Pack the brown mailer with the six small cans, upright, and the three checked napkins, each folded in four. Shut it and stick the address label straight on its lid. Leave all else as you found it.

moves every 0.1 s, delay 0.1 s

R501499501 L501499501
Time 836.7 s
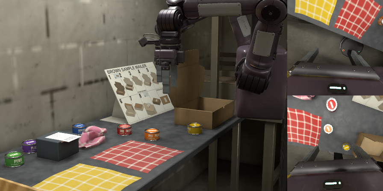C511 R520568663500600500527500596110e598485696 L520560559500600500527500596110e595494543

R501498501 L502498501
R502494501e498495499 L502494501e498494500
R502489501e498489500 L501488500e498488500
R502484501e498484500 L501483500e498483500
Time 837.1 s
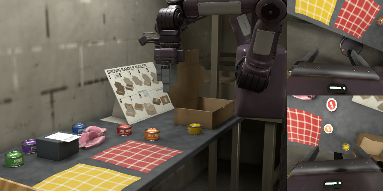C511 R520566663500600500527500596110e598484696 L520558559500600500527500596110e595493543

R502479501e498481499 L502479501e498480501
R501474501e499479498 L502474501e498478502
R501474500e499480498 L501473501e498477503
R501478500e499481499 L501477501e498479502
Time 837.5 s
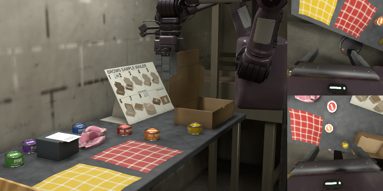C511 R520556663500600500527500596110e599475696 L520548559500600500527500596110e595484544

R501480501e498481499 L502480501e498480501
R501479501e498481499 L502480501e498480500
R502479501e499480499 L501479501e498480500
R502480501e498481499 L501480501e498480500
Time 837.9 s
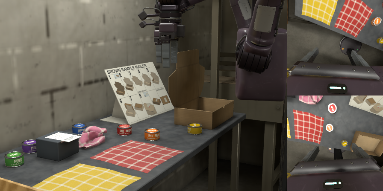C511 R519547663500600500527500596110e599466695 L520539559500600500527500596110e595475544

R502480501e498481499 L502480501e498480500
R502479501e498481499 L502479500e498480501
R502480501e498481499 L502480501e498480500
R501480500e497481499 L502480501e498480500
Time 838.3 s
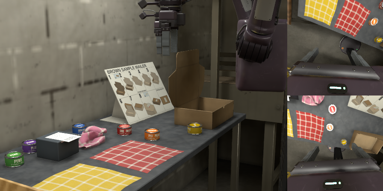C511 R520538663500600500527500596110e599457695 L520530559500600500527500596110e595466544

R501481501e497481499 L501480501e498480500
R502480501e498481499 L501479501e497480500
R502479501e498481499 L502479501e498480500
R502479501e498481499 L502479501e498480500
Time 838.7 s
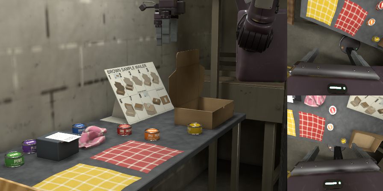C511 R520529663500600500527500596110e599448695 L520521559500600500527500596110e595457544

R502480501e498481499 L502479501e498480500
R501480501e497481499 L501480500e498480500
R501483501e496481500 L501483500e497481498
R502488500e496484500 L502488501e497485496
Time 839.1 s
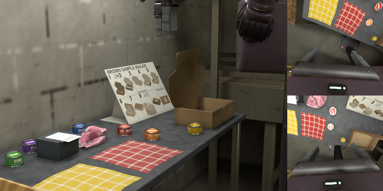C511 R520520663500600500527500596110e599437696 L520512559500600500527500596110e595446544

R502493500e497491500 L502493501e498492498
hold
hold
R501499502
B502504500
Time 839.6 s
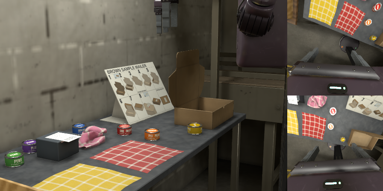C511 R520518663500600500527500596110e598435696 L520510559500600500527500596110e595444543

R502499501 B507510500
B512517500
B517523500
B521530500
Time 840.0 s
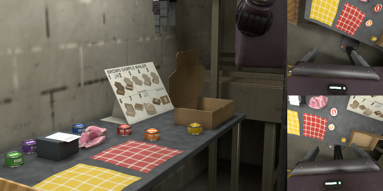C511 R517518661500600500527500596110e594435692 L518510556500600500527500596110e591444540

B525536500
B528540500
B531544500
B533548500
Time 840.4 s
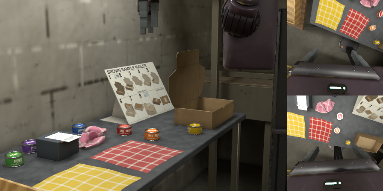C511 R501518648500600500527500596110e580435681 L502510544500600500527500596110e576444528

B536552500
B538554500
B539555500
B538555500
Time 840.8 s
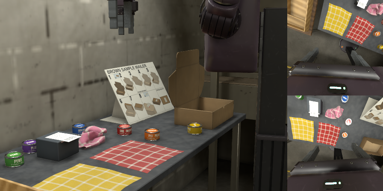C511 R480518631500600500527500596110e558435663 L481510526500600500527500596110e555444510

B538555500
B537554500
B536551500
B534548500
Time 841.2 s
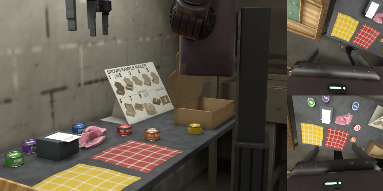C511 R456518611500600500527500596110e536435644 L457510507500600500527500596110e532444491

B531545500
B527540500
B524534500
B521529501
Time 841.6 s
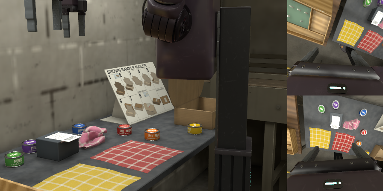C511 R437519596501600500527500596110e517435629 L438510491501600500527500596110e513444476

B516523500
B511516500
B506509500
hold
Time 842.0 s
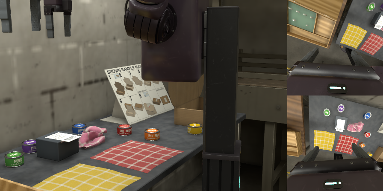C511 R427518587500600500527500596110e507435621 L428510483500600500527500596110e503444468

hold
hold
hold
hold
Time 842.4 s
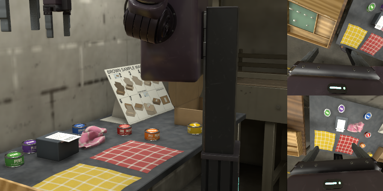C511 R428518588500600500527500596110e506435620 L428510483500600500527500596110e503444467

hold
hold
hold
hold
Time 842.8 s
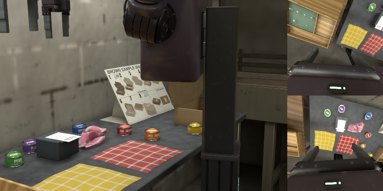C511 R427518587500600500527500596110e506435620 L427510482500600500527500596110e502444467

hold
R501500500500501500500
R499501499500502500500 L500500500
R498502498499504501500
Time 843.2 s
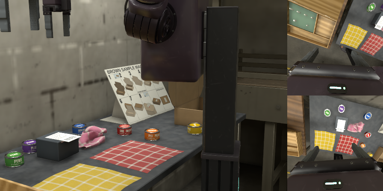C511 R427518587500600500528500596110e506435620 L428510483500600500527500596110e502444467

R498503497499506501500
R498504497499508501500
R497504495498510502500
R495505494497511502500
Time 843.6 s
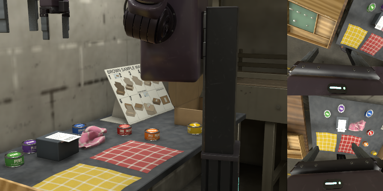C511 R425520585499600499536501593110e504436620 L427510482500600500527500596110e502444467

R494507493497513501500 L502499501
R493508492497516501500e489505501
R492508491496518502500e489506501
R491509491496519502500
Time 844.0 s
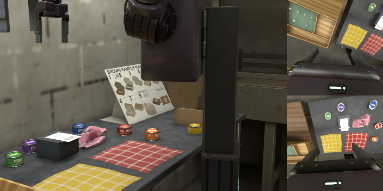C511 R422523582497600495555506584110e499438622 L428510483500600500527500596110e502444467

R491509490495521502500
R491510489494523501500
R490511489494524501500
R490511488493526500500e484510503
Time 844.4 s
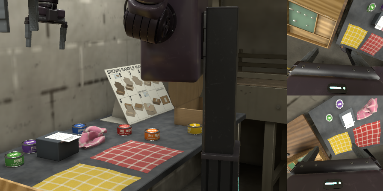C511 R417528577492599490578513561110e494441625 L428510482500600500527500596110e502444467

R489511487492528500500
R489511487492529500500
R489511487491531499500
R488512488490532498500
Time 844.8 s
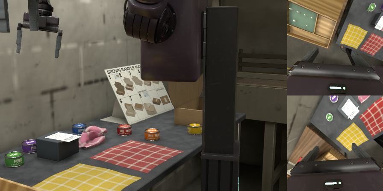C511 R412533571487598483596517521110e487446627 L428510482500600500527500596110e502444467

R488512488490533497500e483517504
R488512489489535496500e484516503
R488512489488536496500e484518505
R488512490488537495500
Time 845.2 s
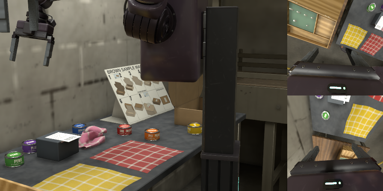C511 R406539565481595476594511468110e479453630 L428510483500600500527500596110e502444467

R489512491487538494500
R488512493486538494500
R488513495486539493500
R489514497486540492500
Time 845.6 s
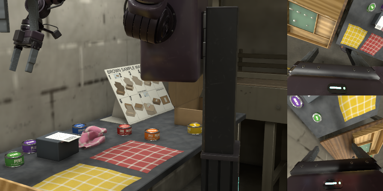C511 R399546560473592470554489417110e471466634 L428510482500600500527500596110e502444467

R489514498486539491500
R490514499485539491500e489523503
R490515501485540491500
R491516503485540490500
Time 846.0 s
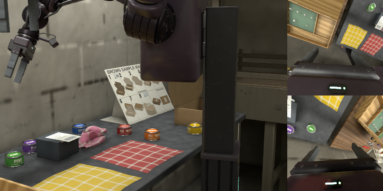C511 R394551559468590469501467405110e467473636 L428510482500600500527500596110e502444467

R492517505485540490500
R492517506486540490500
R494518508486539490500
R495519509486538490500
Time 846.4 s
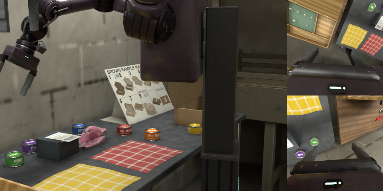C511 R389559561463588470442453433110e463485638 L428510483500600500527500596110e502444467

R496519510487537490500
R497519511487537491500
R498520512488536491500
R500520513489534491500
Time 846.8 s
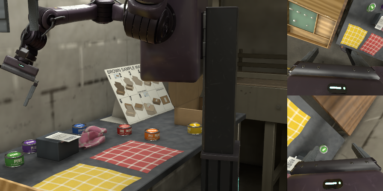C511 R386569566460588475409458495110e461499640 L428510482500600500527500596110e502444467

R501520513489533492500
R501520513490532493500
R502520514491531493500
R504519513492529493500
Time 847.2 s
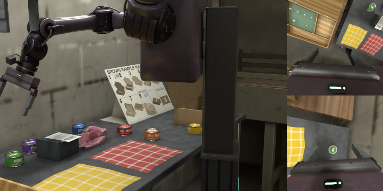C511 R386578571460590480414471541110e461506641 L428510482500600500527500596110e502444467

R505518513492528494500
R505517513493526495500
R505516513494524495500
R505515511495522496500
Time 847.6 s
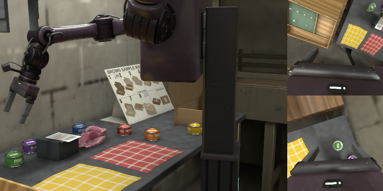C511 R387586576462591486437485577110e462514642 L428510482500600500527500596110e502444467

R506514510496519496500
R506513509496517497500
R506511509496516498500
R506510508497514498500
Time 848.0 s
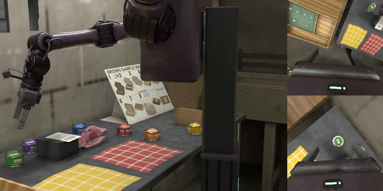C511 R389593581464593491464494593110e463519642 L428510482500600500527500596110e502444467

R504507507498511498500
R504506505498509498500
R504505504499507499500
R503503503499504499500
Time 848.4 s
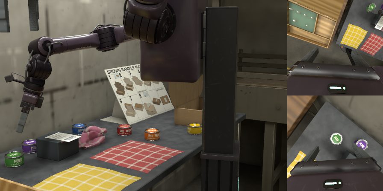C511 R390597583466594494481499598110e464523642 L428510483500600500527500596110e502444467

R502501502
R502500502500501500500
R502499501
hold
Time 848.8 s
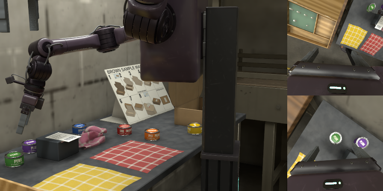C511 R391598584466594495486500599110e464524642 L428510482500600500527500596110e502444467

hold
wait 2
R502498501
R503498501
hold
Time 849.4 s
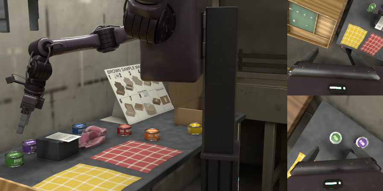C511 R391598584466594495486500599110e464523642 L428510482500600500527500596110e502444467

hold
R499506501500500500497
R497513501500500500491
R495520501
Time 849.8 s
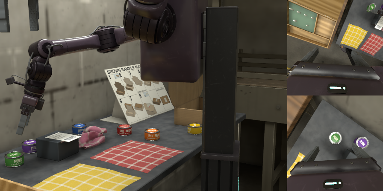C511 R391600584467594495486500599110e464524642 L428510482500600500527500596110e502444467

R493524501500500501487
R492529500
R490530501
R491529500
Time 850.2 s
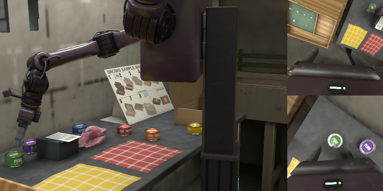C511 R387612584466594495486500599093e464528638 L428510482500600500527500596110e502444467

R492526500500500500496
R494522500
R495517500
R497513500
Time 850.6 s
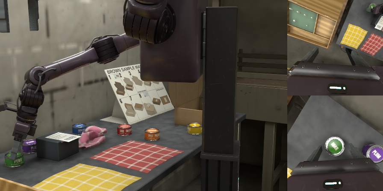C511 R383623584467594495486500599089e464533630 L428510482500600500527500596110e502444467

R498509500
R500504501
hold
hold
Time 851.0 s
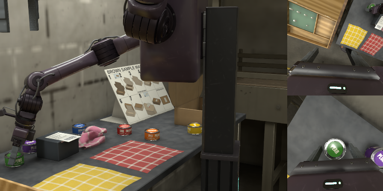C511 R381627584466594495486500599089e464535625 L428510482500600500527500596110e502444467

R502499501500500501470
hold
hold
hold
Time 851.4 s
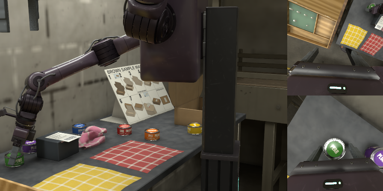C511 R381627584466594495486500599080e464535626 L428510483500600500527500596110e502444467

hold
hold
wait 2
R501498501500500500492
hold
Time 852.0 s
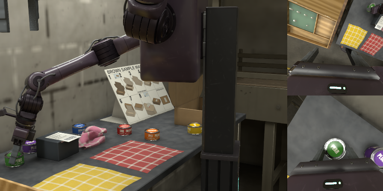C511 R381627584466594495486500599064e464535626 L428510482500600500527500596110e502444467

hold
R502499500
hold
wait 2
R503489501
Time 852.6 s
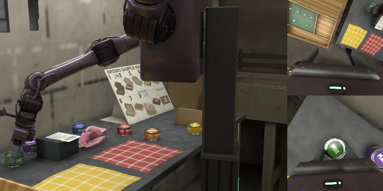C511 R381627584466594495486500599064e464535626 L428510482500600500527500596110e502444467

R504479501
R504469501
R506462501e496483514
R510457504
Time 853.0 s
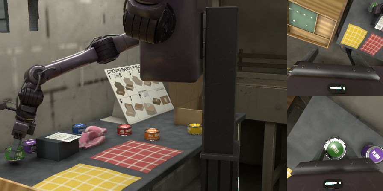C511 R382619584466594495486500599064e464532631 L428510482500600500527500596110e502444467

R514457508
R522467519499503498500
R530480529499506497500
R535493534500507497500
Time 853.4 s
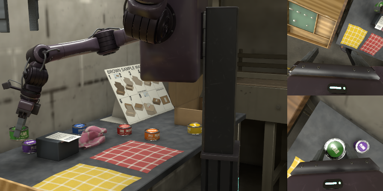C511 R388602588466594496487500599064e464526643 L428510482500600500527500596110e502444467

R536500536500507497500e518502534
R536503536500507497500e520501533
R537503536500507496500e521496533
R537503535500507496500e521491532
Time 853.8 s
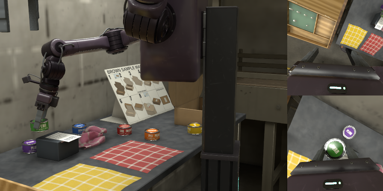C511 R403601603470595499498501600064e473527659 L428510483500600500527500596110e502444467

R536502535499507497500e524494530
R536503536499507497500e527497528
R535503536500506497500e526489527
R536503536500506497500e528487526
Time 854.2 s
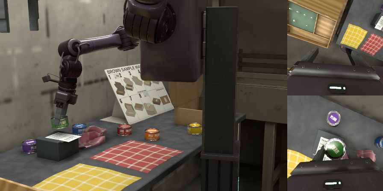C511 R418602619474597501509501600064e484524673 L428510482500600500527500596110e502444467

R536502535500507497500
R536502534500507497500
R537503533500507497500
R538503533499507497500
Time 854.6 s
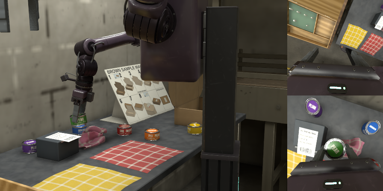C511 R434604635479598504519501598064e498520684 L428510483500600500527500596110e502444467

R538503532499507497500
R539503530500507498500
R540503529500507499500
R541504527500507499500
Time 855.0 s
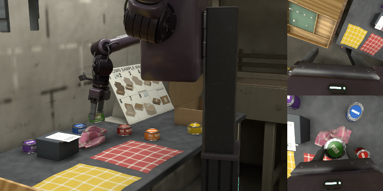C511 R451605649483598505530500595064e517518692 L428510483500600500527500596110e502444467

R541504526500508499500
R542504525499508498500
R543504524499508498500
R543504522500508499500
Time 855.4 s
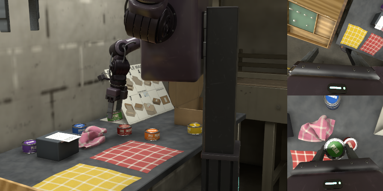C511 R469607661486599506541500591064e537512694 L428510483500600500527500596110e502444467

R545504520500507499500
R546502516500506500500
R547500513501504501500
R547499509502502502500
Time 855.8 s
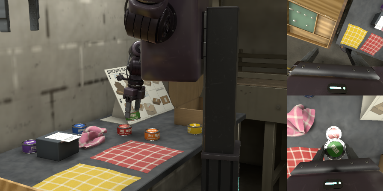C511 R488609670488599507551500586064e557503691 L428510483500600500527500596110e502444467

R547498506502501503500e542471474
R548497504501500503500e541470469
R548496503501500503500
R547495506502500503500
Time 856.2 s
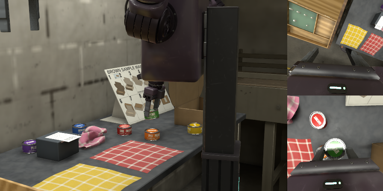C511 R509609674484598510552500585064e576490679 L428510483500600500527500596110e502444467

R546494510502500504500
R542493518502500504500
R538491527503500504500
R533490534503500504500e501480483
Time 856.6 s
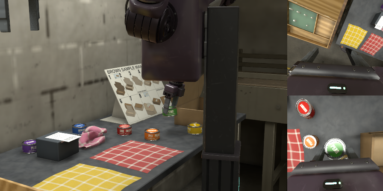C511 R529607679478597513552501585064e586476664 L428510483500600500527500596110e501444467

R528490538503500504500e492482495
R526491540503500503500e488485503
R525492541503500503500e489491506
R525493541e494498505
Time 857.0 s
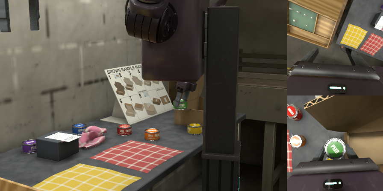C511 R544602698472595517552500585064e583467662 L428510483500600500527500596110e501444467

R525495540e497504506
R526497540500501501500
R526498541
R525498541501500500500
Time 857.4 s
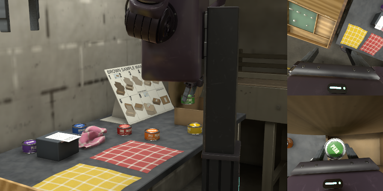C511 R553601715471594518552500585064e582469664 L428510483500600500527500596110e501444467

R524499541
R524499541
R524498540
R523498536
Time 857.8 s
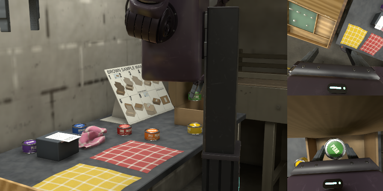C511 R564601734471594518552500585064e581476670 L428510483500600500527500596110e501444467

R521498532
R517498528
R515499523
R511499516
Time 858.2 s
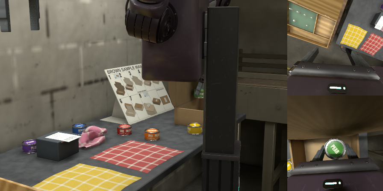C511 R573600750470594518552500585064e578487677 L428510483500600500527500596110e501444467

R508498511
R504498506
R502498501
hold
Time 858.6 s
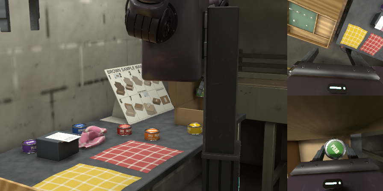C511 R576600755471594518552500585064e577489678 L428510483500600500527500596110e501444467

R501498498500500500500
R500500499
R500505499
R499510499
R498516499
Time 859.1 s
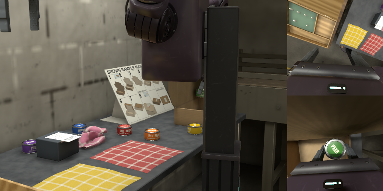C511 R576601755471594518552500585064e577490678 L428510483500600500527500596110e501444467

R497521499
R498525499
R498526499
R498522499e499521503
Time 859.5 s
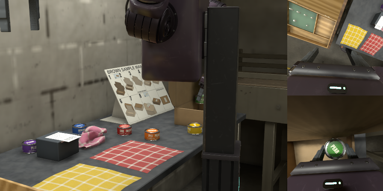C511 R575611755471594518552500585064e576498681 L428510483500600500527500596110e501444467

R501516501e506523496 Le499500500
R502514501e511531491
R501514499e507535491
R499514497e501536494
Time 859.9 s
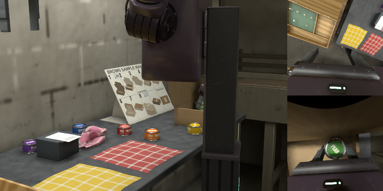C511 R575620756471594518552500585064e578509679 L428510483500600500527500596110e501444467

R499511498e495531497
R499507497e493524500
R499503497e495513501
Re499504501
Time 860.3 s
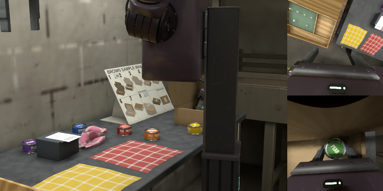C511 R574626755471594518553500585064e577524677 L428510483500600500527500596110e501444467

hold
hold
hold
R500498499500500500500
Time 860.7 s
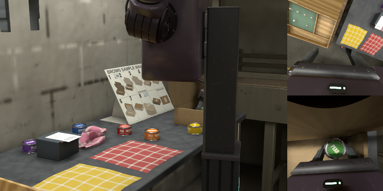C511 R574626755471594518552500585064e577524677 L428510483500600500527500596110e501444467

R499498498
hold
hold
R500498499500500500510
R500499499500500500508
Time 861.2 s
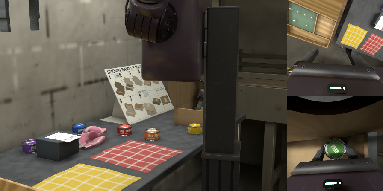C511 R574626755471594518552500585064e577524677 L428510483500600500527500596110e501444467

hold
hold
hold
hold
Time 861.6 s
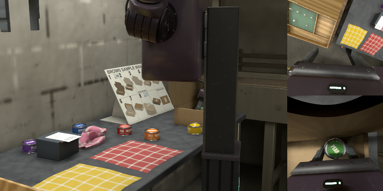C511 R574626755471594518552500585072e577524677 L428510483500600500527500596110e501444467

hold
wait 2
R501493498
R502484498
R503474497
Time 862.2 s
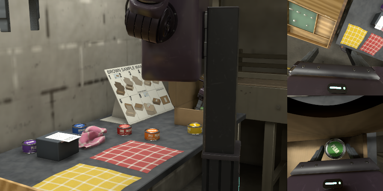C511 R574624755471594518552500585072e578523677 L428510483500600500527500596110e501444467

R502465497
R500461492
R495459486500500501503
R489469475
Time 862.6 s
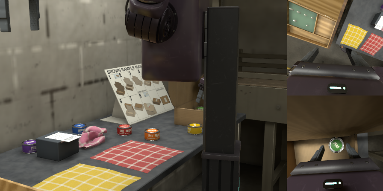C511 R574609753471594518552500585072e586515672 L428510483500600500527500596110e501444467

R482485464
R478496457
R476500456
R476501456e516489473
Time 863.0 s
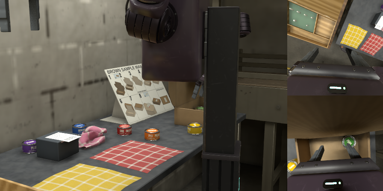C511 R565603735471594518553500585075e600511654 L428510483500600500527500596110e501444467

R476502456500500500503e511475479 Le500500501
R476502456e507466484
R476501456e500459493
R476502456e495457499
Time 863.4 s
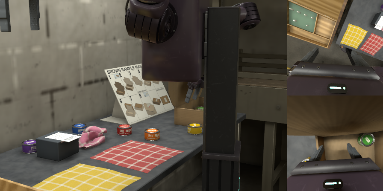C511 R555604718472594519553499585078e603502647 L428510483500600500527500596110e501444467

R476502457500500501503e493465501
R475503458499500500500e490470507
R476504458498500498500e485472515
R475505458498499497500e480475523
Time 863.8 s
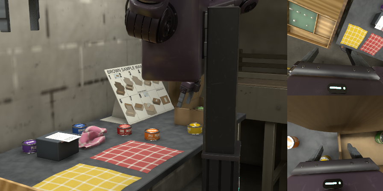C511 R544605699472594518553500585081e600485648 L428510483500600500527500596110e501444467

R474505459497499496504e476479529
R471505461497500496500e478491530
R467506465497500496500
R462505474498500497500
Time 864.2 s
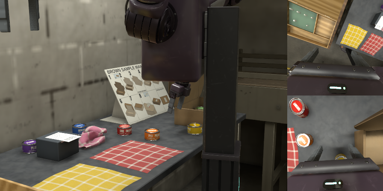C511 R530608679479597513553500585085e588479663 L428510483500600500527500596110e501444467

R458504482498500497503
R455503489498500497500
R453503494498500497500
R453503497498500497500
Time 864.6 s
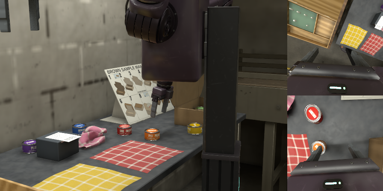C511 R512609673483598511553500585088e580487675 L428510483500600500527500596110e501444467

R453502496498500497500
R453501493498499497500
R454500489499498498503
R454498486500498500500
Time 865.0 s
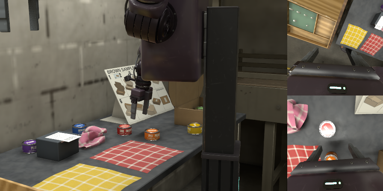C511 R491610671487599508552500585088e562501689 L428510483500600500527500596110e502444467

R454497484500497501500
R455496482501495501500
R456496480501495502500
R456496479501496502500e453512502
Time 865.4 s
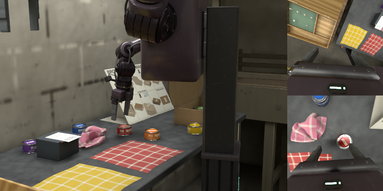C511 R470609664486599507547500588091e541511694 L428510483500600500527500596110e502444467

R457496479501496502500
R456495479501495502500
R457497478501495502500
R457497477501496502500
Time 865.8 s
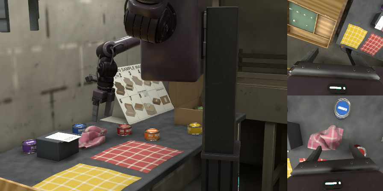C511 R450608654482598507541500591091e520516693 L428510483500600500527500596110e502444467

R458497477501496502500
R458497476501497503500
R459497475501498504500
R459498474502498504500e461502478
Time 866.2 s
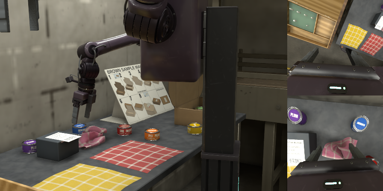C511 R431607643479597508536500593091e501520686 L428510483500600500527500596110e502444467

R459498474502497504500
R459498473501497504500
R461498473501498504500
R463498475501498504500
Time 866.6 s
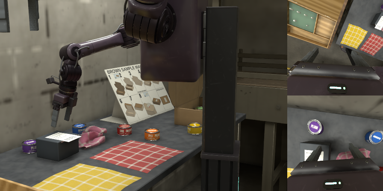C511 R410607630473596509532500595091e482522672 L428510483500600500527500596110e502444467

R466498477501498503500
R471498480501499503500
R475498483500499503500
R481499487500499502500
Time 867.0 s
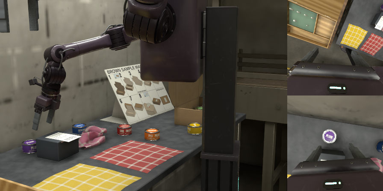C511 R397606621469595510530500595091e474523663 L428510482500600500527500596110e502444467

R487499491
R493499495500499501500
hold
R501499501500500501500
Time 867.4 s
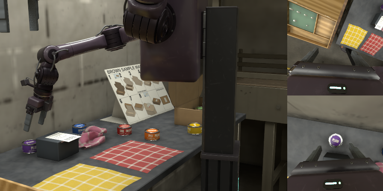C511 R391606617468594510529500596091e470523657 L428510482500600500527500596110e502444467

hold
hold
hold
R502500501
R503500501
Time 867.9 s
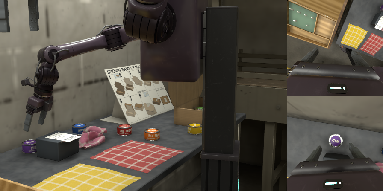C511 R391606617467594510529500596091e470523657 L428510482500600500527500596110e502444467

hold
hold
hold
R499506502
R497513503500500500497e497502494
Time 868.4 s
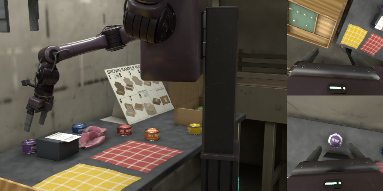C511 R392606617467594510529500596091e470523657 L428510483500600500527500596110e502444467

R496518503
R494521503
R494524503
R494524503
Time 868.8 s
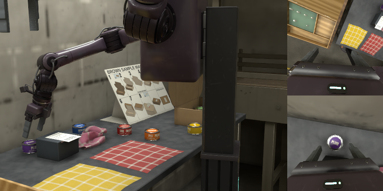C511 R389614619467594510529500596091e469526654 L428510482500600500527500596110e502444467

R495521503
R497517502
R498512501
R499509501
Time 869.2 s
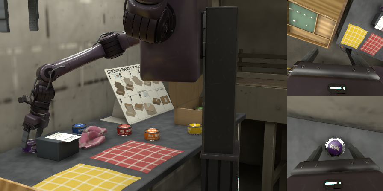C511 R386624620467594510529500596088e469530649 L428510482500600500527500596110e502444467

hold
R501500501
hold
R502499501500500500471
hold
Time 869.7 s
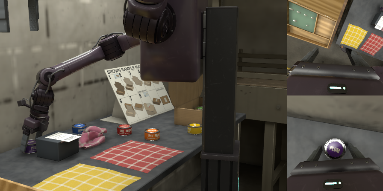C511 R386627620467594510529500596088e469532648 L428510483500600500527500596110e502444467

hold
hold
hold
hold
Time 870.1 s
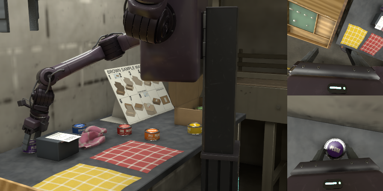C511 R386627620467594510529500596064e469532648 L428510482500600500527500596110e502444467

hold
R501499501500500500493
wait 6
R502490500
R502479499
R502468500e497484507
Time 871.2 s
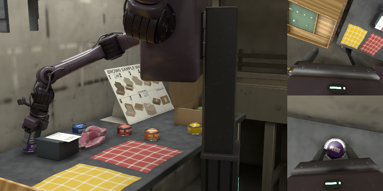C511 R386624620467594510529500596064e469531648 L428510482500600500527500596110e502444467

R503462499e498481509
R505456500e499480510
R509456503
R522468511500501498500
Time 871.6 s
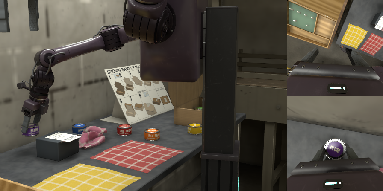C511 R387607619467594510529500596064e469523654 L428510482500600500527500596110e502444467

R536483519499502497500
R543495524498502497500
R545502525498502496500
R545504524499502496500e526500527
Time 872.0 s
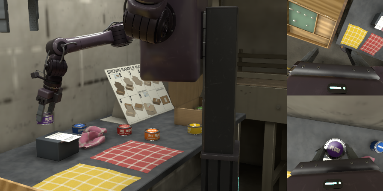C511 R405601629472596509532500595064e480520670 L428510483500600500527500596110e502444467

R545504523499502496500e528498526
R545504523498502496500e531499525
R545504524498502496500e533500523
R545505524499502496500e533497521
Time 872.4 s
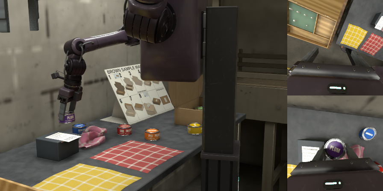C511 R422603638477597508534500594064e490520679 L428510483500600500527500596110e502444467

R544504523499502496500
R545504522499502496500
R545504522499502496500
R545504522499503498500
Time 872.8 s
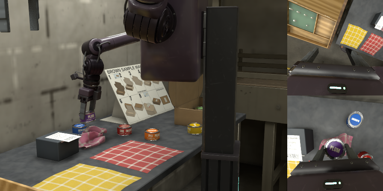C511 R441605649483598507537500593064e506518688 L428510483500600500527500596110e502444467

R544504522499504499500
R544504521499505499500
R545504521500505499500
R545504521500505499500
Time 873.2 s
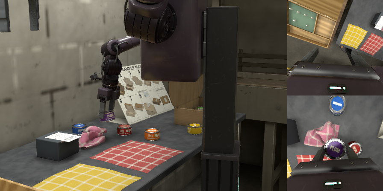C511 R461607659485599507543500590064e526515694 L428510483500600500527500596110e502444467

R545504520499505499500
R545503519499505499500
R546503517500504499500
R547502514500503500500
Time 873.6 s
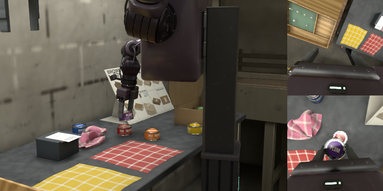C511 R481609668487599507550500587064e547508693 L428510483500600500527500596110e502444467

R547500512501503501500e546478483
R548498508502502502500
R548497505502500503500
R549497504501500503500
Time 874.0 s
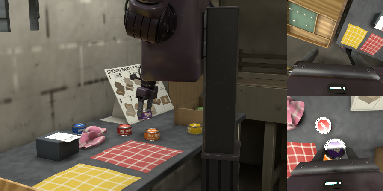C511 R502609673485598509553500585064e568498686 L428510483500600500527500596110e502444467

R548496503501500503500
R547495506502500503500e531470462
R546494510503500503500
R542493519503500504500
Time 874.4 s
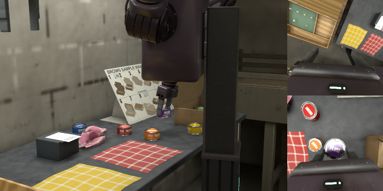C511 R523607676481597512553500585064e584483670 L428510483500600500527500596110e502444467

R538492528502500504500e507476476
R532491535502500504500e492475492
R528491539503500504500e486478501
R525492541503500504500e484484506
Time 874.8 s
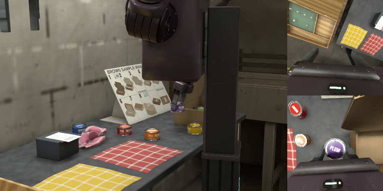C511 R539604689475596515553500585064e587472660 L428510483500600500527500596110e501444467

R525493541503500503500e490493506
R525495541502500502500
R525497542
R524500542
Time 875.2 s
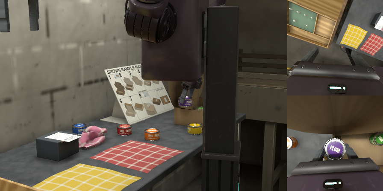C511 R551602711471594518552500585064e583469663 L428510483500600500527500596110e501444467

R523501541
R521501538
R519501534
R516501528
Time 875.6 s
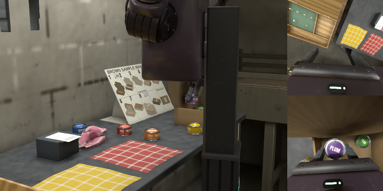C511 R559602726471594518552500585064e582474668 L428510483500600500527500596110e501444467

R514500523
R511499517
R507499512
R504499506
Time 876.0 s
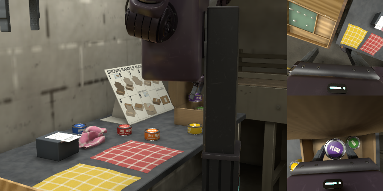C511 R564603736471594518552500585064e580479672 L428510483500600500527500596110e501444467

hold
hold
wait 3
R501498498
R500498497
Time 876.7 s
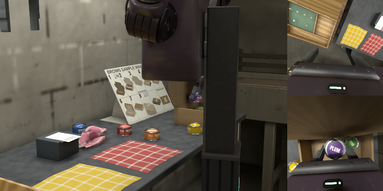C511 R564603737471594518552500585064e580479672 L428510483500600500527500596110e501444467

hold
hold
hold
R500504499
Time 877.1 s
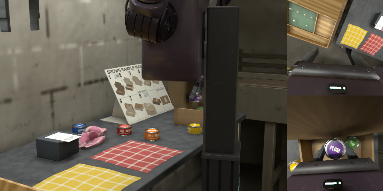C511 R564603737471594518553500585064e580479672 L428510483500600500527500596110e501444467

R500510499
R499515500500500500500
R499519500
R499522500
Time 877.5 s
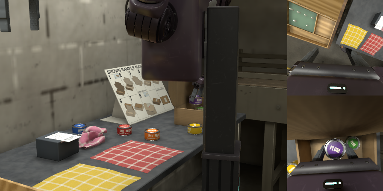C511 R564607737471594518552500585064e580483674 L428510483500600500527500596110e501444467

R500523499
R500522499500500500500
R500520499
R500517498
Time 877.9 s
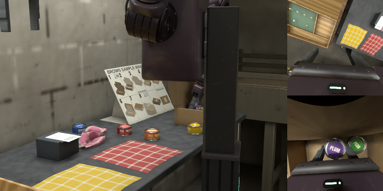C511 R564618738471594518552500585064e578491678 L428510483500600500527500596110e501444467

R501514498
R501510499
R501506499
R501502499
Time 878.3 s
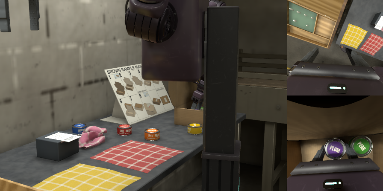C511 R563625738471594518552500585064e576496681 L428510483500600500527500596110e501444467

hold
hold
R500499499500500500510
R500499499500500500506
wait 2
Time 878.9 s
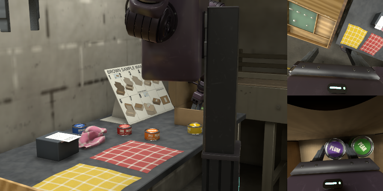C511 R563626738471594518552500585064e576497681 L428510483500600500527500596110e501444467

hold
hold
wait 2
R501494498
R502485498
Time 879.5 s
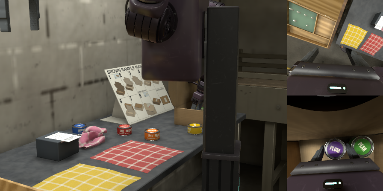C511 R563626738471594518552500585070e576497681 L428510483500600500527500596110e501444467

R503474498
R503465497
R500460493
R495459485
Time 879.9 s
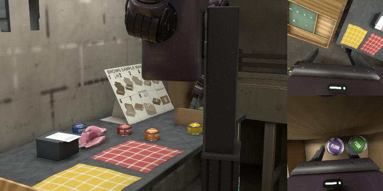C511 R564616737471594518553500585070e578489677 L428510483500600500527500596110e501444467

R489469475500500500504
R482486464
R478498457500500501507
R477501455
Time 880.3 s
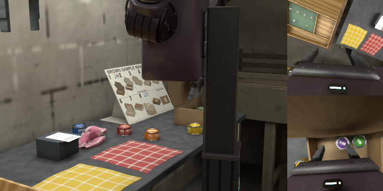C511 R560603727472594518553500585073e581475669 L428510483500600500527500596110e501444467

R477502455500500500503
R477503455
R476503456499500500500
R476504456498500498500
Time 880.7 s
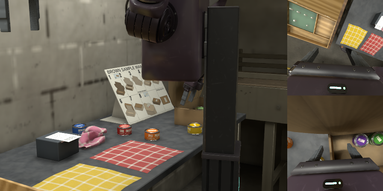C511 R548604704471594518553499585080e583470663 L428510483500600500527500596110e501444467

R475505457497500497504
R474506458497500496500
R471506460497500496500
R467505464497500496500
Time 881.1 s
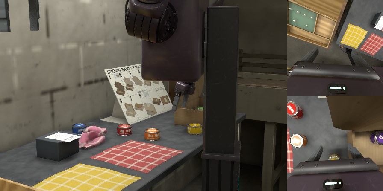C511 R538606687476596515553500585084e581470665 L428510483500600500527500596110e501444467

R463505472498500497503
R457504482498500498500
R453503490498500498500e485532526
R452503495499500498500e481536527
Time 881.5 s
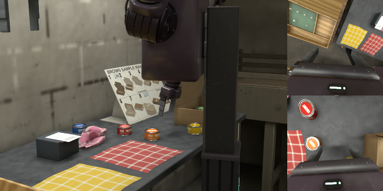C511 R521609675480597512553500585087e576478675 L428510483500600500527500596110e501444467

R452502498499500498500
R452502498499500498500
R452501498499500498503
R451500499499500498500
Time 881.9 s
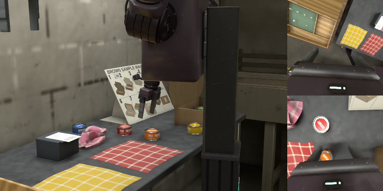C511 R499610673484598510553500585087e565494686 L428510483500600500527500596110e502444467

R451500500500499500500
R451499500501498502500
R451498501502498504500
R451498502503498505500
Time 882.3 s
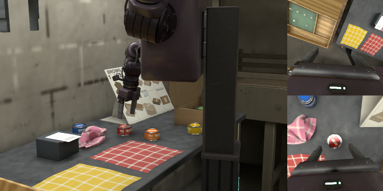C511 R473610673483598510551500586090e545510693 L428510483500600500527500596110e502444467

R450497503503497504500
R450496504502497504500
R452496504502498504500e467513499
R457497503503498504500e469509498
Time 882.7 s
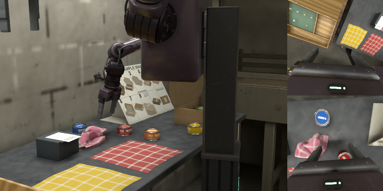C511 R453609675477597512548500588090e534517694 L428510483500600500527500596110e502444467

R463497502503498504500
R470497502502498503500
R476496502501499503500
R482498501
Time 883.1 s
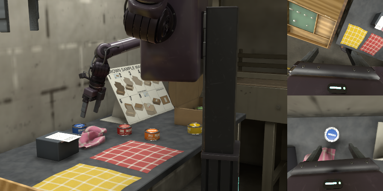C511 R436608676472595515546500589090e522520692 L428510483500600500527500596110e502444467

R489499501501499501500
hold
R500499500500500501500
hold
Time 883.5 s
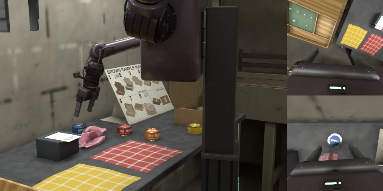C511 R430608676470594515545500589090e519522691 L428510483500600500527500596110e502444467

hold
hold
R500505501
R498511502
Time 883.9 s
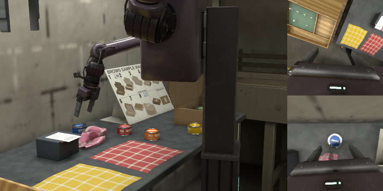C511 R430608676470594515545500589090e519522691 L428510483500600500527500596110e502444467

R496517503
R494521503501500500497
R494522503
R495522503
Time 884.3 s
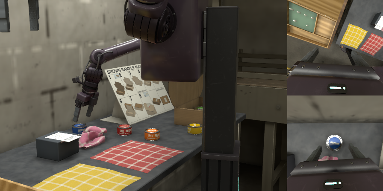C511 R428615678470594515545500589090e516525690 L428510483500600500527500596110e502444467

R496519502
R497516502
R498512502
R498508501
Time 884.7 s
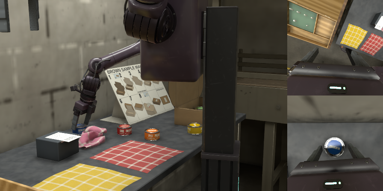C511 R426625679470594516545499589087e513529688 L428510483500600500527500596110e502444467

hold
R501500499
R501499500500500500472
hold
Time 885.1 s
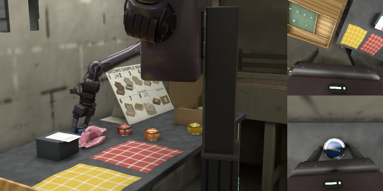C511 R425627679470594516545499589087e512530687 L428510483500600500527500596110e502444467

hold
hold
hold
hold
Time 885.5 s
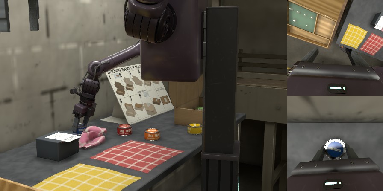C511 R425627679470594516545499589064e512530687 L428510483500600500527500596110e502444467

hold
R501499499500501501492
hold
R501499500500500500500
hold
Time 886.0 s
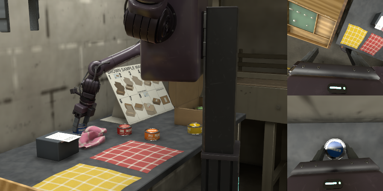C511 R425627679469594516545500589064e513530687 L428510483500600500527500596110e502444467

hold
R501490499e499494502
R502479499
R502468499
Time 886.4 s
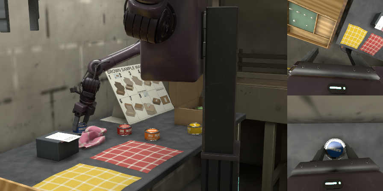C511 R425624679470594516545500589064e513529688 L428510483500600500527500596110e502444467

R504462498
R509458497
R517460497499500499500
R531475496498501498500
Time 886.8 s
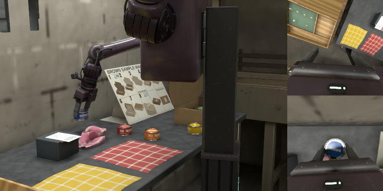C511 R428608678470594516545500589064e517523691 L428510483500600500527500596110e502444467

R544492495498502497500
R550502494498502496500
R551505494497502496500
R551505494497502496500
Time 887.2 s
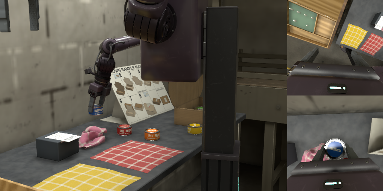C511 R447604677474596513548500588064e529517694 L428510483500600500527500596110e502444467

R550505494498502496500
R550505494498502496500
R550504495498502496500
R550503496498502496500
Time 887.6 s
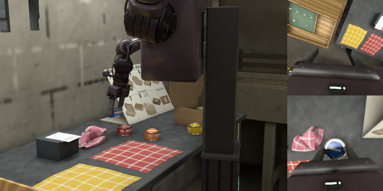C511 R469607674481597511551500586064e544510694 L428510483500600500527500596110e502444467

R550502497498502497500
R550502498e535474488
R550501498500500501500e537472483
R549499499501500502500
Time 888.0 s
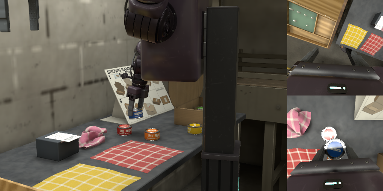C511 R491608674484598509552500585064e559499690 L428510483500600500527500596110e502444467

R550499500501500502500
R549498501501500502500
R548498502501500502500
R548497506501500502500
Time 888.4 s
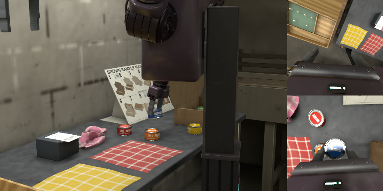C511 R513608674481598511553501585064e574484679 L428510483500600500527500596110e502444467

R547496512502500502500e516473472
R542494521502500503500e514479473
R536492529503500504500
R531491536503500504500
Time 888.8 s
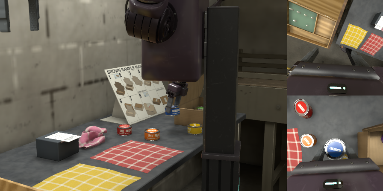C511 R532606682477596514552501585064e581472667 L428510483500600500527500596110e501444467

R527491540503500504500
R525493542502500503500
R524495542502500503500
R521498539
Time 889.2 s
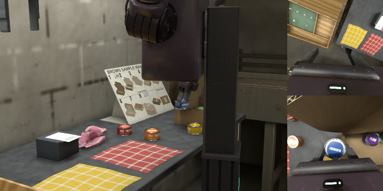C511 R544603700472594517552500585064e583468662 L428510483500600500527500596110e501444467

R518500535
R515500530
R513500524
R510500518
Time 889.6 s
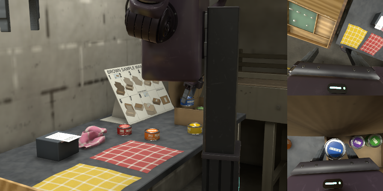C511 R552603715471594517552501585064e582471665 L428510483500600500527500596110e501444467

R507500512
R503499506
hold
R501499499
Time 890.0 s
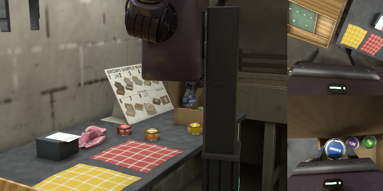C511 R554603720471594518552500585064e582473667 L428510483500600500527500596110e501444467

hold
hold
R500504499
R500509499
R499514499
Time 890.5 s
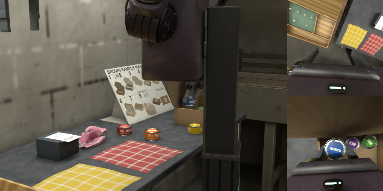C511 R554605720471594518552500585064e582474668 L428510483500600500527500596110e501444467

R499518499
R499522499
R499524499
R499522499
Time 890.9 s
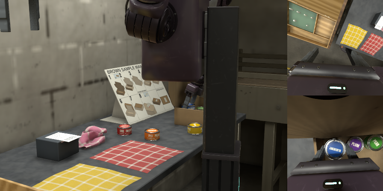C511 R553614720471594518552500585064e581480672 L428510483500600500527500596110e501444467

R501519499
R501517499
R500514499
R501510499
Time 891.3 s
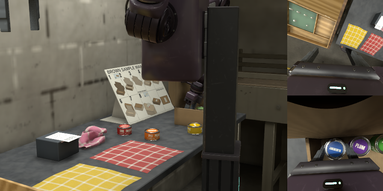C511 R553623720471594518552500585064e578488677 L428510483500600500527500596110e501444467

R501506499
hold
hold
hold
hold
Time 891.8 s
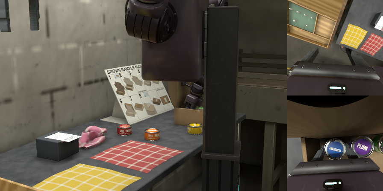C511 R553626720471594518552500585064e577490678 L428510483500600500527500596110e501444467

R500500499500500500510
R500500499500500500506
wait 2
R501499499
hold
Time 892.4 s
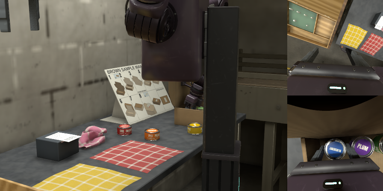C511 R553626720471594518552500585070e577490679 L428510483500600500527500596110e501444467

hold
hold
R501494499
R501485499
R502474498
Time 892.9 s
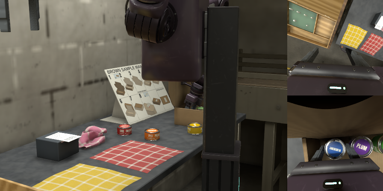C511 R553624720471594518552500585070e578490678 L428510483500600500527500596110e501444467

R503465497e512474480
R501461492500500500503
R496460484
R490470473500500500507
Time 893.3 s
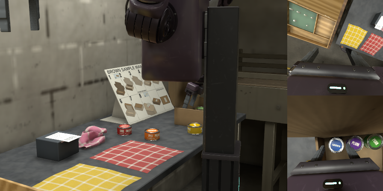C511 R553609718471594518552500585070e582479670 L428510483500600500527500596110e501444467

R483488463
R479501457500500500511
R477505456
R476506456498500498500
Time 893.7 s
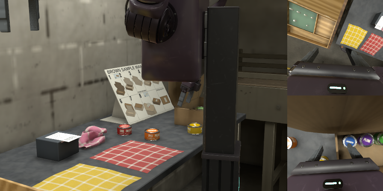C511 R545604701472594518553499585081e583470663 L428510483500600500527500596110e501444467

R475506457497500496500
R473507459497500496504
R470507462497500496500
R464506469497500496500
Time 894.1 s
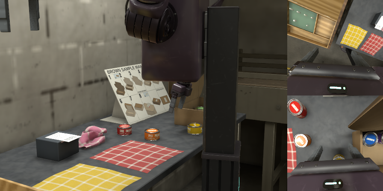C511 R532608681478596514553500585085e581473668 L428510483500600500527500596110e501444467

R459505478498500496500e489526525
R455504487498500497500
R452503495498500498500
R451504498498500498503
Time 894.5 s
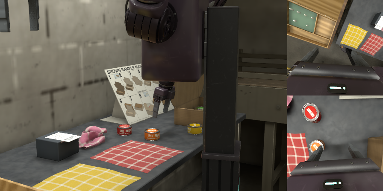C511 R514610674482598511553500585085e576482677 L428510483500600500527500596110e501444467

R452503499499500497500
R454502498499500497504
R458502498499500498500
R464502498499500499500
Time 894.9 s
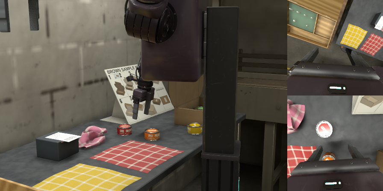C511 R493611674486599509553499585086e562497688 L428510483500600500527500596110e502444467

R470501498499500499500
R477501499499500499500
R483501499499500499500
R490500499
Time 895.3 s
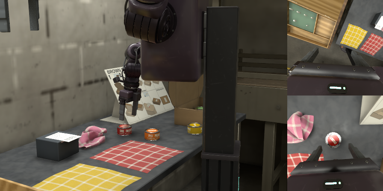C511 R480612673488599508553500585089e550507693 L428510483500600500527500596110e502444467

R496499499
hold
hold
hold
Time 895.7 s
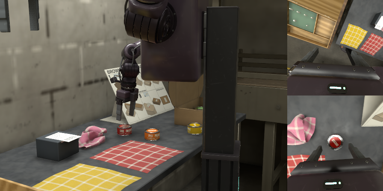C511 R478612673488599507553500585089e547509693 L428510483500600500527500596110e502444467

hold
R501500500
R501501501
hold
hold
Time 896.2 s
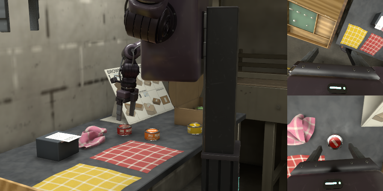C511 R478613674488599507553500585089e547509693 L428510483500600500527500596110e502444467

R501499499
hold
R500502500
R499508500
R498515500
R498520501
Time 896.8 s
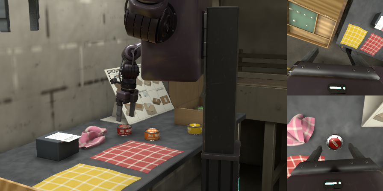C511 R478614674488599507553500585089e547509693 L428510483500600500527500596110e502444467

R499521501500500500497
R499519501
R500515500
R501510500
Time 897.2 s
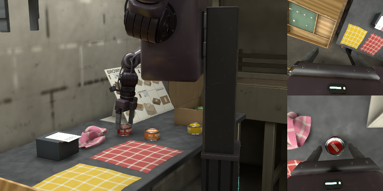C511 R477624674488599507553500585089e543513693 L428510483500600500527500596110e502444467

R501506499
hold
R501500500
R501499500501500500473
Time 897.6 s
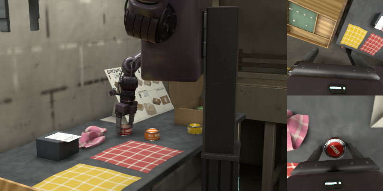C511 R477627674488599507553500585086e542515693 L428510483500600500527500596110e502444467

hold
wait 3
R500500500500500500492
hold
hold
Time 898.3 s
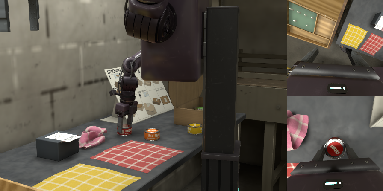C511 R477627674488599508553499585064e542515693 L428510483500600500527500596110e502444467

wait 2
R502490500
R504480499
R507471498499500500500
R512466499
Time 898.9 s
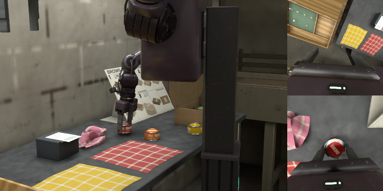C511 R477623674488599508553499585064e543513693 L428510483500600500527500596110e502444467

R525471498
R539481497
R546490497e537472487
R548495498e537473483
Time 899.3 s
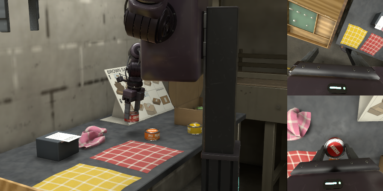C511 R488611674489599507553500585064e555502691 L428510483500600500527500596110e502444467

R548497498
R548498497
R548498498
R548497499
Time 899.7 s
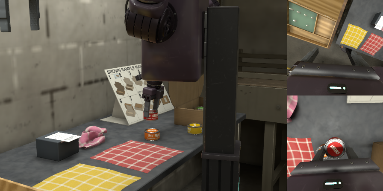C511 R509610673488599507553500585064e571489683 L428510483500600500527500596110e502444467

R548496503
R547494509e518473471
R544492517
R541491523
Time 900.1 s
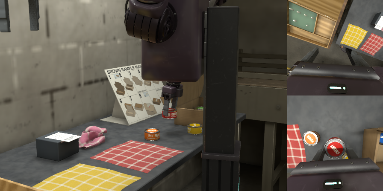C511 R530608675489599507553500585064e580476671 L428510483500600500527500596110e502444467

R538491527
R535490531
R534491533
R533493534
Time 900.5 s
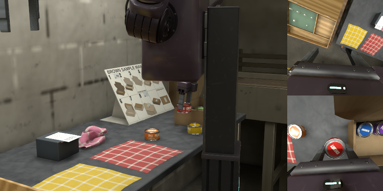C511 R547604687488599507553500585064e582468662 L428510483500600500527500596110e501444467

R532496536
R530498537
R529499537
R529500538
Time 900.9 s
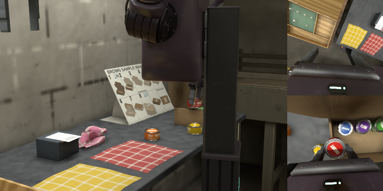C511 R561602703488599507553500585064e582468663 L428510483500600500527500596110e501444467

R528500538
R528500538
R528500538
R528500537
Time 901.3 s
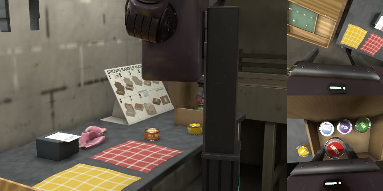C511 R573603721488599507553501585064e580473668 L428510483500600500527500596110e501444467

R526500534
R524500530501500500500
R520499525
R517499520
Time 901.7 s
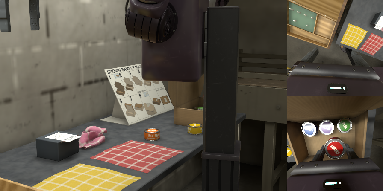C511 R585603737488599507552501585064e578482675 L428510483500600500527500596110e501444467

R513499515
R509499511
R504499505
hold
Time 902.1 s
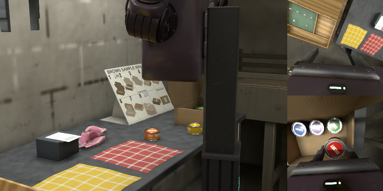C511 R590604745488599507552500585064e576487678 L428510483500600500527500596110e501444467

R501498499
hold
R501499499
R500504499
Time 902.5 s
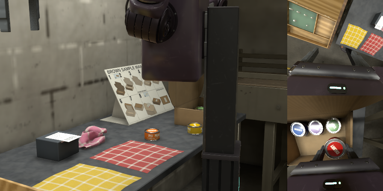C511 R591604745488599507553500585064e576488678 L428510483500600500527500596110e501444467

R499509499
R498514499
R498518500
R499521500
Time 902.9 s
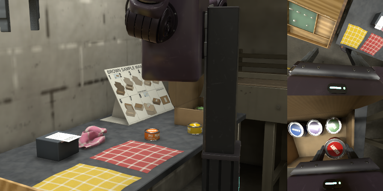C511 R590608745488599507553500585064e576491680 L428510483500600500527500596110e501444467

R499523499
R500521499
R501517500e506521498
R501513501501500500500e512527491
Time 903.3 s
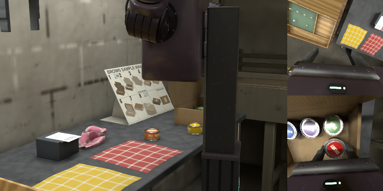C511 R590618746488599507553500585064e575499682 L428510483500600500527500596110e501444467

R501511500e513532491
R501510498e508533492
R499509497e503530495
R498506497499500500500e498520498
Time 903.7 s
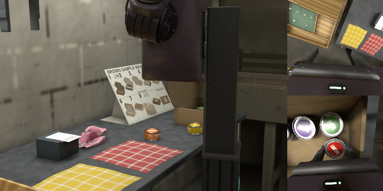C511 R590624746488599508553500585064e580513678 L428510483500600500527500596110e501444467

hold
hold
hold
hold
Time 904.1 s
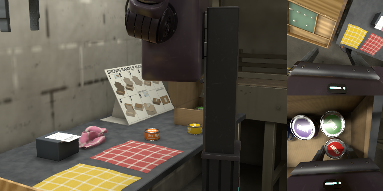C511 R589626746488599507553500585064e579518677 L428510483500600500527500596110e501444467

hold
hold
R499498498
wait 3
R501499499500500500510
R501499499500500500506
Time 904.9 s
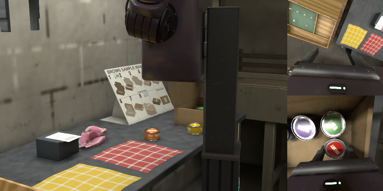C511 R589626745488599507553500585064e580517677 L428510483500600500527500596110e501444467

hold
hold
hold
hold
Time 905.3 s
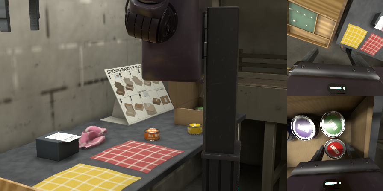C511 R589626745488599507553500585070e580517677 L428510483500600500527500596110e501444467

hold
R500499499
R500495499
R501486498
R502475497
R503466497
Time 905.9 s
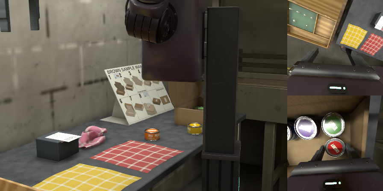C511 R589622745488599507553500585070e581515676 L428510483500600500527500596110e501444467

R500461493
R495460486
R488467477500500501503
R479482467
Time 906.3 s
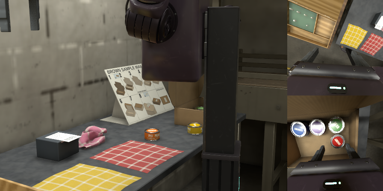C511 R588605741488599507553500585070e588504670 L428510483500600500527500596110e501444467

R473495460500500500504
R471501458
R472502458e513491475
R471502458e508479480
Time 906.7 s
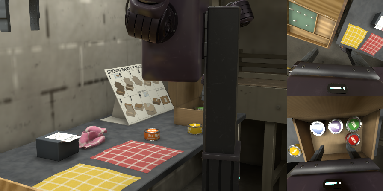C511 R576603724489599508553500585074e598500656 L428510483500600500527500596110e501444467

R471502458500500501504e501471488
R472502458e496468494
R472501458e493469498
R470502459e489471504
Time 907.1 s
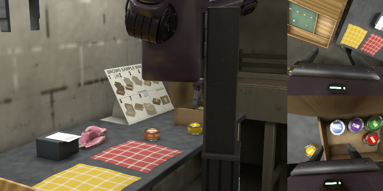C511 R564604706488599508553499585078e599488650 L428510483500600500527500596110e502444467

R469504461500499500504e485474511
R467505463e481478518
R466507465500500501503e477483525
R465508466e479493526
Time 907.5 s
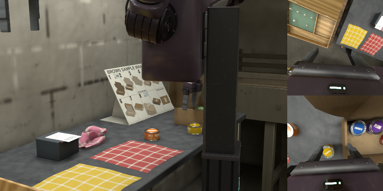C511 R549606688488599508552499585085e593477655 L428510483500600500527500596110e501444467

R464508466
R463508468
R463507468499500500504
R463506468498500499500
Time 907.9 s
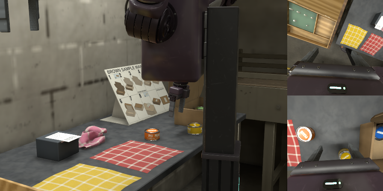C511 R533610674488599508553500585089e586478665 L428510483500600500527500596110e501444467

R464505470498500498500
R466504473499500497500
R471503477499500497500
R476502480
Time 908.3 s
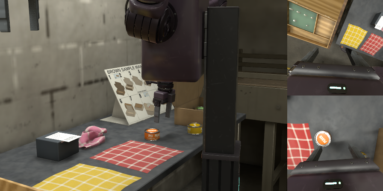C511 R517612661492599506553500585089e576490679 L428510483500600500527500596110e501444467

R481501484499500499500
R486501487499500499500
R491501492499500499500
hold
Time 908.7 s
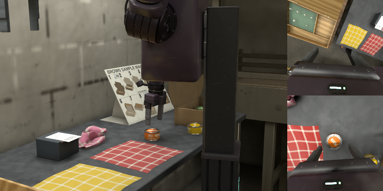C511 R509613654493600504553500585089e565499687 L428510483500600500527500596110e502444467

R500499499
hold
hold
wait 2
R502501500
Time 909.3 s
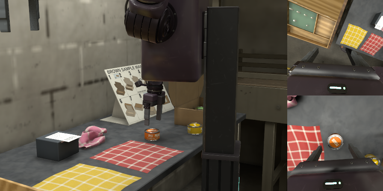C511 R509613654494600504553500585089e563500688 L428510483500600500527500596110e502444467

hold
hold
hold
R499505500
R498511501
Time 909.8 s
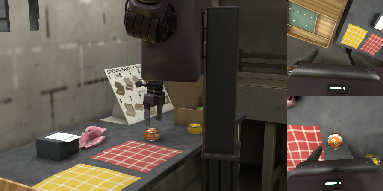C511 R509613654494600504553500585089e563500688 L428510483500600500527500596110e502444467

R498517502
R499521501500499500497
R500520500
R500516500
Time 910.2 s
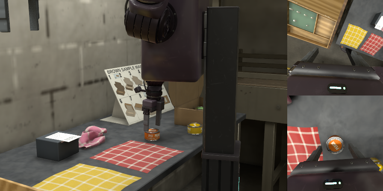C511 R508622655494600504552500585089e556505691 L428510483500600500527500596110e502444467

R502512500
R502508499
R501504499
hold
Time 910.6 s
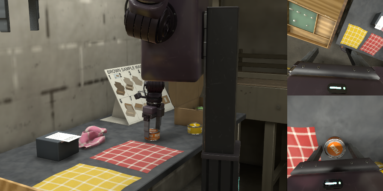C511 R508627655494600504552500585086e554506692 L428510483500600500527500596110e502444467

hold
R501499500500500500473
hold
hold
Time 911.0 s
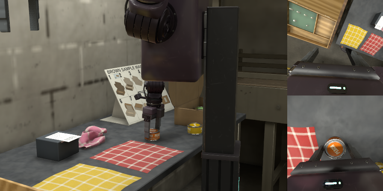C511 R508627655494600504552500585072e554506692 L428510483500600500527500596110e502444467

hold
hold
R500500499500500500492
hold
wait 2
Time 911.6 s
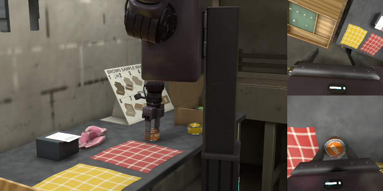C511 R508627655494600504552500585064e554507692 L428510483500600500527500596110e502444467

hold
R503491501
R505481502499501501500
R511474505
R518472509e536478483
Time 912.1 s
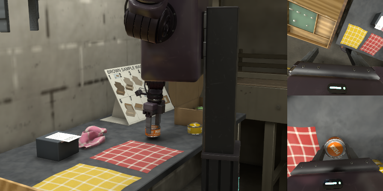C511 R509621656494600503553501585064e558503690 L428510483500600500527500596110e502444467

R527477514
R535484519
R539487522
R538488524
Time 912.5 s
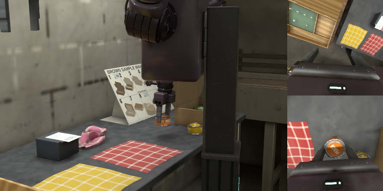C511 R522612663493600503553501585064e575491680 L428510483500600500527500596110e502444467

R538489526
R537489527
R535489528e511481475
R534490530e509486479
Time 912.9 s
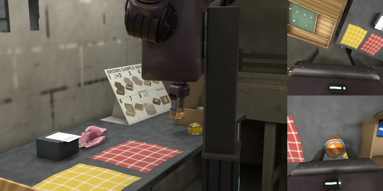C511 R540607677493600503553501585064e586476664 L428510483500600500527500596110e501444467

R534490531e506488483
R533491532e503491489
R531493534
R530495535
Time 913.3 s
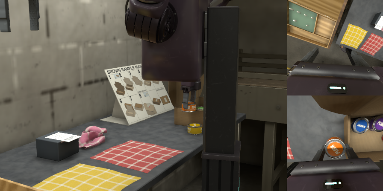C511 R553604689493600503553501585064e588472659 L428510483500600500527500596110e501444467

R529498536
R528500537
R527500537
R527500536
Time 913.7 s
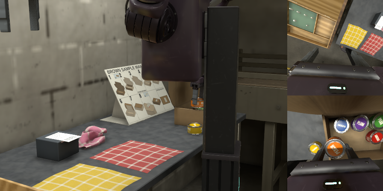C511 R565603706493600503553501585064e587473661 L428510483500600500527500596110e501444467

R525500533
R522500530
R519500525
R516499521
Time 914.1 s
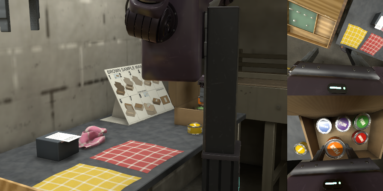C511 R575604721493600503553501585064e584477667 L428510483500600500527500596110e501444467

R512499515
R508499510
R505498505
hold
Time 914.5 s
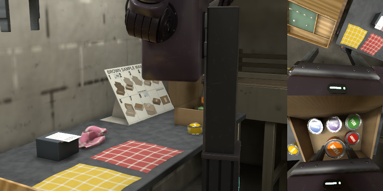C511 R580604728493600503553501585064e582480670 L428510483500600500527500596110e501444467

hold
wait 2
R500499498
hold
hold
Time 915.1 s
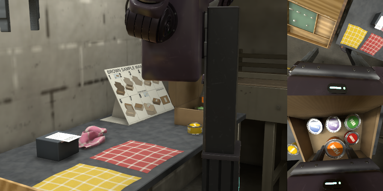C511 R580604728493600503553501585064e582480670 L428510483500600500527500596110e501444467

hold
R500503499
R499509499
R498514500
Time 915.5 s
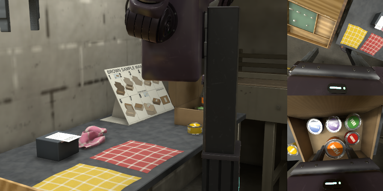C511 R580605728493600503553501585064e582480671 L428510483500600500527500596110e501444467

R498518500501500499500
R498521500
R499522500
R500521500
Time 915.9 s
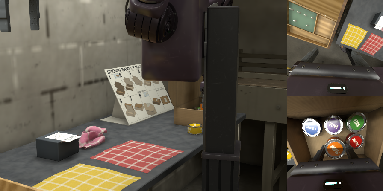C511 R579614728494600503553500585064e581486674 L428510483500600500527500596110e501444467

R500519499
R500516499
R500513498
R501509498
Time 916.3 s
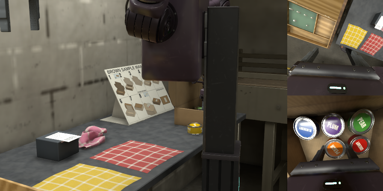C511 R579624728494600504553500585064e578493678 L428510483500600500527500596110e501444467

R500506499
R501503499
hold
hold
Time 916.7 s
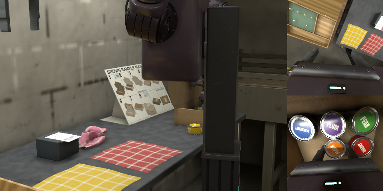C511 R579626728494600504553500585064e578495679 L428510483500600500527500596110e501444467

R501499499500500500510
R501499499500500500506
hold
hold
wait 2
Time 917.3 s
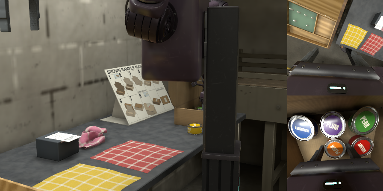C511 R579626728494600504553500585071e578495679 L428510483500600500527500596110e501444467

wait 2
R500497498
R501490498
R502482498
R502473498
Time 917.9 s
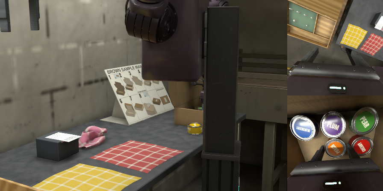C511 R579624728494600504553500585070e578493678 L428510483500600500527500596110e501444467

R502466497
R500461494e510475482
R497462488500499501503
R491474476
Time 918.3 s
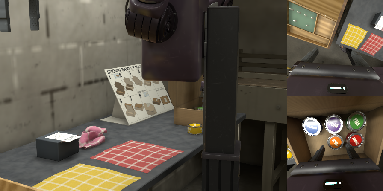C511 R579610727495600504553500585070e582483672 L428510483500600500527500596110e501444467

R484487466500500500505
R479496462
R479501460500500500503
R479503460
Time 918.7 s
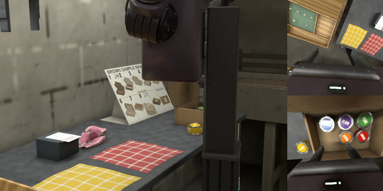C511 R573603714494600504552499585075e586474663 L428510483500600500527500596110e501444467

R480503460499500501503
R481503460e494487497
R483504460500500500504e483482506
R487505462e480484510
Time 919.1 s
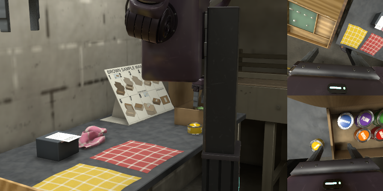C511 R564604696494600504552500585081e586470659 L428510483500600500527500596110e501444467

R490505465500500500503e487491508
R493505470e495497504
R495505476e496499504
R497504481e496500504
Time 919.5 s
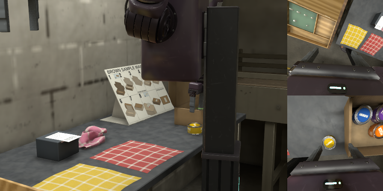C511 R559607681495600504552499585088e580465662 L428510483500600500527500596110e501444467

R499502486
R499501492
R500500498500500501503
hold
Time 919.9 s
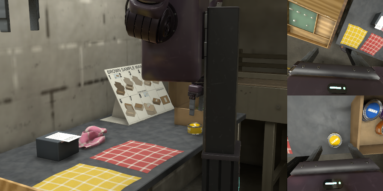C511 R558608675494600504552499585088e579465663 L428510483500600500527500596110e501444467

R501500500
hold
hold
hold
hold
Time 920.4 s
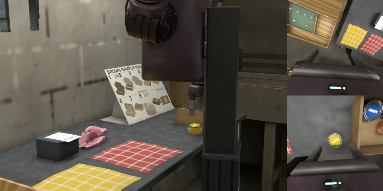C511 R558608675494600504552500585091e580466663 L428510483500600500527500596110e501444467

hold
R501500500
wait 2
R500506500
R499512501500500500497
R498517501
R498521501499500499500
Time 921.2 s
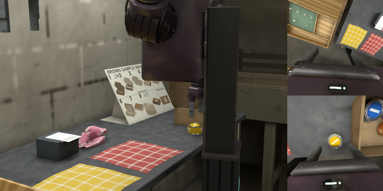C511 R557612675494600504552500585091e579470667 L428510483500600500527500596110e501444467

R498523501
R500522501
R500519500
R501516499
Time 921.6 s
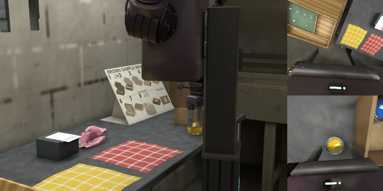C511 R556621676494600503552500585088e578478673 L428510483500600500527500596110e501444467

R501512499
R501508499
hold
hold
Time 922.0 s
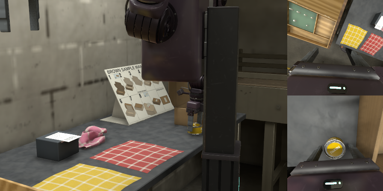C511 R556627675494600503552500585088e576483677 L428510483500600500527500596110e501444467

R501500499500500500471
R501500499
hold
hold
hold
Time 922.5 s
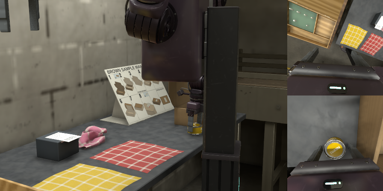C511 R556627675495600503552500585078e575483678 L428510483500600500527500596110e501444467

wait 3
R501499500500500500492
hold
hold
R500500499
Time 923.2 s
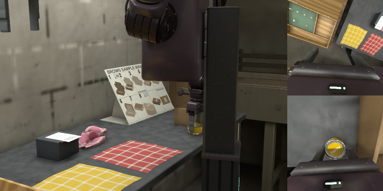C511 R556627676495600503552500585064e575483678 L428510483500600500527500596110e501444467

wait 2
R500491499
R500481499
R501471499501501500500
R500464499e510469474
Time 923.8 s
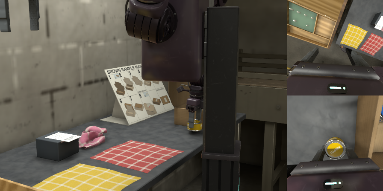C511 R556622676495600503552500585064e577480675 L428510483500600500527500596110e501444467

R501459501501500501500
R502459505e495462474
R507471518e486472488
R513486532
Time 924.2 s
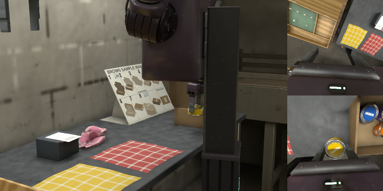C511 R557604677494600504553500585064e578464663 L428510483500600500527500596110e501444467

R516495541
R517500542
R517501538
R515500534
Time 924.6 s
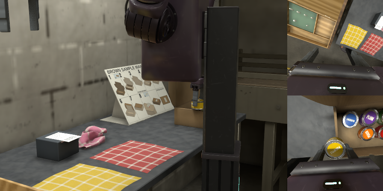C511 R563603695494600504553500585064e575462664 L428510483500600500527500596110e501444467

R512499528
R510499522
R508499517
R506500512
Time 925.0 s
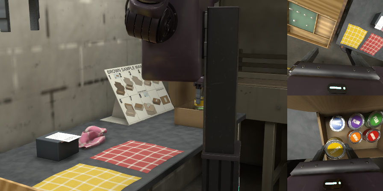C511 R568603707494600504553500585064e575466668 L428510483500600500527500596110e501444467

hold
R502499501
hold
hold
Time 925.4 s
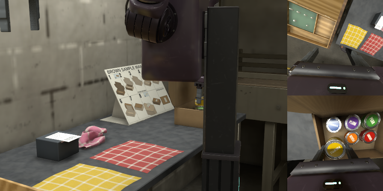C511 R569603710494600504553500585064e574467669 L428510483500600500527500596110e501444467

hold
hold
R501499498
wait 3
R500503499
R499509500
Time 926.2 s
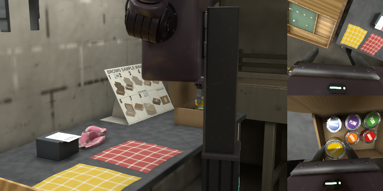C511 R569603710494600504553500585064e574467669 L428510483500600500527500596110e501444467

R499515501
R499519501500500500500
R498522500
R499523500
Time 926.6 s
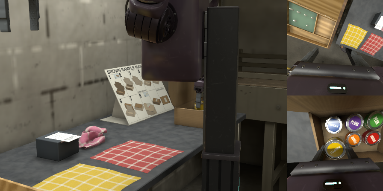C511 R569610710494600504553500585064e574472673 L428510483500600500527500596110e501444467

R499523500500500500500
R500520499
R500516499
R501514499
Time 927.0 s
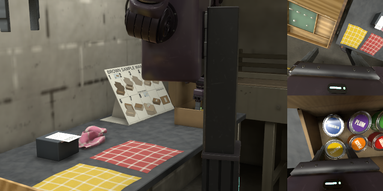C511 R568620711494600503553500585064e572480678 L428510483500600500527500596110e501444467

R501510498
R500506499
R501503499
hold
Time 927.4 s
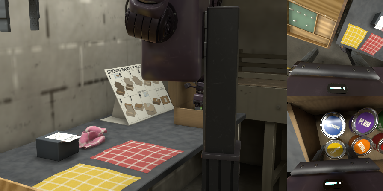C511 R568626711494600504553500585064e571485681 L428510483500600500527500596110e501444467

hold
hold
R500499499500500500510
R500499499500500500506
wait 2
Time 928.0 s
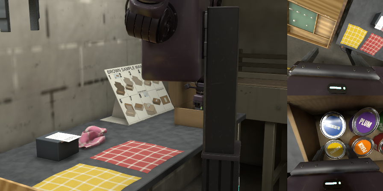C511 R568626711494600503553500585064e571485681 L428510483500600500527500596110e501444467

hold
hold
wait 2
R501495499
R501488499
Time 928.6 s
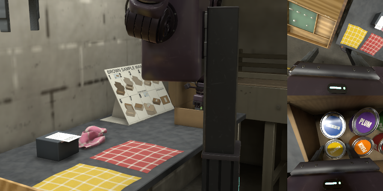C511 R568626711494600503553500585070e571485681 L428510483500600500527500596110e501444467

R501480498
R502473498
R502467498
R501464497
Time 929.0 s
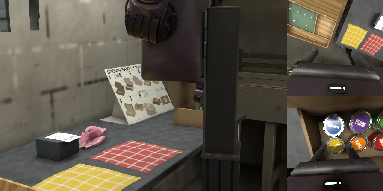C511 R568618711494600504553500585070e573478677 L428510483500600500527500596110e501444467

R500464494
R498468492
R495474489
R495479488
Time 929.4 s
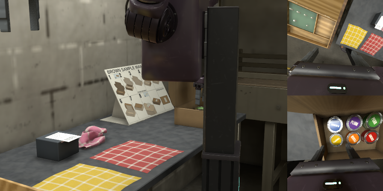C511 R568603709494600504553500585070e574466669 L428510483500600500527500596110e501444467

R495484489
R496489491
R498494494
hold
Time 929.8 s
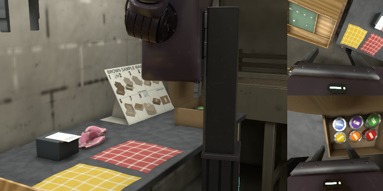C511 R565595704494600504553500585070e574460663 L428510483500600500527500596110e501444467

hold
R501499500
hold
B496500499
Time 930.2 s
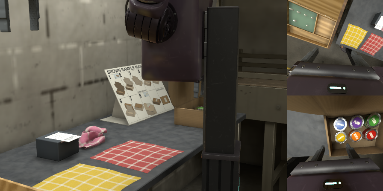C511 R565595704494600503553500585070e574459663 L428510483500600500527500596110e501444467

B485502496
B471504491
B458505487
B450506486
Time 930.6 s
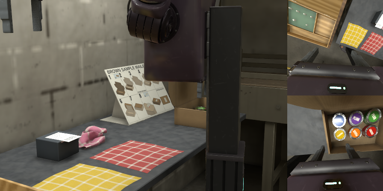C511 R572595701495600503554500584070e581459659 L431511483501600500528500596110e507444465

B448506485
B453505486
B462504489
B476503493
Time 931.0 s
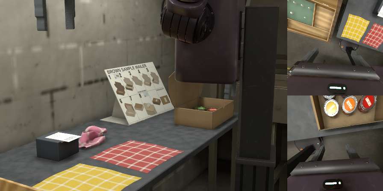C511 R602594690494600504558500582070e606459649 L452509477499600500533500595110e523444458

B491502497
R495500501
hold
hold
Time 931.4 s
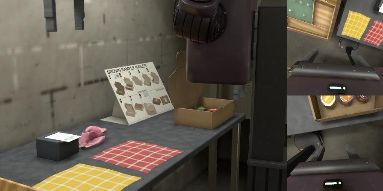C511 R607595687494600504559500581070e613459645 L455510476500600500534500594110e526444456

hold
hold
hold
hold
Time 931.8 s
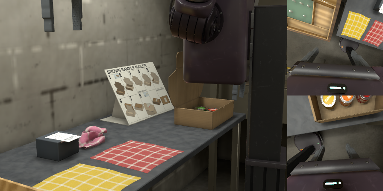C511 R607595687494600504559500581070e613459645 L455510477500600500534500594110e527444455

hold
hold
hold
L502500498
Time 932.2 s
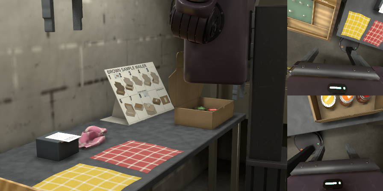C511 R607595687494600504559500581070e613459645 L454510477500600500534500594110e527444455

L503500497501500500500
L503501496503500501500
L503502495504501501500
L505504494505501501500
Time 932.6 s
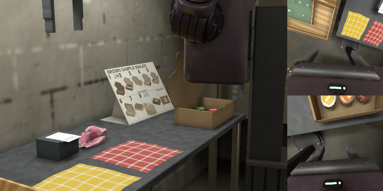C511 R607595687494600504559500581070e613459645 L455510476500600502534498594110e528445454

L506505494507501501500
L506506494508502501500
L506508495509503501500
L506510497510504501500
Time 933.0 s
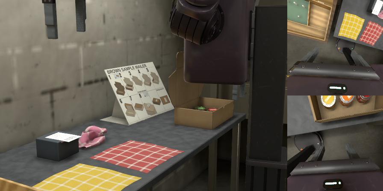C511 R607595687494600504559500581070e613459645 L457513474498599512536490593110e531450448

L506511499511505502500
L506513502512506502500e507528478
L505514507513507502500e504532477
L503515512515509503500e500535478
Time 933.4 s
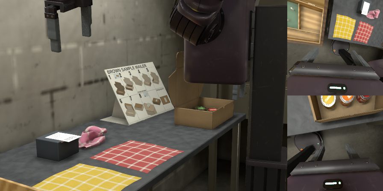C511 R607595687494600504559500581070e613459645 L459518474497596529543475587110e535461439

L500516519516511504500e495538479
L496516527516513504500e486542480
L491514534515514504500e475542484
L487511539514514504500e468538490
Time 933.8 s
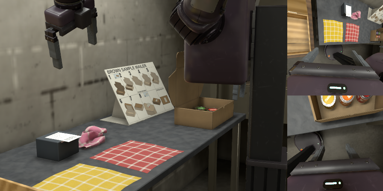C511 R607595687494600504559500581070e613459645 L459525482499586551558459570110e532478429

L484509542513513504500e464535495
L483509544511512504500e460533500
L484511545509512504500e457530506
L484517545507512505500e458527509
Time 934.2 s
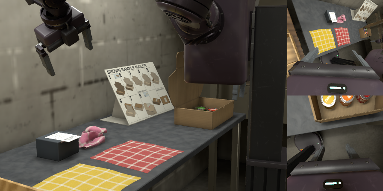C511 R607595687494600504559500581070e613459645 L452530501507574567573451547110e516494426

L484528544504513507500
L485543540500515510500e459524517
L487556533495516512500e463520519
L491562523490516513500e469514520
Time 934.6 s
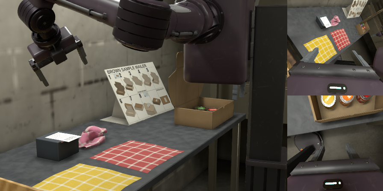C511 R607595687494600504559500581070e613459646 L445543521514571569586457527110e497506433

L495562514488516514500e473509518
L498561507487517513500e478507518
L500557502486518513500e480506518
L501552498486519512500e480504519
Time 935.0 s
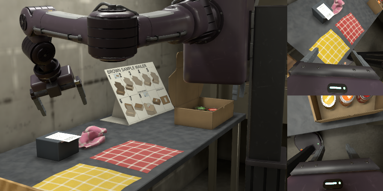C511 R607595687494600504559500581070e613459645 L441570529515584551597478507110e484511441

L501547495486519511500e481502519
L501542492487518511500e484501517
L501536491487518510500e486500516
L500531489488517509500e487501516
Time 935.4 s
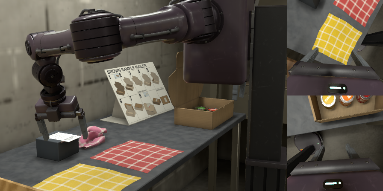C511 R607595687494600504559500581070e613459645 L442594527511596526597495478110e474512451

L498526488489515508500e489500514
L499521489490513507500e491499512
L498516490492512506500e492499511
L498512491493510504500e493499510
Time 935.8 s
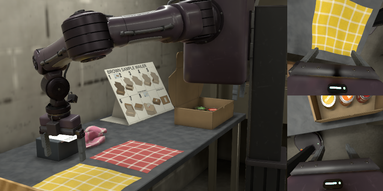C511 R607595687494600504559500581070e613459645 L441604523505599509591500458110e471513455

L499508492495507503500e495500508
L499505495497504502500
L500502497498502501500
hold
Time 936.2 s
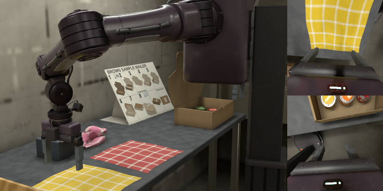C511 R607595687494600504559500581070e613459645 L440609521501600501585500448110e469512458

hold
L500500499
R500499499
R493499497500499500500
R484500493500497500497 L501500499500500500495
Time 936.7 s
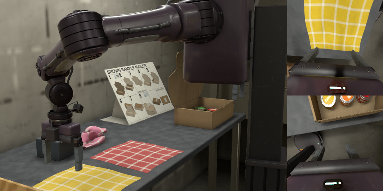C511 R607595687494600504558500581070e613459645 L440609520500600500585500447110e468512459

R475501490500496499500 L501501499
R467501488500494499500 L501502499500500501492
R460501485499493499500 L500503499
R455502483499493499497 L501503499501500500488
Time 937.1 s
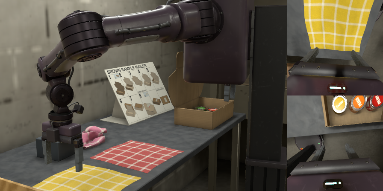C511 R594595683495600503552500585067e611458647 L440610520500600500585500447104e468512459

R454502483499492498500 L501503499
R454502484499492498500 L501502499500500500497
R454502484499492499500 L501502499
R454502483499492499497 L501503500500500500496
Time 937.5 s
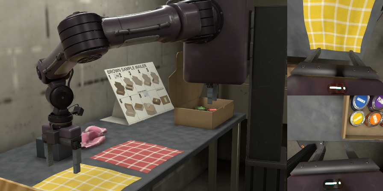C511 R573596675498600501541500591064e608461653 L440611520500600500585500447095e468513459

R455502481500493499500 L501503500
R456502479500492499500 L501503499500500500496
R457502477499491499500 L500502499
R458503475499489499500 L500502499500500500495
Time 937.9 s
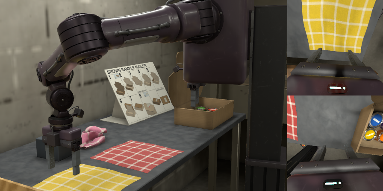C511 R553597667500600500530500596061e604470662 L440613520500600500585500447087e468514459

R459503473500488500500 L501503499
R461503470500487500497 L501503499501499501496
R462503468500487500500 L501502499
R463503468500487500500 L501502499500500500495
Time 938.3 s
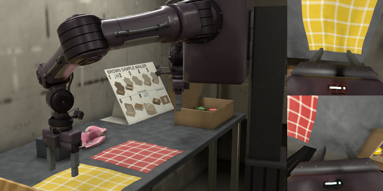C511 R534599654500600500511500599061e596489673 L440614520499600500585501448078e468514459

R472503474501490500496 L501502499
R482502483501493500500
R486501487500495500500e482526502 L501501499
R488501487500495500500e480514503
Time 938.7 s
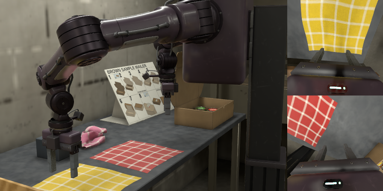C511 R522600644500600500497500600057e586515678 L440615520500600500585500448073e468515459

R487501487500495500500e475507503
R484502485500494500500e472504504 L500501500500500500496
R479502481500493500500e463503503 L500502500
R475502478500491500500e457503501 L501502500500500500492
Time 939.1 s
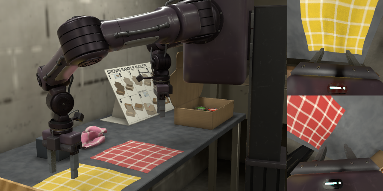C511 R515601638500600500488500599057e576519679 L440616520500600500585500448073e468515459

R472502474500489500500e451504497 L501502499
R469503468500488500497e445505492 L501502499500500500488
R467504464500487501500e441499487 L501502499
R467505462500487501500e441493483 L501503499
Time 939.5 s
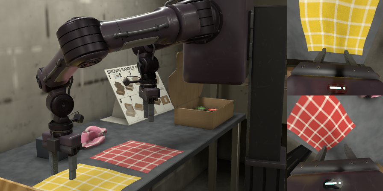C511 R502603625501600500471500596057e554520677 L440617520500600500585500448060e468515460

R470505461500487500500e442487479 L501503499
R472506460500487500500e444483474 L501503500500500500496
R474507459500487501500e448482469 L502503500
R476507458500486501500e454488466 L502503499
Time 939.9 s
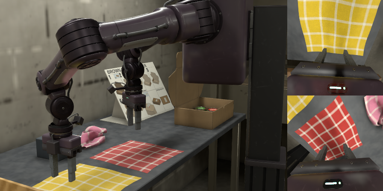C511 R488606608500600501452500588054e528515668 L440618520500600500585500448056e468516460

R478507457499486500500e461498464 L502503499
R479508457499487500497 L501503500500500500497
R480508457500487501500 L501503501
R480508456500487501500 L502504501
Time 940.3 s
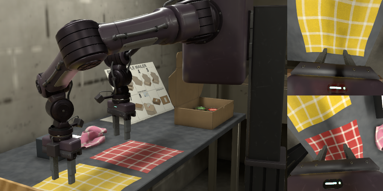C511 R478610588500600500435500576054e510513651 L440620520500600500585500448053e468517460

R480508456500487500500 L502503501
R480509457499486500500 L501503500500500501497
R483514462499487501500e484505457 L501505500
R486520469500490501500e489509460 L502508500
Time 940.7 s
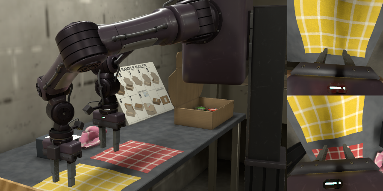C511 R468614569501600500420501560051e500517632 L440622520500600500585500448050e468518461

R489523479500494501500e495513470 L502510501
R494524488499497501500 L501511501
R498521495500498501500 L501509501
R500516498500499500500 L501506501
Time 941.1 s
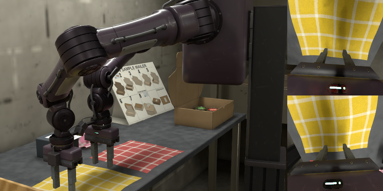C511 R464625560500600500415500553051e497522618 L440627520499600500585501448050e468520462

R500510498 L501503501
hold
hold
L502499500
hold
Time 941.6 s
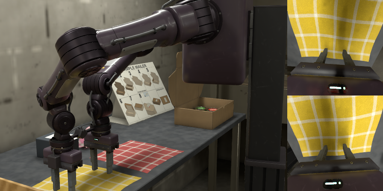C511 R464629559500600500415500553051e497524615 L440629520499600500585501448050e467521463

hold
R502499503
hold
hold
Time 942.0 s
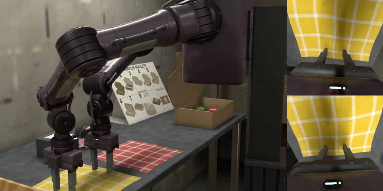C511 R464629559500600500415500553051e497524616 L440629520499600500585501448050e467521462

hold
R501501500 L501501500
R501504500 L501503500
R502505501 L501503501
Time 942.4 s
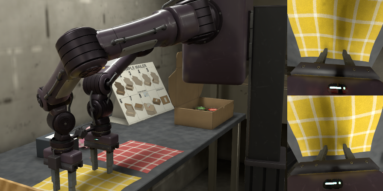C511 R464629560500600500415500553051e497525616 L440629520499600500585501448050e468521462

R502505501 L501503501
R501504501 L501503500
L501503500
R501501501500500500497 L502502500
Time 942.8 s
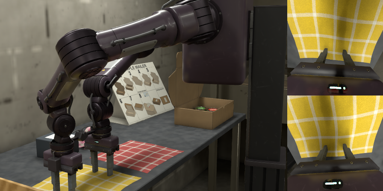C511 R464631560500600500415500553051e498526615 L440631520499600500585501448050e467522463

L502502500
hold
hold
hold
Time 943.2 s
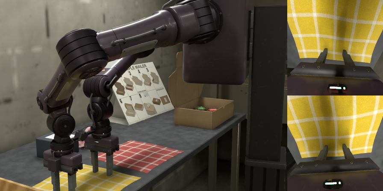C511 R464631560500600500415500553048e498526615 L440631520500600500585500448050e467522463

L502501500
hold
hold
R502501501500500500495 L501501500500500500492
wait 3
R501501501 L502501500
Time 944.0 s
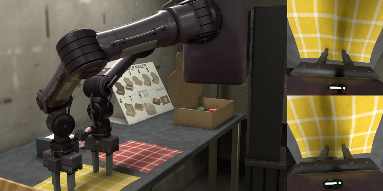C511 R464631560500600500415500553043e498526615 L440631520500600500585500448042e467522464

L502501500500500500503
R501501501500500500495 L501501500500500500497
hold
hold
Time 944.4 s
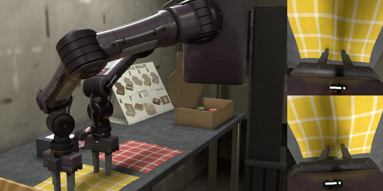C511 R464631560500600500415500553038e498526615 L440631520500600500585500448042e467522464

L502502500
hold
R502502501 L502501500
hold
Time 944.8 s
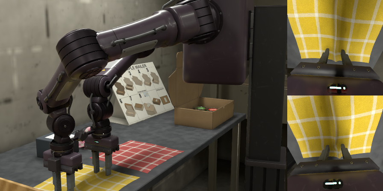C511 R464631560500600500415500553038e498526615 L440631520500600500585500448039e467522464

hold
R501501501500500500495 L501501500500500500494
hold
hold
hold
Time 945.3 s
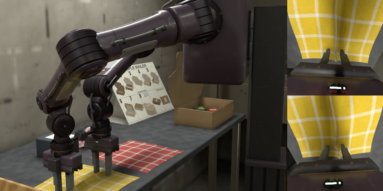C511 R464631560500600500415500553038e498526615 L440631520500600500585500448033e467522464

hold
R502502501
R502502501500500500495 L501501500500500501495
R502501501
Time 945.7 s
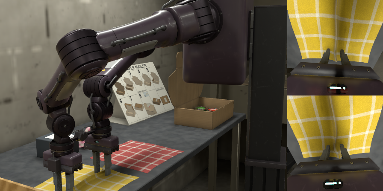C511 R464631560500600500415500553029e498526615 L440631520500600500585500448033e467522464

hold
hold
R501502501
hold
R501501501500500500495 L501501500500500500495
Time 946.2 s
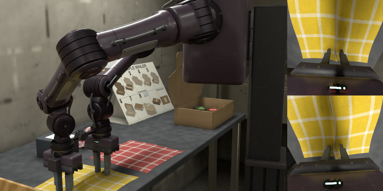C511 R464631560500600500415500553028e498526615 L440631520500600500585500448028e467522463

hold
hold
hold
L502500500
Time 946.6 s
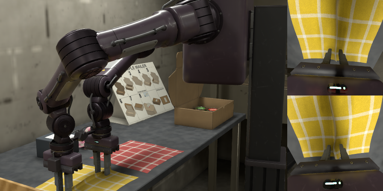C511 R464631560500600500415500553028e498526615 L440631520500600500585500448023e467522463

R502502501
R502502501500500500495 L501500501500500500495
R502501501 L501501501
hold
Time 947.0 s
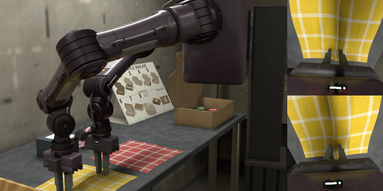C511 R464631560500600500415500553019e498526615 L440631520500600500585500448023e467522463

hold
R501502501
hold
R501501501500500500494 L502501500500501500495
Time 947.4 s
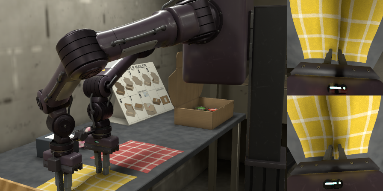C511 R464631560500600500415500553019e498526615 L440631520500600500585500448018e467522464

hold
L501501500500500500500
R501502501
hold
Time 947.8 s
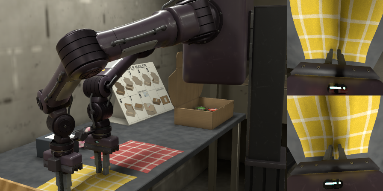C511 R464631560500600500415500553019e498526615 L440631520500600500585500447013e467522463

R502501501
R502501501500500500496 L501502500500500500495
R502502501
hold
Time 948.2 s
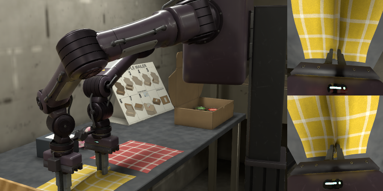C511 R464631560500600500415500553010e498526615 L440631520500600500585500448013e467522463

L502501500
R502501501500500500496 L502501500500500500497
hold
R501502502500500500504 L501502499500500500505
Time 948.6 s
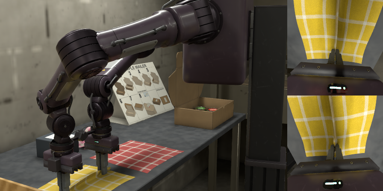C511 R464631559500600500415500553003e498526615 L440631520500600501585500448002e467522463

hold
R502502502500500500495 L501502499499500500495
hold
hold
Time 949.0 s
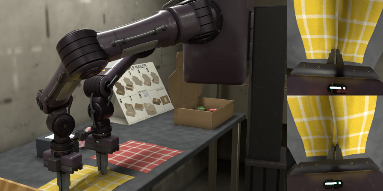C511 R464631559500600500415500553004e498526615 L440631520500600500585500448004e467522463

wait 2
L501501499
R501501502
L501502499
R501502501
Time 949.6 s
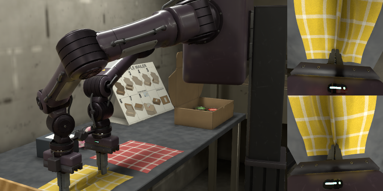C511 R464631560500600500415500553002e498526615 L440631520500600500585500448002e467522464

hold
hold
hold
R502497502 L502497499
R502491502 L502491499
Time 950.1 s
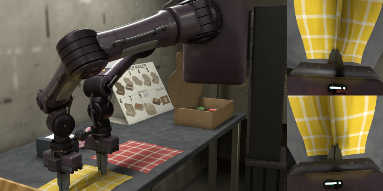C511 R464631559500600500415500553002e498526615 L440631520500600500585500448002e467522464

R501484501 L500484500
R502479501 L501479500
R503476501 L503475500
R503475500501500499500 L503474499
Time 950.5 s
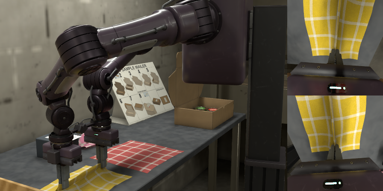C511 R464624560499600500415500553002e497523618 L440624520500600500585500448002e468519461

R504474499 L503474498
R506474498 L505475497
R507475498500500500500e498484503 L506475497
R507476497e498481501 L507475497
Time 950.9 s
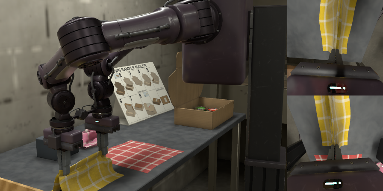C511 R465612559500600500415500553002e496518620 L441612519500600500585500448002e470515457

R507477498e497479498 L508477497
R507479497e497477496 L507480497
R507483497e498478496 L506483497
R505486498e499479496 L505486498
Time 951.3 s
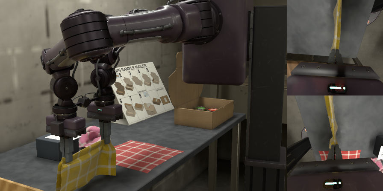C511 R468603557500600500415500553002e495508620 L444603517500600500585500448002e472512454

R505490499e500485497 L504490498e500494500
R504492500e500490497 L503492499e500493499
Re500495498 L502495500e499495501
hold
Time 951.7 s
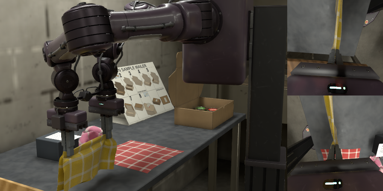C511 R469599556500600500415500553002e495500619 L445599517500600500585500448002e473509452

hold
hold
R502499500
hold
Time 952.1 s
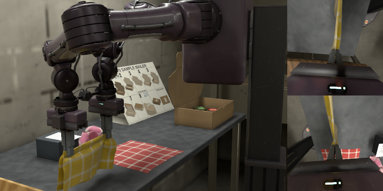C511 R469599556500600500415500553002e495500619 L445599517500600500585500448002e473508452

hold
hold
hold
hold
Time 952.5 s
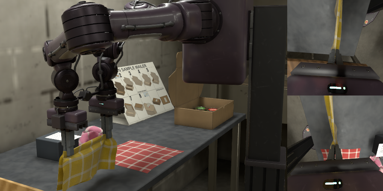C511 R469599556500600500415500553002e495500619 L445599517500600500585500448002e473508452

hold
hold
R499502503 L499502502
R496505504 L497505504
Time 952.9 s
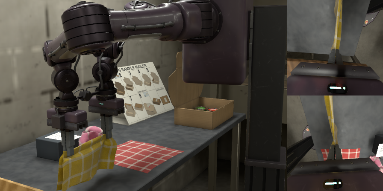C511 R469599556500600500415500553002e495500619 L445599517500600500585500448002e473508452

R494509506 L494508505
R493511507 L492511506
R490512507 L490512507
R489513508 L489513508500500501500
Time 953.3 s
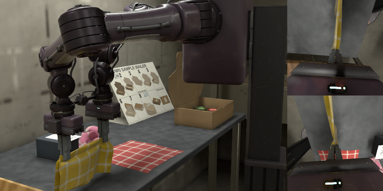C511 R465603559501600500415500553002e495502619 L441603519500600500585500448002e470509455

R489513509 L489513508
R490513509 L488513508
R490513508 L488513508
R489513509 L489513509
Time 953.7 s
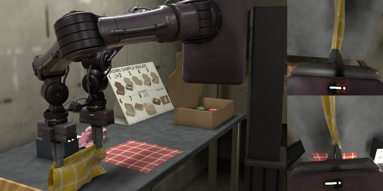C511 R460610562501600500415500553002e495506618 L436610522500600500585500447002e467512461

R488513509 L489512508
R488513508 L488513508
R489513509 L488513509
R489513509 L488512509
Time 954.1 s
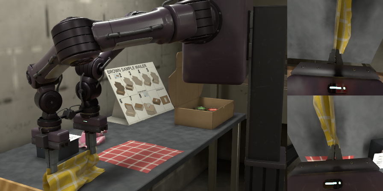C511 R454616566501600500415500552002e495509616 L430616526500600500585500448002e464515467

R489512509 L488512508
R489513509500500501500 L488512508
R489513508 L488512509
R489512509 L489512509
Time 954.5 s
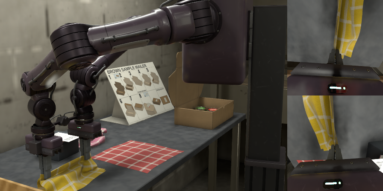C511 R448622569500600500415500552002e495514614 L424622530500600500585500448002e462518474

R489510509 L489511508
R490509507 L490509507
R493508506e502514490 L492507506
R494505506e502514492 L494506505
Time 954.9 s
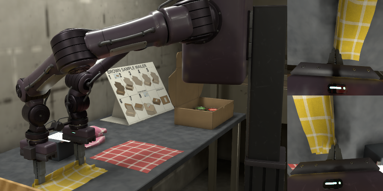C511 R443627572500600500415500552002e495518610 L418627533500600500585500448002e460521482

R496504505e502511492 L495504504
R498503503e502509492 L497502503
R500501502
hold
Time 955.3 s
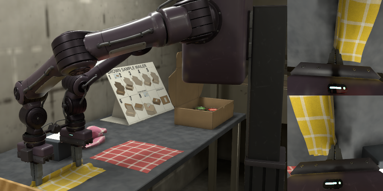C511 R440629574500600500415500552002e496522608 L416629535500600500585500447002e459523486

R502499501 L501499500
hold
hold
R502499501500500500532 L501499500500500500532
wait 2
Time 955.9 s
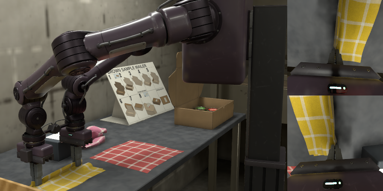C511 R440629574500600500415500552008e496523608 L416629535500600500585500448002e459523486

hold
L502499501
hold
hold
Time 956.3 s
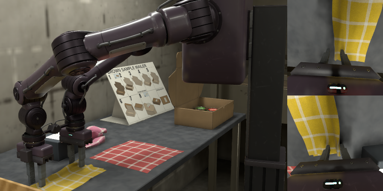C511 R440629574500600500415500552034e496523608 L416629535500600500585500448034e459523486

hold
R502498501 L501498501
R498494503 L498494503
R495489506500500500503 L494488504499500500503
R496482505 L494480503
R499477503499501500506 L497474500500500500506
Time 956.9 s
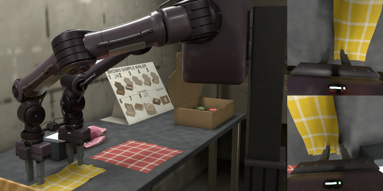C511 R438627575500600500415500552034e496521608 L414627535500600500585500448034e459522488

R505474499499503500500 L500468495
R510474497500504500500 L503466492500500500507e499481489
R511479496500508500500 L505470488
R512486496500512500504 L507475485
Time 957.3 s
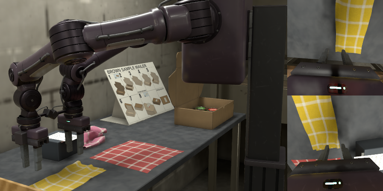C511 R439616575500600500417500556040e495515614 L413614534500600500585500448042e459515483

R512491495500515500500 L509478483
R513492495500516500500 L509478482500500500504e505482482
R515492495500516500500 L510479481
R516493495500516500504 L511479481
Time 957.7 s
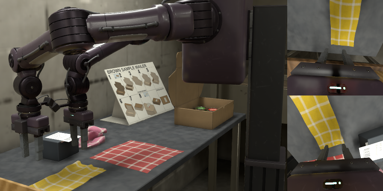C511 R445611572500600500433500574044e496514619 L416602525499600500585500447046e462506470

R515494494500515500500e499497501 L511481482e507484485
R513494495500513500500e499492500 L508483484500500500503e507481488
R511494496500511500500e500495501 L507485486e505488492
R509495498500510499500e501501501 L507488489
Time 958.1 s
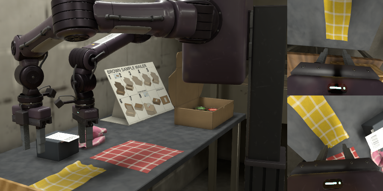C511 R450609570499600500449500586048e496512621 L420595518499600500585501447049e465501464

R507497498499507499500e500500500 L505490492
R506498498499505500503e499496498 L503493495e502495498
L503496498
hold
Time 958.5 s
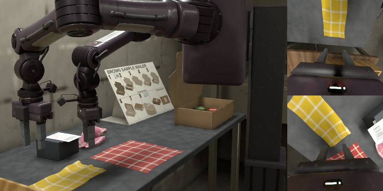C511 R453607568500600500460500592048e496511622 L422591514500600500585500447049e467498460

hold
hold
hold
hold
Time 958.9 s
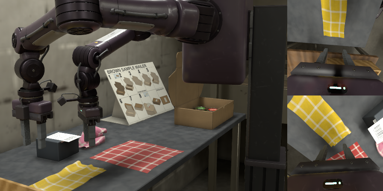C511 R453607568500600500460500592051e496510622 L422591514500600500585500447049e467498460

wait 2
L503498501
hold
L502498500
hold
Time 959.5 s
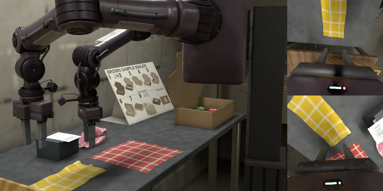C511 R453607568500600500460500592051e496511622 L422591514500600500585500447049e467498460

hold
B500501501
B503507509
B507519524
B511529538
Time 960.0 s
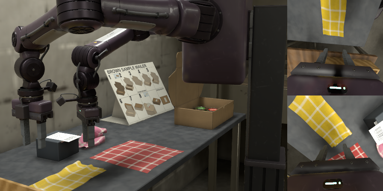C511 R451607565500600499458501591051e494511620 L422590510499600500586500449049e468498458

B512533542
B510528536
B506517521
hold
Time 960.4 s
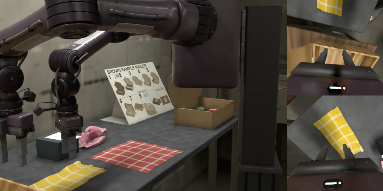C511 R440608538501600500448500586051e478511600 L417592480500600501591500460049e470498436

hold
hold
hold
hold
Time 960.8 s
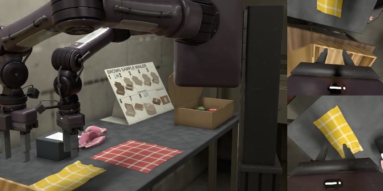C511 R442607542500600499448501586051e477510600 L419590484499600499591500459049e470498435

hold
hold
hold
hold
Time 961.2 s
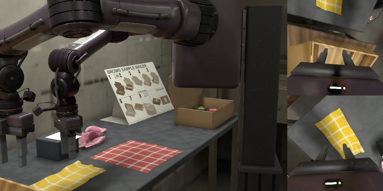C511 R441608539500600500448500585051e476511599 L418591481500600500592500460049e470498434

L502498502
R501501501500503500500
R500503501500507500500
R500504504500510500500
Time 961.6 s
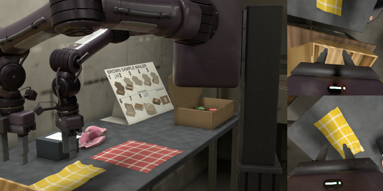C511 R441608540500600499451501587051e477511599 L418591482500600500591500459049e470498434

R500505507500513500503
R500506508500515500500
R500506508500516500500
R500507507500517500500
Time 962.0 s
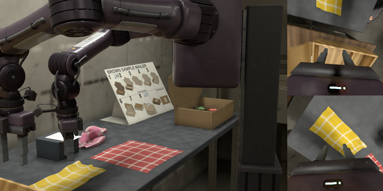C511 R440611543500600500470500595051e477514601 L418591481500600500591500460049e470498434

R499508506500517501505
R499508506500517501500
R500508506500517500500
R500511506500516500500
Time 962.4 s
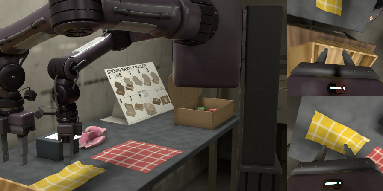C511 R439614545500600500497500600056e478518602 L418591481500600500591500460049e470498434

R499513505500516500500
R499514504500517500500e502508496
R500514504500517500500
R500514503500515500500
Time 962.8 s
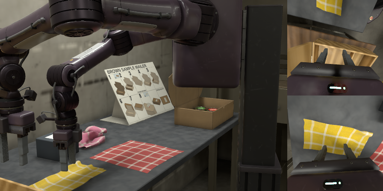C511 R438621547500600500522500597056e479522602 L418591481500600500591500460049e470498434

R500513502499513501500
R500510502500512501500
R500508503500510500500
R501506502500507500500
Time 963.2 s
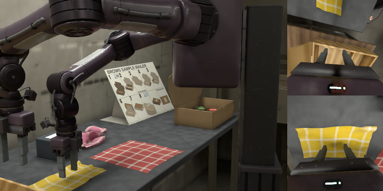C511 R438626548500600500542500591056e480527601 L418591481500600500591500460049e470498434

R501505502500505500500
hold
hold
hold
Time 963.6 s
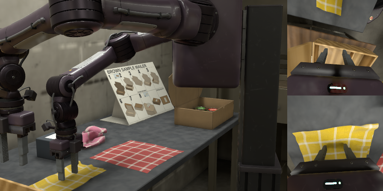C511 R437628548500600500547500588056e480529601 L418591481500600500591500460049e470498434

hold
hold
R501499500
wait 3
R502501501
R502504501
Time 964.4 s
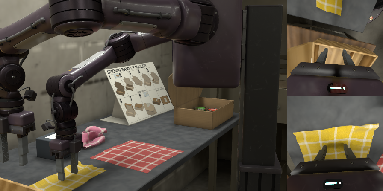C511 R437628548500600500547500588056e480529600 L418591481500600500591500460049e470498434

R501506501
R501506500
R502504500
hold
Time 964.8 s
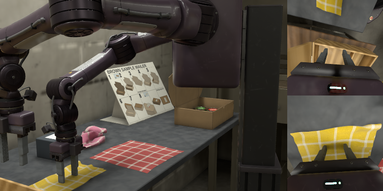C511 R437631548500600500547500588056e481530599 L418591481500600500591500460049e470498434

hold
R501501501
hold
hold
R502502501
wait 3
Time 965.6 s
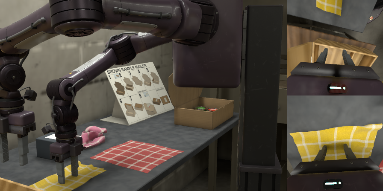C511 R437631548500600500547500588056e481530599 L418591481500600500591500460049e470498434

R501501501500500500491
hold
R502502501
hold
R502501501500501500503
hold
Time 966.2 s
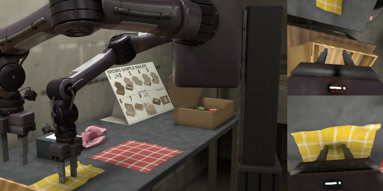C511 R437631548500600500547500588047e481530599 L418591481500600500591500460049e470498434

R502502501500500500497
hold
hold
hold
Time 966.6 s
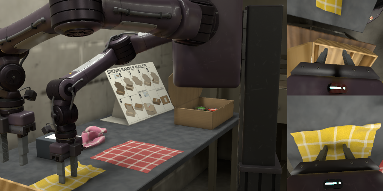C511 R437631548500600500547500588049e481530599 L418591481500600500591500460049e470498434

hold
hold
R502501502500500500492
hold
R501502501500500500503
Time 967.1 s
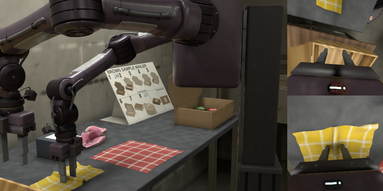C511 R437631548500600500547500588036e481530599 L418591481500600500591500460049e470498434

hold
R502502501500500500496
hold
hold
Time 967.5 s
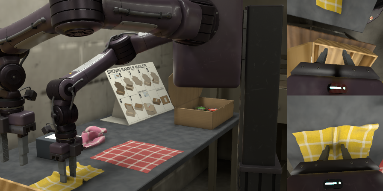C511 R437631548500600500547500588039e481530599 L418591481500600500591500460049e470498434

hold
R502501502
hold
R502502501500500500493
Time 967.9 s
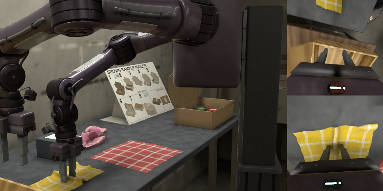C511 R437631548500600500547500588032e481530599 L418591481500600500591500460049e470498434

hold
hold
hold
R502502501500500500495
hold
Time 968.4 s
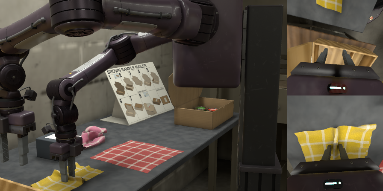C511 R437631548500600500547500588026e481530599 L418591481500600500591500460049e470498434

hold
R502501502
R502502502500500500493
hold
hold
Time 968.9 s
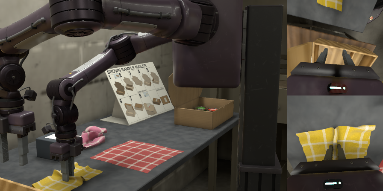C511 R437631548500600500547500588015e481530599 L418591481500600500591500460049e470498434

R501501501
R501501501499500500495
hold
R502502501
hold
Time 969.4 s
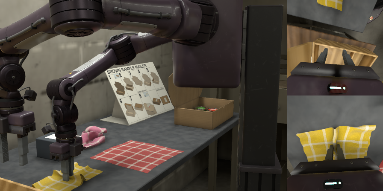C511 R437631548500600499547501588011e481530600 L418591481500600500591500460049e470498434

R502502501500500500495
hold
R502501501
hold
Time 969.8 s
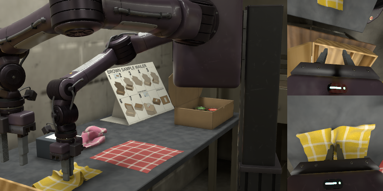C511 R437631548500600500547500588009e481530600 L418591481500600500591500460049e470498434

hold
R502502501
hold
hold
R502501501
hold
hold
R502502501
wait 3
R502497501
R502492501500499500500
R501486501500498500500
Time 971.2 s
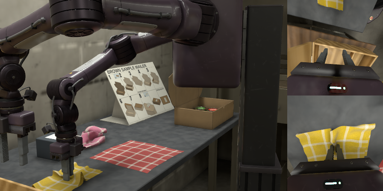C511 R437630548500600500547500588008e481530600 L418591481500600500591500460049e470498434

R501481501500497500500
R502478501500497500500
R502477501500497500500
R503476501501496500500
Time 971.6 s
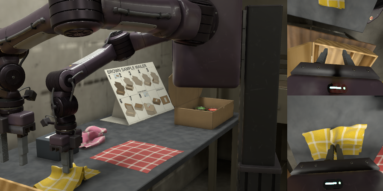C511 R437622548500600500543500590008e480525603 L418591481500600500591500460049e470498434

R503476503501496500500
R504477504500493500500
R505477504500490500500e498484506
R506477505500489500500e498484506
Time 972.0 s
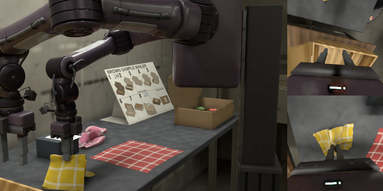C511 R438613549500600500536500593008e479521606 L418591481500600500591500460049e470498434

R506477506500488500500e499481508
R506479505500489500500e498478505
R506482505500490500500e498477503
R505485505500491499500e499482502
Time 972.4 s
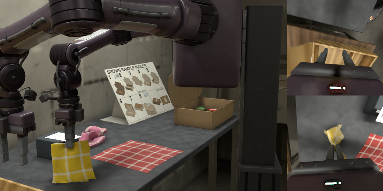C511 R440603551499600500519500598008e479512610 L418591481500600500591500460049e470498434

R504487504500493499500e499485500
R504490503500495500500e499486500
R503492503500497500500e499489501
hold
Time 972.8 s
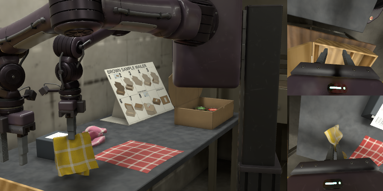C511 R441597552500600500508500600008e479504611 L418591481500600500591500460049e470498434

hold
hold
hold
hold
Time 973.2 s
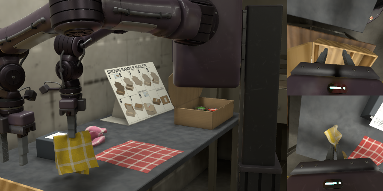C511 R442596553500600500507500600008e479503612 L418591481500600500591500460049e470498434

hold
hold
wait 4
B498495494
B494482478
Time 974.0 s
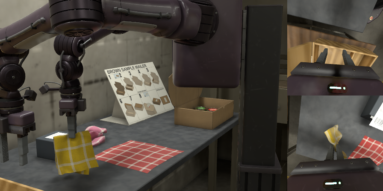C511 R442597553500600500507500600008e479503612 L418591482500600500591500459049e470498434

B489467461
B485457450
B484455448
B486461454
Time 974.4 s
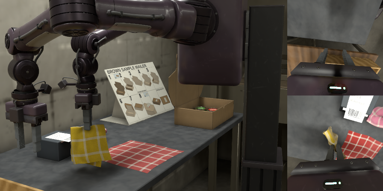C511 R454597581500600500520500598008e495503632 L421591513500600500586500448049e467498456

B491473469
R498499489501499500500 B496489487
hold
hold
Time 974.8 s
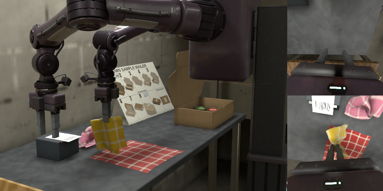C511 R464596598499600500527501596008e511503648 L427590534499600499581500442049e467498476

hold
hold
hold
hold
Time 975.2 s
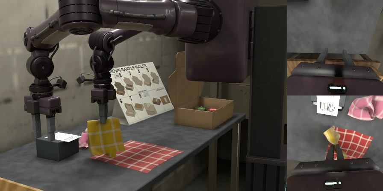C511 R463596596500600500527500596008e511503647 L425591532500600500581500442049e467498475

hold
hold
hold
hold
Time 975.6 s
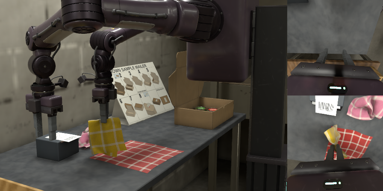C511 R463596596500600500527500596008e511503647 L425591532500600500581500442049e467498475

hold
hold
hold
hold
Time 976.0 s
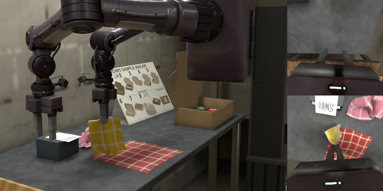C511 R463596597500600500527500596008e511503648 L425591532500600500581500442049e467498475

hold
hold
hold
hold
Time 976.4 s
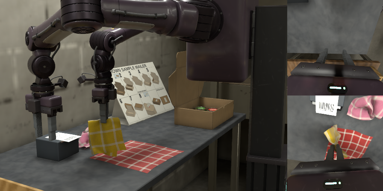C511 R463596597500600500527500596008e511503647 L425591532500600500581500442049e467498475

hold
hold
hold
hold
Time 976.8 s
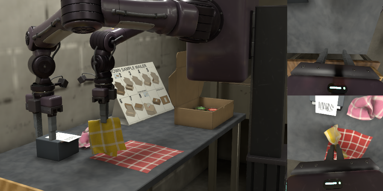C511 R463596597500600500527500596008e511503647 L425591532500600500581500442049e467498475

hold
R505499507
R508499515500501500500
R510499523500502500500
R512499529500503500500
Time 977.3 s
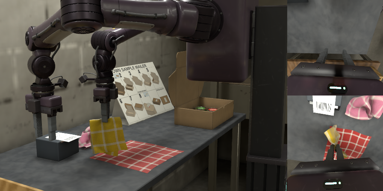C511 R464596600500600500527500596008e513503650 L425591532500600500581500442049e467498475

R515499533500503500500
R516499535500503500500
R518499535500503500500e521495525
R519499535500503500500
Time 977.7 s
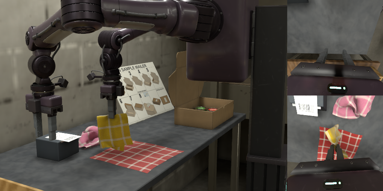C511 R470596614500600500532500595008e521503662 L425591532500600500581500442049e467498475

R520499534500503500500
R522499533500503500500
R523499531499503500500
R524499530498503501500
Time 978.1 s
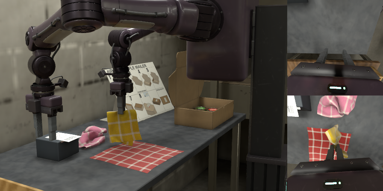C511 R478596629500600500536500593008e532502673 L425591532500600500581500442049e467497475

R526498529498503502500e538498522
R527498529497502502500e538498518
R528498527497502502500e540500516
R529498526498503502500
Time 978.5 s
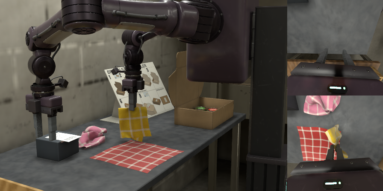C511 R490595644497600496540505591008e554501685 L425591532500600500581500442049e467498475

R529499525498503502500
R528498525497502502500
R529497525497502502500
R530496524498503502500
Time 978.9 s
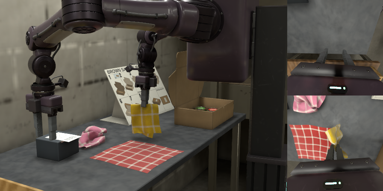C511 R501595654494600493543510590008e570502688 L425591532500600500581500442049e467498475

R530495523498503502500
R530494523497502502500
R530491522497502502500
R530489520497502502500
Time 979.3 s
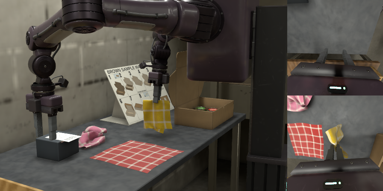C511 R514593665490599489546515587008e591504687 L426591532500600500581500442049e467498475

R531487519497502502500
R531485517498501502500
R531483516498501502500
R530483515497502502500
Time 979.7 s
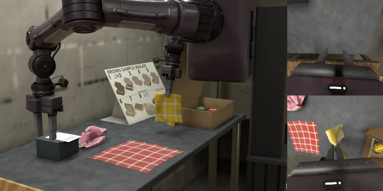C511 R528587674486598485548520585008e610507681 L426591532500600500581500442049e467498475

R529484517497502502500
R528486520498501501500e520497486
R527489524499501500500e513491491
R526493527e509487494
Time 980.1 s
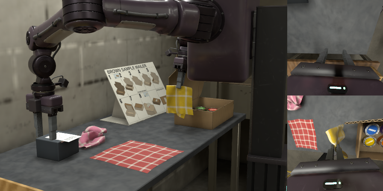C511 R541580682482597481549525583008e623508674 L426591532500600500581500442049e467498476

R524495529500500500500e505486496
R523497531e502487499
R522499531e498487501
R522501531e497485502
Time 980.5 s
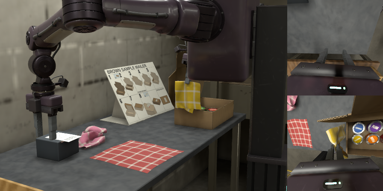C511 R551578696482596481550526583008e626502671 L426591532500600500581500442049e467498476

R521503531501500499500e494486504
R520505531e489488507
R518507529502500498500e488490508
R516509525e488493508
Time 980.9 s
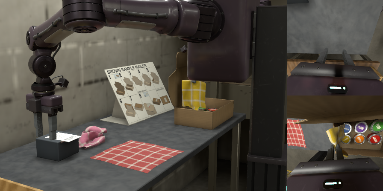C511 R560580710483597481550525583008e624496672 L426591532500600500581500442049e467498476

R513508521502500498500e489494507
R511507517502500498500e490495506
R508505512e492498505
R506503508e494500504
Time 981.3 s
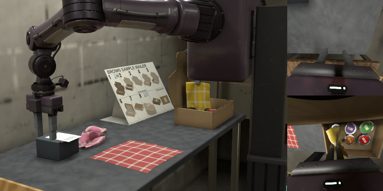C511 R566584721486598483550522584008e619493675 L426591532500600500581500442049e467498476

R504501504
R502500500501500500500
R501499498
hold
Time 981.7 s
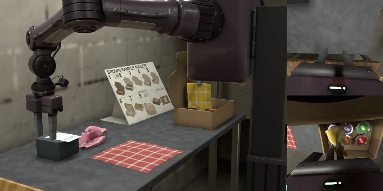C511 R568585723486598484550521584008e618493676 L426591532500600500581500442049e467498476

hold
hold
R500499498
hold
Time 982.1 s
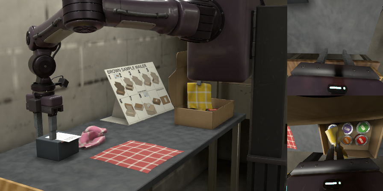C511 R568585723486598484551521584008e618492676 L426591532500600500581500442049e467498476

hold
hold
hold
hold
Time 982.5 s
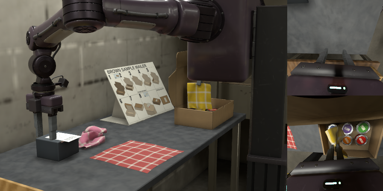C511 R568585723486598484551521584008e618492676 L426591532500600500581500442049e467498476

hold
hold
hold
hold
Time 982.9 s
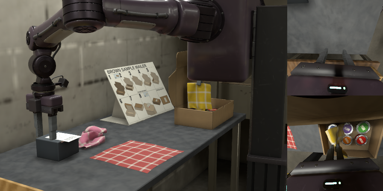C511 R568585723486598484551521584008e618492676 L426591532500600500581500442049e467498476

hold
hold
R501502501500501500500
R502506503500502500500
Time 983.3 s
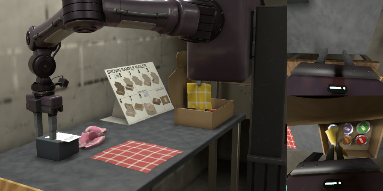C511 R568585723486598484551521584008e618492676 L426591532500600500581500442049e467498476

R503510505500503500500
R504512507500504500500
R506514508500505500500
R507515510501504500500
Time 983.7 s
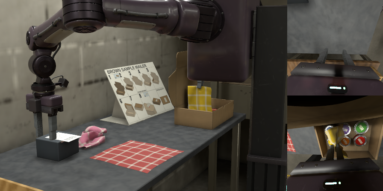C511 R569590726485598484555521581008e616494677 L426591532500600500581500442049e467498476

R507514511501503500500
R508513511500503500500
R508513511500502500500
R508514512501502500500
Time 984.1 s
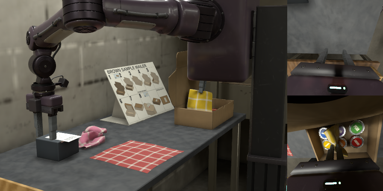C511 R572597732484598485559521578008e613497679 L426591532500600500581500442049e467498476

R508514512501502500500
R508513511500502500500
R508513511500502500500
R508513512501502500500
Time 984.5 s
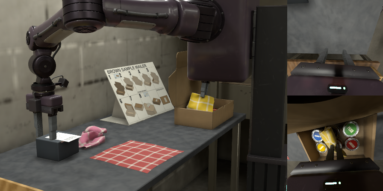C511 R576604738484598486561521576008e609502682 L426591532500600500581500442049e467498476

R508513512501502500500
R508514512
R508514512500502499500
R508513511
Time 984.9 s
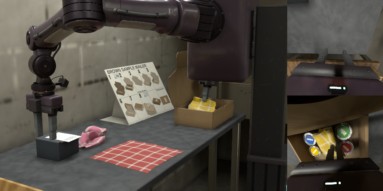C511 R579610744484598486563521574008e602510684 L426591532500600500581500442049e467498475

R508513508500501500500e466524505
R508511508e462522503
R507507509501501500500e468519500
R504504508e481513499
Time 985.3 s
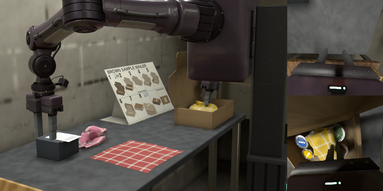C511 R582616749483598486565521573008e585522686 L426591532500600500581500442049e467498475

R504503505501500500500
R504502502
R503501500
hold
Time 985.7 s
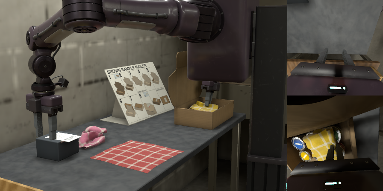C511 R583618751483598487565521573008e583524686 L426591532500600500581500442049e467498475

hold
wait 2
R501499498
R501499497
hold
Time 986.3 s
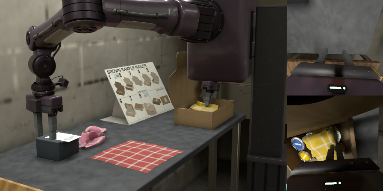C511 R583618751483598487565521573008e583525686 L426591532500600500581500442049e467498475

hold
R501499498
hold
R501499498500499500526
hold
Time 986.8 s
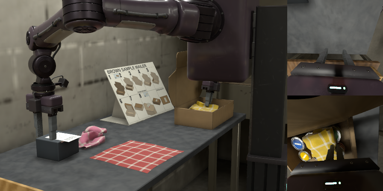C511 R584618751483598487565521573008e583525686 L426591532500600500581500442049e467498475

R500499498500500500500
hold
hold
hold
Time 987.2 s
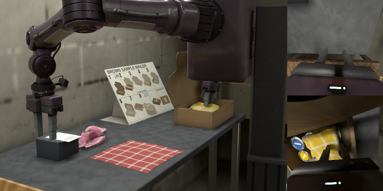C511 R584618751484598487565521574034e583525686 L426591532500600500581500442049e467498475

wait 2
R501497498
R502492500
R503486502501500500503
R502480500502499499500e506484503
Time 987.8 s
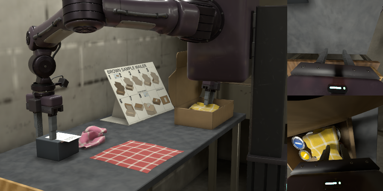C511 R584616752484598487564521574034e583524686 L426591532500600500581500442049e467498475

R501475494502496497507e524469502
R498473487502495497500e542465498
R495471483503494498511
R491473478502494499500
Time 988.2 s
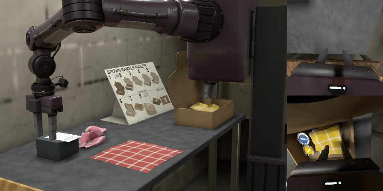C511 R584605750488599490561516578045e594512686 L426591532500600500581500442049e467498475

R487479472500495501500
R486484472499495502500
R488486474498496501504
R490488478499497501500
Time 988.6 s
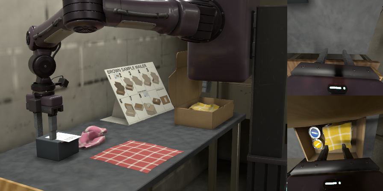C511 R578597739488599490555515582049e611504681 L426591532500600500581500442049e467498476

R492490481499497501500
R494492485499498501500
R496494489499498501500
R498496493
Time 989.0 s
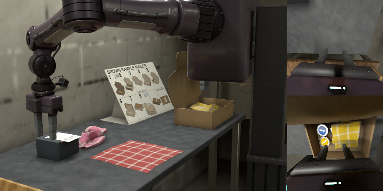C511 R575593732487598488551517584049e617502678 L426591532500600500581500442049e467498476

hold
hold
hold
hold
R495499490501499500500 L505500502
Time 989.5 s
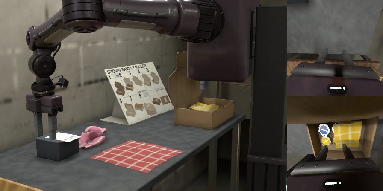C511 R575592731487598487551518584049e618501677 L426591532500600500581500442049e467498476

R490500482501498500500 L509502507
R485500474500497500500 L513503510
R481500469500495500500 L516503513
R478500464500494501500 L518504516500499500500
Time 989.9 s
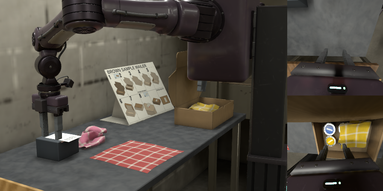C511 R569593722488598487547517587049e620501675 L430592536500600500581500442049e466498476

R476500460500494501500 L520505518
R474501459500494500500e503504499 L522505520
R474502460500494500500 L523506521
R474503461501491500500 L523506520
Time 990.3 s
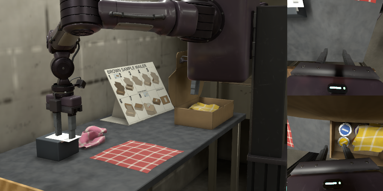C511 R558594705489598487539517591049e623500673 L439594545500600500582500443049e464500480

R474505461501488499500 L522506520e494501515
R473506462502486499500 L521506520501499500500
R474506463503484499500 L521506519
R474507464503484499500 L522506519
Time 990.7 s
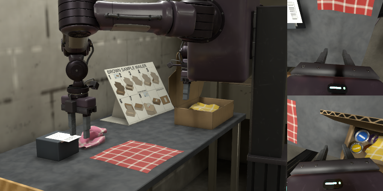C511 R546596688493599488521513597049e619502676 L448597555500600500582500443049e462501487

R473507464503484498500 L522506520
R474508464503483498500 L522506520
R475508465503483498500 L522508519
R476508465503484499500 L521508519
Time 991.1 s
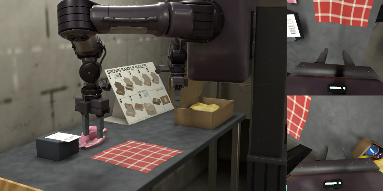C511 R534600673498600492496508600049e607506683 L458600564500600500582500443049e460504495

R478509465503484499500 L520508518e497504523
R480509467503483499500 L518508515
R482508469502483500500e460509505 L516508513
R483509469501483501500 L515509512
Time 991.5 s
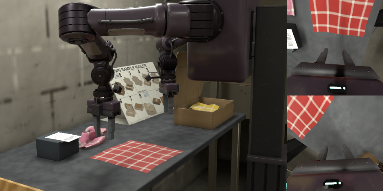C511 R525604658502600496470505595049e590512687 L466604573500600500582500443049e458506504

R484509470501483501500 L515509512500501500500
R486510470501483501500 L514509511
R486509471501483501500 L513510510
R487510471501484501500 L512510509
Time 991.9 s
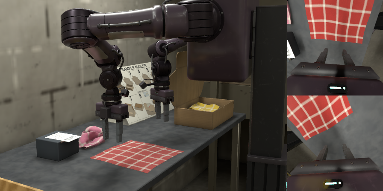C511 R517609645501600498446502584049e575516688 L472609578500600500582500443049e458509512

R487510471501484501500 L511510509
R488511473502483501500 L510510508
R489512475502484501500 L509512507
R490517478501488500500e473511490 L510517507
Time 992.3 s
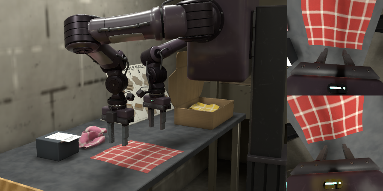C511 R512614633500600500426500568049e561521685 L477614583500600500582500443049e459513518

R492521481500492500500e477511489 L509522507
R493523487500495501500e485512491 L507524506
R496523492e490512492 L504523504500501500500
R498519494500499500500 L503519502
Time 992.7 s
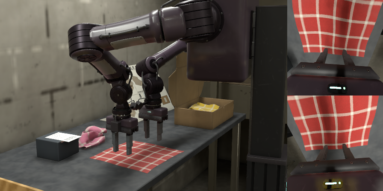C511 R508624626500600501419500559049e551527680 L480624586500600500582500443049e460519523

R499513495500499500500 L502513501
R500506498 L501506499
R500501499
L501500499
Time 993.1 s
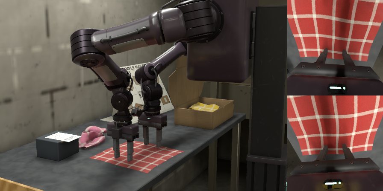C511 R507629625500600501419500558049e549530678 L480629586500600500581500442049e462523525

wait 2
L500499499
L499499498
R500499500
hold
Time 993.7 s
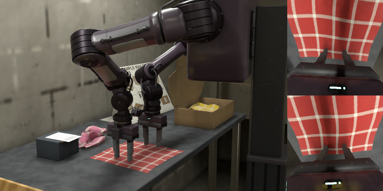C511 R507629625500600501419500558049e549530678 L480629586500600500582500442049e462523525

hold
hold
R501501499 L500502499
R501503499 L500505499
R502503498 L501507499
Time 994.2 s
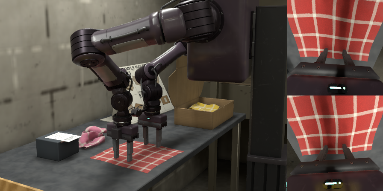C511 R507629625500600501419500558049e549530678 L480629586500600500582500442049e462523525

R502502498 L501505499
hold
hold
hold
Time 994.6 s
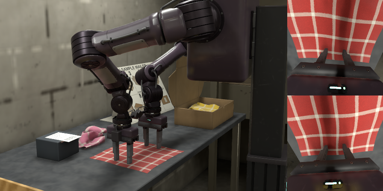C511 R508631625500600501419500558049e549531678 L480631586500600500581500442049e462524525

R500500499
hold
R501500499
R501500499500500500495 L501501499500500500492
R501500499
hold
R500501499500500500504
hold
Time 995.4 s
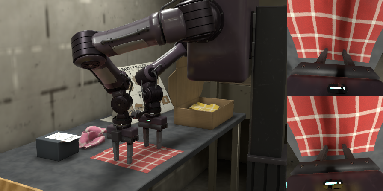C511 R508631625500600500419500558046e549531678 L480631586500600500581500442045e462524525

L501501499500500500503
R501500500500500500494 L501501499500500500497
hold
hold
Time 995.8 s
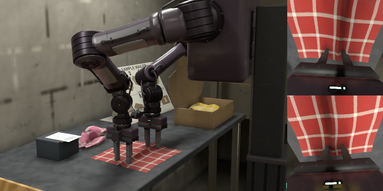C511 R508631625500600500419500558037e549531678 L480631586500600500581500442044e462524525

R501501499
hold
hold
R501500499500500500496 L501502499500500500494
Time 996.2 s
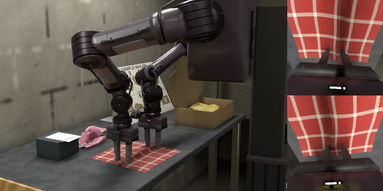C511 R508631625500600500419500558037e549531678 L480631586500600500581500442038e462524525

hold
R500501499 L501501499
hold
hold
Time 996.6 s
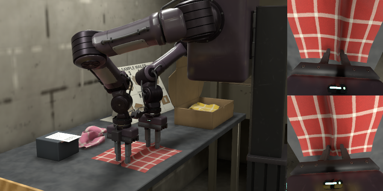C511 R508631625500600500419500558033e549531678 L480631586500600500581500442032e462524525

hold
R501500500500500500495 L501501499501500500495
hold
R500501499
hold
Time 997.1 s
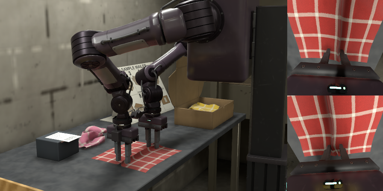C511 R508631625500600500419500558028e549531678 L480631586500600500581500442028e462524525

hold
R501500499
R501500499500500500495 L501502499500499500495
R500501499 L501501499
L501501499500500500500
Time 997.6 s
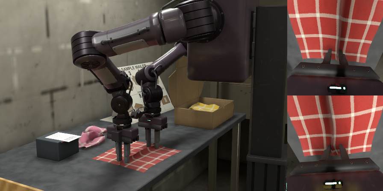C511 R508631625500600500419500558028e549531678 L480631586500600500582500443022e462524525

hold
hold
hold
R501500499500500500495 L501501499500500500495
hold
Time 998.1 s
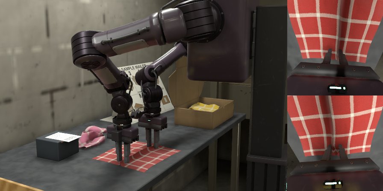C511 R508631625500600500419500558018e549531678 L480631586500600500582500442022e462524525

R501501499
hold
hold
hold
R501501499500500500495 L501502499500500500495
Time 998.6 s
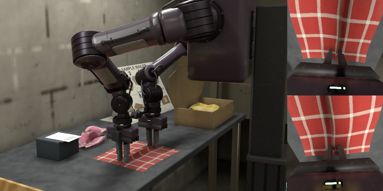C511 R508631625500600500419500558018e549531678 L480631586500600500582500442018e462524525

hold
L501501498
hold
hold
hold
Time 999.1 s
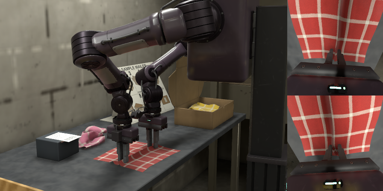C511 R508631625500600500419500558018e549531678 L480631586500600500582500442013e462524525

hold
R500500500 L501502499
R500501500500500500495 L501502499500500500496
hold
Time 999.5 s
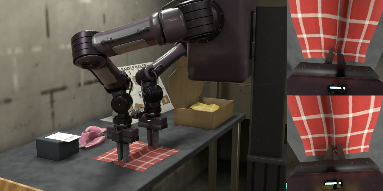C511 R508631625500600500419500558013e549531678 L480631586500600500582500442013e462524525

L501501499500500500496
hold
L500502499
hold
R501500499501500500497 L500502499500500500497
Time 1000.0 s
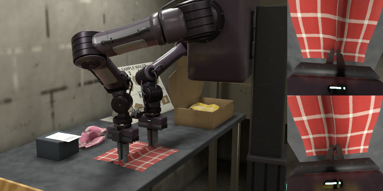C511 R508631625500600500418500558008e549531678 L480631586500600500582500442009e462524525

hold
R500501500
hold
L500502498500500500504
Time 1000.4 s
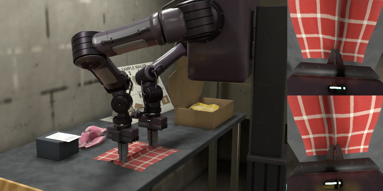C511 R508631625500600501418500558005e549531678 L480631586500600500581500442003e462524525

R501502500500500500503
R501501500500500500495 L500502498500500500495
hold
hold
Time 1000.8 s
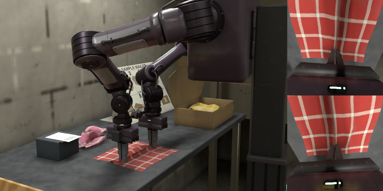C511 R508631625500600500418500558006e549531678 L480631586500600500581500442004e462524525

R500501499
hold
hold
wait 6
R501495500 L500496498
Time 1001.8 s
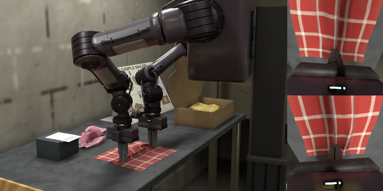C511 R508631625500600500418500558002e549531678 L480631586500600500581500442002e462524525

R501490500 L500491498
R501484499 L501484499
R501479499 L501479498
R502476499 L502476497
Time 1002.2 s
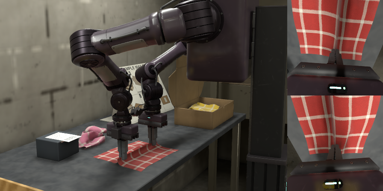C511 R508627625500600500418500558002e550529679 L480627586500600500581500442001e461523524

R503475499 L503475497
R504474498500499500500e497482504 L505475495500499500500
R506475497e495478504 L506475494500498500500
R507476496500498500500e495478503 L508476493499498500500e498486497
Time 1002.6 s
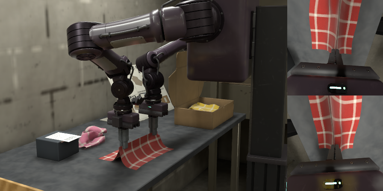C511 R509616625500600500418500557002e550524681 L481616585500600501582500443001e460517521

R508477495500497499500e495479502 L510477493499497500500e497480500
R508479495e494479501 L510479492e498479501
R508481496500498500500e496480500 L510482492500498500500e499483499
R507484496e497484499 L509485493500498500500e499484501
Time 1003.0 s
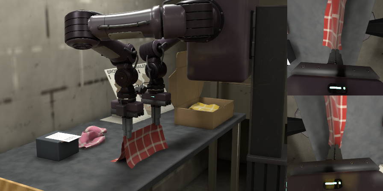C511 R511606623500600500417500555002e548514682 L485606583500600500584500445001e459509520

R506487497501499499500e496487501 L507487494e499484503
R505490498501499499500e496489500 L505490495499499500500e500487502
R503493498500499500500e498490499 L503493496
R502497498500499500500 L502497497
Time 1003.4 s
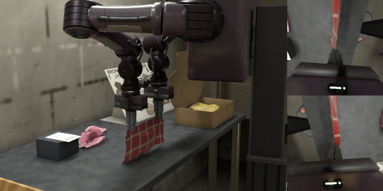C511 R514600622500600500415500553002e548507682 L488600581500600500585500447001e459502520

hold
hold
R501500500
hold
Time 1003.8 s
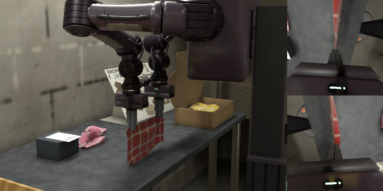C511 R514599622500600500415500553002e547506682 L488599581500600500585500448001e459502520

hold
hold
hold
hold
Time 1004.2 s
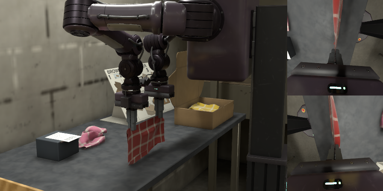C511 R514599622500600500415500553002e547506682 L489599581500600500585500448001e459502520

hold
hold
hold
R499503501 L498502500
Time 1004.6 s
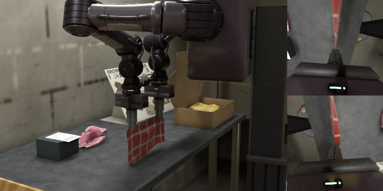C511 R514599622500600500415500553002e547506682 L488599581500600500585500448001e459502520

R496506503e496497499 L495505502
R493509505e494494498 L492509504
R491510506e494497498 L490511505
R489512507 L489512505
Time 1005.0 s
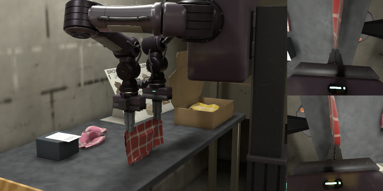C511 R511602623500600500415500553002e546505682 L486602582500600500585500448001e459503521

R488514508 L488513506
R488514508 L487514507
R488514508 L487515507
R488514509501500500500e495511496 L487514506
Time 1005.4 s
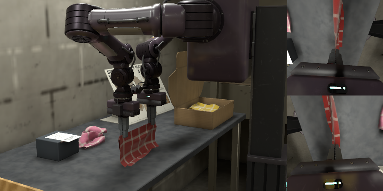C511 R505609627500600500415500553002e544507681 L480609586500600500585500448001e459507524

R488515508e495513496 L487514506
R488515508e494509496 L487515506
R487514508 L487515506
R488513508 L487514506
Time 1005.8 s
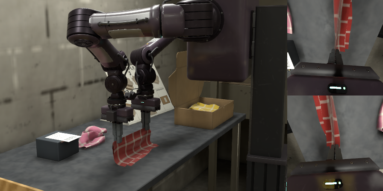C511 R500614630500600500415500553002e543510680 L475614589500600500585500448001e460509526

R488514508 L487514507
R488514509 L487514507
R488514509 L486514507
R488514508 L486514507
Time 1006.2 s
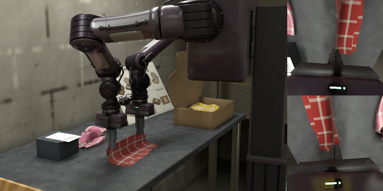C511 R494620634500600500415500553002e541513678 L469620593500600500585500448001e461513529

R487514508 L487514506
R488512508 L488512506
R490511507 L488510505
R491509507 L490509504
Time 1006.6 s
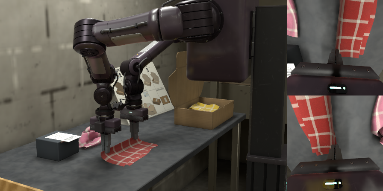C511 R488626637500600500415500553002e538516676 L463626596500600500585500448001e462516533

R493507505 L491507503
R495505504 L493505502
R497504503 L496504501
R499502502
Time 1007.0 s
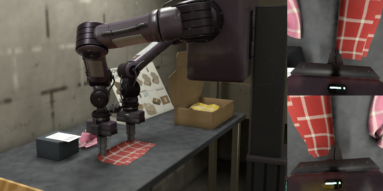C511 R485629640500600500415500553002e536517675 L460629598500600500585500448001e464518536

R500501501 L499501499
hold
hold
R501500500500500500532 L500500498500500500532
hold
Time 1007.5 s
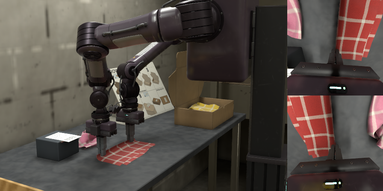C511 R485629640500600500415500553002e536518674 L459629599500600500585500448001e464519537

hold
L500500498500500501500
hold
hold
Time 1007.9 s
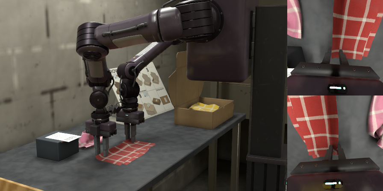C511 R485629640500600500415500553023e536518674 L459629598500600500585500448032e464519536

hold
hold
R500499499 L500499499
R496494502 L496494501
R493488504501500500503 L493487503500500500503e501490505
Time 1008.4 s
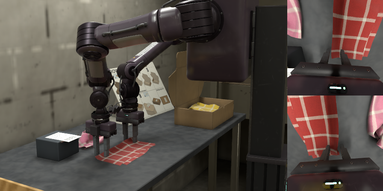C511 R485629640500600500415500553034e536518674 L459629599500600500585500448033e464519536

R494481502501502500500 L494479502
R498476497500504500506 L497472499500500500506
R501473492500506500500 L500468492
R503474488500508500509 L501468488
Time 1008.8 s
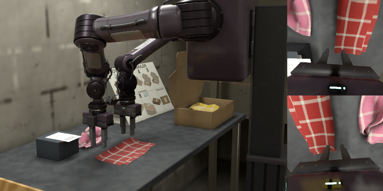C511 R482620641500600500417500556038e536514675 L456619599500600500585500448039e463513536

R504481487500512500500e497493499 L501475486
R504489488500516499503 L500482485500498500504
R503493487500517499500 L500487484
R504494485500518500503 L499488482500498500500
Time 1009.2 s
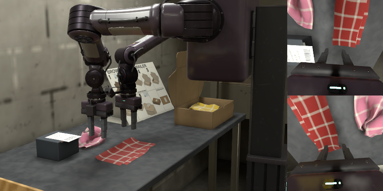C511 R484613635500600500431500572046e536511676 L457609593499600500586500449043e460506528

R505494485500518500500 L500489481500498500500
R505494484500517500500 L500488481500498500503
R505494484501517500500 L500489480500498500500e498491483
R505494484500517500505 L499489481500498500500
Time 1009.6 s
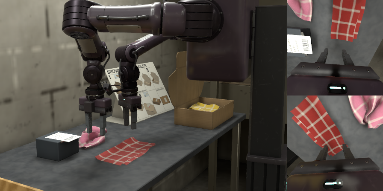C511 R486610628500600501456500590049e535513674 L456603584499600500588501452046e458502517

R504495485500516500500 L499490482
R504495487500514500500e493499495 L500490484500499500503
R504496489500512500500e492493495 L500492487500498500500
R503497491500510500500e493491496 L501493489
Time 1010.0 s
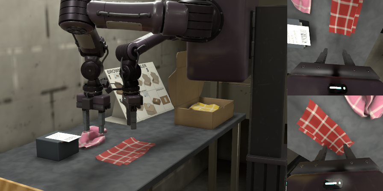C511 R487608622500600501477500597054e532512673 L455599577499600500589501454049e458499510

R503497493500508500500 L501495492
R502497495500505500503 L500496494
R501499497500503500500
hold
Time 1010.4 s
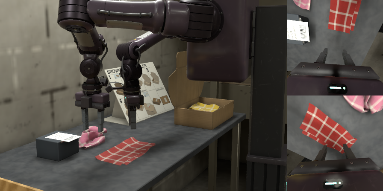C511 R488608620501600501485500599054e531511672 L455598575499600500589501455049e458498507

R501499500
R501499500500499500503 L501499499500499500500
R501499500500499500503
R501499500500500500503
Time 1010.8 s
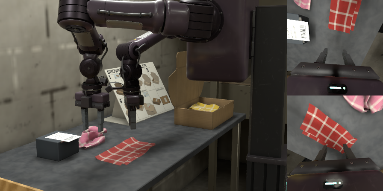C511 R488608620501600501485500599054e531511672 L455598575499600500589501455049e458498507

R501499500500500500503
L501500500
hold
R501500499
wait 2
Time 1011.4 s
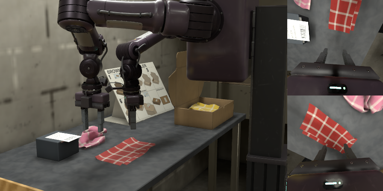C511 R488608620501600500485500599057e531511672 L455598575499600500589501455049e458498507

hold
hold
hold
R502499500 L502499500
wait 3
R500502498500503501500
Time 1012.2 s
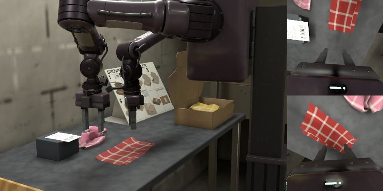C511 R488608620501600500485500599057e531511672 L455598575499600500589501455049e458498507

R500504497500507501500
R499505495500509500500
R498507494500511500503
R499509493500513500500
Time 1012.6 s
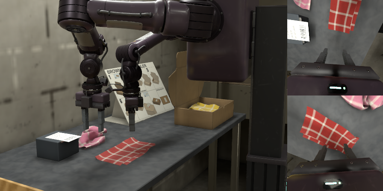C511 R487610619500600500496500600057e531513671 L456598575499600500589501455049e458498507

R498509493500515500500
R498510493500515501500
R498510493500514501500
R499510494499515500500
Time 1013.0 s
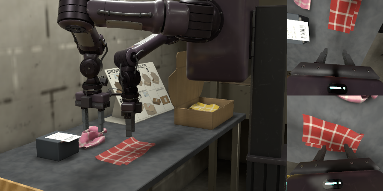C511 R486615616500600500518500598060e529517669 L455598575499600500589501455049e458498507

R499510495499515500500
R500515496500513501500e496508494
R500519496500512501503
R500519497500510500500
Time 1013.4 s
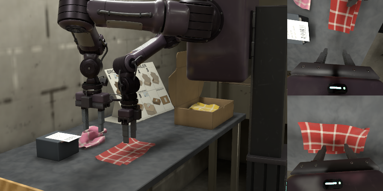C511 R485621614500600500539500592060e528521667 L455598575499600500589501455049e458498507

R501516498500508500500
R501512498500507500500
R501508500500505500500
R501504500
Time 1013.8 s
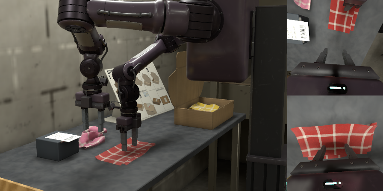C511 R485628613500600500550500586063e527526665 L455598575499600500589501455049e458498507

hold
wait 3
R501501500
R501504499
R501505499
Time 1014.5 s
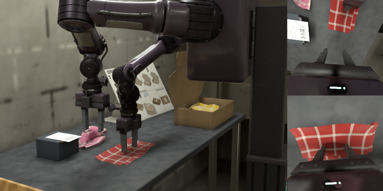C511 R485629613500600500551500586063e527527664 L455598575499600500589501455049e458498507

hold
R502501500
hold
R502501500
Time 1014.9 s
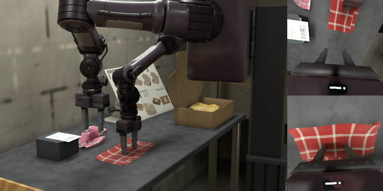C511 R485630613500600500551500586063e527528664 L455598575499600500589501455049e458498507

hold
R501501500
hold
R501500499500500501493
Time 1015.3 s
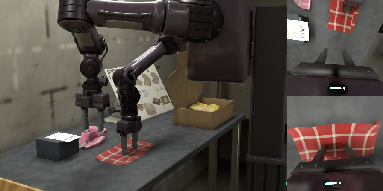C511 R485631613500600500551500586063e527528664 L455598575499600500589501455049e458498507

hold
R501501500
hold
hold
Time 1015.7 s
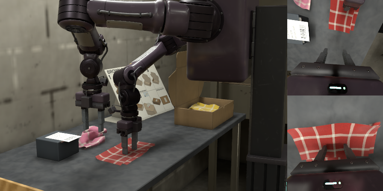C511 R485631613499600500551500586056e527528664 L456598575499600500589501455049e458498507

R501502500
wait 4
R501501499
hold
R501501500500500500500
R501502500
hold
R501501500
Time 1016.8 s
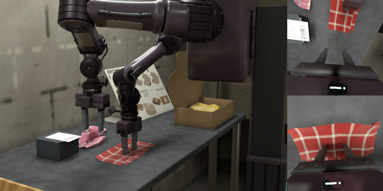C511 R485631613500600500551500586056e527528664 L456598575499600500589501455049e458498507

L501500500
hold
R501502500
hold
hold
hold
hold
hold
R501501500
hold
hold
R501502500
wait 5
R501501500
hold
R501502500
hold
hold
hold
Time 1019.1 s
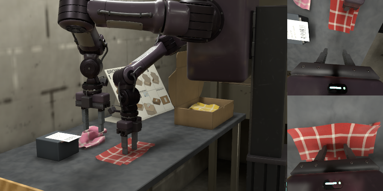C511 R485631613500600500551500586056e527528664 L456598575499600500589501455049e458498507

hold
hold
hold
R501501500
hold
R501502500
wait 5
R501501500500500500490
R501501500500500500490
R501502500500500500490
hold
hold
R501502500500500500503
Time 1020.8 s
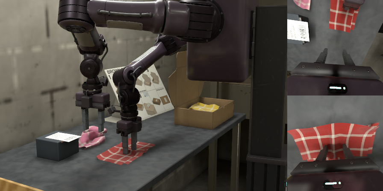C511 R485631613500600500551500586046e527528664 L456598575499600500589501455049e458498507

R501502500500500500496
hold
hold
R501501500
hold
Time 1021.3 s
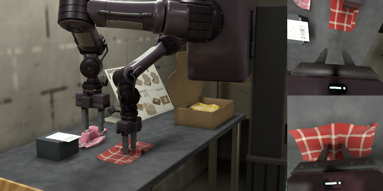C511 R485631613500600500551500586043e527528664 L456598575499600500589501455049e458498507

R501502500
R501502500500500500492
hold
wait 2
R502502500500501500494
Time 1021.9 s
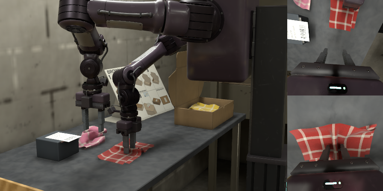C511 R485631613500600500551500586035e527528664 L456598575499600500589501455049e458498507

hold
hold
hold
R501502500500500500493
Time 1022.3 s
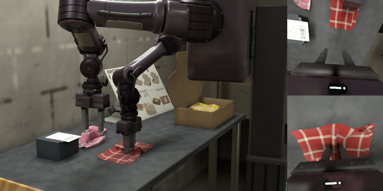C511 R485631613500600500552500586029e527528664 L456598575499600500589501455049e458498507

hold
hold
hold
R502501500500500500494
R502502500
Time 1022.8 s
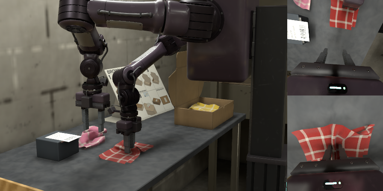C511 R485631613500600500552500586017e527528664 L456598575499600500589501455049e458498507

hold
hold
R501502500500500500493
hold
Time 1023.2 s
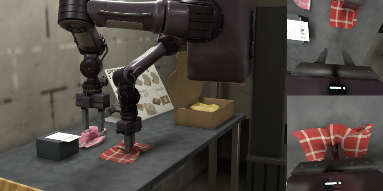C511 R485631613500600500552500586011e527529664 L456598575499600500589501455049e458498507

hold
hold
R501501500500500500496
hold
R501502500
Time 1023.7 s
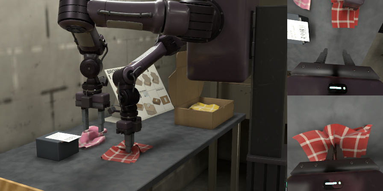C511 R485631613500600500552500586008e527529664 L456598575499600500589501455049e458498507

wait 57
R502497501500499500500
R502491501500498500500
R500485501500498501500
R500481501500498501500
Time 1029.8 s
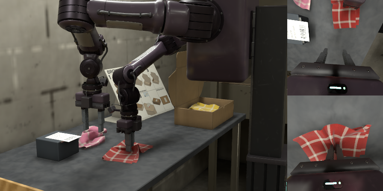C511 R485629613500600500550500586008e528528664 L455598575499600500589501455049e458499507

R501478501500497500500
R501476501500497500500
R502476504500497500500
R502476506500497500500
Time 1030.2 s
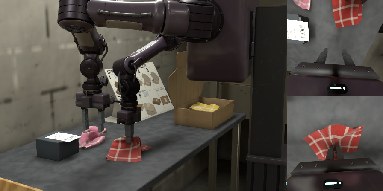C511 R485619614499600500546501589008e529522668 L456598575499600500589501455049e458498507

R502477507500496499500e501485505
R502477509500496499500
R503478511500496500500
R503479512501496500500e505483507
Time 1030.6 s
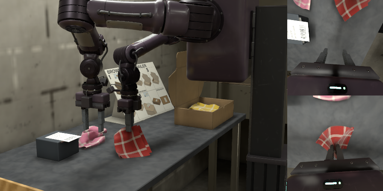C511 R485610617500600500542501591008e530517670 L456598575499600500589501455049e458498507

R503481511501496500500e503479505
R503483510500496500500e504480505
R503486508500497500500e505485505
R502488507500498500500e503488503
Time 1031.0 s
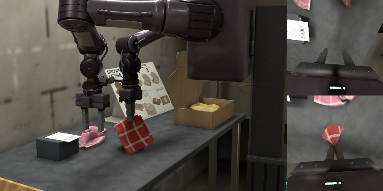C511 R486601622499600500536500593008e533509674 L456598575499600500589501455049e458498507

R502491506e502488502
R502493504500499499500e500491500
hold
hold
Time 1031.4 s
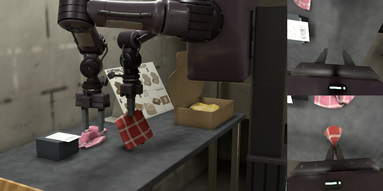C511 R487597625500600500534500594008e535504675 L456598575499600500589501455049e458498507

hold
hold
hold
hold
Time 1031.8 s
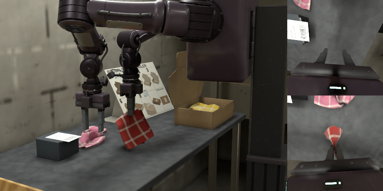C511 R487597625500600500534500594008e535503675 L456598575499600500589501455049e458498507

hold
hold
hold
hold
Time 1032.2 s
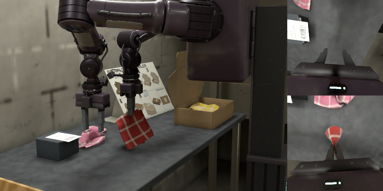C511 R487597625500600500534500594008e535503675 L456598575499600500589501455049e458498507

hold
hold
hold
hold
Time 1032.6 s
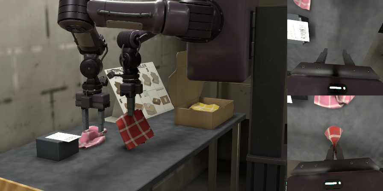C511 R487597625500600500534500594008e535503675 L456598575499600500589501455049e458498507

hold
hold
hold
hold
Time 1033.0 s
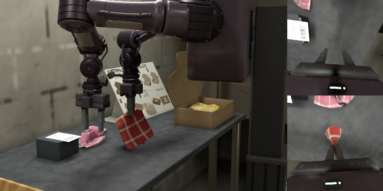C511 R487597625500600500534500594008e535503675 L456598575499600500589501455049e458498507

R502499503501500502500
R503499508502500504500
R505498512502501506500
R506498514502501507500
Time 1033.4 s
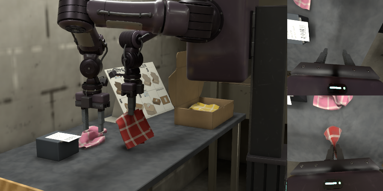C511 R487597627496600502534500594008e537503676 L455598575499600500589501455049e458498507

R506499516503501508500
R506499518504501508500
R507498519503502508500
R507498519503502508500
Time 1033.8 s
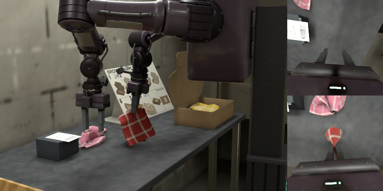C511 R490596635484599506536500593008e546503681 L456598575499600500589501455049e458498507

R507499519504501509500
R507499518504501509500e524499509
R506498517503502508500
R505498515503502507500
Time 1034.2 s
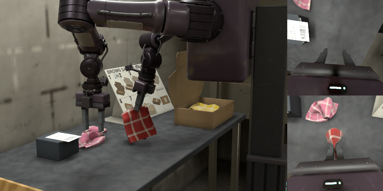C511 R492596644471595512538500593008e558504686 L456598575499600500589501455049e458499507

R505498512503501506500
R504498510502501505500
R503499508501501504500
R502499505501500502500
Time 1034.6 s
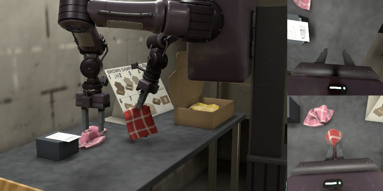C511 R494596650464592516540500592008e568504688 L456598575499600500589501455049e458499507

R502499502501500501500
hold
hold
hold
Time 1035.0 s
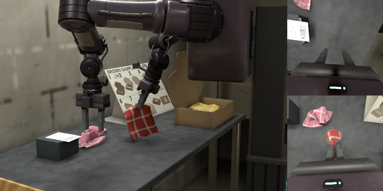C511 R494596651462591516540500592008e571505688 L456598575499600500589501455049e458499507

hold
hold
R500499498
hold
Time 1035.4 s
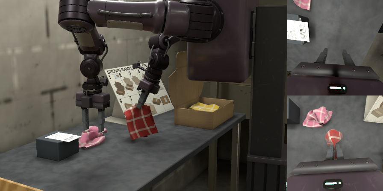C511 R494596651462591516540500592008e571505688 L456598575499600500589501455049e458499507

hold
hold
hold
hold
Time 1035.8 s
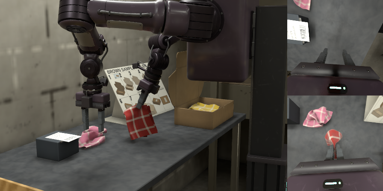C511 R494596651462591516540500592008e571505688 L456598575499600500589501455049e458499507

hold
hold
hold
hold
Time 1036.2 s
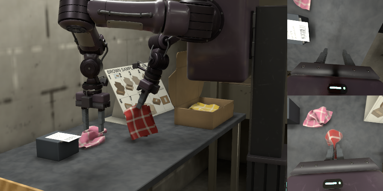C511 R494596651462591516540500592008e571505688 L456598575499600500589501455049e458499507

hold
hold
hold
hold
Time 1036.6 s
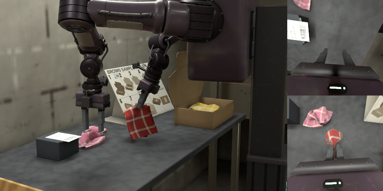C511 R494596651462591516540500592008e571505688 L456598575499600500589501455049e458499507

hold
hold
hold
hold
hold
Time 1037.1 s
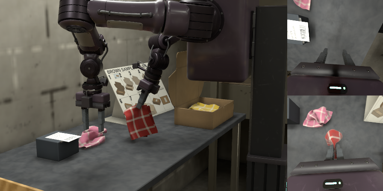C511 R494596651462591516540500592008e571505688 L456598575499600500589501455049e458499507

R506498502
R513497507499500501500
R519496511498500501500
R523495514498500501500
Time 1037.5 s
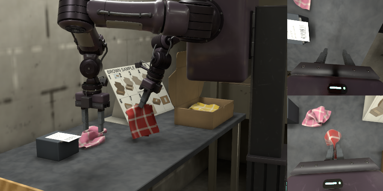C511 R497595653462591515540501592008e576505689 L455598575500600500589501455049e458499507

R526495517498500501500
R528494518497500501500
R529493518497500501500
R529492518497500502500
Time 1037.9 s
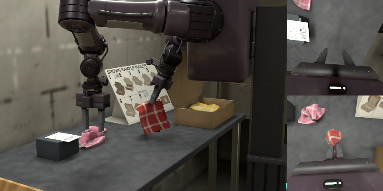C511 R509593661460591511540506591008e598506686 L456598575499600500589501455049e458499507

R529491517
R529489516498501501500
R529487516498501501500e538506472
R528486516498500501500e534509471
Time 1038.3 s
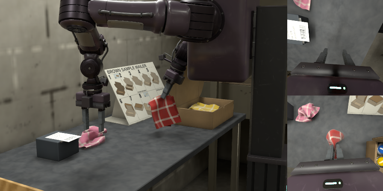C511 R522588670459591508541510591008e621508675 L456598575499600500589501455049e458499507

R528484514498500501500
R528482514498501501500
R527482514498501500500
R527483515498500500500
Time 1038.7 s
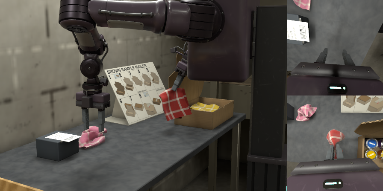C511 R534581677457590506541514590008e636511661 L456598575499600500589501455049e458499507

R526486518
R525489521e509502486
R523492525500501500500e506503490
R521495528501501500500e503500495
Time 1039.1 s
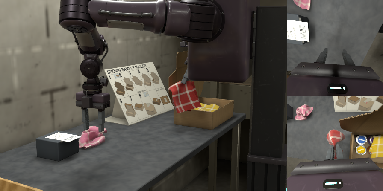C511 R547575687457590504541516590008e643512651 L456598575499600500589501455049e458499507

R520497529e499497502
R519499529501501499500e498497504
R518499529e497496506
R519499530502500499500e497495506
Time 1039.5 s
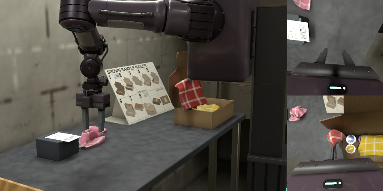C511 R554575700457590506542514590008e643511651 L456598575499600500589501455049e458498507

R518500530503500499500e496496508
R517502530503500499500e495498508
R517503531503500498500
R517504531504499498500
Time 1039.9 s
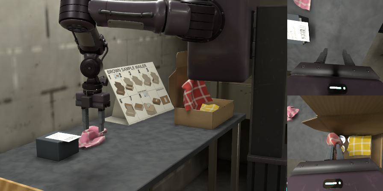C511 R562575714458591508542511590008e642509653 L456598575499600500590501455049e458498507

R515504532504499498500
R515504531504500498500
R514503528504500499500
R513503525503499499500
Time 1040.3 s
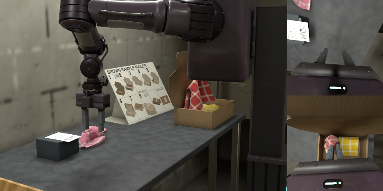C511 R568578729461591513541505591008e638506658 L456598575499600500589501455049e458499507

R512503521502499498500e490501512
R509502517502500499500
R507500513502500499500
R505500508502500499500
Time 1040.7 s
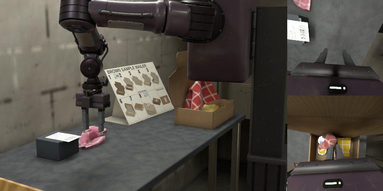C511 R573580738462591515540502592008e635506662 L456598575499600500589501455049e458499507

R503500503
R501499500
hold
hold
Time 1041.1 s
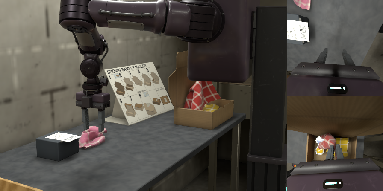C511 R574580740463591516540500592008e634506663 L456598575499600500589501455049e458499507

hold
hold
hold
hold
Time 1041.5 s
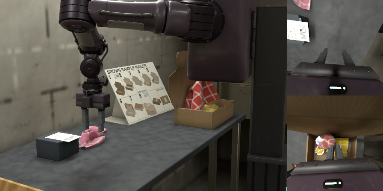C511 R573580740463591516540500592008e634506663 L456598575499600500589501455049e458499507

hold
hold
hold
hold
hold
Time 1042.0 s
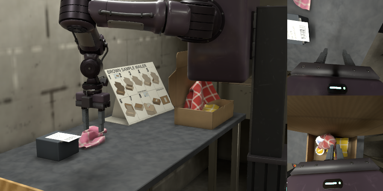C511 R573580740463591516540500592008e634506663 L456598575499600500589501455049e458499507

hold
R501497499e498499502 L501498498e500497503
R501492499e498494502 L501493498e500492503
R500486498e498486502 L501486499e500486503
R501480498e499480502 L501480499e500480503
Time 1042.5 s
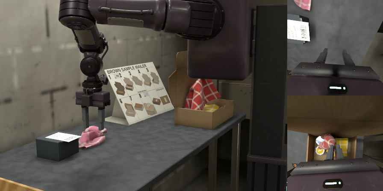C511 R574577740463591516540500592008e634505663 L456596575499600500589501455049e458497507

R501474498e499478501 L500475499e500478502
R500473498e499479502 L500474499e500478501
R500476499e498480502 L501477498e500480502
R501481499e498482502 L501481498e500483503
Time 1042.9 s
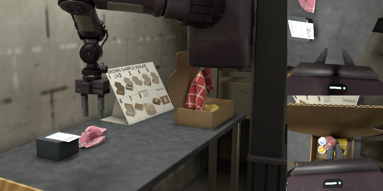C511 R574567740463591516540500592008e634495663 L456585575499600500589501455049e458487507

R501483498e498483502 L500483499e500484503
R500481498e498481502 L500482499e500482503
R500479498e498480502 L500480498e500481503
R501479498e498480502 L501479498e500480502
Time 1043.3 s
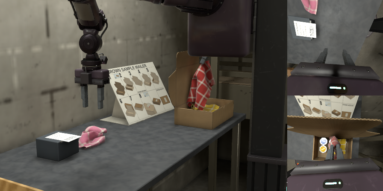C511 R573559740463591516540500592008e634487663 L456577575499600500589501455049e458479507

R501479498e498480502 L501479498e500480503
R501482499e498479502 L501483498e499481503
R501488499e498483502 L500489499e499487504
Re498493502 Le500495504
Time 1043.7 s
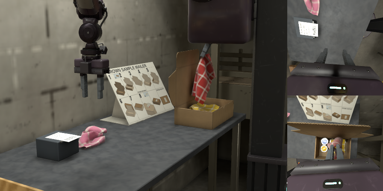C511 R574551740463591516540500592008e634478663 L456569575499600500589501455049e458470507

hold
hold
hold
hold
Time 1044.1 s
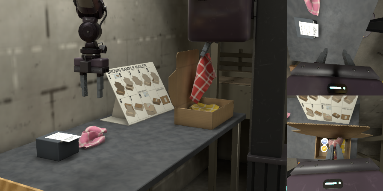C511 R574550740463591516540500592008e634476663 L456568575499600500589501455049e458469507

hold
hold
hold
hold
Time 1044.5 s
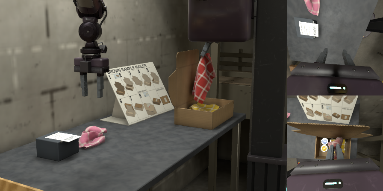C511 R574550740463591516540500592008e634476663 L456568575499600500590501455049e458469507

hold
hold
hold
hold
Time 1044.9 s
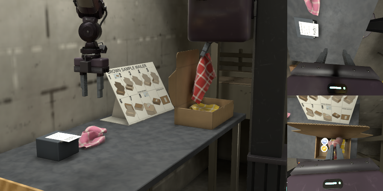C511 R574550740463591516540500592008e634476663 L456568575499600500589501455049e458469507

hold
hold
hold
hold
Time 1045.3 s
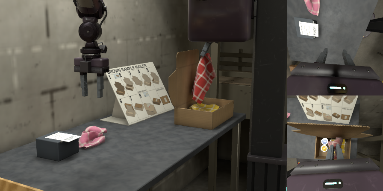C511 R574550740463591516540500592008e634476663 L456568575499600500589501455049e458469507

hold
hold
hold
hold
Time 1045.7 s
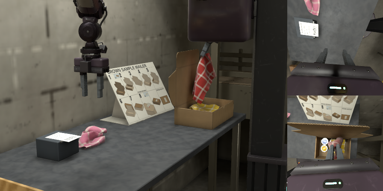C511 R574550740463591516540500592008e634476663 L456568575499600500589501455049e458469507

hold
hold
hold
hold
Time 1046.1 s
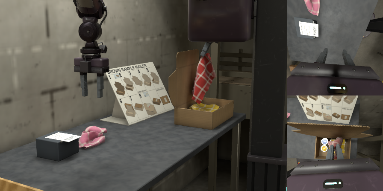C511 R574550740463591516540500592008e634476663 L456568575499600500589501455049e458469507

hold
hold
hold
hold
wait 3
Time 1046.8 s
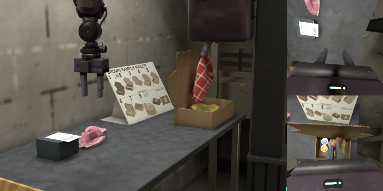C511 R574550740463591516540500592008e634476663 L456568575499600500589501455049e458469507

hold
hold
hold
R498498492
R495497485499500501500
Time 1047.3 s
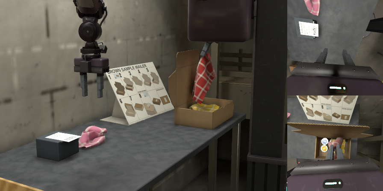C511 R574550740463591516540500592008e634476663 L456568575499600500589501455049e458469507

R493495478
R491494473499500501500
R489494470498500501500
R488494468497500501500
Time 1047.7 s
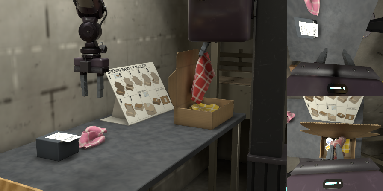C511 R570548730462591515540502592008e638477659 L456568575499600500589501455049e458469507

R487495466497500501500e506506491
R487495466498501502500
R487495467498501502500
R487495466497500501500
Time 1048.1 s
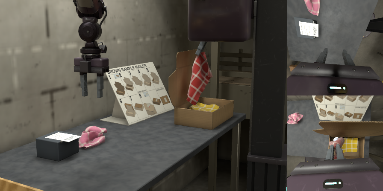C511 R563546714460591511541507591008e642479652 L456568575499600500589501455049e458468507

R485496467497499501500
R484497467498499501500e502505496
R483498468498499501500e501508497
R482499469498499501500
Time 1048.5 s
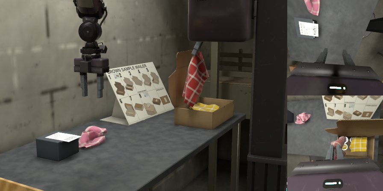C511 R557545701459591508540510591008e644480650 L456568575499600500589501455049e458469507

R482500469498499501500
R482500469498499501500
R480500470498499501500
R479501471498499501500e494505510
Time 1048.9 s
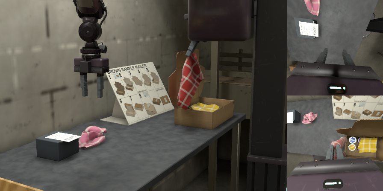C511 R548546688458590505539513591008e644481650 L456568575499600500589501455049e458468508

R477502473499499501500
R475502476
R473503479501500500500
R471503482502501500500
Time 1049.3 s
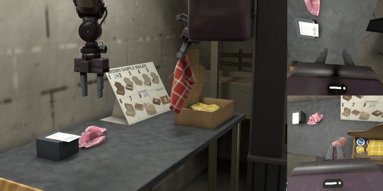C511 R536547676457590504538514591008e638481658 L456568575499600500589501455049e458468508

R470504484502501499500
R469504485502501499500
R469504486502501499500
R469503486502501499500
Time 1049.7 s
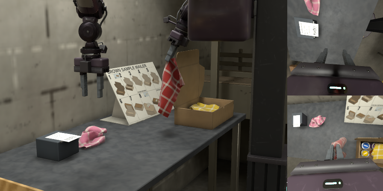C511 R524549671458591507540511591008e628479669 L456568575499600500589501455049e458468508

R470503485502501499500
R470502485
R469501485502500500500
R469501485502500500500
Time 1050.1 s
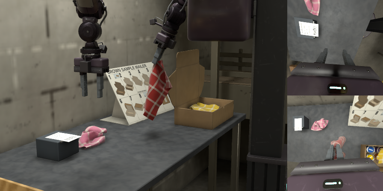C511 R509551665460591510541508591008e609477682 L456568575499600500589501455049e458468508

R470501486502500499500
R470500485502500499500e447491510
R469499485502500500500e450493506
R469499485502499500500e452494502
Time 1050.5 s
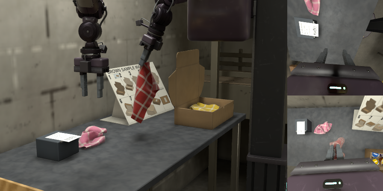C511 R495552659461591513541505591008e587474688 L455568575499600500589501455049e458468508

R470499484502499499500
R470498485
R472499486502500499500
R476499488
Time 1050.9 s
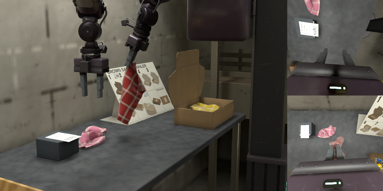C511 R481552652462591515541502591008e566471688 L455568575499600500589501455049e458468508

R479498489501499500500
R483499491501499500500
R488499493501500500500
R492499495
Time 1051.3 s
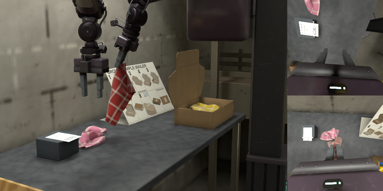C511 R472552648463591516540500592008e553471684 L455568575499600500589501455049e458468507

hold
R500499499
R501499499
hold
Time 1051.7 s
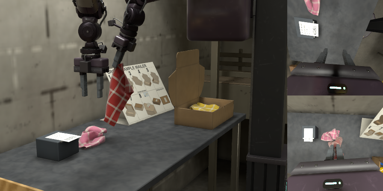C511 R470552648463591516540500592008e551471683 L456568575499600500589501455049e458468507

hold
hold
hold
hold
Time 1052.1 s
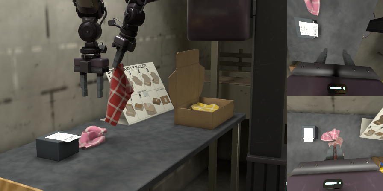C511 R470552647463591516540500592008e550471683 L455568575499600500589501455049e458468507

hold
hold
hold
hold
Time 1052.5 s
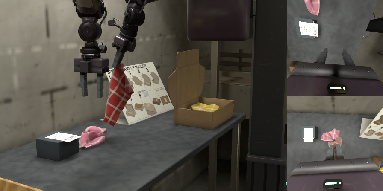C511 R470552647463591516540500592008e550471683 L456568575499600500589501455049e458468507

hold
hold
hold
hold
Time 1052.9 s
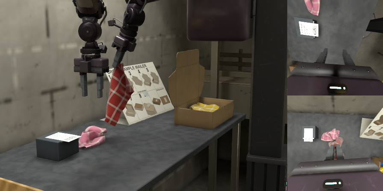C511 R470552647463591516540500592008e550471683 L456568575499600500589501455049e458468507

hold
hold
hold
hold
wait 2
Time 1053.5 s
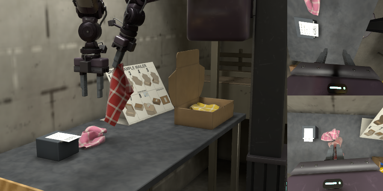C511 R470552647463591516540500592008e550471683 L456568575499600500589501455049e458468507

hold
hold
hold
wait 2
L503500503503500498500
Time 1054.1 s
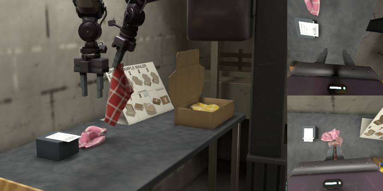C511 R470552647463591516540500592008e550471683 L456568575499600500589501455049e458468507

L505501508506501496500
L507501512509501495500
L508501516511501494497
L510501519513501492500
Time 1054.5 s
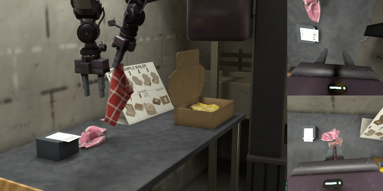C511 R470552647463591516540500592008e550471683 L458569581507599513589500454049e458471503

L510501520515501492496
L510501521515501492500
L511500522515501491500
L511500521515501491500
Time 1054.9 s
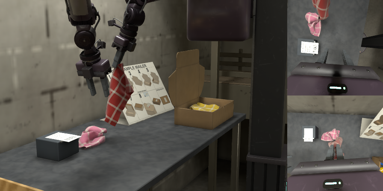C511 R470552647463591516540500592008e550471683 L462570589518593531588499453045e459476499

L510500521515501492500
L510500521515500492500
L511500521516500491497
L510500520516501491500
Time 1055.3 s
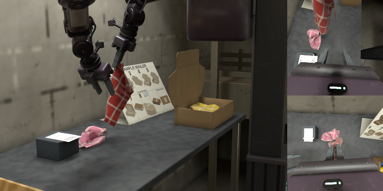C511 R470552647463591516540500592008e550471683 L466570599530580551587498451045e460484495

L510499520515501492500
L510499520515501492500e502517505
L510498521515501492497
L510498520515501492500
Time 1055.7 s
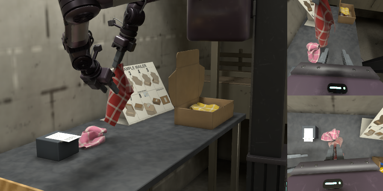C511 R470552647463591516540500592008e550471683 L470570609541562567586498449040e461492495

L510498519515501491500
L509499517514501492500
L508498515512500493500
L507498513510500494500
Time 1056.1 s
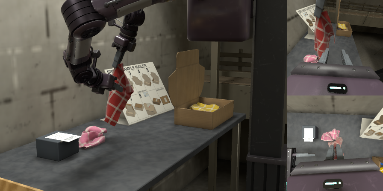C511 R470552647463591516540500592008e551471683 L474569617548540578585499448039e464501498

L506498511509500495500
L505499508507500497500
L504499505505500498500
hold
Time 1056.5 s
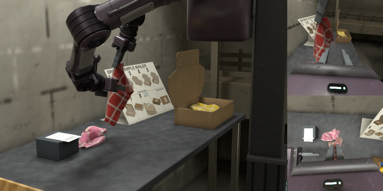C511 R470552648463591516540500592008e550471683 L476569622551527582585500447039e466508501

hold
hold
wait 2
L504501504
L507502509
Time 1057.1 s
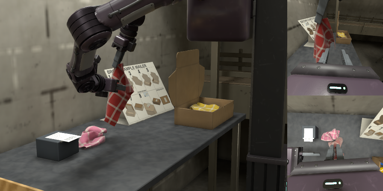C511 R470552647463591516540500592008e551471683 L476569622551526582585500447039e466509501

L509503513
L511505516
L512505518
L511504517
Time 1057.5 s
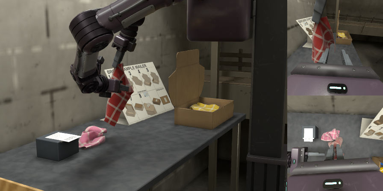C511 R470552647463591516540500592008e550471683 L479571628551526582585500447039e467511506

L510504514
L509504511
L507502508
L505501506
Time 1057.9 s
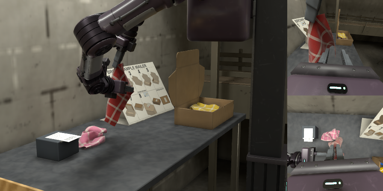C511 R470552648463591516540500592008e550471683 L483573636551526582585500447039e469514513

L503500503501500500500
hold
L500499498500500500500
L500499498500500500460
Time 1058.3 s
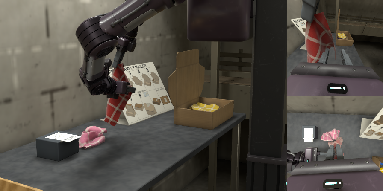C511 R470552648463591516540500592008e550471683 L485574638551526582585500447039e469515514

hold
hold
hold
hold
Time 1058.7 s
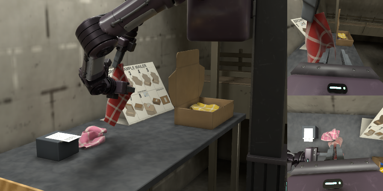C511 R470552648463591516540500592008e550471683 L484574637551526582585500447030e469515514

hold
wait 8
L501499498
hold
L501499498
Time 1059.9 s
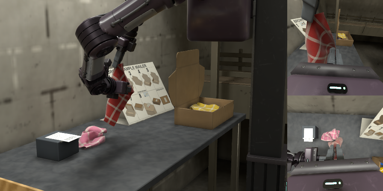C511 R470552648463591516540500592008e551471683 L484574637551526582585500447001e469515514

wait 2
R504499496501498500500 L502495493498500501500
R507499493501497501537 L503490487495500503500e491485489
R510499490500496501500 L504486480492500505500
R512499488500495501500e506499502 L506484476491500506500
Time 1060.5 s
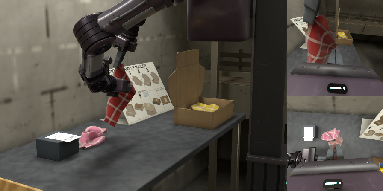C511 R472552646462591516538500593008e551471684 L485572635550530581585500448001e467512511

R513499487501494501500e506498502 L506481473489500507500
R514500487501493501500e506501502 L505480470488501507500
R514501489500492502500e511503504 L503479470488501508500
R513501491500491502500 L502479471487500508500
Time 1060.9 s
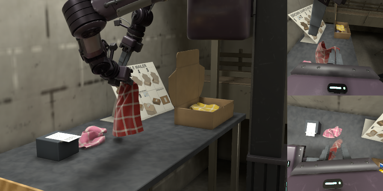C511 R477552641459590513529500596043e555471685 L487564623546548575585500448001e463500501

R512501494501489504500 L499480473486500508500
R511502496500487506500 L496481476485501509500
R510503498500486506500 L495482477485501509500
R510504500500486506500 L493482477485500509500
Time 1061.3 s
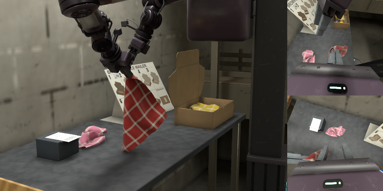C511 R482553638452588506513500599045e565473687 L486555611539568563585500448001e461487495

R510505499500486507500 L492482477485500509500
R509506497500486507500 L492483478485500509500
R508508495499486507500 L493486481487500508500e498473512
R508509493498485507500 L494488484489501507500
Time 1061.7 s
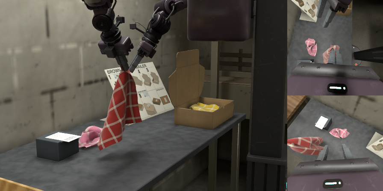C511 R486555638444582495491501600045e582477689 L483548601528584546585500448001e459476496

R508508492497485507500 L496491487490501505500
R507508492496485507500 L497493489492500505500
R507509491495484507500 L497494490493500505500
R508511489495484507500 L497494490492500504500
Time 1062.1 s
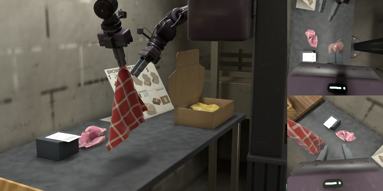C511 R489560635438575475466504594045e594479687 L480543595519593531585500447001e459466501

R508511488496485507500 L497494490492500504500
R508511488496485507500 L496494489493500505500
R508511489495485508500 L496494489493500505500e502485510
R509512488495485507500 L497494489493500505500e503483511
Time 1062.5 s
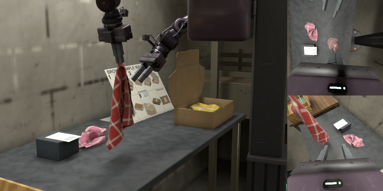C511 R493565631439565455444505583045e595481686 L478541591512597520585500447001e460460505

R509511488496485507500 L497494489493500504500e504483512
R509511489496485507500 L497494489492500504500e504482512
R509511490496486506500 L497494490493500504500e505482513
R508509491496488505500 L497495491494500504500e505484511
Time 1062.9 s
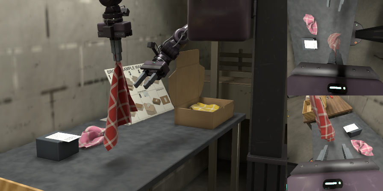C511 R496570627444556439428503569045e592482687 L477539587507599510585500447001e461454509

R507508491497490505500 L498496492495500504500e505486510
R506506492498491504500 L499496493496500503500e505488509
R504504494498493503500 L499496494497500502500e505489507
R503503496499496502500 L500498495498500501500e504492505
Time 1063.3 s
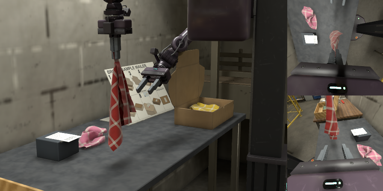C511 R499574624452549427417501556045e587485687 L476537585501600502585500447001e463447512

R502501497500498501500 Le503495504
Re494498501 L500499498
R501500499
L500499498500500500500
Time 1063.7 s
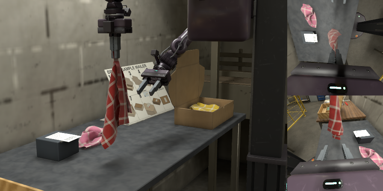C511 R500575623454547425415500552045e585485688 L475536584500600500585500447001e465445513

L501500499
hold
hold
L501499498
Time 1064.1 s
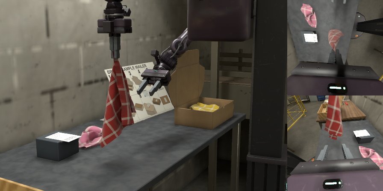C511 R500575623454547425415500552045e585485688 L475537584500600500585500447001e465445514

hold
hold
hold
hold
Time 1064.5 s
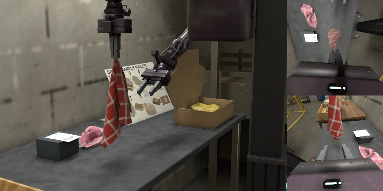C511 R500575623454547425415500552045e585485688 L475536584500600500585500447001e465445514

hold
hold
hold
hold
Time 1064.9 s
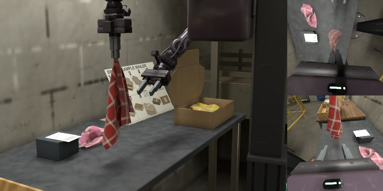C511 R500575623454547425415500552045e585485688 L475536584500600500585500447001e465445514

hold
hold
hold
hold
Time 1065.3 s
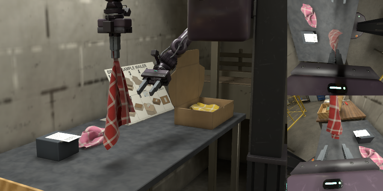C511 R500575623454547425415500552045e585485688 L475536584500600500585500447001e465445514

hold
hold
hold
hold
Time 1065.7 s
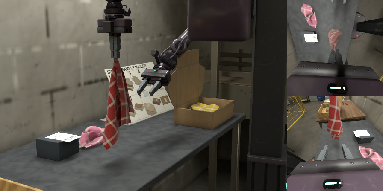C511 R500575623454547425415500552045e585485688 L475536584500600500585500447001e465445514

hold
hold
hold
hold
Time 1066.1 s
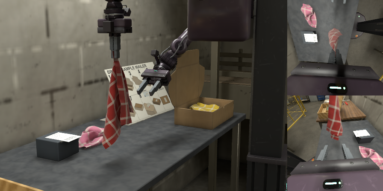C511 R500575623454547425415500552045e585485688 L475536584500600500585500447001e465445514

hold
hold
hold
hold
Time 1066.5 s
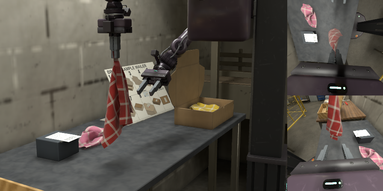C511 R500575623454547425415500552045e585485688 L475536584500600500585500447001e465445514

hold
hold
hold
hold
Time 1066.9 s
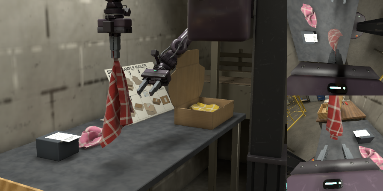C511 R500575623454547425415500552045e585485688 L475536584500600500585500447001e465445514

hold
hold
hold
hold
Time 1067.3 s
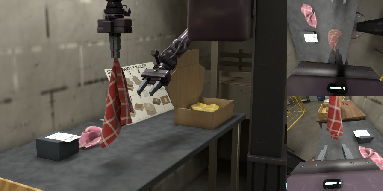C511 R500575623454547425415500552045e585485688 L475536584500600500585500447001e465445514

hold
hold
hold
hold
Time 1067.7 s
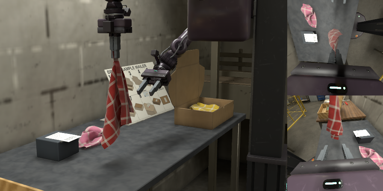C511 R500575623454547425415500552045e585485688 L475536584500600500585500447001e465445514

hold
hold
hold
hold
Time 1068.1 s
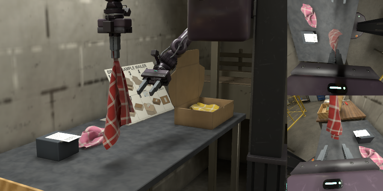C511 R500575623454547425415500552045e585485688 L475536584500600500585500447001e465445514

hold
hold
hold
R501499495499503500500
R501500490499507501497
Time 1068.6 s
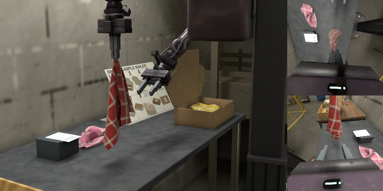C511 R499575623453547425415500553045e585485688 L475536584500600500585500447001e465445514

R503500487499510502500
R503500484499513502500
R503500482499515502500
R503500481499516502496
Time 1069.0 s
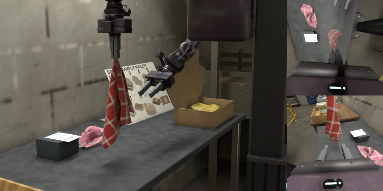C511 R500575617440545433425499566042e588487687 L475536584500600500585500447001e465445514

R504500481499517502500e502516496
R504500481499518503500
R504500481499517503500
R504500481499517502497
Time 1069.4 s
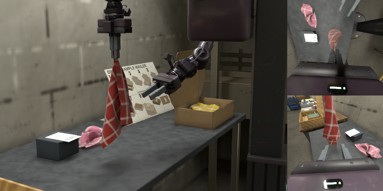C511 R502576609423541451445498584039e589493686 L475536584500600500585500447001e465445514

R504501481499517502500
R503501482498517503500
R502501483498517503500
R502500484499517503496
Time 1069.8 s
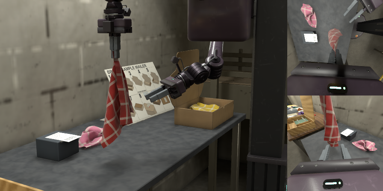C511 R503576601412538471469499595036e583507681 L475536584500600500585500447001e465445514

R501500485499517503500
R500500486499518502500e500544464
R498500485500518502500e507544457
R498501484500517502500e510541452
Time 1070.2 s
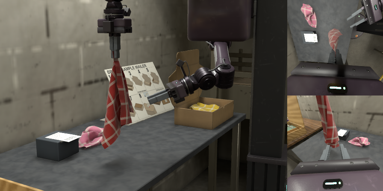C511 R503577595406534495495501600032e581527668 L475536584500600500585500447001e465445514

R496501485500517501500e512536448
R494500486501518501500e520531442
R493501487501518501500e527524437
R493501489500517501500e525517436
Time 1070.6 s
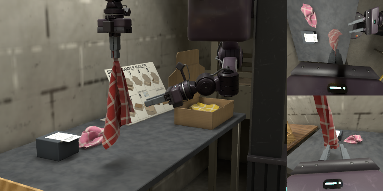C511 R501577589408533520521500598032e588543645 L475536584500600500585500447001e465445514

R493501491500515501500e518510440
R494501492501514501500e511505445
R495501493501512501500e506501452
R496501494500510500500e503499461
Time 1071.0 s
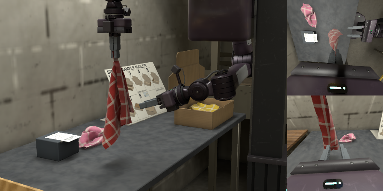C511 R498578585414531541543500590032e597548618 L475536583500600500585500447001e465445514

R498500495500507500500e501498471
R499499497500505501500e500498480
R500499499
hold
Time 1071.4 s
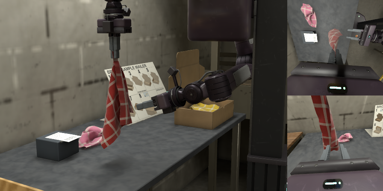C511 R496579583419531550552500585032e598547604 L475536583500600500585500447001e465445514

hold
hold
hold
R501500501
hold
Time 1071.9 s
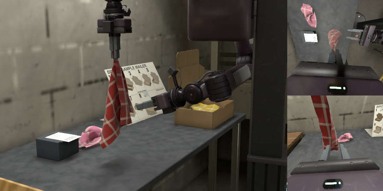C511 R496578583419531550552500585032e598547604 L475536583500600500585500447001e465445514

hold
R501499500
hold
hold
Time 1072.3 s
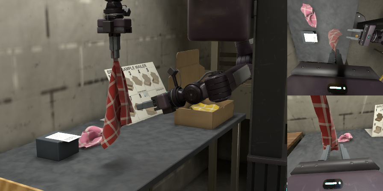C511 R496579584419531550552500585032e598547604 L475536583500600500585500447001e465445514

hold
hold
hold
hold
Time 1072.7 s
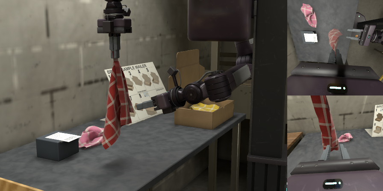C511 R496579584419531550552500585032e598547604 L475536583500600500585500447001e465445514

hold
hold
R497501502
R492502504e500500494
R488504505e501499491
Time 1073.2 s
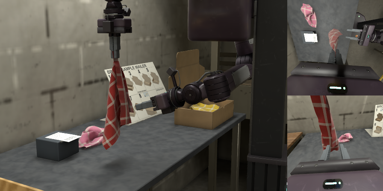C511 R495579584419531550552500585032e598547604 L475536583500600500585500447001e465445514

R486505506e499499491
R486504506500500500500e497499492
R489504506e497499493
R492503504e498499494
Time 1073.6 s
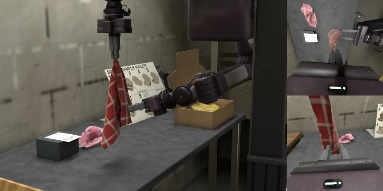C511 R488581586419531550553500585032e598547600 L475536583500600500585500447001e465445514

R495502502e499500495
R498501502
hold
hold
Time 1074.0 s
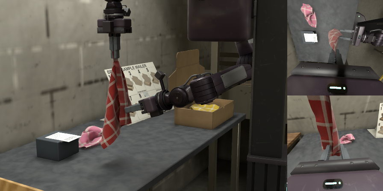C511 R486582588419531550552500585032e598546599 L475536583500600500585500447001e465445514

R502499500500501500468
hold
R501499500
hold
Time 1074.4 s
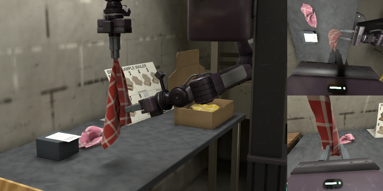C511 R486582588420531551553500585032e598546598 L475536583500600500585500447001e465445514

hold
hold
hold
hold
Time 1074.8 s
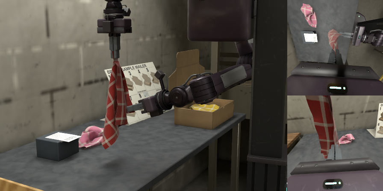C511 R486582588420531551553500585002e597546598 L475536583500600500585500447001e465445514

hold
hold
hold
hold
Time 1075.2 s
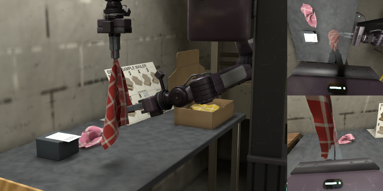C511 R486582588420531551553500585002e597546598 L475536583500600500585500447001e465445514

hold
hold
hold
hold
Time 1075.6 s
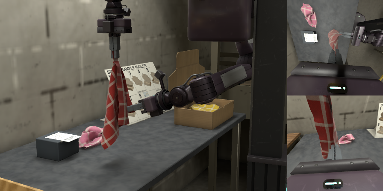C511 R486582588420531551553500585002e597546598 L475536583500600500585500447001e465445514

hold
hold
hold
R501500501500499500500
R501499504499497499500 L500501501
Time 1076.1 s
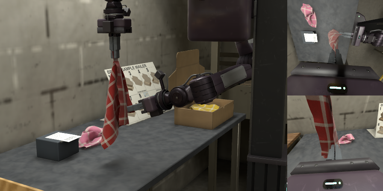C511 R486582588420531551553500585002e597546598 L475536583500600500585500447001e465445514

R501498508499494497500 L499503502500499500500e501498503
R501497512498491496500 L499504503500498500500e503494504
R502496515498488495500 L498504503500498501500e503495505
R502496516498486494500 L497506504500498501500e500500505
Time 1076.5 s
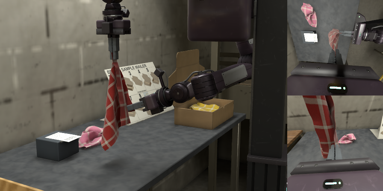C511 R486581591417535543546499589002e601547606 L474538584501600500586500449001e465444515

R502495517498485494500 L496507504500497500500
R501495518498484494500 L496507503500497500500
R501495518498484494500 L496507503500498500500
R501495517498484494500 L497508503500497500500
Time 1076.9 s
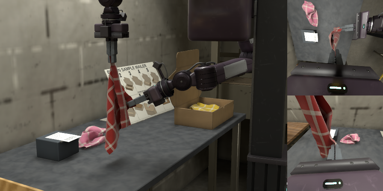C511 R486580598413544522524499597002e606544627 L472541585500600500588500452001e465444517

R501494517498484493500 L498508503500497501500
R501494517499485492500 L498508503500497501500
R501495517501485492500 L499507502501497500500
R501496516503485492500 L499506502501497500500
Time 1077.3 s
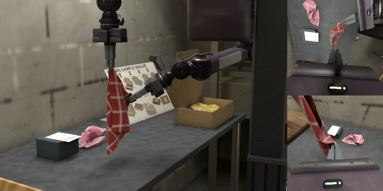C511 R486577606416554501501499600002e608534650 L470545587500600499590500456001e464447519

R501495515503485492500 L499506501500497500500
R501495516503485491500 L499507501500497500500
R501495517503485491500 L499507501500496500500
R500495517503485491500 L500507502500496500500
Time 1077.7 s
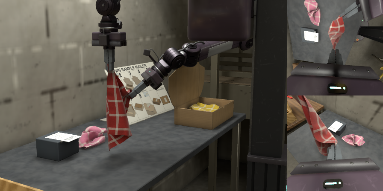C511 R486575614425565486478496597002e604522666 L470548588500600500592500460001e463449520

R500496517503486491500 L500507502500497500500
R501496516503486491500 L500507501500497500500
R501495516503485490500 L500507501501497500500
R501494517504485490500 L501507502501497500500
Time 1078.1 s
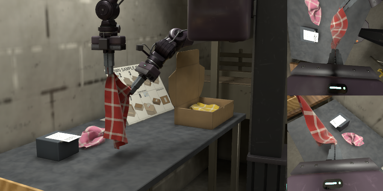C511 R486574623439575475457495590002e597515674 L469551590500600499594500465001e463451523

R500495516504485491500 L501507502500496500500
R499495515503485491500 L501506502500496500500
R499495515503486491500 L500506502500497500500
R498495515506486492500 L501506502500497500500
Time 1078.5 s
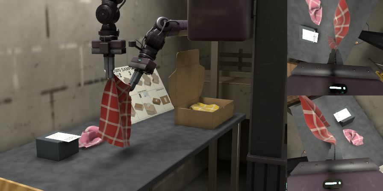C511 R486571631456584467437498578002e586514677 L469555592500600500595500470001e462454524

R497496513508486494500e469494505 L502506502500497500500
R497496512509486495500e470489506 L501506502501496501500
R497496513510486495500e471487505 L501506502501496501500
R497496513510487495500e470487503 L502506502500497500500
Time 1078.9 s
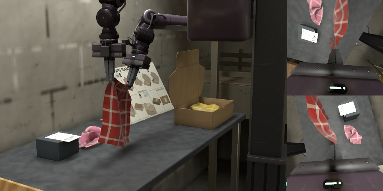C511 R484570638472591469422497563002e574511680 L469558593500600500597500475001e462456526

R496496512509487495500e471486503 L502506503500497500500
R495495512509486495500e472480504 L502505503500496500500
R495495512510486496500e471473504 L502504503500496500500
R495495513510487496500e472469503 L502505503500497500500
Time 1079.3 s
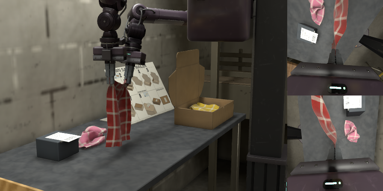C511 R482568644485596478410496544002e562503681 L470561595500600500598500480001e462458529

R495495513510487495500e472471500 L503506502501497500500
R495495512509488496500e473475497 L502505502501497500500
R495496510508489496500e478479496 L502504502500497500500
R496496508507490497500e480483495 L502503502500497500500
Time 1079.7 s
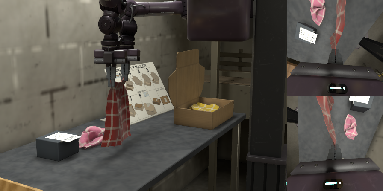C511 R479567651494599490403497525002e551491682 L470563597500600500599500485001e462460531

R497496507506492497500e484486495 L502502501
R498497505504494498500e488488496 L501501500500498500500
R499498502503496499500e492492497 L501501500
R500498501
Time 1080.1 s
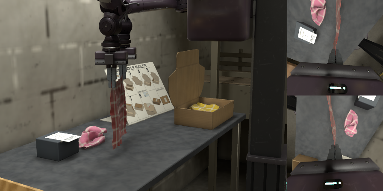C511 R477565655500600499401500512002e545483680 L471565598500600500599500488001e463462533

hold
R501499498
hold
hold
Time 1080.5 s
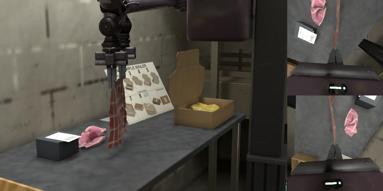C511 R477565655500600500401500512002e545483680 L471565598500600500599500488001e463462533

hold
R501499497
hold
R501499497
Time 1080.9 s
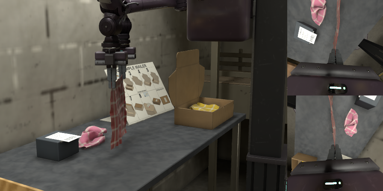C511 R477565655500600500401500512002e545483680 L471565598500600500599500488001e463462533

hold
hold
hold
hold
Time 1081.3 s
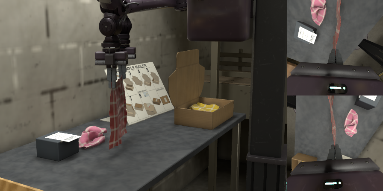C511 R477565654500600500401500512002e544483680 L471565598500600500599500488001e463462533

hold
hold
hold
hold
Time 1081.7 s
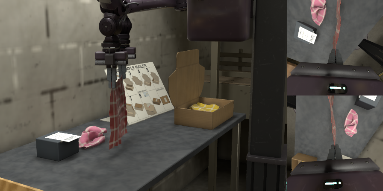C511 R477565654500600500401500512002e544483680 L471565598500600500599500488001e463462533

hold
R501500499 L501500498
R503503499 L503504498
R506507499e499497500 L505508497
R508511499e498495500 L508511497
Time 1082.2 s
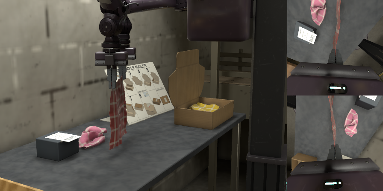C511 R478566655500600500401500512002e545483680 L471566598500600500599500488001e463462533

R510513499e501496501 L510514496501500500500
R513515498e501498501 L512516496
R515516498501499500500e504496502 L514517495
R517516498e504497502 L517517496
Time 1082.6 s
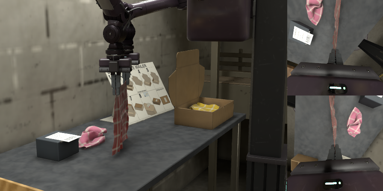C511 R482572655500600500401500512002e547481681 L475572597500600500599500488001e462466534

R517515498500500500500e505502502 L517516496
R518514497e508504503 L518515496
R519514496 L518515496
R519514497 L518515496
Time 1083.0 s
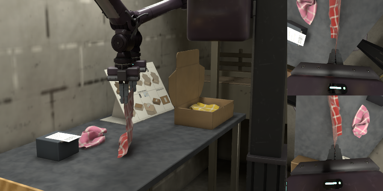C511 R489580654500600500401500511002e550481683 L483580596500600500599500488001e463471536

R518515497 L518515496
R518514497 L518514496
R519514496 L519514496
R519513496 L519513496
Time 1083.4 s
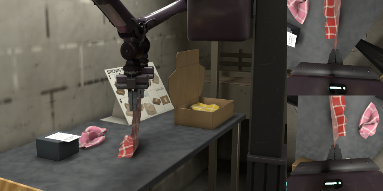C511 R497586653500600500401500511002e555484685 L490587596500600500599500488001e464477539

R520513497 L520513496
R520512497 L519513496
R520512497 L520512496
R520511496 L520511496
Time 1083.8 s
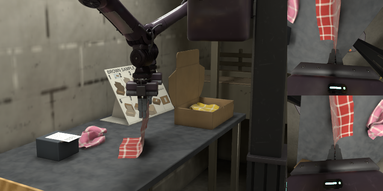C511 R506593652500600500401500511002e560486686 L499593595500600500599500488001e466482543

R521511497 L520511496
R519510497 L519511496
R517509497 L516510496
R514508497 L514508496e505505507
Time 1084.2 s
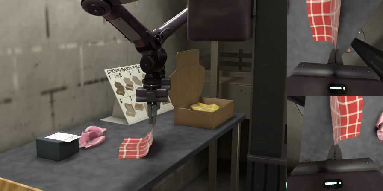C511 R514598651500600500401500511002e566488687 L507598594500600500599500488001e468488546

R512506498 L512506497
R509504498 L509504497
R506503498 L506503497
L503501498
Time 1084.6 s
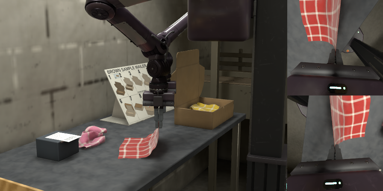C511 R520601651500600500401500511002e569489687 L513601593500600500599500488001e470490549

R501500499
hold
hold
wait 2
R499502499 L498503498
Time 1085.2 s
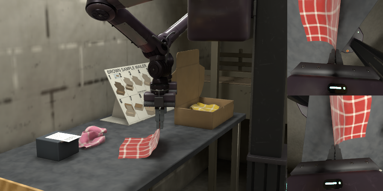C511 R520602651500600500401500511002e569489687 L513602593500600500599500488001e470491549

R496505499 L495506499
R492508500 L492508499
R489510501501501500500 L490510499
R486510501 L487510500
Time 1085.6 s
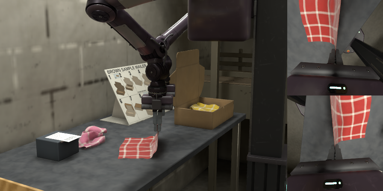C511 R518605651500600500401500511002e567491686 L511605593500600500599500488001e470492548

R484508501 L485509500
R483507501 L485507500
R482506501 L484506500
R482506502 L484507501
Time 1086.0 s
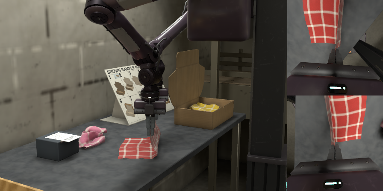C511 R510609652500600500401500512002e560494684 L504609594500600500599500488001e470493546

R483507502 L485508501
R483508501 L485509500e499510492
R483509501 L486509500e499511492
R484510501 L486510500
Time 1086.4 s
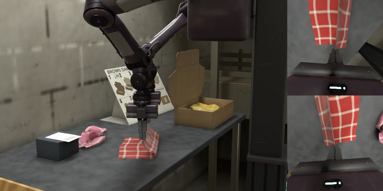C511 R502613653500600500401500512002e554496681 L497613595500600500599500488001e469496544

R485511501 L486511500e502511497
R486512501 L487512500e502514493
R486512501 L488512500e503512496
R486512501 L488513500e504510500
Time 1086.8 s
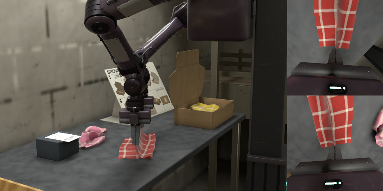C511 R495618653500600500401500512002e547500677 L491618595500600500599500488001e470500542

R487513502 L488513500e505513500
R489512502 L490512501e505514497
R490511501 L491512500e505512499
R492509500 L492510499
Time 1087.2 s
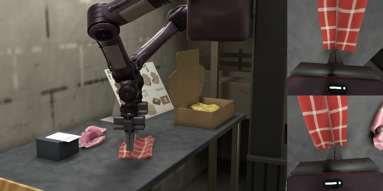C511 R489624654500600500401500512002e542504673 L485624596500600500599500488001e471505541

R494507500 L494508499
R496505500 L496506499
R497504500 L498504499
R499502500
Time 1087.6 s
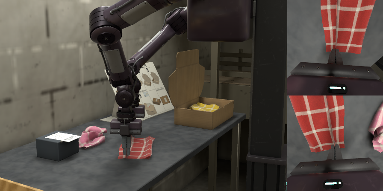C511 R486628654500600500401500512002e539507670 L482628596500600500599500488001e473508541

hold
hold
R501499499500500500534 L500499498500500500534
hold
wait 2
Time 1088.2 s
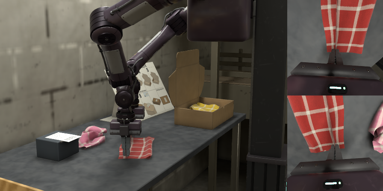C511 R486628654500600500401500512002e538507669 L482628596500600500599500488001e473508541

hold
L501499500
hold
hold
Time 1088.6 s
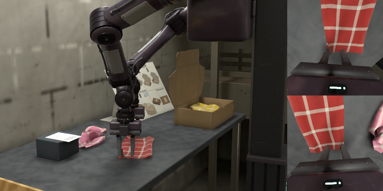C511 R486628655500600500401500512036e538507669 L482628596500600500599500488035e473508541

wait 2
R500498499 L500498499
R496493500 L496494499
R492488500 L492488500
R493480499 L492481500
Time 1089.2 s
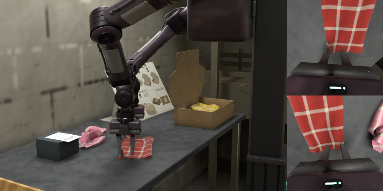C511 R485627655500600500401500512036e538507669 L481627596500600500599500488035e473508541

R496475498500501500503 L495475500500500500503
R504476496499504501500 L497476503501504499500
R510480493499508501505 L498481507502508499505
R515487491498512501500e511494509 L498487508502512499500
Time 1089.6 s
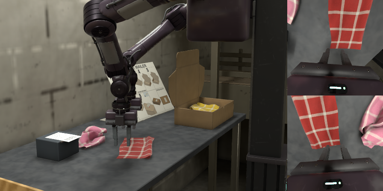C511 R483618654499600499401499515038e540502673 L478618597501600501599500486038e469502539

R516492489497515502504 L497492508503515498504
R517494488497516502500 L497495509503516498500
R518495487496516502503 L496495510503516499503e501491507
R518496487496516502500 L497495510504516498500e501492509
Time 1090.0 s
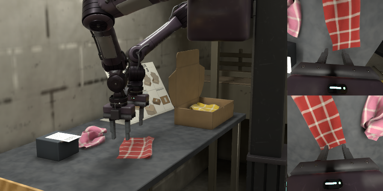C511 R490614650496600496407498536045e548500678 L477614602503600504594498465044e468498540

R518495488497516502503 L497494510504516498503
R518495487497516501500 L496495510503516498500
R517495487497515502503 L496495511503516499503
R517496488497514502500 L497495510503515499500
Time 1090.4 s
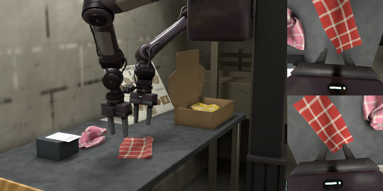C511 R498612645492599492419498558051e557501681 L475612607508599508582498443050e468495543

R515496490497513501500 L498496508503513498500
R512496491497511501500 L498496506503511499500
R510497492498509501500 L498496505502509499500
R508498494499507501500 L498497503501506499500
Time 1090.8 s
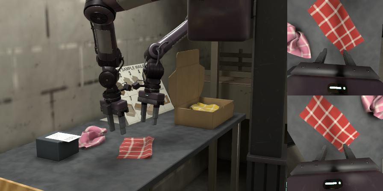C511 R505610641488599490433500574054e566500683 L474610612512599510567500426053e470493547

R505498496499505501503 L499498502501504500503
R504498497 L500499501501503500500
R502499498
L501499498
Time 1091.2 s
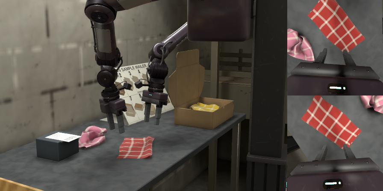C511 R507610640486598489438500578054e568500684 L473610613514598511562500422056e470493548

hold
hold
hold
R500499498 L500499497 B500499499
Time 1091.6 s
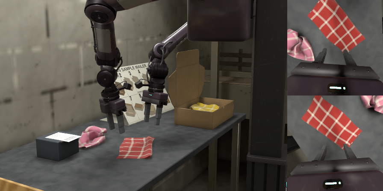C511 R507610640486598489438500578057e568500684 L473610613514598511562500422056e470493547

R499499496 L500499495500499500500 B501498497
R498499494500499500500 L499499492 B502497495
R497499491500498500500 L498500489500498500500 B503496493
R495499488500498500500 L497500486500498500500 B503495491
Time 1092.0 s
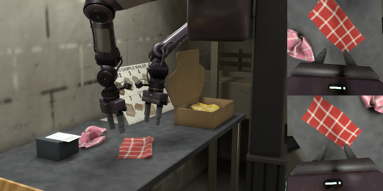C511 R507610640486598489438500578057e568501684 L473610613514598511562500422056e469492548

R494500486500498500500 L497499483500498500500 B504494488
R494500484500497500500e485503496 L497499479500497500500 B505492486
R493499481500497500500 L497500477500497500500 B505491484
R492499480500497500500 L495500476500497500500 B506490482
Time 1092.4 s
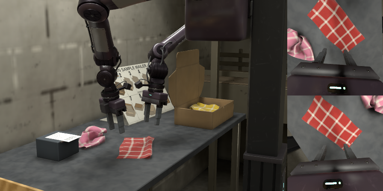C511 R506610639486598489438500578057e568502686 L473610613514598511562500422056e465491548

R493499478500496500500 L495499474500496500500 B507490481
R491499477500496500500 L495499472500495500500 B507489480
R490500476501496500500 L494499470500496500500 B507488478
R490499474501495500500 L494499469500496500500 B507488477
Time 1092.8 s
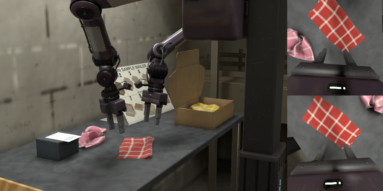C511 R506610640487598489438500579057e567505689 L473610613514598511563500422056e459490550

R490499474500495500500 L495500469500495500500 B508488477
R490499474500496500500e478505491 L495500469500495500500 B508487478
R490499475500496501500 L494499470500496500500 B507487478
R490499476500495501500 L494499470500496500500 B507488478
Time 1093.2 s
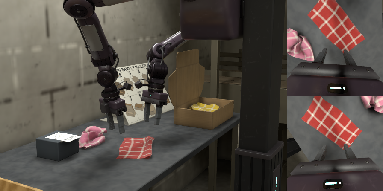C511 R506610639486599489438500578057e567509692 L473610613513599511563500422056e453489552

R492500476500495500500 L495500471500496500500e495496479 B507488478
R491500476500496500500 L495500472500496500500 B507488479
R492500478500497500500 L495499474500496500500 B507489480
R492499480500497500500 L496499476500496500500 B506491482
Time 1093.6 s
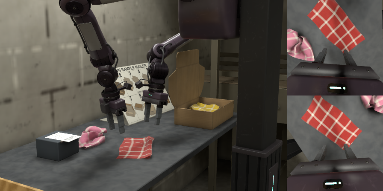C511 R507610640486598489438500578057e568512694 L473610613513599511562500422056e450487556

R493499483500496500500 L495500478500497500500 B506491484
R494499484500497500500 L496500480500498500500 B505492486
R495499486500498500500 L498499483500498500500 B504493488
R496499489500498500500 L499499487500498500500 B503495489
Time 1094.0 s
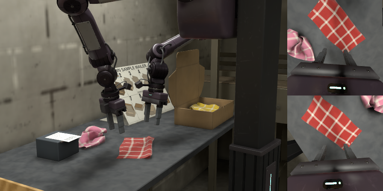C511 R507610640486598489438500578057e568514695 L473610613514598511562500422056e447486558

R497499491 L499499490500498500500 B503496492
R498499494500499500500 L499499493 B502497495
R499499497 L499500496 B501498497
L500500498
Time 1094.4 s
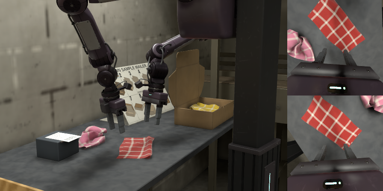C511 R507610640487599489438500579057e568515695 L473610613514598511562500422056e447485559

hold
hold
hold
hold
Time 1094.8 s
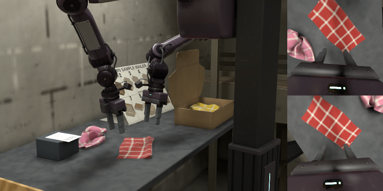C511 R507610640487599489438500579057e568515695 L473610613514598511562500421056e447485559

R500501497500503501500 L503501502500503499500
R499503494499507502500 L505503505501507498500e501506503
R498505491499510503500 L507504507501510498500e502511503
R497506490499512503500 L508505508501512497500e503514506
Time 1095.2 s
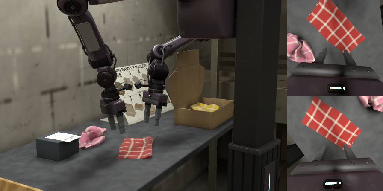C511 R506611638484598490444500583057e569516694 L474611615516598510556499417056e447486559

R496506488499514504500 L509506510502515497500e503513508
R496507487498516504500 L509507511502516496500e504514511
R496508486498517504500 L509507511501516496500e505514513
R496508487499517505500 L510508510501516496500
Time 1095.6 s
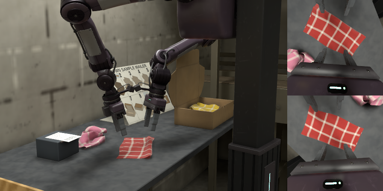C511 R504614633477597492464499593057e570521691 L477614619524597508536499407056e448492562

R496508488499516505500 L510508509502516496500
R496509489498515505500 L509508509502516496500
R496511490499514504500 L509510507501515497500
R496513491499513503500 L509513506501513498500
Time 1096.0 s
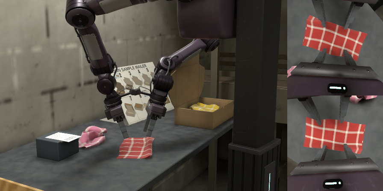C511 R501618628469595497489500599057e572527687 L481618624532595503511500401056e451496570

R496514494500510502500 L508515505501510499500
R496515496500508501500 L506515504500507499500e510516512
R497512497500506501500 L505512501500506499500e509516508
R499508498500504501500 L504508501500504500500
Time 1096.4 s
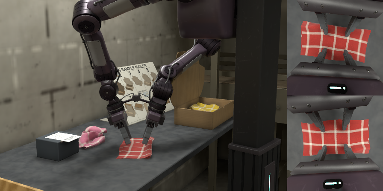C511 R499625625467594501504500600057e572531681 L484625626534594499497500400056e454501577

R500504500 L502504501500502501500
R501501500
L501499499500500500500
hold
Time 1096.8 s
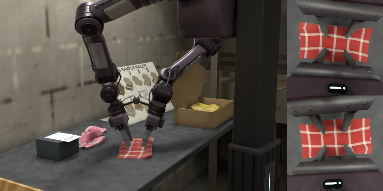C511 R499627625466594502506500600057e571532680 L485627626534594498493500400056e456504579

hold
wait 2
R501500501
hold
hold
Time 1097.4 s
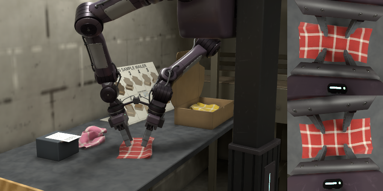C511 R499627625466594502506500600057e571532680 L485627626534594498494500400056e456504579

hold
R502502500500500499500 L501502500500500502500
R504505499500501495500 L499506500501500505500
R504506498499501494500 L499506500501500506500
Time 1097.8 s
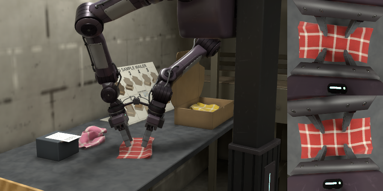C511 R499628625468595502506500600057e571532680 L485628626532595498494500400056e456504579

R503503498499500495500 L499503500500500505500
L500500500500500504500
R502500500500500499497 L500500500
R502501500
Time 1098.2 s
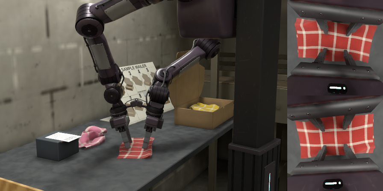C511 R500629625474596501507500600057e570534677 L484629626526597498494500400056e457504580

hold
R501501500500500500509 L501500500
R501501500 L501501500
R501501500500500500490 L501500499500500500489
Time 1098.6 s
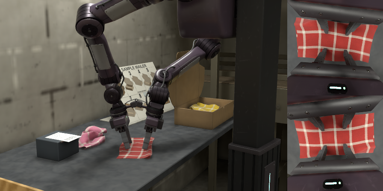C511 R500630625474597502507500600054e570534676 L484630626526597498494500400056e457504580

R501500500500500500490
R501500499500500500490 L501499500
R501501499
hold
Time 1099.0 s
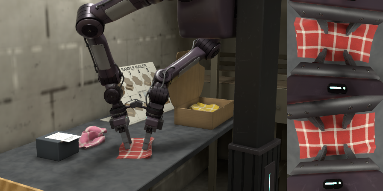C511 R500630625474597502507500600053e570534676 L484630626526597498494500400048e457505580

R502501500
L501500499
L501501499
R502502500500500500490 L501500500500500500490
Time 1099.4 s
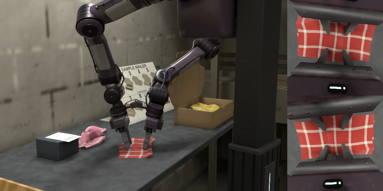C511 R500630625474597502507500600044e570534676 L484630626526597498494500400045e457505580

R502502500500500500490
R502501501500500500490
L501500500
hold
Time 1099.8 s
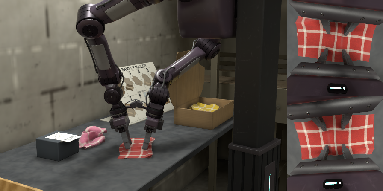C511 R500630625474597502507500600036e570534676 L484630626526597498494500400040e457505580

R502502500
L501500499
R502501500 L501501499
R502501500500500500490 L501501499500500500490
hold
R502502500
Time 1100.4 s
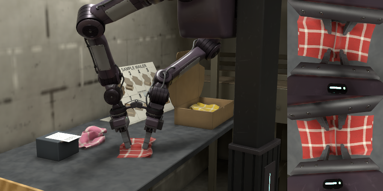C511 R500630625474597502507500600035e570534676 L484630626526597498493500400026e457505580

hold
hold
L501501500
R502501501500499500490 L501502500500500500490
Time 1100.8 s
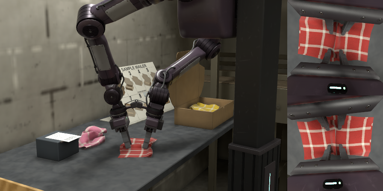C511 R500630625474597502507500600026e570534676 L484630626526597498493500400026e457505580

hold
R501501500500500500500 L501501499
R501502500
hold
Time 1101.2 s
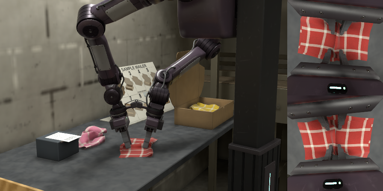C511 R500630625474596502507500600016e570534676 L484630626526597498493500400018e457505580

hold
R501501500500500500492 L501501499500500500492
R501501500500500500492 L501501499500500500492
R502502500500500500492 L501501500500500500495
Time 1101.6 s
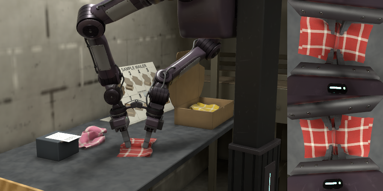C511 R500630625474596502507500600016e570534676 L484630626526597498493500400007e457505580

hold
hold
R502502501500500500495
hold
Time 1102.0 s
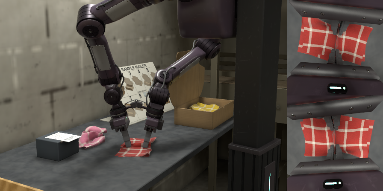C511 R500630624474596501507500600006e570534676 L484630626526597498493500400002e457505580

hold
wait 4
R502499501 L500499499
R502496501 L500496499
R502492500 L500492499
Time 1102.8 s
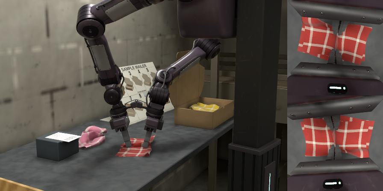C511 R500630625473596501507501600003e570534676 L484630626526596498493500400002e457505580

R502490500 L501489499
R501488500 L500488499
R501487500 L500487499
R502488500 L501488500
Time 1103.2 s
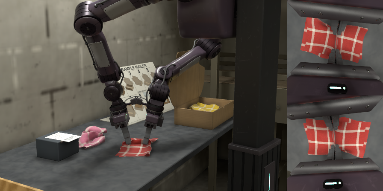C511 R500626625473596501507501600002e571534677 L484626626526597498493500400002e455502578

R502489500 L501489501
R501491500 L501491500
R501493500 L500492499
R501494499 L500494499
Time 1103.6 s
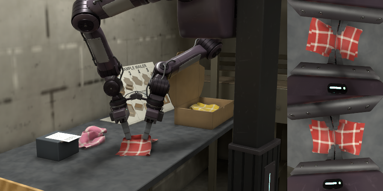C511 R500621625474596501507500600002e572534678 L484621626526597498494500400002e454500577

R502495499 L501495500
hold
hold
hold
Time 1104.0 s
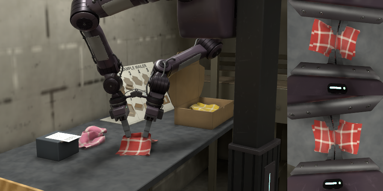C511 R500619625474596501507500600002e573534679 L484619626526596498493500400002e453498576

hold
L501500499500500501540
L501500499500500501540
L500499500500500500540
R501499500 L500499500500500500540
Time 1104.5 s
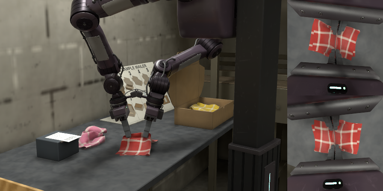C511 R500620625474596501507500600002e573534679 L484620626526597498493500400002e453499576

L500499500500500501540
L502499500500500500540
L502499500500500500540
L502500499500500500536
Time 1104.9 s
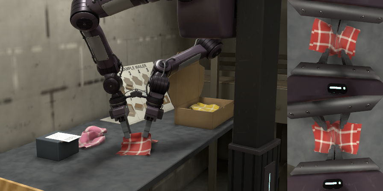C511 R500619625474596501507500600002e573534678 L484619626526597498494500400046e453498576

hold
hold
L501499500
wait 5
R501500500 L501502500
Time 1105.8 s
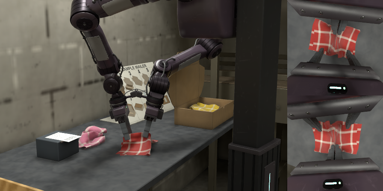C511 R500619625474596501507500600002e573534678 L484620626526597498494500400075e453499576

R501501500 L500507499
R501502500 L500510499
R501503500 L499512499
R501503500 L499512499
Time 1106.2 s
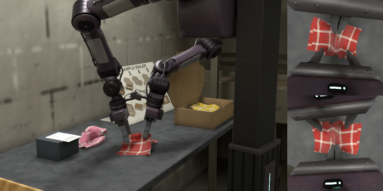C511 R500621625474596501507500600002e573534678 L483624626526597498494500400075e455501577

R502502499 L500510499
R502501499 L500507500
L501505499
R501500500 L500503499
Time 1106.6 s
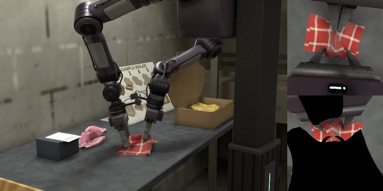C511 R500621625474596501507500600002e573534678 L483628625526597498494500400075e456504578

hold
L501499500
L502499500500500500474
hold
L501499500
hold
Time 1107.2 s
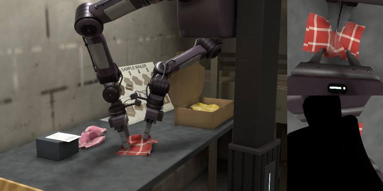C511 R500621625474596501507500600002e573534678 L483628625526597498494500400075e456504578

hold
hold
L501499500500500501475
hold
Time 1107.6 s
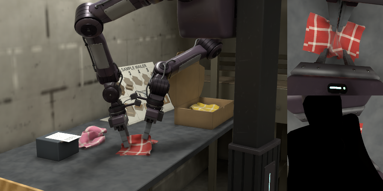C511 R500621625474596501507500600002e573534678 L483628625526597498494500400042e456504578

hold
hold
L501499499500500500490
L501499499500500500490
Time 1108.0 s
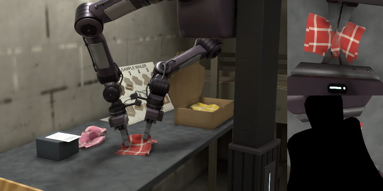C511 R500621625474596501507500600002e573534678 L483628625525597498494500400017e456504578

L501500500500500500493
L501500500500500500493
L501499500500500500495
hold
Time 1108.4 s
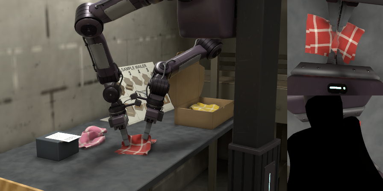C511 R500621625474596501507500600002e573534678 L483628625526597498494500400003e456504578

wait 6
L501500500
hold
hold
R501495500 L502495500
R501491500 L502491500
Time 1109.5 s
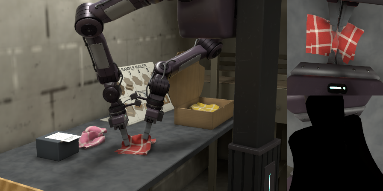C511 R500621625474596501507500600002e573534678 L483628626526597498494500400003e456504578

R501487500 L501487500
R501483500e497499502 L501483499
R501481499e497499502 L501480499e494486498
R501479500 L501479499
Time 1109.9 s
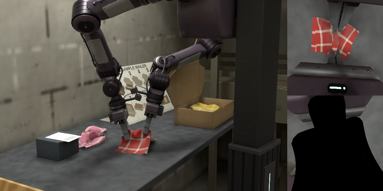C511 R500615625473596501507500600002e573534679 L483622626525597498494500400003e454501576

R502479500 L501479500
R501479500 L501478500
R501478500 L501478499
R501478499 L501479500
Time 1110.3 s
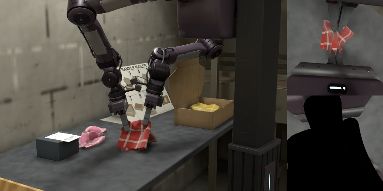C511 R500605625473596501507501600002e574534679 L483612626525597499494500400003e451494574

R501481499 L501480500
R501483500 L501482500
R501485500 L501485500
R501487500 L502488499
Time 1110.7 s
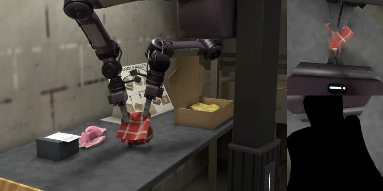C511 R500597625473596501507501600002e573535677 L483604626526597498494500400003e449490571

R501490500e491495501 L502490499
R501493499e490493503 L501493500
R501496499e493495502
Re497498500 L501498500
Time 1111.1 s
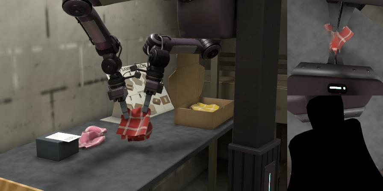C511 R500594624474596501507500600002e570534677 L483600625526597498494500400003e449487570

hold
L502499500
hold
hold
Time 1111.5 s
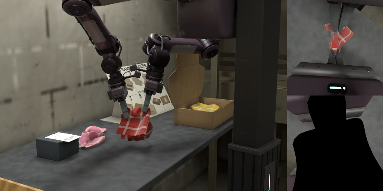C511 R500593625474596501507500600002e570534677 L483600625526597498494500400003e449487570

hold
hold
hold
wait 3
R502496502501498500500 L502496501501498500500
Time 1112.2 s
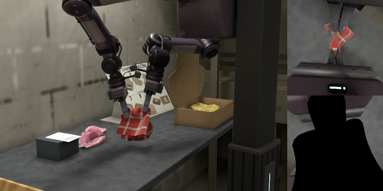C511 R500594625474596501507500600002e570534677 L483600625526597498494500400003e449487570

R503492504502495500500e493491507 L503492502502495500500
R504489506503494500500e489485513 L504489502503492500500
R505486507504492500500e486479517 L505487503504490501500
R505484508504491500500e484472521 L506484504504489501500
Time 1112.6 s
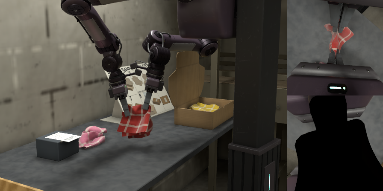C511 R500591626473596503501498600002e567530680 L483597626526597503501503400003e448486567

R506483510504490500500e484468522 L507483504504488500500
R507484511505489500500e488470520 L508483504504487500500
R508485512505490500500e493474516 L509484505505487500500
R508486511504490500500e497476516 L510487505505488501500
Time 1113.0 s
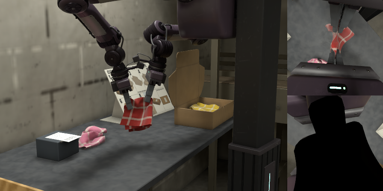C511 R502584631472596505485491598002e561518689 L486590628523596513519509402003e447485559

R507488511504489500500e499476516 L511489505504488501500
R506491510504489501500e501477515 L510491505503487502500
R506494509503489502500e504478515 L508493504503487502500
R506495508503489503500e505478514 L507495504503487502500
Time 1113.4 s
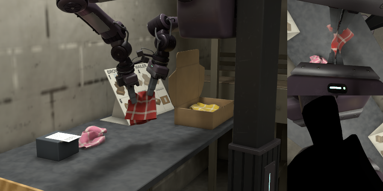C511 R505579635470595507470484594002e560507695 L490585630518596524537516409003e447485555

R506494508503490503500e507479513 L508495504503487502500
R506494508503490502500e510485512 L509495504504488503500
R507496508503489502500e514490511 L509496503504488503500
R507496509503489502500 L509496504503487502500
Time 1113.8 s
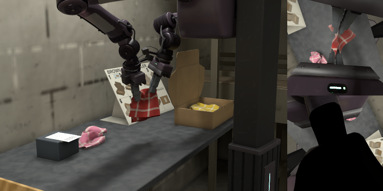C511 R507577639466594506456479587002e563499701 L492583632509595531554522419003e447486555

R507496509503489502500 L510496504503487502500e501502512
R507496509503489503500e525499510 L510496504503487503500e501504514
R507496509503489503500e526500509 L510496504503487503500e502508515
R507497509503489503500 L511496504503487502500e503509516
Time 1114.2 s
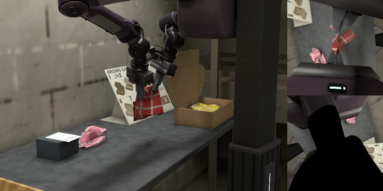C511 R510575643462592504442473577002e571496706 L496582634499593537568528432003e447488559

R506497509503490502500 L509496503503488502500e504507517
R506496508502491502500 L508497502503489502500
R506497506502491502500 L507497502503489502500
R505498506502492502500 L507497502502491502500
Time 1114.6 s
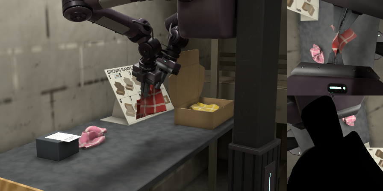C511 R512574648458591501432468566002e581494709 L500580636489591540579533447003e449492566

R504497505502494502500 L506498501501493502500
R503498503502495501500 L504498501501494502500
R502499502 L503498500501496501500
R501499500500498500500
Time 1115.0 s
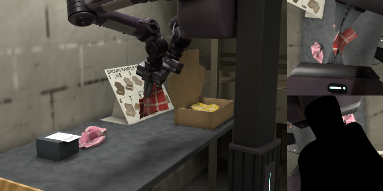C511 R514573650456590500427464558002e587492711 L502579637482590540583536458003e451496573

hold
hold
L501500499
hold
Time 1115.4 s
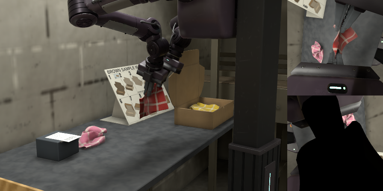C511 R514573650456590499426464557002e589492711 L502579637481590540584536459003e452496573

hold
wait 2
B498496500
B493486500
B486472500
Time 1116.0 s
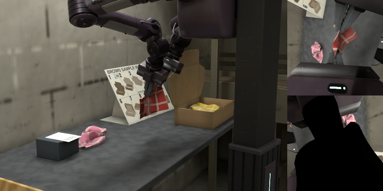C511 R514573651456590499426464557002e589492711 L503579637481590540584536459003e452496574

L506498501500499501500 B481461500
B478455500
R506499502500500501500 B478455500
B481461501
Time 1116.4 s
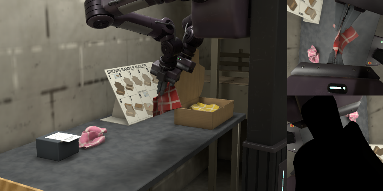C511 R530573657456590499426464557002e606492718 L519579643481589541584536460003e469497581

B486472501
B493487500
B499495500
B502491500
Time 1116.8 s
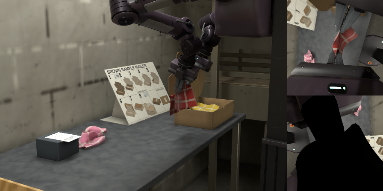C511 R545573663455589499426464557002e617492723 L534579650480589540584537460003e482496585

B503480500
B503468500
B503459500
B503453500
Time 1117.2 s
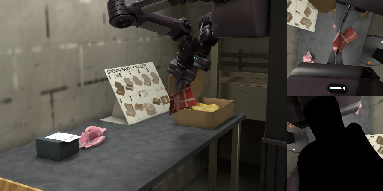C511 R546573668456590500425464556002e623492730 L535580654481589541584536460003e486496592

B504448500
B504445501
B504445501
B505447501
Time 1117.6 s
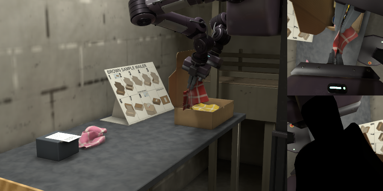C511 R563573687456590499426464556002e637492748 L552579674480589540584536460003e500496610

B505449500
B504453500
B503459500
B502467500
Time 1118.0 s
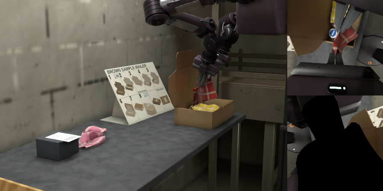C511 R576573706456590499426464556002e650492766 L565579692480589540584536460003e514496628

B502476500
B501486500
hold
hold
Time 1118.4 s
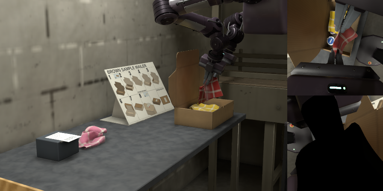C511 R583573715456590499426464556002e657492775 L572579701480589540584536460003e521496637

hold
hold
hold
hold
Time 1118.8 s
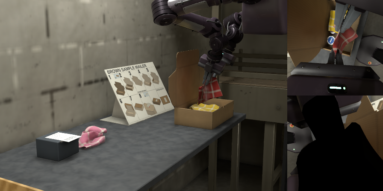C511 R582573714456590499426464556002e657492775 L571579700481589540584536460003e521496637

hold
hold
hold
hold
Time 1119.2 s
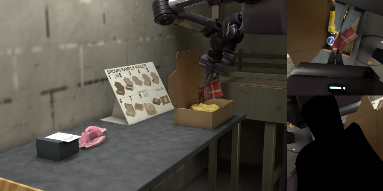C511 R583573715456590499426464556002e657492775 L572579701480589540584536460003e521496638

hold
R499501502501501502500 L498500503501499502500
R496502506502501504500 L496501507503499504500
R494504509504502506500 L493503510504498506500
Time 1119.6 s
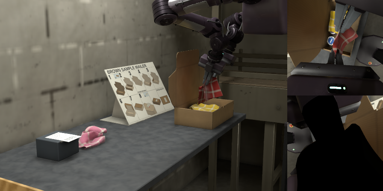C511 R582573715455589500426463557002e658492775 L571579701479589541584538461003e521497638

R492505511505502508500 L491504512505498507500
R491505513505503509500 L489504513505497509500
R490505514506503510500 L488504514506497510500
R491507514506503510500 L488504515506497510500e506501516
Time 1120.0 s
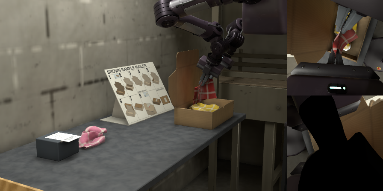C511 R579576720446584507433452556002e663494775 L567581707468583545580549466003e523499641

R491508514506503510500 L488505515506497510500e506500517
R491509514506503511500 L489507514507497509500
R490510513506503511500 L489509512506497509500
R491512511506503510500e489516495 L489511511506497509500
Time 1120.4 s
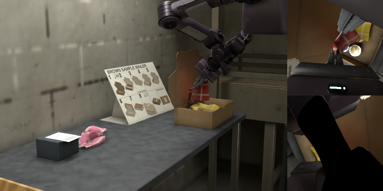C511 R575580727434574517444438554002e665496775 L561584714455573551573563475003e526500648

R492514510506503509500e491523492 L490513509506497508500
R493514508506503508500e493525490 L491512508505498508500
R494513506505502507500e495524489 L493511506504498507500
R495511505504502506500e496520490 L494510504503498505500
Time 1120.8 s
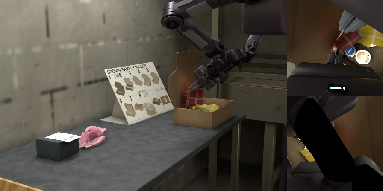C511 R571586732426563526455426551002e661504772 L557590719444562555565574483003e531501657

R496509503503502506500e496516492 L495508502503498505500
R497506502503501504500e499513493 L496506501502499504500
R498504501502501503500e501510495 L497504501502499502500
R500502500e501506497 L498502500
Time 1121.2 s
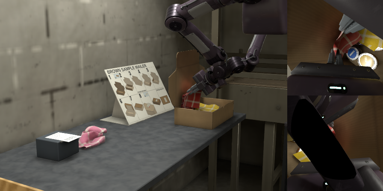C511 R569590734422555530462421548002e660512768 L554594721438555556560579488003e535503661

R500500499 L499501498500500501500
hold
L500499498
hold
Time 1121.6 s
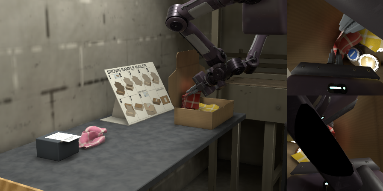C511 R568591735422554531464420548002e661513767 L554595722437554556559580489003e536503662

hold
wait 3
R498499500 L499499498
R495499502e503502498 L498499499
R492499503e504503498 L496500500500499500500
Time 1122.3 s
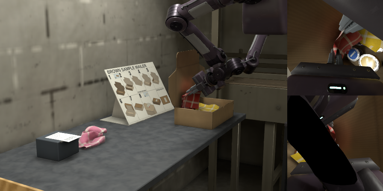C511 R568591735422554531464420548002e660513767 L554594722437554556559580489003e536503662

R490498505501500501500e502504498 L496499501
R488499506 L496499501
R489500505501501501500 L496501501500499501500
R493505502 L498505499
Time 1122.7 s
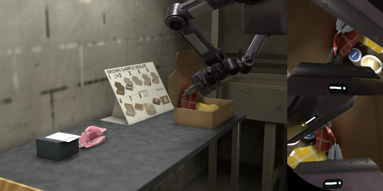C511 R563591738421553532465419547002e662515766 L552595723436553556558580490003e536502662

R499510499500500500500 L501509498
R504511497499500499500 L504511496500501499500
R508512494498499498500 L506513494499501497500
R510511493498499496500 L508513494497501496500
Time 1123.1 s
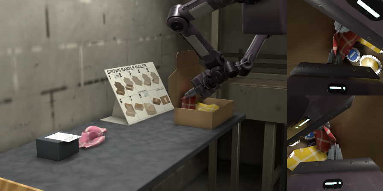C511 R563596737422554531464420548002e660516765 L552599722437554556559580489003e538503664

R511510492498499495500 L509512493497501495500
R510508492497499495500 L508511493497501495500
R509507492497499496500 L507510494497502496500
R508506493498499496500 L506509495498502496500
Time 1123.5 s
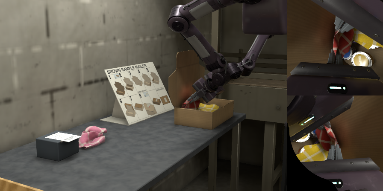C511 R567600735425560528458425550002e663517765 L556605720442561554564575484003e539504665

R507505495498499497500 L506507495498501497500
R505504496499499498500 L505505496499500498500
R504502496499499498500 L503503497499500498500
R502501497
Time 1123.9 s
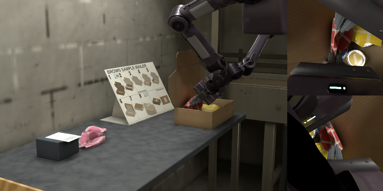C511 R570603733428564525454428551002e664516765 L558608719445564553567572482003e540504665

R501500499500500500500e497498501
L500500499
hold
hold
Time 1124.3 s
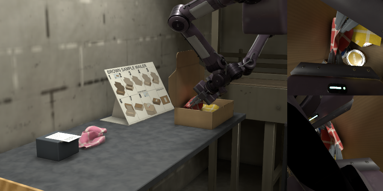C511 R570603733428565524453428552002e664516766 L558608719446565553567571481003e539503666

hold
R500498498 L500499497
hold
R499499498
hold
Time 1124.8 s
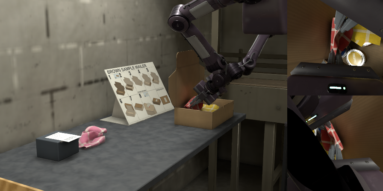C511 R570603733428565524453428551002e664516766 L558608719446565553567571481003e539503665

hold
R501499499
R502500498 L501500498
R504502497499500498500 L503502497499501498500
R507504496498499497500 L505503496498501497500
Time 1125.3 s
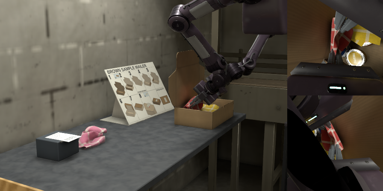C511 R570603732428565524453429552002e664516766 L558608718446566553568571481003e539503665

R509505495498499496500 L507504495498501496500
R511507493497498495500 L508505494497502495500e501493505
R512508493496498494500 L509506494496502495500
R513508493496498494500 L510507494496502494500
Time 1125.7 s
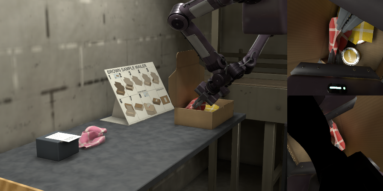C511 R574606730432571520447434553002e666515766 L561611717452571552572565476003e539502666

R513509492496498493500 L510507493496502493500
R512509493496498493500 L509506493496502493500e495497496
R510508493496498494500 L508506493496502494500e493500493
R509507494496498494500 L508505493497502494500e494500494
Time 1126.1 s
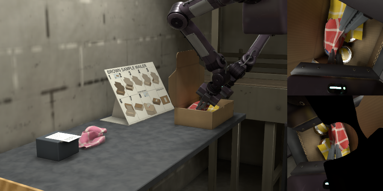C511 R579610728439578513439443556002e668514767 L566614714461579548577556470003e539501666

R508506495497498494500 L507504494498502495500e495500494
R507504497498499496500 L505503496498501496500e495500494
R505504497499499497500 L503502497498501497500e496502494
R504503498 L502501497
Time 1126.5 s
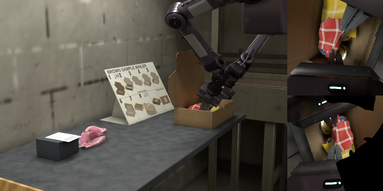C511 R582613726444583508434450557002e669513767 L569616713468583546580550466003e536501663

R502500499500500499500
L499500498
R501500499
hold
hold
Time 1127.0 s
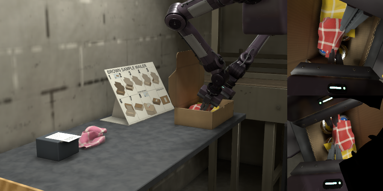C511 R583613726445583507433451557002e669513767 L569616712469583546580549466003e536502662

hold
R501499499500500499528 L499499498500500500527
hold
hold
hold
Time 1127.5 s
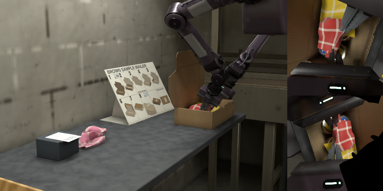C511 R583613726446584507433452557002e669513767 L569616712469583546580548465003e536501662

hold
hold
hold
hold
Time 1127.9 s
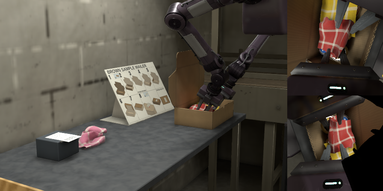C511 R583613726446584507433452557030e669513767 L569616712469583546580549466030e536501662

hold
R500500499
R501498498 L502498498
R504494497 L504494496e496503493
R507490497 L505490494e492504487
R509486496 L506486492e492503486
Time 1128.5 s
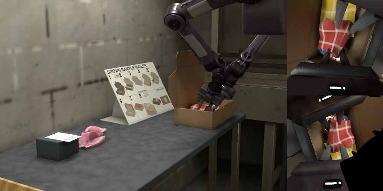C511 R584612726446584507433452557030e670512768 L570615711469583546580549465030e535502661

R510483496 L506483491e493499489
R511481496 L507481491e493498491
R511480497 L506479492e493497491
R509479499 L504478491499500499500e492496489
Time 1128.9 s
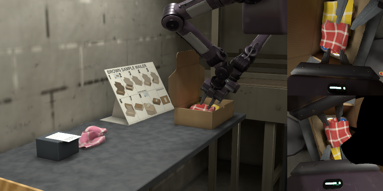C511 R589604724446584507433452557030e675508769 L573607708469583546580548465030e531502656

R506478501499499498500 L501479492498500497500
R504479503497498495500 L498479493497501495500
R503480504496498494500 L495480493496502495500
R502482505496498494500 L495482494496502495500
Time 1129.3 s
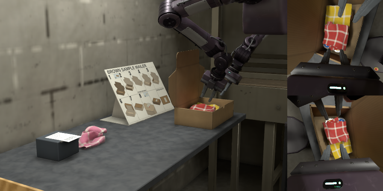C511 R591594726450586504430457557030e680503771 L573597705474587543582543463030e527499649

R501484505497498494500e494488505 L496484495497501495500
R501486504498499495500e494489506 L496486495498501496500
R501489503498499496500 L497490496498501497500
R502492502498499497500 L498492498498501497500
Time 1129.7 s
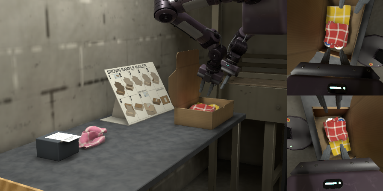C511 R592588728456590499426465557030e679497773 L571591703481590539584535459030e522494643

R501495501499500498500 L499495498
hold
hold
L500499499
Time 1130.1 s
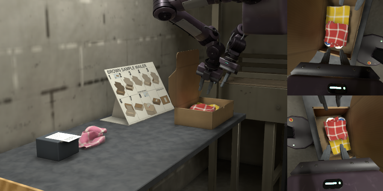C511 R592586729459591497425467557030e679496773 L570589703484591538585533458030e521492642

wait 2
R502499500500501500500 L500500500500497499500
R503498502499503499500 L499501501500493498503
R504498505498504498500 L499502501501489497500e502505502
R504498507498505498500 L498502501501487496504
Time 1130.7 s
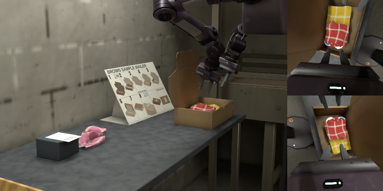C511 R593586730459591498426468559030e679495773 L570589703483591537587531463030e521493642

R505497508498506498500 L497502502500485496500
R505497509498507497500 L497503502500484495506
R505497509498507497500 L498503503501484495500
R505497508497507497500 L498503503501483495500
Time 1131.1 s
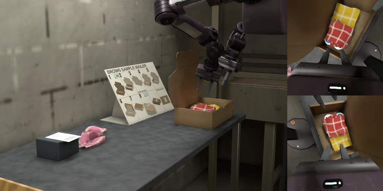C511 R595585734462593498430473566030e681494773 L569591705481592534595525484036e523497642

R506497508497507497500 L497503503501483495500e504507503
R506497509498507497500 L497503502500483496504
R505498509498507497500 L497504503500483496500
R505498509498507497500 L497505503501483495500
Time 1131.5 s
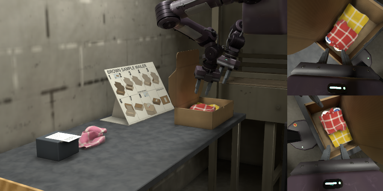C511 R597584738466594498437479575030e682492774 L567592706479593530598518510040e525501643

R505498508497508498500 L494507504502484495500
R505498508497509498500 L492509506503484496500
R505498508497509498500 L492511508504483497500e503508500
R504498508496509498500 L491513509505483497500e503507500
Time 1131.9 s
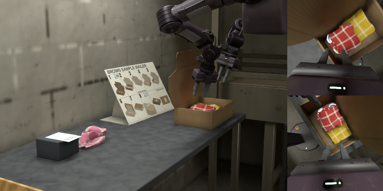C511 R599583743470595498448486584030e685491773 L564597710479594527592510538040e527506643

R504498509496509498500 L490514509505484497500
R504498509497509498500 L489515508505484497500
R504498508497509498500 L490515509505483497500
R504498507497509499500 L490514508505483497500
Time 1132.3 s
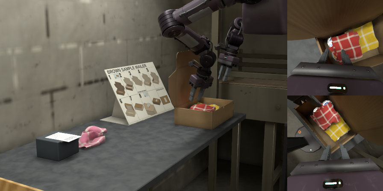C511 R601583747472596496458491590030e686490773 L560603714476593527581504558040e528509642

R504498507497508499500 L491513508504485497500
R504499506497508499500 L492512507504487497500
R503499506497507499500 L493510506504489497500e504504502
R502499504498505499500 L494508504503491498500
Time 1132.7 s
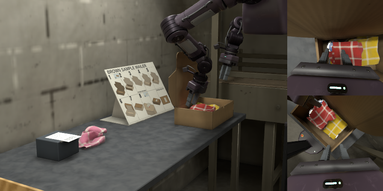C511 R602582751473596495470497595030e688489773 L556609718474593527565496576040e531514641

R501498502499503499500 L495505503502493499500
R502499501499503499500 L497504501501495499500
R501499500 L498502500
L500500499501499500500
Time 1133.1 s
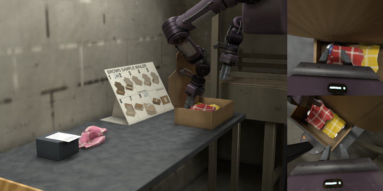C511 R603582753475597494477500597030e689488773 L554612720473593527556492583040e532516642

hold
hold
L500501499500500500494
L495509503499500501500
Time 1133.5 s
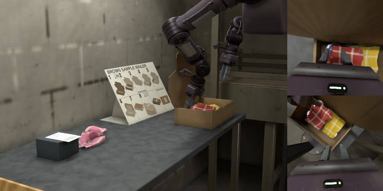C511 R603582753475597494477500597030e689488773 L554612720473592527555492583040e532516642

L491516506498500501500
L491515505498500501500
L493509503
L497501500
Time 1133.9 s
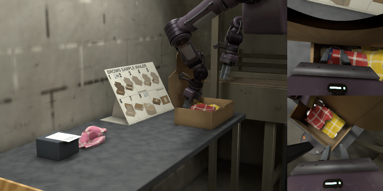C511 R603582753475597494477500597030e689488773 L551618722472593525555495584034e535518645

hold
hold
L499500499500499500494
hold
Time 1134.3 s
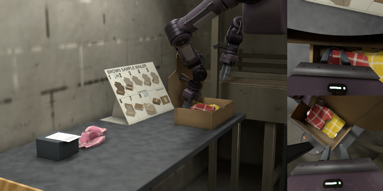C511 R603582753475597494477500597030e689488773 L550618722471593525555495584034e535518645

L501500499500500500494
hold
L500500498500500500494
hold
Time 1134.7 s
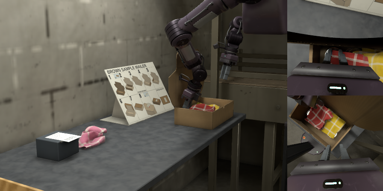C511 R603582753475597494477500597030e689488773 L550619723471593524554495584022e535518645

hold
L500500499
hold
L501501499
hold
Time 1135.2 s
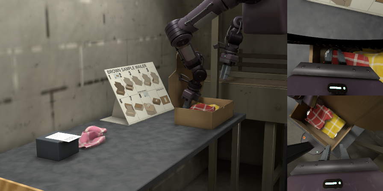C511 R603582753475597494477500597030e689488773 L550619723471593524554495584016e535518645

hold
L500500498
hold
hold
L500500499
L500501499
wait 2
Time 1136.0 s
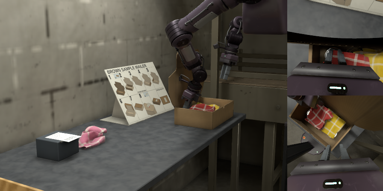C511 R603582753475597494477500597030e689488773 L550620723471593524554495584016e536518645

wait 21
L500501498
hold
hold
hold
hold
hold
hold
hold
hold
L500500498
hold
L500501498
hold
hold
L500501498500500500492
L500500498500500500492
L500500498500500500492
L500501498
hold
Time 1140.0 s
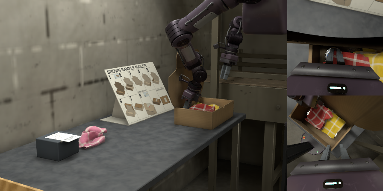C511 R603582753475597494477500597030e689488773 L550620723471593524554495584008e535518645

hold
hold
L501500498
hold
hold
L500501499
hold
hold
L500500498
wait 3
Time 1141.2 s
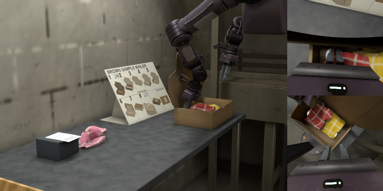C511 R603582753475597494477500597030e689488773 L550620723471593524554495584007e535518645

hold
hold
L500501499
hold
hold
hold
hold
hold
hold
hold
hold
hold
L500501498
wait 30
L501501498
L501500498
L502499497
L503498495
L505497494500500500495
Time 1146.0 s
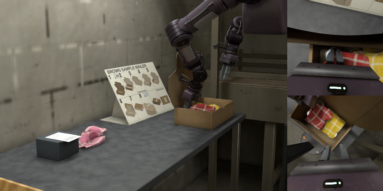C511 R603582753475597494477500597030e689489773 L550619722471593524554495584007e535518645

L506497493
L506498492
L506499492
L506500493
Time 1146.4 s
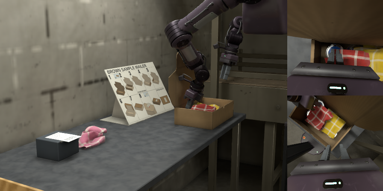C511 R603582753475597494477500597030e689488773 L552619720471593524554495584000e535519643

L505500495
L502500497
hold
L500499499500500500508
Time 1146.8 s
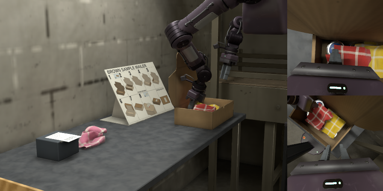C511 R603582753475597494477500597030e689488773 L554619718471593524554495584000e535519642

L500496499
L499493499500500500516
L498490500
L498487500500500500523
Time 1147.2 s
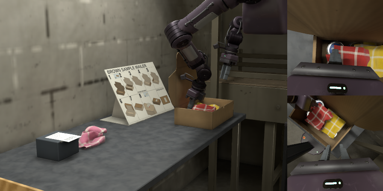C511 R603582753475597494477500597030e689488773 L554617718471593524554495584000e535519642

L498487500
L499489500500500500505
L499492500
L499494499
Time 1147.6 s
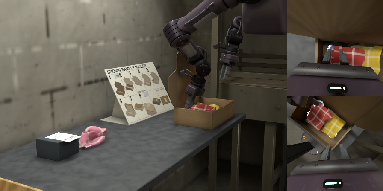C511 R603582753475597494477500597030e689488773 L553612719471593524554495584025e533518641

L500496499
hold
hold
L499501499500500500474
L498502500
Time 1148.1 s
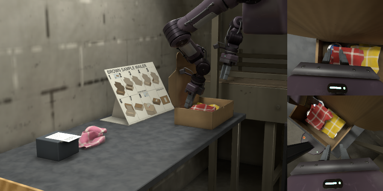C511 R603582753475597494477500597030e689488773 L553611719471593524554495584025e533518641

L498503501500499501500
L498504502
L497504503499500501500
L496504503
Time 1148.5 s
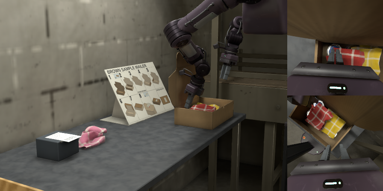C511 R603582753475597494477500597030e689488773 L552612720470593523553496584000e534518642

L496505503499499501500
L496505503499499501500e505500511
L497505503499499501500
L497506503
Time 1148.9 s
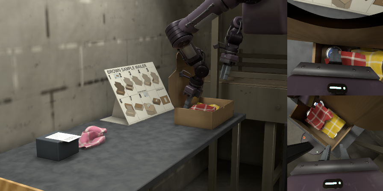C511 R603582753475597494477500597030e689489773 L550615722468593521553499585000e536519646

L498506501499500500500
L498505500
L500505499
L500504499
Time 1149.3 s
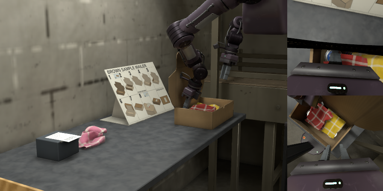C511 R603582753475597494477500597030e689489773 L549618723468593520552500585000e538520647

L500503499
L500502499
hold
hold
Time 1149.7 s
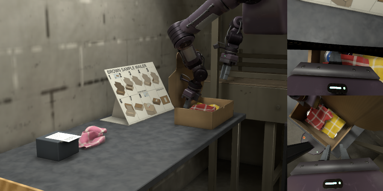C511 R603582753475597494477500597030e689489773 L549620723468593520552500585000e538520648

hold
hold
L500500498
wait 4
L501500498
L502500496
L503500495
L504500495
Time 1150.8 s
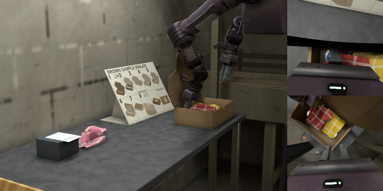C511 R603582753475597494477500597030e689489773 L550620723468593520552500585000e538520647

L504500495
L504500494
L504500494
L504500494
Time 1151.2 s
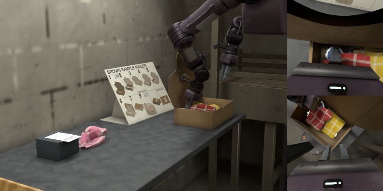C511 R603582753475597494477500597030e689489773 L551620721468593520552500585000e538521646

L504501495
L503501495
L503500495
L502500496
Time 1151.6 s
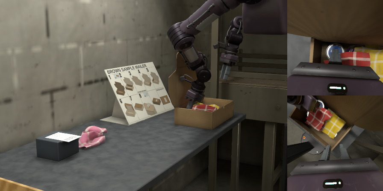C511 R603582753475597494477500597030e689489773 L553620720468593520552500585000e538521645

L501500497
hold
hold
hold
hold
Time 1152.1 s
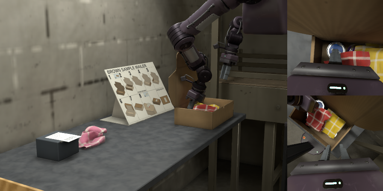C511 R603582753475597494477500597030e689489773 L554620719468593520552500585000e537521644

L499496499500500500510
L499492499500500500518
L499488500
L499485501500500500523
L498485500
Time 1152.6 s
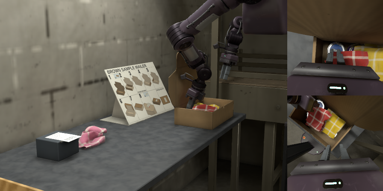C511 R603582753475597494477500597030e689489773 L553617719468593520553500585017e537521644

L498488500500500501504
L499491499
L500493499
hold
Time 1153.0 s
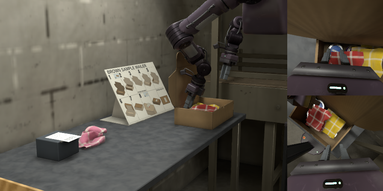C511 R603582753475597494477500597030e689489773 L553612719468593520553500585030e536520643

hold
hold
R499499496500502501500 L503492495500503499503e495494499
R497499494500504502500 L505484490499507498510
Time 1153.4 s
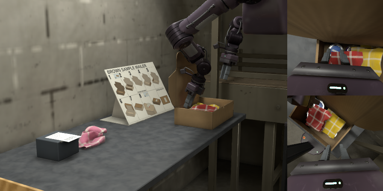C511 R603582753474596494477500597030e689489773 L553611719468593520553500585030e536520643

R496499491500506503500 L507478485498509497500
R494499489499507504500 L508474482497512496513
R494499488499507504500 L506476480497514496500
R494499490500507504500 L503481478496516497500
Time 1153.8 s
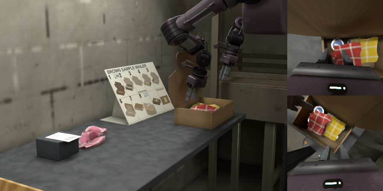C511 R601582749469595496487500599030e689489772 L556600713476595521566500575044e531516638

R495500491500507504500 L500487479496517498500e487485485
R496500492500507504500 L498492481496517498500
R496500493500506503500 L497494482496517498500
R496500493500506503500 L496495481497517498500
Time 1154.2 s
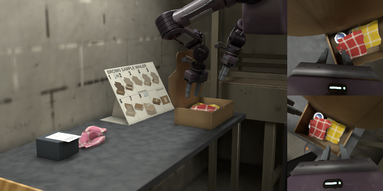C511 R599582746463593499497500600030e690491772 L556595704485597521583501555044e525510630

R496500493500506503500 L495495480497517498500
R496500492501507503500 L495495479496517499500
R496500492501507504500 L495495480496517499500
R497500492500506504500 L494496481496517498500
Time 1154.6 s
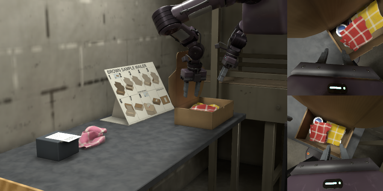C511 R597583743459591504508499600030e690492771 L554593696492598518595501531044e522505622

R497500493500506503500 L493497482496517498500
R496500493500506503500 L492497483497516498500e496488489
R495500493501506504500 L489498483496516499500
R495500492501506504500 L487499483496517501500
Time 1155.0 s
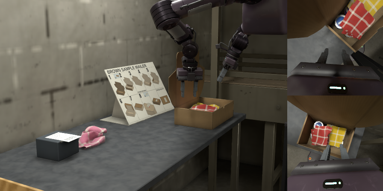C511 R595583740455589508517500599030e690494771 L550592688500599514600500505044e520500615

R495500491501506504500 L486500485496517501500
R495500491501505504500 L485501485496517501500
R496500491501505504500 L483502486496517501500
R496500492502506504500 L482502487496517501500
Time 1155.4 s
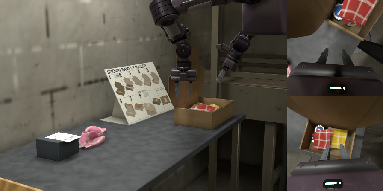C511 R592583737451586513526500597030e688497771 L543592681501600508598500479044e519497611

R496500492501506504500 L484502488497515501500
R496500493501505503500 L485501489497513501500
R498500493501504503500 L487501490497512501500
R498500495501503503500 L490501492498510501500
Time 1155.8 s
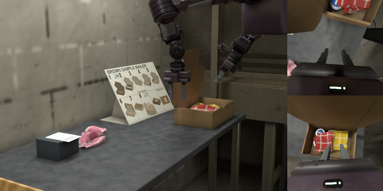C511 R590583733448583519534500594030e686501770 L535593676501600502589500455044e519494609

R499500497501502502500 L493501494499507501500
R500500497500502501500 L495500496499505501500
hold
hold
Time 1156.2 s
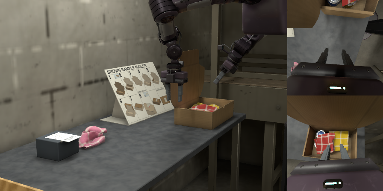C511 R589583732447582521537500593030e686502769 L533594674500600500585500448044e519494608

L501499499500500500500
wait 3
L501500500
hold
L501499500
R502500499
Re497498501
R501500499
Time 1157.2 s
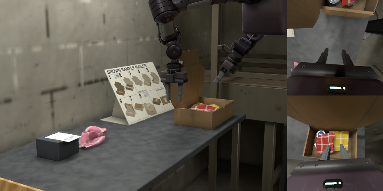C511 R590583732447582521537500593030e686502769 L533594674500600500585500448044e519494609

B500503500
B499510500
B498521500
B498532500
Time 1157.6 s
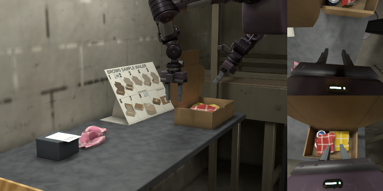C511 R589584732447582521537501593030e684502768 L532594674500600500585500448044e517494607

B497542500
B496549501
B496554501
B496556500
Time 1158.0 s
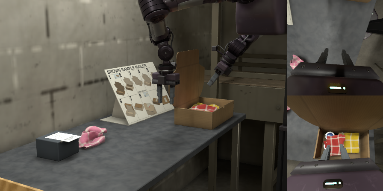C511 R578584717447582521537500593030e673502754 L521594659500600500585500448044e507493593

B496555500
B496553500
B497548500
B497542500
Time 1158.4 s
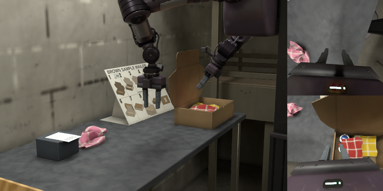C511 R562584697447582521537500593030e658502735 L506594639501600500585500448044e492494573

B497534500
B498523500
B499512500
B502507500
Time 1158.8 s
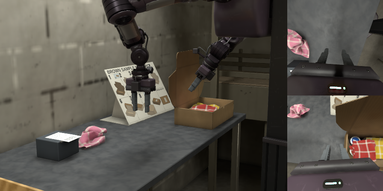C511 R552583684447582521537500593030e649502722 L496594626501600500585500448044e482494561

B506513500
B511526501
B516539501
B520547501
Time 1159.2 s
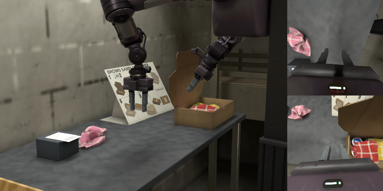C511 R549584683446582521537501593030e642502719 L492593625500600499585500448044e476494558

B520548501
B518544501
B514535500
R509500503500500501500 B509521500
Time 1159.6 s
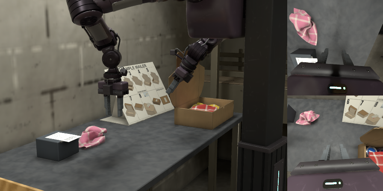C511 R524584670447582521536500593030e622502710 L468595612501600500586499448044e456494547

B503507500
hold
R504500501
hold
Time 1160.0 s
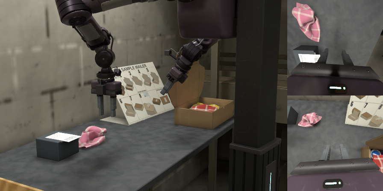C511 R521584669447582521537500593030e617501707 L465594611500600500585500448044e451494545

hold
hold
hold
hold
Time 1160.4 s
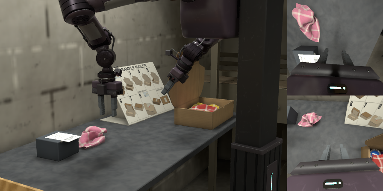C511 R521584669447582521536500593030e617502707 L465594611501600500586500448044e451494545

hold
L502499500
L500500500
L494502503
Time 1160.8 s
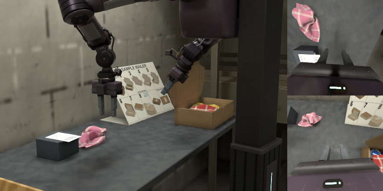C511 R521584669447582521536500593030e617502707 L465594611500600500586500448044e451494545

L487504506
L481507510
L477509512
L475512514500501501500
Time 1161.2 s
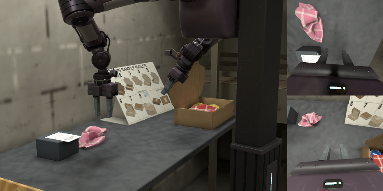C511 R521584669447582521536500593030e617502707 L459596614501600500586499448044e451494547

L475516514
L479519511
L484521509
L489520506
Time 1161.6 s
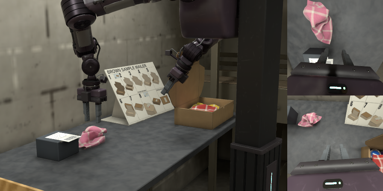C511 R521584669447582521536500593030e617502707 L448603620500600500585500447044e451497555

L492517505
L495513503
L497508502
L499503500
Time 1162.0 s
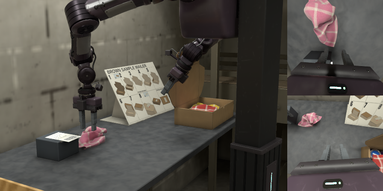C511 R521584669447582521536500593030e617502707 L444611622500600500585500447044e453501560

hold
hold
L500504499500500500497
L499509499
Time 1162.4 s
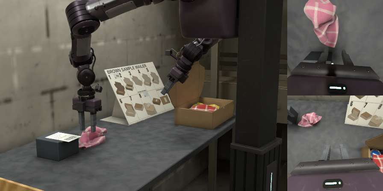C511 R521584669447582521536500593030e617502707 L443612622500600500585500447044e453502561

L499513500
L499515500501500500490
L499517500
L498519499e505507513
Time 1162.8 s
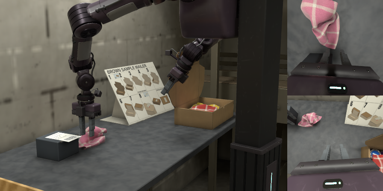C511 R521584669447582521536500593030e617502707 L443618623500600500585500447031e454505563

L499519500e506508514
L499516500
L501514499
L501512499
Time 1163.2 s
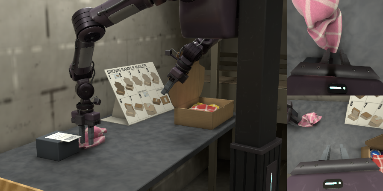C511 R521584669447582521536500593030e617502707 L442627623500600500585500447031e457509567

L501508499
L501505498
L501503499
hold
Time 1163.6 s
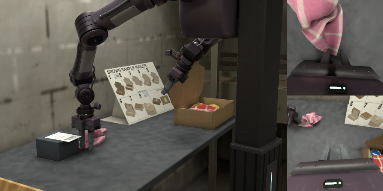C511 R521584669447582521536500593030e617502707 L442631623500600500585500447031e459511569

L500500499500500500485
hold
hold
hold
L501500499
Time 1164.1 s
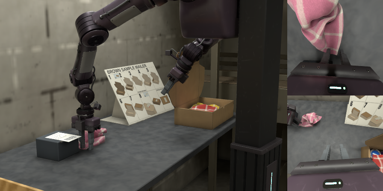C511 R521584669447582521536500593030e617502707 L442631623500600500585500447031e459511569

L501500499500500500496
hold
hold
L502500499500500500493
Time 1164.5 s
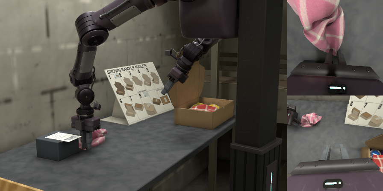C511 R521584669447582521536500593030e617502707 L442631623500600501585500448015e459511569

L502500499500500500493
L501500499500500500495
hold
hold
hold
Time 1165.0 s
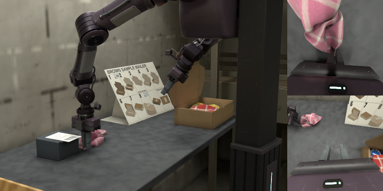C511 R521584669447582521536500593030e617502707 L442631623500600500585501448006e459511569

hold
hold
hold
hold
R499499497501500501500 L502492500
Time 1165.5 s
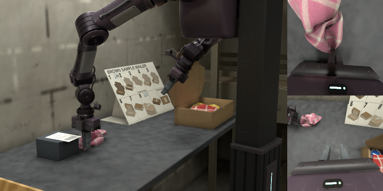C511 R521584669447582521536500593030e617502707 L442631623500600501585500448002e459511569

R497499496501501503500 L503484502
R495499494501501505500 L502475504499500500500
R494499493502501505500 L503470504499501500500
R492499490503502506500 L504465507500505499500
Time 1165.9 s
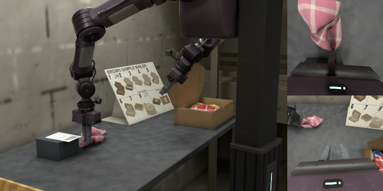C511 R519583667443579523537500593030e615503707 L442623624500600500585500447002e457508567

R490499487503502507500 L504464508500510499500
R487499485503501507500 L503464509499514500500
R486499483503501506500 L503464509499516500500
R486499482503502506500 L503464509500517500500e494479505
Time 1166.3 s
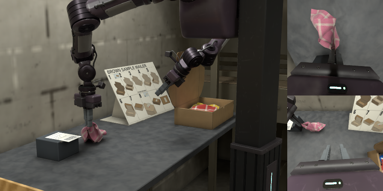C511 R514583662436572527539500592030e606509706 L444607628500600500575500434002e453500565

R485499482503502507500 L503465509500517500500e495478506
R485499482503501507500e468523483 L503464508500517500500
R486498483503501507500e479527479 L502464508500517500500
R488498484503502506500e485526477 L501466507500517501500
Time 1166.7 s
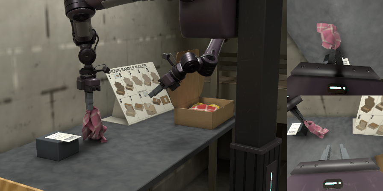C511 R507583654430564531541500591030e590518701 L444591633500600500555500416002e450491566

R489498485503502506500e490524477 L500468506500517502500
R489498486503501505500e495522478 L499470504499517503500
R489498486503500505500e498520479 L498470504499517504500
R489498486503501505500e500519478 L497470504500517504500
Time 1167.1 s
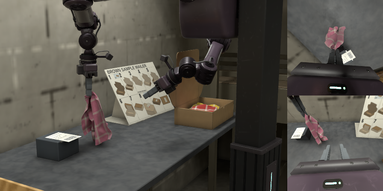C511 R501583648426557535542500591030e586529690 L444577635496600500531501405002e449483566

R490499487502501505500e501517478 L497470503500516503500e499475502
R490498486502501505500e502515479 L497470503500516503500e500474503
R490498486503500506500e502514478 L497470504500516504500e501475502
R490498486503500506500e503513478 L497470503500516504500e503471502
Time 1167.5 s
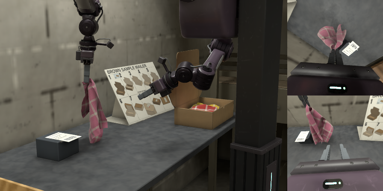C511 R496582641422550538544500590030e586537680 L442564637491600502506502400002e449473566

R490498487502501505500e503513478 L498470503500517504500e504469502
R490498487502501505500e503512478 L498470504500517504500e504474500
R490498487502500505500e503510478 L497470503500516503500
R491499488502500504500e503509479 L497472503500515503500
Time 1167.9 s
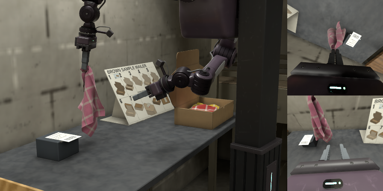C511 R491582636419542540544500590030e587543669 L440551639486599505480502402002e450460565

R493499489502500504500e503507480 L498476503500514503500e504483499
R494499490502500504500e502505483 L499479502499512503500e506480501
R495498492501500503500e500504486 L500482503500509503500e505485501
R497498495501500502500e501503490 L500487502500507502500
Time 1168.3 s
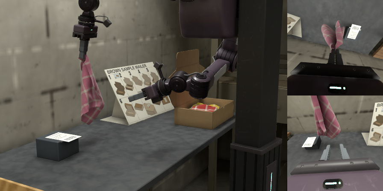C511 R487582631417536542545500589030e589547660 L438541640482598508461500408002e452452564

R498499496501500502500e501502492 L500490501500505501500
Re501501496
L502498500500501500500
hold
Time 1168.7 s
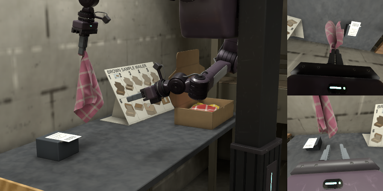C511 R485581630416534542545500589030e589548656 L438538640482598509455500411002e453449563

hold
hold
hold
L502499500
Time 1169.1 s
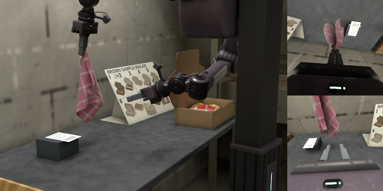C511 R486581630416534542545500589030e590548656 L438538640482598509455500411002e453449563

R502499501
L502499501
hold
hold
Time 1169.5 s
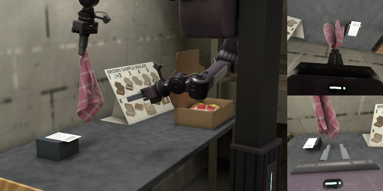C511 R486581630416534542545500589030e590548657 L438538640482598509455500411002e453449563

hold
hold
hold
B494500499
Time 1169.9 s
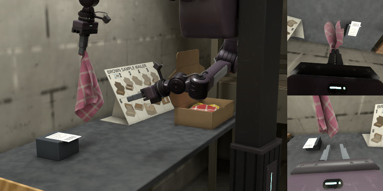C511 R486581630416534542545500589030e590548657 L438538640482598509455500411002e453449563

B484499497
B471498494
B460497492
B450497491
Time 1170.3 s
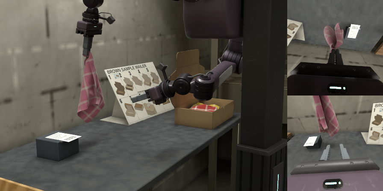C511 R492582626417535543546500589030e596548652 L445538637482598509454500411002e458449560

R504498498 B443497489
B439496488
B438496488
B439497488
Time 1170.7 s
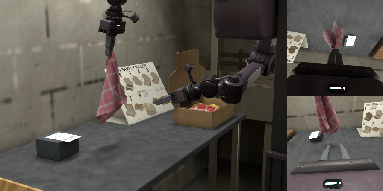C511 R516581612418534546549500587030e617548636 L468537624482598510451500413002e477449548

B443497488
B449497490
L501500500 B456497492
B466498493
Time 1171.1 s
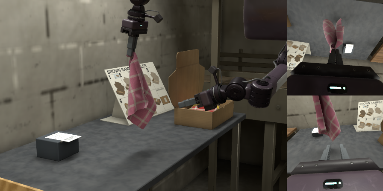C511 R536581598420534549552500586030e639548619 L489537613482598511448500415002e495449536

B478498495
B490499498
hold
hold
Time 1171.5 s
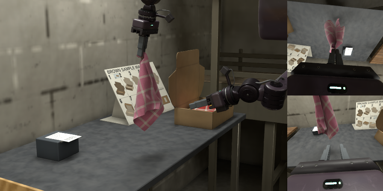C511 R543581594420534550553500585030e648548611 L496537608482598511447500415002e503450531

hold
hold
hold
hold
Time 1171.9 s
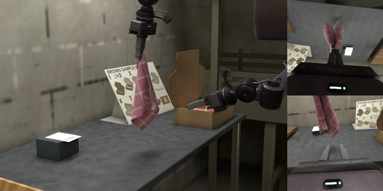C511 R542581595420534550553500585030e648548611 L495538609483598511447500415002e503449531

hold
hold
hold
hold
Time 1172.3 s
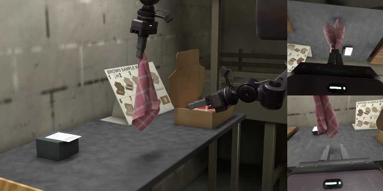C511 R542581594420534550553500585030e648548611 L495538609483598511447500415002e503449531

hold
hold
hold
hold
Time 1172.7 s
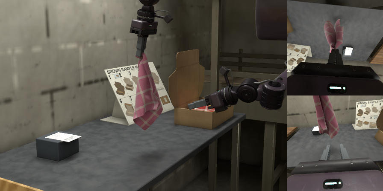C511 R542581594420534550553500585030e648548611 L496538609483598511447500415002e503449531

hold
hold
hold
hold
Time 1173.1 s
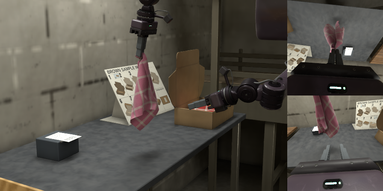C511 R542581594420534550553500585030e648548611 L495538609483598511447500415002e503449531

hold
hold
hold
hold
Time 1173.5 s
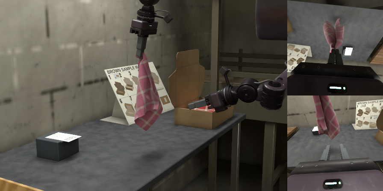C511 R542581594420534550553500585030e648548611 L496538609483598511447500415002e503449531

hold
hold
hold
hold
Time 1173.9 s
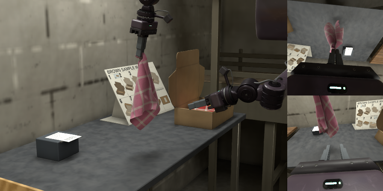C511 R542581594420534550553500585030e648548611 L496538609483598511447500415002e503449531

hold
hold
hold
hold
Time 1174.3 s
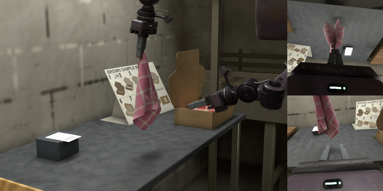C511 R542581594420534550553500585030e648548611 L496538609483598511447500415002e503449531

hold
hold
hold
hold
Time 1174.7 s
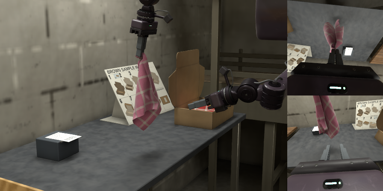C511 R542581594420534550553500585030e648548611 L496538609483598511447500415002e503449531

hold
hold
hold
hold
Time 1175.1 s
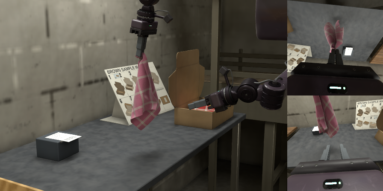C511 R542581594420534550553500585030e648548611 L496538609483598511447500415002e503449531

hold
hold
hold
hold
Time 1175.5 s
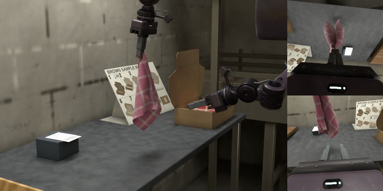C511 R542581594420534550553500585030e648548611 L496538609483598511447500415002e503449531

hold
hold
hold
hold
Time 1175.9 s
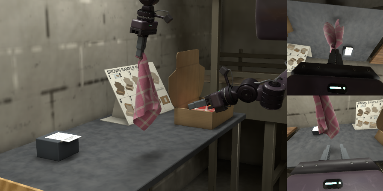C511 R542581594420534550553500585030e648548611 L496538609483598511447500415002e503449531

hold
hold
hold
hold
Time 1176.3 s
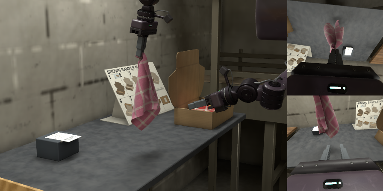C511 R542581594420534550553500585030e648548611 L496538609483598511447500415002e503449531

hold
hold
hold
hold
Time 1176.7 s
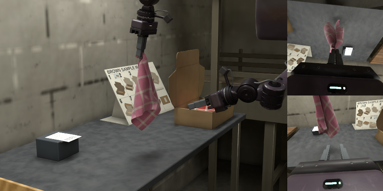C511 R542581594420534550553500585030e648548611 L496538609483598511447500415002e503449531

hold
hold
hold
hold
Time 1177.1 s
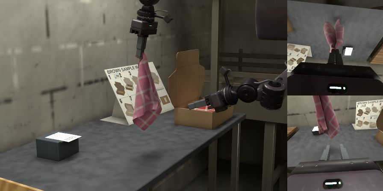C511 R542581594420534550553500585030e648548611 L496538609483598511447500415002e503449531

hold
hold
hold
hold
hold
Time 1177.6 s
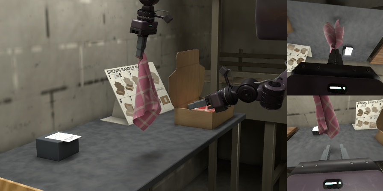C511 R542581594420534550553500585030e648548611 L496538609483598511447500415002e503449531

hold
hold
hold
R501499499500500500503
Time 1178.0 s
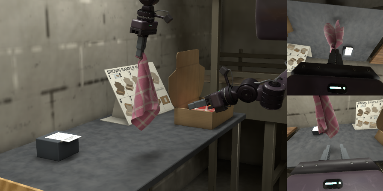C511 R542581594420534550553500585030e648548611 L496538609483598511447500415002e503449531

R496498499
R490498498501500501504e496502492
R484497497501500502500e496503486
R479496496501500502500e493502483
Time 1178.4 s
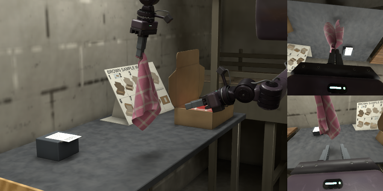C511 R538581594420533550553500585034e647548609 L496538609483598511447500415002e503449531

R476495495501500502500
R476495495501500503500
R485497498e481496503
R496499500500499500503e482494515
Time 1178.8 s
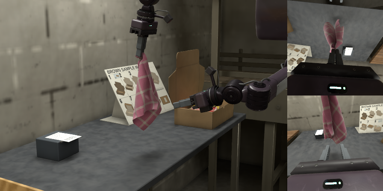C511 R528579591419530551553500585034e642548602 L495538609483598511447500415002e503449531

Re483493518
Re482493516
R493499500501500501500e478492510
R480499501501500502500e477492501
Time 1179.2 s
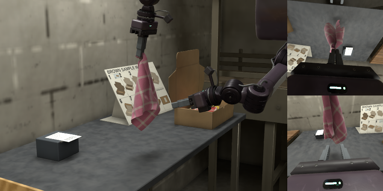C511 R527579592419530550552500585037e634546609 L496538609483598511447500415002e503449531

R473500504
R474504508
R478505511
R482505512
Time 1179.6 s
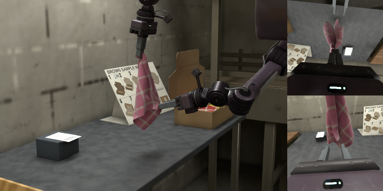C511 R515581594418528551553500585037e626543608 L495538609483598511447500415002e503449531

R485505511
R487504509e488494502
R490503506e488493505
R493501505e491495504
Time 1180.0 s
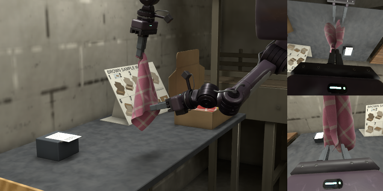C511 R508583599418528551553500585037e622541608 L496538609483598511447500415002e503449531

R497500503e495497503
hold
hold
hold
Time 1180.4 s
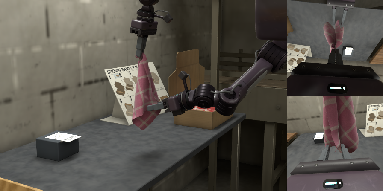C511 R506584600418528550552500585037e619540609 L496538609483598511447500415002e503449531

hold
hold
hold
hold
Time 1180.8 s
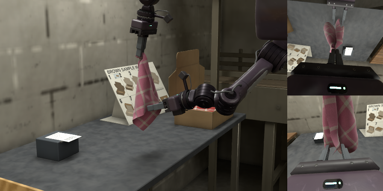C511 R506584600418528550552500585037e619540609 L496538609483598511447500415002e503449531

hold
hold
hold
hold
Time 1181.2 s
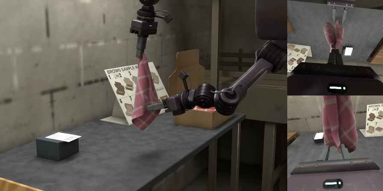C511 R506584600418528550552500585037e619540609 L496538609483598511447500415002e503449531

hold
hold
hold
hold
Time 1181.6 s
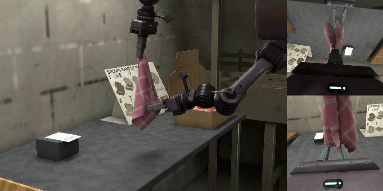C511 R506584600418528550552500585037e619540609 L496538609483598511447500415002e503449531

hold
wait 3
R501499500500500501463
hold
hold
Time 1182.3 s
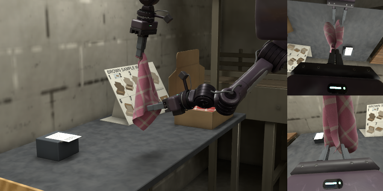C511 R506584600418528550552500585037e619540609 L496538609483598511447500415002e503449531

hold
hold
hold
hold
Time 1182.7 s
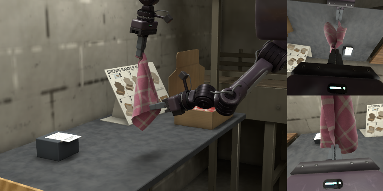C511 R506584600418528550552500585002e619540609 L496538609483598511447500415002e503449531

hold
hold
hold
R502499500
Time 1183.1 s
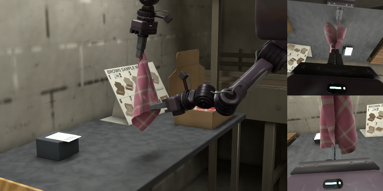C511 R506584600418528550552500585002e619540609 L496538609483598511447500415002e503449531

hold
hold
hold
hold
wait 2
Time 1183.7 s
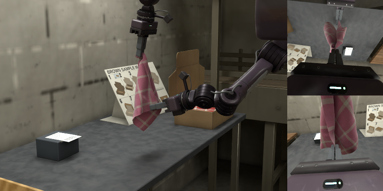C511 R506584600418528550552500585002e619540609 L496538609483598511447500415002e503449531

hold
hold
hold
hold
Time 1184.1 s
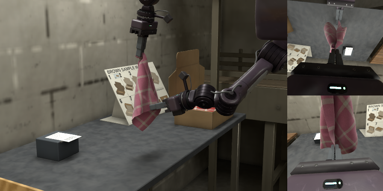C511 R506584600418528550552500585002e619540609 L496538609483598511447500415002e503449531

hold
hold
Re496497503
Re490492509
Re485488513
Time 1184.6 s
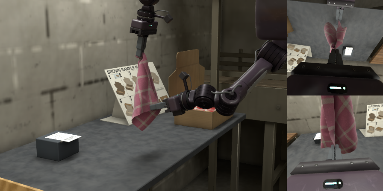C511 R506584600418528550552501585002e619539609 L496538609483598511447500415002e503449531

Re484486514
Re484485513
Re484484512
Re485484511
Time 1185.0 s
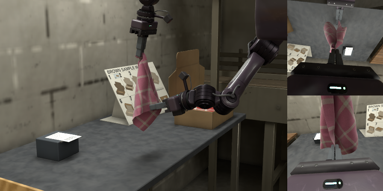C511 R506584600418527550552500585002e612533615 L495538609483598511447500415002e503449531

R505498499499500497500e492488512 L502500501
R509496498497500494500e501493515 L501502503
R514494498495500492500e507496519 L500506506
R518492498493500490500 L499508508
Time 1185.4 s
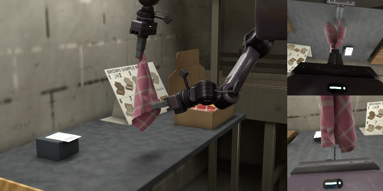C511 R508583599420534549552500585002e609528621 L495539610483598511447500415002e503449532

R521491497492500488500 L499509509
R523490495492500486500 L499510510
R524488495491500485500 L499513510
R524487496491501485500 L499513510501499501500
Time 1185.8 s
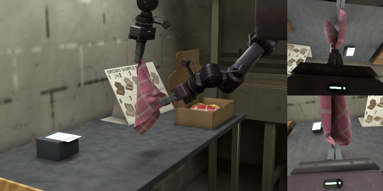C511 R517579598429555544552500585002e616528630 L494544615483598511447500415002e504452536

R523487497491501485500 L500513509
R520488497491500485500 L501513508500500500500
R519488498491500486500 L502513507
R519488499491500486500 L503513507500500499500
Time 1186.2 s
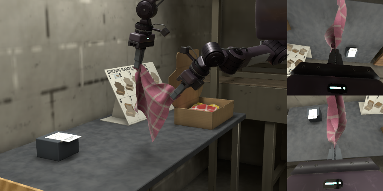C511 R526573597445576535552499585002e628535630 L493550618483598510448500415002e504455541

R519487499491500485500 L503514507
R519487499491501485500 L503514507499500499500
R517487499491501486500 L503513506
R516488499492500487500 L503512506
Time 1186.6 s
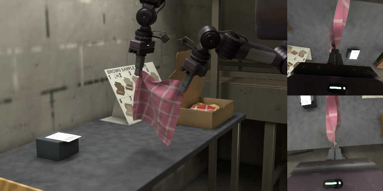C511 R534568596464590523552500585002e634543618 L494557622484598509448500415002e505459546

R514489498493500489500 L503511505
R512490498495500491500 L503508504500500500500
R510492499496500493500 L503506503
R508494500497500495500e495501489 L502504502
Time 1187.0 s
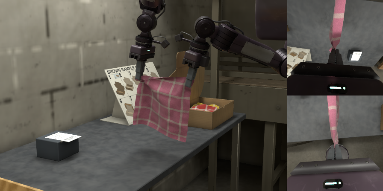C511 R540563596479597513552500585002e632545610 L494561624485598509448500415002e506462549

R505497500498501497500 L502502501500500500500
hold
R502499499 L501499500
hold
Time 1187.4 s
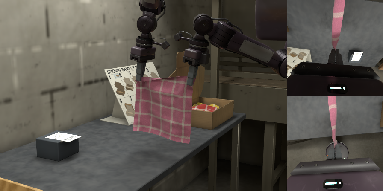C511 R541562596483598511553500585002e631545607 L495563625485598509448500415002e506463550

hold
hold
hold
hold
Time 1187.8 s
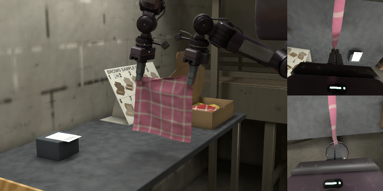C511 R541562596482598511553500585002e631545607 L495563625485598509448500415002e506463550

hold
hold
hold
hold
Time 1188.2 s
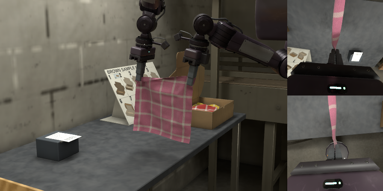C511 R541562596482598511553500585002e631545607 L495563625485598509448500415002e506463550

hold
hold
hold
hold
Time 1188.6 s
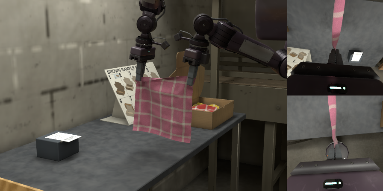C511 R541562596482598511553500585002e631545607 L495563625485598509448500415002e506463550

hold
hold
hold
hold
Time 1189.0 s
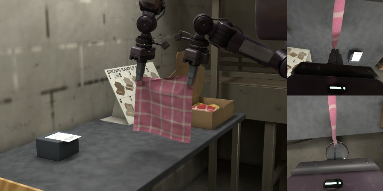C511 R541562596482598511553500585002e631545607 L495563625485598509448500415002e506463550

hold
hold
Le500506502
Le497516499
Le496522498
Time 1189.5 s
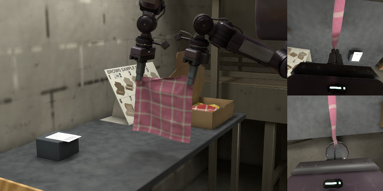C511 R541562596482598511553500585002e631545607 L495562625485598509448500415002e506464550

L501500500e497523498
Le498523499
Re499499499 Le499523498
Le500521499
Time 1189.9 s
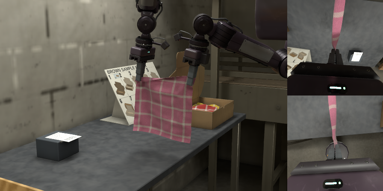C511 R541562596482598511553500585002e631545607 L495563625485598509448500415002e504474548

Le501523499
R502499500 Le502522500
R502501500 L501503500
R502505500500500499500 L501509500
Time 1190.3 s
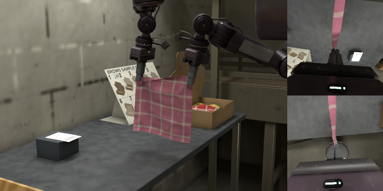C511 R541563596482598511553500585002e631545607 L495563625485599509448500415002e504483546

R502508500 L502514500
R502511500499499499500 L502518500
R503514502499499498500 L503521502501501500500
R504517505499500498500 L504524504
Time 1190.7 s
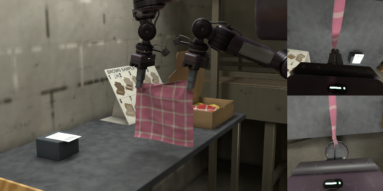C511 R541567596484598510552500585002e632546606 L495570625485599509448500415002e505487547

R506520508498500498500 L506524507
R508521510498500498500 L508522511
R511520513499500498500 L509520513
R512519515 L510519513
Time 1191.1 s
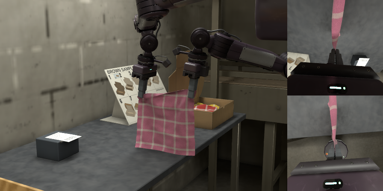C511 R543576600488599508552500585002e635547603 L497581628486599509447500415002e507492550

R512519516499501499500 L511517514
R512518517 L511516515
R512517517500500499500 L511516515
R513517517 L511516515
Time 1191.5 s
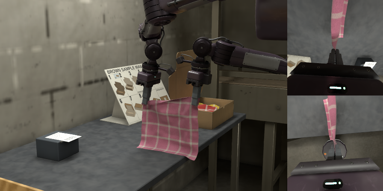C511 R547584607490599507552500585002e641548602 L501589635486599509447500415002e513496558

R513516518500500499500 L511515516
R513516518499500499500 L512515516
R513515518 L512515516
R513514517 L512513516
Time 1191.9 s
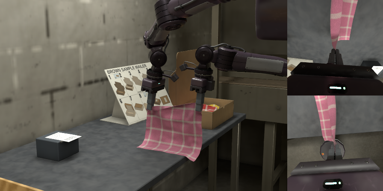C511 R552592616491599505552500585002e646549600 L506597643486599509447500415002e522499566

R510511514 L510510513
R508507509 L507506508500500501500
R506504507 L504501510502500501500
R505504506500500499500 L502496516504501502500e528503515
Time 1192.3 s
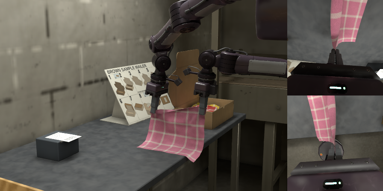C511 R556596622491599506552500585002e649550598 L509601649485598509447500415002e534502575

R505504506 L503500509502500501500e528504512
R506505506 L507510497498500500500e517506505
R508506507 L508511498e504510497
R508506508 L506507503500499501500e503507498
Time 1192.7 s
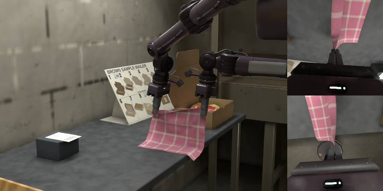C511 R558599625492600505552500585002e649550598 L512603653485598510446500416002e544503580

R507506510 L506505507e506505500
R508507510 L508506507500500500500
R507506508 L507505506
R505504505 L505503504
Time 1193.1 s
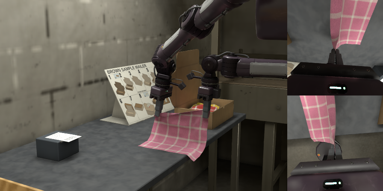C511 R561602630492600505552500585002e651550597 L514607656486599509447500415002e546506579

R503502503500500499500 L503501501
hold
hold
hold
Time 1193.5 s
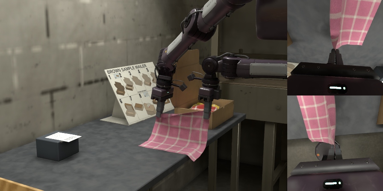C511 R562603631493600505552499585002e651550597 L515608658485598509447500415002e547509578

R501500498
R500503497 L500500496e499508496
R498506495 L499503494501500501500e497513492
R495509492499501501500 L497506491501499502500e498515490
R493511489 L497508490501500503500e498515489
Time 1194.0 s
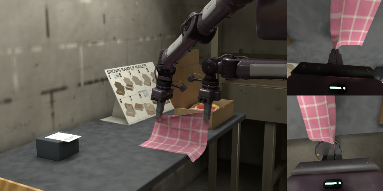C511 R562605631493600505552499585002e651550597 L515609658485598510447500415002e547512576

R493511485 L496508487e495514489
R490509484 L495507486e494510490
R489509483 L493507486e495507492
R489510483 L493508486e495506493
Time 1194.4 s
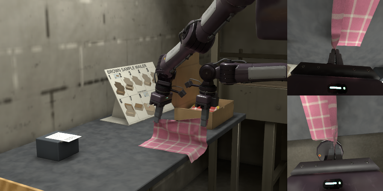C511 R558610625493600504553500585002e649550595 L512613654482598510447499415002e545519570

R490511484 L493508486500500499500e496503496
R492512484 L493509485499500498500e497499499
R492513484 L494509485499500498500
R492514485 L494510485
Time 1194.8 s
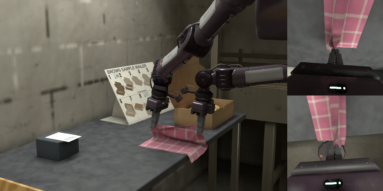C511 R553615618493600504553500585002e645550595 L509618648484598510447500415002e543521567

R492514486 L493511485499500499500
R492514486 L493511485499500498500e501495505
R493513488 L495509487499500498500e501499502
R495512490 L495509486e501498502
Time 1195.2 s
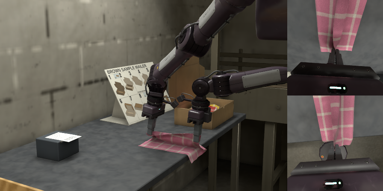C511 R549622611492600504553500585002e641549593 L505623642486599509447500415002e542521567

R496510490 L495507489500500500500e501494506
R497508492 L496505490500500500500e501492507
R497506494 L499503492e501496505
R498504496e495499504 L501502493499500500500e503501501
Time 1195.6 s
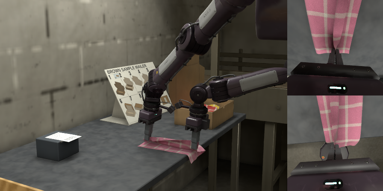C511 R547627608492600504553500585002e638548592 L502628638488599508448500415002e542519569

R500502498 Le502502500
L502498496
L501497497500500500500
hold
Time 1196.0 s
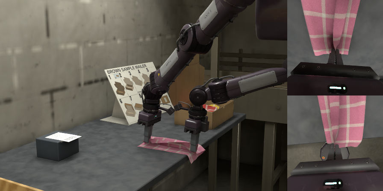C511 R546628607492600504553500585002e637548593 L502629637488599507448499415002e543520569

hold
hold
hold
R501499499500500500534 L502497498500500500534
hold
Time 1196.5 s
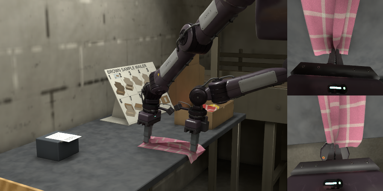C511 R546628607492600504553500585002e637548593 L502629637488599507448500415002e543520569

hold
hold
hold
hold
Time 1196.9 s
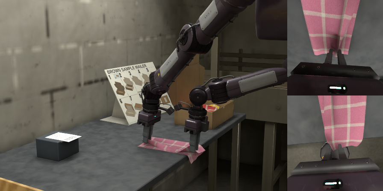C511 R546628606492600504553500585027e637548593 L502629637488599507448500415022e543520569

hold
hold
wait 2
R500498499 L500496496e499507493
R499495496 L498493494
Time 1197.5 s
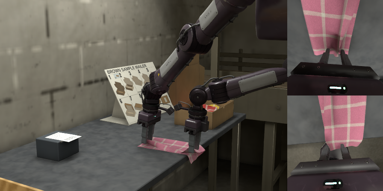C511 R546628606492600504553500585036e637548593 L502629637488599507448500415036e543520569

R497490493 L498489491
R496487492 L499485490
R498483494 L499481492
R501480498 L500478496
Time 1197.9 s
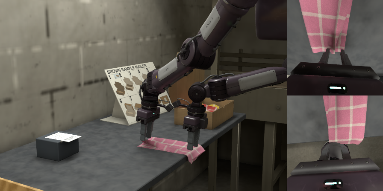C511 R544623603492600504553500585036e637548593 L500623633488599507447500415036e543532555

R504481501501499500500 L502478497500499500500
R508484502502497501500 L505480496501497501500
R511488503504495501500 L506483493501494501500
R513491504506494501500 L507485491501491502500
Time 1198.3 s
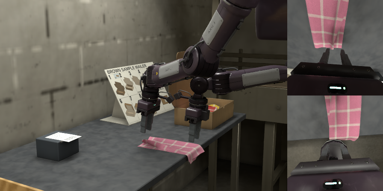C511 R546616604491599506550499587036e640549595 L501615632487599507450500413036e544536549

R514493504507493502500 L508486490501490502500
R514495503507493502500 L508488490501491502500
R513496503506494501500 L507490491501492502500
R510496503505495501500 L506491493500493502500
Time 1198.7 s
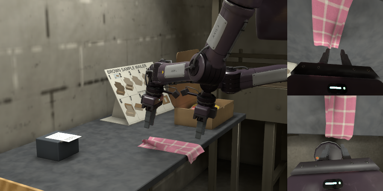C511 R552613606488598516541491591036e648549601 L504610628483598507463500407036e547541542

R508497502503496501500 L505493494500494502500
R506498502502497501500 L504495495501496501500
R505498501502498500500 L503496497500498500500
hold
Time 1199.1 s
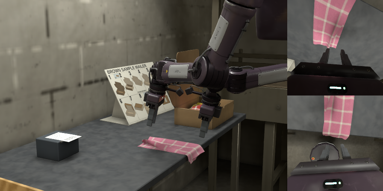C511 R555612607485597520536487592036e652549606 L506607626481598506471500404036e549543538

hold
L501500499
hold
hold
hold
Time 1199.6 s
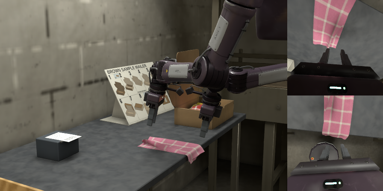C511 R555612607486597520536486592036e652549607 L506607626481598506471500404036e549543538

L500499498
hold
hold
hold
B498496504
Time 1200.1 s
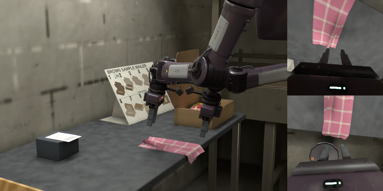C511 R555612607486597520536486592036e652549607 L506607625481598506471500404036e549543538

B493485515
B488471530
B484459541
B482455544
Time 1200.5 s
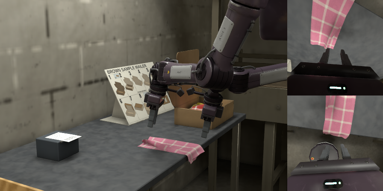C511 R559612605485597519530486594036e659549614 L508607620481598505477500403036e561543536

L503498501500500501500 B482458541
L499500500 B486468531
B493484517
R494501497
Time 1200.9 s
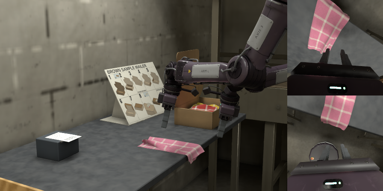C511 R572612606482597517520487597036e665549621 L519606615479598502488500401036e575543536

hold
hold
hold
hold
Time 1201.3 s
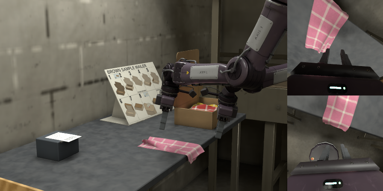C511 R568613604483597517519486597036e665549621 L516607613480598502489500401036e575543536

hold
hold
hold
hold
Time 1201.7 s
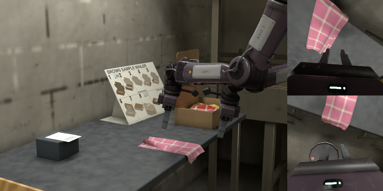C511 R571612605482597517519486597036e666549622 L519607614479598502488500401036e576543536

hold
R502500501502498501500 L503499497503499501500
R503501504505496503503 L506500495506498501505
R503502506508493504500 L507501494508496501500
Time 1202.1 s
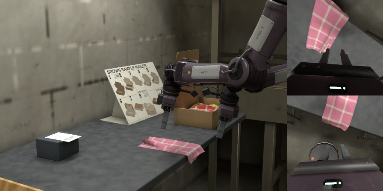C511 R570612605482597518518485597036e665549622 L518607614479598504489502401036e576544534

R502503507509492504505 L507501493511495502510
R501504509510491505500 L507502490513495503500
R502505509512490506500 L508502489514494502514
R502505509512489506500 L509502490514494502500
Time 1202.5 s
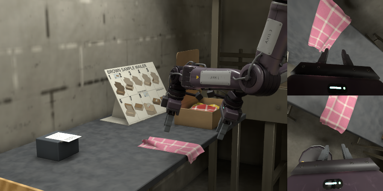C511 R570614608472592528508473596041e664546633 L521608610476595518496517402046e584547525

R502505510512489505505 L510502490514494503505
R502505509512489505500 L510503490514494503500
R501505507512489506500 L511504489514494502500
R501505506512490506500 L512505489514494502500e527500481
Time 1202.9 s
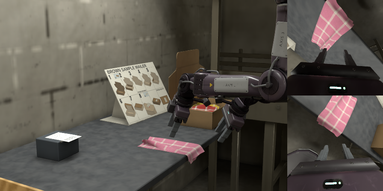C511 R571616613459582539495455589046e657540644 L525609606470588536504538408055e595550514

R500505506512490505500 L513506490514494503504e528499482
R500506506512489505500 L515507490514494503500
R500506505512489506503 L516508490515494503500
R500506504512489506500 L518508490515494503500
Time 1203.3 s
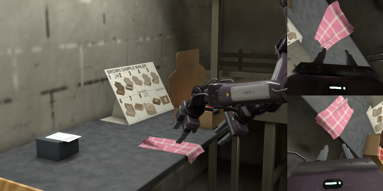C511 R571619616445570545486439578046e647536647 L530612601462578550510557419059e607549505

R499506504512490505500 L518509490514494502503
R499507504512490505500e491503488 L517510490514494502500
R498507503512489506504e498507485 L517511491514494503500
R498506502512489506500e502510483 L517512493514494503500
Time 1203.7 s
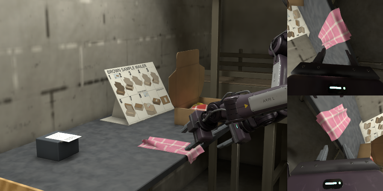C511 R570622618432556547480424562049e640535643 L538616597455564562515575435062e617546499

R497506501512490506500e505511482 L516512496514494503500
R496508501512490506500e507512480 L513512498514494503500
R495509501512489506500e509512478 L512513500515494502500
R494509500512489505500e510512476 L510514503515494502500
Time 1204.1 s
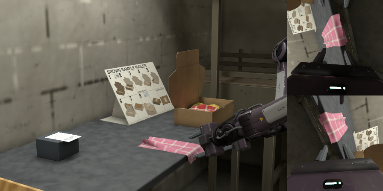C511 R568626619420541544479412543050e642540635 L544622595446547570516587454062e623545500

R493508499512489505500e511512472 L509514505514494503500
R494508499511490505500e510511467 L507513506513494503500
R495507498509492505500e510510464 L506512505511495502500
R497503499505496503500e509507474 L504507503
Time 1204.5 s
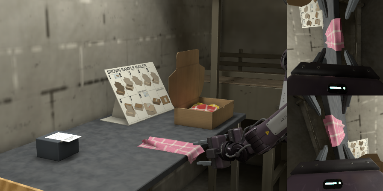C511 R565630618410526535481404523050e647545622 L548628597438529573516596476062e622547509

Re508504487 L502501500502499500500
Re507502492
Re507502493
Re506501493 L501500500
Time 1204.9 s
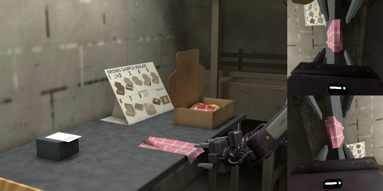C511 R564631618408522533483403518050e651548614 L549630598435524573516597482062e620548512

Re506501494
hold
Re506501497
R501500499500499500500
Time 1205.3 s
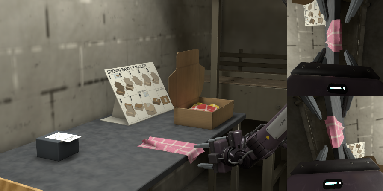C511 R564631618408523533483403518050e653548611 L549630598436524573516597482062e620548512

Re508501498
R501499500500500500500e510501497
R501499500e510501497
Re510502498
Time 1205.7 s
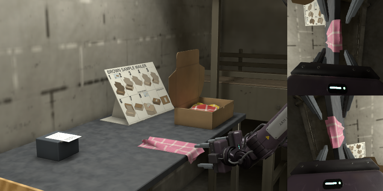C511 R564631618408523533482403518050e657549610 L549630598436524573516597482062e620548512

Re510502498
Re511501497
Re511501495
Re510501494
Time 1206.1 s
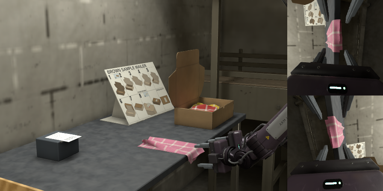C511 R564631618408523533482403518050e662550609 L549630598436524573516597482062e620548512

Re510500494
Re510500493
R501499500500500500503e509500492
R499500500502498501500e501500494 L502502501502499501500
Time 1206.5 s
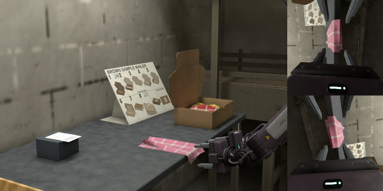C511 R564631618408523533482403518050e667550605 L549630598436524573516597482062e620548512

R497503499505496502500 L503506503505498501500
R496504499505495503500 L503507503506498501500
R497503499504496502500 L503505502505498501500
R499502500503498501500 L503503501
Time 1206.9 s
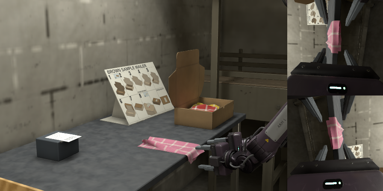C511 R562632618406518529485402512053e663550604 L550632599434519572515598488062e617549516

R501500499 L502500500501499500500
hold
hold
hold
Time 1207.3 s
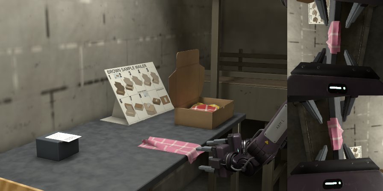C511 R562633618405517528485401509053e660549603 L550633599432517572515598491062e616549518

hold
R500499500 L500500500
R500499500 L500500501
hold
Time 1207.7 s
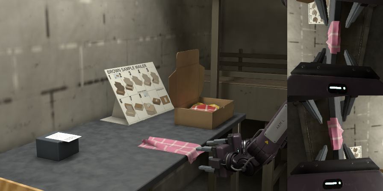C511 R562632618406517528485401509053e660549603 L550633599432517572515598491062e616549518

hold
R499499500 L500500500
R498499501 L498500501
R497500503 L496500502
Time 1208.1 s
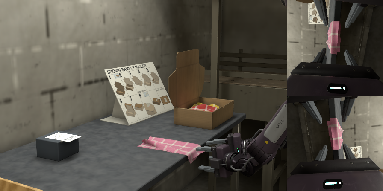C511 R562632618406517528485401509053e660549603 L550633600432517572515598491062e616549519

R497500503 L496500503
R496499503 L496500504
R496499504 L495500504
R495499504 L495500504
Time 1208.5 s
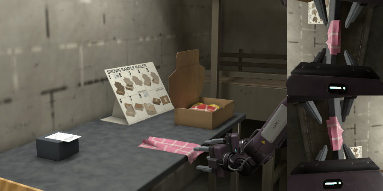C511 R560633619406517528485401509053e657549604 L548634601432517572515598491062e614549520

R496499503 L495500504
R498499502
Re506501501
R500500500 L501500500
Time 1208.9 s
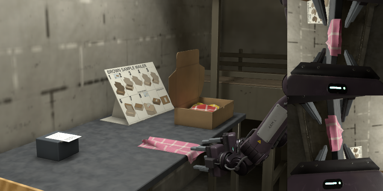C511 R558632621406517528485401509053e655549604 L546634603432517572515598491062e612549522

R499500501 L498500502
R496498503499499500500 L495500504
R495499504e500500503 L494500504
R495500504500500500500e496499501 L495500504500501500500
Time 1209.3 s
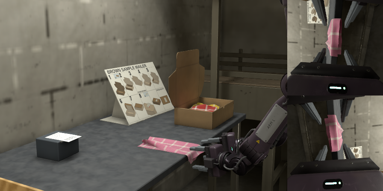C511 R557632622405517528485402509053e656549605 L545634603432517572515598491062e610550523

R495499503e492499501 L495499504
R496499503500500500497 L495499503
R497498502500500500497 L496498502
R498497502500500500496 L498497501500500500497
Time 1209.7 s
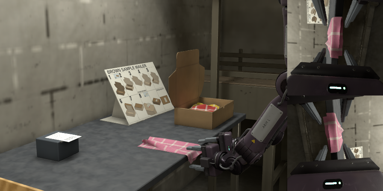C511 R554633623405517528485402509053e654549605 L542634605433517572515598491062e608550525

R500497500 L502495499
R503497499500500500497 L505494497
R504497498 L506494496501500501495
R503496498500500500482 L505494497501500501469
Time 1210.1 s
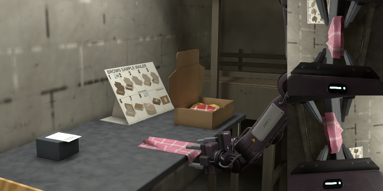C511 R554632624405517528485402509046e656549606 L542633605433517572515598491059e610550523

R503496498 L505494497
R503497499500500500492 L504494498500500500482
R500498500 L500496500
R498499501500500501497 L497499502
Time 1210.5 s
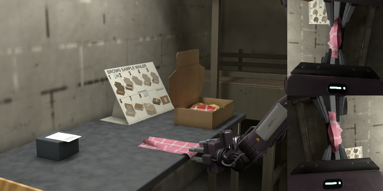C511 R555630623405517528485402509024e659549606 L544630604433516573515599491024e613549520

R497500502 L496500503
R497500501 L497501502
R499500501 L498500501
L499499500500500500497
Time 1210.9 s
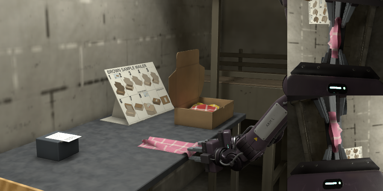C511 R553631624405517528486402510021e657549606 L542631605433516573515599491024e612550521

R501499500
hold
L501500500500500500497
L501500500500500500497
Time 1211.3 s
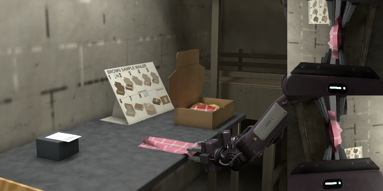C511 R553631624405517528485402510021e656549606 L542631605433516573515599491024e611550521

hold
L501499500
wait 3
R501500500500500500479 L501499500500500500479
R501499500 L500499500500499500500
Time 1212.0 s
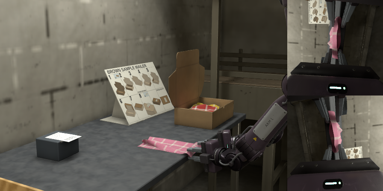C511 R553631624405517528485402510021e656549606 L542631605433517573515599491021e611550522

R501498500501500500500 L500498500
hold
hold
hold
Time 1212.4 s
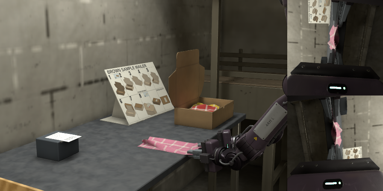C511 R553631624405517528485401509002e656549606 L542631605433517572515598491002e612550522

hold
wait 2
R500494501499500499500 L500494500499500500500
R500487501499500498500 L500487500498500499500
R500480500499500498500 L500481500498500498500
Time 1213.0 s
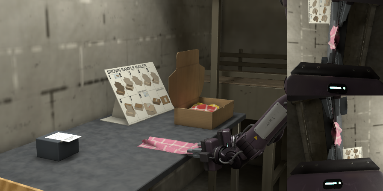C511 R553629624406518528484402510002e659549607 L542629606433518572515598490002e613550521

R501477500498501497500 L500478500498500497500
R498474501497501496500 L499474501498500496500e521494489
R496472502496500495500 L497472501497500495500
R495471503496499494500 L495472502496500494500
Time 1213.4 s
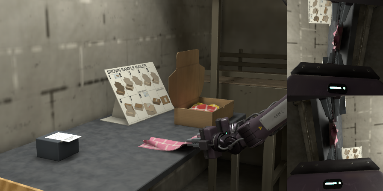C511 R552619625407525528478403513002e671550612 L541618606434524571521597487002e621548515

R495472503496499494500 L495472504496500494500
R495472504496500494500 L495472504496499494500
R494472504496500494500 L495472503496499494500
R494471503496500494500 L494472503497500494500
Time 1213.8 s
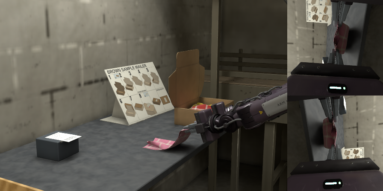C511 R550606627410535525469407519002e679549618 L538606608436535569530593481002e628545512

R494471503497500494500 L494472503497500494500
R494472503497500494500 L495471503496500494500e498500497
R495471504496500495500 L495471503496500494500e494502495
R495471503496500495500 L495472503497500494500
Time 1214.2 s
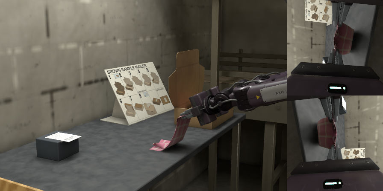C511 R547594628414545523460411524002e681548622 L536593609440545567539589475002e630545511

R495472503496500494500e496501501 L495472503497500494500
R495471503497500494500e493501500 L496471504496500495500
R495471502497500495500 L496471503496500495500
R496471502496501495500 L496471502497500494500
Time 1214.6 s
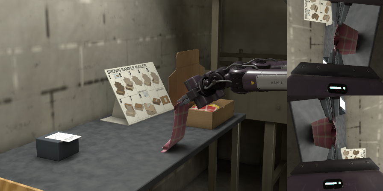C511 R544579630418554520452417529002e679548624 L533579611445554563547583470002e628546513

R497471502496500494500 L496470502497500494500
R498471501497500494500 L498471501496500494500e483505505
R499470500497500494500 L499471501496500494500e479506502
R500470499496500494500 L501470500497500495500
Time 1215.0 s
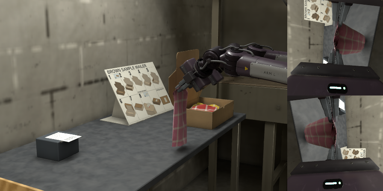C511 R543568631423561518446423533002e675548624 L532568612450562561554577466002e624547515

R501470499496500495500 L502470498497500495500
R502473498497500495500 L503473498497500495500
R502476498497500496500 L502476499497500495500
R501479499498500496500 L501479500497500496500
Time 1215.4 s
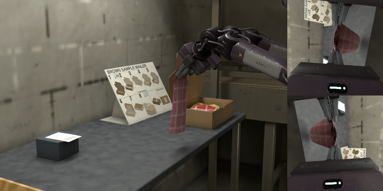C511 R543556631428568514440429537002e669549620 L532556612455568558560571463002e616549517

R501482499498500497500 L501482499498500497500
R501487499499500498500 L502487499499500498500
R502491498499500498500 L502490499499500498500
R502494499
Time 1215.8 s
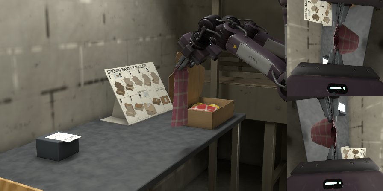C511 R543549630431572513437433539002e663549615 L532549612458571556563567461002e608550519

hold
hold
L501499500
hold
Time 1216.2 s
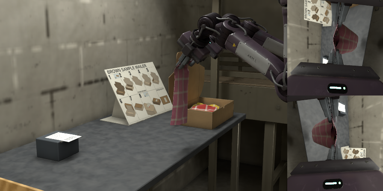C511 R543548630432572512437433539002e661549614 L532548612458572556563567461002e606550519

hold
hold
hold
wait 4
Le497501498
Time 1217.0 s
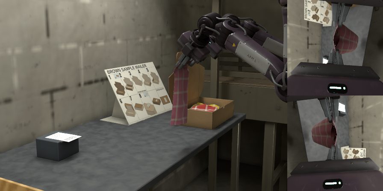C511 R543548630432572512437433539002e661549614 L532548612458572556563567461002e606550520

hold
Le494500495
hold
Le492500497
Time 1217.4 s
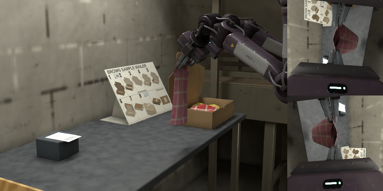C511 R544548630432572512437433539002e661549614 L532548612458572555563567461002e604550517

hold
Le490500499
Le486500500
Le485499501
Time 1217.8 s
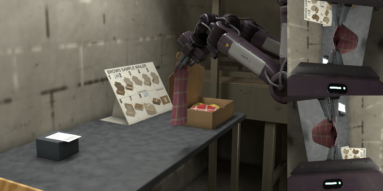C511 R543548630432572512437433539002e661549614 L532548612458572556563567461002e600550515

Le487499503
Le484499502
Le481498501
Le479497501
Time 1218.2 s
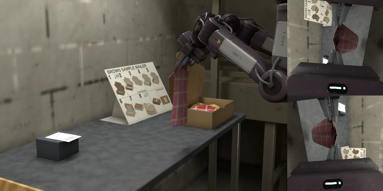C511 R543548630432572512437433539002e661549614 L532548612458572556563567461002e592549514

Le476495500
Le472493498
Le468490495
L502500500e465486492
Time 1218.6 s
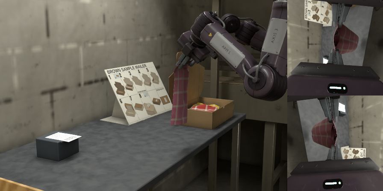C511 R543548630432572512437433539002e661549614 L532548612458572556563567461002e581546511

Le462482490
Le460478489
Le460473489
Le462470489
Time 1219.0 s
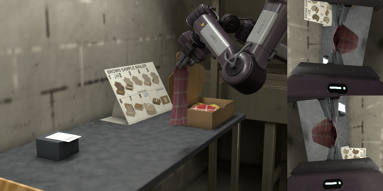C511 R543548630432572512437433539002e661550614 L532548612458572556563567461002e564538506

Le465468491
Le477478495
Re497499508
Re496498514
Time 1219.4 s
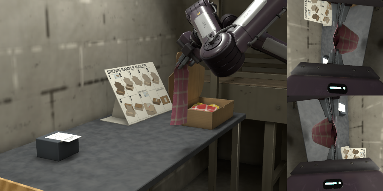C511 R543548630432572512437433539002e661550614 L532548612458572555563567461002e550526502

Re495498512
Re494498510
Re493497513
Re493496515
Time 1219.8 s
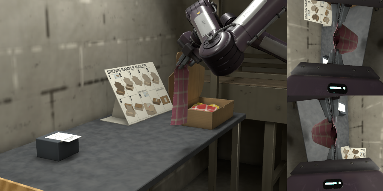C511 R543548630432572512437433539002e660549621 L532548612458572556563567461002e550526502

Re493495516
Re492494518
Re492492521
R501499499e492491523
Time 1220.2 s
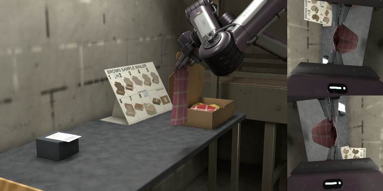C511 R543548630432572512437433539002e659546629 L532548612458572556563567461002e550526502

Re492489526
Re492486528
Re493483530
Re493480532
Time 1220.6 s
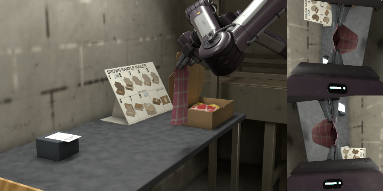C511 R543548630431572512437433539002e656541641 L532548612458572556563567461002e550526502

Re493477532
Re493475531
Re493473530
Re493471529
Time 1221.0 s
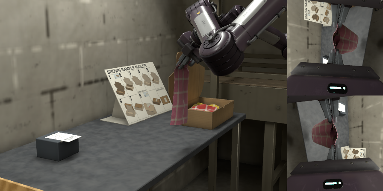C511 R543548630432572512437433539002e653531656 L532548612458572556563567461002e550526502

Re493469527
Re493468524
R500499499499497499500e495476516 L502499498500498499500
R499499498499494499500e497488507 L502500496499495499500
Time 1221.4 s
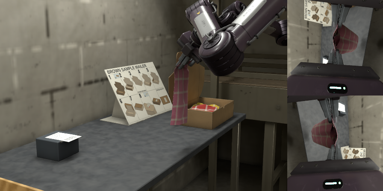C511 R543548630431572512437433539002e651518667 L532548612458572556563567461002e550526502

R497499497499491498500 L503500495499491498500
R496499497499489497500 L505499496499489497500e489494525
R496499498499489497500 L508496501500491497500e467464524
R497499498499491498500 L506497501499493498500e456443518
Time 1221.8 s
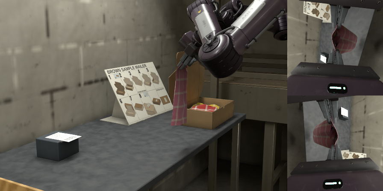C511 R542548629433574503430436532002e649514670 L534548610454574550570565468002e549527508

R498499497499493499500 L500501493498492498500e461437512
R499499497499493499500 L500501491499492497500e472444511
R499499497499493498500 L502500492499493497500e481452514
R498499497500492498500 L504500493499491497500e486448523
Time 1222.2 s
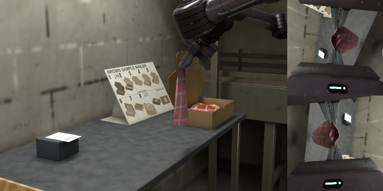C511 R540548629435576493425438524002e649512670 L534548609451575544575562476002e533502514

R496499496500489498500 L505500494499488497500e489440532
R495499495499486498500 L505499494498486497500e497440539
R495499495499484499500 L506499493498484498500e505442544
R495499495500484500500 L506499492499483500500e513447546
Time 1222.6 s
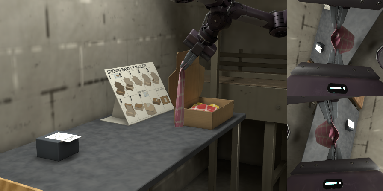C511 R537548626441578480420441509002e645510670 L536548606447578532581559491002e529470532

R496499494500485500500e489491501 L506498492500484500500e517457540
R497499493500486500500 L506498493500486500500e518470533
R497498494500489500500 L505498494500488500500e516479526
R498500495500491500500 L504500494500490500500e513486519
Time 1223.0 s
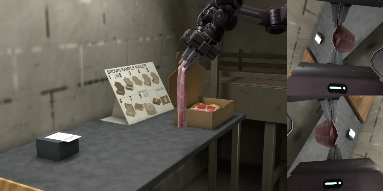C511 R535548625446578468420441492002e642507671 L538548603441578520580559507002e535457545

R498500496500493500500 L504500496500493500500e509491513
R499499497500495500500 L504499497500495500500e505496508
L502499498e502498503
hold
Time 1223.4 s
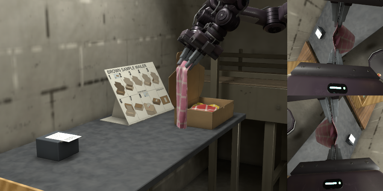C511 R534548623450578462421441483002e639506670 L539548602439578513579559517002e539452552

hold
hold
hold
hold
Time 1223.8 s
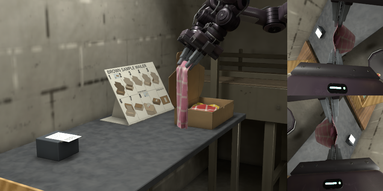C511 R534548623450578462421441483002e639506670 L539548602439578513579559517002e540452552

R501500498 L502500499
hold
L502499499
hold
hold
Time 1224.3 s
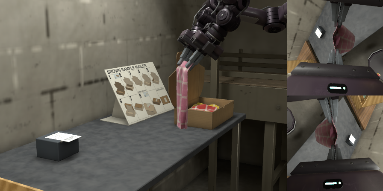C511 R534548623450578462421441483002e639506670 L539548602439578513579559517002e540452552

hold
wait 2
R490499497 L490500496e498493492
R484499495 L484499495e500485489
R507499499 L507499500e515480511
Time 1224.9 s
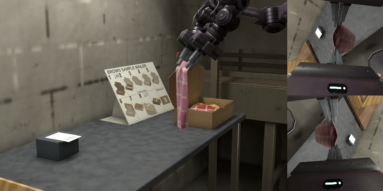C511 R533548623450578462421441484002e637506669 L538548601439578513579559517002e540451551

R531499505501500500500 L531499504e529478531
R511498502 L511498501e514485511
R480498496 L480498496e492494483
R492500497 L493501498e495500494
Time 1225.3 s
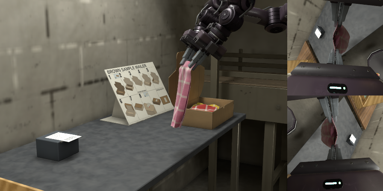C511 R535548623450578462421441483002e637506669 L540548602438577513578560517002e545442554

R519502501 L519502501e513498518
R506500499 L506499499e508495507
R481497496 L481497496e491495483
R497498498 L497499498e500496497
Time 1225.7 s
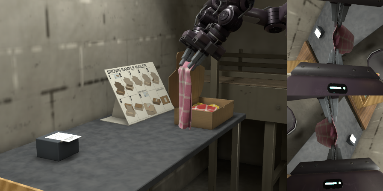C511 R535549623450578463421441483002e640506670 L540548602439578513579559517002e548441557

R525501503 L524500503e516498520
R518500503 L518499502e509500512
R495498499 L496498499e494500493
R487499496 L488500497e492500490
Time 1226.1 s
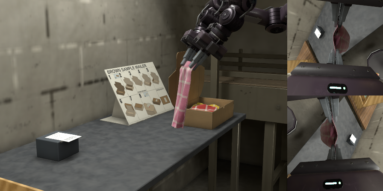C511 R538548624450578463421441483002e642507671 L542548602438578513579559517002e551439559

Le497500496
R498500497 L497500497
hold
hold
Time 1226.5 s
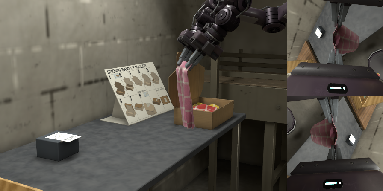C511 R534548623450578463421441483002e639506670 L538548602439578513579559517002e549439557

hold
R502499500 L503499500
R502499500 L502499500
hold
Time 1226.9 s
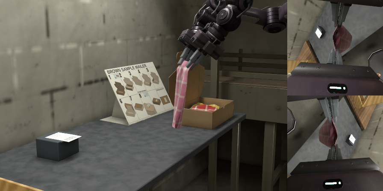C511 R535548623450578463421441483002e639506670 L540548602439578513579559517002e549439557

hold
hold
hold
hold
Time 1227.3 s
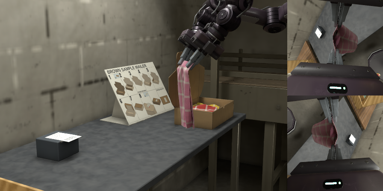C511 R535548623450578463421441483002e639506670 L540548602439578513579559517002e549439557

hold
hold
hold
hold
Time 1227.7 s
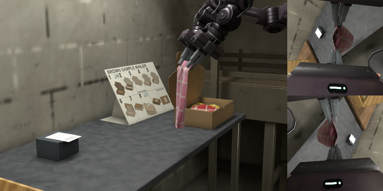C511 R535548623450578463421441483002e639506670 L540548602439578513579559517002e549439557

hold
R501499499
hold
hold
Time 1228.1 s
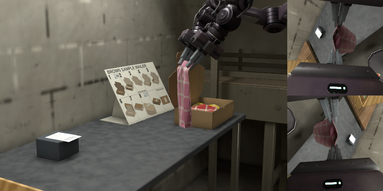C511 R535548623450578463421441483002e639506670 L540548602439578513579559517002e549439557

hold
hold
hold
hold
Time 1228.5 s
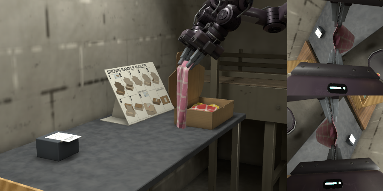C511 R535548623450578463421441483002e639506670 L540548602439578513579559517002e549439557

hold
hold
hold
hold
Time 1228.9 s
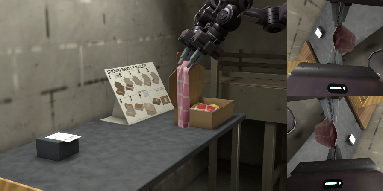C511 R535548623450578463421441483002e639506670 L540548602439578513579559517002e549439557

hold
hold
hold
hold
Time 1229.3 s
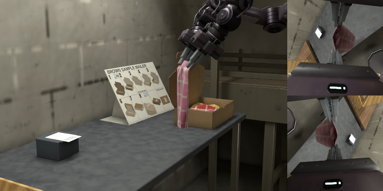C511 R535548623450578463421441483002e639506670 L540548602439578513579559517002e549439557

hold
hold
hold
hold
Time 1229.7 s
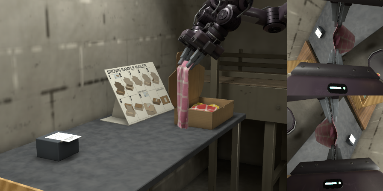C511 R535548623450578463421441483002e639506670 L540548602439578513579559517002e549439557

hold
hold
R504499503500503500500 L502499503501503500500
R509498508500507500500 L503498508501507500500
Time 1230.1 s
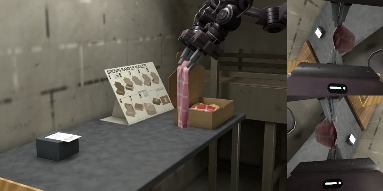C511 R535548623450578463421441483002e639506670 L540548602439578513579559517002e549439557

R513498513500510501500 L505498513500510500500
R515498516500513500500 L506498516500513500500
R518498519500515500500 L507497519501515500500
R519497521501516500500 L507497521501517500500
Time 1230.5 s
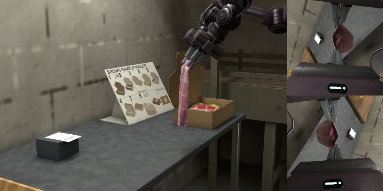C511 R540548629445578470419441495002e647507673 L541547608441578522581559505002e549438556

R520498520500517500500 L507497521500517499500e497497493
R521498520500517500500 L508498521500517499500e497497493
R522498520500516499500 L510498522500517499500e496499493
R523499519500516498500 L511498522500516499500e496501495
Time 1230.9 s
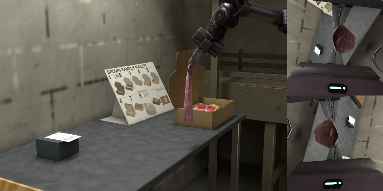C511 R548547639439578486421441516002e659507676 L544547618450578536580559484002e548437553

R522498518500515498500 L511498520500515499500e497501496
R520499515499513499500 L511499518500514498500e497502497
R517499512499511499500 L510499515500512498500e496503497
R514499509500509499500 L509499512500509499500e493508497
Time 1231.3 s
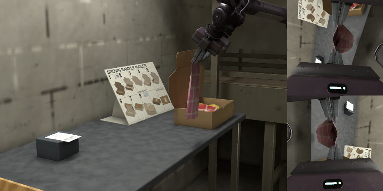C511 R558546648439579499426443534002e668505677 L549546628461579547575557466002e547437551

R510499507500507499500 L506499509500507499500e491511496
R507499504500505499500 L503499506500505499500e492509496
R504499502 L502499502500503500500e496506499
R502499499500501500500
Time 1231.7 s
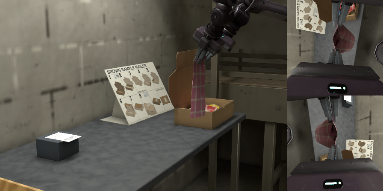C511 R563546652440580506429444543002e671504678 L551546633468580550571556457002e544440550

R501499498
hold
hold
hold
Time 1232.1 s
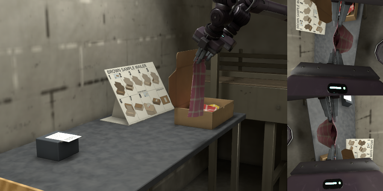C511 R563546652440580506430444543002e671504678 L552546633468580551571556457002e544440550

R499499498
R498500497 L498500497
R498500496 L498500496
hold
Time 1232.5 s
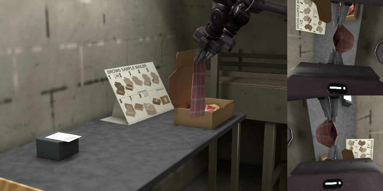C511 R563546652440580506429444543002e671504678 L551546633468580551571556457002e544440549

L500499498
hold
hold
hold
hold
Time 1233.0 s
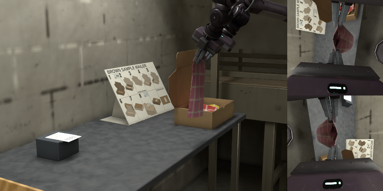C511 R562546651440580506430444543002e670505678 L551546633468580551571556457002e543440549

B500498500
B502492500
B504485500
B505477500
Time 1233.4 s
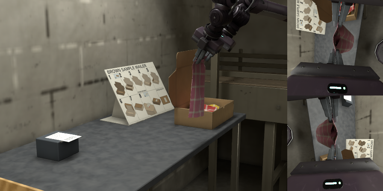C511 R563546652440580506429444543002e671505679 L551546633468580551571556457002e544440550

B506470500
B508463500
B510458500
B511453500
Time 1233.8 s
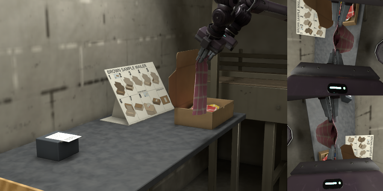C511 R569546666440580506429444543002e678505696 L558546648468580551571556457002e551440567

B511450500
B512447500
B513444500
B513442500
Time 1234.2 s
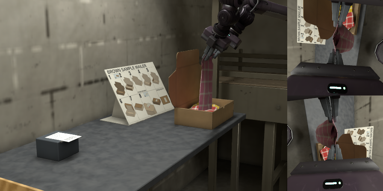C511 R577546685440580506429444543002e685505712 L566546667468580551571556457002e559440583

B513443500
B513444500
B512445500
B512448500
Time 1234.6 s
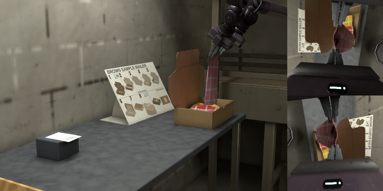C511 R588546710440580506430444543002e696505736 L577546691467580550571556457002e569440607

B511453500
B510457500
B508462500
B507468500
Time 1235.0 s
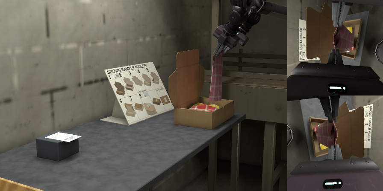C511 R597546730440580506430444543002e705505756 L585546712467580550571556457002e578440627

B506475500
B504482500
B502490500
hold
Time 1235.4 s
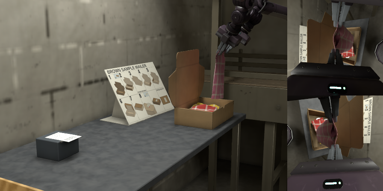C511 R602546741440580506430444543002e709505767 L591546723467580550571556457002e583440638

hold
hold
hold
hold
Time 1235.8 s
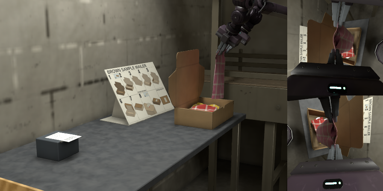C511 R602546741440580506429444543002e710505768 L590546722468580551571556457002e583440639

hold
R501499499 L501499499
hold
hold
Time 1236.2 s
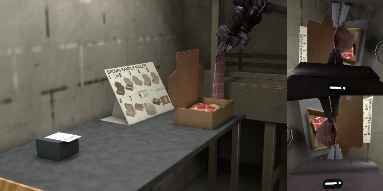C511 R602546742440580506430444543002e710505768 L591546723468580550571556457002e583440639

hold
hold
hold
hold
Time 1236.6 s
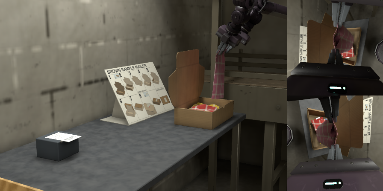C511 R602546741440580506429444543002e710505768 L590546723468580551571556457002e583440639

hold
R499503501 L500503500
R498507503500500499500 L500507501500500499500
R497510505 L500510502499500499500
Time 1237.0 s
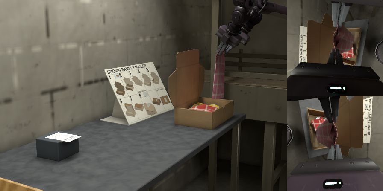C511 R602548742440580506429444543002e710505768 L591547723468580550571556457002e583442640

R495512507499500499500 L501513504499500499500
R494515508499501498500 L501515505499500499500e495517507
R494517508 L500516505499501498500e491523503
R495518506500500499500 L497518504
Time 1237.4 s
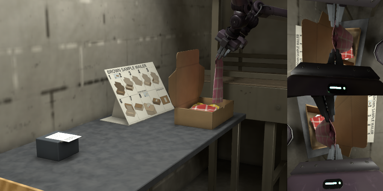C511 R600553746442581505428446544002e709506767 L591553725469581549572554456002e582446643

R495518505 L495519503
R493516505 L493517504e495520504
R491516505500500501500 L491516505500500501500e492526500
R489515505 L487514506e492526498
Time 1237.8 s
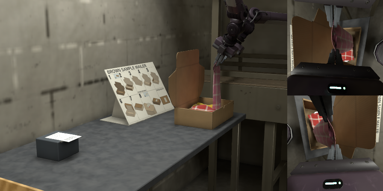C511 R597561749443582505428447544002e709509766 L588561728470582549572553455002e579455644

R487512506501500501500 L485513507501500501500e493524497
R486511507 L485512508
R487512507501500502500 L486512507501500501500
R488512507 L486512508502500502500e499517503
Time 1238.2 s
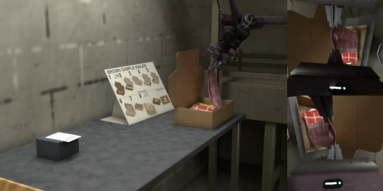C511 R591568752442581505428446544002e705511765 L582568732469581549571554456002e577464643

R489512506501500502500 L487512508502500502500e497522501
R488512507502501503500 L486513507502500502500e499519501
R488513506502501503500 L486513506501500503500e502516504
R488513506502500503500 L487513507502500503500e502517504
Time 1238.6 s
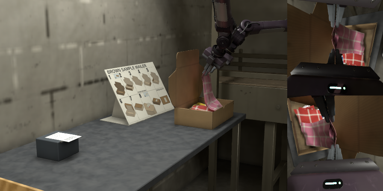C511 R585574756439579507430443543002e703514763 L575574736467579551570557457002e576472644

R489513506502500503500 L487513507502500503500e500520501
R491514505502500503500 L489513506502500503500e502520502
R492512505502500503500 L490512505502500502500
R493510503 L493510504502501502500
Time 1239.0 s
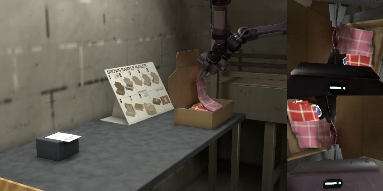C511 R580580759436576509433439542002e700516761 L569580740463577553567561458002e577479645

R494508502501500502500 L494508503501501502500e502513501
R496505502 L495506502501500502500e502514500
R497504501501500501500 L496504500e501510499
R498501499501500501500 L499501499
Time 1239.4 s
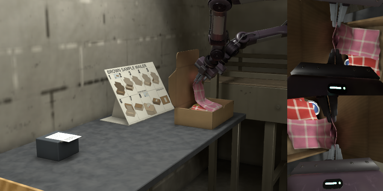C511 R577585761434574510434436541002e698518760 L566585742461574554565564459002e577485645

hold
hold
R501499499
L500499499
R501500499
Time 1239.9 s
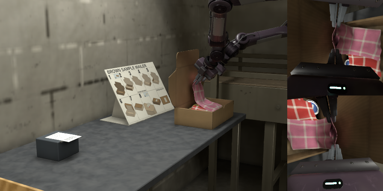C511 R576585761434574510435436540002e698518760 L566585742461574554565564459002e577485645

R504501496 L503501496
R507502494 L507503494
R511504492 L510504492501500501500
R514506489 L513505490
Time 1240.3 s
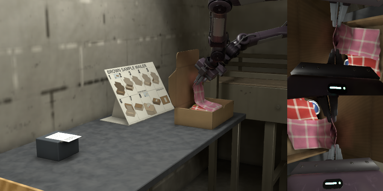C511 R578586760434574510435436540002e700518760 L567586741461574554565564459002e577486644

R515508489 L515508488
R515509488 L516509488
R516510488 L515511488
R516511489 L515511489
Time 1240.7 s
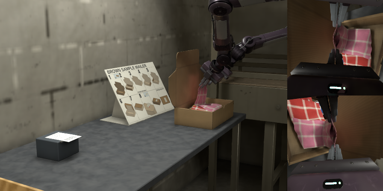C511 R584590756434574510435436540002e705519760 L573589737460574555565565460002e577488643

R514513489 L515513489
R513514490 L514514490e502516496
R512515491 L512515491
R512517491 L511517491
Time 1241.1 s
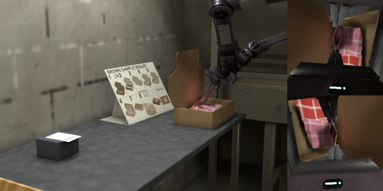C511 R590595752434574510435436540002e710521759 L580595733461574555565565460002e577493642

R510517492 L510517492500500500500
R509518493 L508517493e505515499
R506518494 L507517494e505518496
R504517495 L505516495
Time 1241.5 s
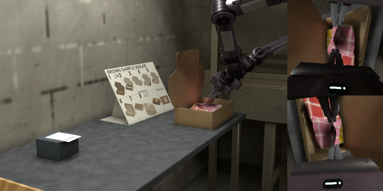C511 R595604749434574510435436540002e712523757 L584603730460574555565565460002e579499641

R503513496 L503512496
R504511497 L503510497
R503508497 L503508497
R502506498 L503505497
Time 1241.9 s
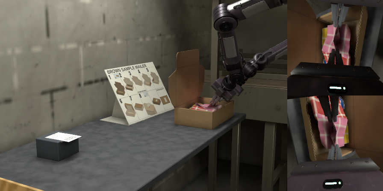C511 R597610747434574510435436540002e711525755 L585610728460574555565565460002e581504641

L501502498
hold
hold
hold
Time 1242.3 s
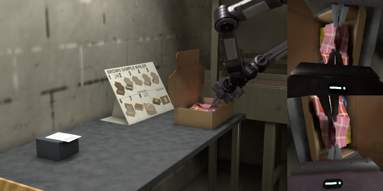C511 R597612747434574510435436540002e711526754 L586611728460574555565565460002e582505641

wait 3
R502500498500501500522 L502500498500500500521
R503500497 L503500497e501505497
R502500497
R501499498
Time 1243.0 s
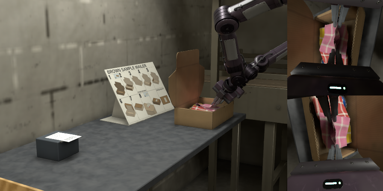C511 R598612747434574511435436541002e711526754 L587612727461574554565564460002e582506641

R504495497 L503495497
R507490496 L506490494e496500492
R510484496 L507484491
R512480496 L507480489
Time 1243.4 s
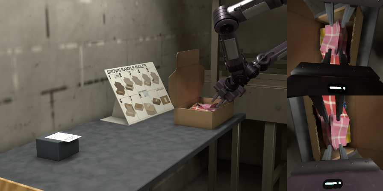C511 R600609746434574511435436541024e713525755 L588609726461574554565564460023e581505639

R512476496 L506476489
R510474497e510486510 L504475487
R506475498498499498500 L498476485499500497500
R503478499496499496500 L493478483498500494500
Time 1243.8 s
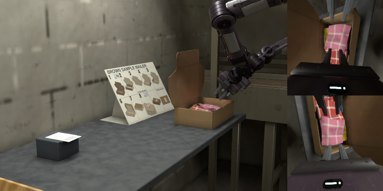C511 R605599745434574510435436541024e719520759 L591598721461574554565564460023e576501633

R500480499496499494500 L488480482497501494500e488483477
R499481499495499494500 L487482481497501493500e489482476
R499481500495500495500 L486481481497500493500e491483476
R499481500496500494500 L486482480497500493500e493484476
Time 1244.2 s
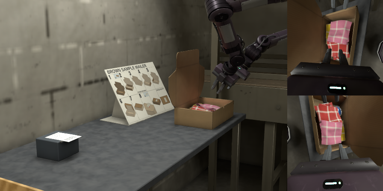C511 R604590745440580504429445544024e719515762 L585590713469580552571555457023e571494621

R499481499495499494500 L487482481497501493500e494483477
R499481500495499494500 L487482481497501493500
R499482501496499495500 L488483483497501494500
R499483500496500496500 L489485485497500495500
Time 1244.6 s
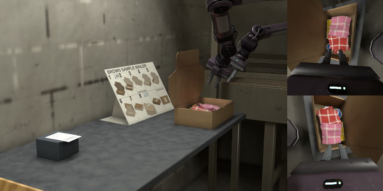C511 R604582746447585498425454547024e715513764 L579581705479585548576546454023e568486610

R500486499497500496500 L491487487498500496500
R500489499497499496500 L493489489499501496500
R500491499 L494492491499501497500
R500494499499500498500 L496494493499500498500
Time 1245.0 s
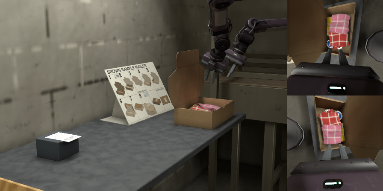C511 R603576746452588493422461549024e711511765 L575576700485587546578539452023e568482602

hold
R501498500
hold
hold
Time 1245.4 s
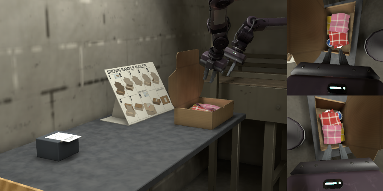C511 R603575746453588493421462549024e709511765 L574575699486588546579538452023e568481600

B501500500
B507498502
R500500499 B517495505
B527491508
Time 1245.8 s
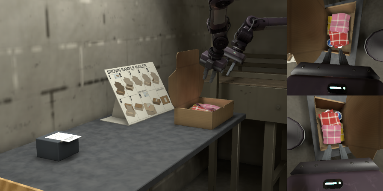C511 R602575746453588493421462549024e708511766 L573575699485588546579538452023e567481601

B531490509
B529490508
B521493506
L505496495500500500500 B510497503
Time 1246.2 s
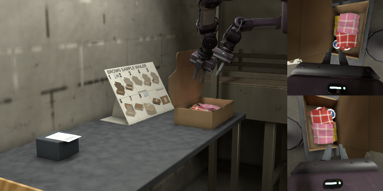C511 R590576757454588491420463547024e697511777 L562576709485588545580537454023e561481609

hold
hold
hold
hold
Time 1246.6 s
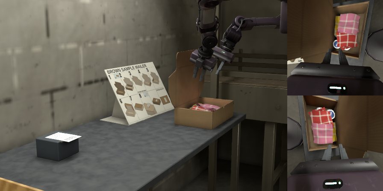C511 R591575755453588492420462546024e696510780 L564575707484588545580538454023e559481610

hold
hold
hold
hold
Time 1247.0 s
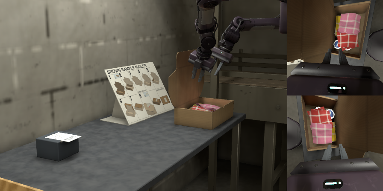C511 R589576757454588491420463547024e695511779 L562576709485588544581537454023e559481610

hold
R503495502499500499500 L497496495500500499500
R503492509497500498500 L491493492500501497503
R503489514496500497500 L487489489499501495500
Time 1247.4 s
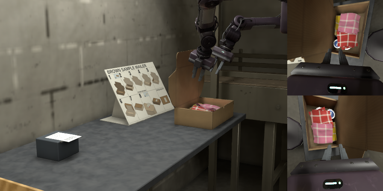C511 R591574757455589490419464547024e695510780 L562574707486588545581536454023e560481609

R505487515495500497504 L485486486499501493504
R507485517494500496500 L483484482499501492500
R508482520493500495505 L481483480499501492500
R506483521493500495500 L479483482499502492500
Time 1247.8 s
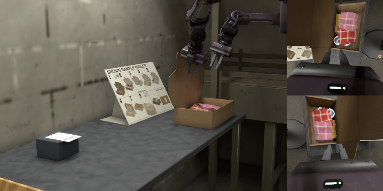C511 R593568765460590483418473550024e695507781 L554568701496590543584527452027e561477602

R502486522493500495500e484486505 L476486485499502491500
R497490524492499494500e476481505 L473490490499501491500
R492493526491499494500e469478503 L471493495499501490503
R488497524492500495500e464480500 L472498499499502491500
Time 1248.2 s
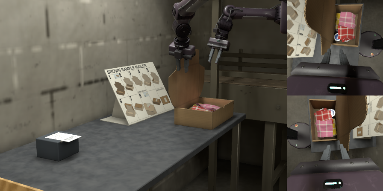C511 R592563776468590471415486552029e689500783 L543563695510590542585514450027e562475598

R488500521494500496500e462482497 L475501502499502492500
R490501517495500496500e462484493 L480501502499501494500
R492500514496500497500e462485491 L485500502499500495500
R494500509497500498500e467487490 L489500501499500496500
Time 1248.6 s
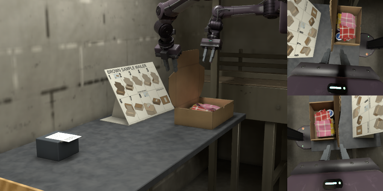C511 R586563785474589462415497552029e674492783 L531563696521589541585504448030e560474607

R496499506 L492500501
R499499503500500499500 L497500500500500499500
hold
hold
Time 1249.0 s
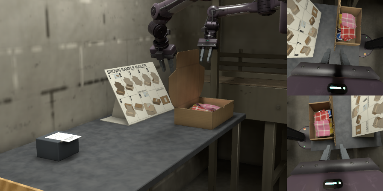C511 R584563788476588460415500552029e666488780 L528563696525588541585500448030e559475613

hold
R502499498
hold
R503499498 L502499500
hold
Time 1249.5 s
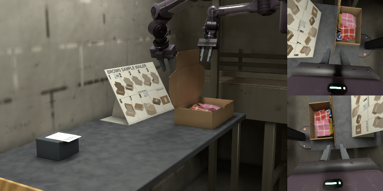C511 R584563788476589460415500552029e665488780 L528563696524588540585500448030e559475613

L502499500
hold
hold
R501504497 L502504502
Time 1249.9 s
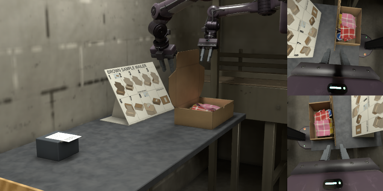C511 R585563788476589460415500552029e666488780 L528563697524588540585500448030e559475613

R499510494499501501495 L503509504499501500493
R497514492e490502496 L504513506
R496515491500500500491e488499495 L505516508500500501489
R496515491 L506517507
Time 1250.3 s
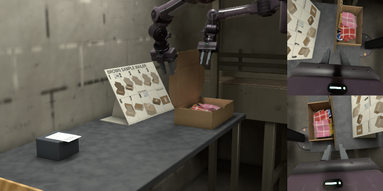C511 R583568786475588460415500553020e665489779 L529568699525588539585500447030e559476616

R497516490 L506516506500500500495
R499514491 L506514505
R499511492500500500496 L506511505
R500508495 L504507503
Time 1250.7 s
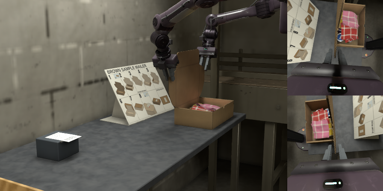C511 R581576782475588460415500553016e662492777 L531576702525589539585500447018e559481620

R501504497 L502504502
R501501497
L502500499500500500497
L502499499
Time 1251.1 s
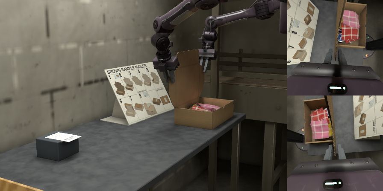C511 R580577782475588460415500553016e662493777 L531577703525589539585500447018e559482621

R503499498500500500492 L502499499500500500490
hold
hold
hold
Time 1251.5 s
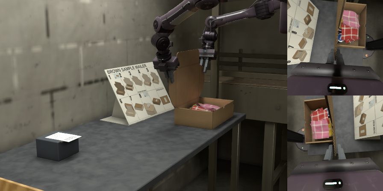C511 R580577782475588460415500553008e662493777 L532577703525589539585500447007e559482621

hold
hold
R503499497500503500500 L503499498500497500500
R504499497500506500500 L504499498500494500500
R507500496500509500500 L505499497500490500500
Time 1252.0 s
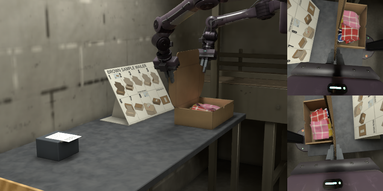C511 R581577782474588461417500555007e663493777 L532577703524589540586500450007e559482620

R507499495500512501500 L506499496501487500500e500501486
R507499495500515501500 L507499497501486501500e501502485
R506499495500516500500 L508499497500485501500
R506499494500516500500 L508499498500483500500
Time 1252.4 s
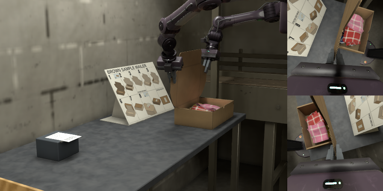C511 R583577780467588467429500571007e674497781 L534577702515589544595500468007e559483612

R505499493500517500497 L508499499500482500497
R504499492500518500500 L509498499501482500500
R504499492499518501500 L509498500501482500500
R503498491499518501507 L509498501501482500507
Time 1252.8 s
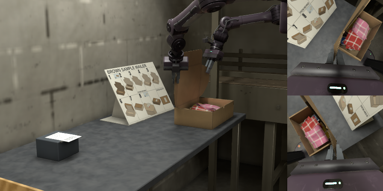C511 R585577778460589477451500587008e685500783 L537578701502589546600500495008e561485604

R504498492500518500490 L508498502501482500510
R505499493499519500505 L507499500501482500505
R504499493499517500500 L507499500500483500500e500502501
R502499496499510500500 L505499499500489499500e499500503
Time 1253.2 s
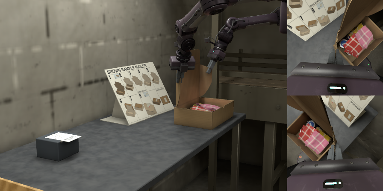C511 R586577774454588489477500597003e692503783 L540577702489588546598501522010e562487601

R501499498499503500500
R500499498
hold
hold
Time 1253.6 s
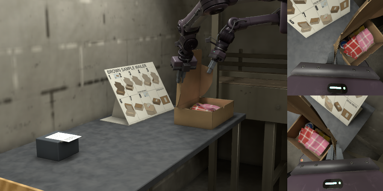C511 R586577774454588491483501598006e693504783 L541577702487588545596500528006e562487601

hold
R500499496500505500500 L503500501500495501500
R501499494500510500500 L506500502500490501500
R501499492500514500500e498502499 L508500502501486500500
R501499491500516500500 L508499503501483500500
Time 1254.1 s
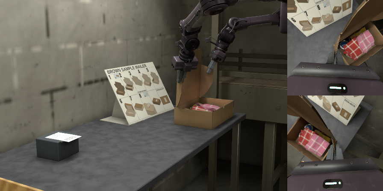C511 R586577773453588495490501600006e693504782 L542577702483588543594501535006e562488602

R500499490500517501500 L508499504500482500500
R500500490500518500500 L508499504500482500500
R499500491500518500500 L508499505500482500500
R498499491500518500500 L508500505500482500500
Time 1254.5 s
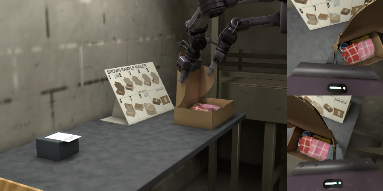C511 R586577769454588509520501598006e691507781 L545577704471588537579500561006e561491607

R498500491500518500500 L507500505500482500500e498505524
R497499491500518500500 L506500506500482500500
R497500491500518500500 L506499506500482500500
R497500492500518500500 L506499506500482500500
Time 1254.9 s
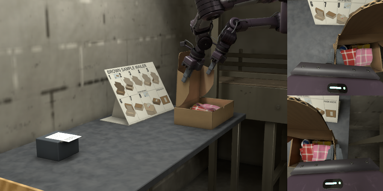C511 R585577767457588520543501590006e687510779 L547577706463588529562500578006e561493614

R497500492500518499500 L505500506500482500500
R496500492500518499500 L505500506500482500500
R496500493500517500500e473506487 L504499506500482500500
R496499493501516500500 L504499506500483500500
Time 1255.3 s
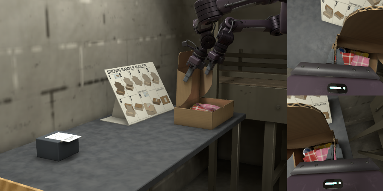C511 R583577764465588530566501575006e678515774 L549577709457588518538500592006e562497625

R496499494501514500500 L503499506500486501500
R497500495500511500500 L503499505499489500500e512522518
R499500496500506499500 L503500502499493500500e511524509
R500499497500502499500
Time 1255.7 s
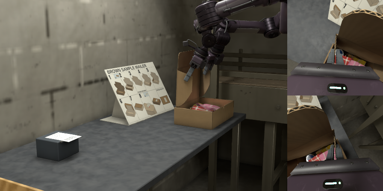C511 R581577762471588538581501559006e669517769 L549577712454588508518500598006e565502635

R501499498
hold
R501499498500499500538 L501499500500500500538
hold
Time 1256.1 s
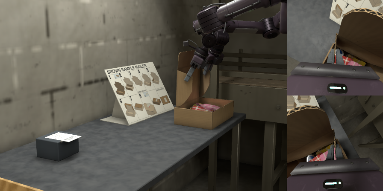C511 R581577762473588538582500558006e668517768 L550577711453588507515501599006e566505636

R501499498500500500500
hold
hold
hold
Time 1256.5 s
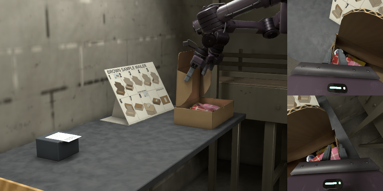C511 R581577762473588538582500558032e668517768 L550577712453588507515500599027e566505636

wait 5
R501499499
R500499500
hold
hold
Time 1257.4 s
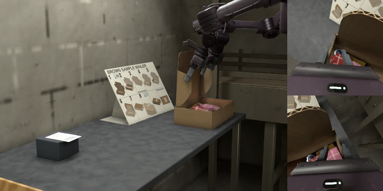C511 R581577762473588538582500558044e668517768 L550577712453588507515500599044e566505636

hold
R501499499500500500532 L501499499500500500532
hold
hold
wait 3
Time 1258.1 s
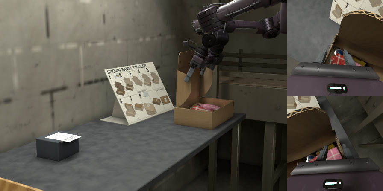C511 R581577762473588538582500558054e668517768 L550577712453588507515501599061e566505636

hold
hold
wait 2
R502500499501499501496 L502500498501502502496
R503501500503497503500 L502501497502504503500
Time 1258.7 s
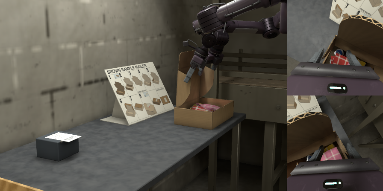C511 R581577762473588538582500558076e668517768 L550577712453588507515501599076e566505636

R504502500504495504500 L502503496502505505500
R505504500505494505500 L503504496502506506500
R506504500505493506496 L503504495503507507500e501506482
R506504500506492506500 L503504495503508508496e501507477
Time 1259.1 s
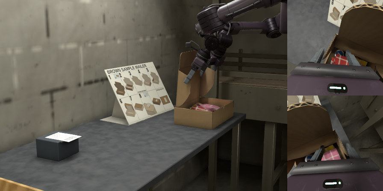C511 R582578762465584541577501563072e674517771 L550579710448584513523499597072e566505631

R506504499506492507496 L502504494503508509500e500503476
R506504499506492507500 L502504494503508509496e498497477
R505503499506492506496 L503504495503508507500e495489483
R505503499505493505500 L503503496503507506496
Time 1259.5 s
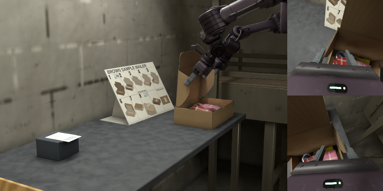C511 R585581762453577543569502572065e683510778 L551581708440576523535499594064e566507620

R504503500504494505496 L502502497503506506500
R503502500503495504500 L502502497502505505496
R503501500502497503496 L502501497502503504500
R502500499502498503500 L502501497501502502496
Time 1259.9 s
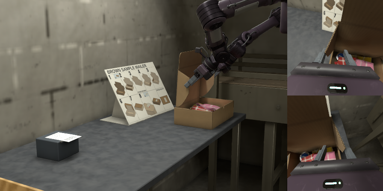C511 R586582762444570543562501579057e685503782 L552582707436570531543500590056e563500617

R502500499501498502496 L501500498
R501499499 L501499499501501501496
R501499499500500500496
L501499500500500500496
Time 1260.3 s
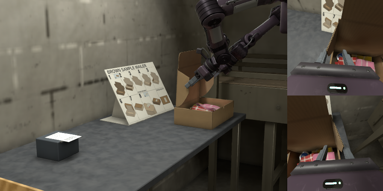C511 R587583763441568543560501580045e685501783 L552583706435568534545500589048e562497617

R501500499500500500496
L501500499500500500496
R500499499500500500496
R500499499 L501499500500500500496
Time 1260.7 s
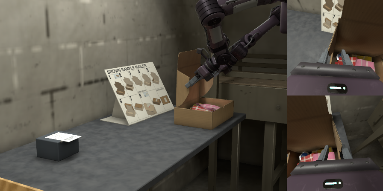C511 R587583763441568543560501580041e685501783 L552583706435568533545500589041e562497617

R501499499500500500496
L501499499500500500496
R501500499500500500496
L500499499500500500496
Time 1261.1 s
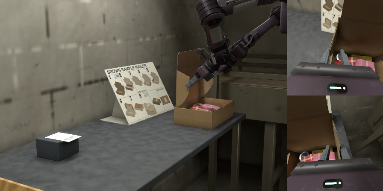C511 R587582763441568543560501580033e685501782 L552583706435568533545500589033e562497617

R501499499500500500496
L501500500500500500496
R501499499500500500496 L501500500
L501499499500500500496
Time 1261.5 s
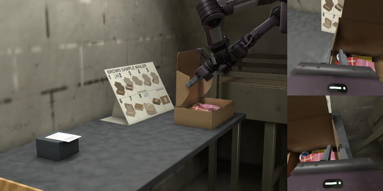C511 R587582762441568543560501580025e685501782 L552583706435568533545500589025e562498617

R501500499500500500496
L501499499501500500496
R501500499500500501496
L501499500500500500496
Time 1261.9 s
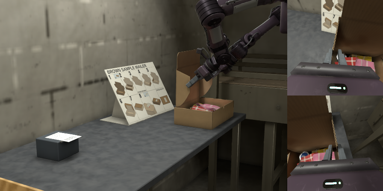C511 R587583762441569543560501580018e685501782 L552583706435568533545500589017e562497617

R500499499500500500496
L501499500500500500497
R501499500500500500497 L501500499
R501499499 L501500499500500500497
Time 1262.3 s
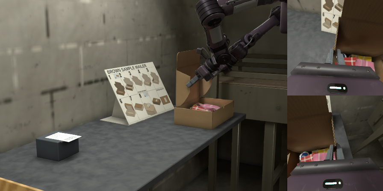C511 R587583762441568543560501580010e685501782 L552583706435568533545500589010e562498617

R501499499500500500497
L501499499500500500497
hold
hold
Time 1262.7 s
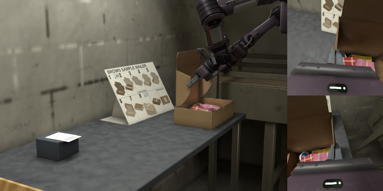C511 R587583762441568543560501580002e685501782 L552583706435568533545500589002e562498617

hold
R502500498501500502506 L502500499501500502500
R504502496502500504500 L504502498503500504506
R505503495503500506500 L507503497504500505500
R506504494503500507500 L508504496505500507500
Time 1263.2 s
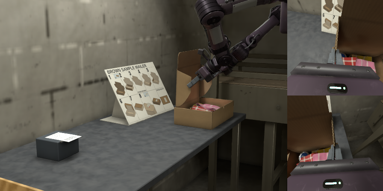C511 R588583762439565545560501580002e684500783 L553583706433566535545500589002e562496619

R508507493505500509500 L510506494506500509500
R509508493506500510500 L510508493506500510500
R509508495505500508500e471504488 L508507494505500508500
R506506496503500506500e482510489 L506506495504500505500
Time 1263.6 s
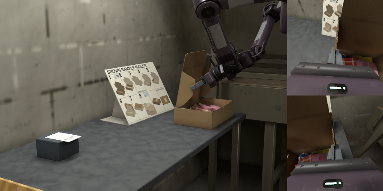C511 R591586760431553550560502580003e672497780 L556586704424552539545498589002e561490633

R505506496502501505500e490516490 L507508495503500504500e508502525
R505506496502501505500e496521490 L506507495502500505500e510504528
R506508496503500506500e501530487 L506507496503500506500e512511525
R507509495504500508500e504536483 L508508497504499507500
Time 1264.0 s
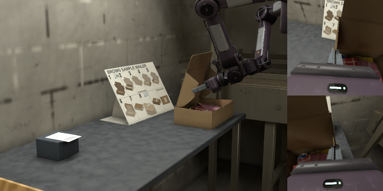C511 R593588759426543553559503580003e664502774 L558588702420542543546497589002e565490647

R506507496503500506500e505526487 L507506498503499505500
Re505509497
hold
hold
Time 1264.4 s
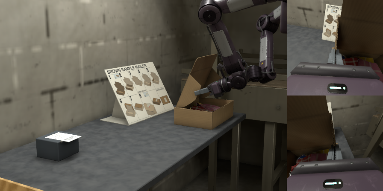C511 R595590758423534554559504581003e664512769 L560591701417534544545497589002e568496651

L502500499500500499510
hold
hold
hold
hold
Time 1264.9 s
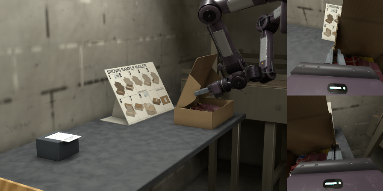C511 R595590758423533554559504581002e664513769 L560591701417534544545497589012e568496651

R502503498500500501500 L501500498500497500500
R503505496501500502500e506513495 L502502497501492500500
R501508488499499503500e528528494 L503503497501490500500
R502508490500499504500e553539493 L504504497501491500500
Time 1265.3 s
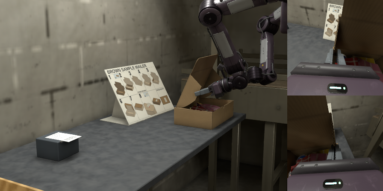C511 R595591757422530555559505581003e669520766 L561592701414534537538496592012e568502646

R506507499504499505506e553536488 L505504497501492500500
R507507501505499506500e533525485 L506505496500494500500
R505507499504499507500e518520482 L505507495500497500500
R505509497504500508500e516521477 L505508496501499500500
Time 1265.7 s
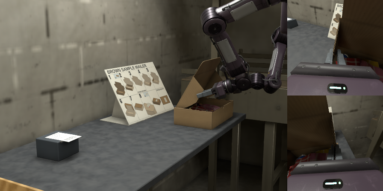C511 R597594756420520556558505581003e684533759 L563594699410534528528495596012e570509643

R505510497504500508500e515521474 L505508497
R505510497504500507500e513520473 L506508497
R505510498503500506500e510517474 L505507497501501500500
R504510498503500505500e507514474 L505507497
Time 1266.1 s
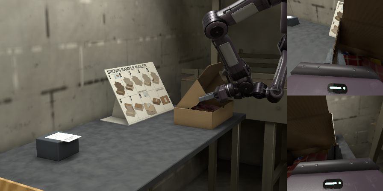C511 R598598755418507557558506582003e689540750 L565598698410534527527495596012e572511644

R504508498502500503500e504510481 L503504498
L502501499
hold
R502503499
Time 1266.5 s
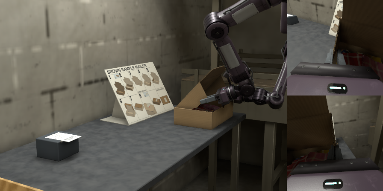C511 R599600755418499557557506582003e691544743 L566600697410534529528494596012e573511645

hold
hold
hold
L508497498500500500503
L516494495500500500507
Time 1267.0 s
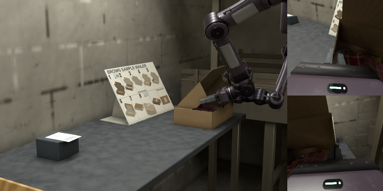C511 R599600755418499557557506582003e691544743 L566600697410534529528494596012e573511645

L522491491
L524488488499500499511
L518489484497500494500
L509491482494501488504
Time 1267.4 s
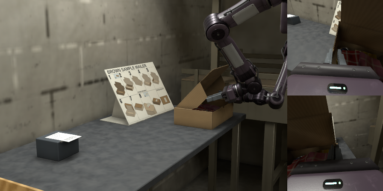C511 R599600755418499557557506582003e691544743 L575596694411535528528494596022e573513643

L503491480493501486500
L501490480493501485504
L502489481492501485500
L501488484492502486500
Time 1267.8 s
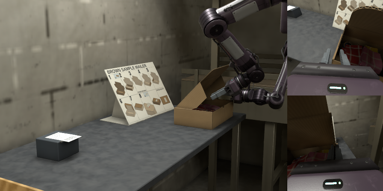C511 R599600755418499557557506582003e691544743 L577592686421556525529498596030e566507627

L500488489493508490500
L500488494495513494505
L501489496495515495500
L501489496494515495500e489463496
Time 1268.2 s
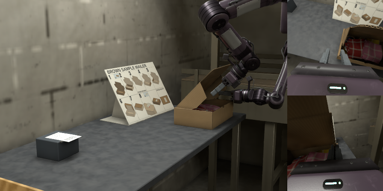C511 R599600755418499557557506582003e691544743 L577587680434570527539502592035e563500612

L500488496494515495500e493463491
L501488496495515494505e497464486
L501487496495515494500e500470478
L501487496494515495500e504481472
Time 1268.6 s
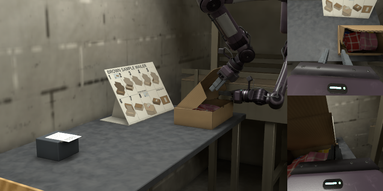C511 R599600755418499557557506582003e691544743 L577582679448578534560505580040e560483609

L501487496494515495500e506487468
L501487497495515494505e509490467
L501487497495515494500e510493470
L501488498495515495500e509496477
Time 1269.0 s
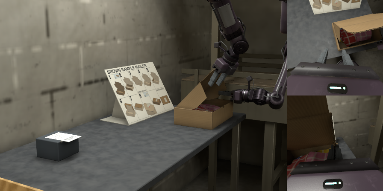C511 R599600755418499557557506582003e691544742 L577576677464585538578505563045e563476595

L502489499494515495500e506499485
L502488501494515495505e503499491
R502501500499500500500 L502488502494515495500
L502488503495515496500
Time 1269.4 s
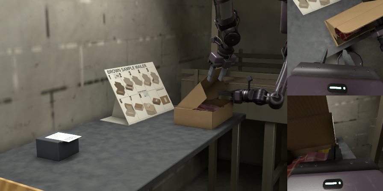C511 R599600755418500557557506582003e691544743 L578571677480590538591503542050e567475587

L502486506495515498500
L503484509494516500500
L503484514495516501500
L503486518495516500503
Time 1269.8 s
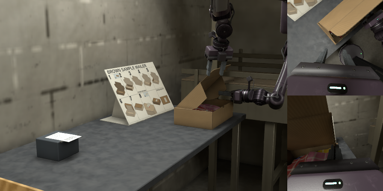C511 R599600755418499557557506582003e691544742 L578565679492594533598502519050e565470590

L504487519495517500500
L504486520495516501504e492485530
L504487519495516501500e494484531
L503487519495516501505
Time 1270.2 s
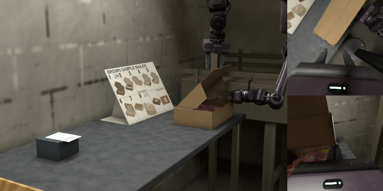C511 R599600755418499557557506582003e691544742 L579559688499596527600503493050e562465602

L503490519495516501500
L503492521496516501500
L502496526496515500500
L501500530496512500500
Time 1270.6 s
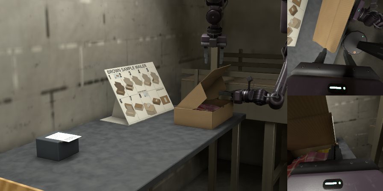C511 R599601755418499557557507582003e691544742 L580554697504598520595502468055e560460616

L500505531497510501500
L500508530498508501500e505500537
L500508525499506500500
L499506521499505500500
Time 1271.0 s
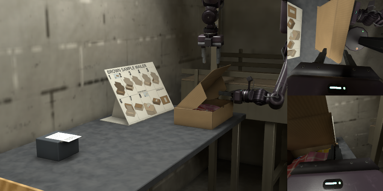C511 R599601755418499557557507582003e691544742 L579557710507599513588500453055e561459633

L499505515499504501500
L500504510500503501500
hold
L501500500500500500500
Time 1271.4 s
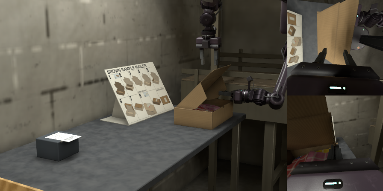C511 R599601755418499557557507582003e691544743 L579559718507599512585500447055e563460642

hold
hold
L497509504500499500507
L494518508
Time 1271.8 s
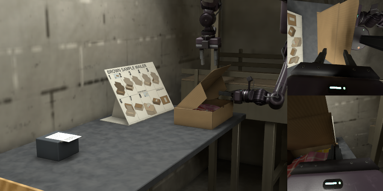C511 R599601755418499557557507582003e691544743 L578560718507599512585500447055e563460643

L500517504
L507511498501500500500
L508508494
L506506494
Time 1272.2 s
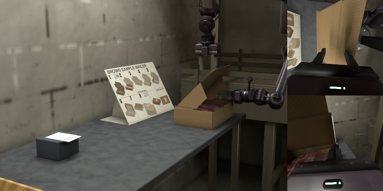C511 R599601755418499557557507582003e691544743 L579567720507599512585500448062e563465645

L507508494
L508511494
L508514494
L507515495e501506505
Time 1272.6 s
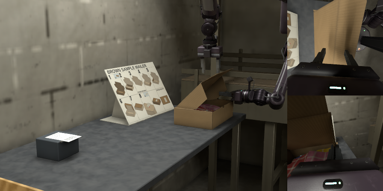C511 R599601755418500557557506582003e691544742 L581570718508599512585500448062e563467645

L505516496501500502500
L503516497502500504500
L501515498504500506500
L499513499505500508500
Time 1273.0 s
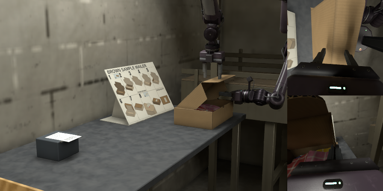C511 R599601755418500557557507582003e691544742 L583576717504599514585504448062e563469646

L498512500505500509500
L497512501505500508500
L496511501505500508500
L496509502505500508500
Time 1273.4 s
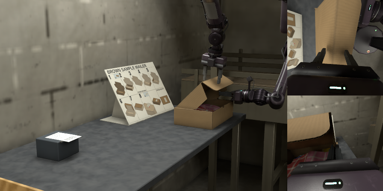C511 R599601755418501557557507582003e691544742 L581580718493598521584517449062e563471646

L496507502505500508500
L496506501504500507500
L496505501503500505500
L496504501502500503500
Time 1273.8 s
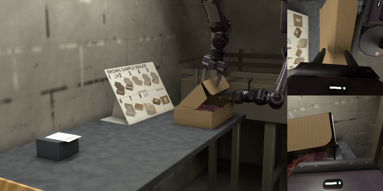C511 R599601755418501557557507582003e691544743 L580582719483595527582528450062e563473646

hold
L498502500
hold
hold
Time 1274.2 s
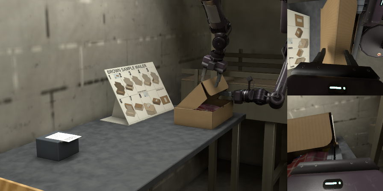C511 R599601755418501557557507582003e691544743 L579583719482595527581530450062e563473646

R501498499500501501513 L498503500
L497504501
L497503501
hold
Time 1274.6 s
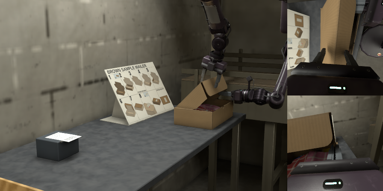C511 R599601755418501558558507581007e691544743 L579584720482595527581530450063e563474646

hold
R501500498
R505500495e505502498 L498500500501500501500
R510500492e512504496
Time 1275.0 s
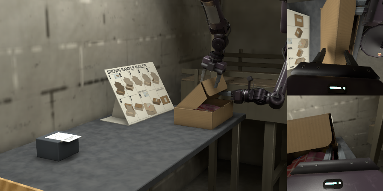C511 R600601755418500558558507581016e691544742 L579584720482595527581530450062e563474647

R515500488e518504493 Le501498503
R519499487500499499500e522503493
R523497493500498497500e527496505
R525496502499496495503e531490519
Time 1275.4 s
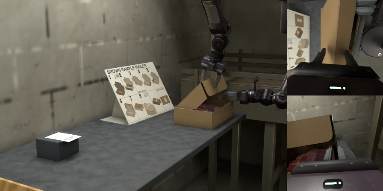C511 R607601750418502557557506582016e699545740 L579584720482594528581530450062e563473647

R523494511498494493500e535483527
R521493517498493491504e536477530
R519491519498493491500e531472532
R517490517498493491500e524468534
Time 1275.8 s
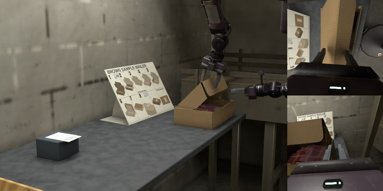C511 R617598756414513550550502586020e714538751 L579584720482594528581530450062e563473647

R513490515497493490500
R510491513496493489500
R507490512496494488500
R506489511495494488500
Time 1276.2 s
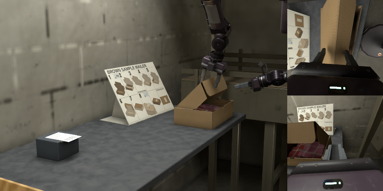C511 R622594763413530539541500591020e724523765 L579584720482594528581530450062e563473647

R505489510495494490500
R504490509496495491500
R503492507497495492500
R503493506498496493500
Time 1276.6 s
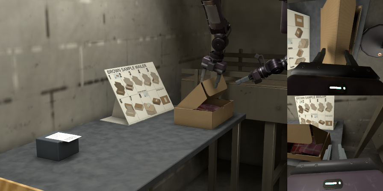C511 R624589768416547529533500595020e730505775 L579584720482594528581530450062e563473647

R503494505498497495500
R502496503498498496500
R501497501
hold
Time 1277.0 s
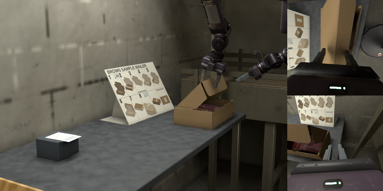C511 R625587770419552525530500595020e731499776 L579584720482594528581530450062e563473647

hold
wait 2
R499500498
hold
R499500499
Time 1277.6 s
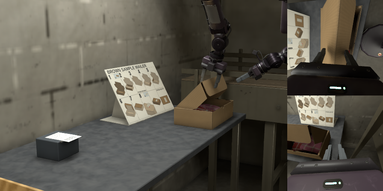C511 R625588770419552525530500595020e731499776 L579584720482594528581530450062e563473647

hold
hold
hold
L500502499502500503500
L502504498503500504500
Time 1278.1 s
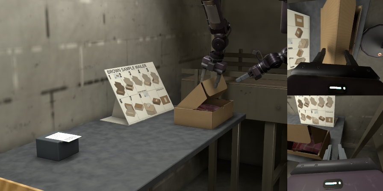C511 R625588770419552525530500595020e731499776 L579584720482594528581530450062e563473647

L504507497504500505500
L504509496504500507500
L504510496505500508500
L505511495505500508500e502516502
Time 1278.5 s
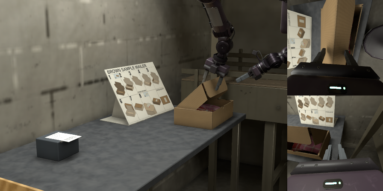C511 R625588770419552525530500595020e731499776 L580586719475591532579538451062e564476648

L505511496505500508497e501521499
L504511496505500508509e502520500
L504510496505500507500e503517501
L503510496504500506500e503515501
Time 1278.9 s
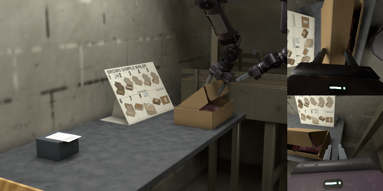C511 R625588770419552525530500595020e731499776 L583591717464585538573551455061e564483648

L503508497503500505500e503514500
L501505498503499504500e502511499
L501503498e501507499
L500501498501500501500
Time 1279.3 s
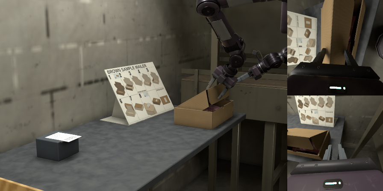C511 R625588770419552525530500595020e731499776 L584595717458580542569559458062e565489648

hold
hold
L500503498501500502500
L501506498502500504500
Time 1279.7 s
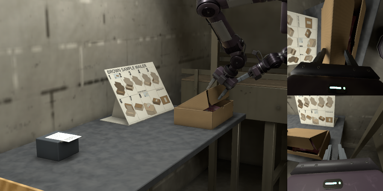C511 R625588770419552525530500595020e731499776 L584595717457580543569559458062e565489647

L502508497503500505500
L502509498504500505500
L502509498504500506500
L501509498503500506500
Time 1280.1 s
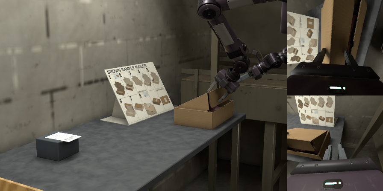C511 R625588770419552525530500595020e731499776 L585598716452575546564566461062e567492651

L501508498503500505500
L501507498503500504500
L501506498502500504500
L500504499502500503500
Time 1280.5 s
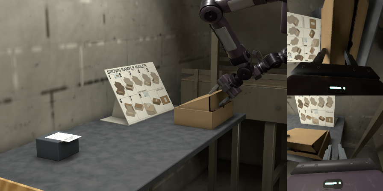C511 R625588770419552525530500595020e731499776 L586602715446568549559572464062e570495655

L500502499
hold
hold
L501499498498500496500
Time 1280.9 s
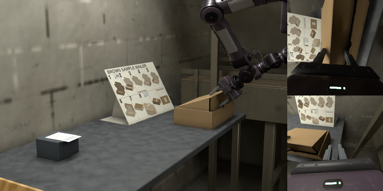C511 R625588770419552525530500595020e731499776 L586603715445566551557574465062e571496657

L502498498495500492500
L502498497493500489500
L503499497492500487500
L503501497492500487500e492505477
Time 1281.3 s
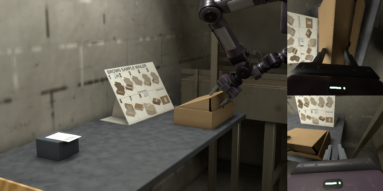C511 R625588770419552525530500595020e731499776 L587602715452575546565565461062e568495651

L504502497492500487500
L504505496491500486500
L505507496491500486500
L505508496492500487500
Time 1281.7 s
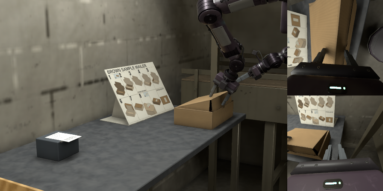C511 R625588770419552525530500595020e731499776 L588603714469588535576545454062e565496644

L504509496493500488500
L503509497494500490500
L502509497495500492500
L502508497496500493500
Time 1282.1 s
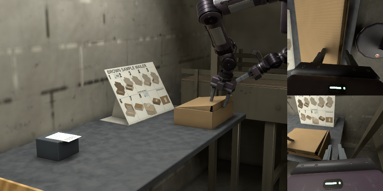C511 R625588770419552525530500595020e731499776 L590607713485596525582526450062e565497643

L501506498497500495500
L501503498
hold
hold
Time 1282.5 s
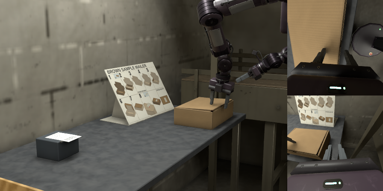C511 R625588770419552525530500595020e731499776 L590609713492598521584518449062e566498643

L501501498
L500502498
L500503499
L500503499
L500503499e501499504
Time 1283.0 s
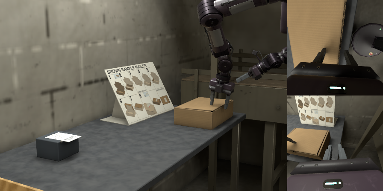C511 R625588770419552525530500595020e731499776 L590610713492597521584518449061e566499644

L500503499
L500503499
L500503499
L500503499
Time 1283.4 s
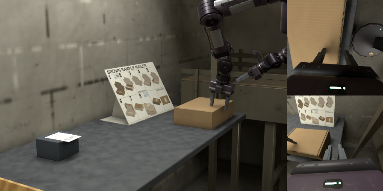C511 R625588770419552525530500595020e731499776 L590611713492598521584518449062e566499645

L500503499
hold
L500500499500500500500
hold
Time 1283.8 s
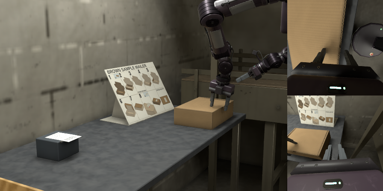C511 R625588770419552525530500595020e731499776 L590612713492597521584518449062e567499645

hold
hold
hold
hold
L500499499500500499497
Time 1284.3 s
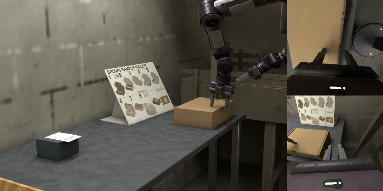C511 R625588770419552525530500595020e731499776 L590612713492597521584518449062e567499645

L500494499
L500487499500500500496
L499480499
L497476499
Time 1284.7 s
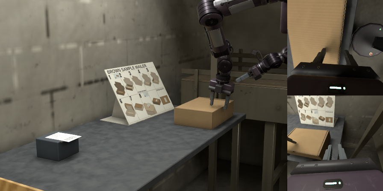C511 R625588770419552525530500595020e731499776 L590609713492598521584518449062e566498644

L491474499501500503496
L484473501502500506500
L481474501503500507496e495482496
L480474501503500506500e496482496
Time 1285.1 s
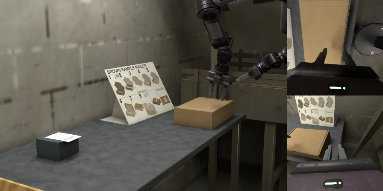C511 R625588770419552525530500595020e731499776 L586598713488597522583522449054e563492641

L482476501502500506496
L484479501502499506500
L486482501502499505496
L489485500501500504500
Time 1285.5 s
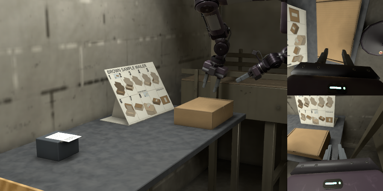C511 R625588770419552525530500595020e731499776 L578588714478594526581532450046e561484639

L492488499501500503496
L494492499501500502500
L497495499500500501496
L499498499
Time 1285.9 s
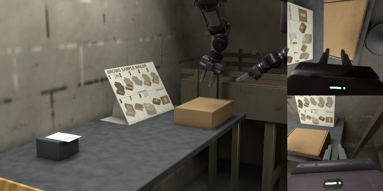C511 R625588770419552525530500595020e731499776 L573582715474593527579537451034e561481637

L500500499500500500496
L501500499
hold
hold
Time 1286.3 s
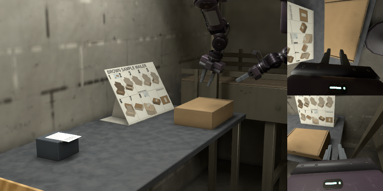C511 R625588770419552525530500595020e731499776 L573582715474593527579537451030e561482637

L500500497
hold
hold
L500499498
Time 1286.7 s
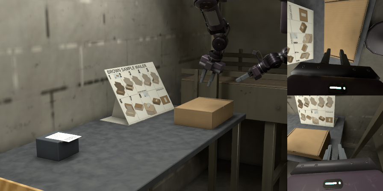C511 R625588770419552525530500595020e731499776 L573582714474593527579536451030e561482637

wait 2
B500502500
B501506500
B502513500
B504521500
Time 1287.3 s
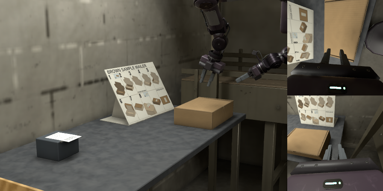C511 R625588769419552525530500595020e730499775 L573582714474593527579537451030e560481636

B505528500
B506534500
B507539500
B508545499
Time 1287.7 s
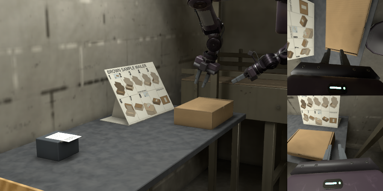C511 R616588760419552525530500596020e722499767 L564582705474593527579536451030e551481627

B509550499
B510554499
B511558500
B511561500
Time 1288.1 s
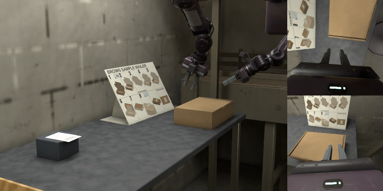C511 R598588743419552525530500595020e701499746 L546582687474593527579537451030e531481607

B511564500
B512566499
B512567499
B512568499
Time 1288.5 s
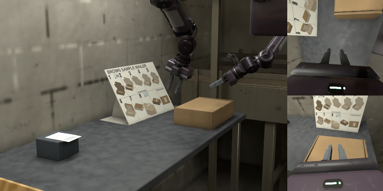C511 R580588724419552525530500595020e686499730 L528582669474593527579536451030e515481592

B512567500
B512566500
B511565499
B511562499
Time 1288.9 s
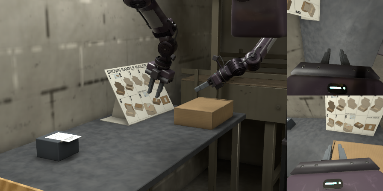C511 R558588703419552526530500595020e665499709 L506582648474593527579536451030e493481570

B511559500
B510555500
B509551499
B508546499
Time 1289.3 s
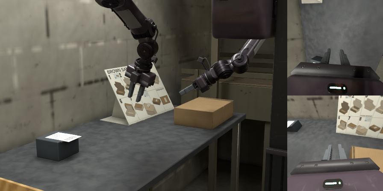C511 R539588684419552526530500595020e646499689 L487582629474593527579536450030e474482551

B507540500
B506534500
B505528500
B504522500
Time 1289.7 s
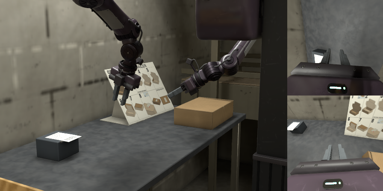C511 R526588670419552526531500595020e632499676 L474582615474593527579536450030e461481538

B503515500
B502508499
hold
hold
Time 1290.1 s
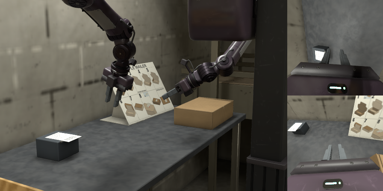C511 R521588665419552526531500595020e627499671 L468582610474593527579536450030e456481533

hold
hold
hold
hold
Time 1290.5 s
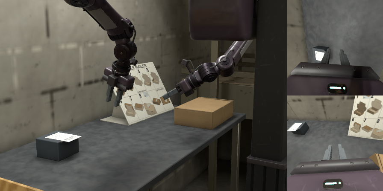C511 R522588666419552526531500595020e627499671 L469582611474593527579537450030e456481534

L496502496502500503500
L494504495503499506500
L491505492505499509500
L487506491506499511500
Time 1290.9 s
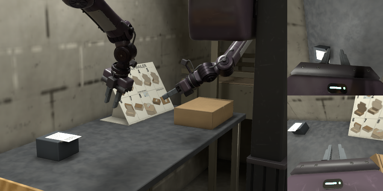C511 R521588666419552526531500595020e627499671 L467583610470591529577541451030e456482533

L485508488507498512500
L484509487508498514497
L484509487508498514500
L484509488508498514500
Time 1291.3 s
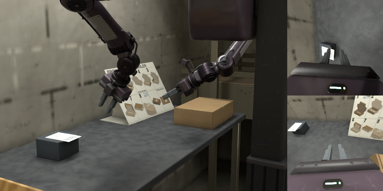C511 R521588666419552526531500595020e627499671 L461587606453580537569560458030e455485529

L485510489508498515500
L486509490508499514500e505500521
L489508493507499511500e504506514
L492507495505499508500e503516501
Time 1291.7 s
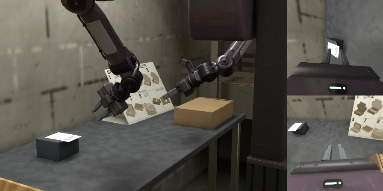C511 R521588666419552526531500595020e627499671 L454592601436563544555577468027e456485533

L496508496504500507500e503527489
L494507494505499507500e505535483
L491508492505499509500e511544484
L489511493506499511500e517546493
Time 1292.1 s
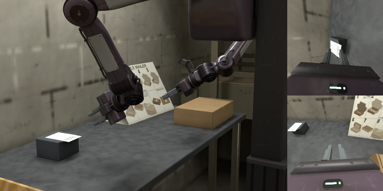C511 R521588666419552526531500595020e627499671 L451595599428552546546585474027e458496530

L489515493507499512497e522544503
L490518495508499513500e527544508
L491519495508498514500e533545508
L492518496508498513500e535542506
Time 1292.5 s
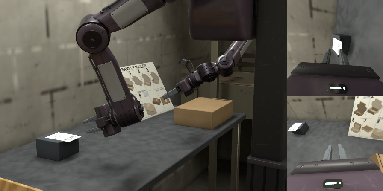C511 R521588666419552526531500595020e627499671 L445602596420535548530594483027e467516530

L493516496507499512500e536537502
L494514496506499510500e535532498
L496512496505499508500e532527497
L497509497503499506500e527520498
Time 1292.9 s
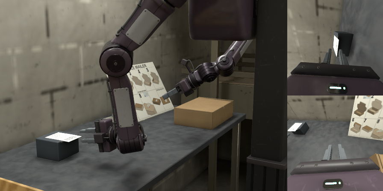C511 R521588666419552526531500595020e627499671 L442609595414514549512599493024e482532531

L498505498502499504500e519512499
L499502498e509505500
Le502501500
hold
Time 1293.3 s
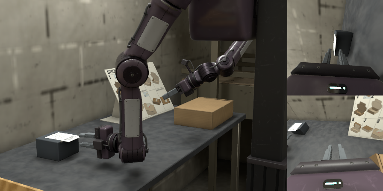C511 R521588666419552526531500595020e627499671 L441612594413507548506600497024e491539531

L500500498
L499499499500501500497
L496499500501501501497
L493499501
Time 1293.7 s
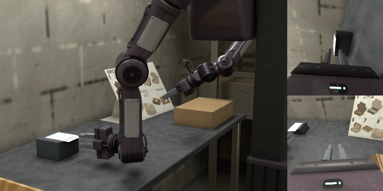C511 R521588666419552526531500595020e627499671 L440612594413507549506600497024e491539530

L492499503e504502499
L489499505500500500495
L489500505
L490500505
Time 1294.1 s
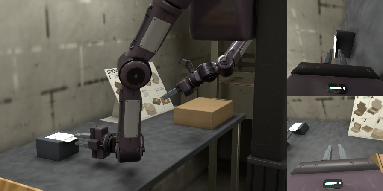C511 R521588666419552526531500595020e627499671 L436612596413506549505600497018e493539531

L491500504e506503502
L492500504
L494500502
L495499501
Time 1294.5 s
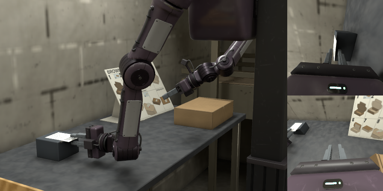C511 R521588666419552526531500595020e627499671 L432613599413506549505600497018e495540532

hold
hold
L501499499
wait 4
L500499499501500500482
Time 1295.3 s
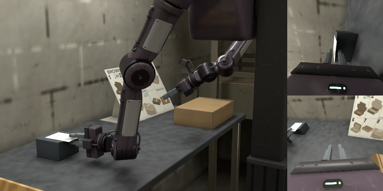C511 R521588666419552526531500595020e627499671 L431613599413506549505600497018e495540532

hold
hold
hold
hold
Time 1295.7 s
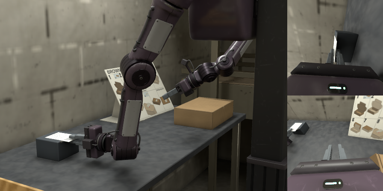C511 R521588666419552526531500595020e627499671 L431613599413505549505600498001e495540532

hold
hold
hold
L501500498
L501499498
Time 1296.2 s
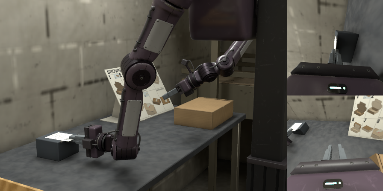C511 R521588666419552526531500595020e627499671 L431612599413505549504600498000e496540533

L502497498e498500496
L503495497e498500494
L503495496
L502494497
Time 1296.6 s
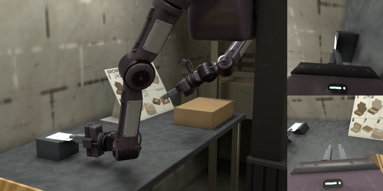C511 R521588666419552526531500595020e627499671 L431612599413505549505600498000e494540531

L502494498
L502494497
L503495497
L503495497
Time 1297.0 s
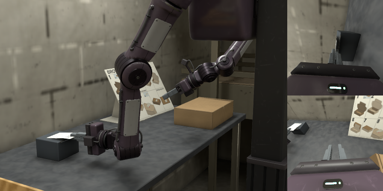C511 R521588666419552526531500595020e627499671 L432609598413506549505600498000e492539529

L504495496
L504495496
L503496497
hold
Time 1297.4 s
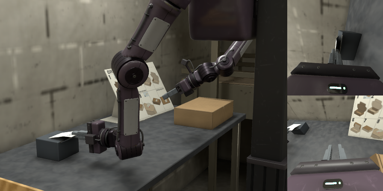C511 R521588666419552526531500595020e627499671 L434608597413506549505600498000e490538527

hold
hold
hold
hold
R497499497501497498500 L501497499
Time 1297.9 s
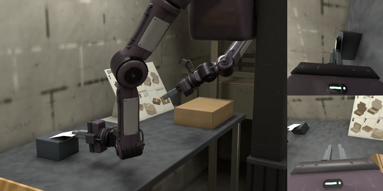C511 R521588666419552526531500595020e627499671 L434607597413505549505600498000e489538527

R494498496502494497496 L502495499500501500500
R490497496503492495500 L502493498e495498493
R487497495504490493500 L502492498e495498492
R485497494505488493500 L503490497500500500500e494497492
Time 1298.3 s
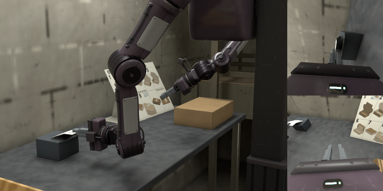C511 R518587664420556520521495598020e627498672 L435605597414506550505600498000e488537526

R484497493505487492500 L504488498e493496492
R484497493505486491496 L504489498500500500500e494496492
R484496494505486491500 L504490498e495496493
R484496494504487492497 L505490498499500500500e496497493
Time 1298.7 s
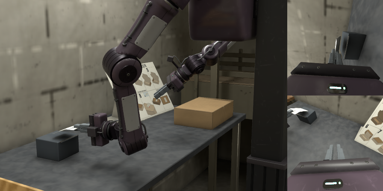C511 R510586662425566507497485599012e623497674 L436600597414506550506600497000e484536521

R484497493504487492500 L506490499e497498493
R484498493505486491497 L508490500500501500500e499499493
R483498492505486491500 L511490501e501501492
R481498491505486492500 L514490502e503503493
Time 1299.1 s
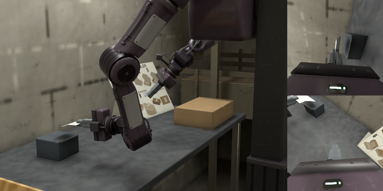C511 R503585660433574499477481595000e617498676 L439596597414507551506600496000e483535518

R479499490505486492500 L517489504500500499500e505504494
R478500490505487491500 L520489506500501499500e507504495
R479500490505487491500 L522490507e508505497
R479500490505487492500 L523491507500501500500e511508497
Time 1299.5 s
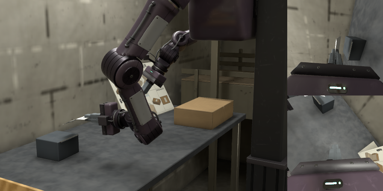C511 R493585656444582492455478586000e604502677 L447592600415508551507600496000e485536515

R479500490505486492500 L522491507e514509495
R479500490505486491500 L522491507e515509495
R479500491505487491500 L522491507500501499500e515508496
R481500492505488492500 L520491506e513507497
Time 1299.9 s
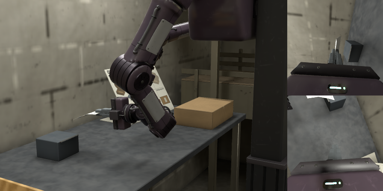C511 R484586652457589487435479573000e587505677 L457588604415509552508600495000e491540513

R483499492505489493500 L518492505e513506499
R486499493504491494500 L516494504e511506499
R489499495503492496500 L513494503500500500500e509504500
R493500496502494497500 L510496502e507503499
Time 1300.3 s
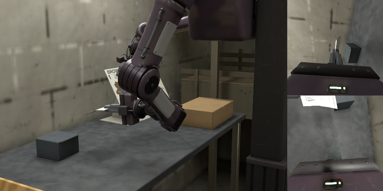C511 R476586649468594487422482560000e570504674 L464585606415510552509599495000e497543512

R494499497502496497500 L508497502e506502499
Le504501499
hold
hold
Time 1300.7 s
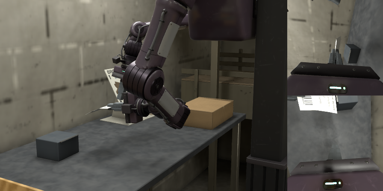C511 R474586648472595488418483555000e564503672 L466584607415510552509599495000e500544511

hold
R501499499
L501499499
hold
R502499499
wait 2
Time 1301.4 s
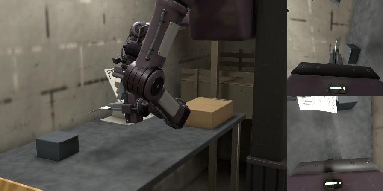C511 R474586648472595488419483556000e565503672 L467584607415510552509599495000e500544512

hold
B500499500
B499495500
B498489500
R502499500 B497483500
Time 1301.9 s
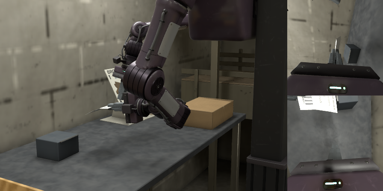C511 R475586649472595488419483556000e565503673 L467584607415510552509599495000e501544512

B496478500
B495473500
L502499501 B495468499
B494463499
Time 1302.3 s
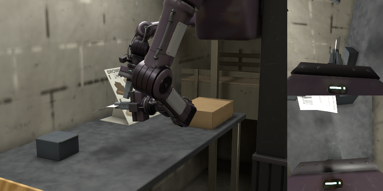C511 R482586655472595488419483556000e572503679 L474584614415510552509599495000e507544519

B493459500
B492455500
B492451500
B491448500
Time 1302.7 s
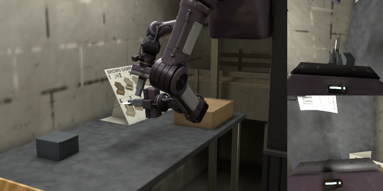C511 R495586669472595488419483556000e585503692 L487584627415510553509599495000e520544532

B490445500
B490442500
B490440500
B489438499
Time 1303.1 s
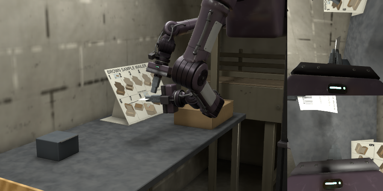C511 R512586686472595488419483556000e603503710 L504584645415510552509600495000e538544550

B489438499
B489437500
B489437500
B489437500
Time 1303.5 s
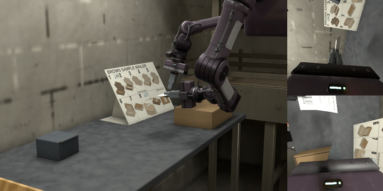C511 R533586707472595488419483556000e623503730 L525584665416510553508599495000e558544570

B490438499
B490438499
B490440500
B490443500
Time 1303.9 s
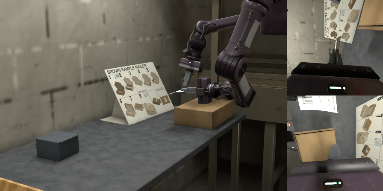C511 R553586727472595488419483556000e643503750 L545584686416510553508599495000e578544590

B490446500
B491449500
B492452500
B493456499
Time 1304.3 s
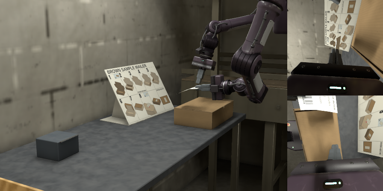C511 R571586745472595488419483556000e661503768 L563584703416510553508600495000e596544608

B493460500
B494465500
B495470500
B496475500
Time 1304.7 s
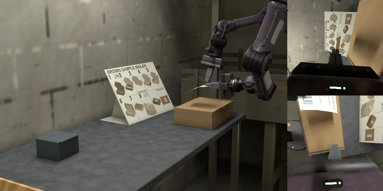C511 R584586758472595488419483556000e674503781 L576584717416510553508599495000e609544621

B496480500
B497485500
B498491500
B500496500
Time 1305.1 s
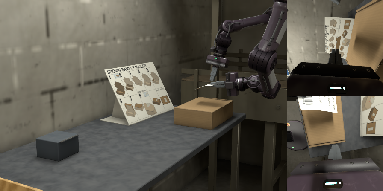C511 R591586764472595488419483556000e681503787 L583584723416510553508599495000e616544627

hold
hold
hold
hold
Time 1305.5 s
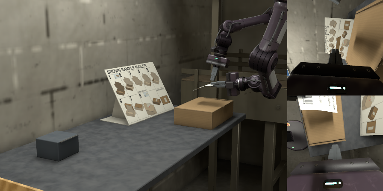C511 R591586765472595488419483556000e681503788 L583584724416510553509599495000e616544628

hold
R499500497 L502501500
R496500494 L501503501e506502501
R493501492 L500505502e509504501
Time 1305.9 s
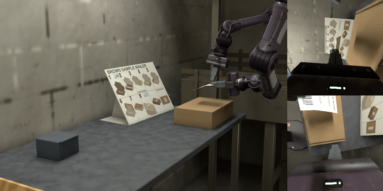C511 R591586765472595488419483556000e681503788 L584585724416510553508600495000e616544628

R492502490 L501506502e509504502
R491502488 L502507503e509504504
R490502487 L503507504e510503505
R489502488 L502508504e510503506
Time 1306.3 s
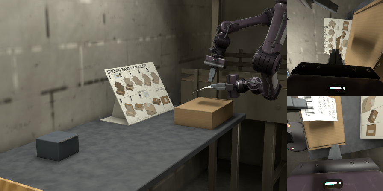C511 R587587760472595488419483556000e676504785 L584588726416510553508600495000e622546629

R489502487 L503509504e510503506
R490503488 L502508504e510503506
R490504488500499501500 L502508504e510503506
R490504487 L502508502e510503506
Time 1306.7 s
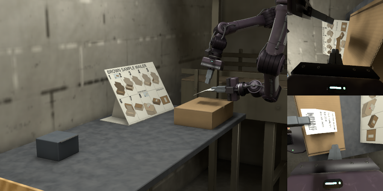C511 R582589755472595488419483556000e672505782 L585591728416510553508600495000e626547631

R491504487500500500500 L502508502e510503506
R491505487 L501508502e509502506
R491506487 L501508501e509502506
R491506488 L502508501e509502505
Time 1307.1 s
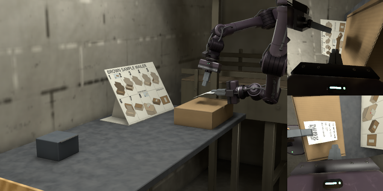C511 R578591750472595488418483555000e667506777 L585595729416510553508600495000e630548633

R492507489 L501508500e508502505
R493508489 L501508499
R493509489 L501508499
R493510489 L502507500500499499500
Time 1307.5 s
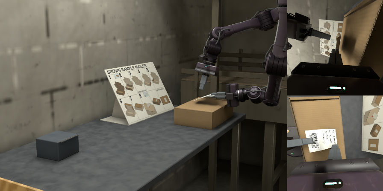C511 R573595745472595488419483555000e661508771 L585600730416510553508600495000e634549635

R495511490 L502508499499499499500
R497512493 L501508498499500499500
R497511495 L502507499499500499500
R498509496 L502505499499500499500
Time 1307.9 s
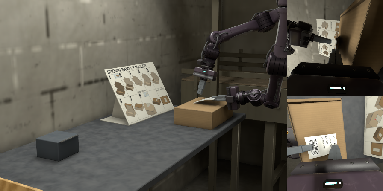C511 R570601741472595488419483556000e658510766 L585604729415512552510599494000e636549637

R499508496 L502504499
R500506497 L501504498500500499500
R501504497 L501502499
hold
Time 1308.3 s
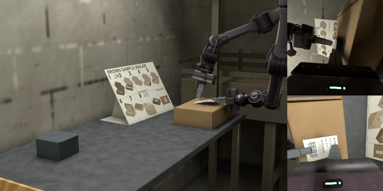C511 R569604740472595488419483555000e657511764 L586606729416513552511599493000e636549638

hold
hold
hold
L501500500
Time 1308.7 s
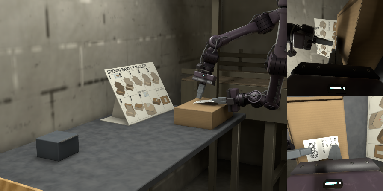C511 R570605739472595488419483555000e657511763 L586606729416513552512599493000e636549638

hold
L501499501
hold
hold
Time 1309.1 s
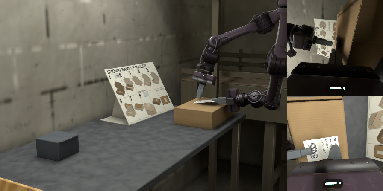C511 R569605739472595488419483555000e657511764 L586606730416513552512599493000e636549638

L501499499
hold
R502501499
R502504499
R502505500
R501504500
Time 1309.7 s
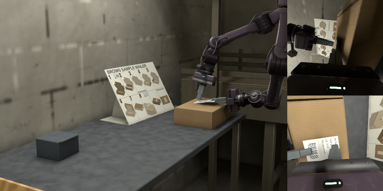C511 R570606739472595488419483555000e657512763 L586606729416513552512599493000e636549638

R501504499
R501504499
R502504499
R502503499
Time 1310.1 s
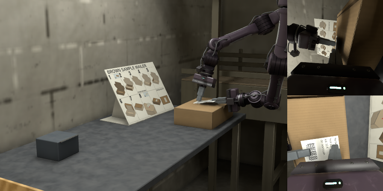C511 R570608740472595488419483556000e657512762 L586606729416513552512599493000e636549638

R501503499
R501503499
R501499499
R501498499
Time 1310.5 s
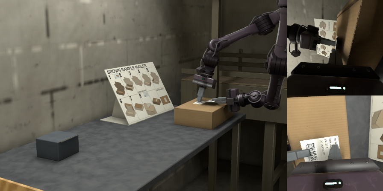C511 R570609740472595488418483555000e657513761 L586606729416513552511599493000e636549638

hold
hold
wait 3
R501501499
R501503499
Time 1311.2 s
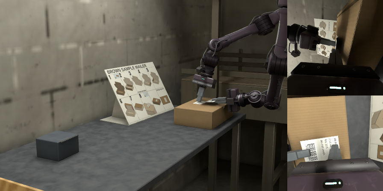C511 R570609739472595488419483555000e657513761 L586606729416513552512599493000e637549638

R502503499
R502504499
R502503499
hold
hold
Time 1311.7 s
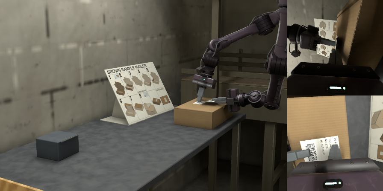C511 R570609739472595488419483555000e657513761 L586606729416513552511599493000e636549638

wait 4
L501499499500500500514
hold
hold
hold
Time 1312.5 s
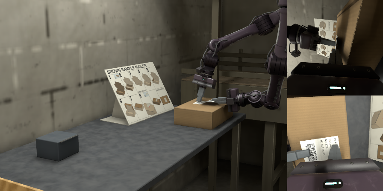C511 R570609739472595488419483555000e657513761 L586606729416514552512599493005e636549638

L500498499
hold
L500498499
L500497499
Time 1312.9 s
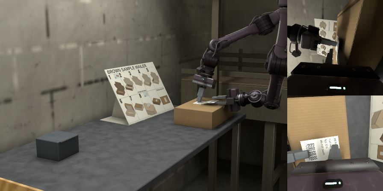C511 R570609739472595488419483555000e657513761 L586606729416513552512599493014e636549638

L500497499
L502498498
L507498495
L513498491
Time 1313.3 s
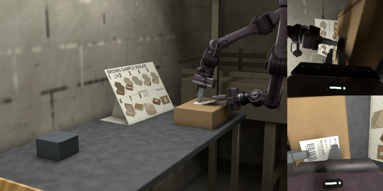C511 R570609739472595488419483555000e657513761 L586605729416513552511599493014e636549637

L518498486
L518496481e510501481
L507491475499500499500e501499470
L492485470499500498500
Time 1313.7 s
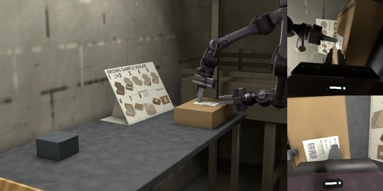C511 R570609739471595488419483555000e657513761 L594603722416514552512599493014e639550631

L484484469499500498500
L482485469498500498500
L481487470498500497500
L480488470498500497500
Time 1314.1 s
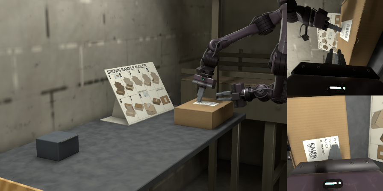C511 R570609739472595488419483555000e657513761 L587597708416519552516598490014e632546614

L479488470498500497500
L479489471498500496500
L478490471498500496500e478478473
L479490471498500497500e478476475
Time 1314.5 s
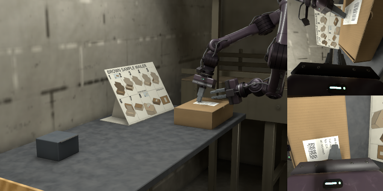C511 R570609739472595488419483555000e657513761 L577592695418526551522597487014e623538599

L481490473498500497500
L483491476498500497500
L486492480498500497500
L488493483498500498500
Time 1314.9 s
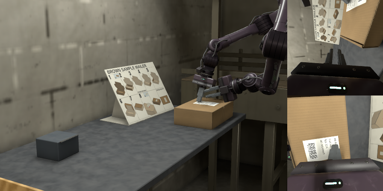C511 R570609739472595488419483555000e657513761 L569588683419531550527595483014e615527588

L491495488
L494496492500500499500
L498498496
hold
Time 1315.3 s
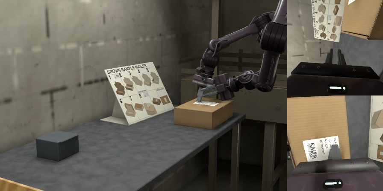C511 R570609739472595488419483555000e657513761 L565586678420534550529594482014e612521583

L501499500
hold
R502503500
R502503502
R503502505
R504502509
R505502512
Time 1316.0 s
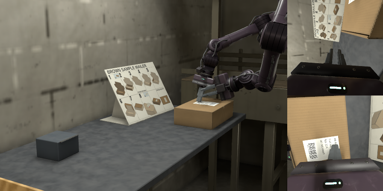C511 R570609740472595487418483555000e657513761 L565586678420534550529594482014e612520583

R502503507500501500500
R498503499
R495502493
R492502488
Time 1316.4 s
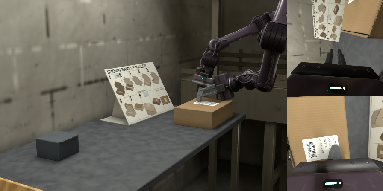C511 R569609741472595487419484556000e657513761 L565586678420534550529594482014e612520583

R491502485
R493502485
R495500487
R497501490
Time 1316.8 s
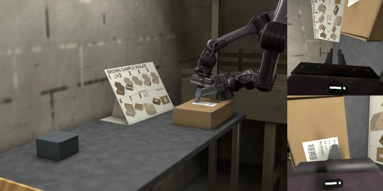C511 R566609737472595488419483556000e653512756 L565586678420534550529594482014e612520583

R498501492
R500501495
hold
hold
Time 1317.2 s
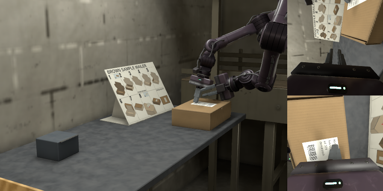C511 R565609735472595488419483556000e652512754 L565586678420534550529594482014e612520583

hold
R501497496499499500500
R503494495
R515494489
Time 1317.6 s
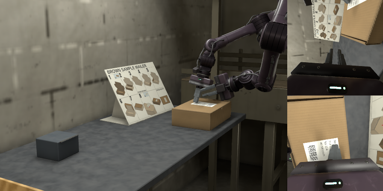C511 R565609734472595487418484555000e652512754 L564586678420534550529594482014e612520583

R528496485
R523500490
R509503497
R502507499
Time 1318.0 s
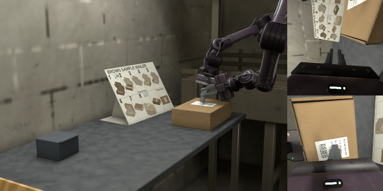C511 R572608729472595487418483556000e658515761 L565586678420534550529594482014e612520583

R500507499
R500504500
hold
hold
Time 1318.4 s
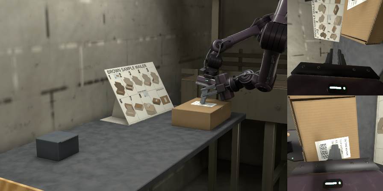C511 R573609729472595487418484555000e658515760 L565586678420534550529594482014e612520583

R500502500
R500498500
R503494499
R516492491
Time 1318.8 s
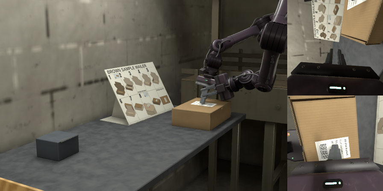C511 R572609729472595487418484555000e658515760 L564586678420534550529594482014e612520583

R529494484
R523499489
R509504496
R501507499
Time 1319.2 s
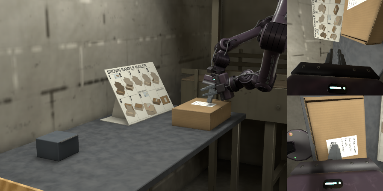C511 R581608724472595487418483555000e664517766 L565586678420534550529594482014e612520583

R500507500
R501504501
R501502501
hold
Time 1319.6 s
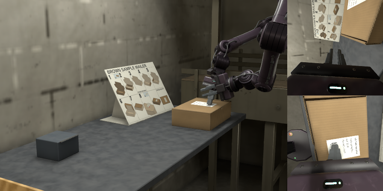C511 R580610724472595487418484555000e664518765 L565586678420534550529594482014e612520583

hold
hold
R501497501
R503493502
R510492509
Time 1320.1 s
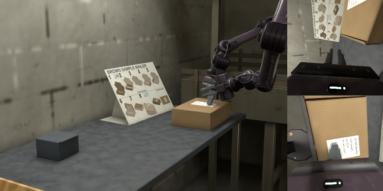C511 R580609724472595487418484555000e664518765 L565586678420534550529594482014e612520583

R517494515
R514500511e508497511
R506504503
R501506500
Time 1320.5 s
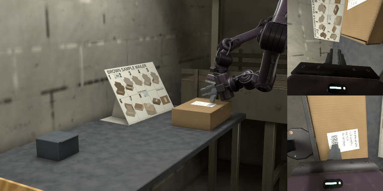C511 R585608729472595487418484555000e668517770 L565586678420534550529594482014e612520583

R500507499
R501504500
hold
hold
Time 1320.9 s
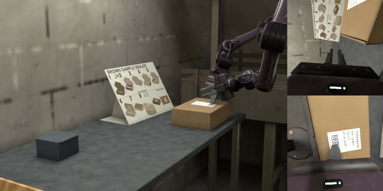C511 R585610728472595487418484555000e668518770 L565586678420534550529594482014e612520583

R501501500
R501497500
R500493498
R495492490
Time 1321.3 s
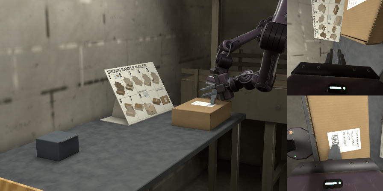C511 R585609728472595487418484555000e668517770 L564586678420534550529594482014e612520583

R491494482
R489496478
R489498479
R493502487
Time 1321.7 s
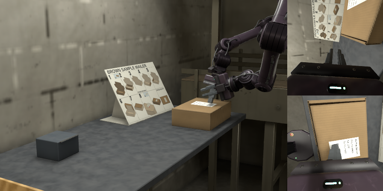C511 R580607720472595487418484555000e664518765 L565586678420534550529594482014e612520583

R499505496
R502506501
R502506501
R502504500
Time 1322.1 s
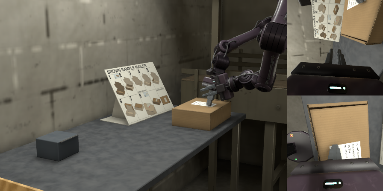C511 R579609718472595487418484555000e661518762 L565586678420534550529594482014e612520583

hold
hold
R502501500
R502497500
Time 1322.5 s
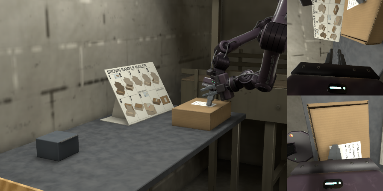C511 R579610718472595487418484555000e661519761 L565586678420534550529594482014e612520583

R500492501
R489491507
R478494514
R473497516
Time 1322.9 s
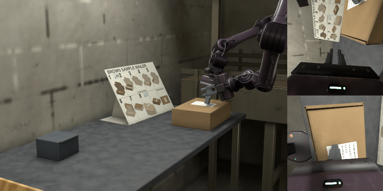C511 R575607721472595487418484555000e660517761 L565586678420534550529594482014e612520583

R472499516
R473499516
R476499515
R485500510
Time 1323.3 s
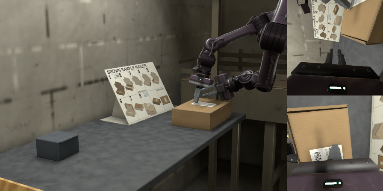C511 R562607728472595486418484555000e651513751 L564586678420534550529594482014e612520583

R497503504
R502505502
R503506501
R503504501
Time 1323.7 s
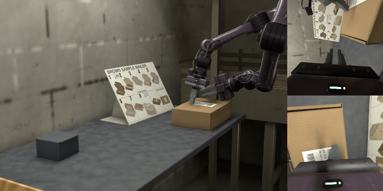C511 R559609729472595486418484555000e646510742 L565586678420534550529594482014e612520583

hold
hold
hold
R503500500
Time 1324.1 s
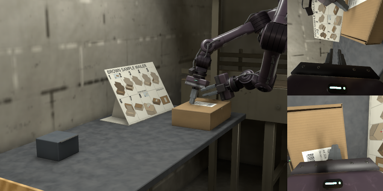C511 R559609729472595487418484555000e646510740 L565586678420534550529594482014e612521583

R504496501
R508493508
R513493518
R516495523
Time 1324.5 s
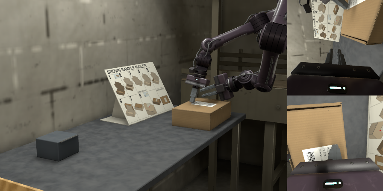C511 R560608732472595487418484555000e648511746 L564586678420534550529594482014e612521583

R517498522
R511501514
R505504505
R502506499
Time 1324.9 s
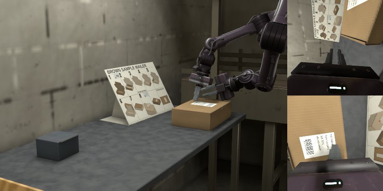C511 R565608740472595487418484555000e653512757 L565586678420534550529594482014e612520583

R501507499
R502504499
R502504499
hold
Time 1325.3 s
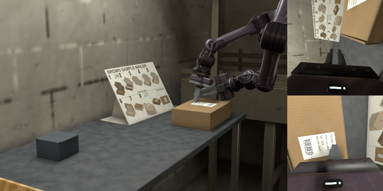C511 R565609740472595487418483555000e653512755 L565586678420534550529594482014e612520583

hold
hold
R502497500 L501498499499500500510
R503488500500500500515 L502496497499500500527
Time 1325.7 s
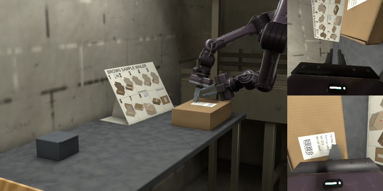C511 R565609740472595487418484555000e653512755 L565586678420534550529594482014e612520583

R507479504 L502493495
R514474508500500501540 L504490494500500500540
R521472512500500501538 L505489493501500500540
R524472515499500500540 L504489492500500501540
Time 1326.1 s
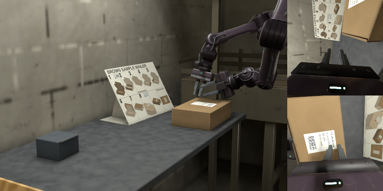C511 R569600742472595487418483555024e657511764 L565583675420535549529594482035e611518581

R524473516499500500536 L502489491500500501536
R524474515500500500540 L501489491500500500540
R522476514500500499528 L501490492
R520478513500500499528 L502491493500500500540
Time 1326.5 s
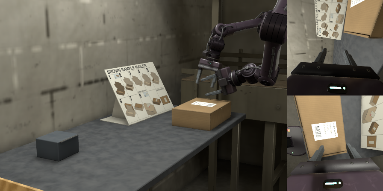C511 R580587750472595487419483556088e670508779 L566578671420534550529594482071e609511577

R517481511 L503492493500500500533
R515485509500499500508 L503493495500500500524
R511488507 L502495496
R508491505499500500500 L501496498
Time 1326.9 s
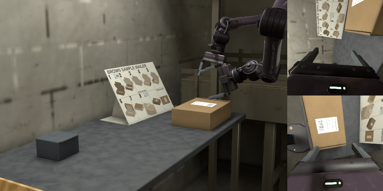C511 R586581754472595487418483555110e675506783 L566575669420535550529594482109e609508576

L501498499
hold
R502500500
R502499500
hold
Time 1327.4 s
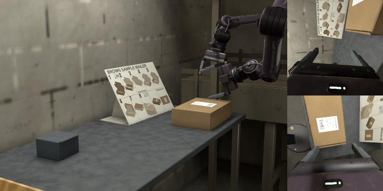C511 R587579755472595487418484555110e677505785 L566575668420535550529594482109e608507576

hold
hold
R502500501 L503499501
hold
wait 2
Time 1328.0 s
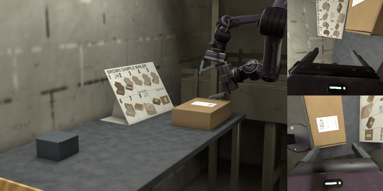C511 R587579755472595487418484555110e677505785 L566575669420535550529594482109e608508576

hold
hold
hold
hold
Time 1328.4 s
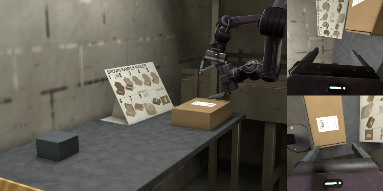C511 R587579755472595487418484555110e677505785 L566575669420535550529594482109e608508576

hold
hold
hold
hold
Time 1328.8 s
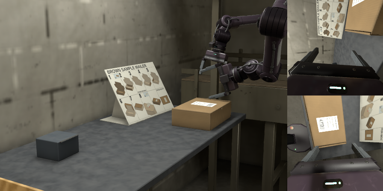C511 R587579755472595487418484555110e677505785 L566575669420535550529594482109e608508576

done
